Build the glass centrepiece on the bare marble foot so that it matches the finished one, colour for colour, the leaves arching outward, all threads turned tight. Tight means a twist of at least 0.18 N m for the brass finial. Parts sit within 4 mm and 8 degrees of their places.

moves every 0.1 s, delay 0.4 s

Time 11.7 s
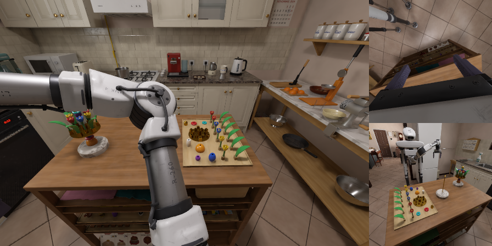C533 R406567280500600500401500513110e483535319

hold
R500497500
R500490500e500491500
R500482500e500482500
R500477500e500476500
R500478500e500477500
R500482500e500481501
R500491500e500489501
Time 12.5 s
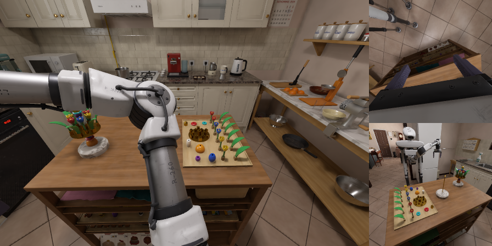C533 R406566280500600500401500513110e483535318

hold
hold
hold
hold
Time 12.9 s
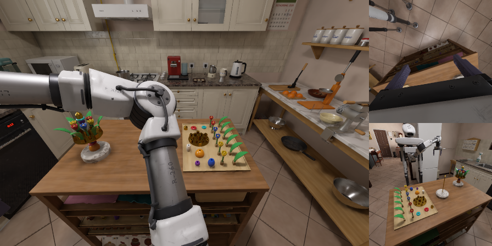C533 R406567280500600500401500513110e483535319

hold
B503499500
B511497500
B524493500
B538489500
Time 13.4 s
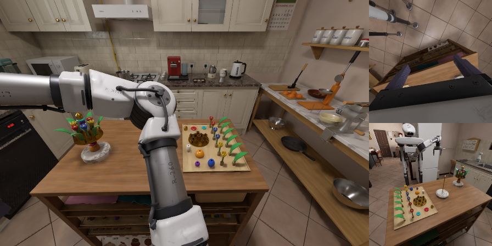C533 R406567280500600500401500513110e483535319

B550486500
B559484500
B563483500
B563483500
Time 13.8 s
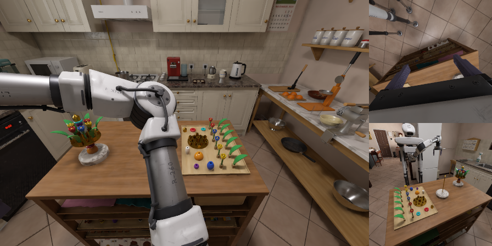C533 R406567280500600501401500513110e483535319

B560483500
B553485500
B544488500
B531492500
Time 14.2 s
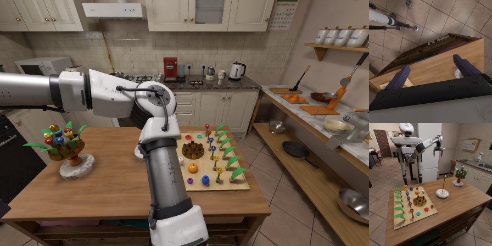C533 R406567280500600500401500513110e483535318

B517495500
hold
hold
hold
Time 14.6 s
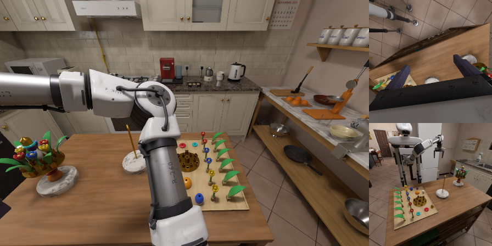C533 R406567280500600500401500513110e483535318

hold
hold
hold
hold
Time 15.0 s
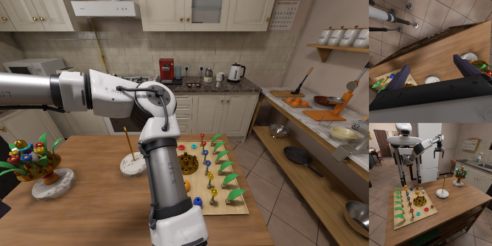C533 R406567280500600500401500513110e483535319

R503494502500500500460e499504502
R507489505500500500460e502505504
R519494512499500500460
R531504520498501500500
R542515527495501501470
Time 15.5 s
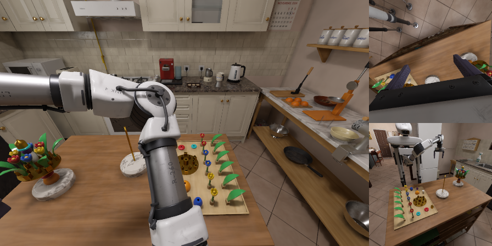C533 R406567280500600500401500513110e483535319

R548522530493501501500
R550527531490502501500
R551528531489502501500e567535510
R550528530487503501500e574523498
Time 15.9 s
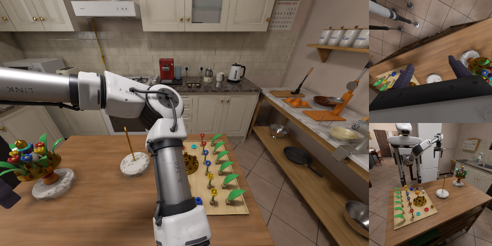C533 R415566286500600499401500514073e494541325

R550529529486503502500e576515487
R550528529484503502500e571518483
R550528530484503503500e564525481
R549527530483504503500e554532482
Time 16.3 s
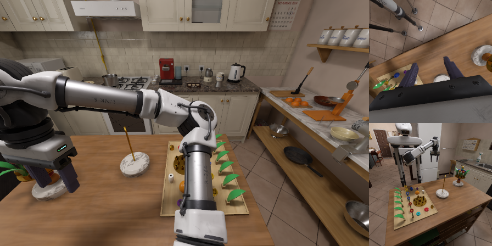C533 R435577298497599485401499516064e521554329

R549528529483504503500e548526478
R549527530484503503500e542518476
R549527530485503504500e537508474
R549527530486503504500e529500476
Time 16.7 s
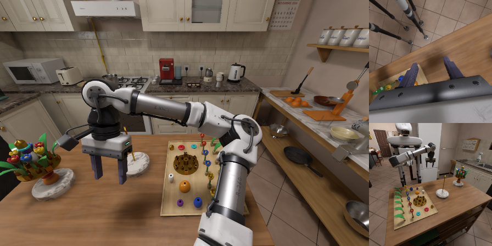C533 R455589310492593464402499521064e547564322

R549529530487503503500e522494479
R547531530489503502500e514497486
R545534529490502502500e508499492
R541540526493501502500e503497496
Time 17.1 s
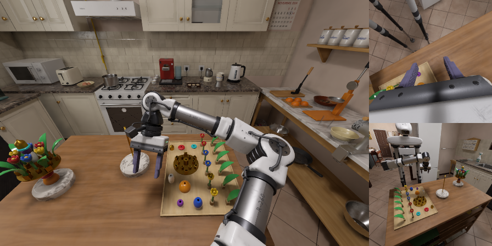C533 R475600322485582444403499526064e563569312

R534544523495501501500e501506500
R522542515e500515503
R510536507499500500500e499519505
R503525502
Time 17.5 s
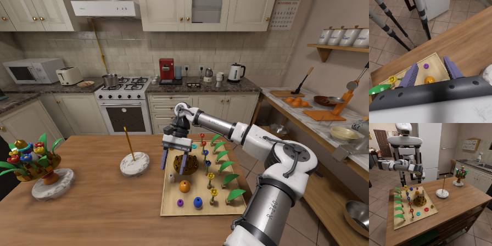C533 R494613334479571432404500529064e567568308

R500515501
hold
hold
R500500500
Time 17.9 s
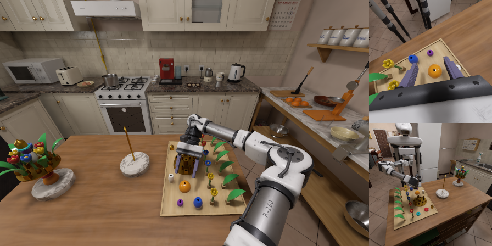C533 R502629339478568430405500530064e567574309

hold
hold
R499505498
R498511497
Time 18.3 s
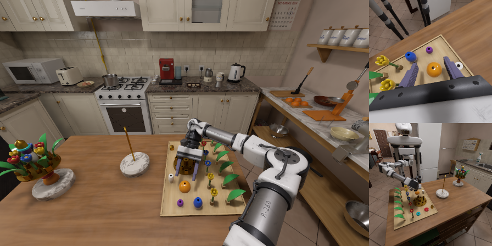C533 R502631339478568430405500530064e567575309

R498519497
R499524498
R500526499
R500526500
R500522500
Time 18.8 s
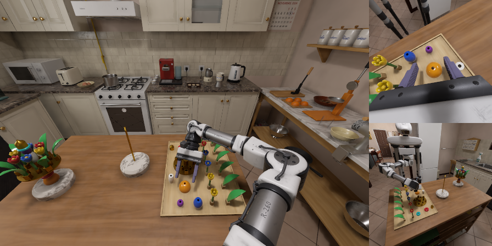C533 R502635339478568430405500530064e567578309

R500517500
R500508501
hold
R500500500
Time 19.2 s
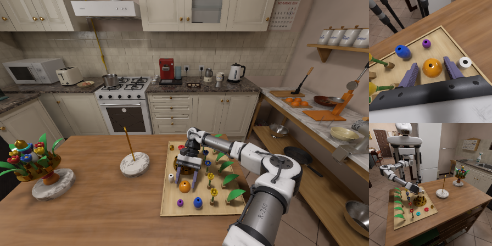C533 R501645338478568430404500530064e567584310

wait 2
R500500500500500500460
R500500500500500500460
R500500500500500500460
hold
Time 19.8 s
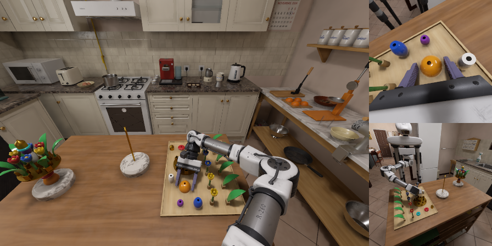C533 R502648338478568430404500530064e567585310

R500500500500500500460
R500500500500500500490
R500497500500500500490
R500491500500500500490e501492500
R500485500e501489499
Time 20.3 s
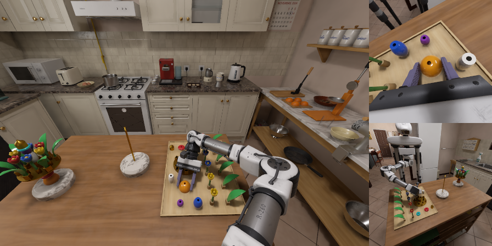C533 R502648338478568430405500530052e567585310

R500484500
R500487500
hold
hold
hold
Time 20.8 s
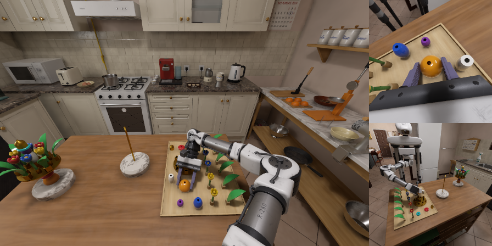C533 R502644338478568430405500530052e567582310

hold
hold
R499491500
R498482501500501500500
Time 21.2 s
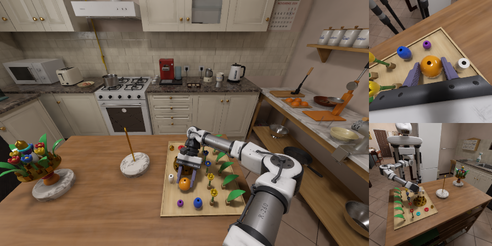C533 R502642338478568430405500530052e567582309

R493468504500503500500
R486458508500507500500e496478502
R475451514500513500500e493473503
R467448519500518500500
R460448523500523501500
R457450525500526501500
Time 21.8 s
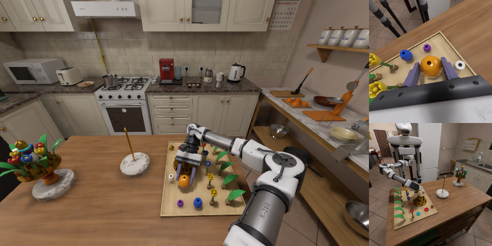C533 R500633339476568431405500532052e567576309

R456452526500528501500e492474500
R456453527500529500500
R455454528500528500500
R455456528500525501500
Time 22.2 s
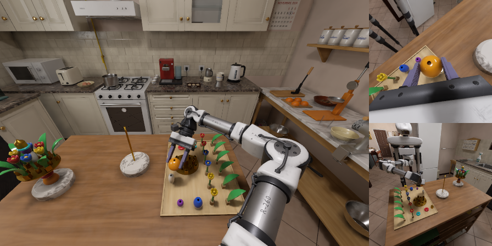C533 R486612347459569440417500556052e563565311

R455459528500520501500
R456463526500515501500e475489514
R461474522500510500500e474495516
R469485518
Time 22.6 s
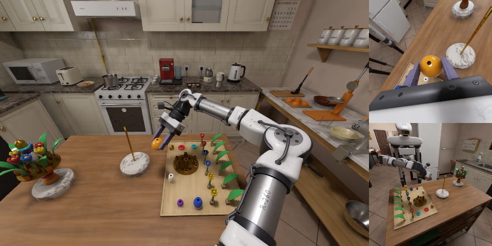C533 R468593358440569459444500583051e558554312

R479494512
R488498507
R495500503
hold
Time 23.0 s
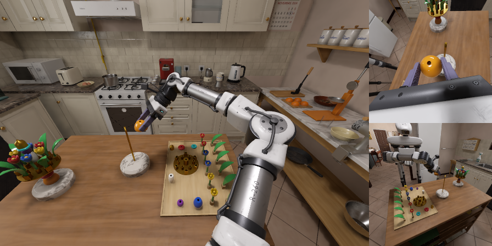C533 R451580368433569471461500592051e547551317

hold
hold
hold
hold
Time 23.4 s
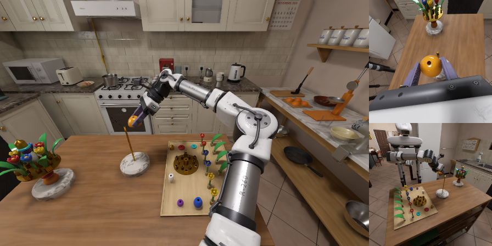C533 R447579370433569472461500592051e544551319

hold
R492500501
R483501502
R473503503
R470505503
R478507502
R489507502501501500500
R498504501
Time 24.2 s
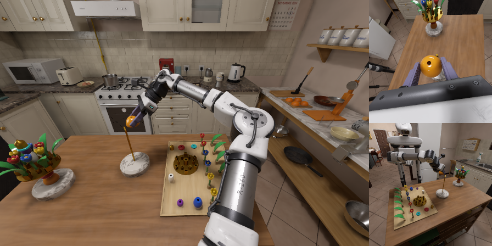C533 R442580371433569471461500592051e540552322

hold
hold
hold
R500500500
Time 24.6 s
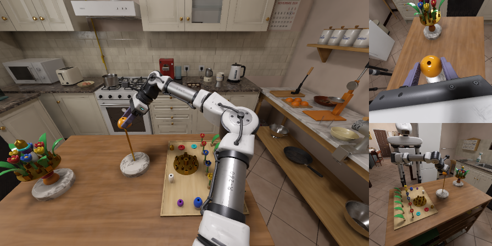C533 R435582372433569472461500592051e536553324

R500502500
R500503500
R500504500
R500504500
R500505500
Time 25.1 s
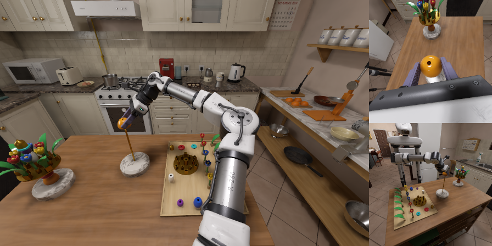C533 R435583372433569472462500592051e536553324

R500506500500500500500
R500500501500500500500
R500500500
hold
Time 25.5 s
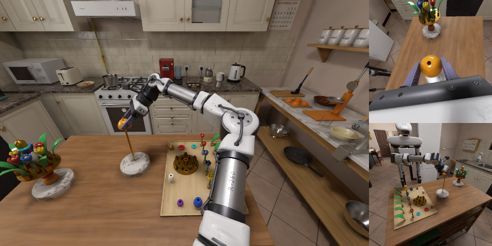C533 R435584372432568473462499592051e537554324

hold
hold
hold
R500499500
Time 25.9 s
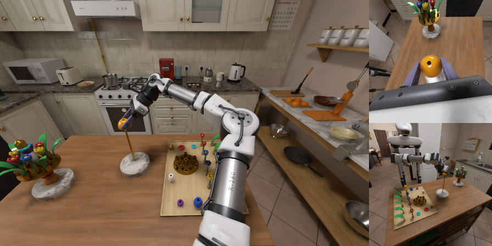C533 R435583372432568473462499592051e537554324

R500494499
R499489498
R498486494
R496488490499500500500
R494492487
R493496485e503499499
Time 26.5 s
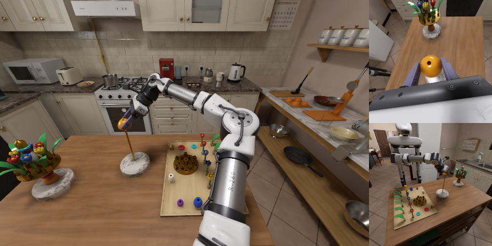C533 R435582371432568473462499592051e537553323

R494499487e504504500
R497500491e503505501
R499500496500499500500e501505501
Re500502501
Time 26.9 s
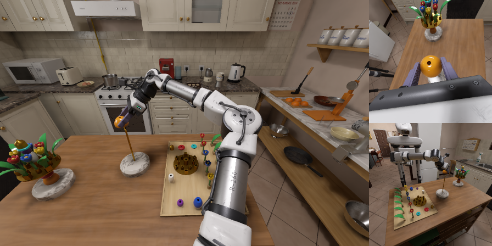C533 R433578367433568472462500592051e538551322

hold
hold
hold
R502500505
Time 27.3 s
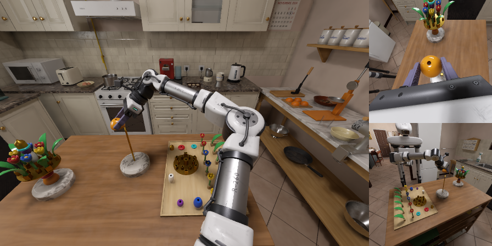C533 R432578364433568472461500592051e538552323

R504502512
R506506518
R507509518
R505510513
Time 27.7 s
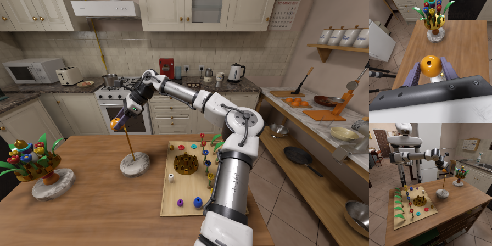C533 R432578365433568472461500592051e538553323

R503507506
R500503501
R500501500
hold
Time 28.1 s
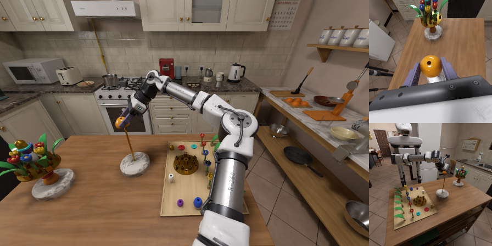C533 R434582371433568471461500592051e536556325

hold
hold
hold
R500501500
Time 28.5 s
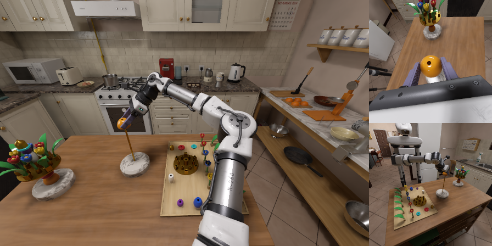C533 R434583372433569471461500592051e536556325

R500503500
R500504500
R500504500
R500505500
R500505500
hold
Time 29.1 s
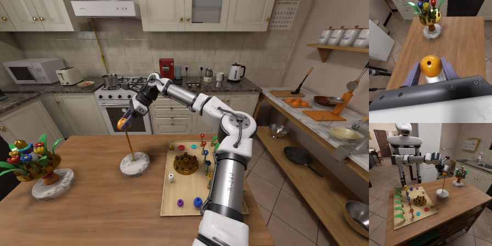C533 R434584372433568471461500592051e536557325

hold
hold
R500507500
R500516500
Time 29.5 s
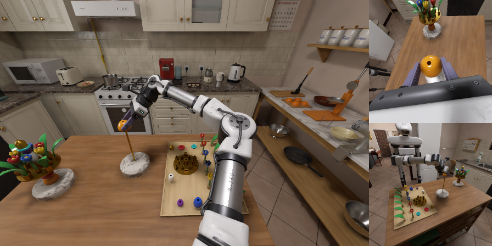C533 R434585372433568471461500592051e537558325

R501528500
R501535500500501500500
R501539500
R500540500
R500540500e503517502
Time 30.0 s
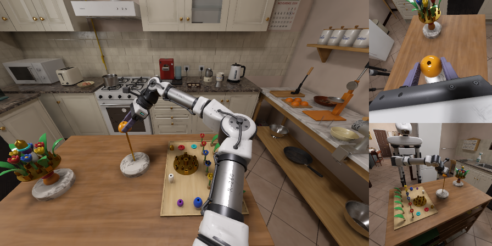C533 R434590372433569471461500592051e538561326

R500540500e502517502
R500539500e501516502
R500540500
R500540500
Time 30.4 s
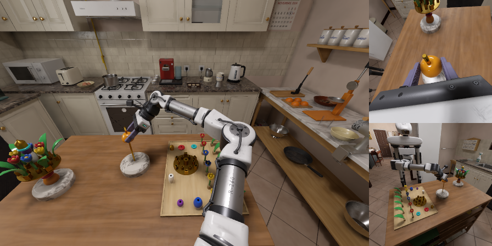C533 R434605372433569472462500592051e540569327

R500539500
R500536500
R500531500
R500522500
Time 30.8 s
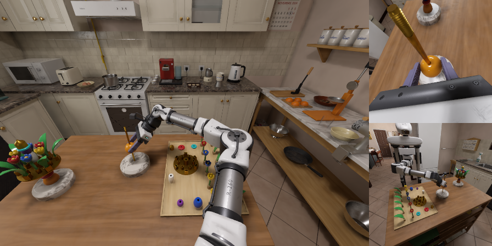C533 R434622372433569472462500592051e540576328

R500513501
R500504501
hold
hold
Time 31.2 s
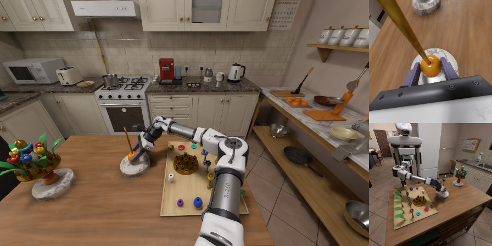C533 R434636371433569472462500592051e540583328

R500500500500500500514
hold
hold
hold
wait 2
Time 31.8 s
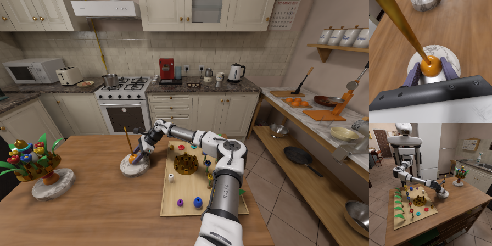C533 R434638371433569472461500592051e539584328

R504498502
R510495504
R517491508
R523488510500501500500
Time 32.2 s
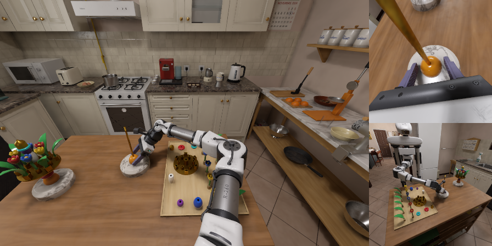C533 R434638372433569472461500592065e539584328

R521489509
R512494505
Re503526497
R500500500
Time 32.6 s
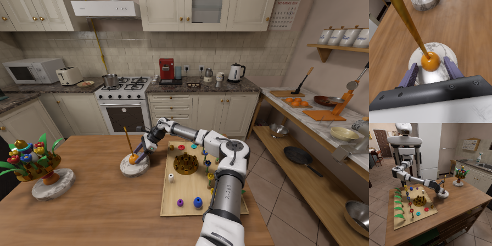C533 R440635374433569472462500592065e542583327

hold
R501499500500501500495
R510497507500510500500
R521493516500522500500
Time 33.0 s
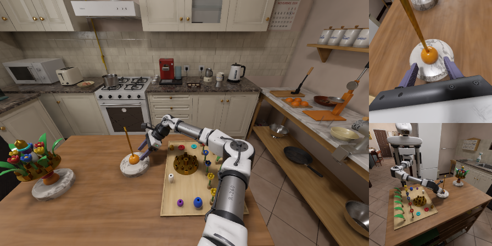C533 R443633376433569472462500593065e544582326

R529491522500534500500
R528492523500542500500
R525494521500545500500e540516471
R522495519500544500500
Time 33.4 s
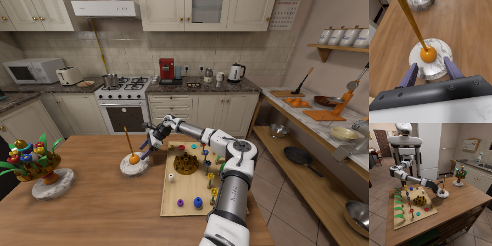C533 R446632377431569478471500596059e546582325

R522496520500544501500e524528481
R521495517500541500500
R520498515500539500500e507518495
R521497514500540500500
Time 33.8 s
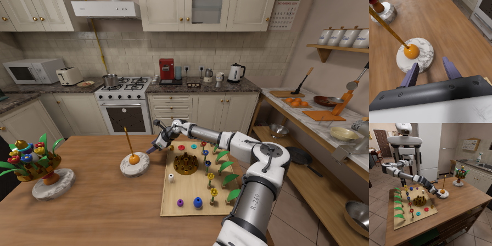C533 R457630387432569523533500595060e563579313

R523498514500543501500
R524496515501545500500
R525497514500547500500
R527498513500548500500
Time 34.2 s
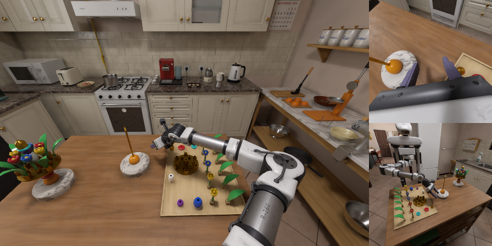C533 R465628393454569556578500563060e567583310

R529499511500548499500
R529500509499548499500
R529501508499548499500e456496527
R529503508499548499500
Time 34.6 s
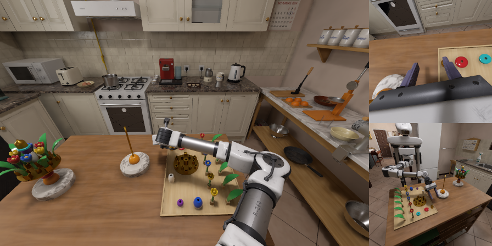C533 R475626398495568573600501505060e559584316

R530506507499548499500e454471521
R530513506499545499500e455464517
R528516506500539499500e459472513
R518525503499527500500e469493509
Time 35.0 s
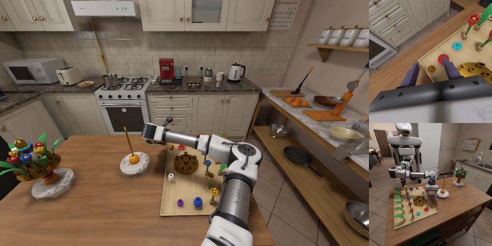C533 R487625402541568561583501444060e543583326

R509526502499514500500e481504506
R503521500499505500500e491506503
R501514500e496507502
R501506500
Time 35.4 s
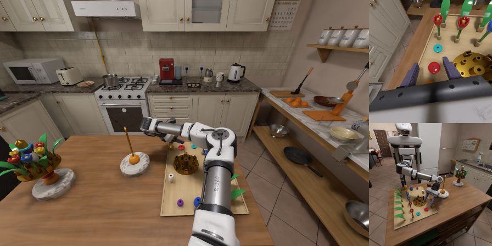C533 R497633405566568532543500410060e528574332

hold
hold
hold
hold
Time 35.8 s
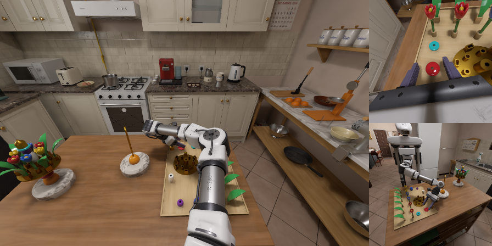C533 R498639405568568528538500408060e525576333

R500504501
R500509501
R500516501501500500500
R501519500
R501518500
R500513500
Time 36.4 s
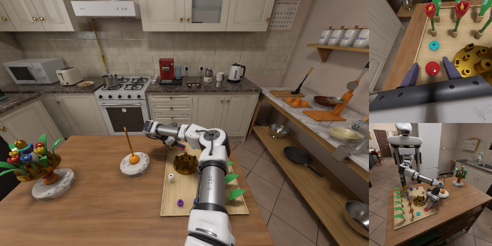C533 R498640405568568528539500408060e525577333

R499507500
hold
hold
R500502500500500501460
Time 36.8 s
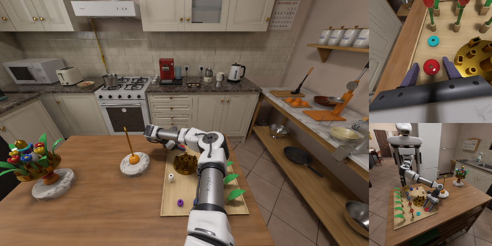C533 R499647405568568529539501408060e525581333

R500502500500500501460
R500502500500500501460
R500502500500500501460
R500502500500500501490
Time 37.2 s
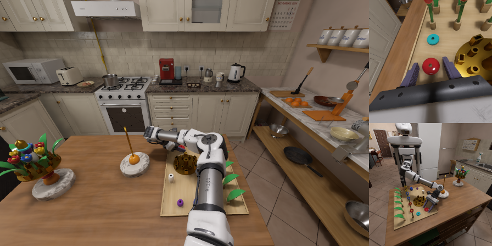C533 R498648405568568528538500408060e524581333

R500502501500500500490
R500501501500500500490
R500496501
R500490500
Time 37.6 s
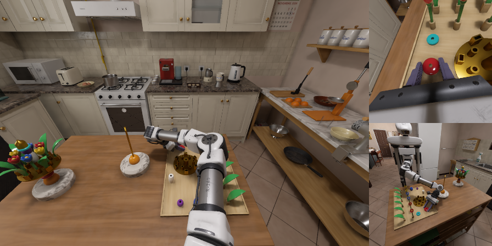C533 R499648405568568528538500408040e525581333

R500485500
R500485499
R500490500
hold
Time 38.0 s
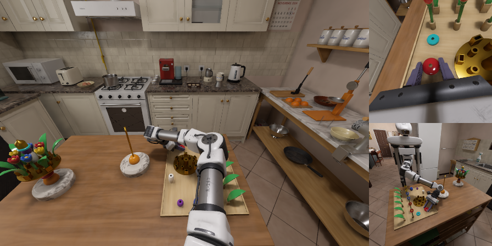C533 R499646405568568528538500408040e525580333

hold
hold
R500493500
R499484500500499500500
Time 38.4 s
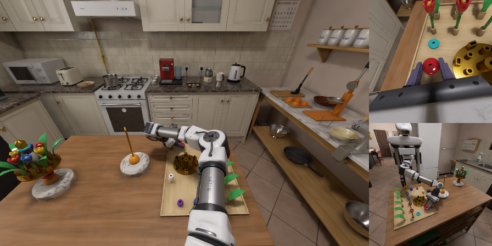C533 R498642405568568528538500408040e525578333

R497471499500497500500
R494461498500494500500
R488451496500489500500
R480447493500484500500
R472447490500478500500
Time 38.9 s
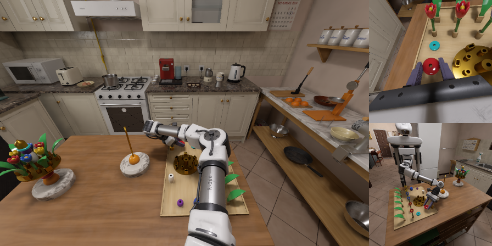C533 R498636405567568529540500408040e526574332

R464450488500474500500
R459455486500471500500
R454459484500470500500
R452463482500470500500
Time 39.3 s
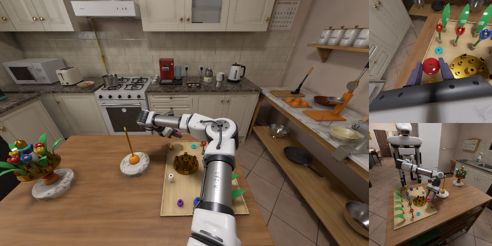C533 R491616402559568543558501419040e530561329

R450465480500471500500e505496496
R449467479500473500500e501501500
R449469479500476500500e494498501
R450471479500482500500e485493503
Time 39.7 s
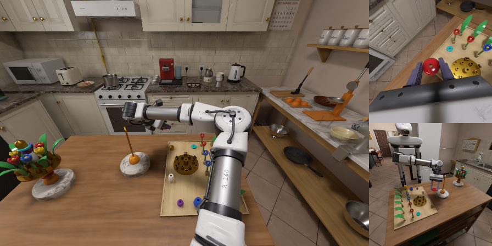C533 R473599396537568563586500449040e533551324

R454477478500487500500e480503508
R462485481500493500500e478507510
R472493486500497500500
R482497491
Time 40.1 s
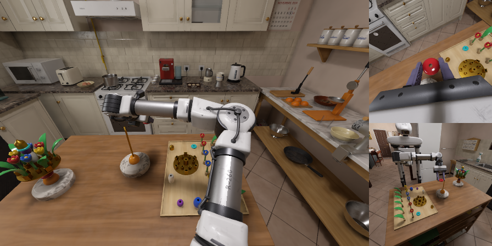C533 R452586387514568572598500480040e531549324

R490499494
R496500497
hold
hold
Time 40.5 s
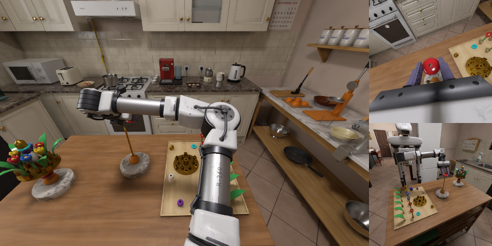C533 R440581381510568573599500487040e523551327

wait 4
R500500499
R499500497
R498500495
R497500494
R497500494
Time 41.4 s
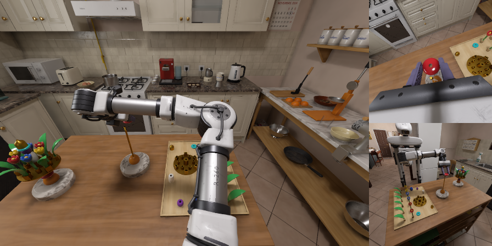C533 R439581380510568573599500487040e522550327

R498501494
R498501494
R498501495
R497501495
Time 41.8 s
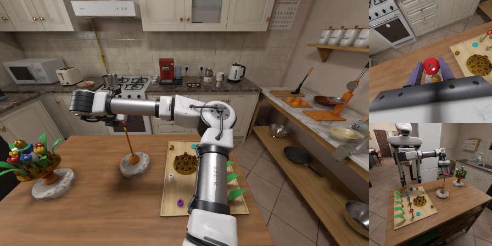C533 R438582378510568573599500487040e521550327

R498502495
R498503495
R499504496
R499504497
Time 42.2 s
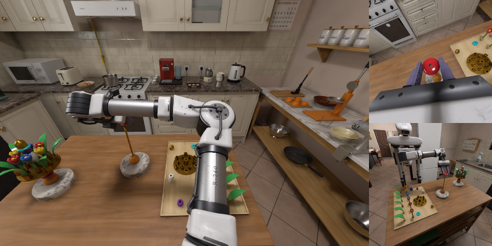C533 R437582376509568573599500487040e521550327

R500504499
R500503500
R500504500
R500505500
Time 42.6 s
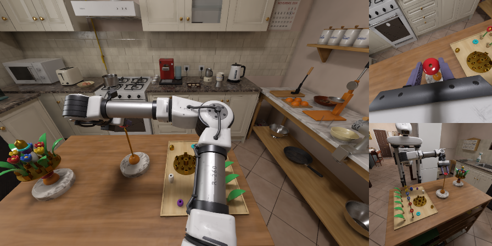C533 R436583374510568573599500487040e520550328

R500506500
hold
hold
hold
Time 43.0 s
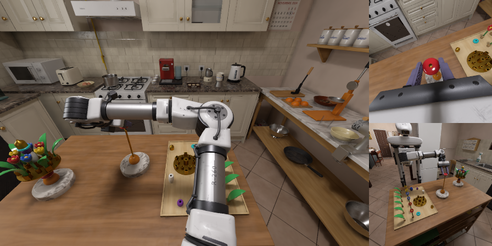C533 R436585374510568573599500487040e520551328

R500508500
R500517500
R500528500
R500536500
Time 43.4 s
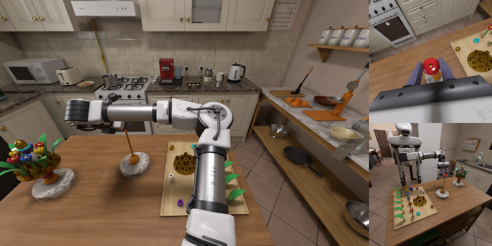C533 R436586374510568573599500487040e520551328

R500541500
R500540500
R500540500
R500540500
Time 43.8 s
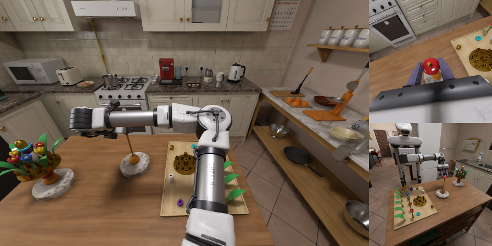C533 R436596374510568573599500487040e521556330

R500540500
R500539500
R500536500
R500532500
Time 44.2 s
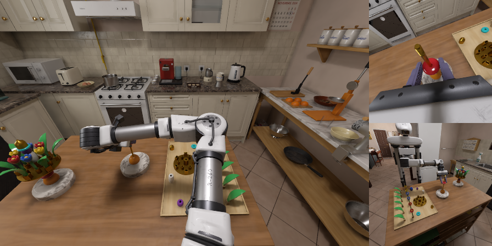C533 R436612374510568573599500487040e520563332

R500522500
R500513500
hold
hold
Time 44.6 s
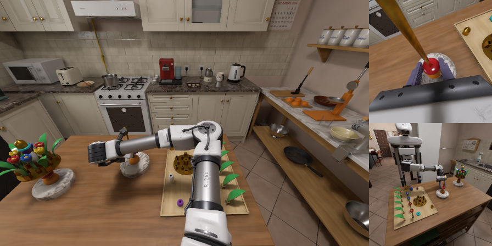C533 R436627374510568573599500487040e519571333

R500501500
hold
hold
R500501500500500500513
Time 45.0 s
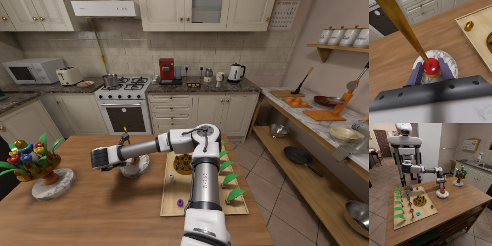C533 R436630374509568573599500487040e519573334

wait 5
R499498496
R499495490
R498490481
R499487475500499500500
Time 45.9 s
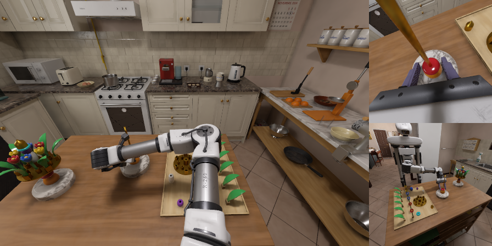C533 R436630374510568573599500487053e519573334

R506487472500495500494
R518490473500488500500
R528494475499477500500
R532496477499465500500
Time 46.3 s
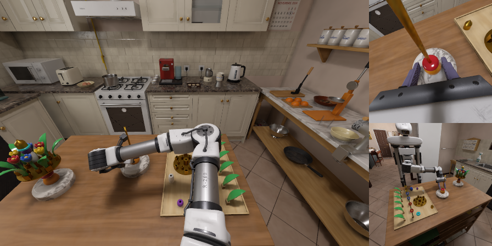C533 R436628369509568573599500487053e518571333

R532498479500457500500e595492450
R529499480500453500500e594490436
R524500481500454500500e575483433
R520499483500457500500e552471438
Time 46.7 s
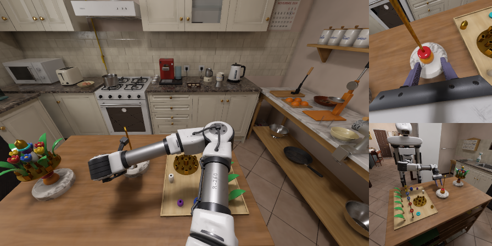C533 R443624358493568573600500510047e540568326

R517499484500461501500e524448448
R514499489500470501500e501439464
R510499493500479501500e487446479
R508499498500485501500e491470489
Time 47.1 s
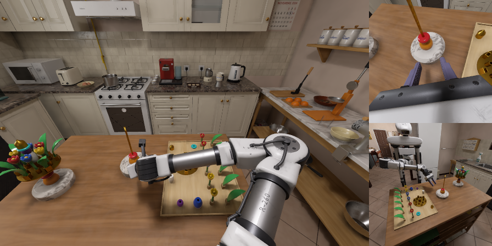C533 R454624350452569555575499566047e570561302

R508499499500487501500e508506493
R507499497500486500500e524538495
R506500494500485500500e527551496
R508500492500482500500e524557496
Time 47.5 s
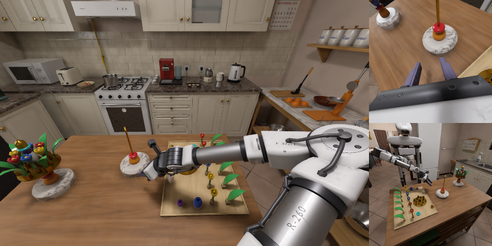C533 R459624345435569533545500590047e569541292

R513500490500474500500e520567498
R517500487500466500500
R522500484500460501500
R525500482500455500500
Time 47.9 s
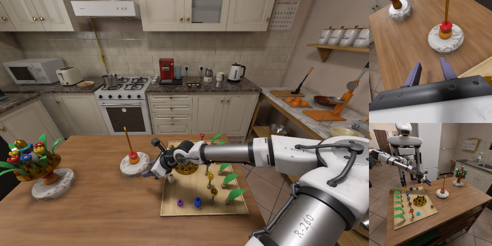C533 R462624344430568520527500596047e579558289

R528500481500452500500
R530500481501451499500
R532501482500452499500e479501530
R534501483500452499500e477496529
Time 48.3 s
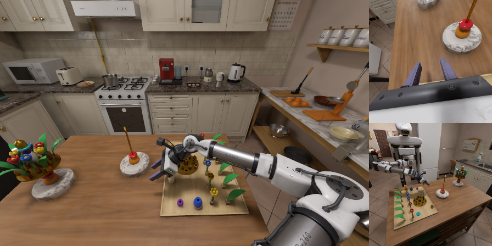C533 R470624338428568485480500598047e581582292

R537502484500451499500e478488527
R539501485501451499500e478464523
R543504485501451498500e480448517
R547503486501453498500e481438509
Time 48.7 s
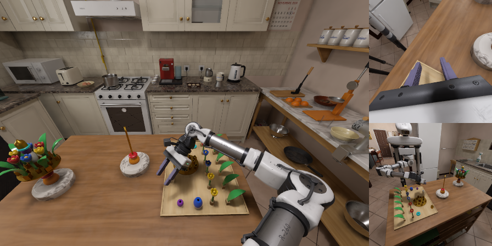C533 R482622331452568444424499564047e574584302

R549505486501459498500e487446500
R548509486501467499500e497468493
R537514489500478499500e503485492
R523520493500488499500e501491496
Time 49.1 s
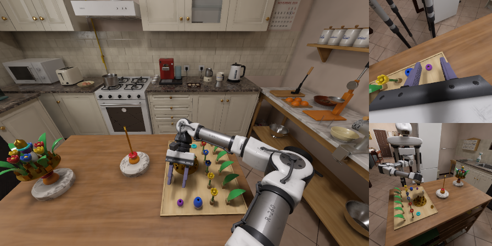C533 R498624324497568427400499503047e566568309

R510519497e497494501
R504514500e498499502
R501507501
hold
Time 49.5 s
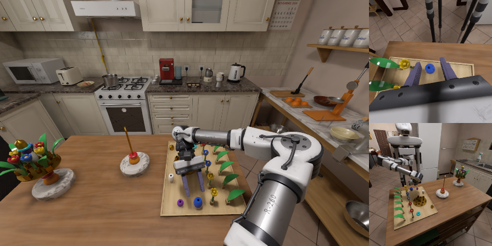C533 R515629319526568432407499463047e566559306

hold
R500500500
hold
hold
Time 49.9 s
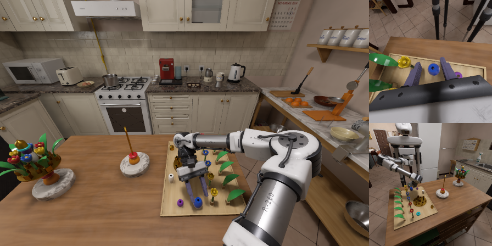C533 R516634319528568432408500461047e565559307

R499507499
R498514499
R499522499
R499525500
R500524500
R500519500
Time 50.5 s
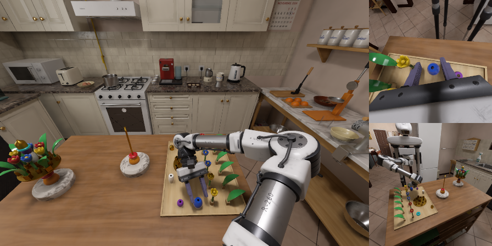C533 R516636319528568433408500461047e565561308

R500511500
hold
hold
hold
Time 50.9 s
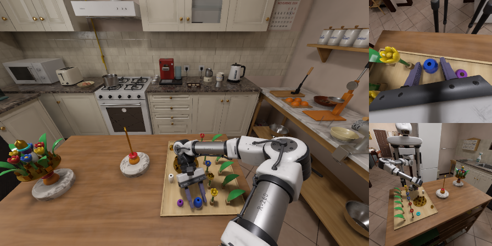C533 R516645319528568432408500461047e565567310

R500500500500500500460
R500500500500500500460
R500500500500500500460
R500500500500500500460
R500500500500500500490
R500500500500500500490
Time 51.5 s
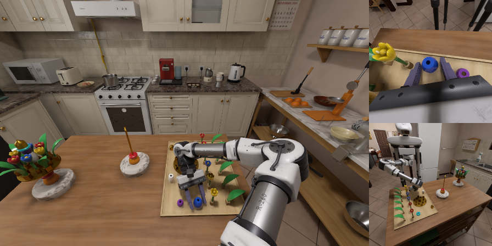C533 R516647319528568433408500461047e565568310

R500497500500500500490
R500491500
R500486500e500488497
R500484500
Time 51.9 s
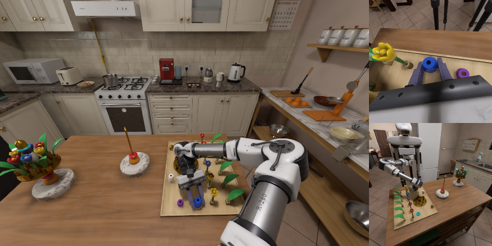C533 R516647319528568433408500461034e565568310

R500487500
hold
hold
R500500500
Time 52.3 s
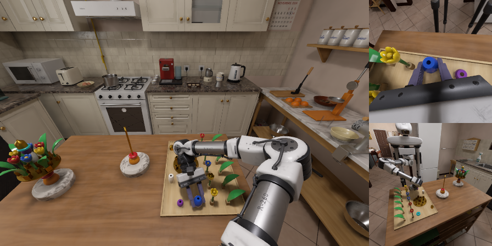C533 R516642319528568433408500461034e565564309

hold
R500498500
R499492500
R498483501500501500500
R491471505500504500500
R482462510500508500500
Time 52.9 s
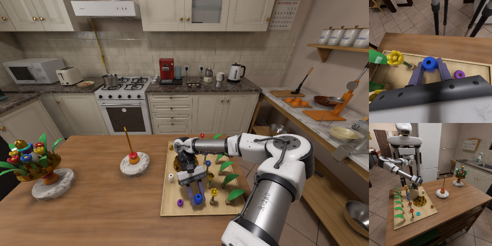C533 R516640319528568432408500461034e565563309

R469457516500514500500e485480506
R459457520500520500500e481480509
R451459524500527500500e481483509
R448463526499532500500e483487508
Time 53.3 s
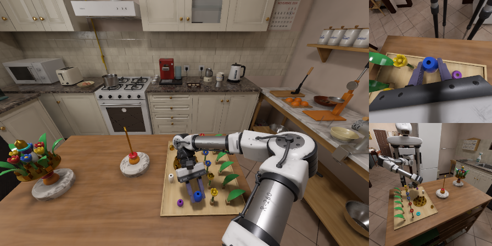C533 R514632320526568432406500465034e564558308

R446465528499536501500e488493506
R446467529500538501500e496501504
R446468529500539500500e502509503
R447469530500539500500e504513503
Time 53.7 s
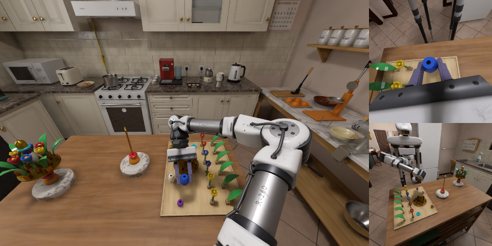C533 R497615329504569427400501494034e556551311

R447469532500538501500e501508502
R447468533500537501500e497502503
R446468533500534500500e491497505
R447468533500531500500e486499510
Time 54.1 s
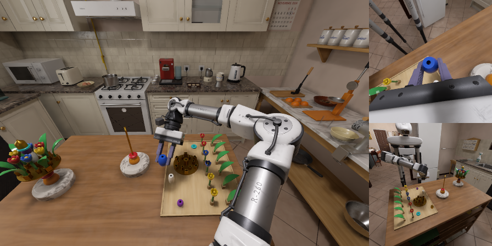C533 R475602340468569435411501545034e555553313

R448471533501524500500e477496513
R452475532501518501500e471498517
R459483526501510501500e470503518
R469490521500505501500e473505516
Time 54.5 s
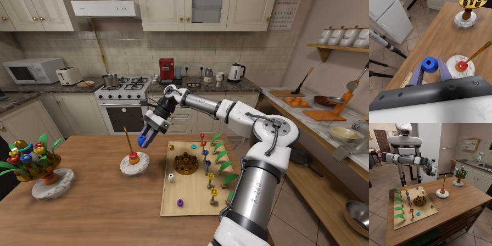C533 R453589353441569457442501581034e551553316

R480497514500502500500e479503511
R489499508
R495500503
hold
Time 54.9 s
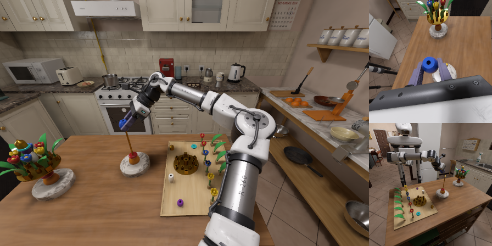C533 R435579364433568471460500592034e539553323

hold
hold
hold
hold
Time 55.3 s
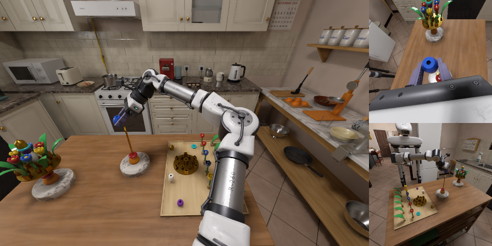C533 R431579367433569472461500592034e536553324

hold
R501500501
R502500503
R503501505
R504501505
R504501505
R504501504
R503503504
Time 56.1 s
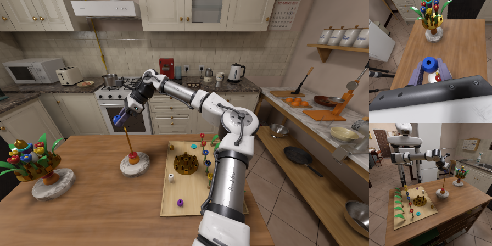C533 R432579368433569472461500592034e536553324

R503503504
R502504504
R502504503
R501505502
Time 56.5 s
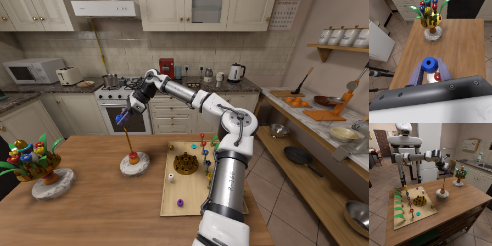C533 R433580370433569472461500592034e536554324

R501505501
R500504500
R500504500
R500503500
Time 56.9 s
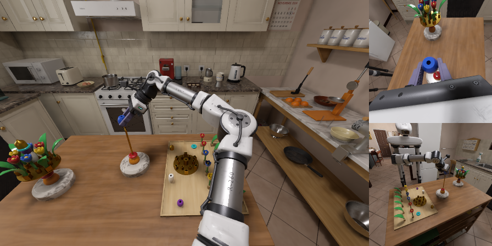C533 R434581371433569471461500592034e536555325

R500504500
R501505500
R501505500
hold
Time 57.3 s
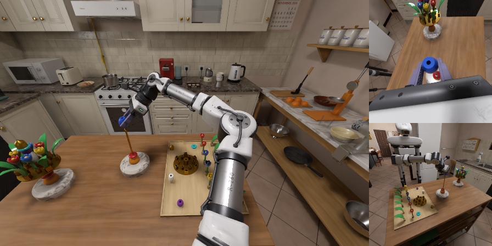C533 R434583372433569472461500592034e536556325

hold
R500501500
R500507500
R500514500
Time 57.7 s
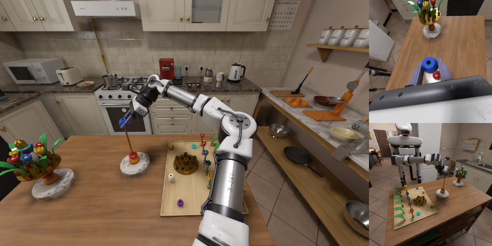C533 R434585371433568472461500592034e537557325

R500524500
R500532501
R500538501
R500537500e505515501
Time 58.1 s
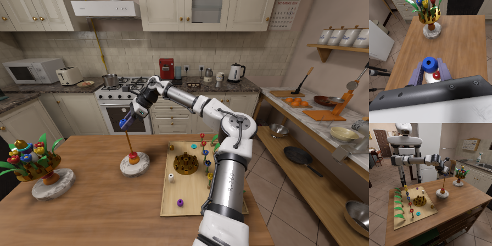C533 R434588371433569471461500592034e537559325

R501537501e504514501
R500537501
R500538501
R501537501
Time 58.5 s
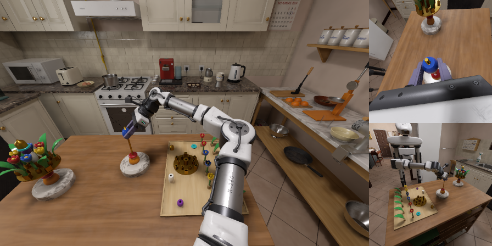C533 R434602371433569471461500592034e539565326

R500533501
R501528501
R500519501
R500511501
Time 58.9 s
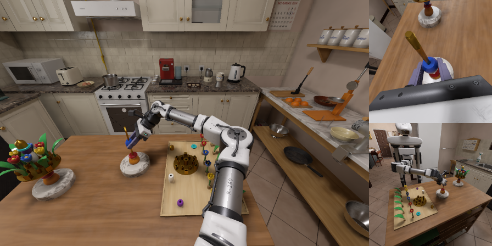C533 R434617371433568471461500592034e540573327

hold
hold
R501500501
hold
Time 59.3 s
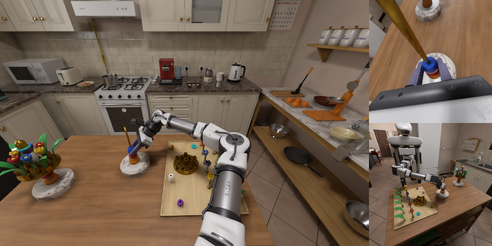C533 R434625371433568471461500592034e540577328

hold
R500500500
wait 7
R500500500500500500513
hold
hold
hold
hold
hold
R501499501
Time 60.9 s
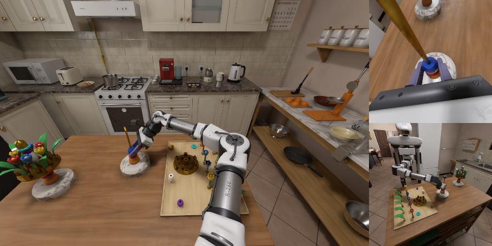C533 R434626371433569472461500592034e540577328

R507496503
R515492506
R523488509500501500500
R528487510500504500495
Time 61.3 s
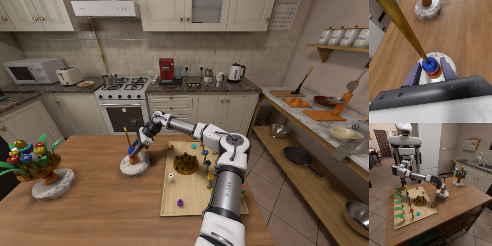C533 R434626371433569472461500592047e540577328

R534489509500515500500
R537492507500526500500
R538496506500537500500e551471460
R535497505500543500500e543453455
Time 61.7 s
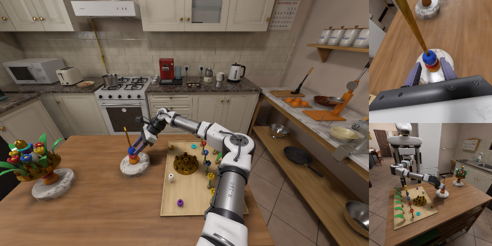C533 R442621375432569473463500593047e544576326

R532499505500545500500
R529500504500543500500e505430464
R521500503500533501500e492440475
R513500502500521501500e485455485
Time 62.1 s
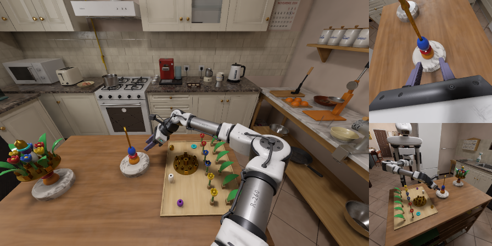C533 R457619377428569507509500600042e562564311

R509500502500514500500e484467491
R508500501500513500500e490479493
R508500500500513500500e498490494
R509500500499513500500e503498495
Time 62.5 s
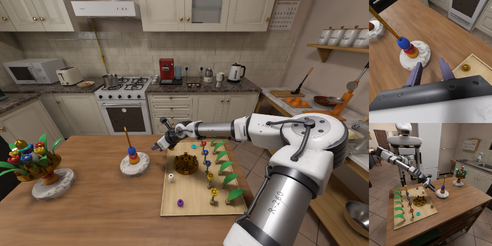C533 R466619379438568539553500585042e562541300

R509500501499513500500e504501496
R512501501499518500500e517520498
R518501501500527500500e528539500
R526500502501536500500e525544504
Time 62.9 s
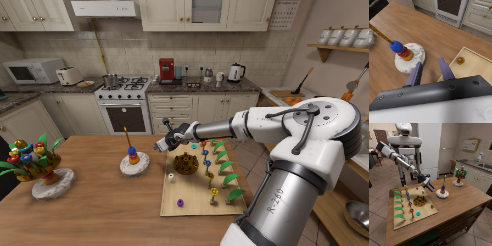C533 R469619379446568549567500574042e560535298

R531499502501542500500e517549511
R534500500501546500500e506546519
R539503497500548500500
R541505494500547499500
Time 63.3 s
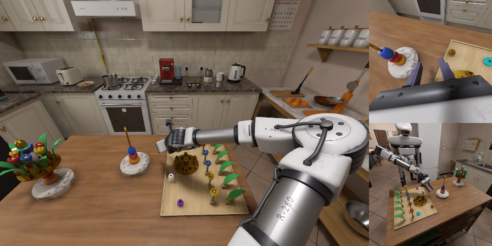C533 R476620379466569564588500547042e568547297

R542508492500542499500
R539512492500535499500
R530518494499523499500
R518522496499512499500
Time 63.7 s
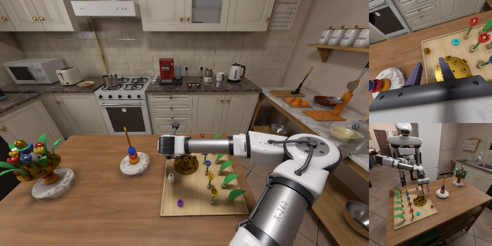C533 R491620378510568572599501485042e567559305

R508520498
R503513499
R500505500
R500502500
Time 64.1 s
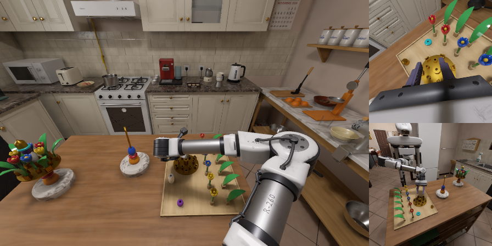C533 R503626376535568565588501452042e565562309

hold
hold
hold
R500505500
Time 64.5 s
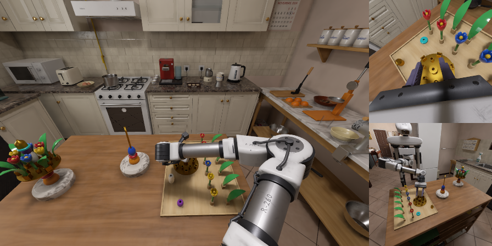C533 R504630376536568564587500451042e565564309

R501511500
R501518500
R500522500500499501500e499509503
R500525500
R500524500
R500520500
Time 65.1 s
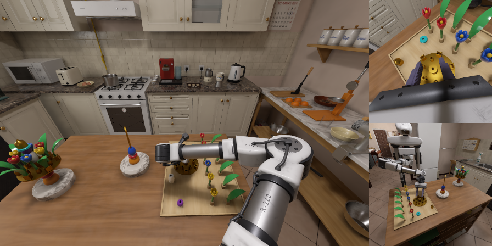C533 R504632375536568564587500451042e565565310

R500514500
R500507500
hold
R500502500
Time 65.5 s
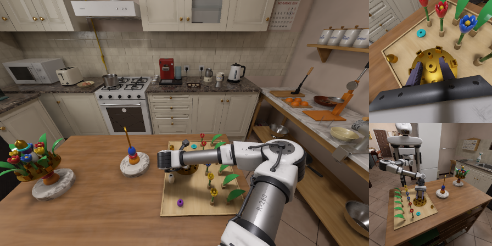C533 R504642376535568564588501452042e564571311

hold
R500501500
R500501500500500500460
R500501500500500500460
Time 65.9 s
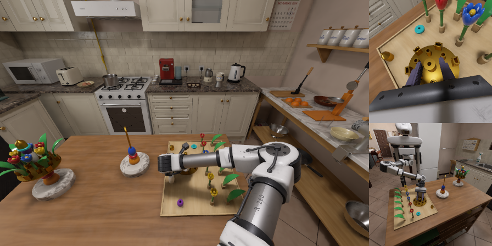C533 R504645376535568564588500452042e564572312

R500501500500500500460
R500501500500500500460
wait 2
R499497500500500501500
R499491500
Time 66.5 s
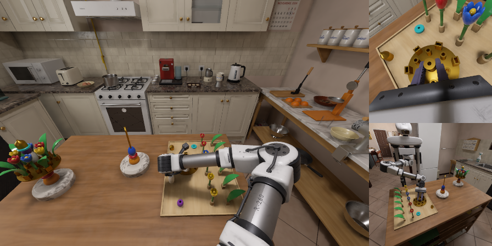C533 R505645375535568564588500452025e564572312

R500485500
R500483500
R500486500
hold
R501497500
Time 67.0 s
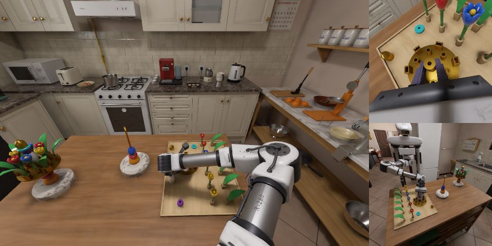C533 R504643375535569564588500452024e564571311

hold
hold
R499492500
R498483500
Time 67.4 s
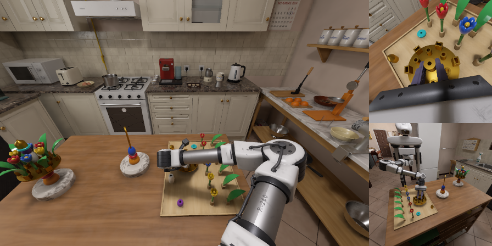C533 R504639375535569564588500452024e565569310

R494470500
R489461501500499500500e495477498
R481451502500497500500e490472500
R474447502501496500500e486472502
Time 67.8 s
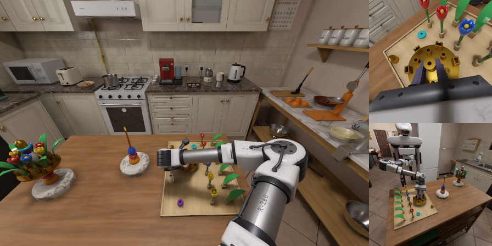C533 R504636375535568564588500452024e565567310

R468446503501495500500
R464448503500493499500
R461448503500492500500e480484509
R460449503501492500500e480496514
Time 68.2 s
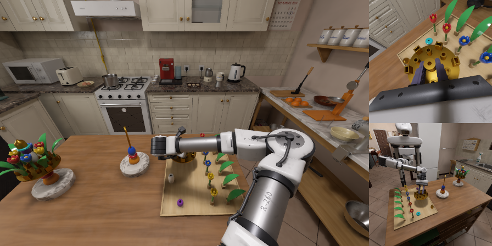C533 R497618376532568565589501455024e561557310

R459452504501492500500e477496515
R457456504501492500500
R452459504501491500500
R448462504501491500500
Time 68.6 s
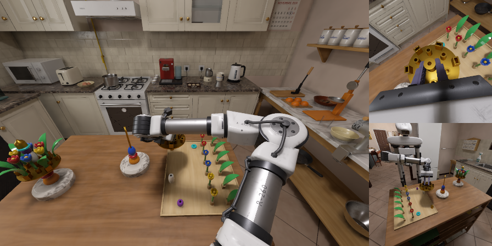C533 R482597377526568568593500464024e554551314

R445468504500492500500
R442475504500493500500e454498518
R439484505501493500500e450509521
R438493505501494500500e448509518
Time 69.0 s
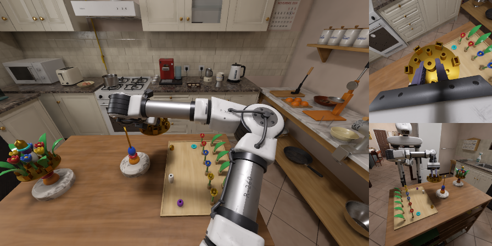C533 R463580379518568571597500475024e541546319

R440501504501496500500
R445506502501497500500
R456510500
R469511500
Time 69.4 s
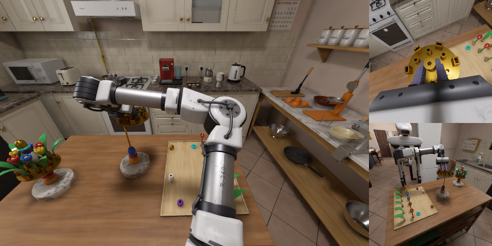C533 R439573381511568572599500484024e520547326

R482508500
R490503500
hold
R498499500
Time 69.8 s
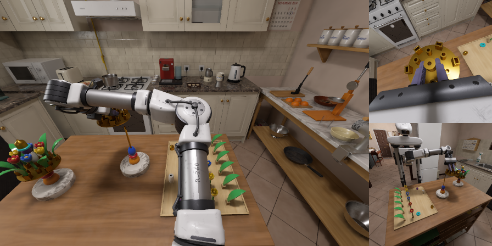C533 R421577381510568573599500487024e504548328

hold
hold
hold
hold
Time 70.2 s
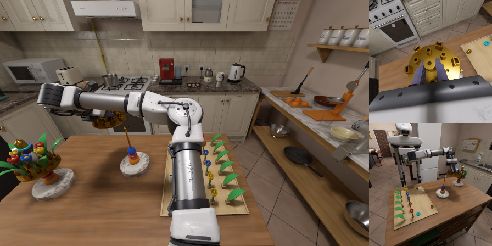C533 R418577381509568573599500487024e501549329

hold
R507499497
R516499493
R527500489
R534502486
R536503485500499500500
R532504487
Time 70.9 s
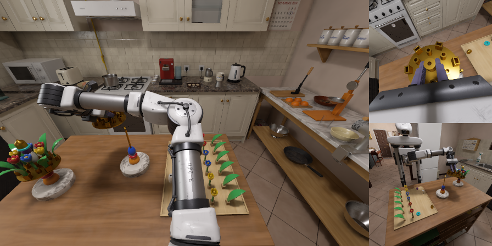C533 R419578381509568573599500487024e504548328

R521505492
R510506496
R503504498
hold
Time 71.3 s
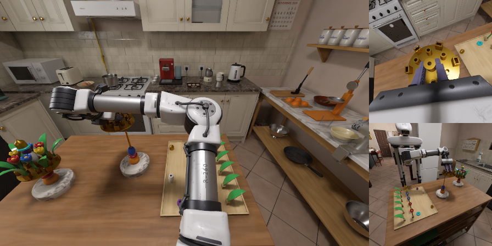C533 R432578375508567573599501488024e518548327

hold
hold
hold
R500500500
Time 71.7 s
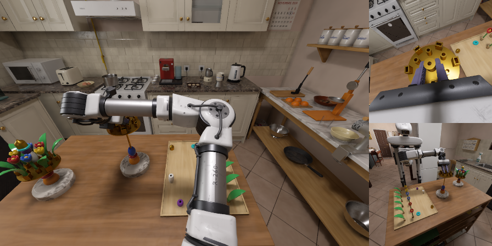C533 R436580374508568573599500488024e521549327

R500501500
R500503500
R500503500
R500504500
R500504499
R500504499
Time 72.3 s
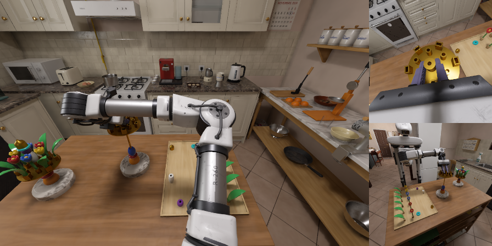C533 R436581374508568573599500488024e521549327

hold
hold
hold
R500507500
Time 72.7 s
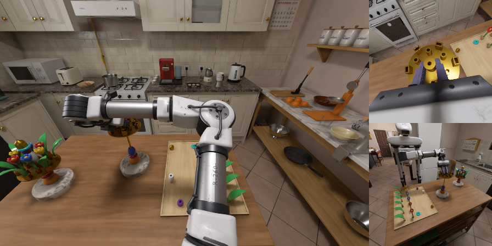C533 R436583374508568573599500488024e521550327

R500517500
R500529500
R500537500
R500541499
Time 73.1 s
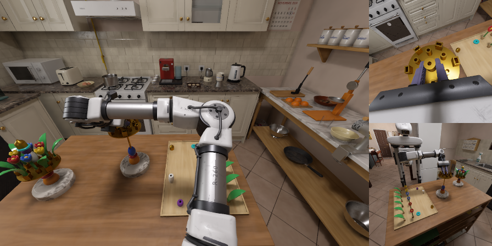C533 R436584374508568573599501488024e521550327

R500541499
R500538499
R500533500
R500523500
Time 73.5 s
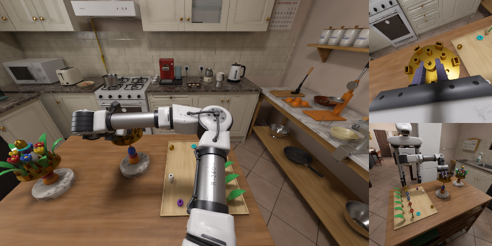C533 R436598374508567573599500488024e521556330

R500513499
R500505499
hold
hold
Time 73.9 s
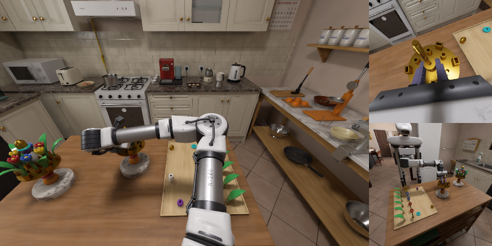C533 R436612374508568573599500488024e521563331

R500500500499500500511
hold
hold
hold
R500499499
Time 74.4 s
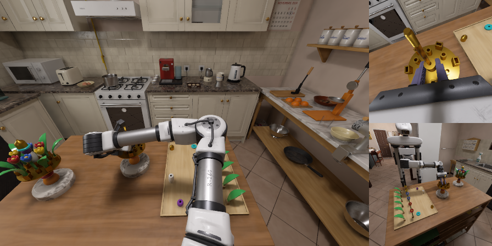C533 R436613374508568573599500488024e521563332

R500495494
R499489489
R499482483
R501477480500502500509
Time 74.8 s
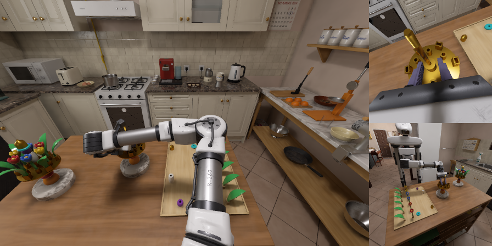C533 R436613374508568573599500488035e521564332

R511478479497505500500
R524484480494510501500
R539495481488518503500e521486491
R549506482483525505500e526489490
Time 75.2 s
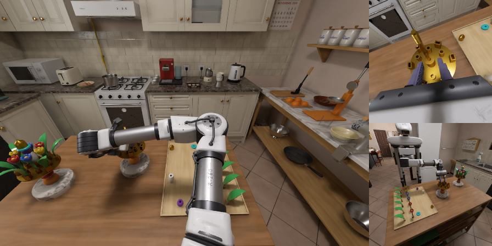C533 R436607368509568573599501488035e520560331

R552513482480532508500e530490488
R550518483478536512500e534500488
R548520484479539515500e539500484
R545522485480539518500e546511482
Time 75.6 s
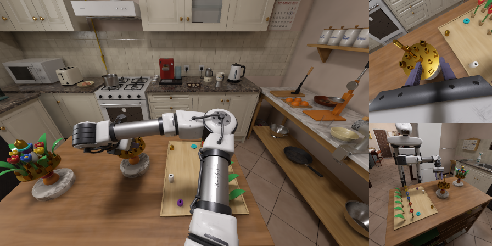C533 R450604360520578559594501466044e528556328

R543524486483538520500e553524479
R541528487486535520500
R536534489490529518500
R530538492494523514500
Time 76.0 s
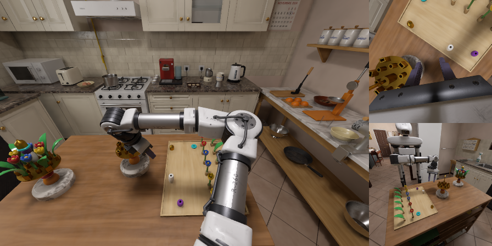C533 R469611353524595522565501424044e543556322

R519537495497514508500
R509532498499506504500
R502522499
R501513500
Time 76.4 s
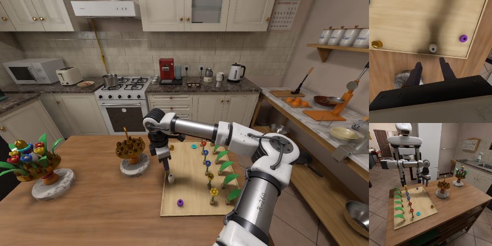C533 R483625349503600501527500404044e564571311

R500505500
hold
hold
hold
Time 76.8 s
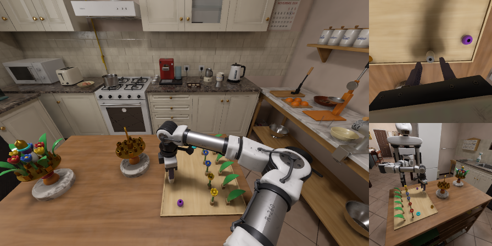C533 R486634348499600500522500403044e567577309

hold
R500506501500501499500
R499512501
R499520500
R500524500
R500523500
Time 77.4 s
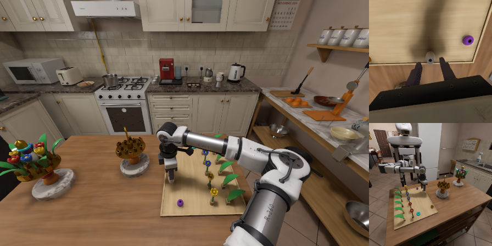C533 R486635348500600500522500403044e567577309

R500517500e501513500
R500510500e500509500
hold
R500500500
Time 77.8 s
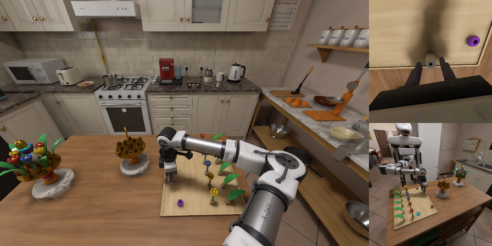C533 R486643348500600500522500402044e567581310

hold
hold
R500500500500500500460
R500500500500500500460
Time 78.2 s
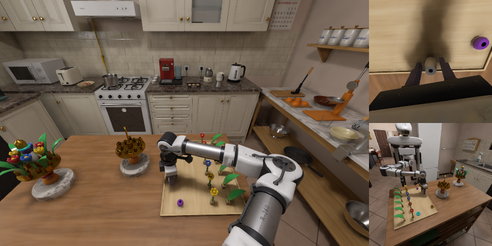C533 R486646348500600500522500402044e567583310

R500500500500500500460
hold
R500500500500500500461
hold
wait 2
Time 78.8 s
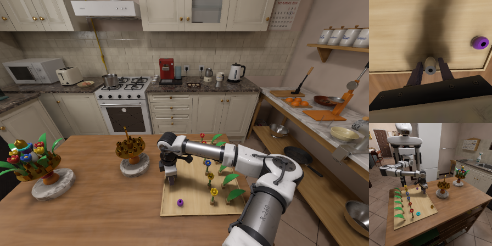C533 R486646348500600500522500402027e567583310

R500497500
R500491500
R500486500
R500484500
R500487500
hold
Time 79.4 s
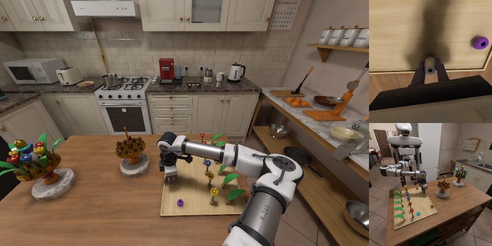C533 R486645348500600500522500402026e567582310

hold
hold
R500492500
R498483501
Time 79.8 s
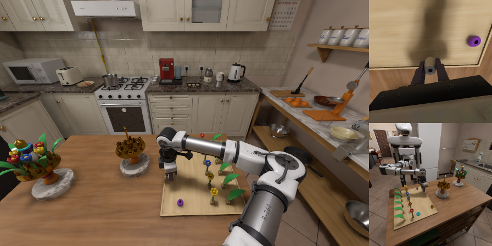C533 R486640348500600500522500402026e567579310

R493469503
R486460505500501500500
R476452509500502500500
R469449511500503500500
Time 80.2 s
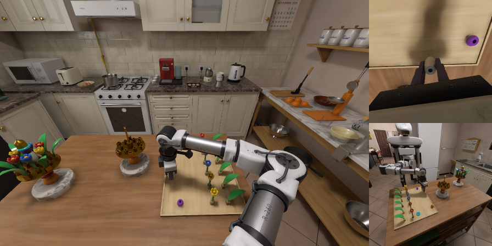C533 R485637348500600500522500402026e567578310

R463449514500503500500
R460451515500504500500e460476522
R458453516500504500500
R457454516500504501500
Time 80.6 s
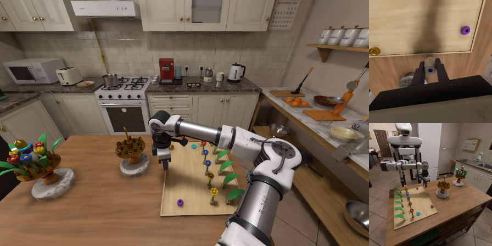C533 R477619352500600500519500402026e559568315

R456455516500505501500
R455456516500505500500
R454457517500504500500
R454460517501504500500
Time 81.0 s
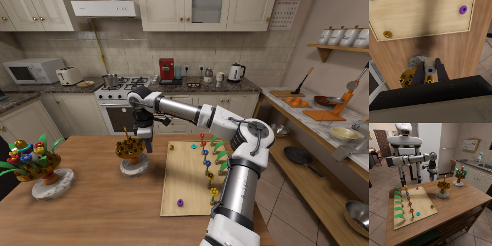C533 R460600358500600500514500401026e541558323

R454466517501503500500
R456474517501502500500
R464488516
R477502514501501500500
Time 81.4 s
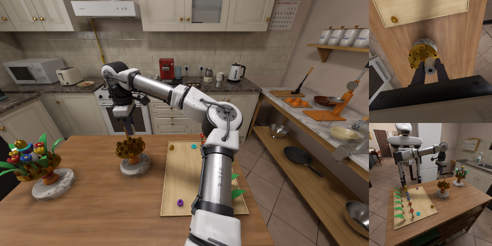C533 R442582365500600499507499400026e520548327

R496512510
R511515506
R516511503
R511505501
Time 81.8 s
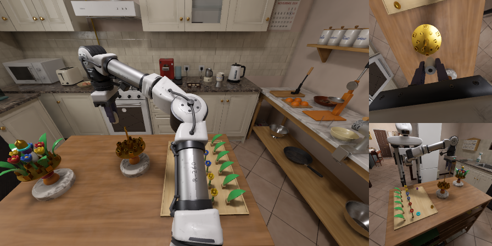C533 R427576371500600500505499400026e501545327

R505501500
hold
hold
hold
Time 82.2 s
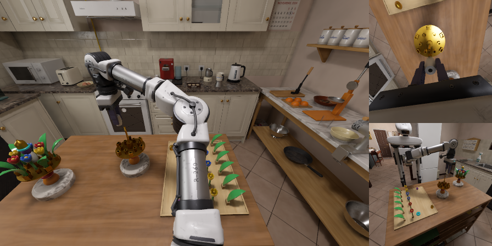C533 R431580372500600500505500400026e505547328

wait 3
R501500500e501504501
R503500500
R505500500
R506500500
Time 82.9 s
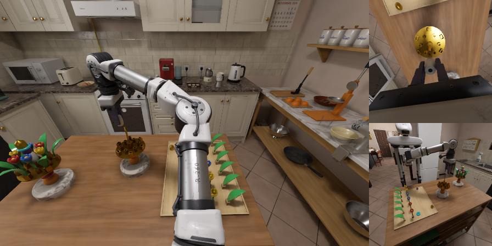C533 R432580372500600500505500400026e506547328

R505501499
R505502500
R504503500
R503503500
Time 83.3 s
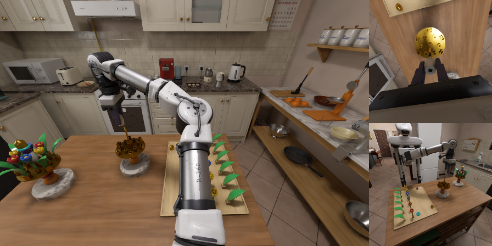C533 R433580372500600500505500400026e507548328

R502504500
R501504500
R500504500
R500503500
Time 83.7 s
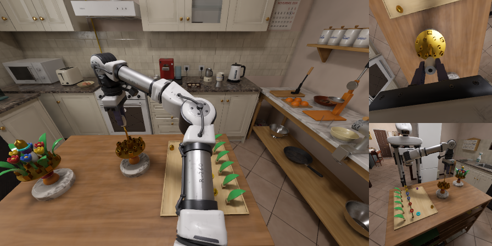C533 R435581372500600500505500400026e509548328

R500504500
R500505500
R500505500
hold
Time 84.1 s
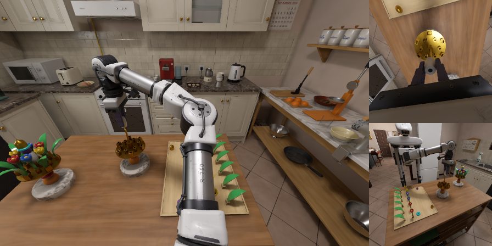C533 R435583372500600500505500400026e510549329

hold
hold
R500507500
R500517500
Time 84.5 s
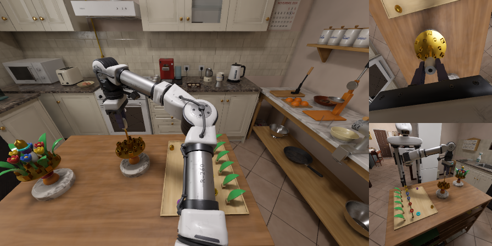C533 R435584372500600500505500400026e511550329

R500529500
R500536500
R500547501
R500536500
R500522499
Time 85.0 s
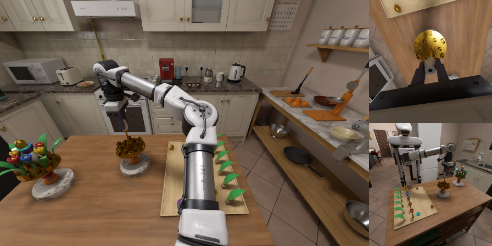C533 R435588372500600501505501400026e512552330

R500513499
R499506500
hold
hold
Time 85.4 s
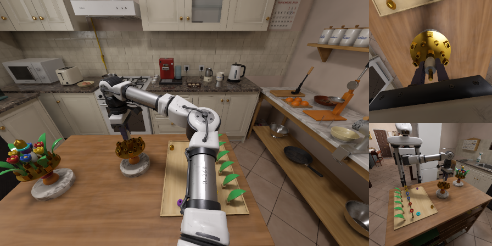C533 R436603372500600500505500400026e514558331

R500500500500501500511
hold
hold
hold
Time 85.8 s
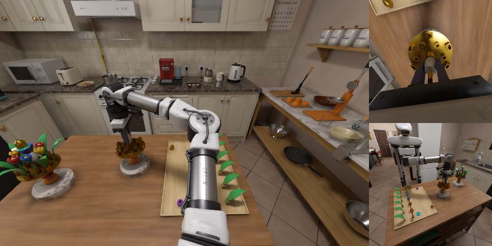C533 R435605372500600500505500400026e515559331

hold
hold
R500498500
R500492500
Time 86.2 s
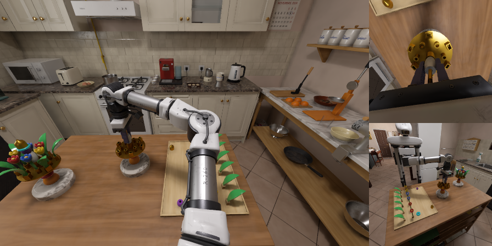C533 R436605372500600500504500400037e515559331

R500485500
R500476500
R500471500
R500468500
R500468499
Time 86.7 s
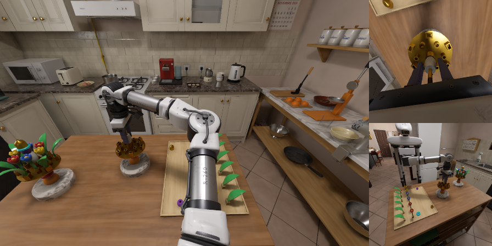C533 R436603372500600500504500400037e514558331

R503469498500499500500
R507473494500499500507
R518484486500498500500e520495496
R529496477500495500500
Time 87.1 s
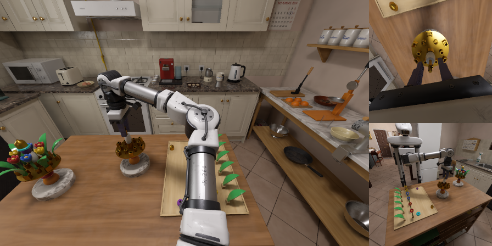C533 R436591372500600500504500400037e512552329

R539507469500491500500
R544514464500486500500
R546520462499482500500
R545524463499478500500
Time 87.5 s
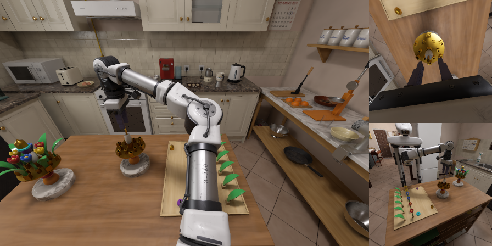C533 R440583368500600500507500400037e519549328

R544528464499476500500e552511477
R543531464500474500500e550513474
R542534465500473499500
R541537466499473500500
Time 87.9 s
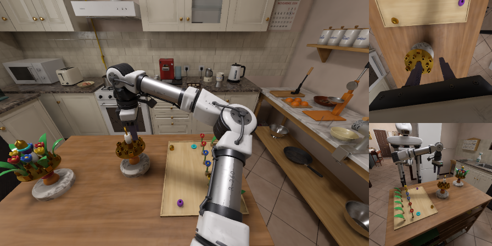C533 R457589354500600501527501404044e542554322

R539539468499474500500
R538541469499475500500
R535543470500478499500
R533546473500481499500
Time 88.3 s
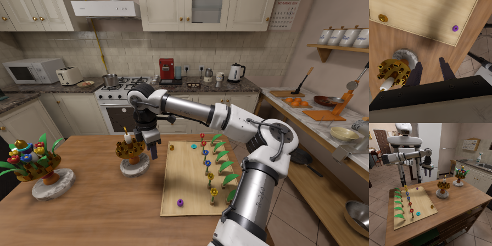C533 R474601340500600501559501419044e561561312

R527547478500486500500e524535470
R521547483499490500500e520534474
R512542489
R505533495500498500500
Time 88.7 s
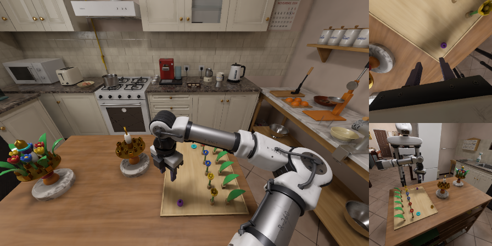C533 R489618328500600501582501443044e576575299

R502521499
R501512500
R500505500
hold
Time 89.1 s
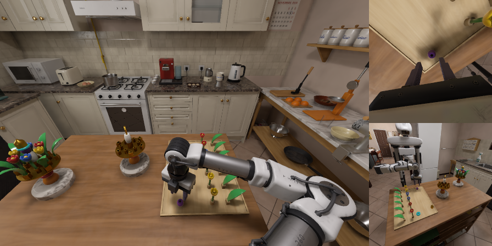C533 R497635322500600500589500454044e581585291

hold
hold
hold
R500504500500500499500
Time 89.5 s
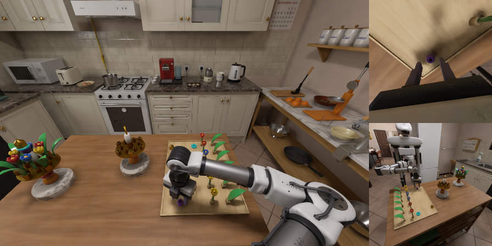C533 R497640321499600500589501454044e582587291

R501509500
R501515501
R501519501
R500517500
R499512499
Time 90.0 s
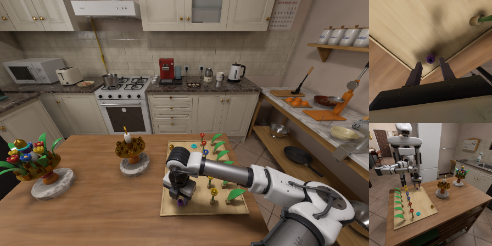C533 R497641321500600500589500454044e582587291

R500506500
hold
hold
hold
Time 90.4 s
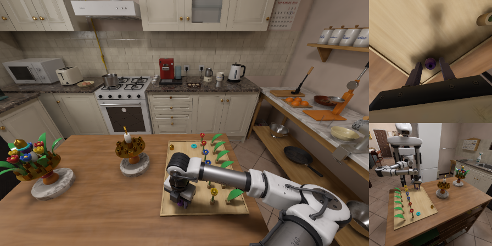C533 R497648322500600500589500454044e582590291

R500500500500500500460
R500500500500500500460
R500500500500500500460
R500500500500500500463
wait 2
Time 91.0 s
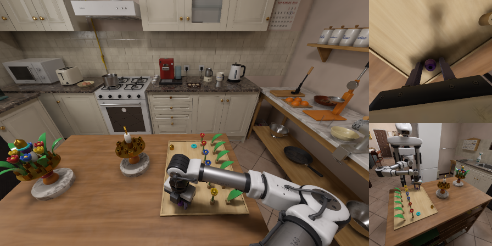C533 R497649322500600500589500454037e582591291

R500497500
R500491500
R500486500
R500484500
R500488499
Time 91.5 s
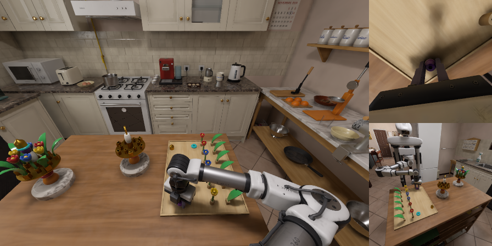C533 R497648322500600500589500454026e582590291

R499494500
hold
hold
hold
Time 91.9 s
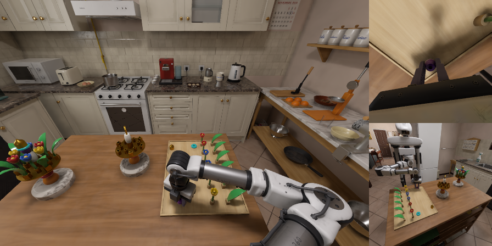C533 R497643322500600500589500454026e582587291

R500493500e500500500
R499484501e499496502
R493472504
R485465509
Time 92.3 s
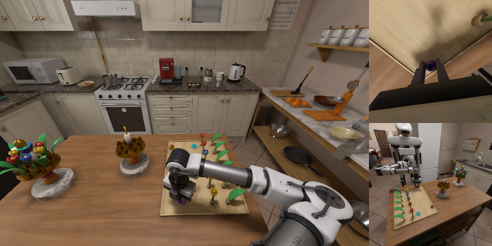C533 R497642322500600500589500454026e582587291

R475459515
R466458520
R460460524
R457463525e459465537
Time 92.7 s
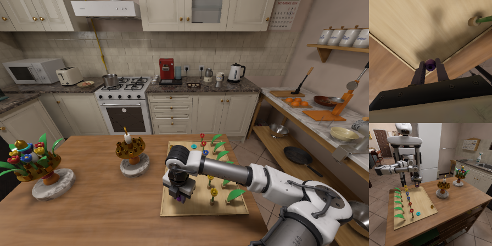C533 R495635323500600500589500454026e579584295

R455466527e458460531
R454467527e456465528
R454468527
R454468527
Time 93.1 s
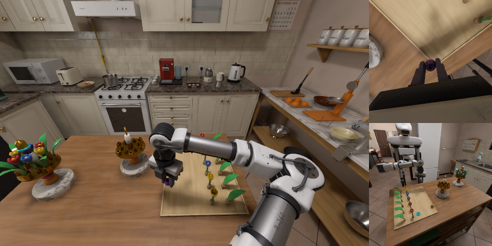C533 R481619331501600500589499454026e565572310

R455468528
R454468528
R455468529
R456469530
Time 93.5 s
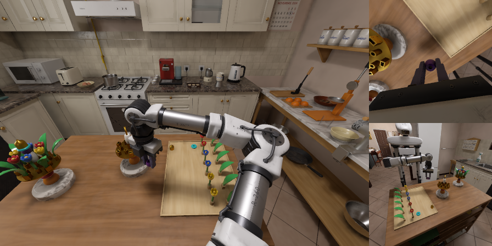C533 R463605342501600500589499454026e546559321

R461471531
R468475532
R482484530
R495492527
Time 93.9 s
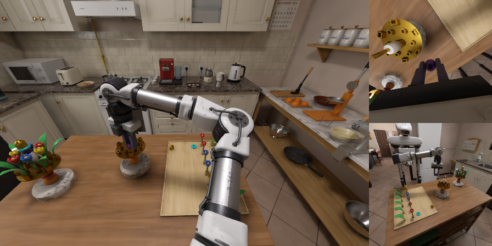C533 R444592353501600500589499454026e525552327

R503498519
R504500512
hold
hold
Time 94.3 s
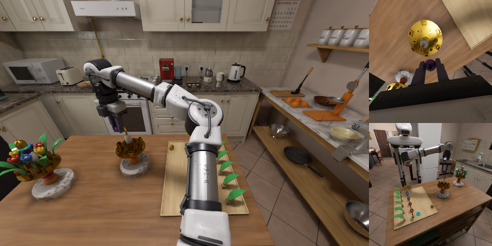C533 R433583365500600500589499454026e511549329

hold
hold
hold
hold
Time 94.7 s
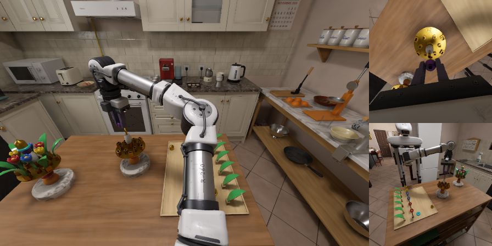C533 R434583369500600500589500454026e511549329

hold
R501500501
R502500503
R502501504
R502501505
R502501504
R503501504
R503502504
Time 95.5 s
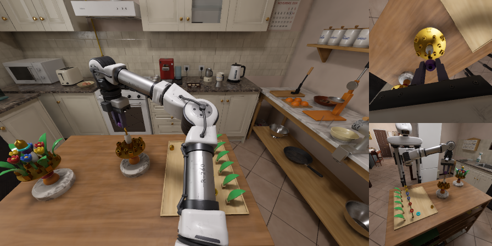C533 R435583370500600500589500454026e511549329

R502504503
R500504502
R500504500
R500504500
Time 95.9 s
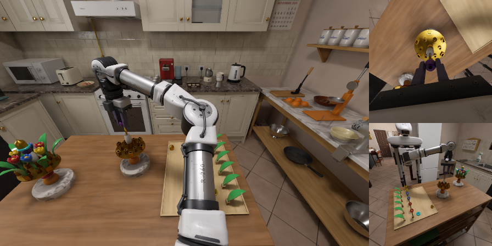C533 R436584372500600500589500454026e511550329

R500504500
R500504500
R500506500
R501506501
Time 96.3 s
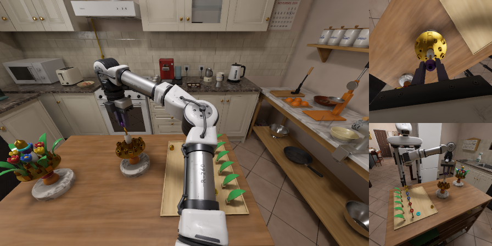C533 R436585372500600500589500454026e511551329

hold
hold
R500500500500500500500
hold
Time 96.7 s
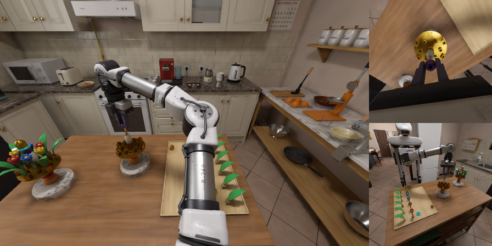C533 R436587372500600500589500454026e512552329

R501501500
R501506500
R501512500
R500519501e503512504
R500521501
R501522501
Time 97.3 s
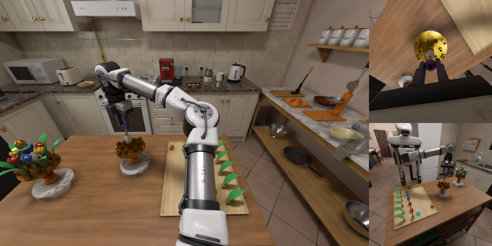C533 R436588372500600500589500454026e512552330

R501512501
hold
hold
hold
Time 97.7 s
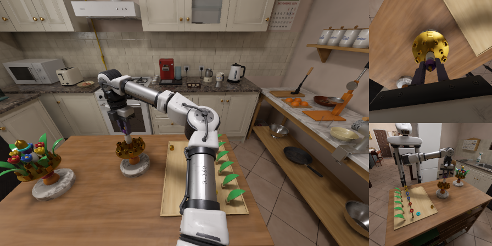C533 R436596372500600500589500454025e514556331

R501500501500500500511
hold
hold
hold
hold
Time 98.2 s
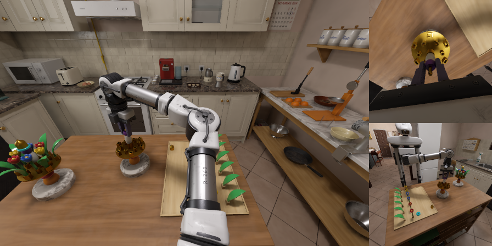C533 R436597372500600500589500454025e514557331

hold
R499495499
R500489500
R500480500
R500472500
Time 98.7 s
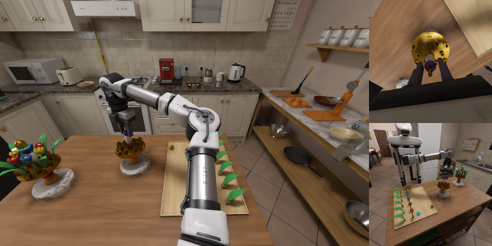C533 R436597373500600500589500454036e514557331

R504471501
R511478504
R522490510500502500515
R535502516500505500500
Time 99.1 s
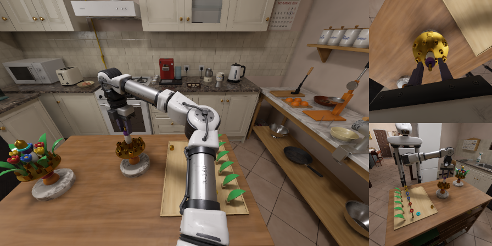C533 R436590372500600500589500454036e512553330

R546513521500509500500
R552520523500513500500
R553524524500517500500
R553526524500521500500
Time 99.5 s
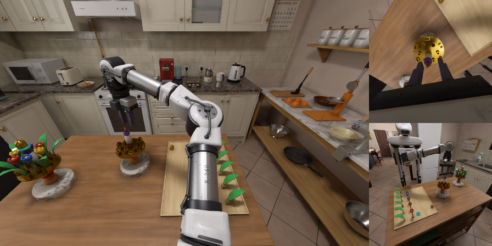C533 R444585376500600500587500451043e517551329

R553527524500523500500
R554526524500525500500
R553526524500525500500e524516495
R553526524500526500500
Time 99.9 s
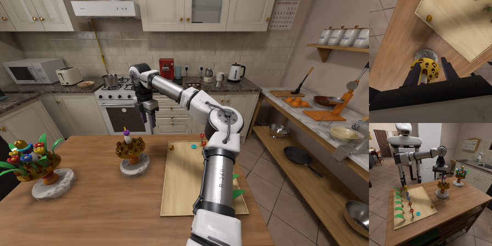C533 R465594385500600500574500433051e531555327

R552528523500525500500
R552529523500524500500
R549534521500522500500
R546539520500519499500
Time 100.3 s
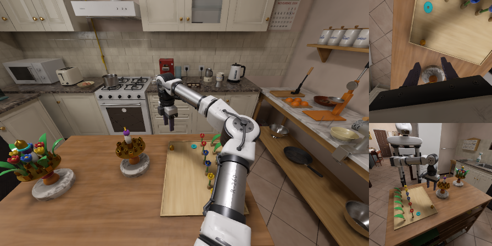C533 R487604395499600500547500411051e541561325

R539545517500516499500
R530549514500512500500
R519547509501507500500
R509540504501503500500
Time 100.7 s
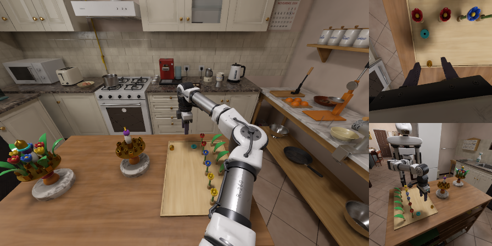C533 R507618404500600500517500401051e546568323

R502528501
R500517500
R500508500
hold
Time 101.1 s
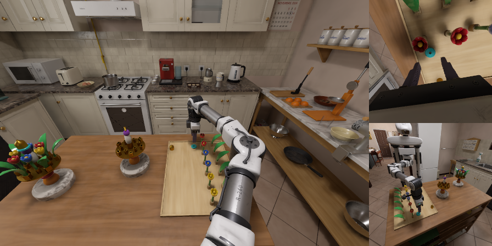C533 R516636408500600500505500400051e548577323

R500500500
hold
hold
hold
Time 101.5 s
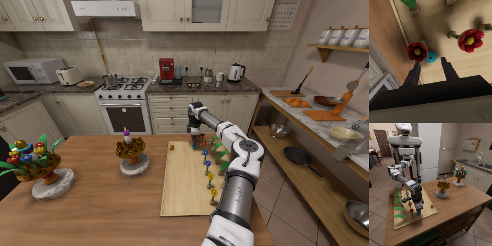C533 R516641408500600500505500400051e548579324

R501508500
R502516499500501499500
R502522499
R500520500
R500512500
R500504500
hold
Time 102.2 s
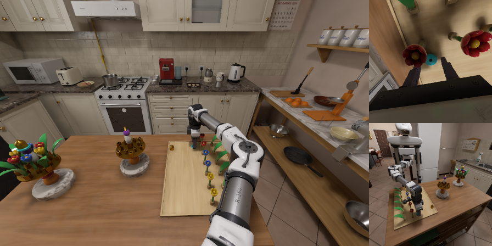C533 R516646408501600500504500400051e549582323

hold
R500500500499500500460
R500500500499500500460
R500500500500500500460
hold
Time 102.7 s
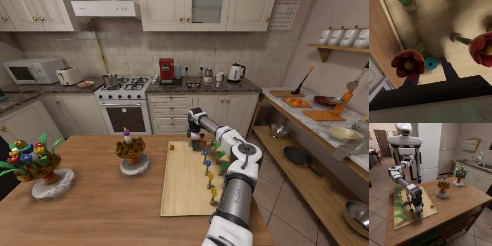C533 R516649408501600500504500400051e548583324

hold
hold
R500500500500500500461
hold
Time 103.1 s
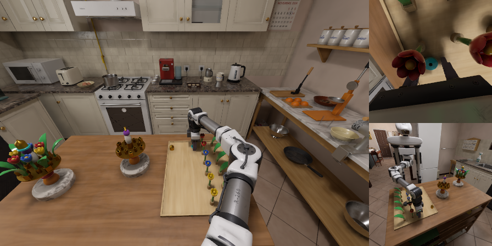C533 R516649407501600500504500400051e548583324

R500497500
R500491500
R500486500
R500484500
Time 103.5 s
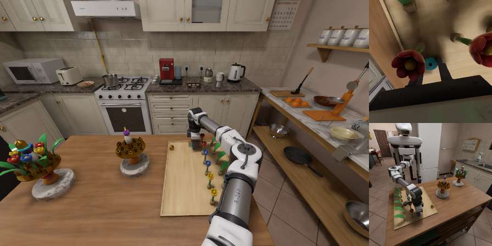C533 R516649407501600500504500400034e548583324

R500487500
hold
hold
hold
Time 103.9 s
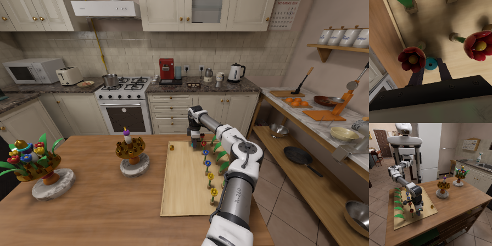C533 R516645408501600500504500400034e548581324

R499492500
R498483499
R491470497
R483462493
R471456489
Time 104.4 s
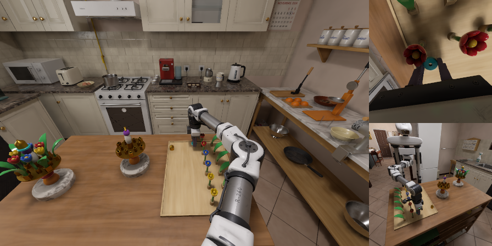C533 R516643407501600500504500400034e548580324

R462455486
R455457483
R452460482
R451464481
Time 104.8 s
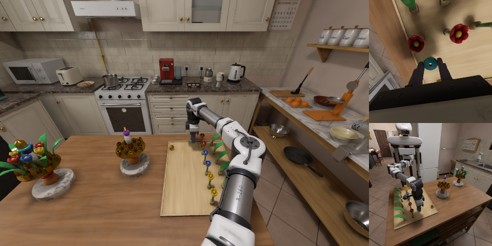C533 R512630406501600500504500400034e548572323

R450465481
R450465481e477485506
R450465481
R449466481
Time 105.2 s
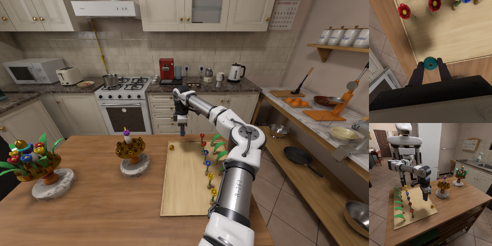C533 R494613399501600500504500400034e542563325

R449465481
R449466481
R448468480500499501500
R447470480
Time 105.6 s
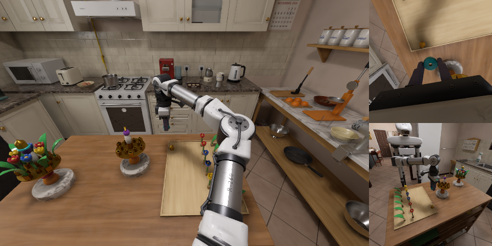C533 R473599391501600500504500400032e532556327

R446474480
R446479480
R449487480
R459496482
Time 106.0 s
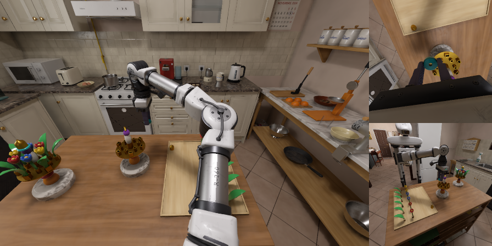C533 R453586383500600500505500400032e518549328

R472505485
R492512492
R507514497
R513510500
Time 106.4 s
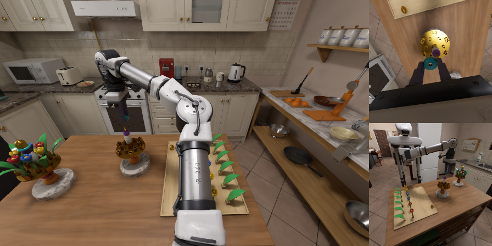C533 R432578375500600500505500400032e502546327

R510504500
R505501499
R502500500
hold
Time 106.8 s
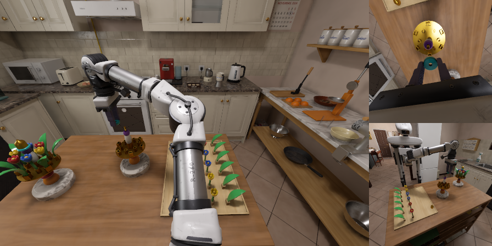C533 R429583372500600500505500400032e505547328

hold
hold
hold
hold
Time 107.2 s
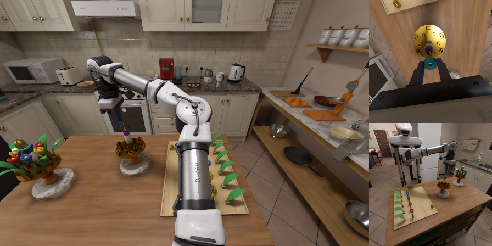C533 R431583372500600500505500400032e506547328

R501500500
R504500500
R506500500
R507501500
R506501500
R506501500
R505502500
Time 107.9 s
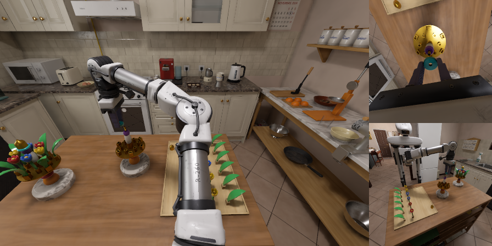C533 R432583372500600500505500400032e508547328

R505504500
R504505500
R503504500
R501504500
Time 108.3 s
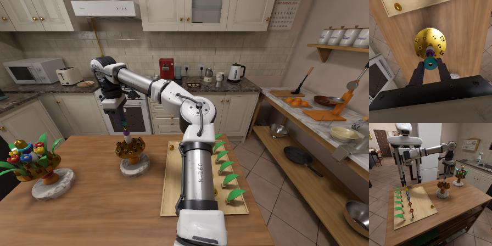C533 R434583372500600500505500400032e510547328

R500504500
R500504500
R500504500
R500506500
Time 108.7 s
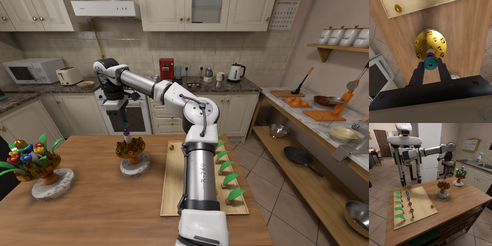C533 R436585372500600500505500400032e512548328

R500506500
R500506500
R500506500
R500506500
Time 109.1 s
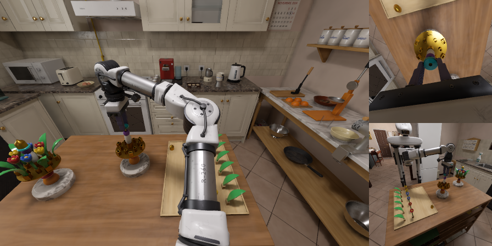C533 R436587372500600500505500400032e512549328

R500506500
R500505500e501505502
R500506500e501505502
R500500500e499499500
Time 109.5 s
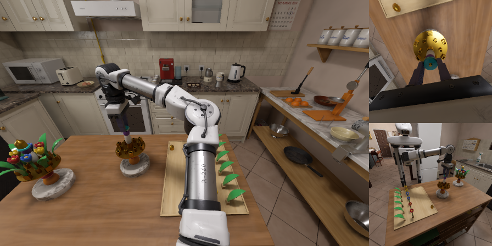C533 R436590372500600500505500400032e513550329

hold
hold
hold
hold
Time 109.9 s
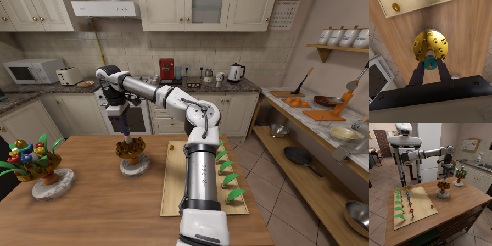C533 R436590372500600501505501400032e513551329

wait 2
R500502500
R500503500
R500505500
R500506500
hold
R500501501500500500500
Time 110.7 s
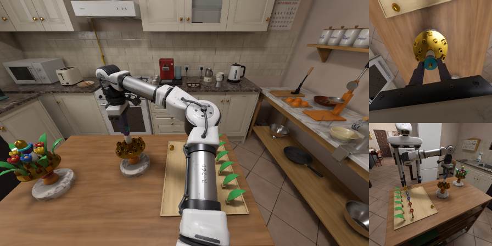C533 R436590372500600500505500400032e513550329

hold
R500501500
hold
hold
hold
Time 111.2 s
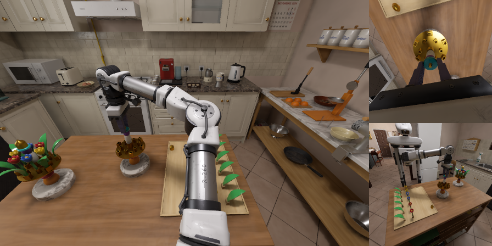C533 R436590372500600501505501400032e513550329

R500501500499500500500
hold
hold
hold
R499502500
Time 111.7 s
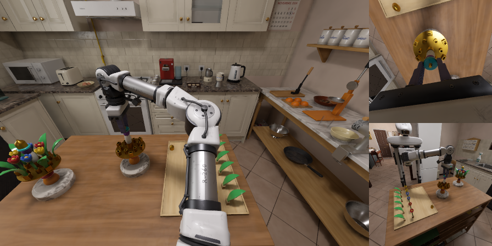C533 R436590372500600501505501400032e513550329

R500502500
hold
R501501501
R501502500
R501502499
R500500499
R499499500
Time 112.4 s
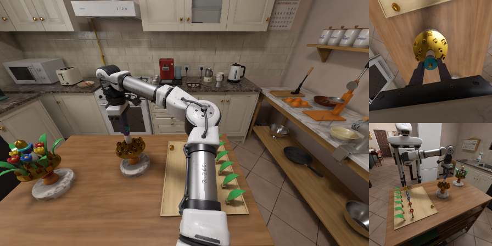C533 R436590372500600500505500400032e513550329

R499500500
R500502501
R500503500
hold
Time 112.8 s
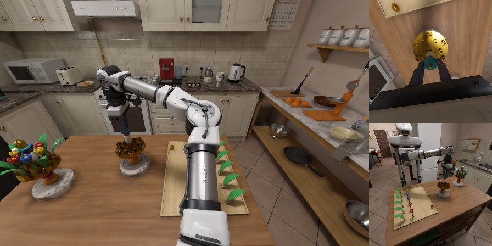C533 R436591372500600500505500400032e513550329

R500502500
R500503500
hold
hold
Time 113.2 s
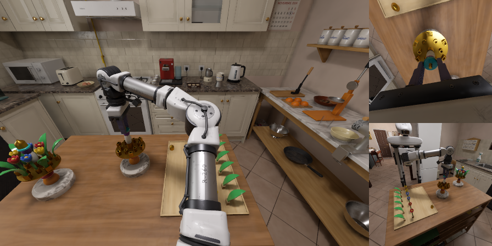C533 R436591372500600500505500400032e513551329

hold
hold
R500502500
hold
R499502501
R500502501
R501502500
hold
R501502499
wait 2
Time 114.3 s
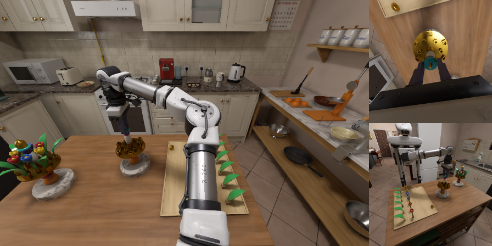C533 R436591372500600500505500400032e513551329

R500501498
R499501498
R499502499
hold
R498501499
R498501500
R499502501
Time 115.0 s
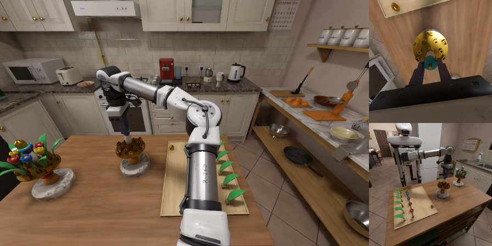C533 R436591372500600501505501400032e513551329

hold
hold
R500502500
R501502500
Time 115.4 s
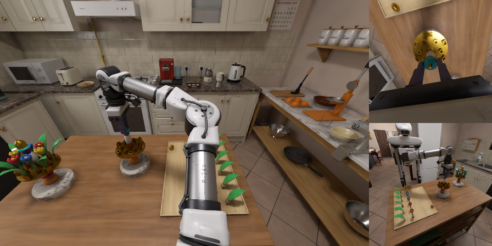C533 R436591372500600500505500400032e513551329

R502502500
hold
R501501499
R501502499
hold
R500502498
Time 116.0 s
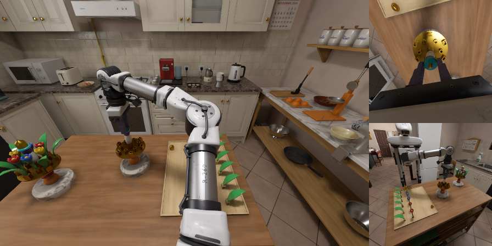C533 R436591372499600500505500400032e513551329

hold
R499501498
hold
R499502499
R499501500
R499501501
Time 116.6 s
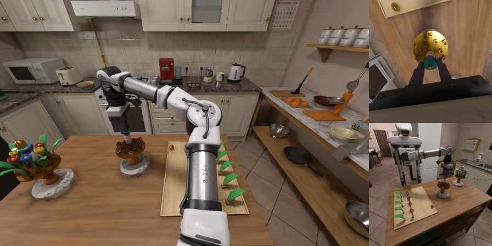C533 R436591372499600501505501400032e513551329

hold
R500502501
hold
R499502501
R499502502
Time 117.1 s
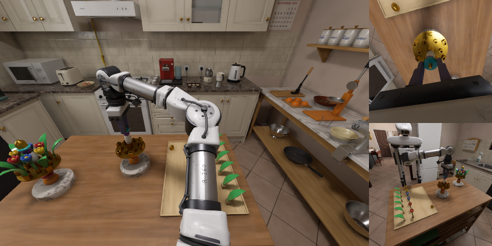C533 R436591372500600500505500400032e513551329

hold
R500502503
hold
hold
R501502503
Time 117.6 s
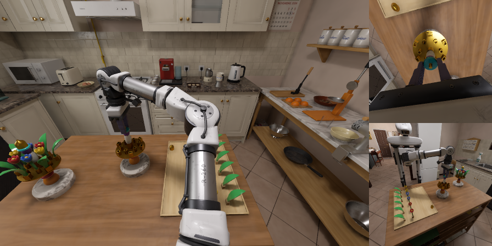C533 R436591373500600499505499400032e512551329

R501502502
R501502501
R501502500
hold
R501501500
R501502500
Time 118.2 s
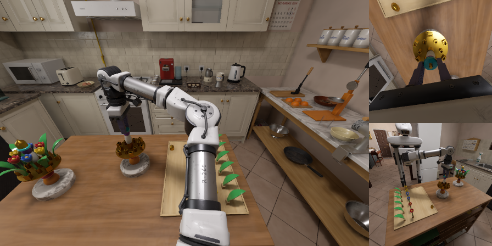C533 R436591373500600500505500400032e513551329

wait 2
R500501500
hold
R501502499
R501502500500502500500
R500501500
R500501499499500499500
R500502499500497499500
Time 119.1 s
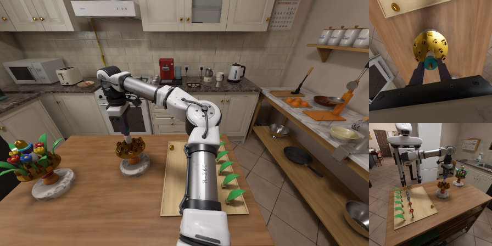C533 R436591372500600500505500400032e513551329

R500502500500497500500
R500501500500500500500
R500501499499503500500
R500502499
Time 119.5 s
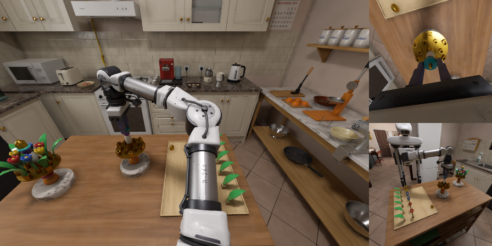C533 R436591372500600500504500400032e513550329

R500502500
R500501500500498500500
R500501500500497500500
R500502500
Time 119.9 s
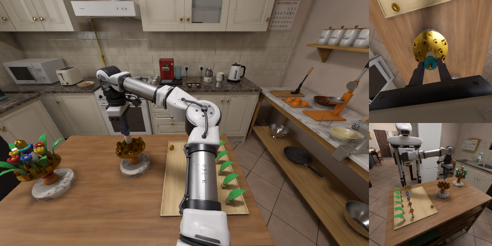C533 R436591372500600500504500400032e513550329

R500502501500502500500
R500502501500504500500
R501501501500502500500
R501501500500498500500
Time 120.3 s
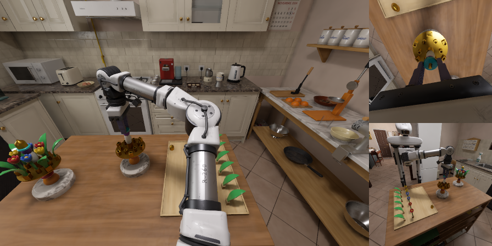C533 R436591372500600500506500400032e513550329

R501502500500496500500
hold
R500502500500502500500
R501501499500504499500
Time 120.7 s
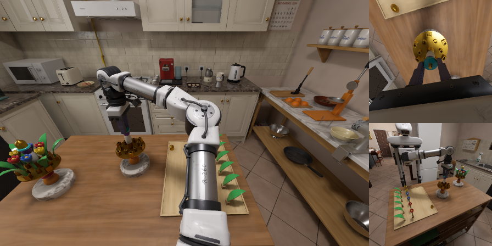C533 R436591372500600500503500400032e513550329

hold
R500502499499499500500
R500502498499497500500
hold
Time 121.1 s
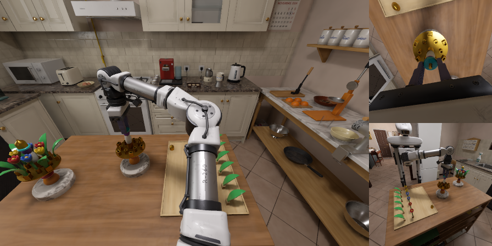C533 R436591372499600500504500400032e513550329

R499501499500500499500
R500500500500500500500
hold
hold
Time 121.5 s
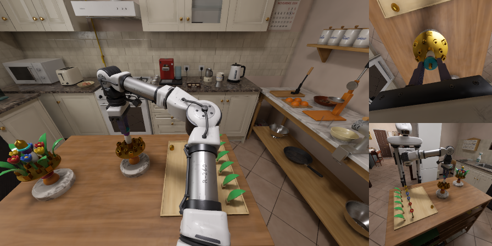C533 R436591372500600500505500400032e513550329

hold
hold
R500500500500500500512
hold
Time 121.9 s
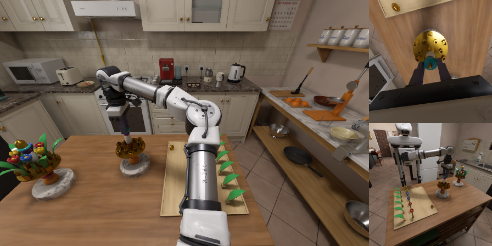C533 R436591372500600500506500400032e513550329

hold
hold
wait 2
R500498500
R500492500
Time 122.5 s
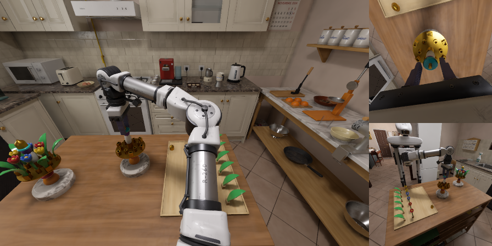C533 R436591372500600500506500400044e513550329

R501485501
R504481503
R510484506500498500500
R520496513500493500500
R529509520500487500500
R536521524500477500500
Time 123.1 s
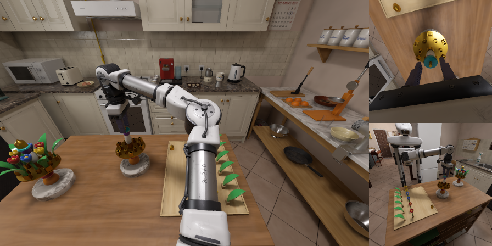C533 R436587372500600500506500400044e512548328

R538526526500469500500
R538528525500462500500
R536528524500458500500
R535528523501455500500
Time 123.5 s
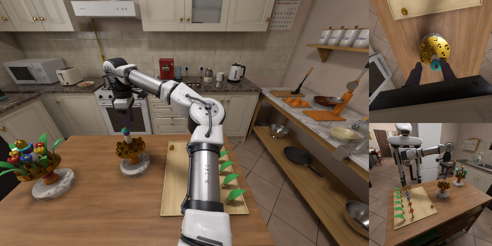C533 R445587378499600500518500402044e518551328

R534528523501454500500
R532530522501454500500
R531534521501455500500
R529539520501457500500
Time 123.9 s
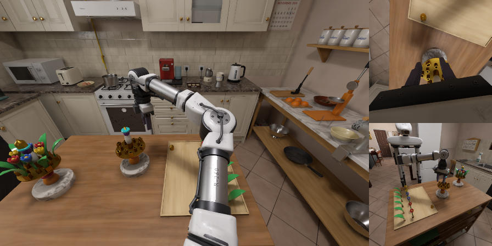C533 R460598388499600499566500425044e526559329

R528543518501461499500
R522547514500468499500
R515547510500477500500
R508541506500487500500
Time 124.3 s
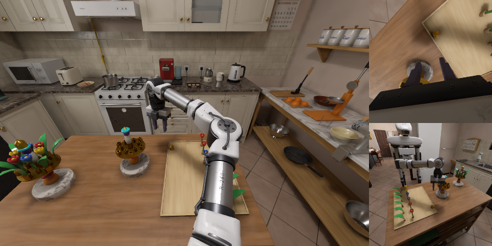C533 R473611397499600500598501479044e532567329

R504532503501494500500
R501521501
R500512500
hold
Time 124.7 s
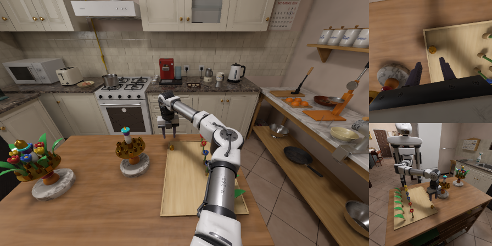C533 R481629402500600499598500519044e534577330

hold
R500500500
hold
hold
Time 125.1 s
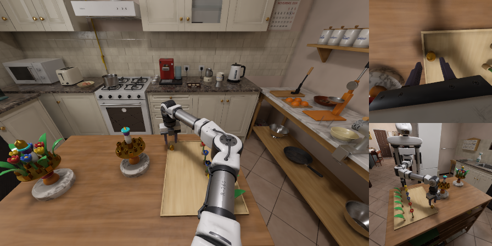C533 R482637403500600500598500522044e535580330

R501506501
R502513501
R502517501
R501516501
R500510500
hold
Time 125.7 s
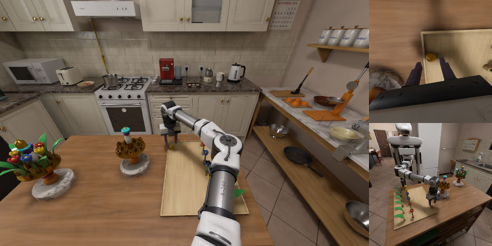C533 R482640403500600500598500522044e535581330

hold
hold
R500501501
R500504500
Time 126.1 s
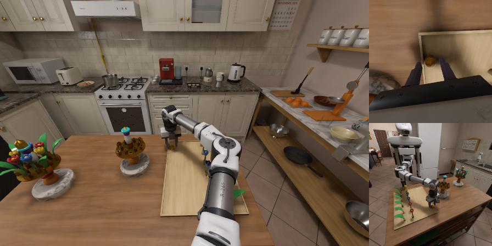C533 R482644403500600500598500522044e535583330

R500506500
R500507500
R500506500
R500504500
hold
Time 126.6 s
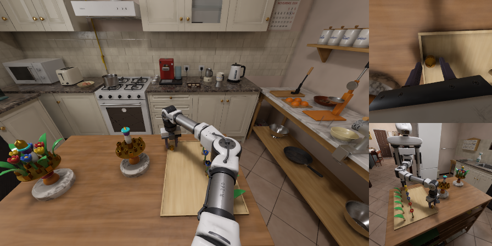C533 R482645403500600500598500522044e535584330

hold
R500500500500500500460
R500500500500500500460
R500500500500500500460
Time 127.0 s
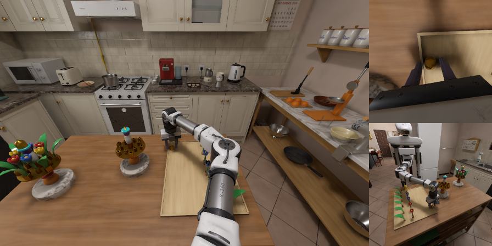C533 R482647403500600500598500522044e535584330

hold
R500500500500500500469
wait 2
R500496500
R500490500
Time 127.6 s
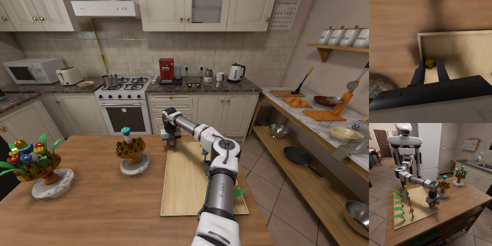C533 R482647403500600500598500522027e535584330

R500485500
R500484500
R500488500
hold
hold
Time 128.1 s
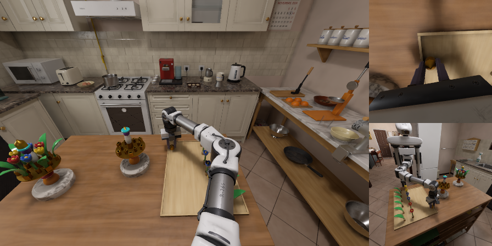C533 R482645403500600500598500522027e535583330

hold
R499492499
R498483499500498500500
R494472498500492500500
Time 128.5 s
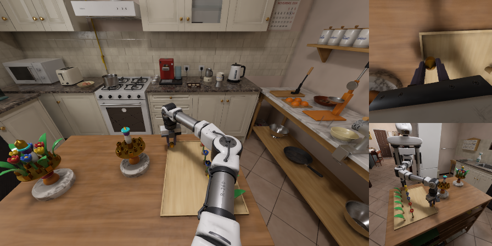C533 R482641403500600500598500522027e535581330

R490466496500483500500
R484462494500472500500
R479462492500463500500
R477466492500457500500
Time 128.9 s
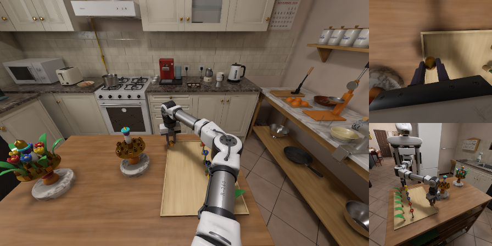C533 R481635403500600500597500526027e534578330

R477470492500454500500
R479474492500453500500
R480476492500453501500
R480477492500454500500e489495501
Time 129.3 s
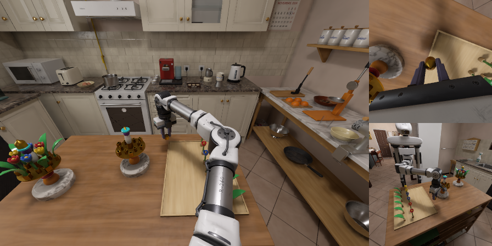C533 R474620400500600500574500567027e530571331

R480479492500454500500
R479480492500453500500
R480480493500453500500
R479479492500453500500
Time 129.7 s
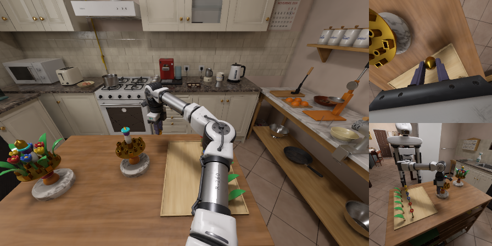C533 R465610397500600500518500598027e526567331

R479478492500453500500
R478478491500453500500
R476477490500454501500
R474475488500454500500e481481496
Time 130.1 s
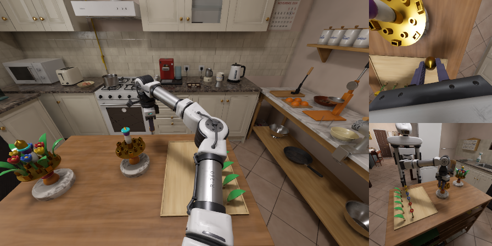C533 R457602394500600500454500589027e519564332

R472473487501455500500e479479496
R472471484501460500500e478481496
R473473480500468500500
R480480477500480500500
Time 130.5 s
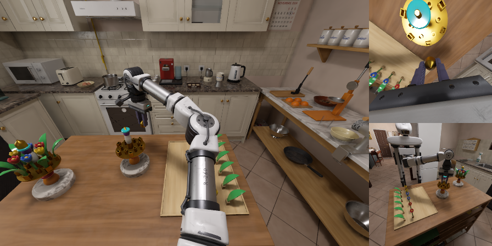C533 R447593389500600499410500543027e512559332

R487487476500491500500
R496495481500497500500
R499498488
R500500495
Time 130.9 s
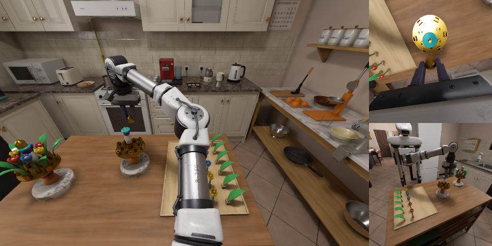C533 R437582382500600500400500498027e505553330

hold
hold
hold
hold
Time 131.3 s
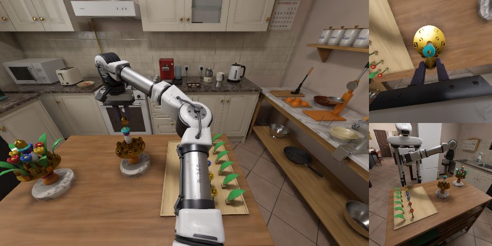C533 R436581376500600500400500495027e507552330

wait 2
R500500498
R500500496
R501500495
R501500494
R501501494
R500502494
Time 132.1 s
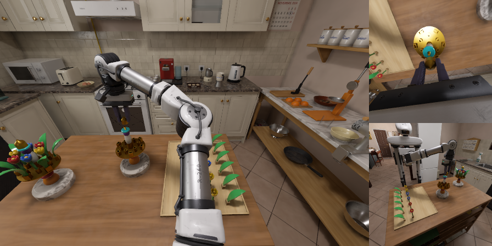C533 R436581376500600500400500496027e508552330

R500503495
R500504496
R500504498
R500504499
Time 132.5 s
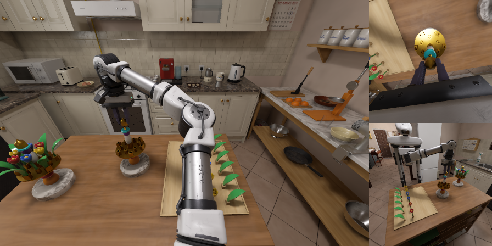C533 R436582373500600500400500496027e509552330

R500504500
R500503500
R500504500
R500504500
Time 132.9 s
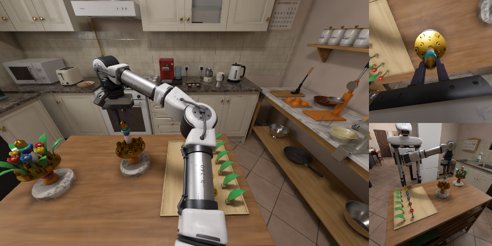C533 R436583372500600500400500496027e510553330

R500504500
R500504500
hold
hold
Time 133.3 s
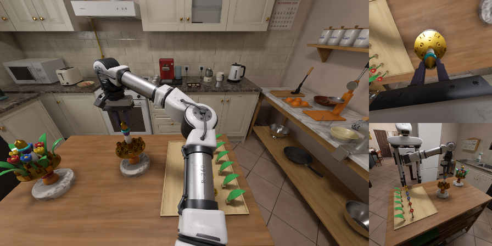C533 R436585372500600500400500496027e511554330

R500500500
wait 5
R500500501500523500500
R500500501499545500500
R500500500500558500500
R501500500500559500500
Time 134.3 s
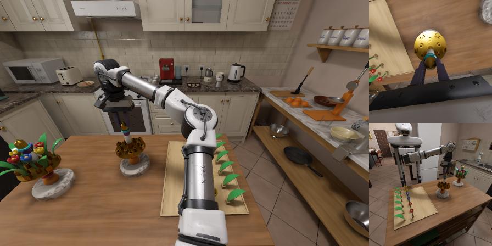C533 R436586372500600500400500496027e511554330

R501500500500559500500
R501500500500559500500
R500500500499559500500
R500500500499559500500
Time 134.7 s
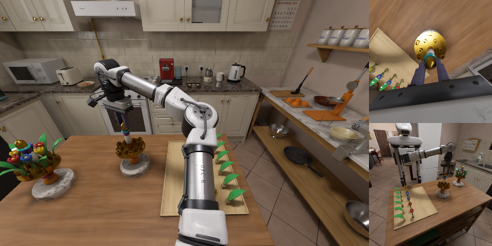C533 R436586372500600500421500561027e511551329

R501500500499559500500
R501500500499559500500
R501500500499558500500
R501500500499558500500
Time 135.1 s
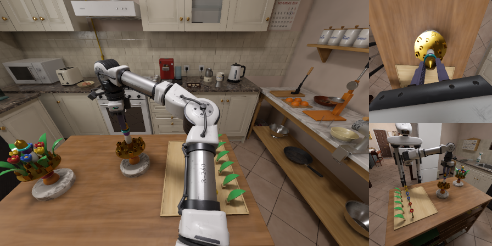C533 R436586372499600500491500600027e512548328

R501500500499559500500e500498499
R501500500499559500500
R500500500499559500500e499500500
R500499500499559500500e499503502
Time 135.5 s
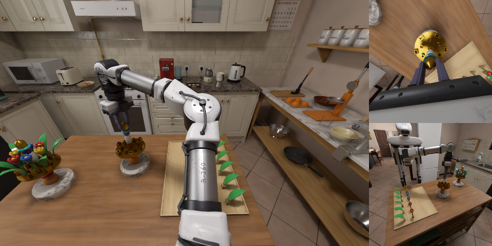C533 R436586372499600501566500575027e512544326

R500499500499559500500
R500499500499559500500e499502501
R500499500499559500500e500502500
R500499500499559500500
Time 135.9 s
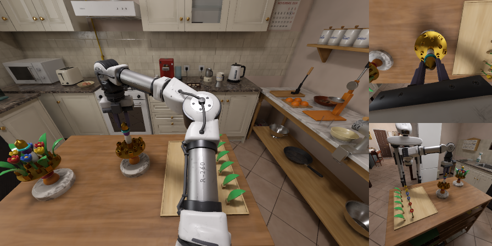C533 R436586372500600500600500502027e512544326

R500499500500559500500e501499499
R500499500500559500500e500501501
R500499500499558500500
R500499500500555500510
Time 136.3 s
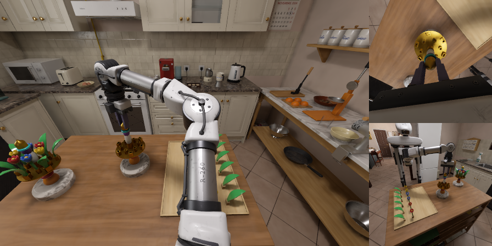C533 R436586372500600500570500428027e511544326

R500499500500536500500
R500499500499515500500
hold
hold
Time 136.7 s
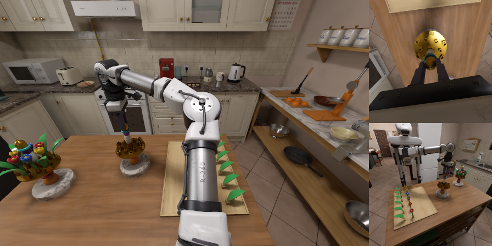C533 R436586372500600500497500400027e512542325

R500500500500500500500
R500501500500496500500
R500501500500477500500
R500500500500456500500
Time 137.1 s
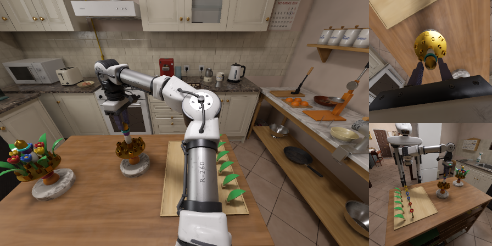C533 R436586372500600500484500401037e511542325

R500500500501443500500
R500500500501441500500
R500500500501440500500
R500500500500440500500
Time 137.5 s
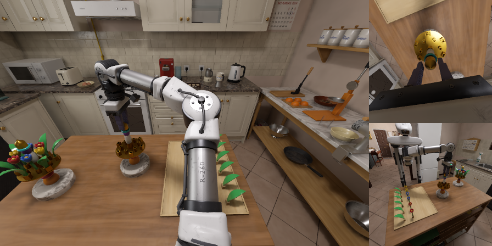C533 R436586372500600500513500401037e512543326

R500500500500440500500
R500501500500441500500
R500500500501441500500
R500500500501441500500
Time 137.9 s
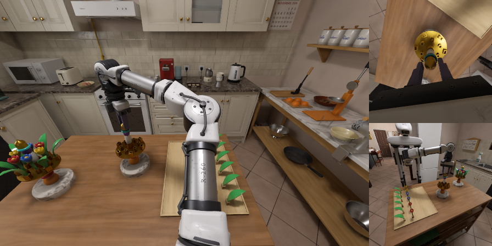C533 R436586372500600500582500443037e512547328

R500500500500441500500
R500500500500440500500
R500500500500440500500
R500500500501440501500
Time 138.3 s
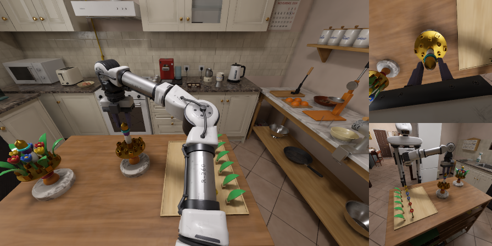C533 R436586372500600500598500522037e512551329

R500500500500441501500
R500500500500441500500e499500500
R500500500501441500500
R500500500501441500500
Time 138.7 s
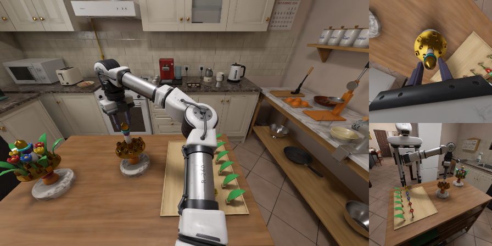C533 R436586372500600500549500587037e511554330

R501500500500440500500
R499500500500440500500e500495498
R499500500500441500500
R500500500501445500500
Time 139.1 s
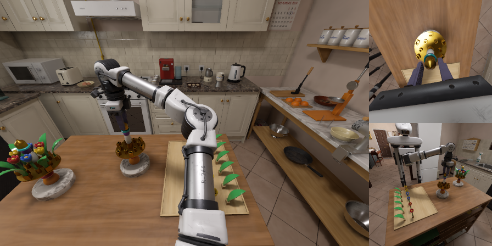C533 R436586372500600500470500595037e511555331

R500500500500463500500
hold
R500500500
hold
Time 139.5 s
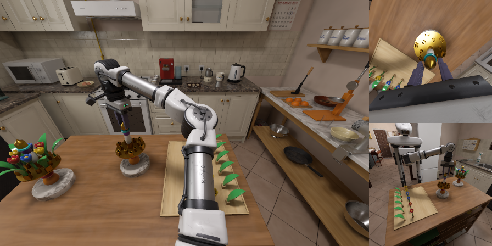C533 R436586372500600500410500543037e511554331

hold
R500500500500500500463
hold
hold
hold
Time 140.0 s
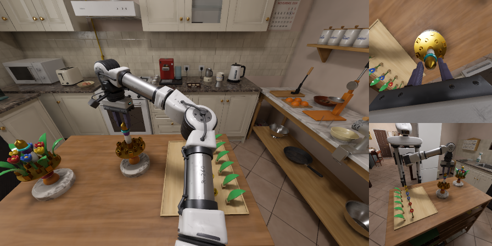C533 R436586372500600500405500531037e511555331

hold
hold
R500500500500512500500
R500500500500534500500
R500500500500552500500
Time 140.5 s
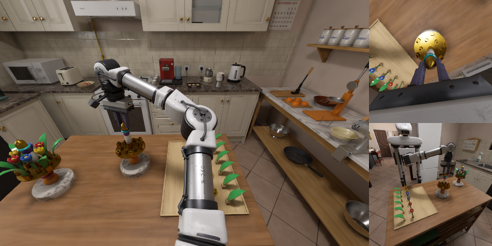C533 R436586372500600500405500531027e511555331

R500500500500559500500
R500500500500559500500
R500500500499559500500
R500500500499560500500
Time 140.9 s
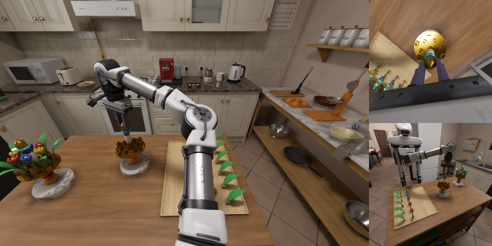C533 R436586372500600500424500565027e511553330

R500499500499560500500
R500499500499559500500
R500499500499559500500
R500499500499560500500
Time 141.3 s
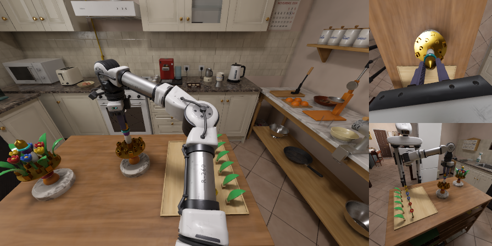C533 R436586372500600500497500600027e512550329

R500499500499560500500
R500499500499559500500
R500499500500559500500e500497499
R500499500500560500500
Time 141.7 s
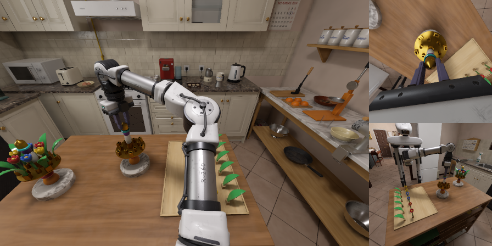C533 R436586372500600500572500570027e512546327

R500499500500560500500e500500500
R500499500500551500500e500503501
R500499500500536500500
R500499500500525500500
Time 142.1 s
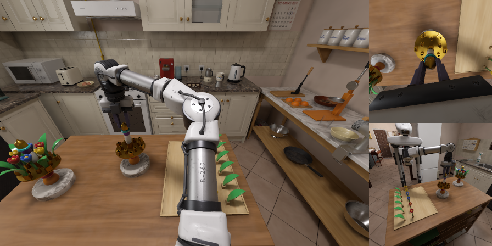C533 R436586372500600500600500494027e512544326

R500499500500521500500
R500499500500520500500
R500499500500519500500
R500499500499527500500e500501500
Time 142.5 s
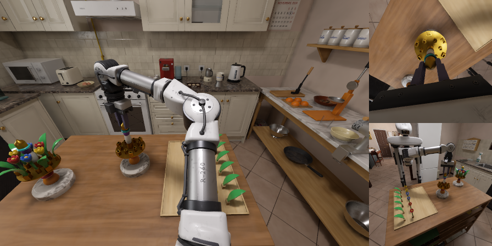C533 R436586372500600500581500442027e512544326

R500499500499542500500e500505502
R500499500499554500500
R500499500499559500500
R500499500499547500510
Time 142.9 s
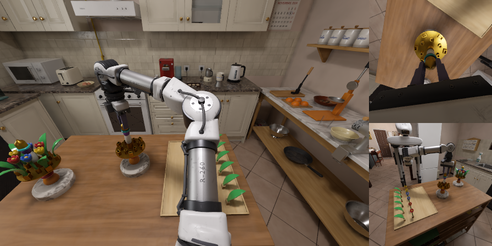C533 R436586372500600500560500420027e512543326

R500499500499525500500
hold
R500499500500501500500
hold
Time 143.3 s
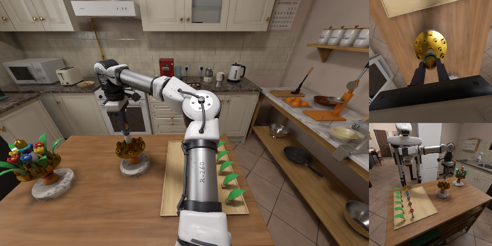C533 R436586372500600500491500400027e511541325

hold
R500500500500487500500
R500500500500465500500
R500500500500448500500
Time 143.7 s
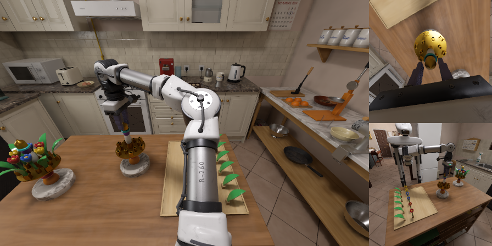C533 R436586372500600500484500401037e511541325

R501501500500442500500
R500500500500441500500
R500500500500441500500
R500500500500440500500
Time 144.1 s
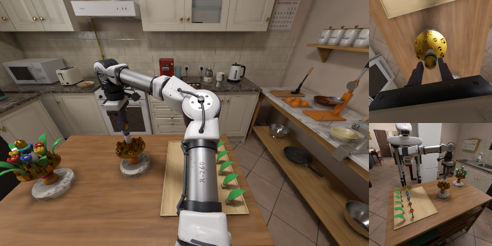C533 R436585372500600500524500403037e511543326

R500500500501440500500
R500500500501440500500
R500500500501441500500
R500501500500441500500
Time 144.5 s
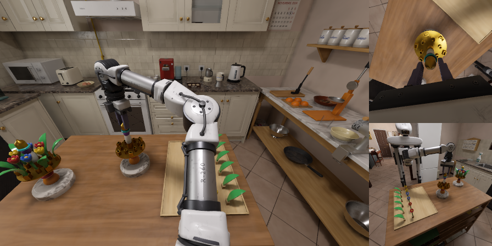C533 R436585372500600500588500452037e511547328

R500500500500441500500
R500500500500440500500
R500500500500440500500e499511504
R500500500500441500500
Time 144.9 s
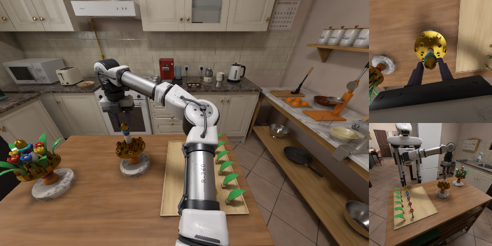C533 R436586372500600500595500532037e511551329

R500500500500441501500e501504501
R500500500501441501500e503496498
R500500500501440500500
R500500500501440500500
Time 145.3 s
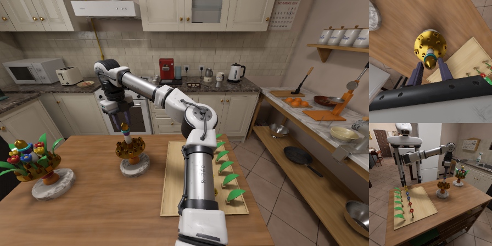C533 R436586372500600500540500592037e511555331

R500501500500440500500
R500500500500441500500e500498499
R500499500500441500500
R500499500500453500500e500496499
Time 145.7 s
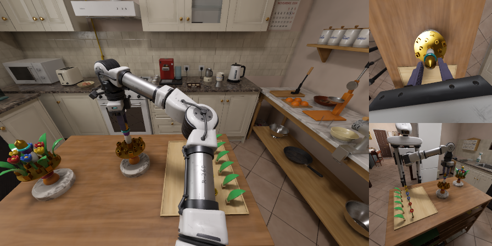C533 R436586372500600500459500591037e511555331

R500500500500475500500
hold
hold
hold
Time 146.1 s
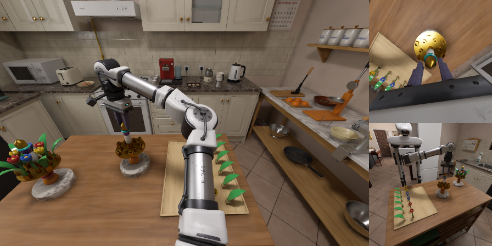C533 R436586372500600500407500536037e511554331

R500500500500500500463
hold
hold
hold
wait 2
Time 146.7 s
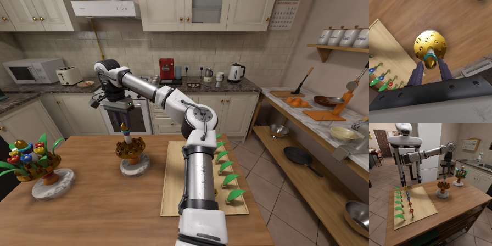C533 R436586372500600500405500530037e511554330

hold
hold
R500500500500512500500
R500500500500534500500
R500500500500552500500
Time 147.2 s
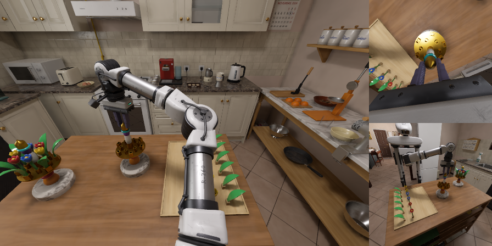C533 R436586372500600500405500530027e511554330

R500500500499559500500
R500500500499560500500
R500500500499559500500
R500500500499559499500
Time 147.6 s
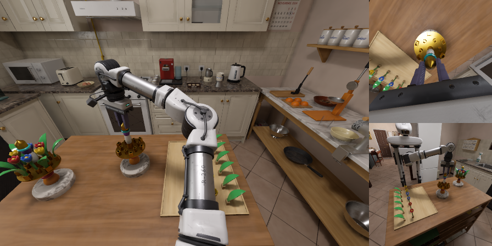C533 R436586372500600500424500565027e511553330

R500500500499559499500
R500500500499560500500
R500500500499560500500
R500500500499560500500
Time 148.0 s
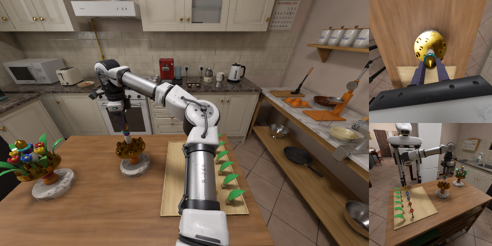C533 R436586372499600500496500600027e512549329

R500500500499559500500
R500500500499559500500e500495497
R500500500499559500500e500502500
R500500500499560500500
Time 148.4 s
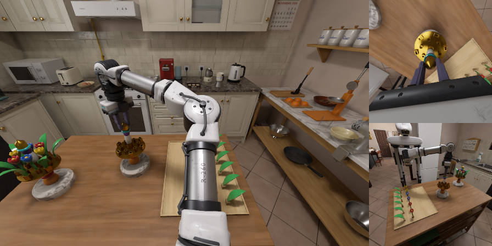C533 R436586372500600500571500570027e512545327

R500500500500560500500e501502501
R500500500500560500500
R500500500500559500500e500499500
R500500500500559500500e500503501
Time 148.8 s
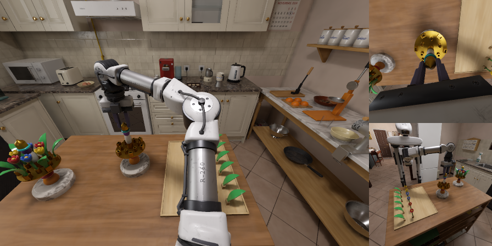C533 R436586372500600500600500495027e511543326

R500500500499559500500
R500500500499560500500
R500500500499560500500
R500500500499547500510
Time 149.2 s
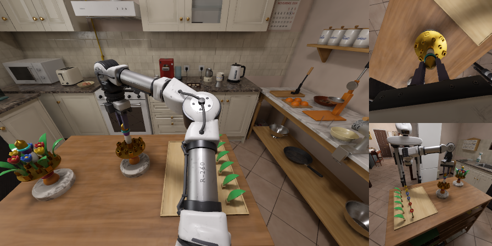C533 R436586372500600500564500423027e512544326

R501499500499525500500
hold
hold
R500500500
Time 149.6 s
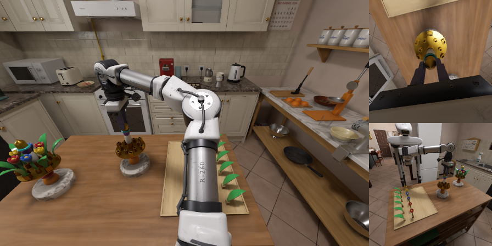C533 R436586372499600500491500400027e511541325

hold
R500501500500488500500
R500500500501466500500
R500500500501448500500
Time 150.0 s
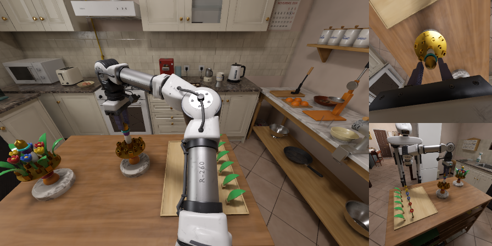C533 R436585372499600500485500401037e511540324

R500500500500441500500e500514507
R500500500500440500500
R500500500501440500500
R500500500501441500500
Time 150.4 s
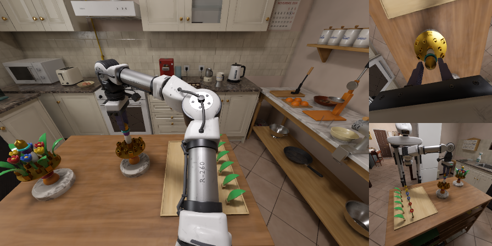C533 R436586372499600500524500403037e512542325

R500500500501441500500
R500500500500440500500
R499500500500440500500
R500500500500441500500
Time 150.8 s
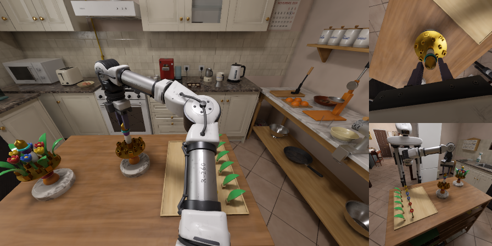C533 R436586372500600500588500453037e512547328

R500500500501441500500
R500500500501441500500
R500500500500440500500
R500500500500440500500
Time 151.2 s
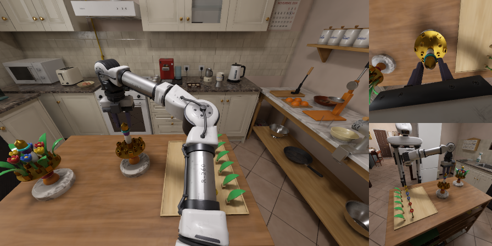C533 R436586372500600500594500533037e511551329

R500500500500441500500
R500501500500441500500e501501500
R500500500500441501500
R500500500501440501500
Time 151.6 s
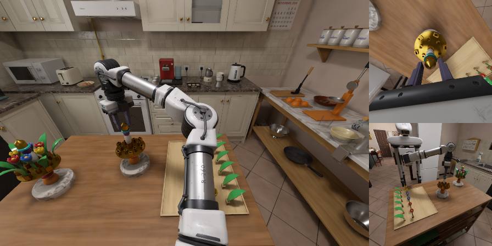C533 R436585372500600500539500592037e511554330

R500500500501440500500
R500500500501440500500e499498500
R500500500500441500500e501492497
R500500500500453500500
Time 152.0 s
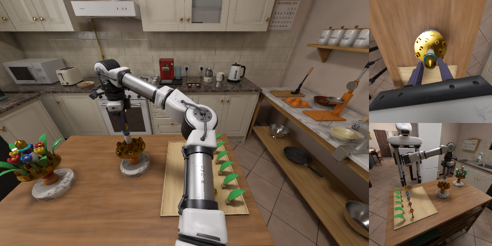C533 R436586372499600500459500591037e511555331

R500500500500475500500
hold
hold
hold
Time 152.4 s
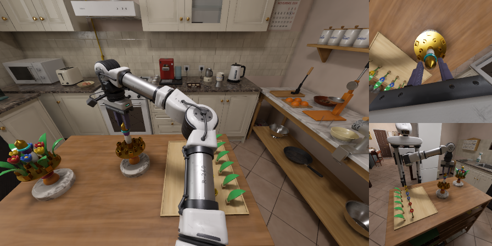C533 R436586372500600500407500536037e511554330

R500499500500500500463
hold
R500500500
hold
R500500500500504500500
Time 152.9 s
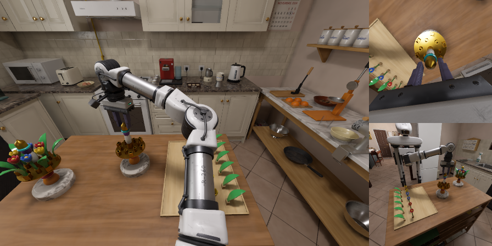C533 R436586372500600500404500529037e511554330

R500500500500523500500
R500500500500544500500
R500500500499557500500
R500500500499559500500
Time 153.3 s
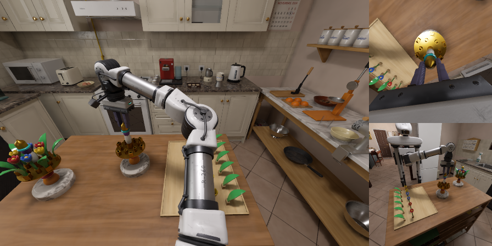C533 R436586372500600500405500531027e511554330

R500500500499560499500
R500500500499560499500
R500500500499560499500
R500500500499559500500
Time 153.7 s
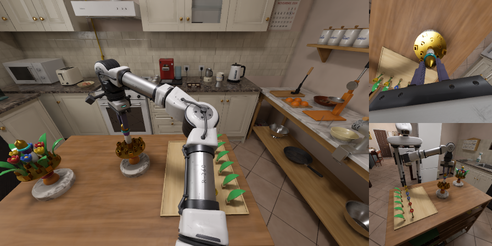C533 R436586372499600500447500585027e512551329

R500500500499559500500
R500500500499559500500
R500500500499560500500
R500500500499560500500e499496498
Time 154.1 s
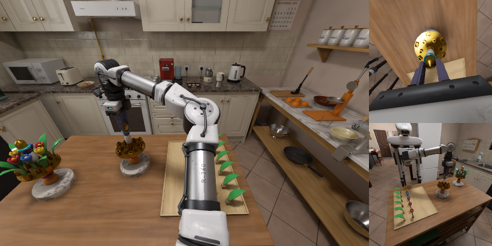C533 R436586372500600500527500596027e512547328

R500500500499559500500e500500500
R500500500499559500500
R500500500500559500500e500502501
R500500500500560500500
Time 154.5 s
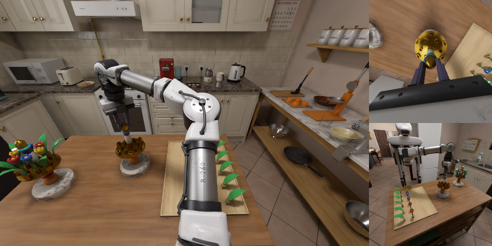C533 R436586372500600500589500545027e512544326

R500500500499560500500
R500500500499560500500e500501501
R500500500500559500500
R501500500499559500500e500498499
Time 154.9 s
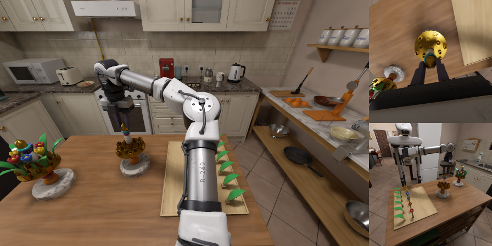C533 R436585372500600500594500465027e512544326

R501500500499559500500
R501500500499556499510
R501499500499537499500
hold
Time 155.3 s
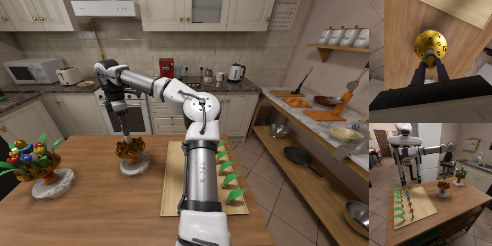C533 R436586372499600500538500407027e512543326

hold
hold
R499500500500500500500
R499501500500496500500
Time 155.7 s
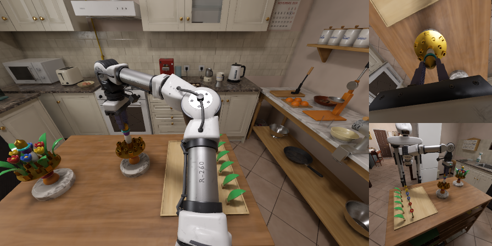C533 R436586372500600500485500401027e511540324

R500501500500477500500
R500500500500456500500
R500500500500444500500
R500500500500441500500
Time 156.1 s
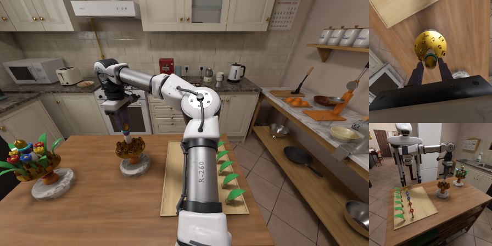C533 R436585372500600500487500401037e511540324

R500500500501440500500
R500500500501440500500
R500500500500440500500
R500500500500441500500
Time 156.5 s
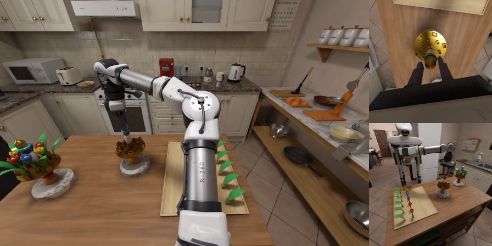C533 R436585372500600500553500415037e511544326

R500500500500441500500
R500500500501441501500
R500500500500440500500
R500500500500440500500
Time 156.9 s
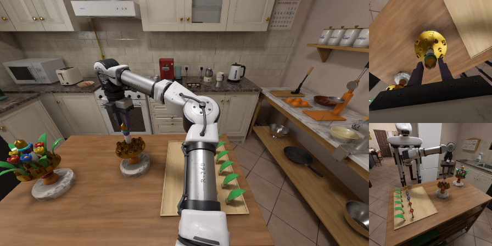C533 R436585372500600500598500483037e511548328

R499500500500440500500
R500501500501441501500
R500500500501441501500
R501500500500441500500
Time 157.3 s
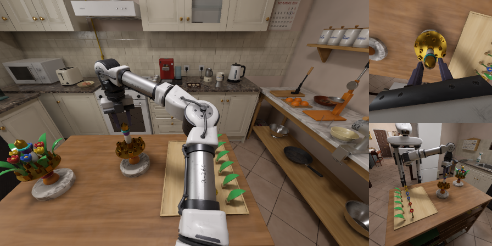C533 R436585372500600500579500561037e511551329

R500500500500440500500e500500500
R500500500500440500500
R500499500501441500500
R500501500501441500500
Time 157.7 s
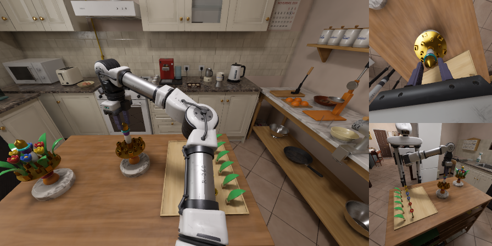C533 R436585372500600500509500600037e511554330

R500500500501441500500e501498499
R500500500500444500500e500493498
R500499500500463500500
R500500500
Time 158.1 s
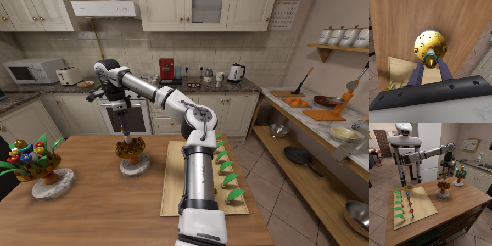C533 R436586372500600500432500574037e511555331

hold
hold
hold
R500500500500500500463
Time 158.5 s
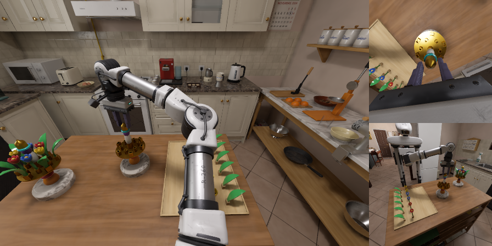C533 R436585372500600500404500529037e511554330

hold
hold
hold
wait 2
R500500500500512500500
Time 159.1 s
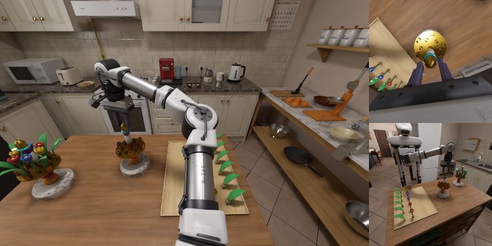C533 R436586372500600500404500529036e511554330

R500500500499534500500
R500500500499552500500
R500500500499559499500
R500500500500551499500
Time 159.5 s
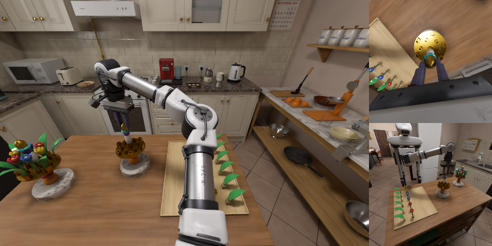C533 R436586372499600500406499534026e511554330

R500500500500536499500
R500500500500525500500
R500500500500521500500
R500500500499520500500
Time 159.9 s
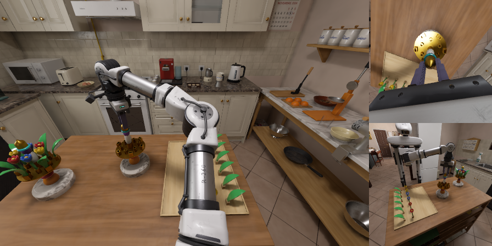C533 R436586372500600500452500588026e512551329

R500500500499519500500
R500500500499527500500
R500500500499542500500
R500500500499554500500
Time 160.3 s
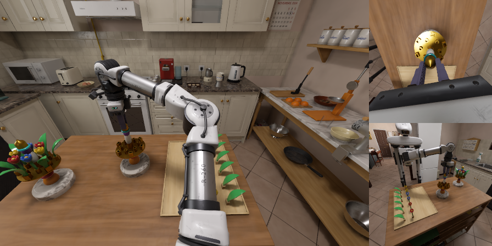C533 R436586372500600500483500599026e512549329

R500500500499559500500
R500500500499560500500
R500500500499560500500
R500500500499551500500e499500500
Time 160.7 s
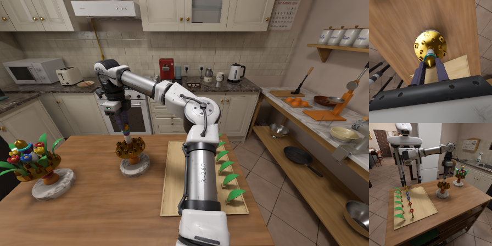C533 R436586372500600500536500593026e512547328

R500500500499536500500
R500500501500525500500
R500500501500521500500
R500500501500520500500
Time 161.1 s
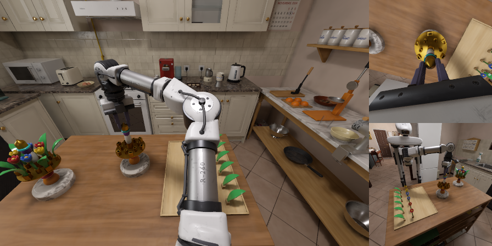C533 R436586372500600500592500540026e512544326

R500500501500519500500
R500500500500527500500e501504502
R500499501500542500500e500505503
R500499501500554500500
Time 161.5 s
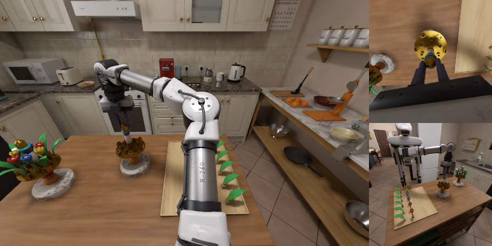C533 R436586372500600500600500508026e511543326

R500499500500559500500e500502501
R501499501500552500500
R501499500500537500500
R501499500500525500500
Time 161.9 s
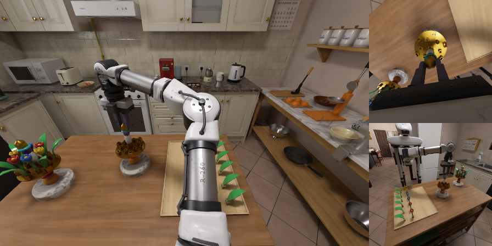C533 R436586372500600500590500456026e511544326

R501499500500520500500
R501499500500520500500
R501499500500520500500
R501499500499528500500
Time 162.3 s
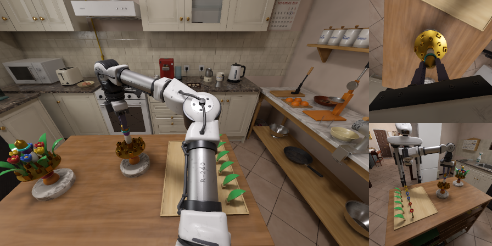C533 R436586372500600500552500415026e512543326

R501499500499542500500
R501499500499541500511
R501499500499524499500
hold
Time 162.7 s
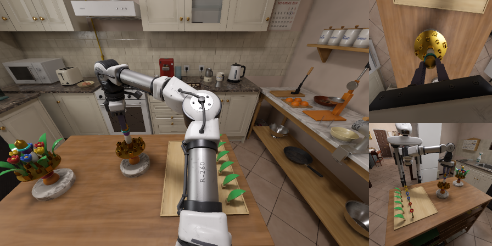C533 R436586372499600500524500403026e512542325

hold
R501499500500500500500
hold
R499500500500488500500
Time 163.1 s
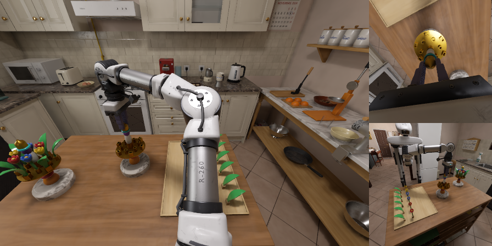C533 R436586372500600500486500401027e511539324

R499500500500465500500
R500501500500448500500
R501501500500441500500
R500500500500441500500
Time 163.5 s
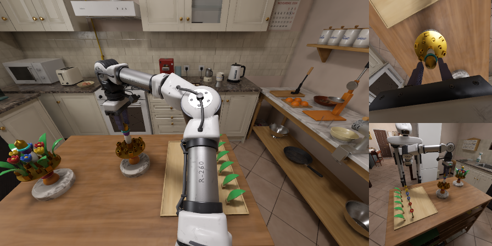C533 R436586372500600500491500400037e511539324

R500500500501441500500
R500500500501440500500
R500500500500440500500
R500500500500441500500
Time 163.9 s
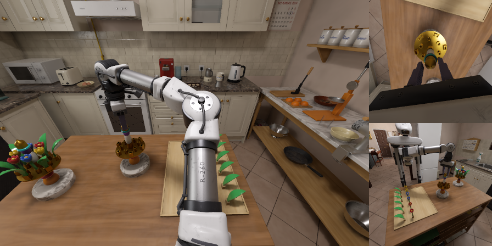C533 R436586372500600500562500422037e511544326

R500501500500441500500
R500500500501440500500
R500500500500440500500
R499500500500441500500
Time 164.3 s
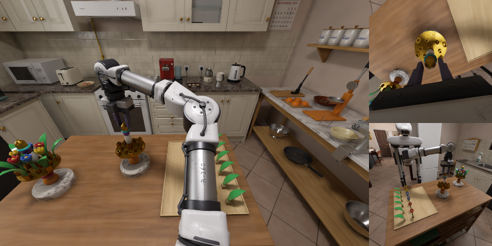C533 R436586372500600500600500493037e511548328

R499500500500441501500
R500500500500440501500
R501500500501440500500
R500500500501441500500
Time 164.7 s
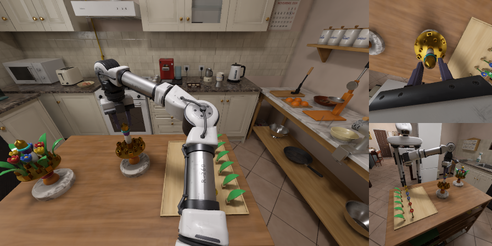C533 R436586372500600500572500569037e511551329

R500500500500441500500e500500500
R500500500500441500500
R500500500501440500500
R500501500500440500500
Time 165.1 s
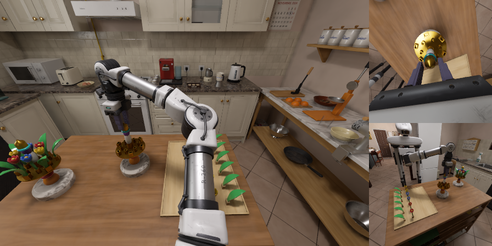C533 R436586372500600500498500600037e511554330

R500500500500441500500e499500500
R500500500500453500500e501492497
R500499500500475500500
R500499500
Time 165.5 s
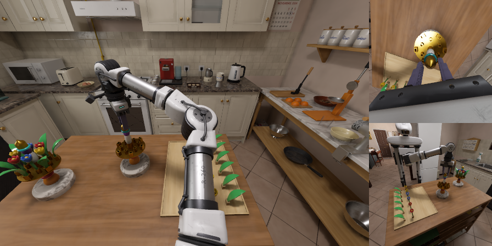C533 R436586372500600500424500566037e511555331

hold
hold
R501500500500500500463
hold
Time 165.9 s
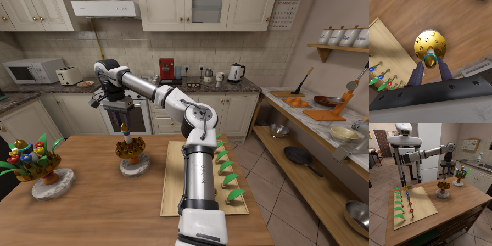C533 R436585372500600500404500528037e511553330

hold
hold
hold
hold
R500500500500504500500
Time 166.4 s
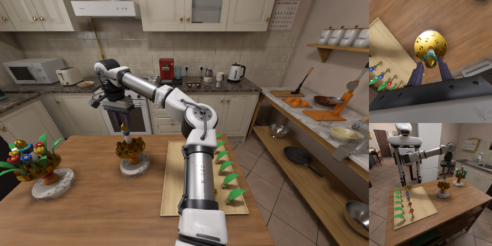C533 R436586372500600500404500528035e511553330

R500500500500523500500
R500500500500544500500
R500500500500557500500
R500500500500559500500
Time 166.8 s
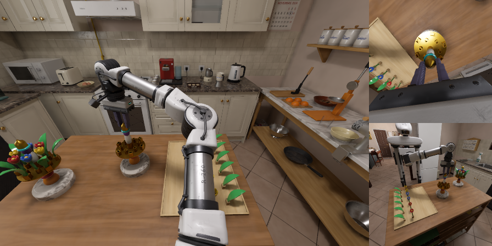C533 R436586372500600500405500530026e511553330

R500500500499559500500
R500500500499559500500
R500500500499560500500
R500500500499560499500
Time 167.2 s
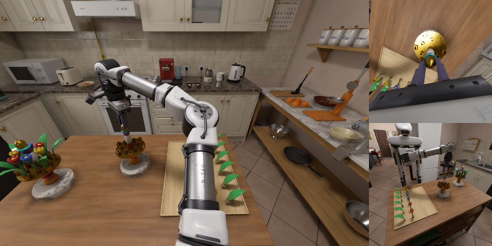C533 R436586372500600500446500584026e512551329

R500500500499560500500
R500500500499557500500
R500500500499544500500
R500500500499530500500
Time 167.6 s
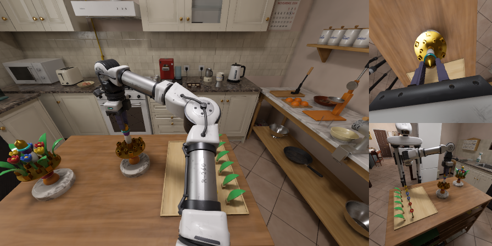C533 R436586372500600500525500597026e512547328

R500500500500488500500
hold
hold
hold
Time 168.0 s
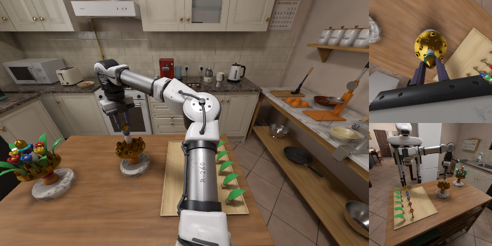C533 R436586372500600500577500564026e512544326

hold
R500500500500510500500
R500500500500521500500
R500500500500527500500
R500500500500528500500e501500500
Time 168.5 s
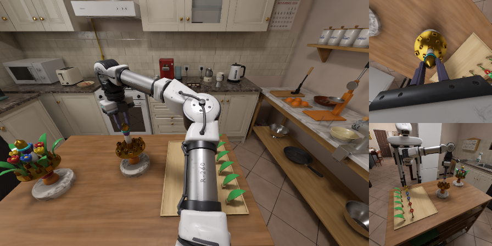C533 R436586372500600500564500577026e512545327

R500500500500528500500e501505502
R500500500500526500500
R500500500500517500500
R500500500500508500500
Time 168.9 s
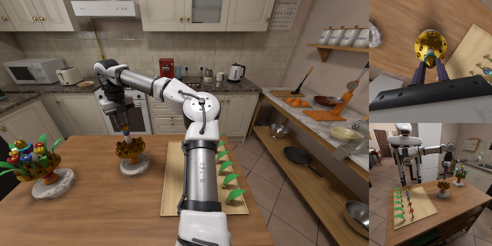C533 R436586372500600500582500557026e512544326

hold
hold
R500500500500501500510
hold
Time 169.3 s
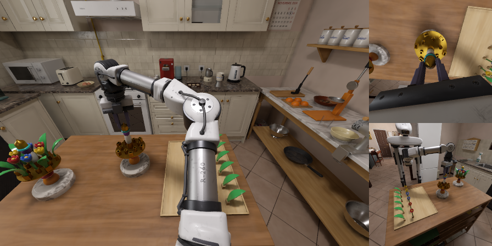C533 R436586372500600500595500532026e512544326

hold
hold
R500499500
R500493500
R500485500
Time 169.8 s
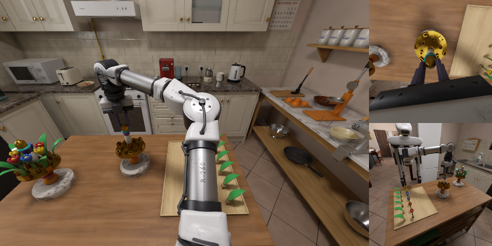C533 R436586372500600500595500531037e512544326

R501476500
R504473500500500500507
R516481500500499500500
R530493501500497500500
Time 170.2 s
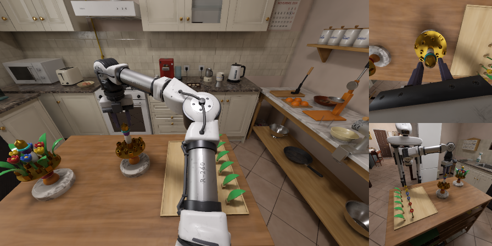C533 R436583372500600500595500530036e511543326

R545505502500494500500
R554512502500490500500
R559518502500486500500
R559520502500483500500
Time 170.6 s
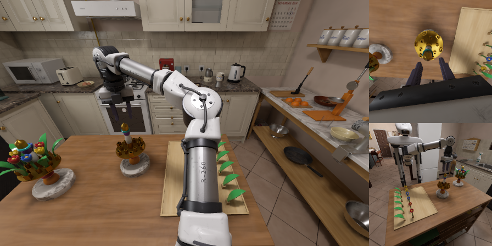C533 R442576372500600500595500532043e515540324

R559521502500479500500
R559522502500477500500
R559522502500475500500
R559522503500473499500
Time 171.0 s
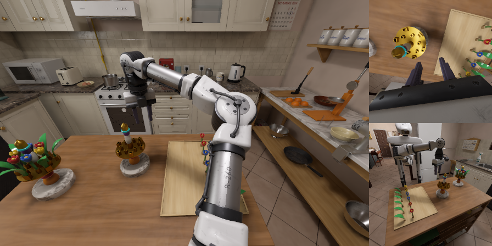C533 R465582373499600501587500548043e535543320

R558522502500472499500
R558522502500472499500
R559522502500473500500
R559522502499474500500
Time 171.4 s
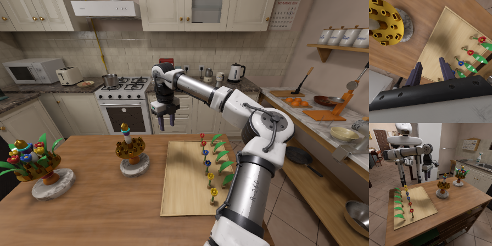C533 R488591374499600501566500575043e553551314

R559522502500476499500
R559523502500478499500e523507476
R559524502500480500500e521506476
R557524502500483500500
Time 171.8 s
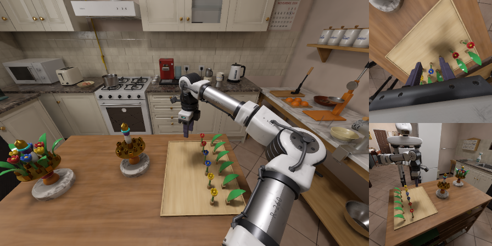C533 R512599375499600500533500594043e567560305

R552527502500487500500
R546529502500492499500
R531529501500496499500
R517527501
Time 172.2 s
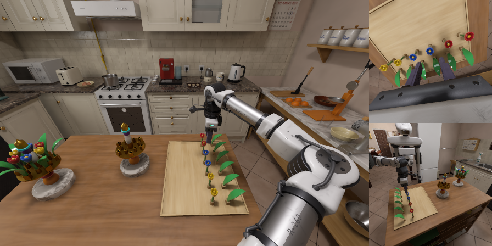C533 R536609376499600500505500600043e576564296

R505519501501499500500
R502512500
hold
R500501500
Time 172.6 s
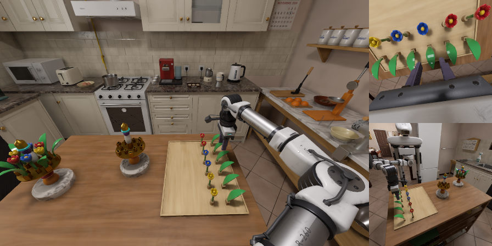C533 R549620376500600500497500600043e580571292

hold
hold
hold
R499506499
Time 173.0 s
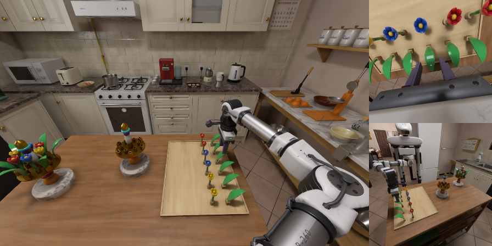C533 R550623376500600501497499600043e581572291

R499514498499501500500
R500522499
R500526500
R500524500
R500518500
R500510500
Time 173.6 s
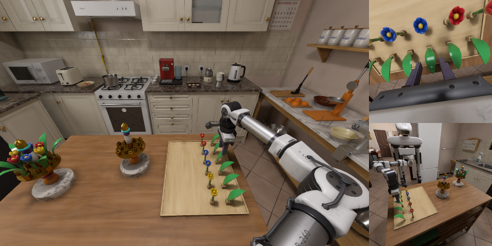C533 R550628376500600500498500600043e581574292

hold
hold
hold
R500500500500500500460
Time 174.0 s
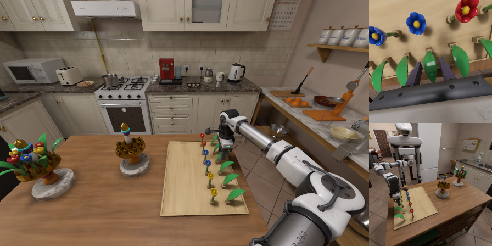C533 R550636376500600500498500600043e581578292

R500500500500500500460
R500500500500500500460
hold
hold
R500500500500500500470
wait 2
R500496500
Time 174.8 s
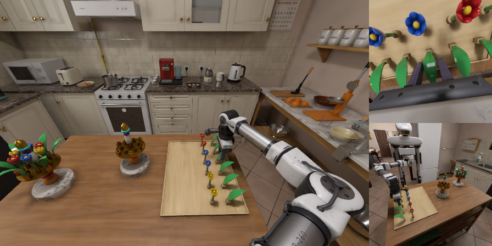C533 R550636376500600500498500600028e581578292

R500489500
R500483500
R500481500
R500485500
hold
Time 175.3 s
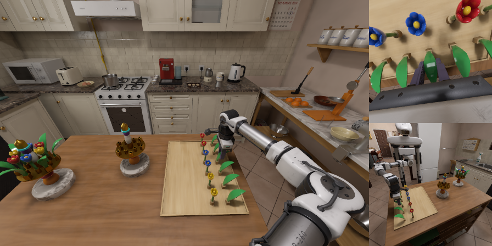C533 R550634376500600500498500600028e581577292

hold
hold
R500492500
R498483500500499500500
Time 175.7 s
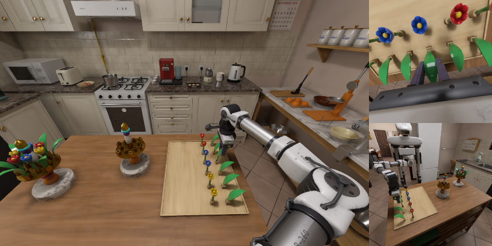C533 R550628376500600500498500600028e581574292

R493469500500497500500
R485461501500495500500
R470456504500490500500
R457458506500484499500
R447465507500478499500
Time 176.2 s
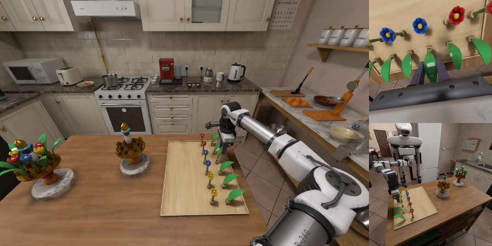C533 R549624376500600500497500600028e580571292

R443472507500475500500
R440479508500471500500
R438482508501468500500
R438484508501466500500
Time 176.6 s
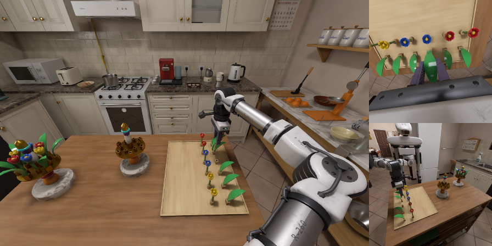C533 R536607377501600500480500598028e573563299

R438484508501465500500
R439484509501463500500
R439485508501463500500
R439485508501463500500
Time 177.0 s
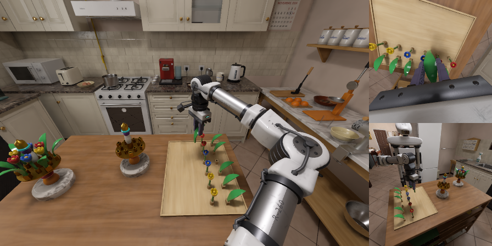C533 R512599380501600501442500582028e561559311

R438484508501464500500
R437484508501465501500
R437484508501467501500
R437485508501470501500
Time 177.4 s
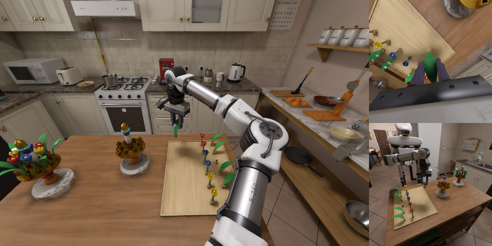C533 R487592384500600501410500543028e544557321

R437486508501473500500
R437490507501478500500
R439496507501482500500
R449507505501488501500
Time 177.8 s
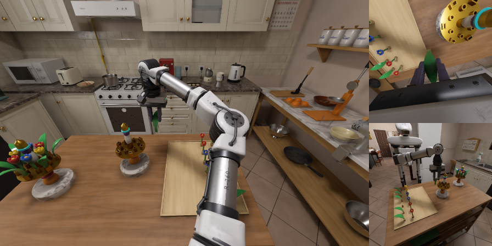C533 R461586387499600502400499496028e522554329

R462518503501493501500
R480526501
R492528498501499500500
R500521498
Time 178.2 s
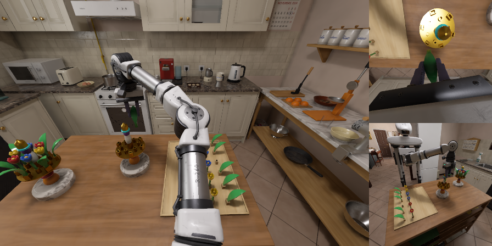C533 R436582390498600501406499466028e497554330

R501513498
R501505499
hold
hold
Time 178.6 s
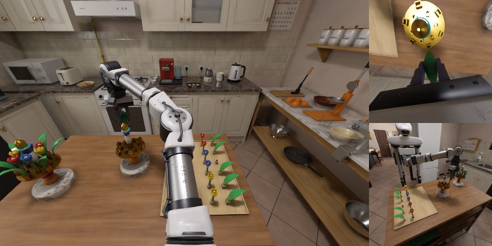C533 R429592390498600503407499462028e496558332

hold
hold
hold
hold
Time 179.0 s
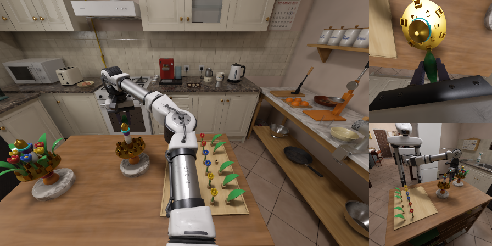C533 R429595389497600503407499462028e497559332

R500501500
R500504500
R500506500
R500506501
R500506501
R499505500
R500504500
R500503500
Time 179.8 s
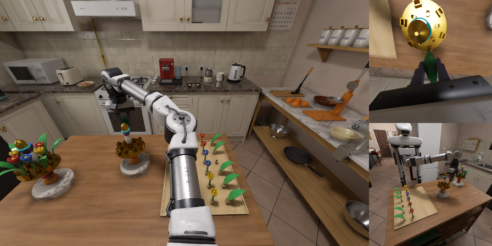C533 R429596389498600503407499462028e498560332

R500504500
R500505500
R500506500
R500506500
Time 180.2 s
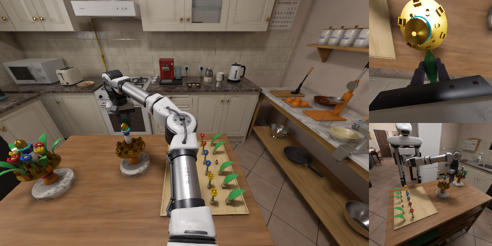C533 R429598390497600503407499462028e498561332

R500506500
R500506500
R500506500
R500506500
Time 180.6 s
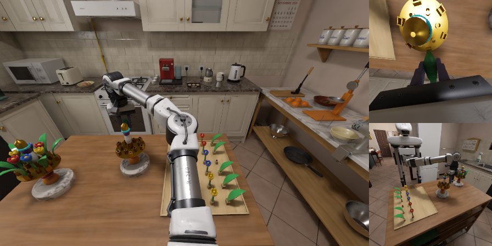C533 R429600390497600503407499462028e499562333

R500505500
R500503500
R500500500
hold
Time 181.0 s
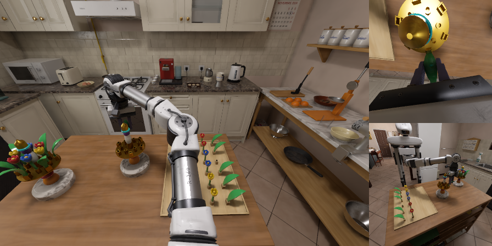C533 R429603389498600503407499462028e499563333

hold
hold
hold
hold
R500500500500500500510
R500500500500500500509
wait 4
R500499500
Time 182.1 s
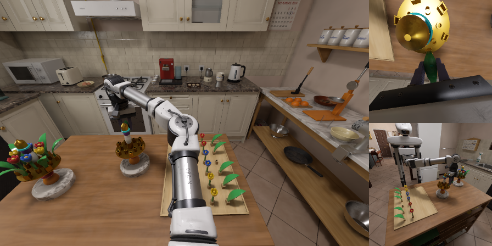C533 R429603389498600503407499462028e499563333

R500492500
R500483499
R501473499
R504468498500501500507
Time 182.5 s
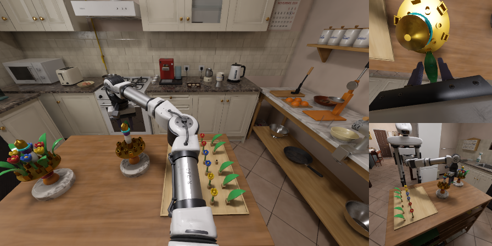C533 R429603389498600503407499462037e499563333

R516469495500503500500
R531475492500505500500
R547487489499511500500
R558498486499517500500
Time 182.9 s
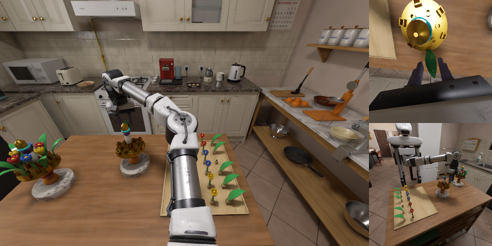C533 R430594389497600503407499463037e498559332

R563508484499523500500
R564513483499528500500
R564516484498532499500
R563516484498535499500
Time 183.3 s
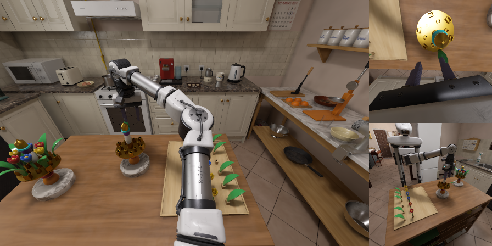C533 R446587385498600503403499476044e515555330

R562516484498537500500
R561516484499539500500
R561516485499539500500
R560516485498539500500
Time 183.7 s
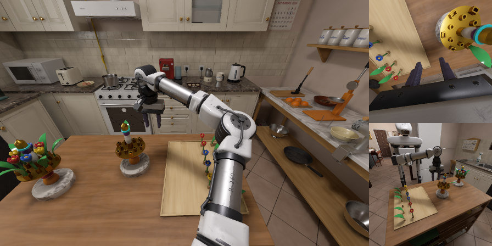C533 R472593378500600503402499519044e541557323

R561516484498538500500
R561517484499537500500
R562516484499536500500
R562516484499533501500
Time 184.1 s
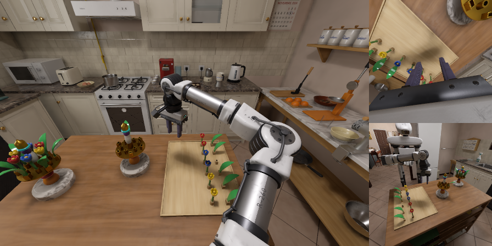C533 R496599372500600502426499567044e561559311

R562517484499529501500
R562519485499524500500
R558522486500518500500
R551524487500513500500
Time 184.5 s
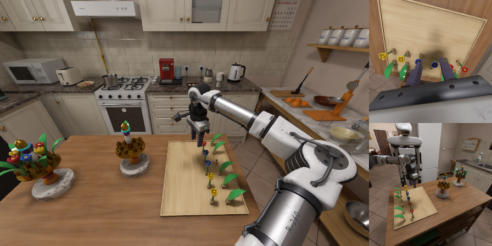C533 R521606366500600501467499594044e576561295

R536527490500507499500
R521526495500503499500
R508520499
R502513500
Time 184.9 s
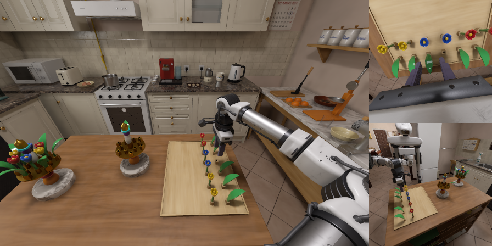C533 R545615360499600500494500600044e586566280

R500506500500500500500
hold
hold
hold
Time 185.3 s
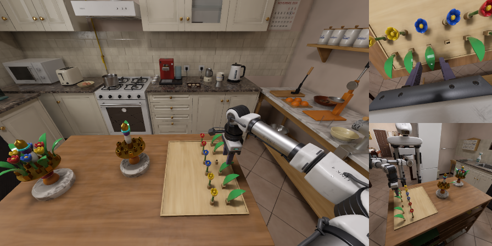C533 R550623358500600500497500600044e588570277

hold
R500506499
R500513498499500500500
R500522499
R500526500
R499525500
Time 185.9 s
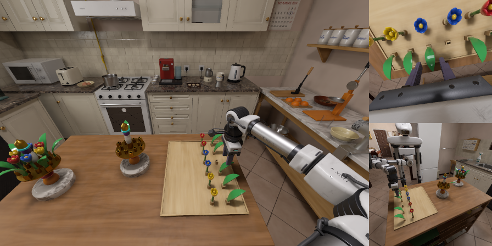C533 R550624358500600500497500600044e588570277

R500518500
R500510500
hold
hold
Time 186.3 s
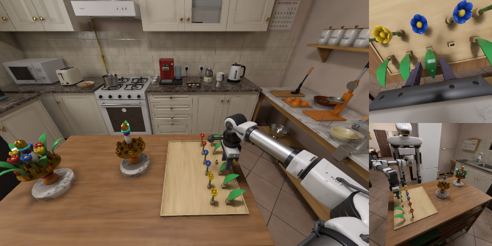C533 R550633358500600499497501600044e588574277

hold
R500500500500500500460
R500500500500501500460
R500500500500501500460
hold
R500500500500500500464
hold
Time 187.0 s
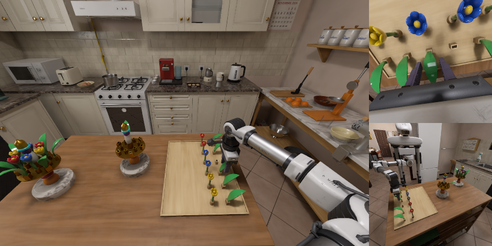C533 R550636358500600499497501600044e588576277

R500496500
R500489500
R500483500
R500481500
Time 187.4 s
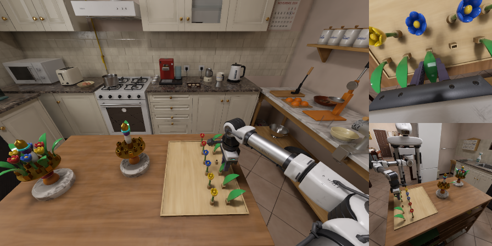C533 R550636358500600499498501600028e588576277

R500485500
hold
R500498500
hold
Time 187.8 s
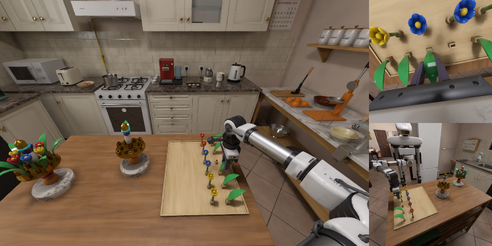C533 R550631358500600500498500600028e588573277

hold
R500493500
R498483500
R493470503500503500500e496489506
R486462506500507500500
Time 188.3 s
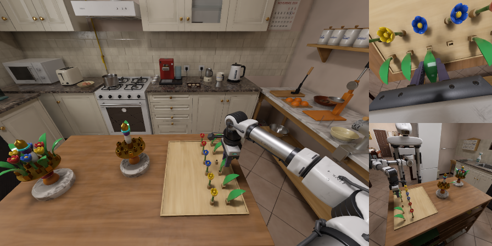C533 R550628358500600499498501600028e588572277

R472459512500513500500
R460462517500520500500
R450469522500527500500
R447477524500532500500
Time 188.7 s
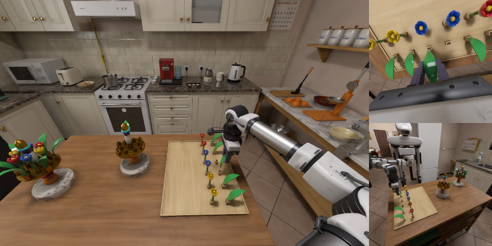C533 R547618359500600500502500600028e586568279

R446484524500536500500
R447488523500539500500
R449489522499542500500
R451490521499543500500
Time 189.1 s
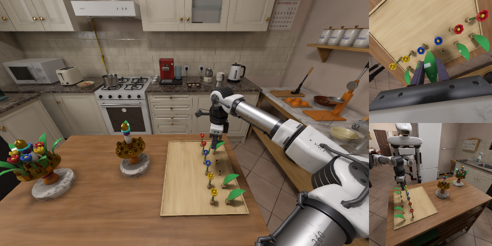C533 R529605367500600499536501593028e577558292

R452491521500544500500
R453491521500544499500
R453490520500545500500e462499529
R453491520500545500500e462503527
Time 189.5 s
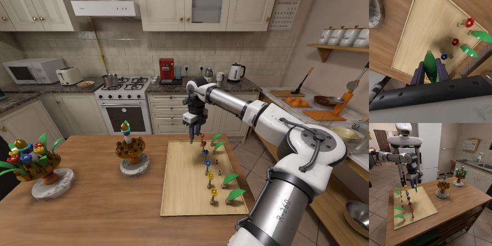C533 R508600376500600498581501559028e563551306

R454492520500545500500
R454491520499545500500
R452490518500545500500
R451491516500545500500
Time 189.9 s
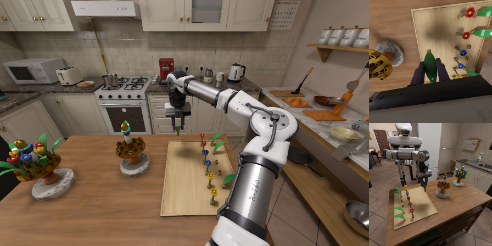C533 R489597384499600498600501500028e547549317

R449491512500544500500
R447490508500543501500
R445489502500541501500
R444490495500540500500
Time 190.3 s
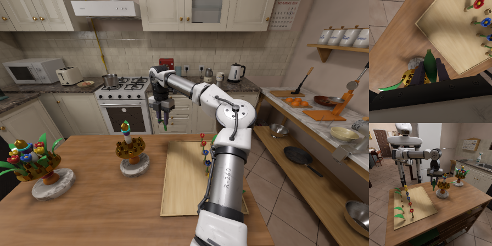C533 R470593392498600498581500441028e528546324

R443490486500538500500
R443490477500535500500e468498499
R446492470500529501500e475499499
R449496467500522501500e478498498
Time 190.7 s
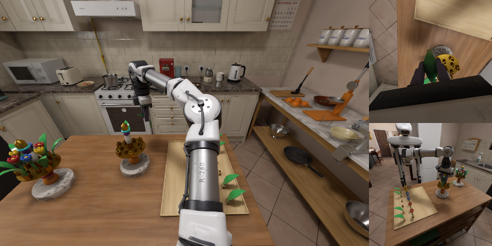C533 R448589393497600499535500406028e509545327

R457501470500515500500
R466507474500509500500
R482517484
R495522492
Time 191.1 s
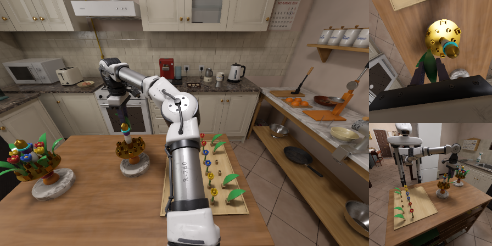C533 R426586382497600501494501400028e497543326

R502519498
R502511500
R501504500
hold
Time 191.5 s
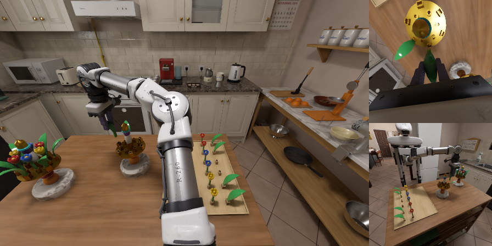C533 R417591375497600502486501401028e494544326

hold
R500500500
hold
hold
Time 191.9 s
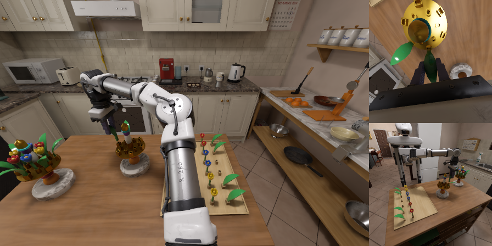C533 R418594375497600501487501401028e496545327

hold
R500501500
R499503500
R499504500
R499504500
R500504500
R500505500
R500505500
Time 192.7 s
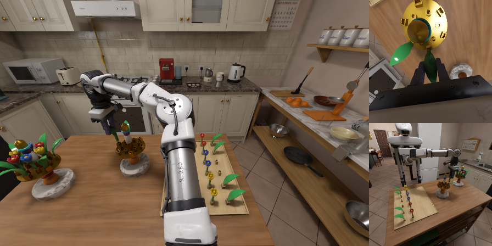C533 R417595375497600501487501401028e496545327

R500504500
R500504500
R500504500
R500504500
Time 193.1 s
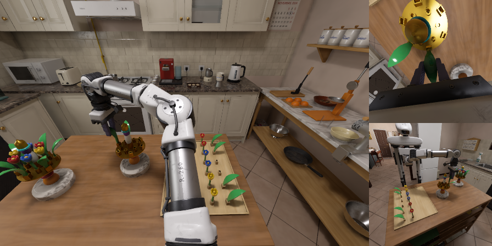C533 R417597375497600501487501401028e496546327

R500505500
R500506500
R500506500
R500506500
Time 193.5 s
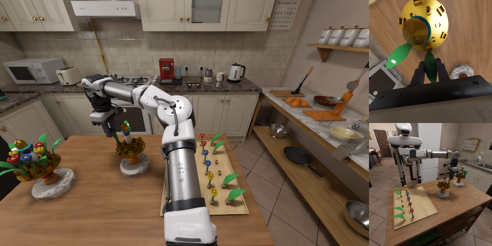C533 R417599375497600501487501401028e496547327

R500506500
R500506500
R500505500
R500504500
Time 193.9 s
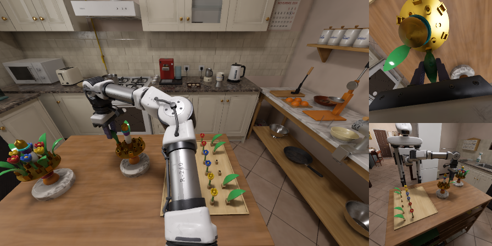C533 R417601375497600501487501401028e497547328

R500503500
hold
R500500500
hold
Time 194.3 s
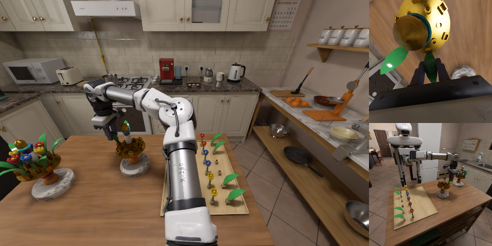C533 R417603375497600502487501401028e497548328

hold
hold
hold
hold
R500500500500501500510
R500500500500501500509
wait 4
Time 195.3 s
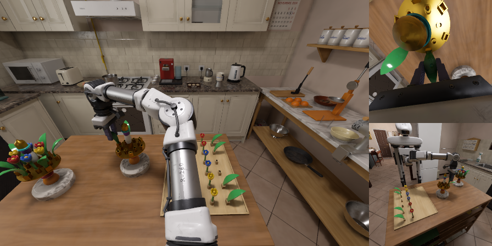C533 R417603375497600501486501401028e497548328

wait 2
R500499500
R500492500
R500483500
R501473500
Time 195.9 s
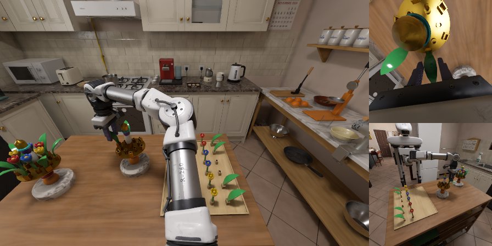C533 R417603375497600501486501401037e497548328

R504466500500498500507
R512459501500495500500
R523454502500490500500
R538457505500483500500e523488495
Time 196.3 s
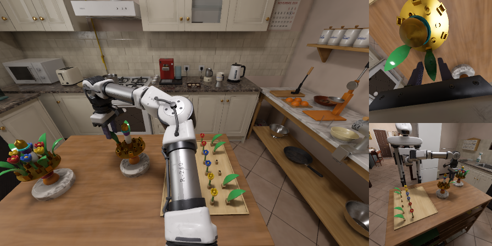C533 R418597375497600502486501401037e496546327

R549463506500476500500e533497499
R556475508500469499500
R559484509500464499500
R558495508500460499500
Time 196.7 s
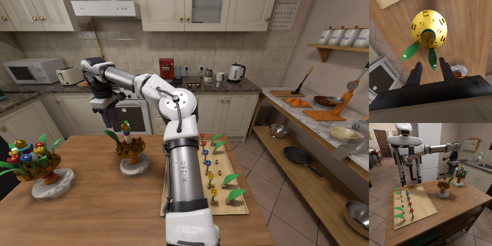C533 R426580376496600501499501400044e501540324

R557502507500458499500
R554509508500457499500
R551513508500456499500
R549517507500455499500
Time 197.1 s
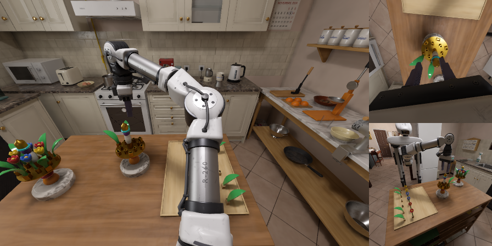C533 R449572379497600500546501411044e517540324

R548519506501454500500e535512493
R547520506501454500500e534514492
R546521507501454500500
R545521507501453499500
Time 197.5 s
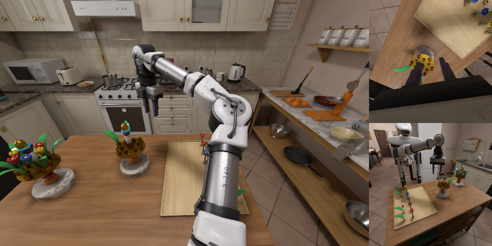C533 R470577382499600498589500454044e532545322

R546521507501453499500
R546521506500454500500
R547522507500455500500e526515488
R548523507501456500500e525513487
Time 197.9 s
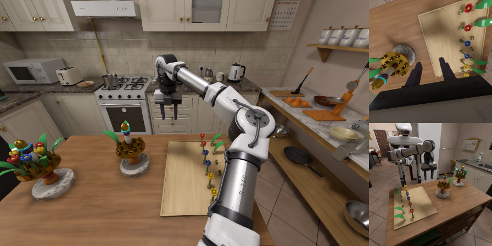C533 R489585384500600499599501516044e545552319

R550524507501457500500e524512486
R552524507500459500500e522507484
R554525508500461500500e520507485
R556527508501465500500
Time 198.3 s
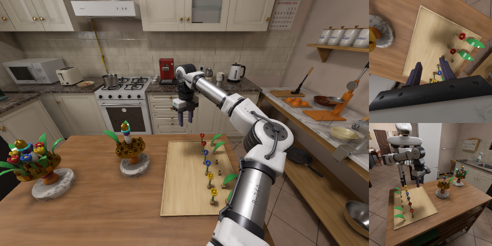C533 R508594387500600499570500572044e556558315

R555530508501469501500
R552532508500477500500
R545533507500484500500
R531532504500491500500
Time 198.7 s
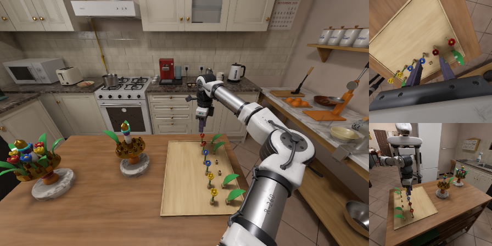C533 R530604390500600500523500597044e564562309

R517529502
R506520501
R501512501
hold
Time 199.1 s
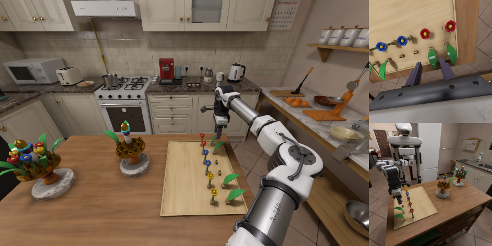C533 R548618393499600500498500600044e569570306

hold
hold
hold
hold
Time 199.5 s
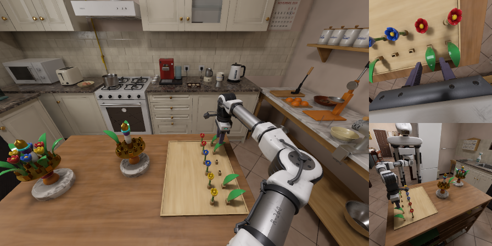C533 R549623393499600500497500600044e570573306

R500507500
R500514500501500499500
R500522500
R500526500
R501524500
R501519500
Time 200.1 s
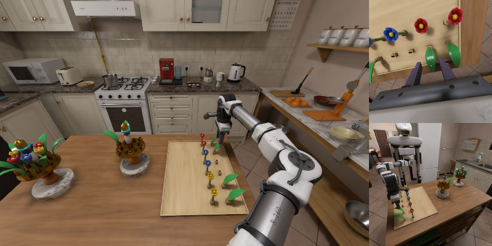C533 R549626393500600500498500600044e570574306

R500510500
hold
R500500500
hold
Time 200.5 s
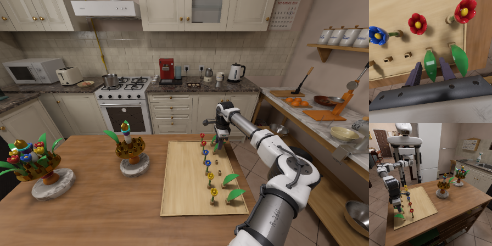C533 R549635393500600500498500600044e571579305

hold
R500500500500500500460
R500500500500500500460
R500500500500500500460
R500500500500500500461
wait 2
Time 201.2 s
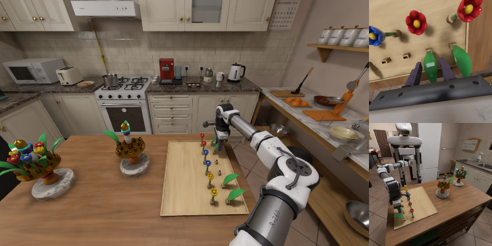C533 R549636393500600501498499600044e571579305

R500496500
R500489500
R500482500
R500481500
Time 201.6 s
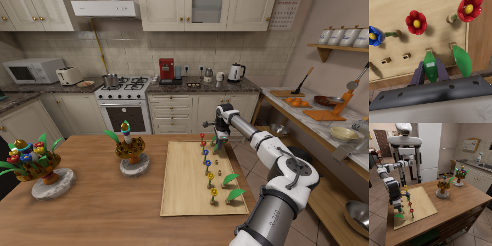C533 R549636393500600501498499600028e571579305

R500485500
hold
hold
hold
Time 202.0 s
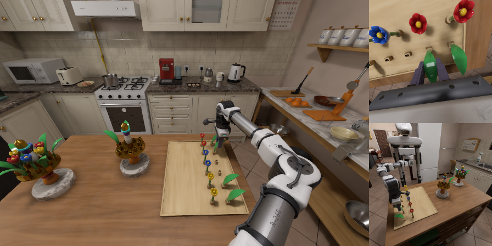C533 R549630393500600501498499600028e571576305

R499492500
R498483499
R493470496500502500500
R487462492499505500500
R475458486499511500500
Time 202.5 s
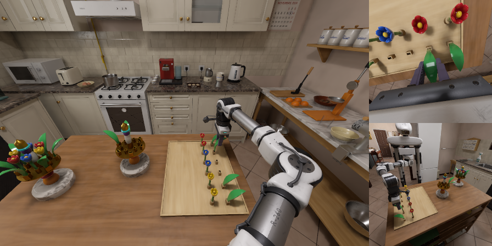C533 R549629393500600501498499600028e571575305

R462461479500516500500
R453469473500522500500
R449476471499526500500
R447483470499530500500
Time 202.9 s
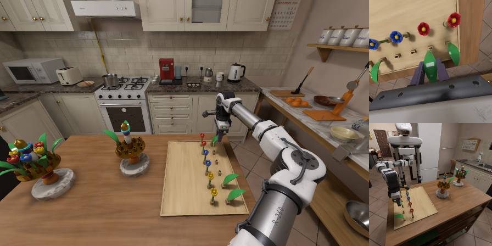C533 R546616391500600500502500600028e570568305

R445486470499533500500
R445488471499536500500
R445489473499538500500
R445490475499538500500
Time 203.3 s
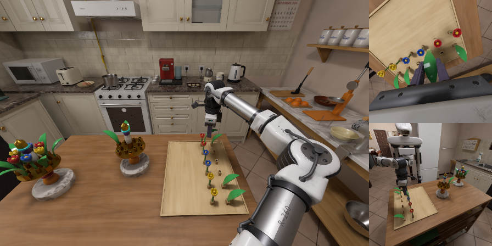C533 R527604381501600500533499594028e569560303

R445489477499538500500
R444489480499539500500e475483514
R443489483499539500500e473493520
R442489487499539500500e469494522
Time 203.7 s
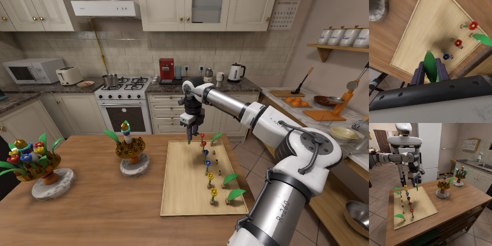C533 R505599369502600499575499566028e564552305

R441489489499538500500e465496523
R439488491500537500500e460496523
R438488493500534500500e456501524
R438488496500531500500e452501523
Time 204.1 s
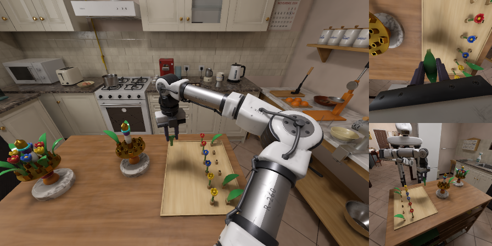C533 R482595361501600497598499519028e553547312

R437490496499528501500e449497519
R437491497500523501500e447492513
R439493497500518500500e447492509
R447499498500512500500
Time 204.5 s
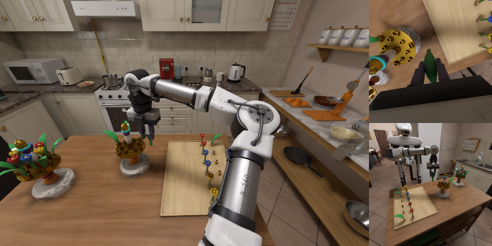C533 R458590358500600497595499469028e535546322

R458505499500507501500
R475515502
R490520503
R499518503500500500500
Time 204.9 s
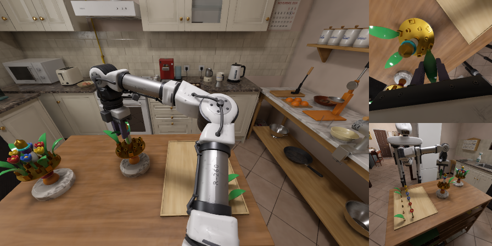C533 R433587357499600496582498442028e513544326

R502512502
hold
hold
hold
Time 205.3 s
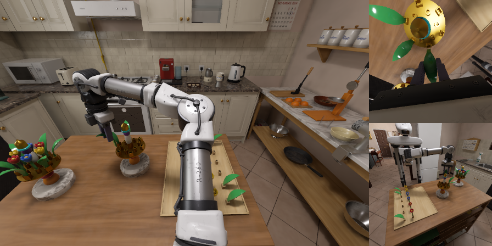C533 R424593357498600496579499439028e508547328

hold
hold
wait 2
R500501500
R500504500
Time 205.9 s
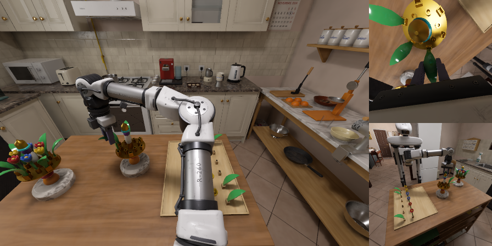C533 R424595358498600496579499439028e509547328

R500506499
R500506499
R500505500
R500505500
R500504500
R500504500
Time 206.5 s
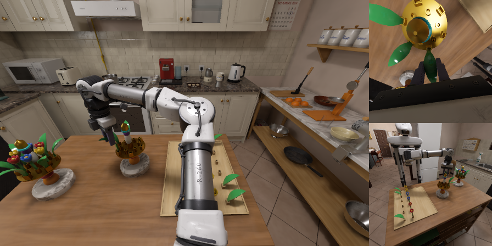C533 R424596357498600496579499439028e509548328

R500504501
R500505500
R500506500
R500506500
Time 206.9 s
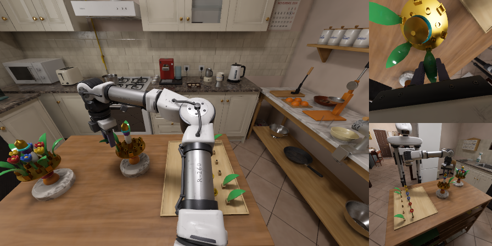C533 R424598357498600496579499439028e509549328

R500506500
R500506500
R500506500
R500506500
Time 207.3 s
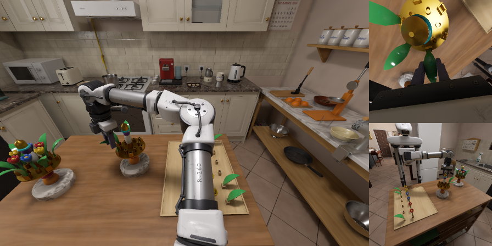C533 R424601357498600496579499439028e509549329

R500505500
R500503500
hold
hold
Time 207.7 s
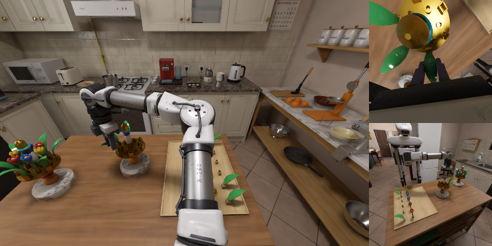C533 R424603357498600496579499439028e510551329

R500500500
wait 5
R500500500500500500510
R500500500500500500509
hold
hold
hold
hold
R500498500
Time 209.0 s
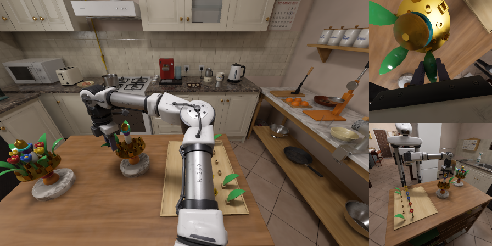C533 R424603357498600496579499439028e510551329

R500491500
R501483501
R502475501
R507474500500500500507
R520479498500498500500
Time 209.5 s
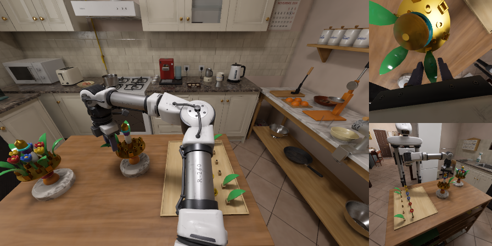C533 R424603357498600496579499439037e510550329

R534489496500494500500
R549498494501489500500
R557504492501483500500
R562509492500476500500
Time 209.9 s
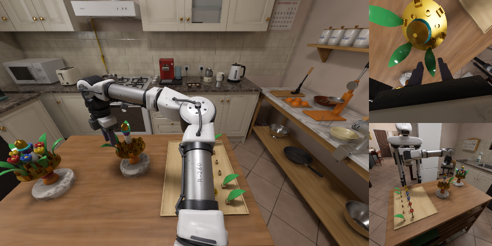C533 R426594357498600496579499439037e512546327

R562511492500470499500
R561512492500466499500e553521484
R559512491500463500500
R558512492500461500500
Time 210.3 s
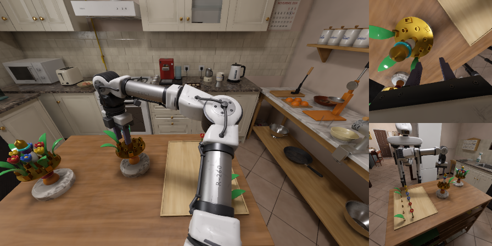C533 R446593355499600498589500455044e533546323

R557512493501460500500
R556511493501460500500e542510469
R555511493501460500500e540507465
R555511492500459500500e537500460
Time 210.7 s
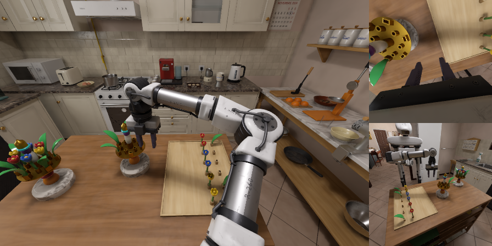C533 R470597351500600498600500501044e554555315

R555512492500459500500e535508460
R557511493500460500500e532504457
R557511493501462500500e530508456
R559511492501463500500e528515456
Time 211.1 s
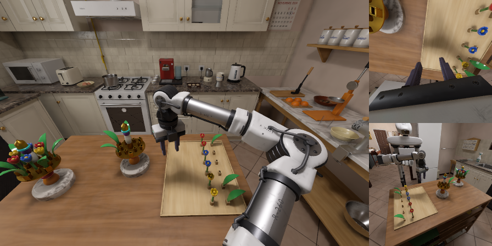C533 R493602349500600499584500554044e571560302

R560513491500466500500e524511454
R561514492500470500500e520507453
R559516492500475500500
R554519492500482500500
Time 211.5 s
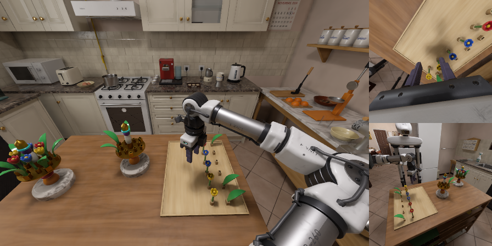C533 R516607346500600500543499590044e583564284

R546522494500488500500
R530524496500494499500
R515523498
R505517499
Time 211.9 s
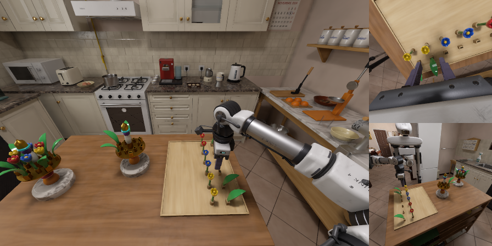C533 R540613342499600501505499600044e591569267

R501510500500500500500
hold
hold
R500500500
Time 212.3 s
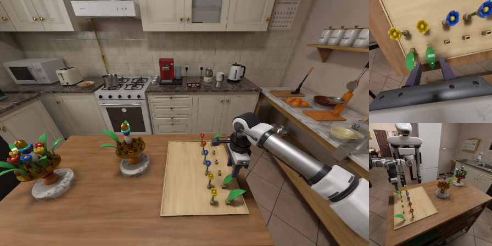C533 R551622341500600500497500600044e592574261

hold
hold
R499507500
R498514501499500500500
R498522501
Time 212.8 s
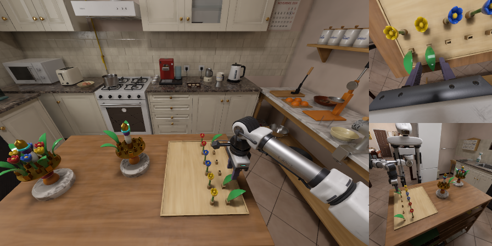C533 R551624341500600500497500600044e593575261

R499525500
R500524500
R501518500
R500510500
hold
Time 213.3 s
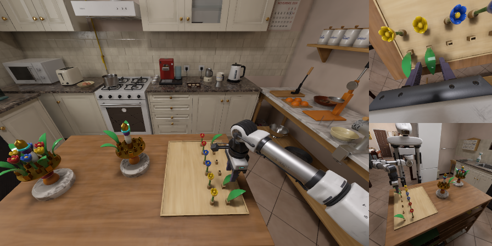C533 R550630341500600499497501600044e593578262

R500501500
hold
hold
R500499500500500500460
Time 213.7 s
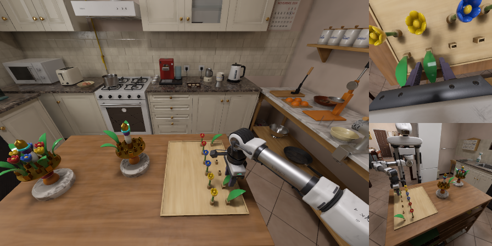C533 R551636341500600499497501600044e593581261

R500499500500500500460
R500500500500500500460
hold
R500500500
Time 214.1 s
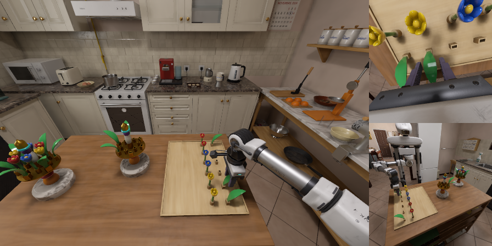C533 R551636341500600499497501600044e593581261

R500500500500500500470
hold
R500500500
R500496500
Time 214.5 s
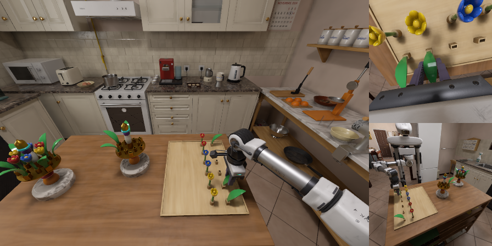C533 R551636341500600499497501600028e593581261

R500489500
R500483500
R500481500
R500485500
hold
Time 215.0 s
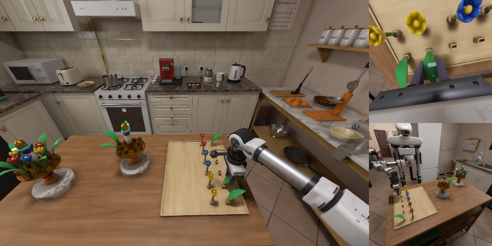C533 R551635341500600500497500600028e593580261

R500498500
hold
hold
R500493500
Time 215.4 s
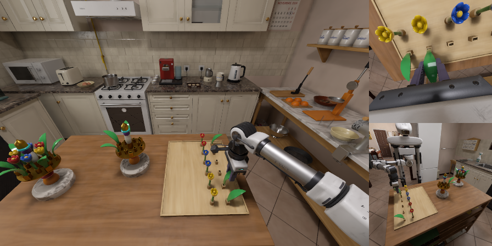C533 R551629341500600499497501600028e593577262

R498484500
R493471501500502500500
R486461502500504500500
R474456503500508500500
R462456504500511500500
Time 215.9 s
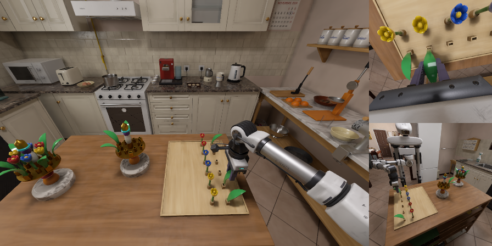C533 R550626341500600500497500600028e592575262

R452462505500515499500
R447468506500518499500
R443474506499521500500
R441478507499523500500
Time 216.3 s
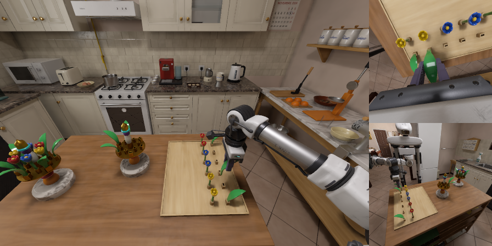C533 R541609342500600500508500600028e590565268

R440481507500525500500
R439484507500526500500e468475537
R439487507500526500500e467489542
R438489507500526500500e464499547
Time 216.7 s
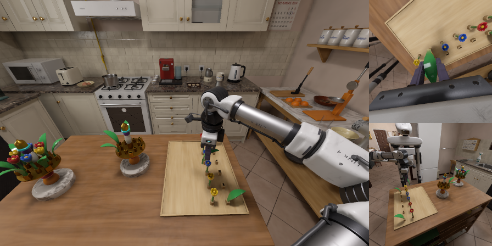C533 R518598344501600499535501594028e580552282

R438489507500525500500e461500545
R438489507499524500500e457494539
R438490507499522500500e453498538
R438491507500520500500e450497534
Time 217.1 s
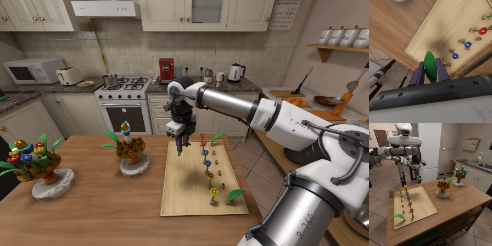C533 R494592347502600498566500575028e567546299

R438492508500517500500e448492528
R440494508500514500500e448497526
R446499507500509500500e453509526
R456507507500505500500e461513521
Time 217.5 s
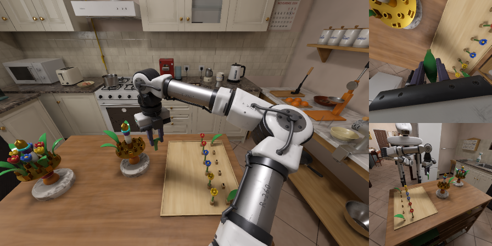C533 R468588350501600497586500551028e548545314

R472516507
R486521506
R495518504
R499511503
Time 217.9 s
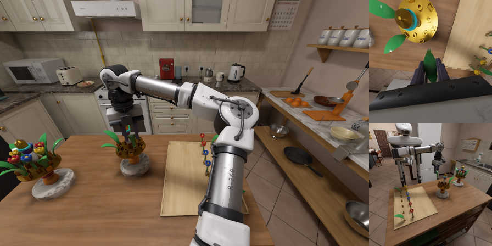C533 R447588353502600496592500538028e528546324

R500505501
hold
hold
hold
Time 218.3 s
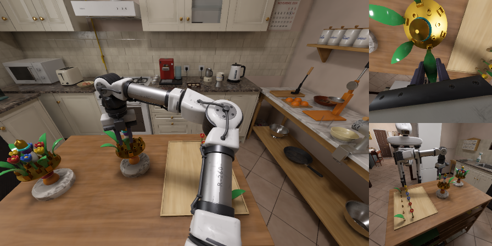C533 R443594355501600496592500538028e525549326

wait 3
R500501500500501500500
R501502500
R502504500
R502504500
R501505500
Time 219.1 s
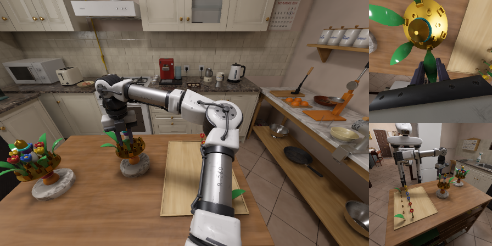C533 R443595355501600497593500538028e525549326

R500504500
R500504500
R500504500
R500504500
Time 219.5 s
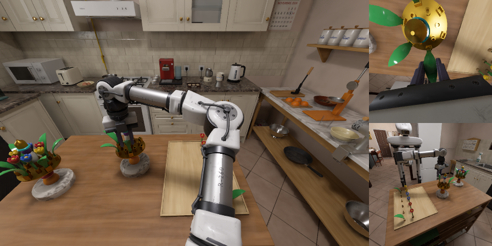C533 R443596355501600496593500537028e526550326

R500504501
R500504501
R500505500
R500506500
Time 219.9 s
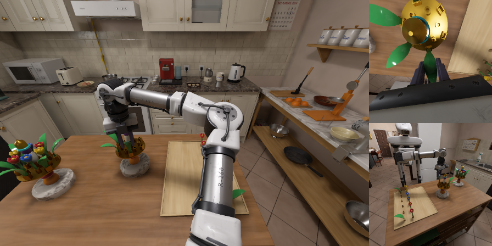C533 R443598355501600496593500537028e526551326

R500506500
R500506500
R500506500
R500506500
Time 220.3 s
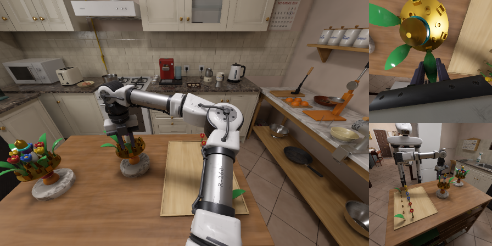C533 R443600355501600496593500537028e527552327

R500506500
R500505500
hold
R500500500
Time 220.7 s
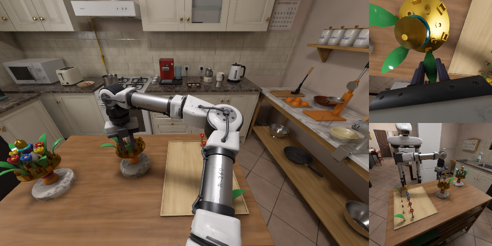C533 R443603355501600496593500537028e527553327

hold
hold
hold
hold
hold
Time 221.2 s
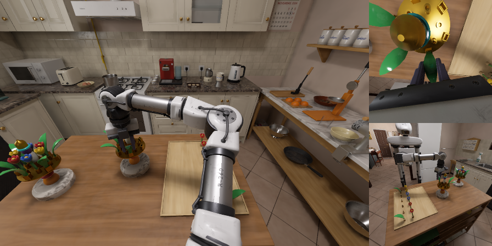C533 R443604355501600496593500537028e527553327

R500500500500500500510
R500500500500500500509
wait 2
R500499500
R500493500
R500485501
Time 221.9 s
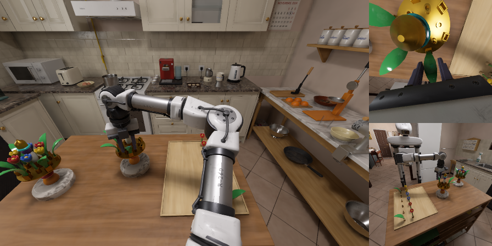C533 R443604355501600497593500537038e527553327

R501476501
R504473503500499500507
R514478508
R527487515500497500500
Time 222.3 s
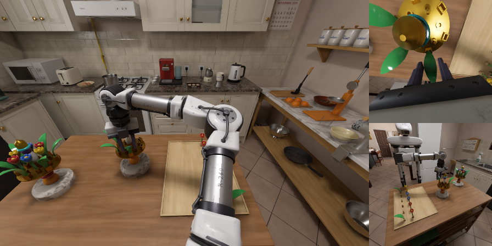C533 R443601355501600497593500537037e527552327

R541497522500494500500
R550504526500491500500
R554509528501487500500
R555511529501483500500
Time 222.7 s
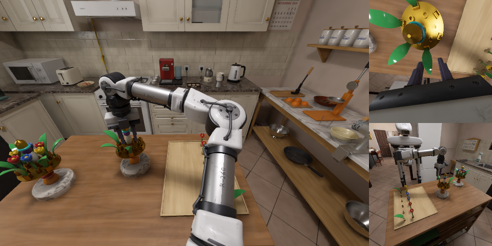C533 R448592358501600497592500539044e529549325

R555512529501480500500
R555513529501478500500
R555513528501476500500
R555513528501475500500
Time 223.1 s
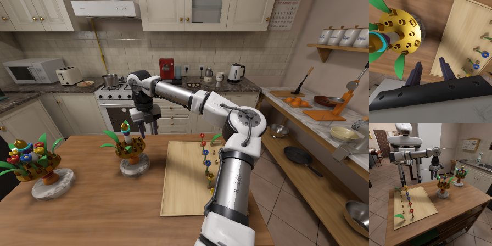C533 R469595369501600498584500555044e542553321

R555513529501474500500
R555513529501474501500
R555513529501475501500
R555513528501476500500
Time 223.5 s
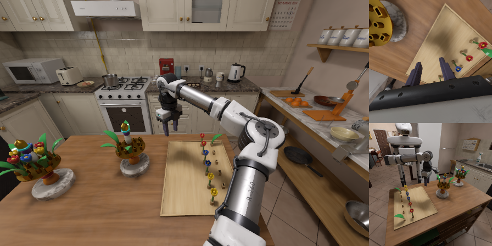C533 R492600381501600499562500579044e552559318

R554513528501477500500
R555513528500478500500
R555515529500481500500
R553516528501484500500
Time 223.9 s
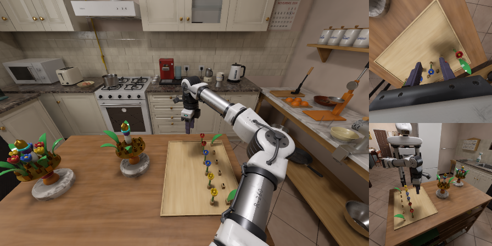C533 R514605392500600500531500595044e557564316

R549519526501489500500
R542521523501492500500
R528524516
R514524509
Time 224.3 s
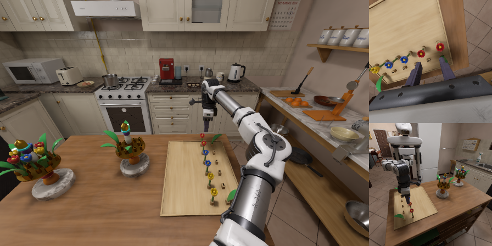C533 R536611403500600500505501600044e556568317

R505519504
R501511501
R499505500
hold
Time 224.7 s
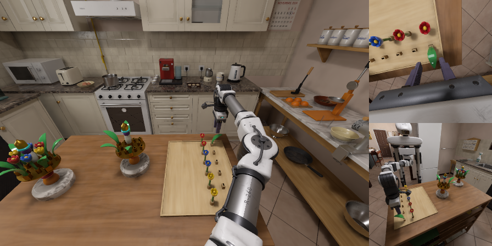C533 R549620410499600500498500600044e552573321

hold
hold
hold
R500506501
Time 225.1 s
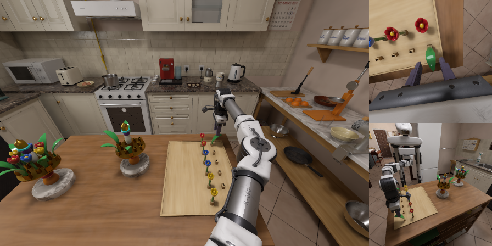C533 R549623410500600500498500600044e553574321

R500514501500499499500
R500523501
R500526500
R500524500
R500518500
R500510500
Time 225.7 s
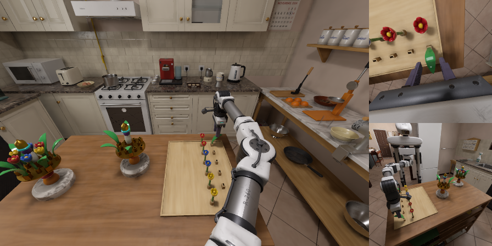C533 R549628411500600500497500600044e553576321

hold
hold
hold
R500500500500500500460
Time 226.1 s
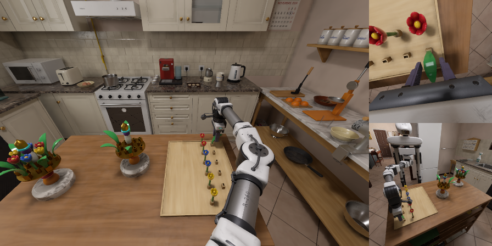C533 R549636411500600500497500600044e553580321

R500500500500500500460
R500500500500500500460
hold
R500500500500500500467
hold
R500496500
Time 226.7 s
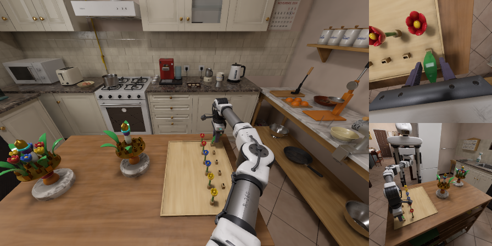C533 R549636411500600500497500600033e553580320

R500489500
R500483500
R500481500
R500485500
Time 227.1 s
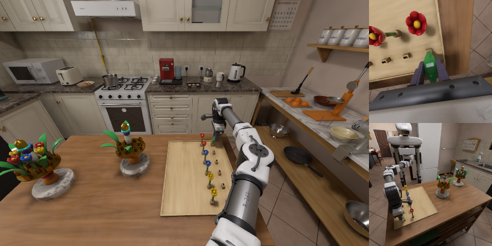C533 R549636411500600500497500600028e553580320

R500492500
hold
hold
R500492500
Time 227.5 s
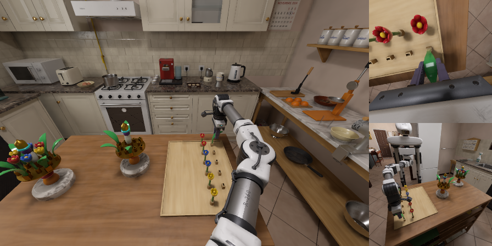C533 R549629411500600500497500600028e553577321

R498482500
R492468497500501500500
R484460493
R472456487500501500500
R461459482499502500500
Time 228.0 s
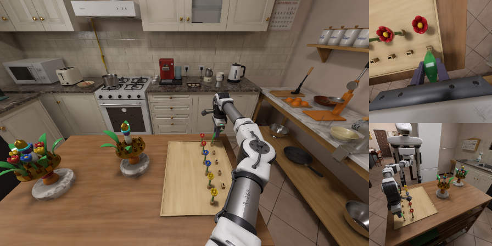C533 R549627411500600500497500600028e553575321

R451465478499502500500
R446473476500503500500
R443479474500503500500e501492497
R443483474500504500500
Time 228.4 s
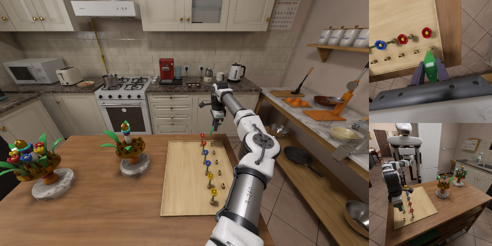C533 R541611407501600501498499600028e554567319

R441484474499504500500e492487501
R441485474499504499500e487477501
R441484474500503499500e484478503
R442485474500503500500e482483505
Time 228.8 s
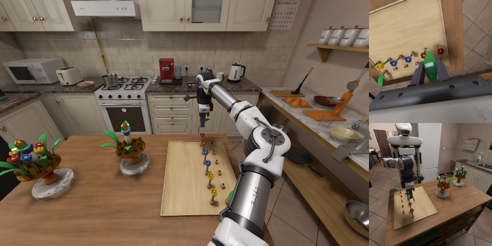C533 R519600397501600501502499600028e554562317

R441485474500504500500e479486507
R441485474e475488509
R441486474500502500500
R442489475500502500500
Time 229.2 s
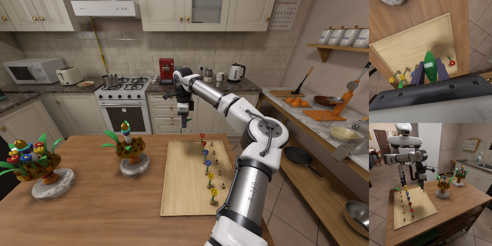C533 R496594387503600501508499600028e548554318

R447495477499502500500
R455501481
R469512488
R482519495
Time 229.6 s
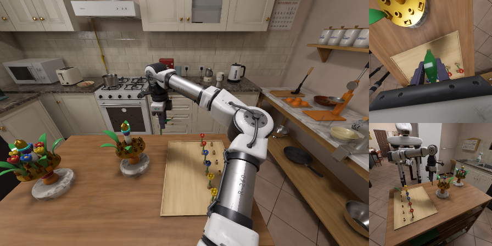C533 R472588376503600501512498599028e537549322

R492519499
R497512500
R499505500
hold
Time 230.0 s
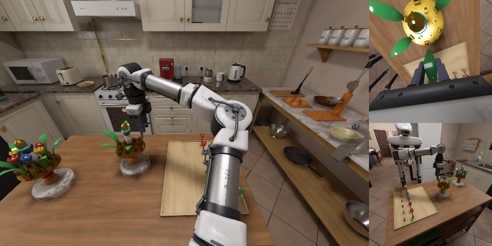C533 R456590370504600500513499599028e530550325

hold
hold
hold
hold
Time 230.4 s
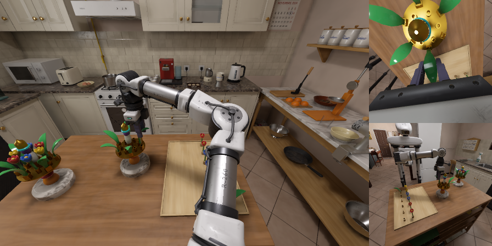C533 R454595370503600500513499599028e529551326

hold
R500501500
R501504500
R502506500
R501506501
R500505500
R500505500
R500504500
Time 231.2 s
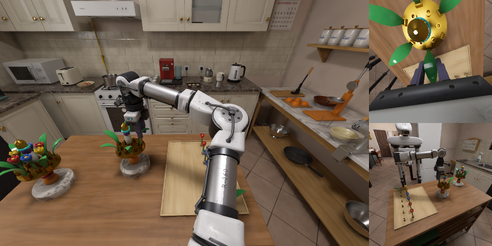C533 R455596370503600500513499599028e530552326

R500504500
R500504500
R500505500
R500505500
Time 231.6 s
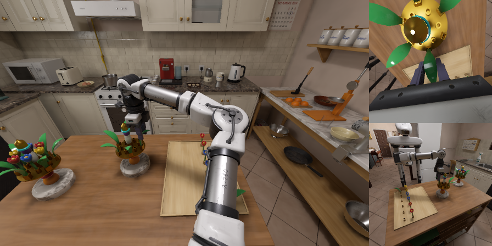C533 R455598370503600500513499599028e530553326

R500506500
R500506500
R500506500
R500506500
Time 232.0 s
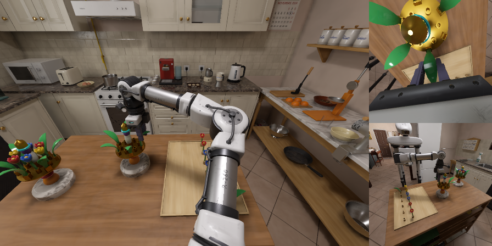C533 R455600370503600500513499599028e531553326

R500506500
R501505500
R501503500
R500502500
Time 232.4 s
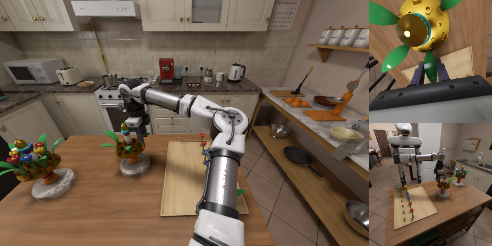C533 R455602370503600500513499599028e531555326

hold
R500500500500500500500
hold
hold
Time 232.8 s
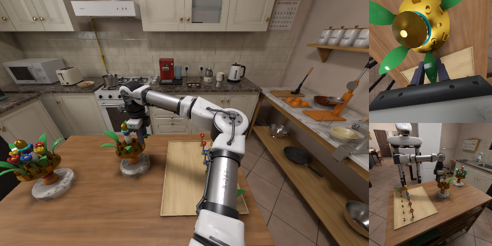C533 R455603370503600501513499599028e531555327

hold
hold
hold
R500500500500500500510
R500500500500500499509
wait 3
R500494500
R500486500
R500477500
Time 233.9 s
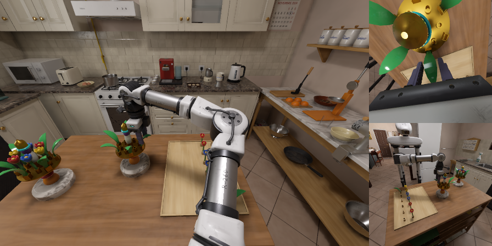C533 R455603370504600501513499599037e531555327

R502472499500500501507
R512476493
R526485487500500500500
R542495480
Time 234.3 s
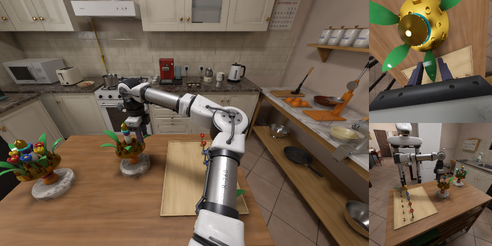C533 R455598370504600501513499599037e530553326

R551501475500499500500
R557507473500498500500
R557509473499497501500
R558511472499497501500
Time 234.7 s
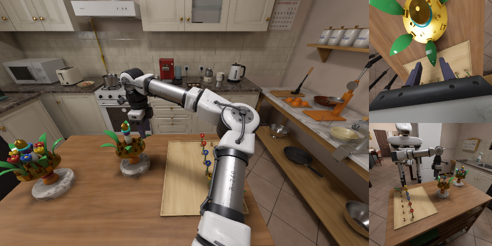C533 R464592365503600501513499599044e539549321

R558512472499497501500
R558512472499496500500
R557511473499496500500
R557512473499496500500e538506445
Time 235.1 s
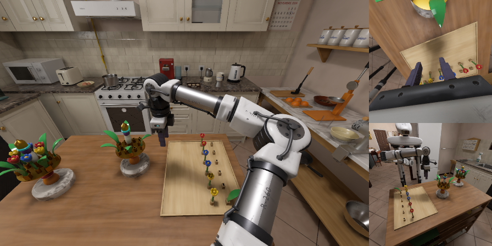C533 R487595354502600501509499600044e561552308

R557512472499497501500e534504440
R558512472499497501500e530510440
R557512472500497501500e524506437
R557515473500497500500e518504437
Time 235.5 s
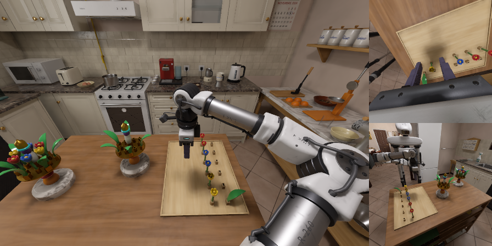C533 R510599343501600501504499600044e579558288

R555518473499497500500e515511439
R550526476
R543533480499499500500
R528535487
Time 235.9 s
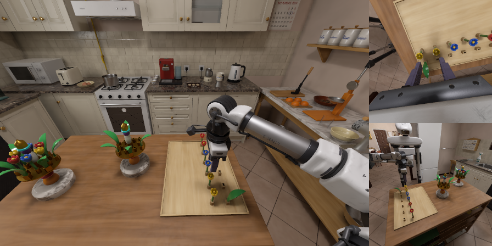C533 R533605332500600501500499600044e590560263

R514533493
R504524498
R501515500
R500506500
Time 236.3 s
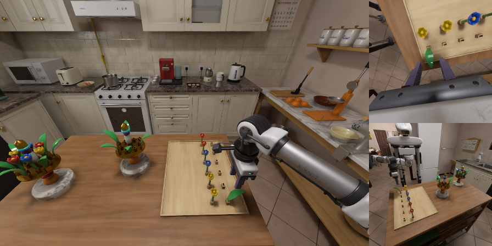C533 R550616324499600500498500600044e593570245

R500502500
hold
hold
hold
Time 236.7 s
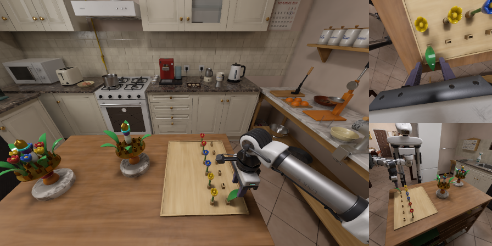C533 R551624323500600500498500600044e594573244

R499506500501499500500
R498513501
R499522501
R499525500
R500524500
R500518500
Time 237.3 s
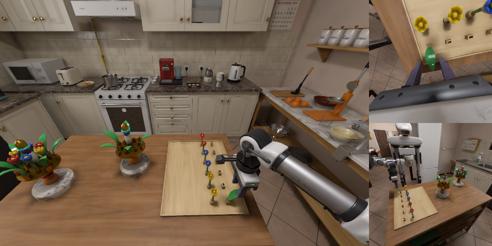C533 R551625323500600501497499600044e594575244

R500510500
hold
hold
R500500500
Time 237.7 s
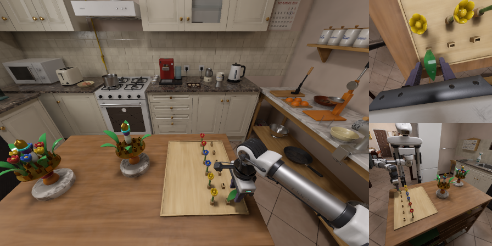C533 R551635323500600500497500600044e594579244

hold
R500500500500500500460
R500500500500500500460
R500500500500500500460
R500500500500500500460
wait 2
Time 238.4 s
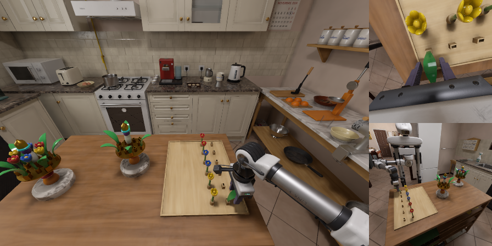C533 R551636323500600501497499600044e594579244

R500496500
R500489500
R500483500
R500481500
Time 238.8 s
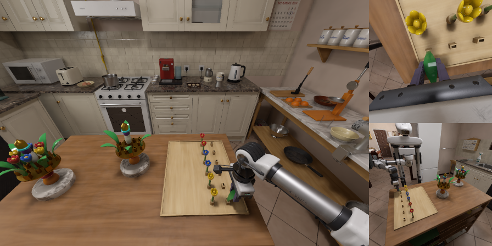C533 R551636323500600501497499600028e594579244

R500485499
hold
hold
hold
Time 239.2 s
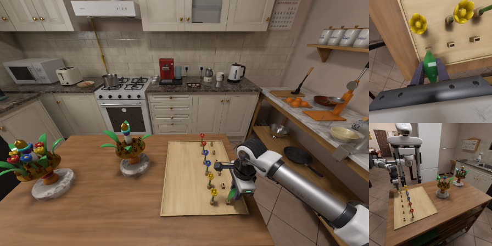C533 R551630323500600501497499600028e594577244

R500493501
R499483502
R495470506500499500500
R490462511499497500500
R480459521500495500500
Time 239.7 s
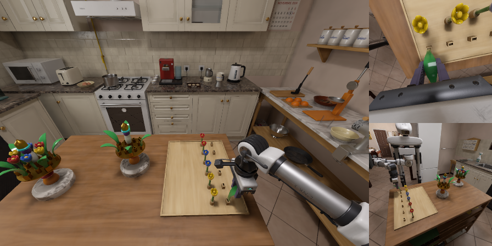C533 R551629323500600501497499600028e594576244

R471461530500493500500
R463468538500491499500
R460475543500489499500
R458482545501487500500
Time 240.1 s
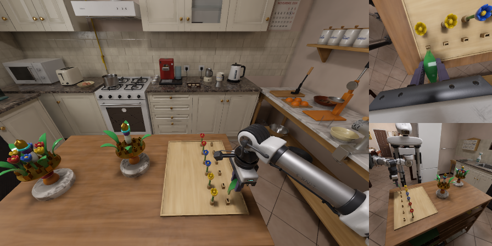C533 R548616326500600500494500600028e593567251

R457485545501485500500
R456487543501484499500
R454488542501484499500
R452488539501483500500
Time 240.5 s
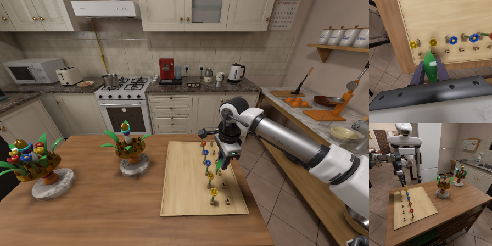C533 R533604342501600500481500598028e586559275

R450488537501483500500
R448488534501483499500
R446488531502483499500
R444487528502484500500
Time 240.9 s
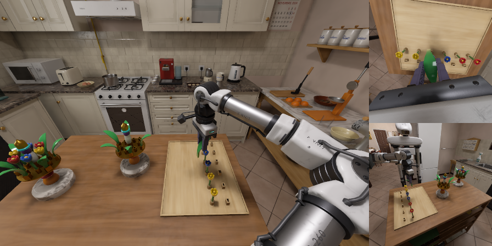C533 R515598359501600501460500592028e573556297

R443487525501485500500
R442488523501487500500
R441489522501488500500
R441490521501490500500
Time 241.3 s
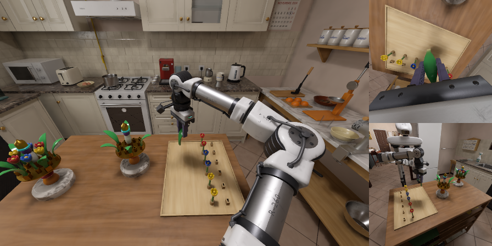C533 R494593372502600502439500579028e555553313

R442493519501492500500
R448498516501494500500
R457505513
R472514507501499500500
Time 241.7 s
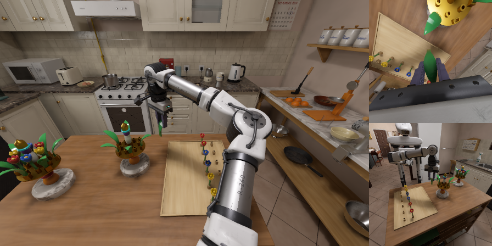C533 R470588382502600503426499567028e533551325

R486521501
R496519499
R499512498
hold
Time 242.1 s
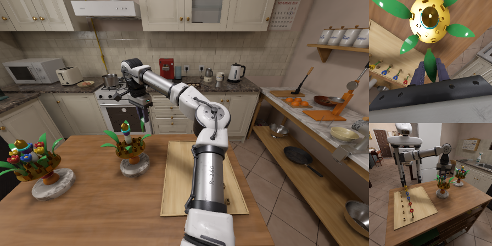C533 R450588388502600503421499562028e515552329

R500502499
hold
hold
hold
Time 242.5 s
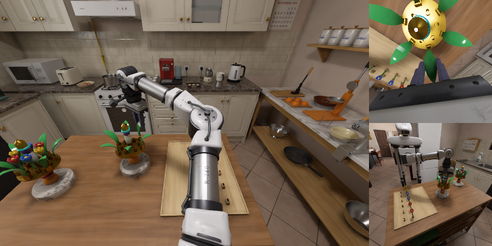C533 R448594387502600504421499562028e516555330

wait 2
R500501501
R500503501499500500500
R500505501
R500505501
R500504500
R500503500
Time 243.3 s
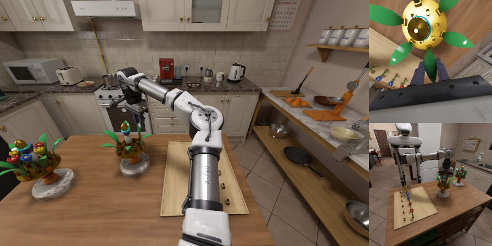C533 R448595387502600503421499562028e516555330

R500504500
R500505500500500499500
R500506500
R500506500
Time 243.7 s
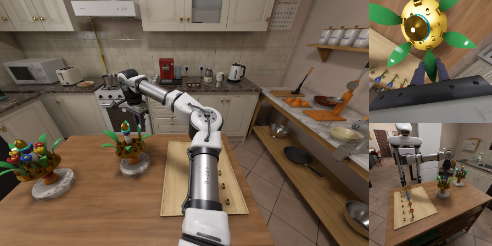C533 R448597387502600503421500562028e516556331

R500506501
R500506501
R500506500
R501506500
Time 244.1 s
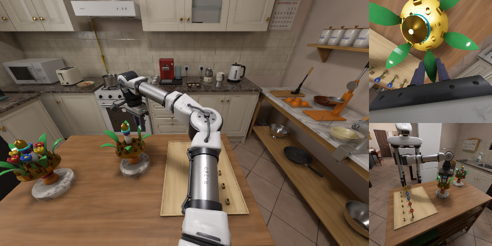C533 R448599387503600503421500562028e516557331

R501505500
hold
R500502501
hold
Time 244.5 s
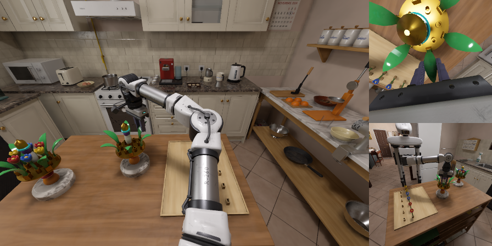C533 R448602387502600503421500562028e516558331

R500500500
hold
hold
hold
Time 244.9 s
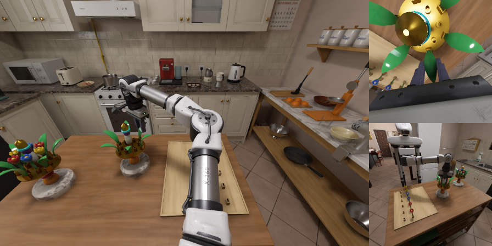C533 R448602387502600502421500562028e516559331

hold
hold
R500500501500500500510
R500500501500500500509
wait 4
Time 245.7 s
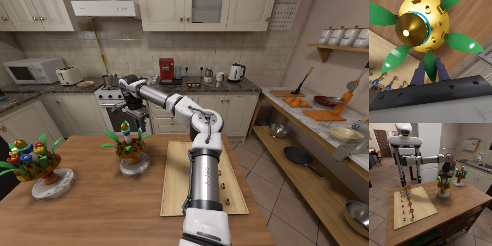C533 R448602387502600503421500562028e516559331

hold
R500494500
R500486499
R501477499
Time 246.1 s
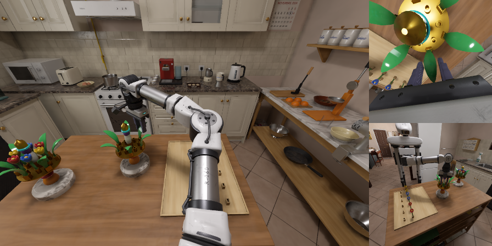C533 R448602388502600503421500562037e516558331

R502473499500500500507
R513478497500501500500
R527489495500503500500
R544501494500509500500
R554508493499514501500
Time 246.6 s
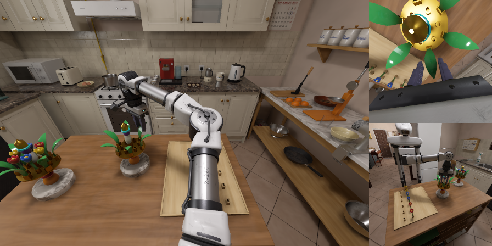C533 R448596387502600503421500562037e515555330

R559514491499520501500
R561517491499525501500
R561519491499528501500
R561519491499530501500
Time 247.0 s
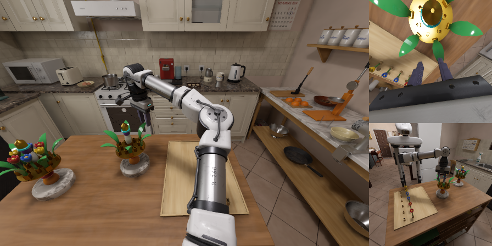C533 R461592385503600503427500568037e529553327

R561519491499531501500
R561519491499531501500
R560521492499528501500
R559522492499525500500
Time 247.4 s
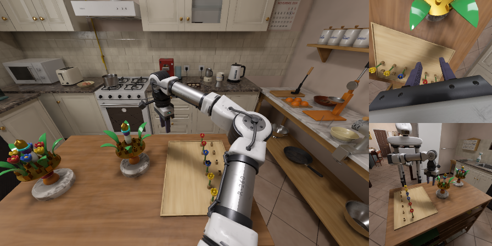C533 R485599382501600501454499589044e550556318

R556524492500520500500
R550526493500514500500
R536528495500508501500
R521527497500504500500
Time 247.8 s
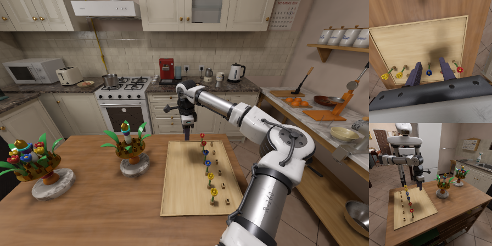C533 R509607378500600500494500600044e566559306

R508522499
R503514500
R500506500
hold
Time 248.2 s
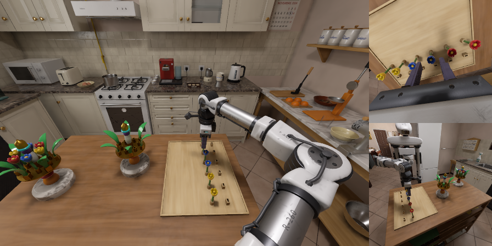C533 R527618376499600500512500599044e574565298

hold
R500500500
hold
hold
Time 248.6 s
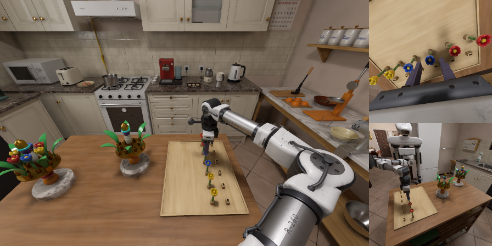C533 R529623375500600500513500599044e575566298

R500504500
R500509499499500500500
R500516499
R500519500
R500518500
R500513500
R500507500
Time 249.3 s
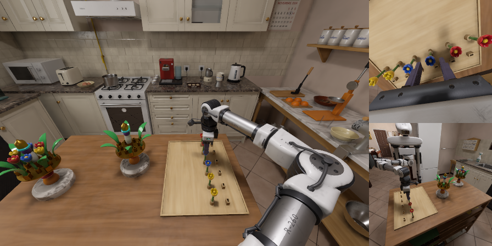C533 R529625375500600500513500599044e575568299

hold
hold
hold
R500500500500500500460
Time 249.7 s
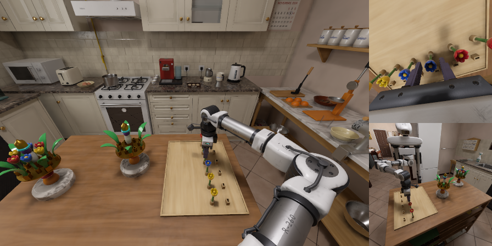C533 R529632375500600499513501599044e575570299

R500500500500500500460
R500500500500500500460
hold
R500500500500500500470
hold
R500496500
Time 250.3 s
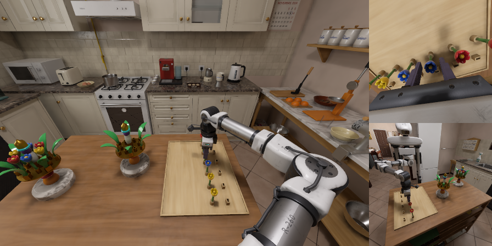C533 R529632375500600499513501599036e575570299

R500489500
R500483500
R500481500
R500485500
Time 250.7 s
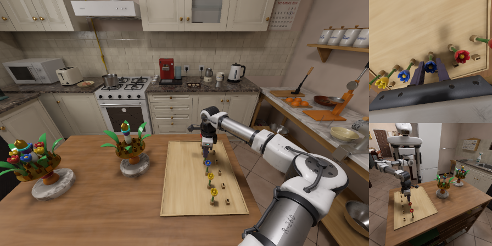C533 R529631375500600499513501599028e575570299

hold
hold
hold
R498492500
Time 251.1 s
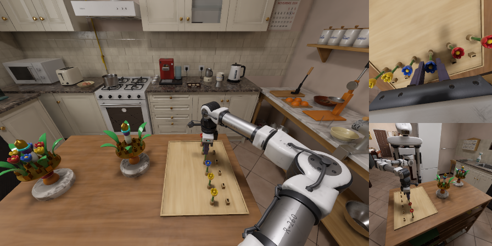C533 R529625375500600500513500599028e575567298

R494483500
R482472501500501500500
R468467502500502500500
R455463504500503500500
R448463504500505500500
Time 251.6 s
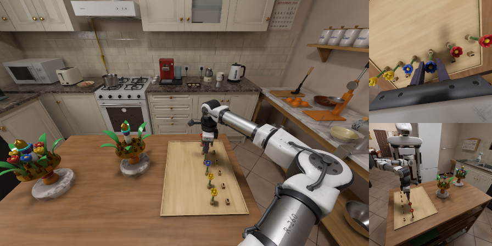C533 R528622375500600499513501599028e574565299

R444463504500507500500
R443464504500508500500
R442465504500509500500
R442466504500510501500
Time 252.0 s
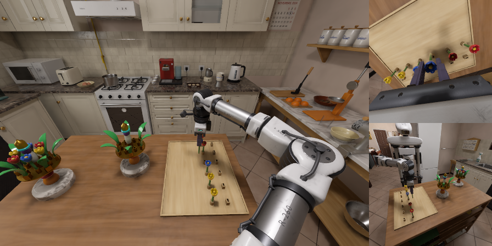C533 R514609376500600500516500599028e566557306

R442466504500511501500
R442466504500512500500
R441467504500512500500
R441468504501511500500
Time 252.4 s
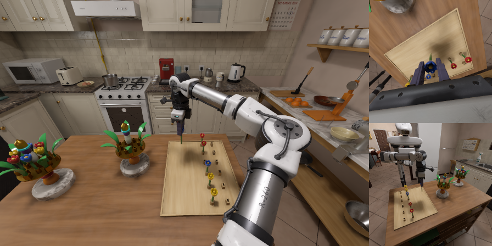C533 R491594378500600499528501596028e550549315

R441470504501510500500
R439472504501510500500
R437477504500510500500
R437483505500509500500
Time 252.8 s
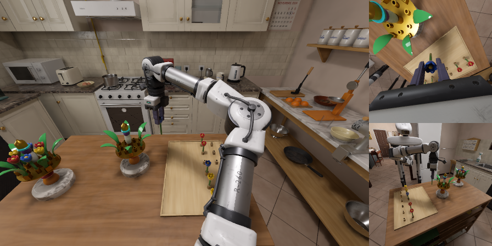C533 R468581380499600499543501590028e530542321

R443497504500506500500
R453512502501505500500
R469531500
R484543498501503501500
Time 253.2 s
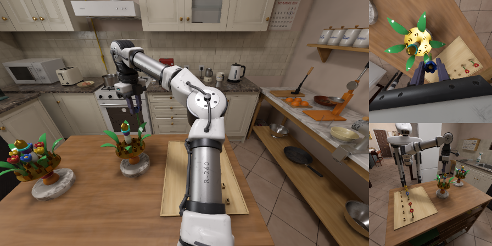C533 R443570381500600499555501583028e503539324

R498544496
R505535495
R506522495
R504512496
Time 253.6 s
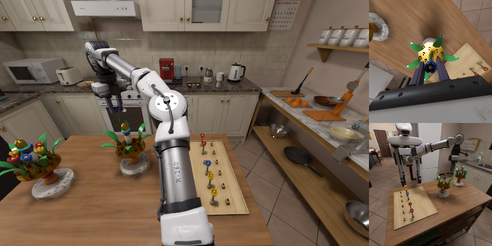C533 R426577381500600500560500580028e493544326

R502505498
hold
hold
hold
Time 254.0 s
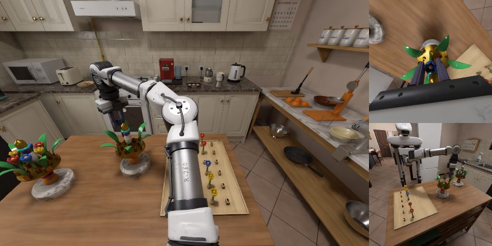C533 R427590380499600501561500579028e500548328

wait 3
R500501499
R501502499
R502504498
R502504499
R501504499
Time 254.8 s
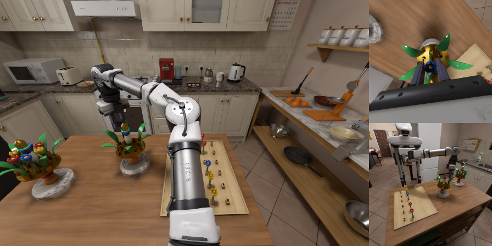C533 R427590379499600500561500579028e500548328

R501505500
R500505500
R500504500
R500503500
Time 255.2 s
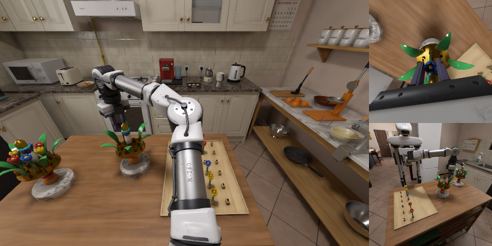C533 R428592379499600500561500579028e502548328

R500504500
R500504500
R500505500
R500506500
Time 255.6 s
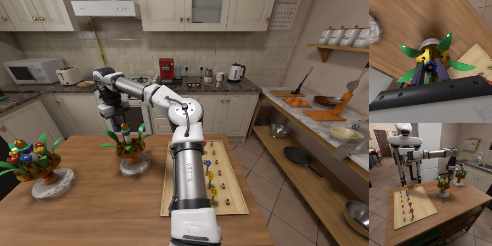C533 R428594379499600500561500579028e502549329

R500506500
R500506500
R500506500
R500506500
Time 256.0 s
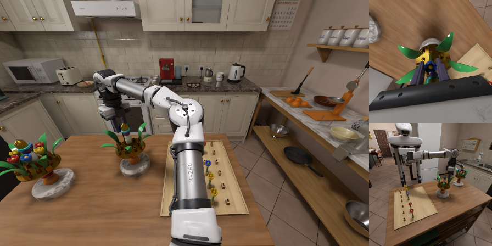C533 R428596379499600500561500579028e503550329

R500505500
R500505500
hold
R500500500
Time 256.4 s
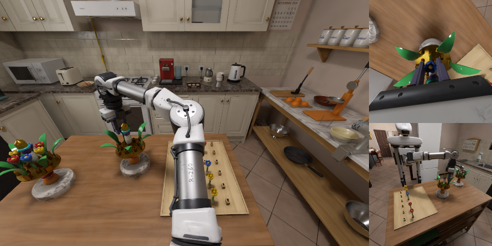C533 R428598379499600500561500579028e503551329

hold
hold
hold
hold
hold
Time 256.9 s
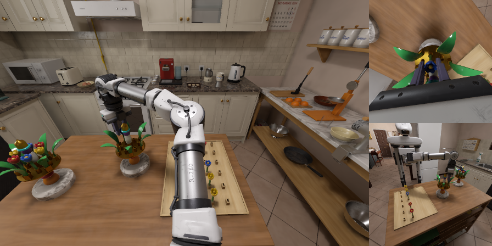C533 R428599379499600500561500579028e503551330

R500500500500500500510
R500500500500500500505
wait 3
R500494500
R500486500
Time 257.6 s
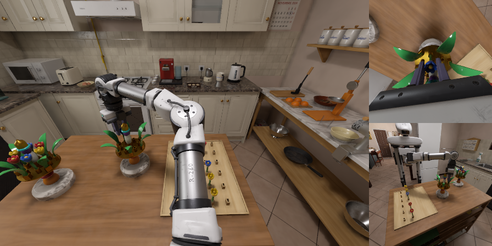C533 R428599379499600500561500579038e503551330

R500475500
R502468501500500500511
R509467507
R518472514
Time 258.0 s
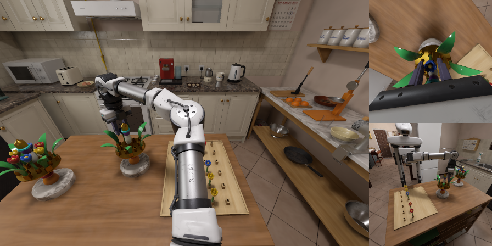C533 R428597379499600500561500579033e503550329

R531486524500501500500
R541500531500502500500
R551512531
R555517526500502499500
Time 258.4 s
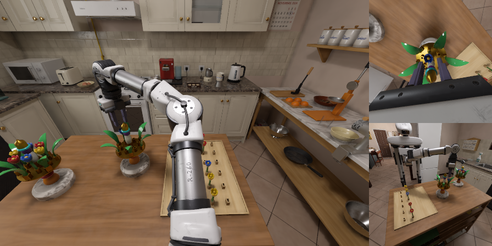C533 R431584381499600500561500579033e501546327

R558520518500503499500
R560521511500504500500
R561520505500504500500
R562519501500504500500
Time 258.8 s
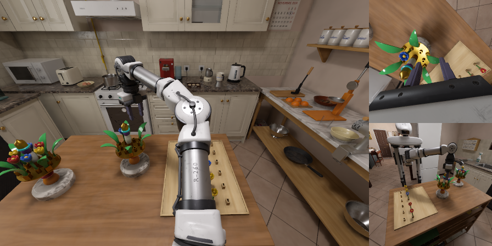C533 R450587393499600500563500577044e510548328

R561520499500504500500
R561520498500504500500
R561520497500504500500
R561520497499503499500
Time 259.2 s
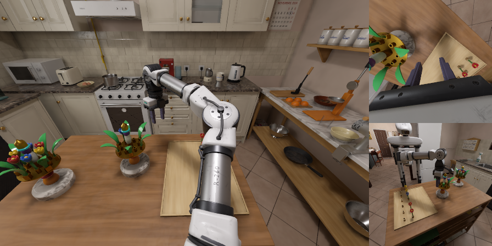C533 R475595396499600500567500574044e530551325

R561521497499503499500
R560522497
R557524497500502500500
R552527497
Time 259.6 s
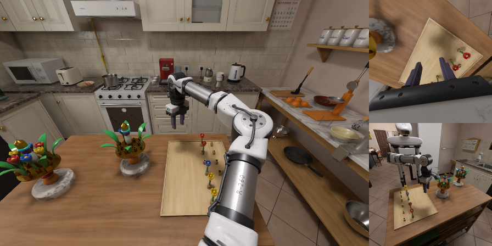C533 R499603395499600500571500570044e547554319

R537528498
R521528499
R508521500
R503514500
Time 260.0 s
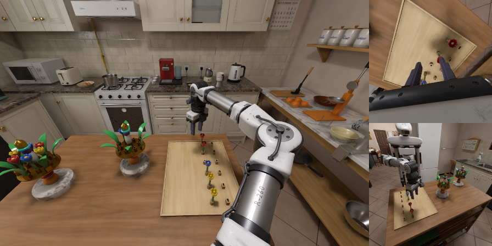C533 R522613394500600500573500568044e560559312

R500506500
hold
hold
R500500500
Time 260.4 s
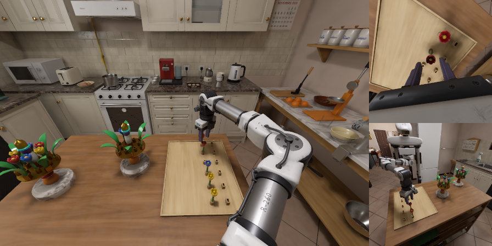C533 R528622393500600500573500568044e563563310

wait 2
R501504500500501500500
R501509499
R501516499
R500520500
R500519500
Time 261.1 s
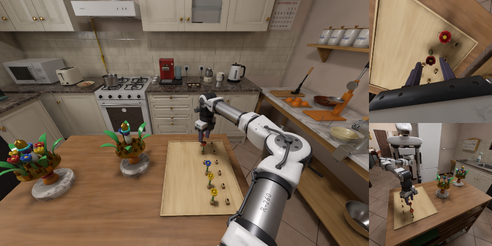C533 R528623393500600500573500568044e563563310

R500514500
R500507500
hold
hold
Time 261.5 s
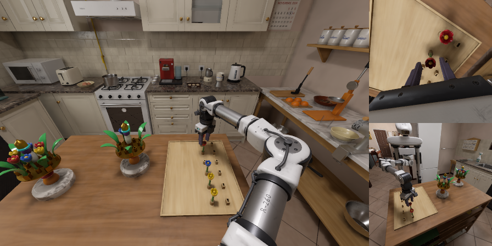C533 R528629393500600500574500568044e564567311

hold
R500500500501500500460
R500500500501500500460
R500500500500500500460
hold
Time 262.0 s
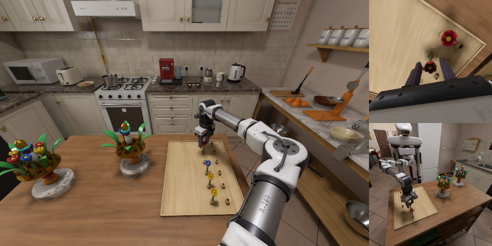C533 R528632393500600500574500568044e564567311

R500500500500500500470
hold
R500496500
R500489500
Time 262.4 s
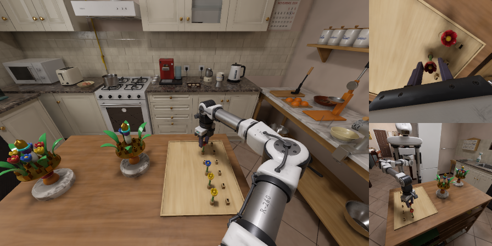C533 R528632393500600500574500568029e564567311

R500483500
R500481500
R500485500
hold
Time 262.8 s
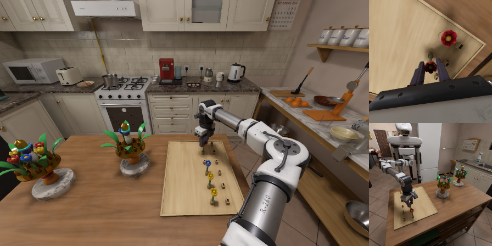C533 R528631393500600500574500568028e564567310

hold
hold
R500492500
R498483499500501500500
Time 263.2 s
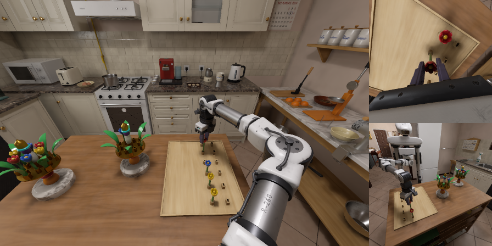C533 R528624393500600501574500568028e564564310

R490470499500503500500
R480462499500505500500
R467458499500509500500
R456458498499513500500
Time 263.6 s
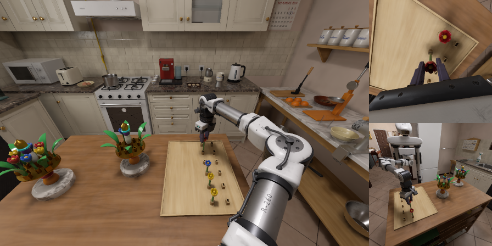C533 R528621393500600501574500567028e563562310

R449460497499518500500
R446463498500522500500
R445466497500525500500
R444468497500526500500e465485514
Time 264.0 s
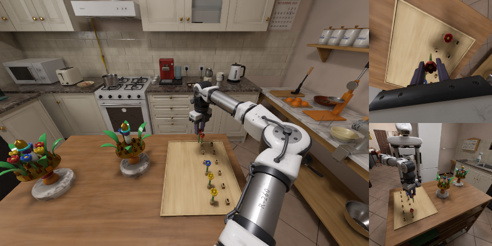C533 R516605393500600500582500558028e557554312

R443469497500527500500e463490515
R443470498500528500500
R442470498500528500500
R442472497500527500500
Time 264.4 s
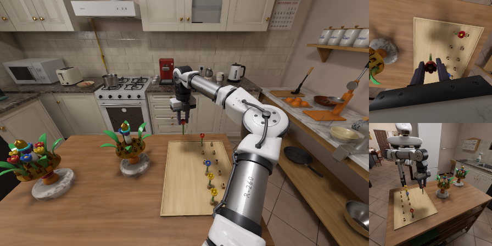C533 R494591391500600500596500528028e544546317

R440475497500526500500
R440481497500523500500
R440491497500519500500
R444503496500515500500
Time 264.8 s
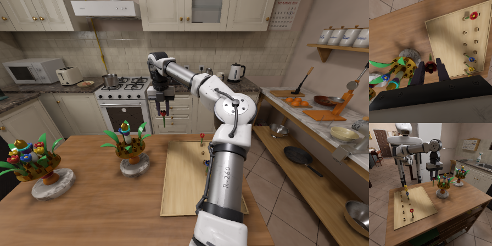C533 R471579390500600500599500490028e526541322

R456520494500511500500
R470532491501507500500
R485535489
R494529489500501501500
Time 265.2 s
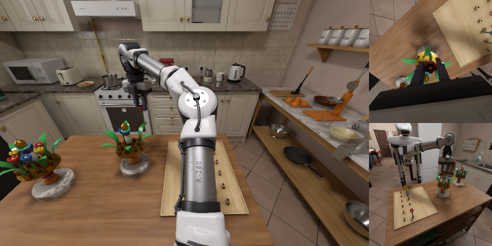C533 R447575389501600500593499462028e505540325

R498520492
R499512495
R500505498500500500500
hold
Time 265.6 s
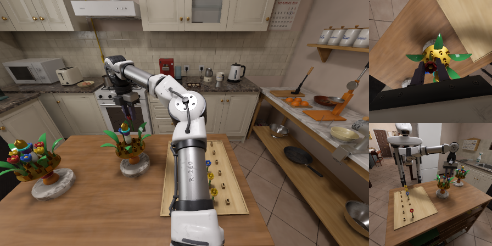C533 R438587385501600501590500457028e505544326

hold
hold
hold
hold
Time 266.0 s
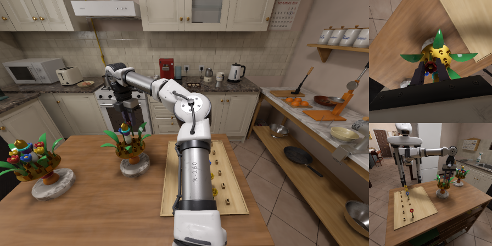C533 R438590384500600500590500456028e507544327

hold
R499500499
R498501498
R498503497
R499504498
R500505498
R500505499
R500505500
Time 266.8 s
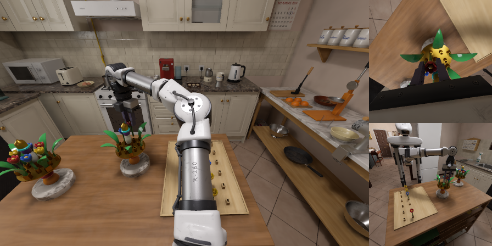C533 R438591383500600500590500456028e507544327

R500504500
R500504500
R500503500e502505502
R500504500e502508503
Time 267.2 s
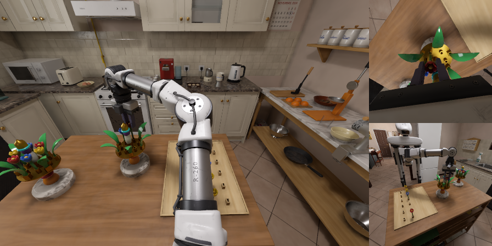C533 R438593383500600500590500456028e508545327

R500505500e502508503
R500506500e502507503
R499506499e502506503
R500507500
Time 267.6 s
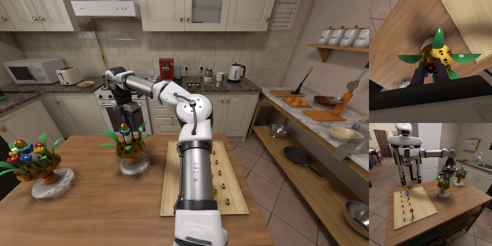C533 R438594383500600500590500456028e508547328

R500506500
R500506500
R500505500
R500505500
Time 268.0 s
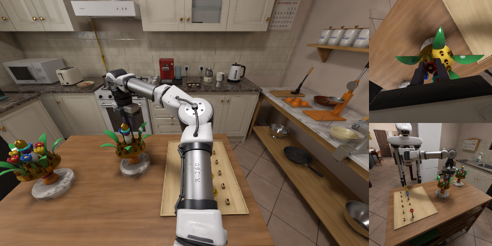C533 R438597383501600500590500456028e509549329

hold
hold
R500500500
hold
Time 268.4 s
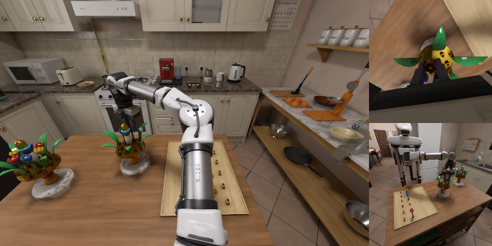C533 R438599383500600500590500456028e509550329

hold
hold
hold
hold
R500500500500500500510
R500500500500500500505
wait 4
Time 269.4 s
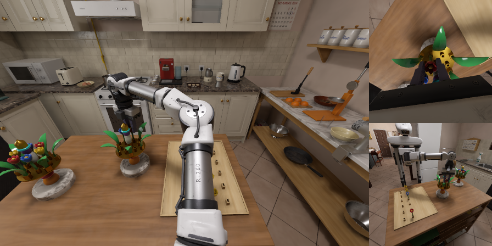C533 R438599383500600500590500456028e510550329

R500497500
R500491500
R500482500
R501473499
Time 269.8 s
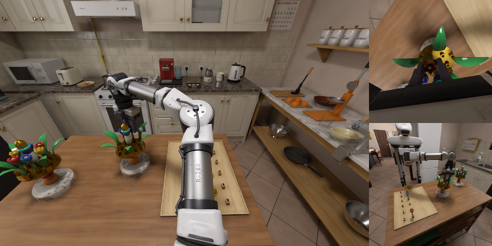C533 R438599383500600500590500456033e510550329

R506469496500500500511
R518472491
R532481486
R546492480e551497490
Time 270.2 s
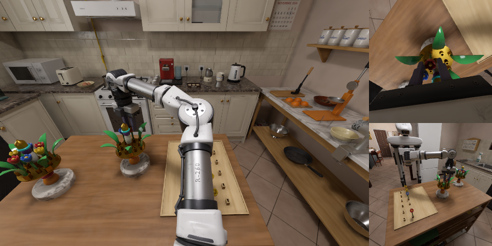C533 R438593383500600500590500456033e508548328

R553502477e560506489
R557509475e562508484
R556514475499501500500
R556516474
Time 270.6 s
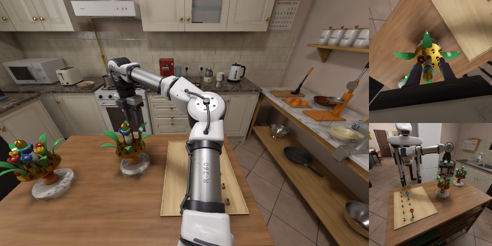C533 R449585377500600501590500456044e520543325

R556516474
R556517475
R556517475499501500500
R556517475
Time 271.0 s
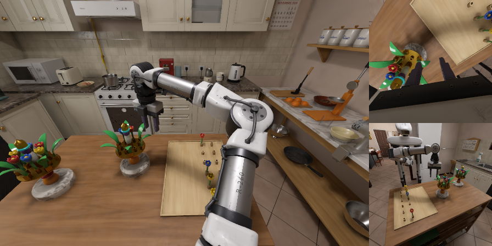C533 R472589367500600501590500456044e545545316

R556517475e544514460
R555518475e541517459
R554519475e537518457
R554522476500501500500e532512452
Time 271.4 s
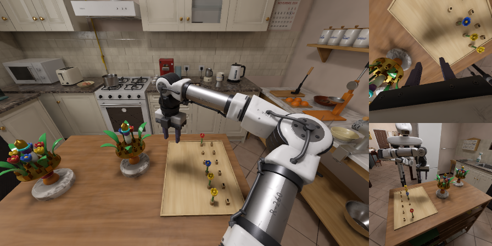C533 R494596357500600501589500455044e565549302

R550527477e526510453
R543534480e522517460
R533537485
R519535492
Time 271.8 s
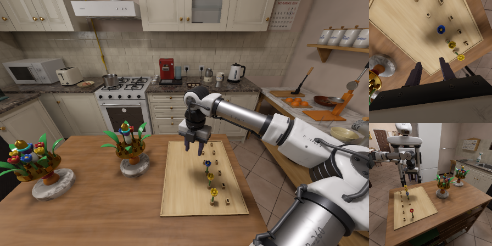C533 R516604347499600500589501455044e581556284

R508528497
R501519500
R500510500
hold
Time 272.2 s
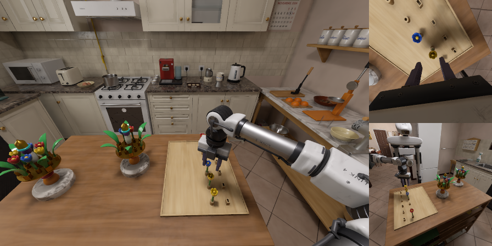C533 R530617341499600500589501454044e588563271

hold
hold
hold
hold
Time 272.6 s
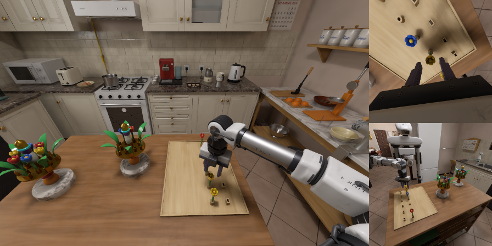C533 R530623341500600500589501454044e588565271

R500505500
R499510501500500499500
R499516501
R499519500
R500518499
R500513500
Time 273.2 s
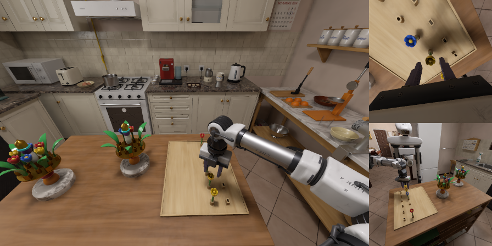C533 R530625341500600500589500454044e588566272

R500507500
hold
hold
hold
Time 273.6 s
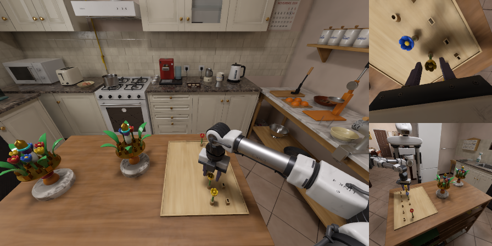C533 R530631341500600500589500454044e589568273

R500500500500500500460
R500500500500500500460
R500500500500500500460
R500500500500500500463
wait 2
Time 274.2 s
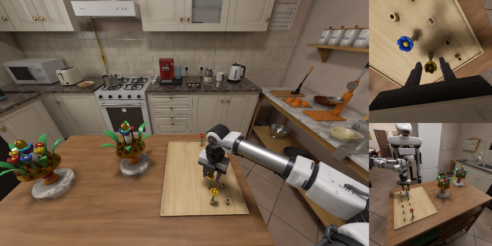C533 R530632341500600500589500454044e589569272

R500496500
R500489500
R500483500
R500481500
R500485500
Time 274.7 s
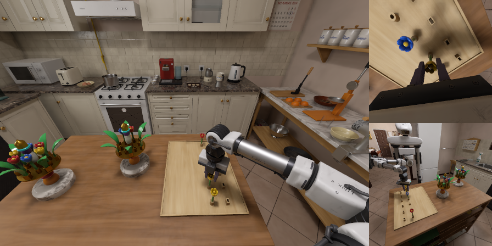C533 R530632341500600500589500454029e589569273

hold
hold
R500500501
hold
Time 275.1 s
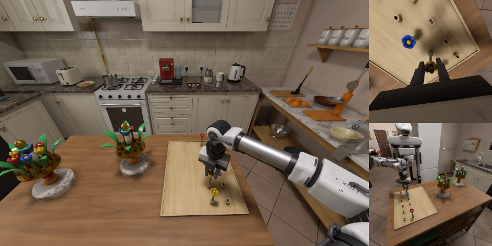C533 R530625341500600501589500454028e588565272

R500499500
R499493501
R495485504500501500500
R485476512500503500500
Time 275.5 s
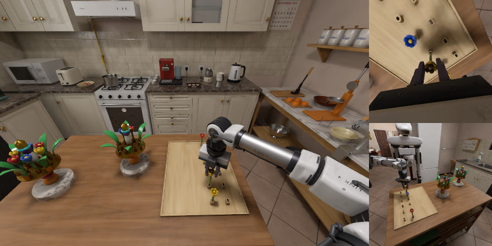C533 R530624341500600500589500454028e588565272

R474472520499505500500
R464470529499510500500
R457471534500514500500
R454472537501519500500
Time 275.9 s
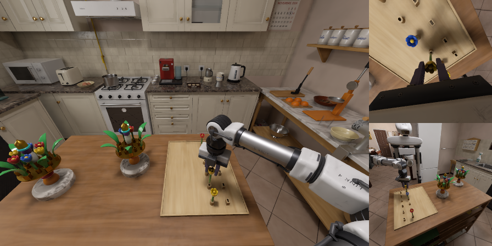C533 R529620342500600500588500453028e587562275

R453473538501522500500e462482545
R453474538500524500500
R452475537500526500500e456492543
R450475535501527500500e454497541
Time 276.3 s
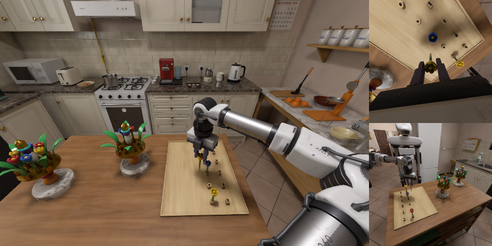C533 R514609354501600500580499440028e575553292

R449476533501526500500e452495536
R447475529501525500500e448488530
R445475523501524500500
R442475513501521500500
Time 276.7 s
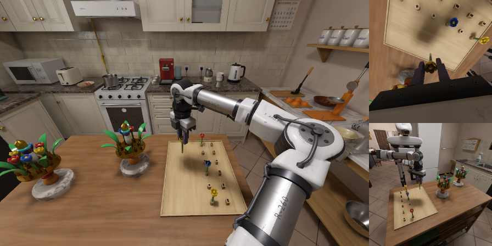C533 R495598369501600499555499416028e557549310

R441479503500517500500
R445487496500512501500
R452498492500507501500
R466511492501503500500
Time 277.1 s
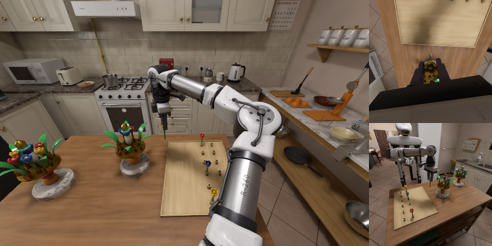C533 R473588380501600500523499403028e535544320

R478520494500501500500
R489519496
R494512498
R498505499
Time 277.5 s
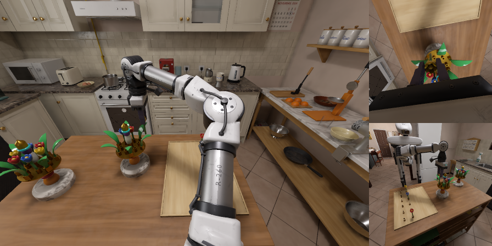C533 R452584378500600500508500400028e521542324

hold
hold
hold
hold
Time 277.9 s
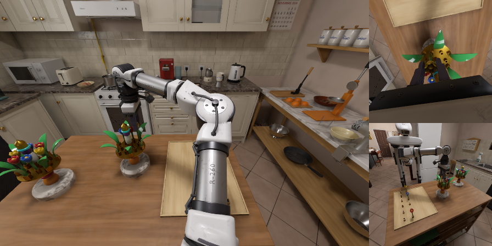C533 R447591377500600500508500400028e520545325

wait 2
R499501500
R498502499
R497503498
R498504499
R498504499
R499505500
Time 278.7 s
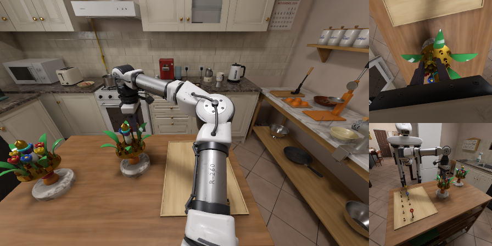C533 R447591376500600500508500400028e520545325

R500505500
R500504500
R500503500
R500503500
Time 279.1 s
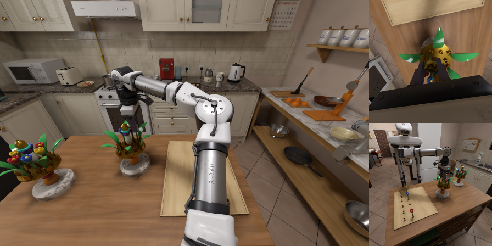C533 R446593376500600500508500400028e520545326

R500504500
R500505500
R500506500
R500506500
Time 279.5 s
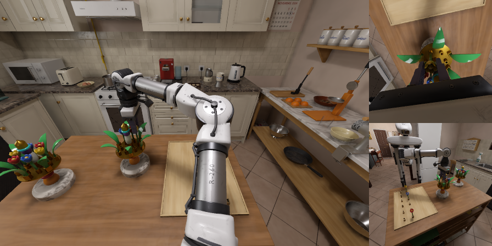C533 R446594376500600499508499400028e520546326

R500506500
R500506500
R500506500
R500506500
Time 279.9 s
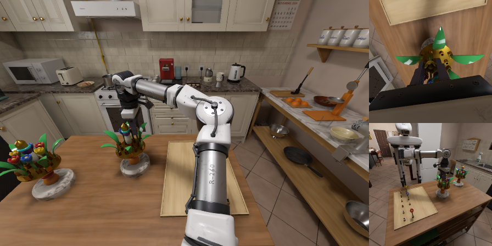C533 R446597376500600500508500400028e520547326

R500505500
hold
hold
R500502500500500500510
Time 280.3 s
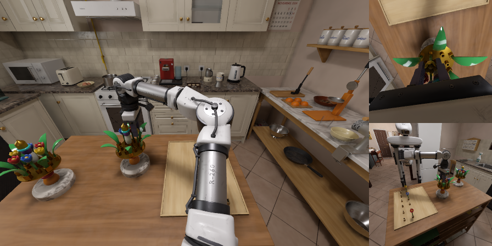C533 R446599376500600500508500400028e521548327

R500502500500500500505
hold
hold
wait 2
R500496500
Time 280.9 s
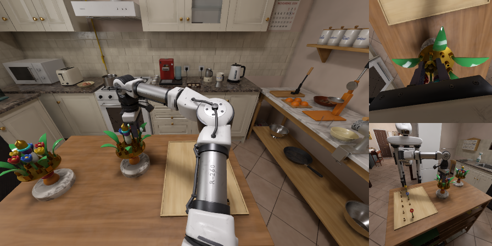C533 R446600376500600500508500400028e521548327

R500490500
R501483500
R503477499
R510477497500499500510
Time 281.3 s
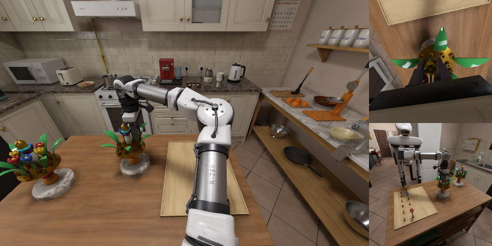C533 R446600376500600500508500400033e521548327

R523485495500496500500
R536497492500490500500
R548505490500482500500e545505487
R553511489500475500500e550511485
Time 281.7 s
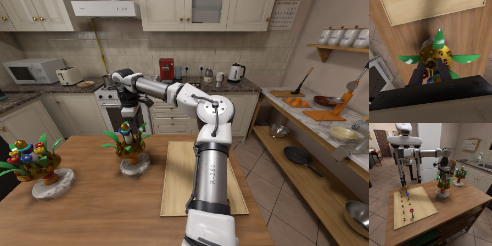C533 R448592376500600500508500400033e521544325

R555515488500468500500e550516484
R554516489500463500500
R552516489500460499500
R550516489500459499500
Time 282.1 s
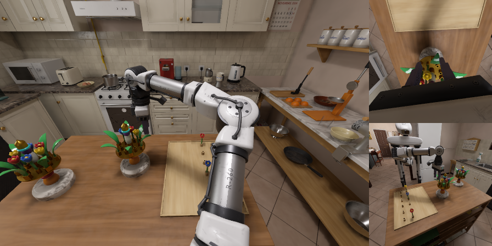C533 R465592372500600500530500405043e538545320

R549516489500458500500
R550516489500459500500
R551517489500459500500
R551518489500461499500
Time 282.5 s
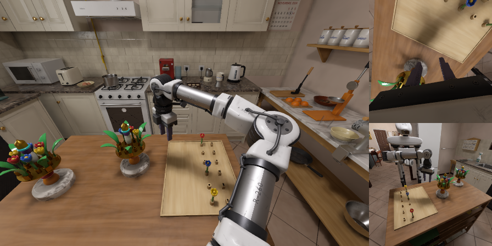C533 R486599367500600501575500434043e556553312

R553520489500464499500
R553522488500469500500
R549524489499476500500
R540525492500485500500
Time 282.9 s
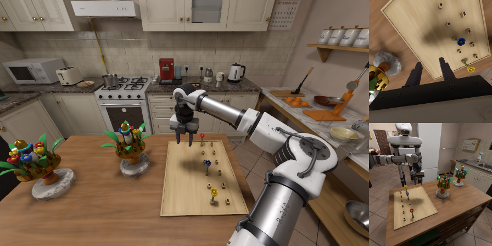C533 R507605363500600501599500485043e571562301

R524526495500492499500e513520483
R512524497
R504517499
R501509500
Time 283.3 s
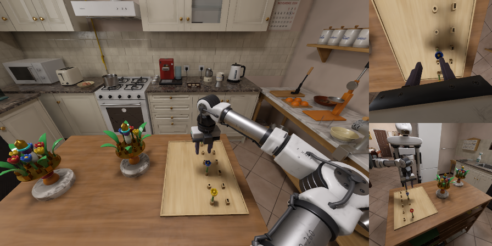C533 R526615359500600500598500519043e582570289

R500503500500500500500
hold
hold
hold
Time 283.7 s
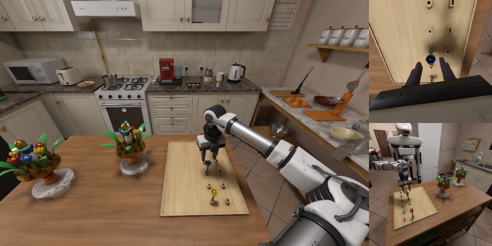C533 R529622358500600500598500522043e584575287

hold
R500505501
R500510501
R500517501
R500520501
R500519500
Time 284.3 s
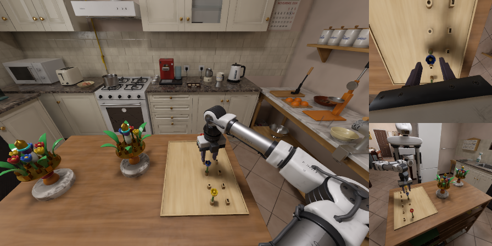C533 R529623358500600500598500522043e584575287

R500513500
R500507500
hold
hold
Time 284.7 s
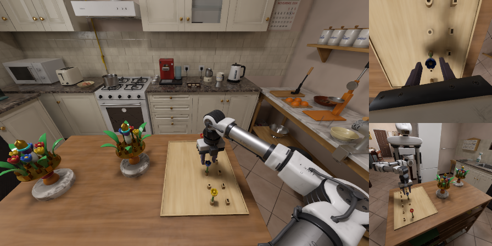C533 R529629358500600500598500522043e584579287

hold
R500500500500500500460
R500500500500500500460
R500500500500500500460
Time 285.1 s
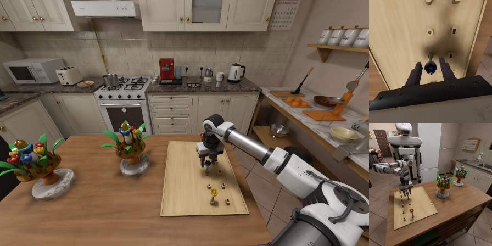C533 R529632358500600500598500522043e584580287

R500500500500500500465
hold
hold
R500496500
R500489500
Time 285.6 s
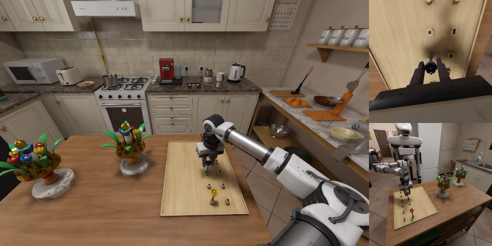C533 R529632358500600500598500522029e584580287

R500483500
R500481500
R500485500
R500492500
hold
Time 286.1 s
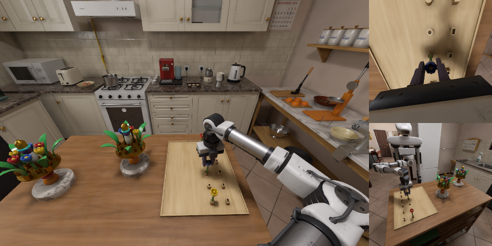C533 R529629358500600500598500522029e584578287

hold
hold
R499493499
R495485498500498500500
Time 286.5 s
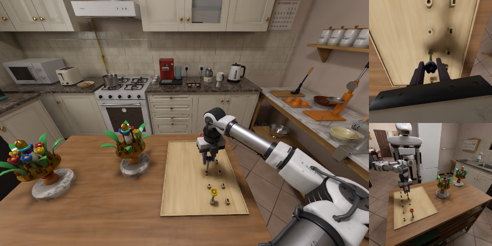C533 R529624358500600500598500522029e584576287

R485477495500492500500
R474474492500484500500
R466473489500473500500e490477511
R462476488500463500500e488476513
R461479487500456500500
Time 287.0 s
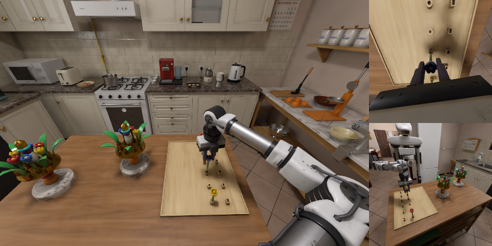C533 R528621358500600500597500524028e583573288

R464483488499454501500e487486515
R467485491499453501500e487484513
R469486493500453500500e486489515
R470487494500452500500
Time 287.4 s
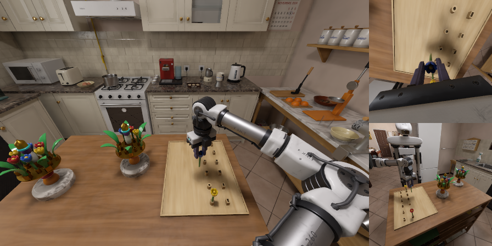C533 R514610354500600501579499561028e578565293

R471487496500452500500e484495518
R472487498500453500500e483487515
R472487499500453501500e482490516
R472487500500453501500
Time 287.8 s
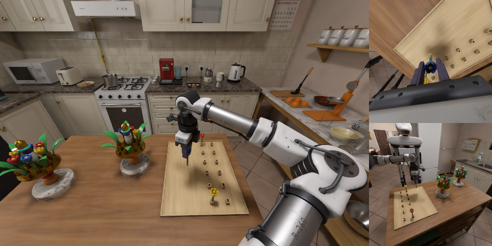C533 R501604350500600500525500597028e573561300

R472488502500453500500e480492517
R472488504501453500500e478489516
R471486505501452500500
R471486506500452500500
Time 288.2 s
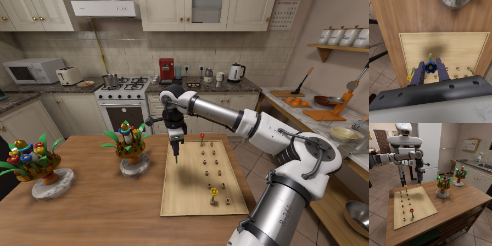C533 R490599349500600500460500592028e565558307

R470487509500453500500e472491517
R469486511500453500500e470488516
R467484513501453500500e467493518
R462484516501454500500
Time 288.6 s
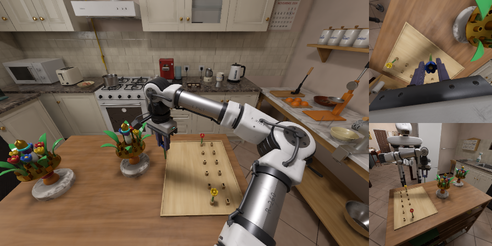C533 R478593351500600500412500547028e556556314

R459486519500458500500
R459490519500468500500
R462498517501478500500
R472509514501489500500
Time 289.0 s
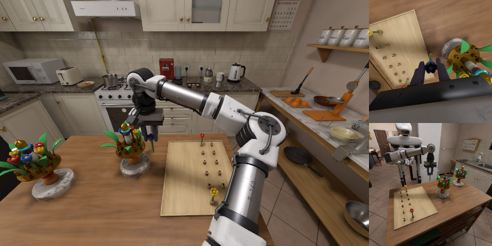C533 R465588355500600500401500484028e542554322

R482518511501496501500
R491517508
R495512504
R498505502500500500500
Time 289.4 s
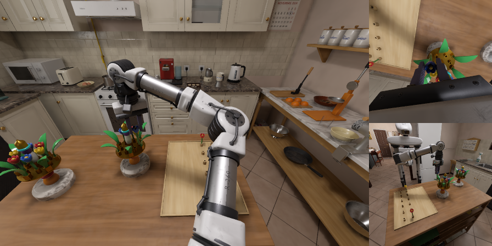C533 R449585362500600500416500445028e526555328

hold
hold
hold
hold
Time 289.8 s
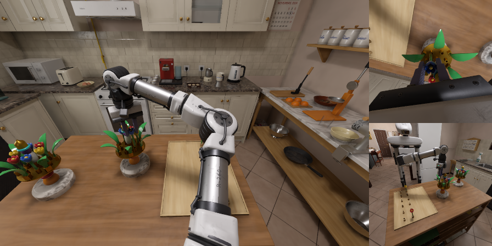C533 R445591365500600500417500444028e524557329

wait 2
R499500500
R498501500
R497503501
R498504501
R499505501
R499505500
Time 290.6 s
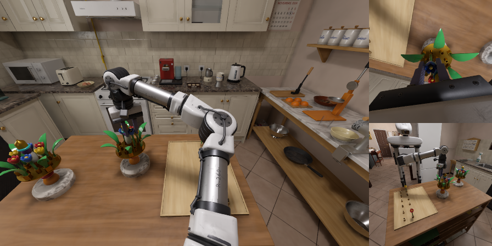C533 R445591365500600500417500444028e524557329

R500504500
R500504500
R500504500
R500504500
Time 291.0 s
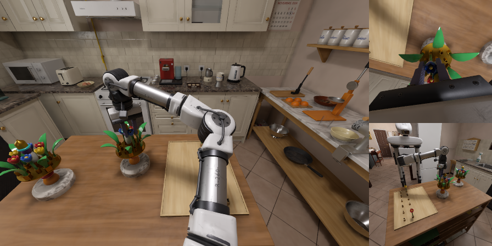C533 R444593366500600500417500444028e523558330

R500504500
R500505500
R500506500
R500506500
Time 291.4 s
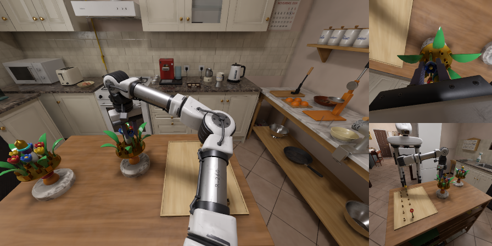C533 R444594365500600500417500444028e524559330

R500506500
R500505500
R500506500
R500505500
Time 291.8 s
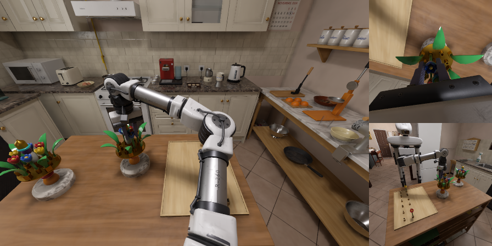C533 R444596365500600500417500444028e524560330

R500505500
R500503500
hold
R500500500
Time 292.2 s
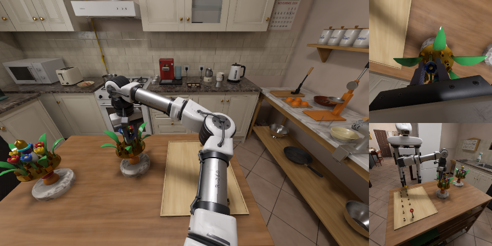C533 R444599365500600500417500444028e525561330

hold
hold
hold
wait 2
R500500500500500500510
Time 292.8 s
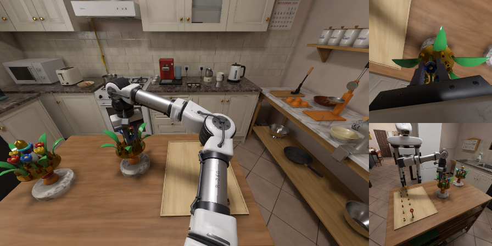C533 R444599365500600500417500444028e525561330

R500500500500500500505
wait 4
R500497500
R500490500
R501482500
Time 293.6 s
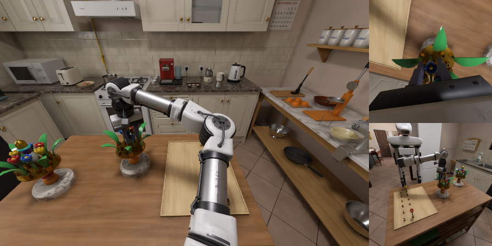C533 R444599365500600500417500444033e525561330

R504476501
R510476506500500500511
R523484513500502500500
R537495520500505500500
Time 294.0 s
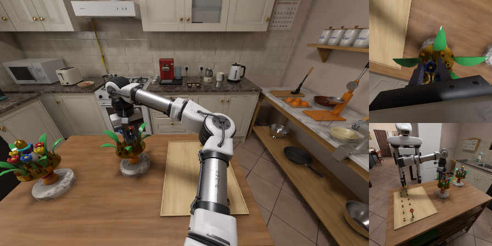C533 R444597365500600500417500444033e524560330

R548503525500509500500
R553508528500513500500e531499489
R555511529500517500500e530493486
R556513529500519500500e527496487
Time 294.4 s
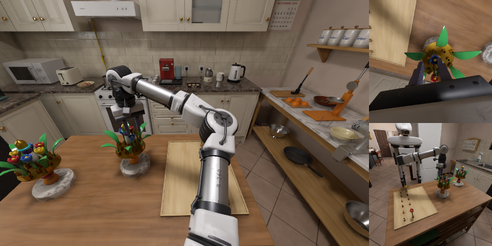C533 R451589369500600500416500446033e528557328

R556513529500521500500
R556514529500522500500
R555514529500523499500
R554514529500523499500
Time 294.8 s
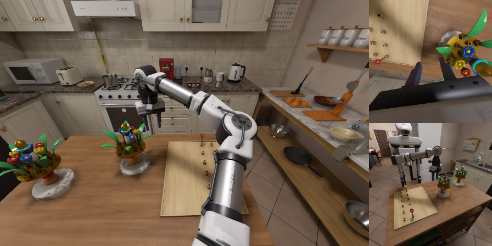C533 R472593380500600500407500463044e540556323

R555514529500522500500
R555516528501520500500
R554520528501518500500
R550524527501515499500
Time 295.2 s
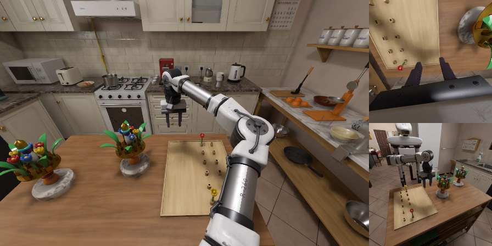C533 R494598392500600500400500493044e547559321

R543532523500512499500
R533536518500508500500
R519535511
R508529505
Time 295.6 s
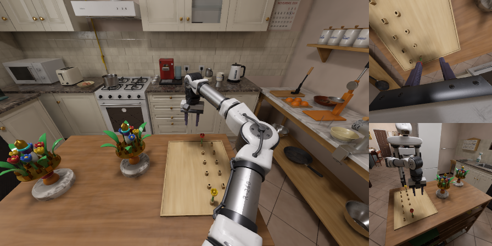C533 R516605403499600500402499520044e549563321

R501519501
R500510500
hold
hold
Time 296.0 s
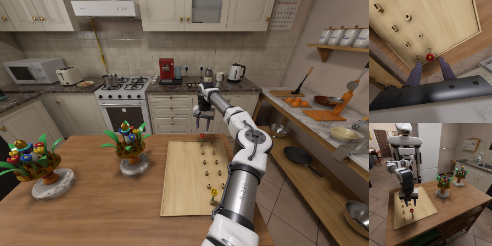C533 R528619409499600500405499530044e549570322

R499500500
hold
hold
hold
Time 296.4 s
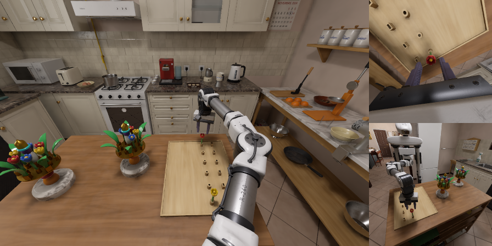C533 R528623409500600500404500530044e550571322

R500504500
R499510500500501499500
R500517500
R499520500
R500518500
R500513500
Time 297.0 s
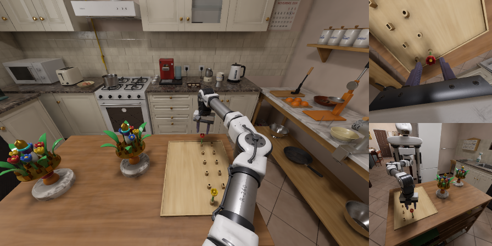C533 R528624409500600500405500530044e550572322

R501507500
hold
hold
hold
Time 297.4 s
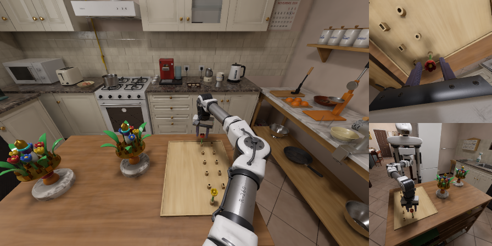C533 R528631409500600500405500530044e550576322

R500500500500500500460
R500500500500500500460
R500500500500500500460
R500500500500500500464
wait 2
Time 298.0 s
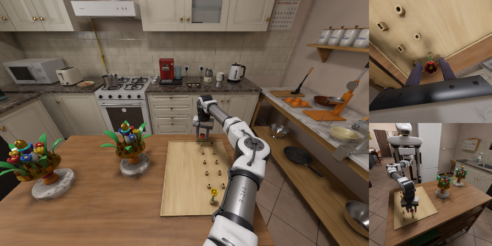C533 R528632409500600500405500530043e550576322

R500496500
R500489500
R500483500
R499481500
R499485500
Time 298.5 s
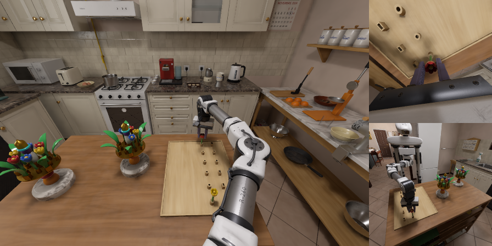C533 R528632409500600500405500530028e550576322

hold
hold
hold
R500493500
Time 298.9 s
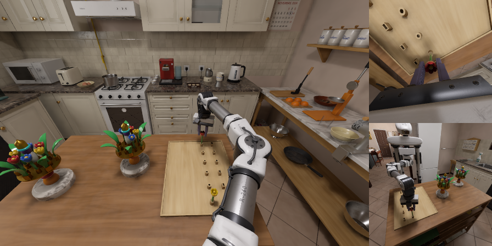C533 R528625409500600500405500530028e550572322

R498483499
R491471495
R482463490
R471458484
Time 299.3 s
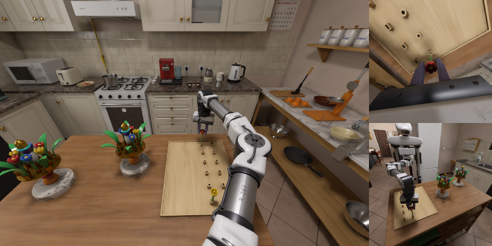C533 R528624409500600500405500530028e550572322

R462459478499501500500
R456462474499502500500
R453466473
R451468473500502500500
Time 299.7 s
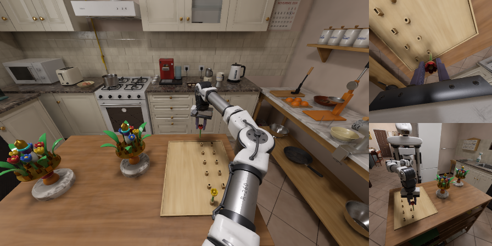C533 R521610406500600500405500530028e549565321

R450470472499502500500
R450470471499503500500
R451471471499503500500
R450471472500503500500
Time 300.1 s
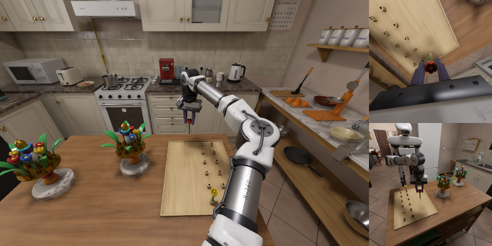C533 R503596395501600500406501533028e547556320

R450471472500503500500
R449472471
R449474471499502501500
R449476471499503500500
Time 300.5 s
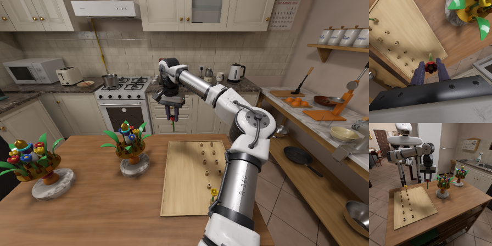C533 R483584384501600500407501537028e541549320

R448478471
R446484470500502500500
R447492470
R454506475500502500500
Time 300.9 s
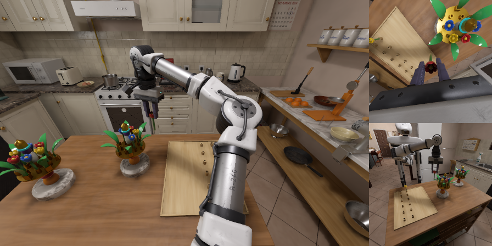C533 R462573372501600499408501540028e530542321

R462520482
R474535491
R485544498
R494541505
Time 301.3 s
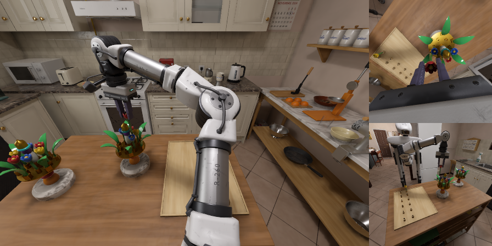C533 R441569360502600500409502542028e517539323

R499532508
R501520507
R501511505
R500504503
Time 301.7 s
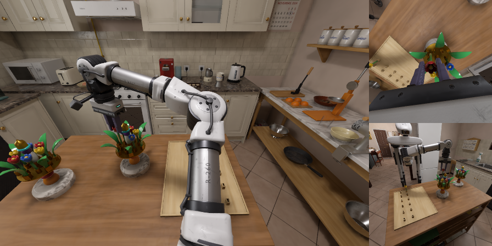C533 R434585359502600499410502543028e514545326

R500501501
hold
hold
hold
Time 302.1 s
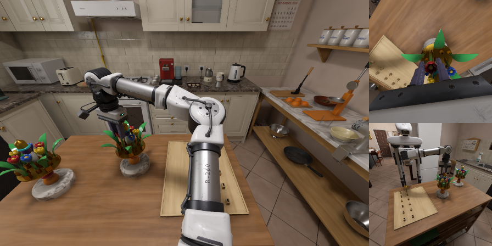C533 R434591361502600499410502543028e515548328

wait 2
R500501501
R500503502
R500505503
R500506502
R500505501
R500505500
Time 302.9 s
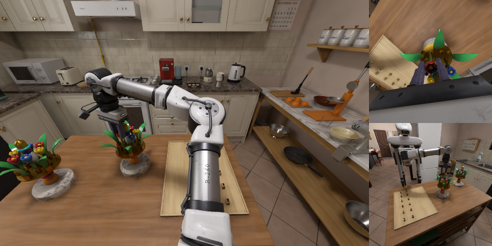C533 R434591361502600499410502543028e515548328

R501504500
R501504500
R500504500
R500505500
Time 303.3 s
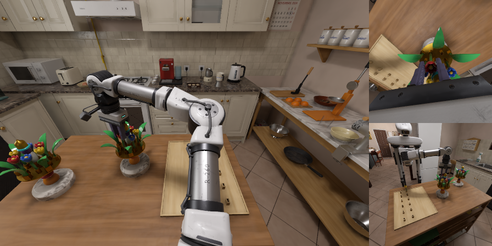C533 R434593362502600499410502543028e515549328

R500506500
R500506500
R500506500
R500506500
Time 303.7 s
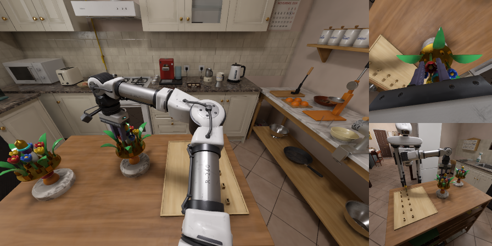C533 R434595362501600499410501543028e516550328

R500506500
R500506500
R500505500
R500503500
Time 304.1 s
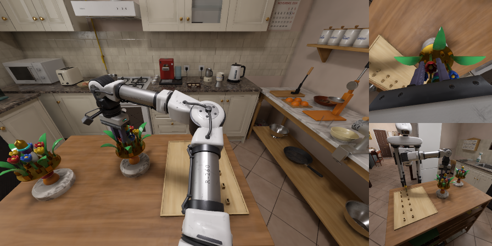C533 R434597362502600500410502543028e516551329

R500500500
hold
hold
hold
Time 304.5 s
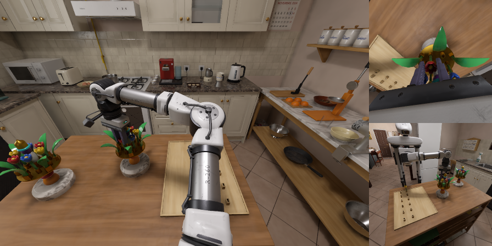C533 R434599362502600499410502543028e516552329

hold
hold
R500500500500500500510
R500500500500501500505
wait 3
R500495500
R500487500
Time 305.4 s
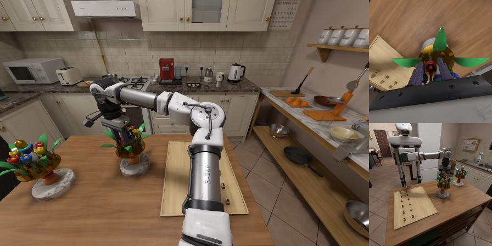C533 R434599362502600499410502544033e516552329

R502479499
R506475498500500500511
R517479493500501500500
R532490487500502500500
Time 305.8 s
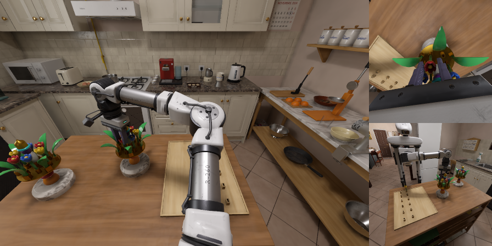C533 R434597362501600499410502544033e516551329

R546501481500505500500
R555508477500508500500
R559513475499512500500
R560516475499514500500
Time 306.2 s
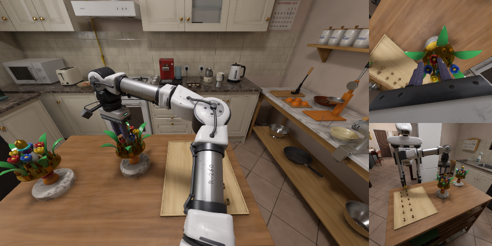C533 R441589359501600500411501545036e522547326

R560517475499516500500
R559517475500518500500
R559517475500519500500
R560517475500519500500
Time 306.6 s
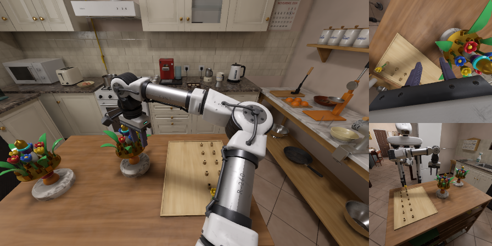C533 R463594350501600500418501557044e546548317

R560518475499518500500e547508448
R560518475499518500500
R559518475500516500500
R558518475500514500500
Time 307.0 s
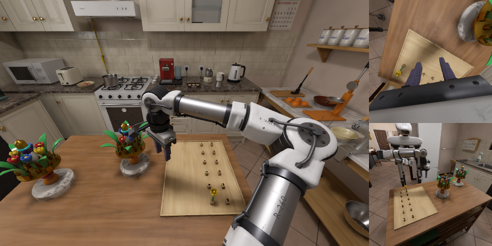C533 R487601340500600500435500576044e568551300

R556521476500511500500
R552524478499508500500
R541527483499505500500
R526528489
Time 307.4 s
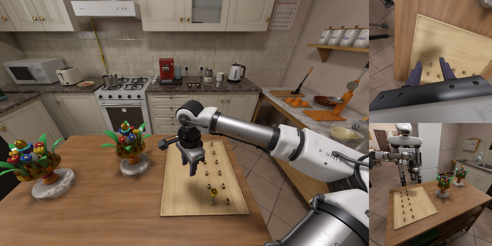C533 R511608330500600500454499589044e584556277

R512523495500501499500
R503515499
R500508500
hold
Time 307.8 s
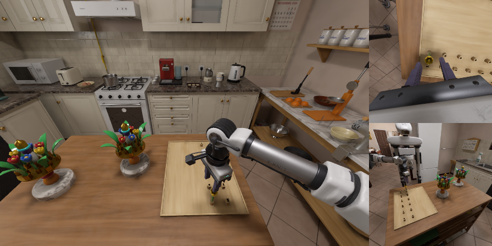C533 R528618322499600500461500592044e591565258

hold
hold
hold
R499504500
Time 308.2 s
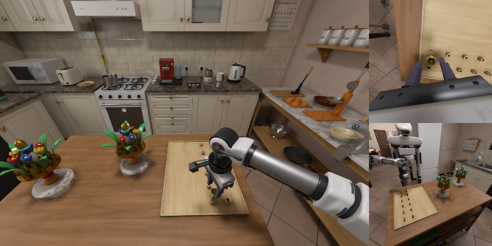C533 R529623322500600500462500592044e592567258

R499509500
R499516501
R500519501
R500518500
R500513500
hold
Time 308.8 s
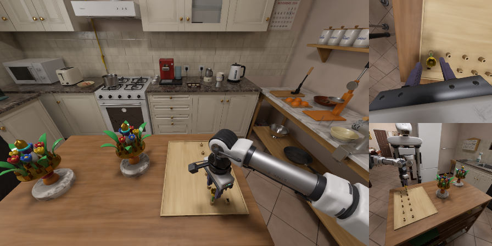C533 R529625322500600500462500592044e592568258

R499502499
hold
R500500500
hold
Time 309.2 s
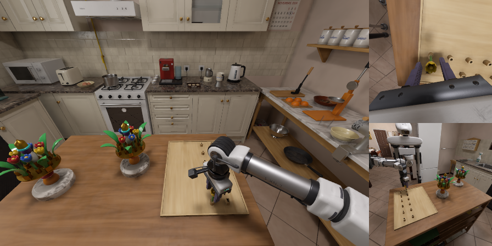C533 R529631322500600500461500592044e592571259

hold
R500500500500500500460
R500500500500500500460
R500500500500500500460
hold
R500500500500500500465
hold
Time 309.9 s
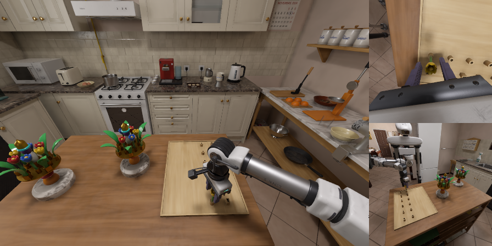C533 R529632322500600500462500592044e592571259

R500499500
R500493500
R500486500
R500482500
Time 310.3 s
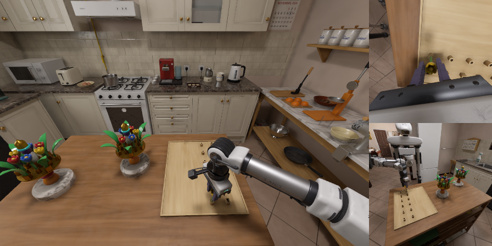C533 R529632322500600500461500592028e592571259

R500482500
R500489500
hold
hold
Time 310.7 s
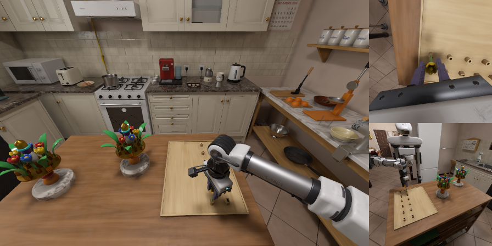C533 R529627322500600500462500592028e592568258

R499492501
R495483502
R485473506
R473468511
R462464515
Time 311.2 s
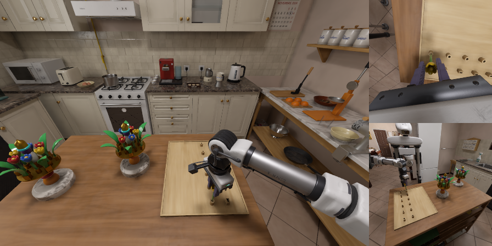C533 R529624322500600500462500592028e592567258

R455463518
R451463520
R449464521
R448465521e467484550
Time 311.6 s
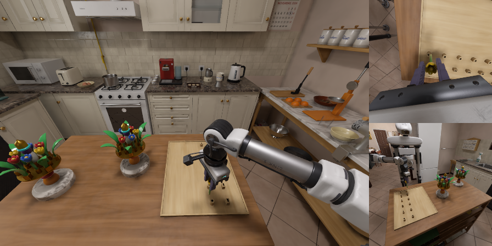C533 R521613325500600500462500592028e588559269

R448466520e464489549
R449466520e461486543
R449466521e457482538
R449466521e454491541
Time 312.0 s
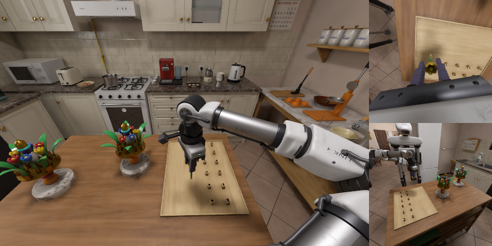C533 R501598333500600500462500592028e575548289

R448467521e452492537
R448468521e449487530
R447469521501500501500
R445473521
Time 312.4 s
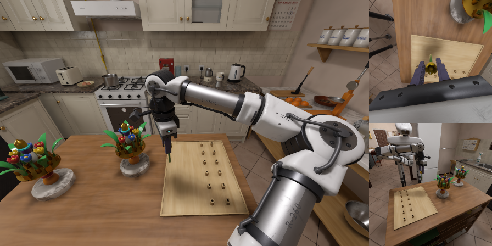C533 R480584342500600500462500592028e558543306

R443479523
R442488524
R441498525
R444512524
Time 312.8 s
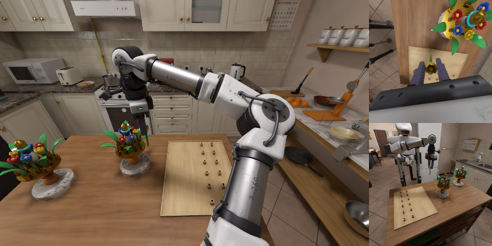C533 R459571350499600500462500592028e535538317

R449526523
R463539520
R478545516
R495542511
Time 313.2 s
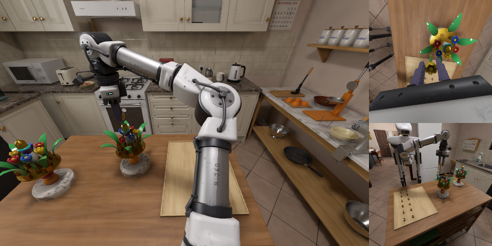C533 R436567359499600499462500592028e510538323

R505533507
R508521504
R505512503
R502505501
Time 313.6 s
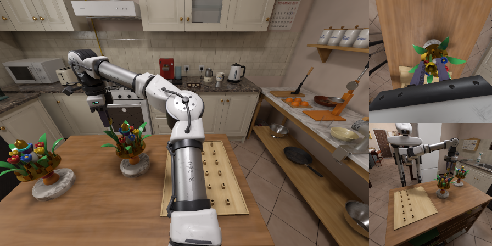C533 R422582366500600500462500592028e501546327

hold
hold
hold
hold
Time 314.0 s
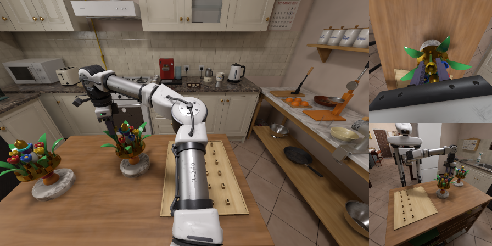C533 R424590368499600500462499592028e504548328

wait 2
R501501500
R502503501
R503504501
R503505501
R502505500
R500505500
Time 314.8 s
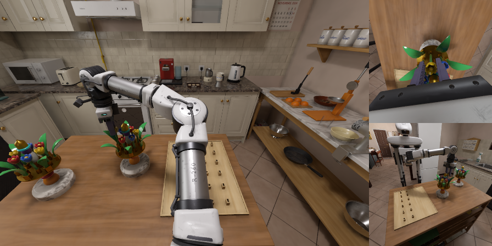C533 R425590368499600500462499592028e505548329

R500505500
R500505500
R500504500
R500504500
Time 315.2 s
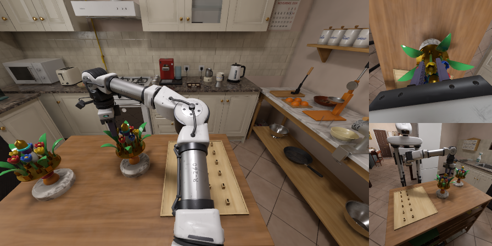C533 R426592368499600500462499592028e506549329

R500500500
hold
hold
hold
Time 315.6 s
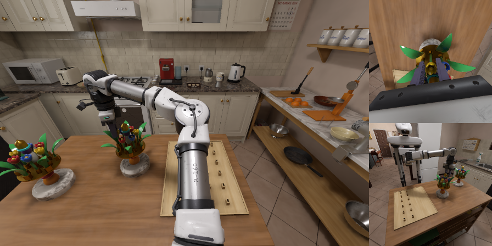C533 R425594368499600501462499592028e506550329

hold
hold
R499495500
R499491499
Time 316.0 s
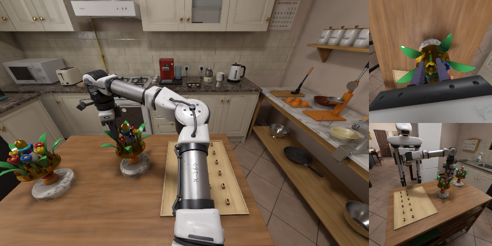C533 R426594368499600500462499592028e506550329

R498490499
R497494499
hold
hold
hold
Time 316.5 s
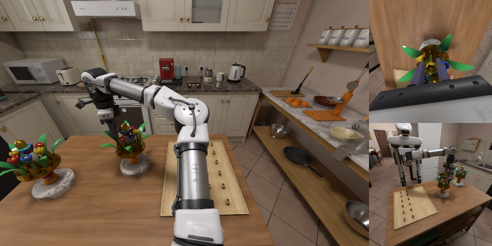C533 R425591368499600500462499592028e505549329

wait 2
R501501500
R502502500
R502503501
R501504501
R501505500
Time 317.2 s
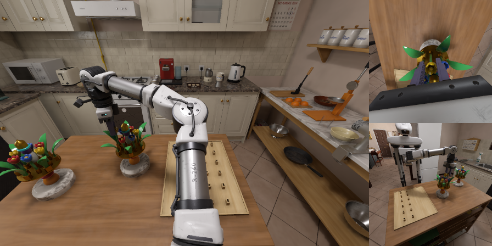C533 R425590368499600500462499592028e505548329

R501505500
R500505500
R500504500
R500504500
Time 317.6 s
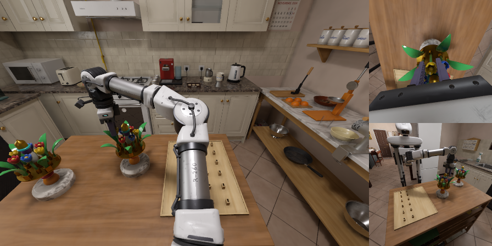C533 R425592368499600500462499592028e505549329

R500503500
R500504500
R500505500
R500506500
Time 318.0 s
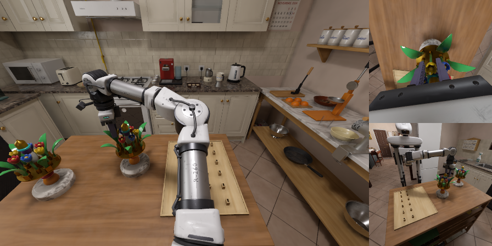C533 R425594368499600500462499592028e506550329

R500506500
R500506500
R500506500
R500506500
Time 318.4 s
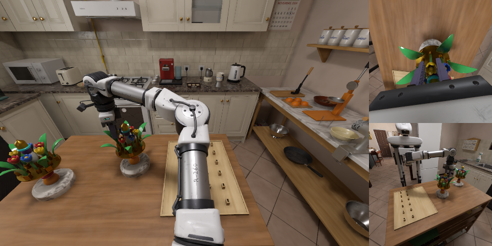C533 R425595368499600500462499592028e506551329

R500506500
R500505500
R500503500
R500500500
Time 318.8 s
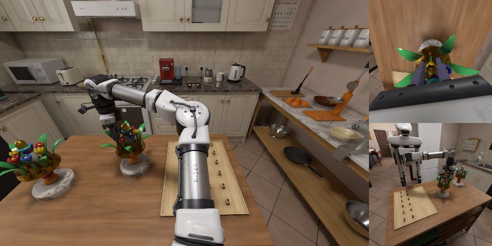C533 R425598368499600500462499592028e507552330

hold
hold
hold
hold
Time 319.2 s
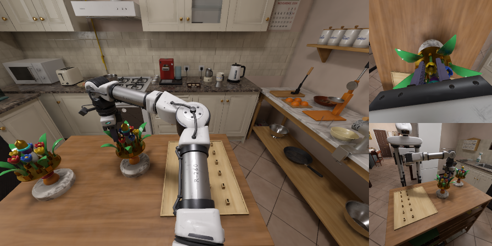C533 R425599368499600500462499592028e507552330

hold
R500500500500500500510
R500500500500501500505
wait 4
R500499500
R500492500
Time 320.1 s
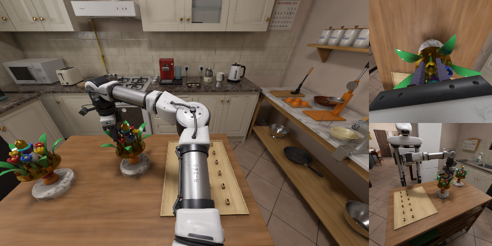C533 R425599368499600500462499593033e507552330

R500483500
R500473499
R501465498500500500537
R502454495
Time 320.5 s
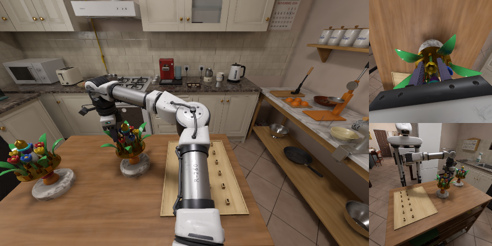C533 R425598368499600500462499593033e506552330

R505448492
R508450484
R512460477
R512474477
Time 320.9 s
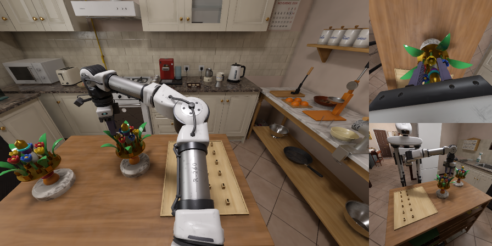C533 R426585367499600500462499593033e505546327

R510487482
R505496490
hold
hold
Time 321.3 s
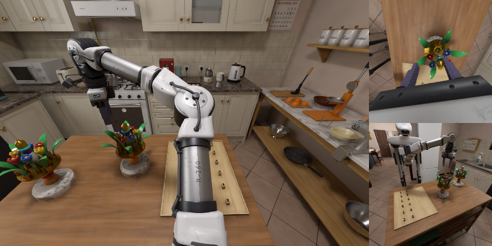C533 R430568360499600501462499593070e508538323

hold
hold
hold
hold
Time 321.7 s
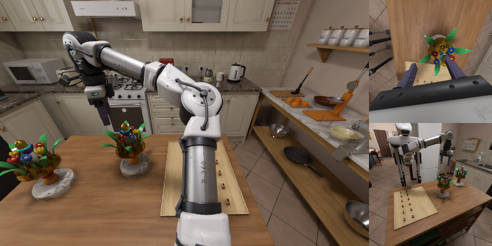C533 R431567357499600500462499593070e510537322

hold
hold
hold
hold
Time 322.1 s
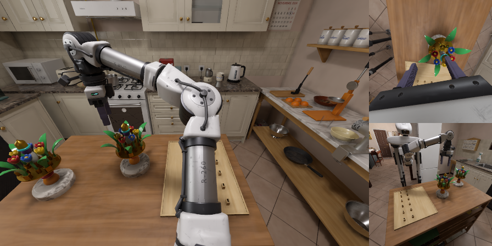C533 R431567357499600500462499593070e510537322

hold
hold
hold
hold
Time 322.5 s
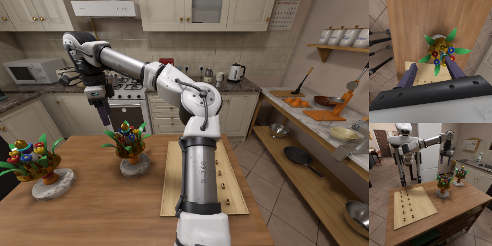C533 R431567357499600500462499593070e510537322

done
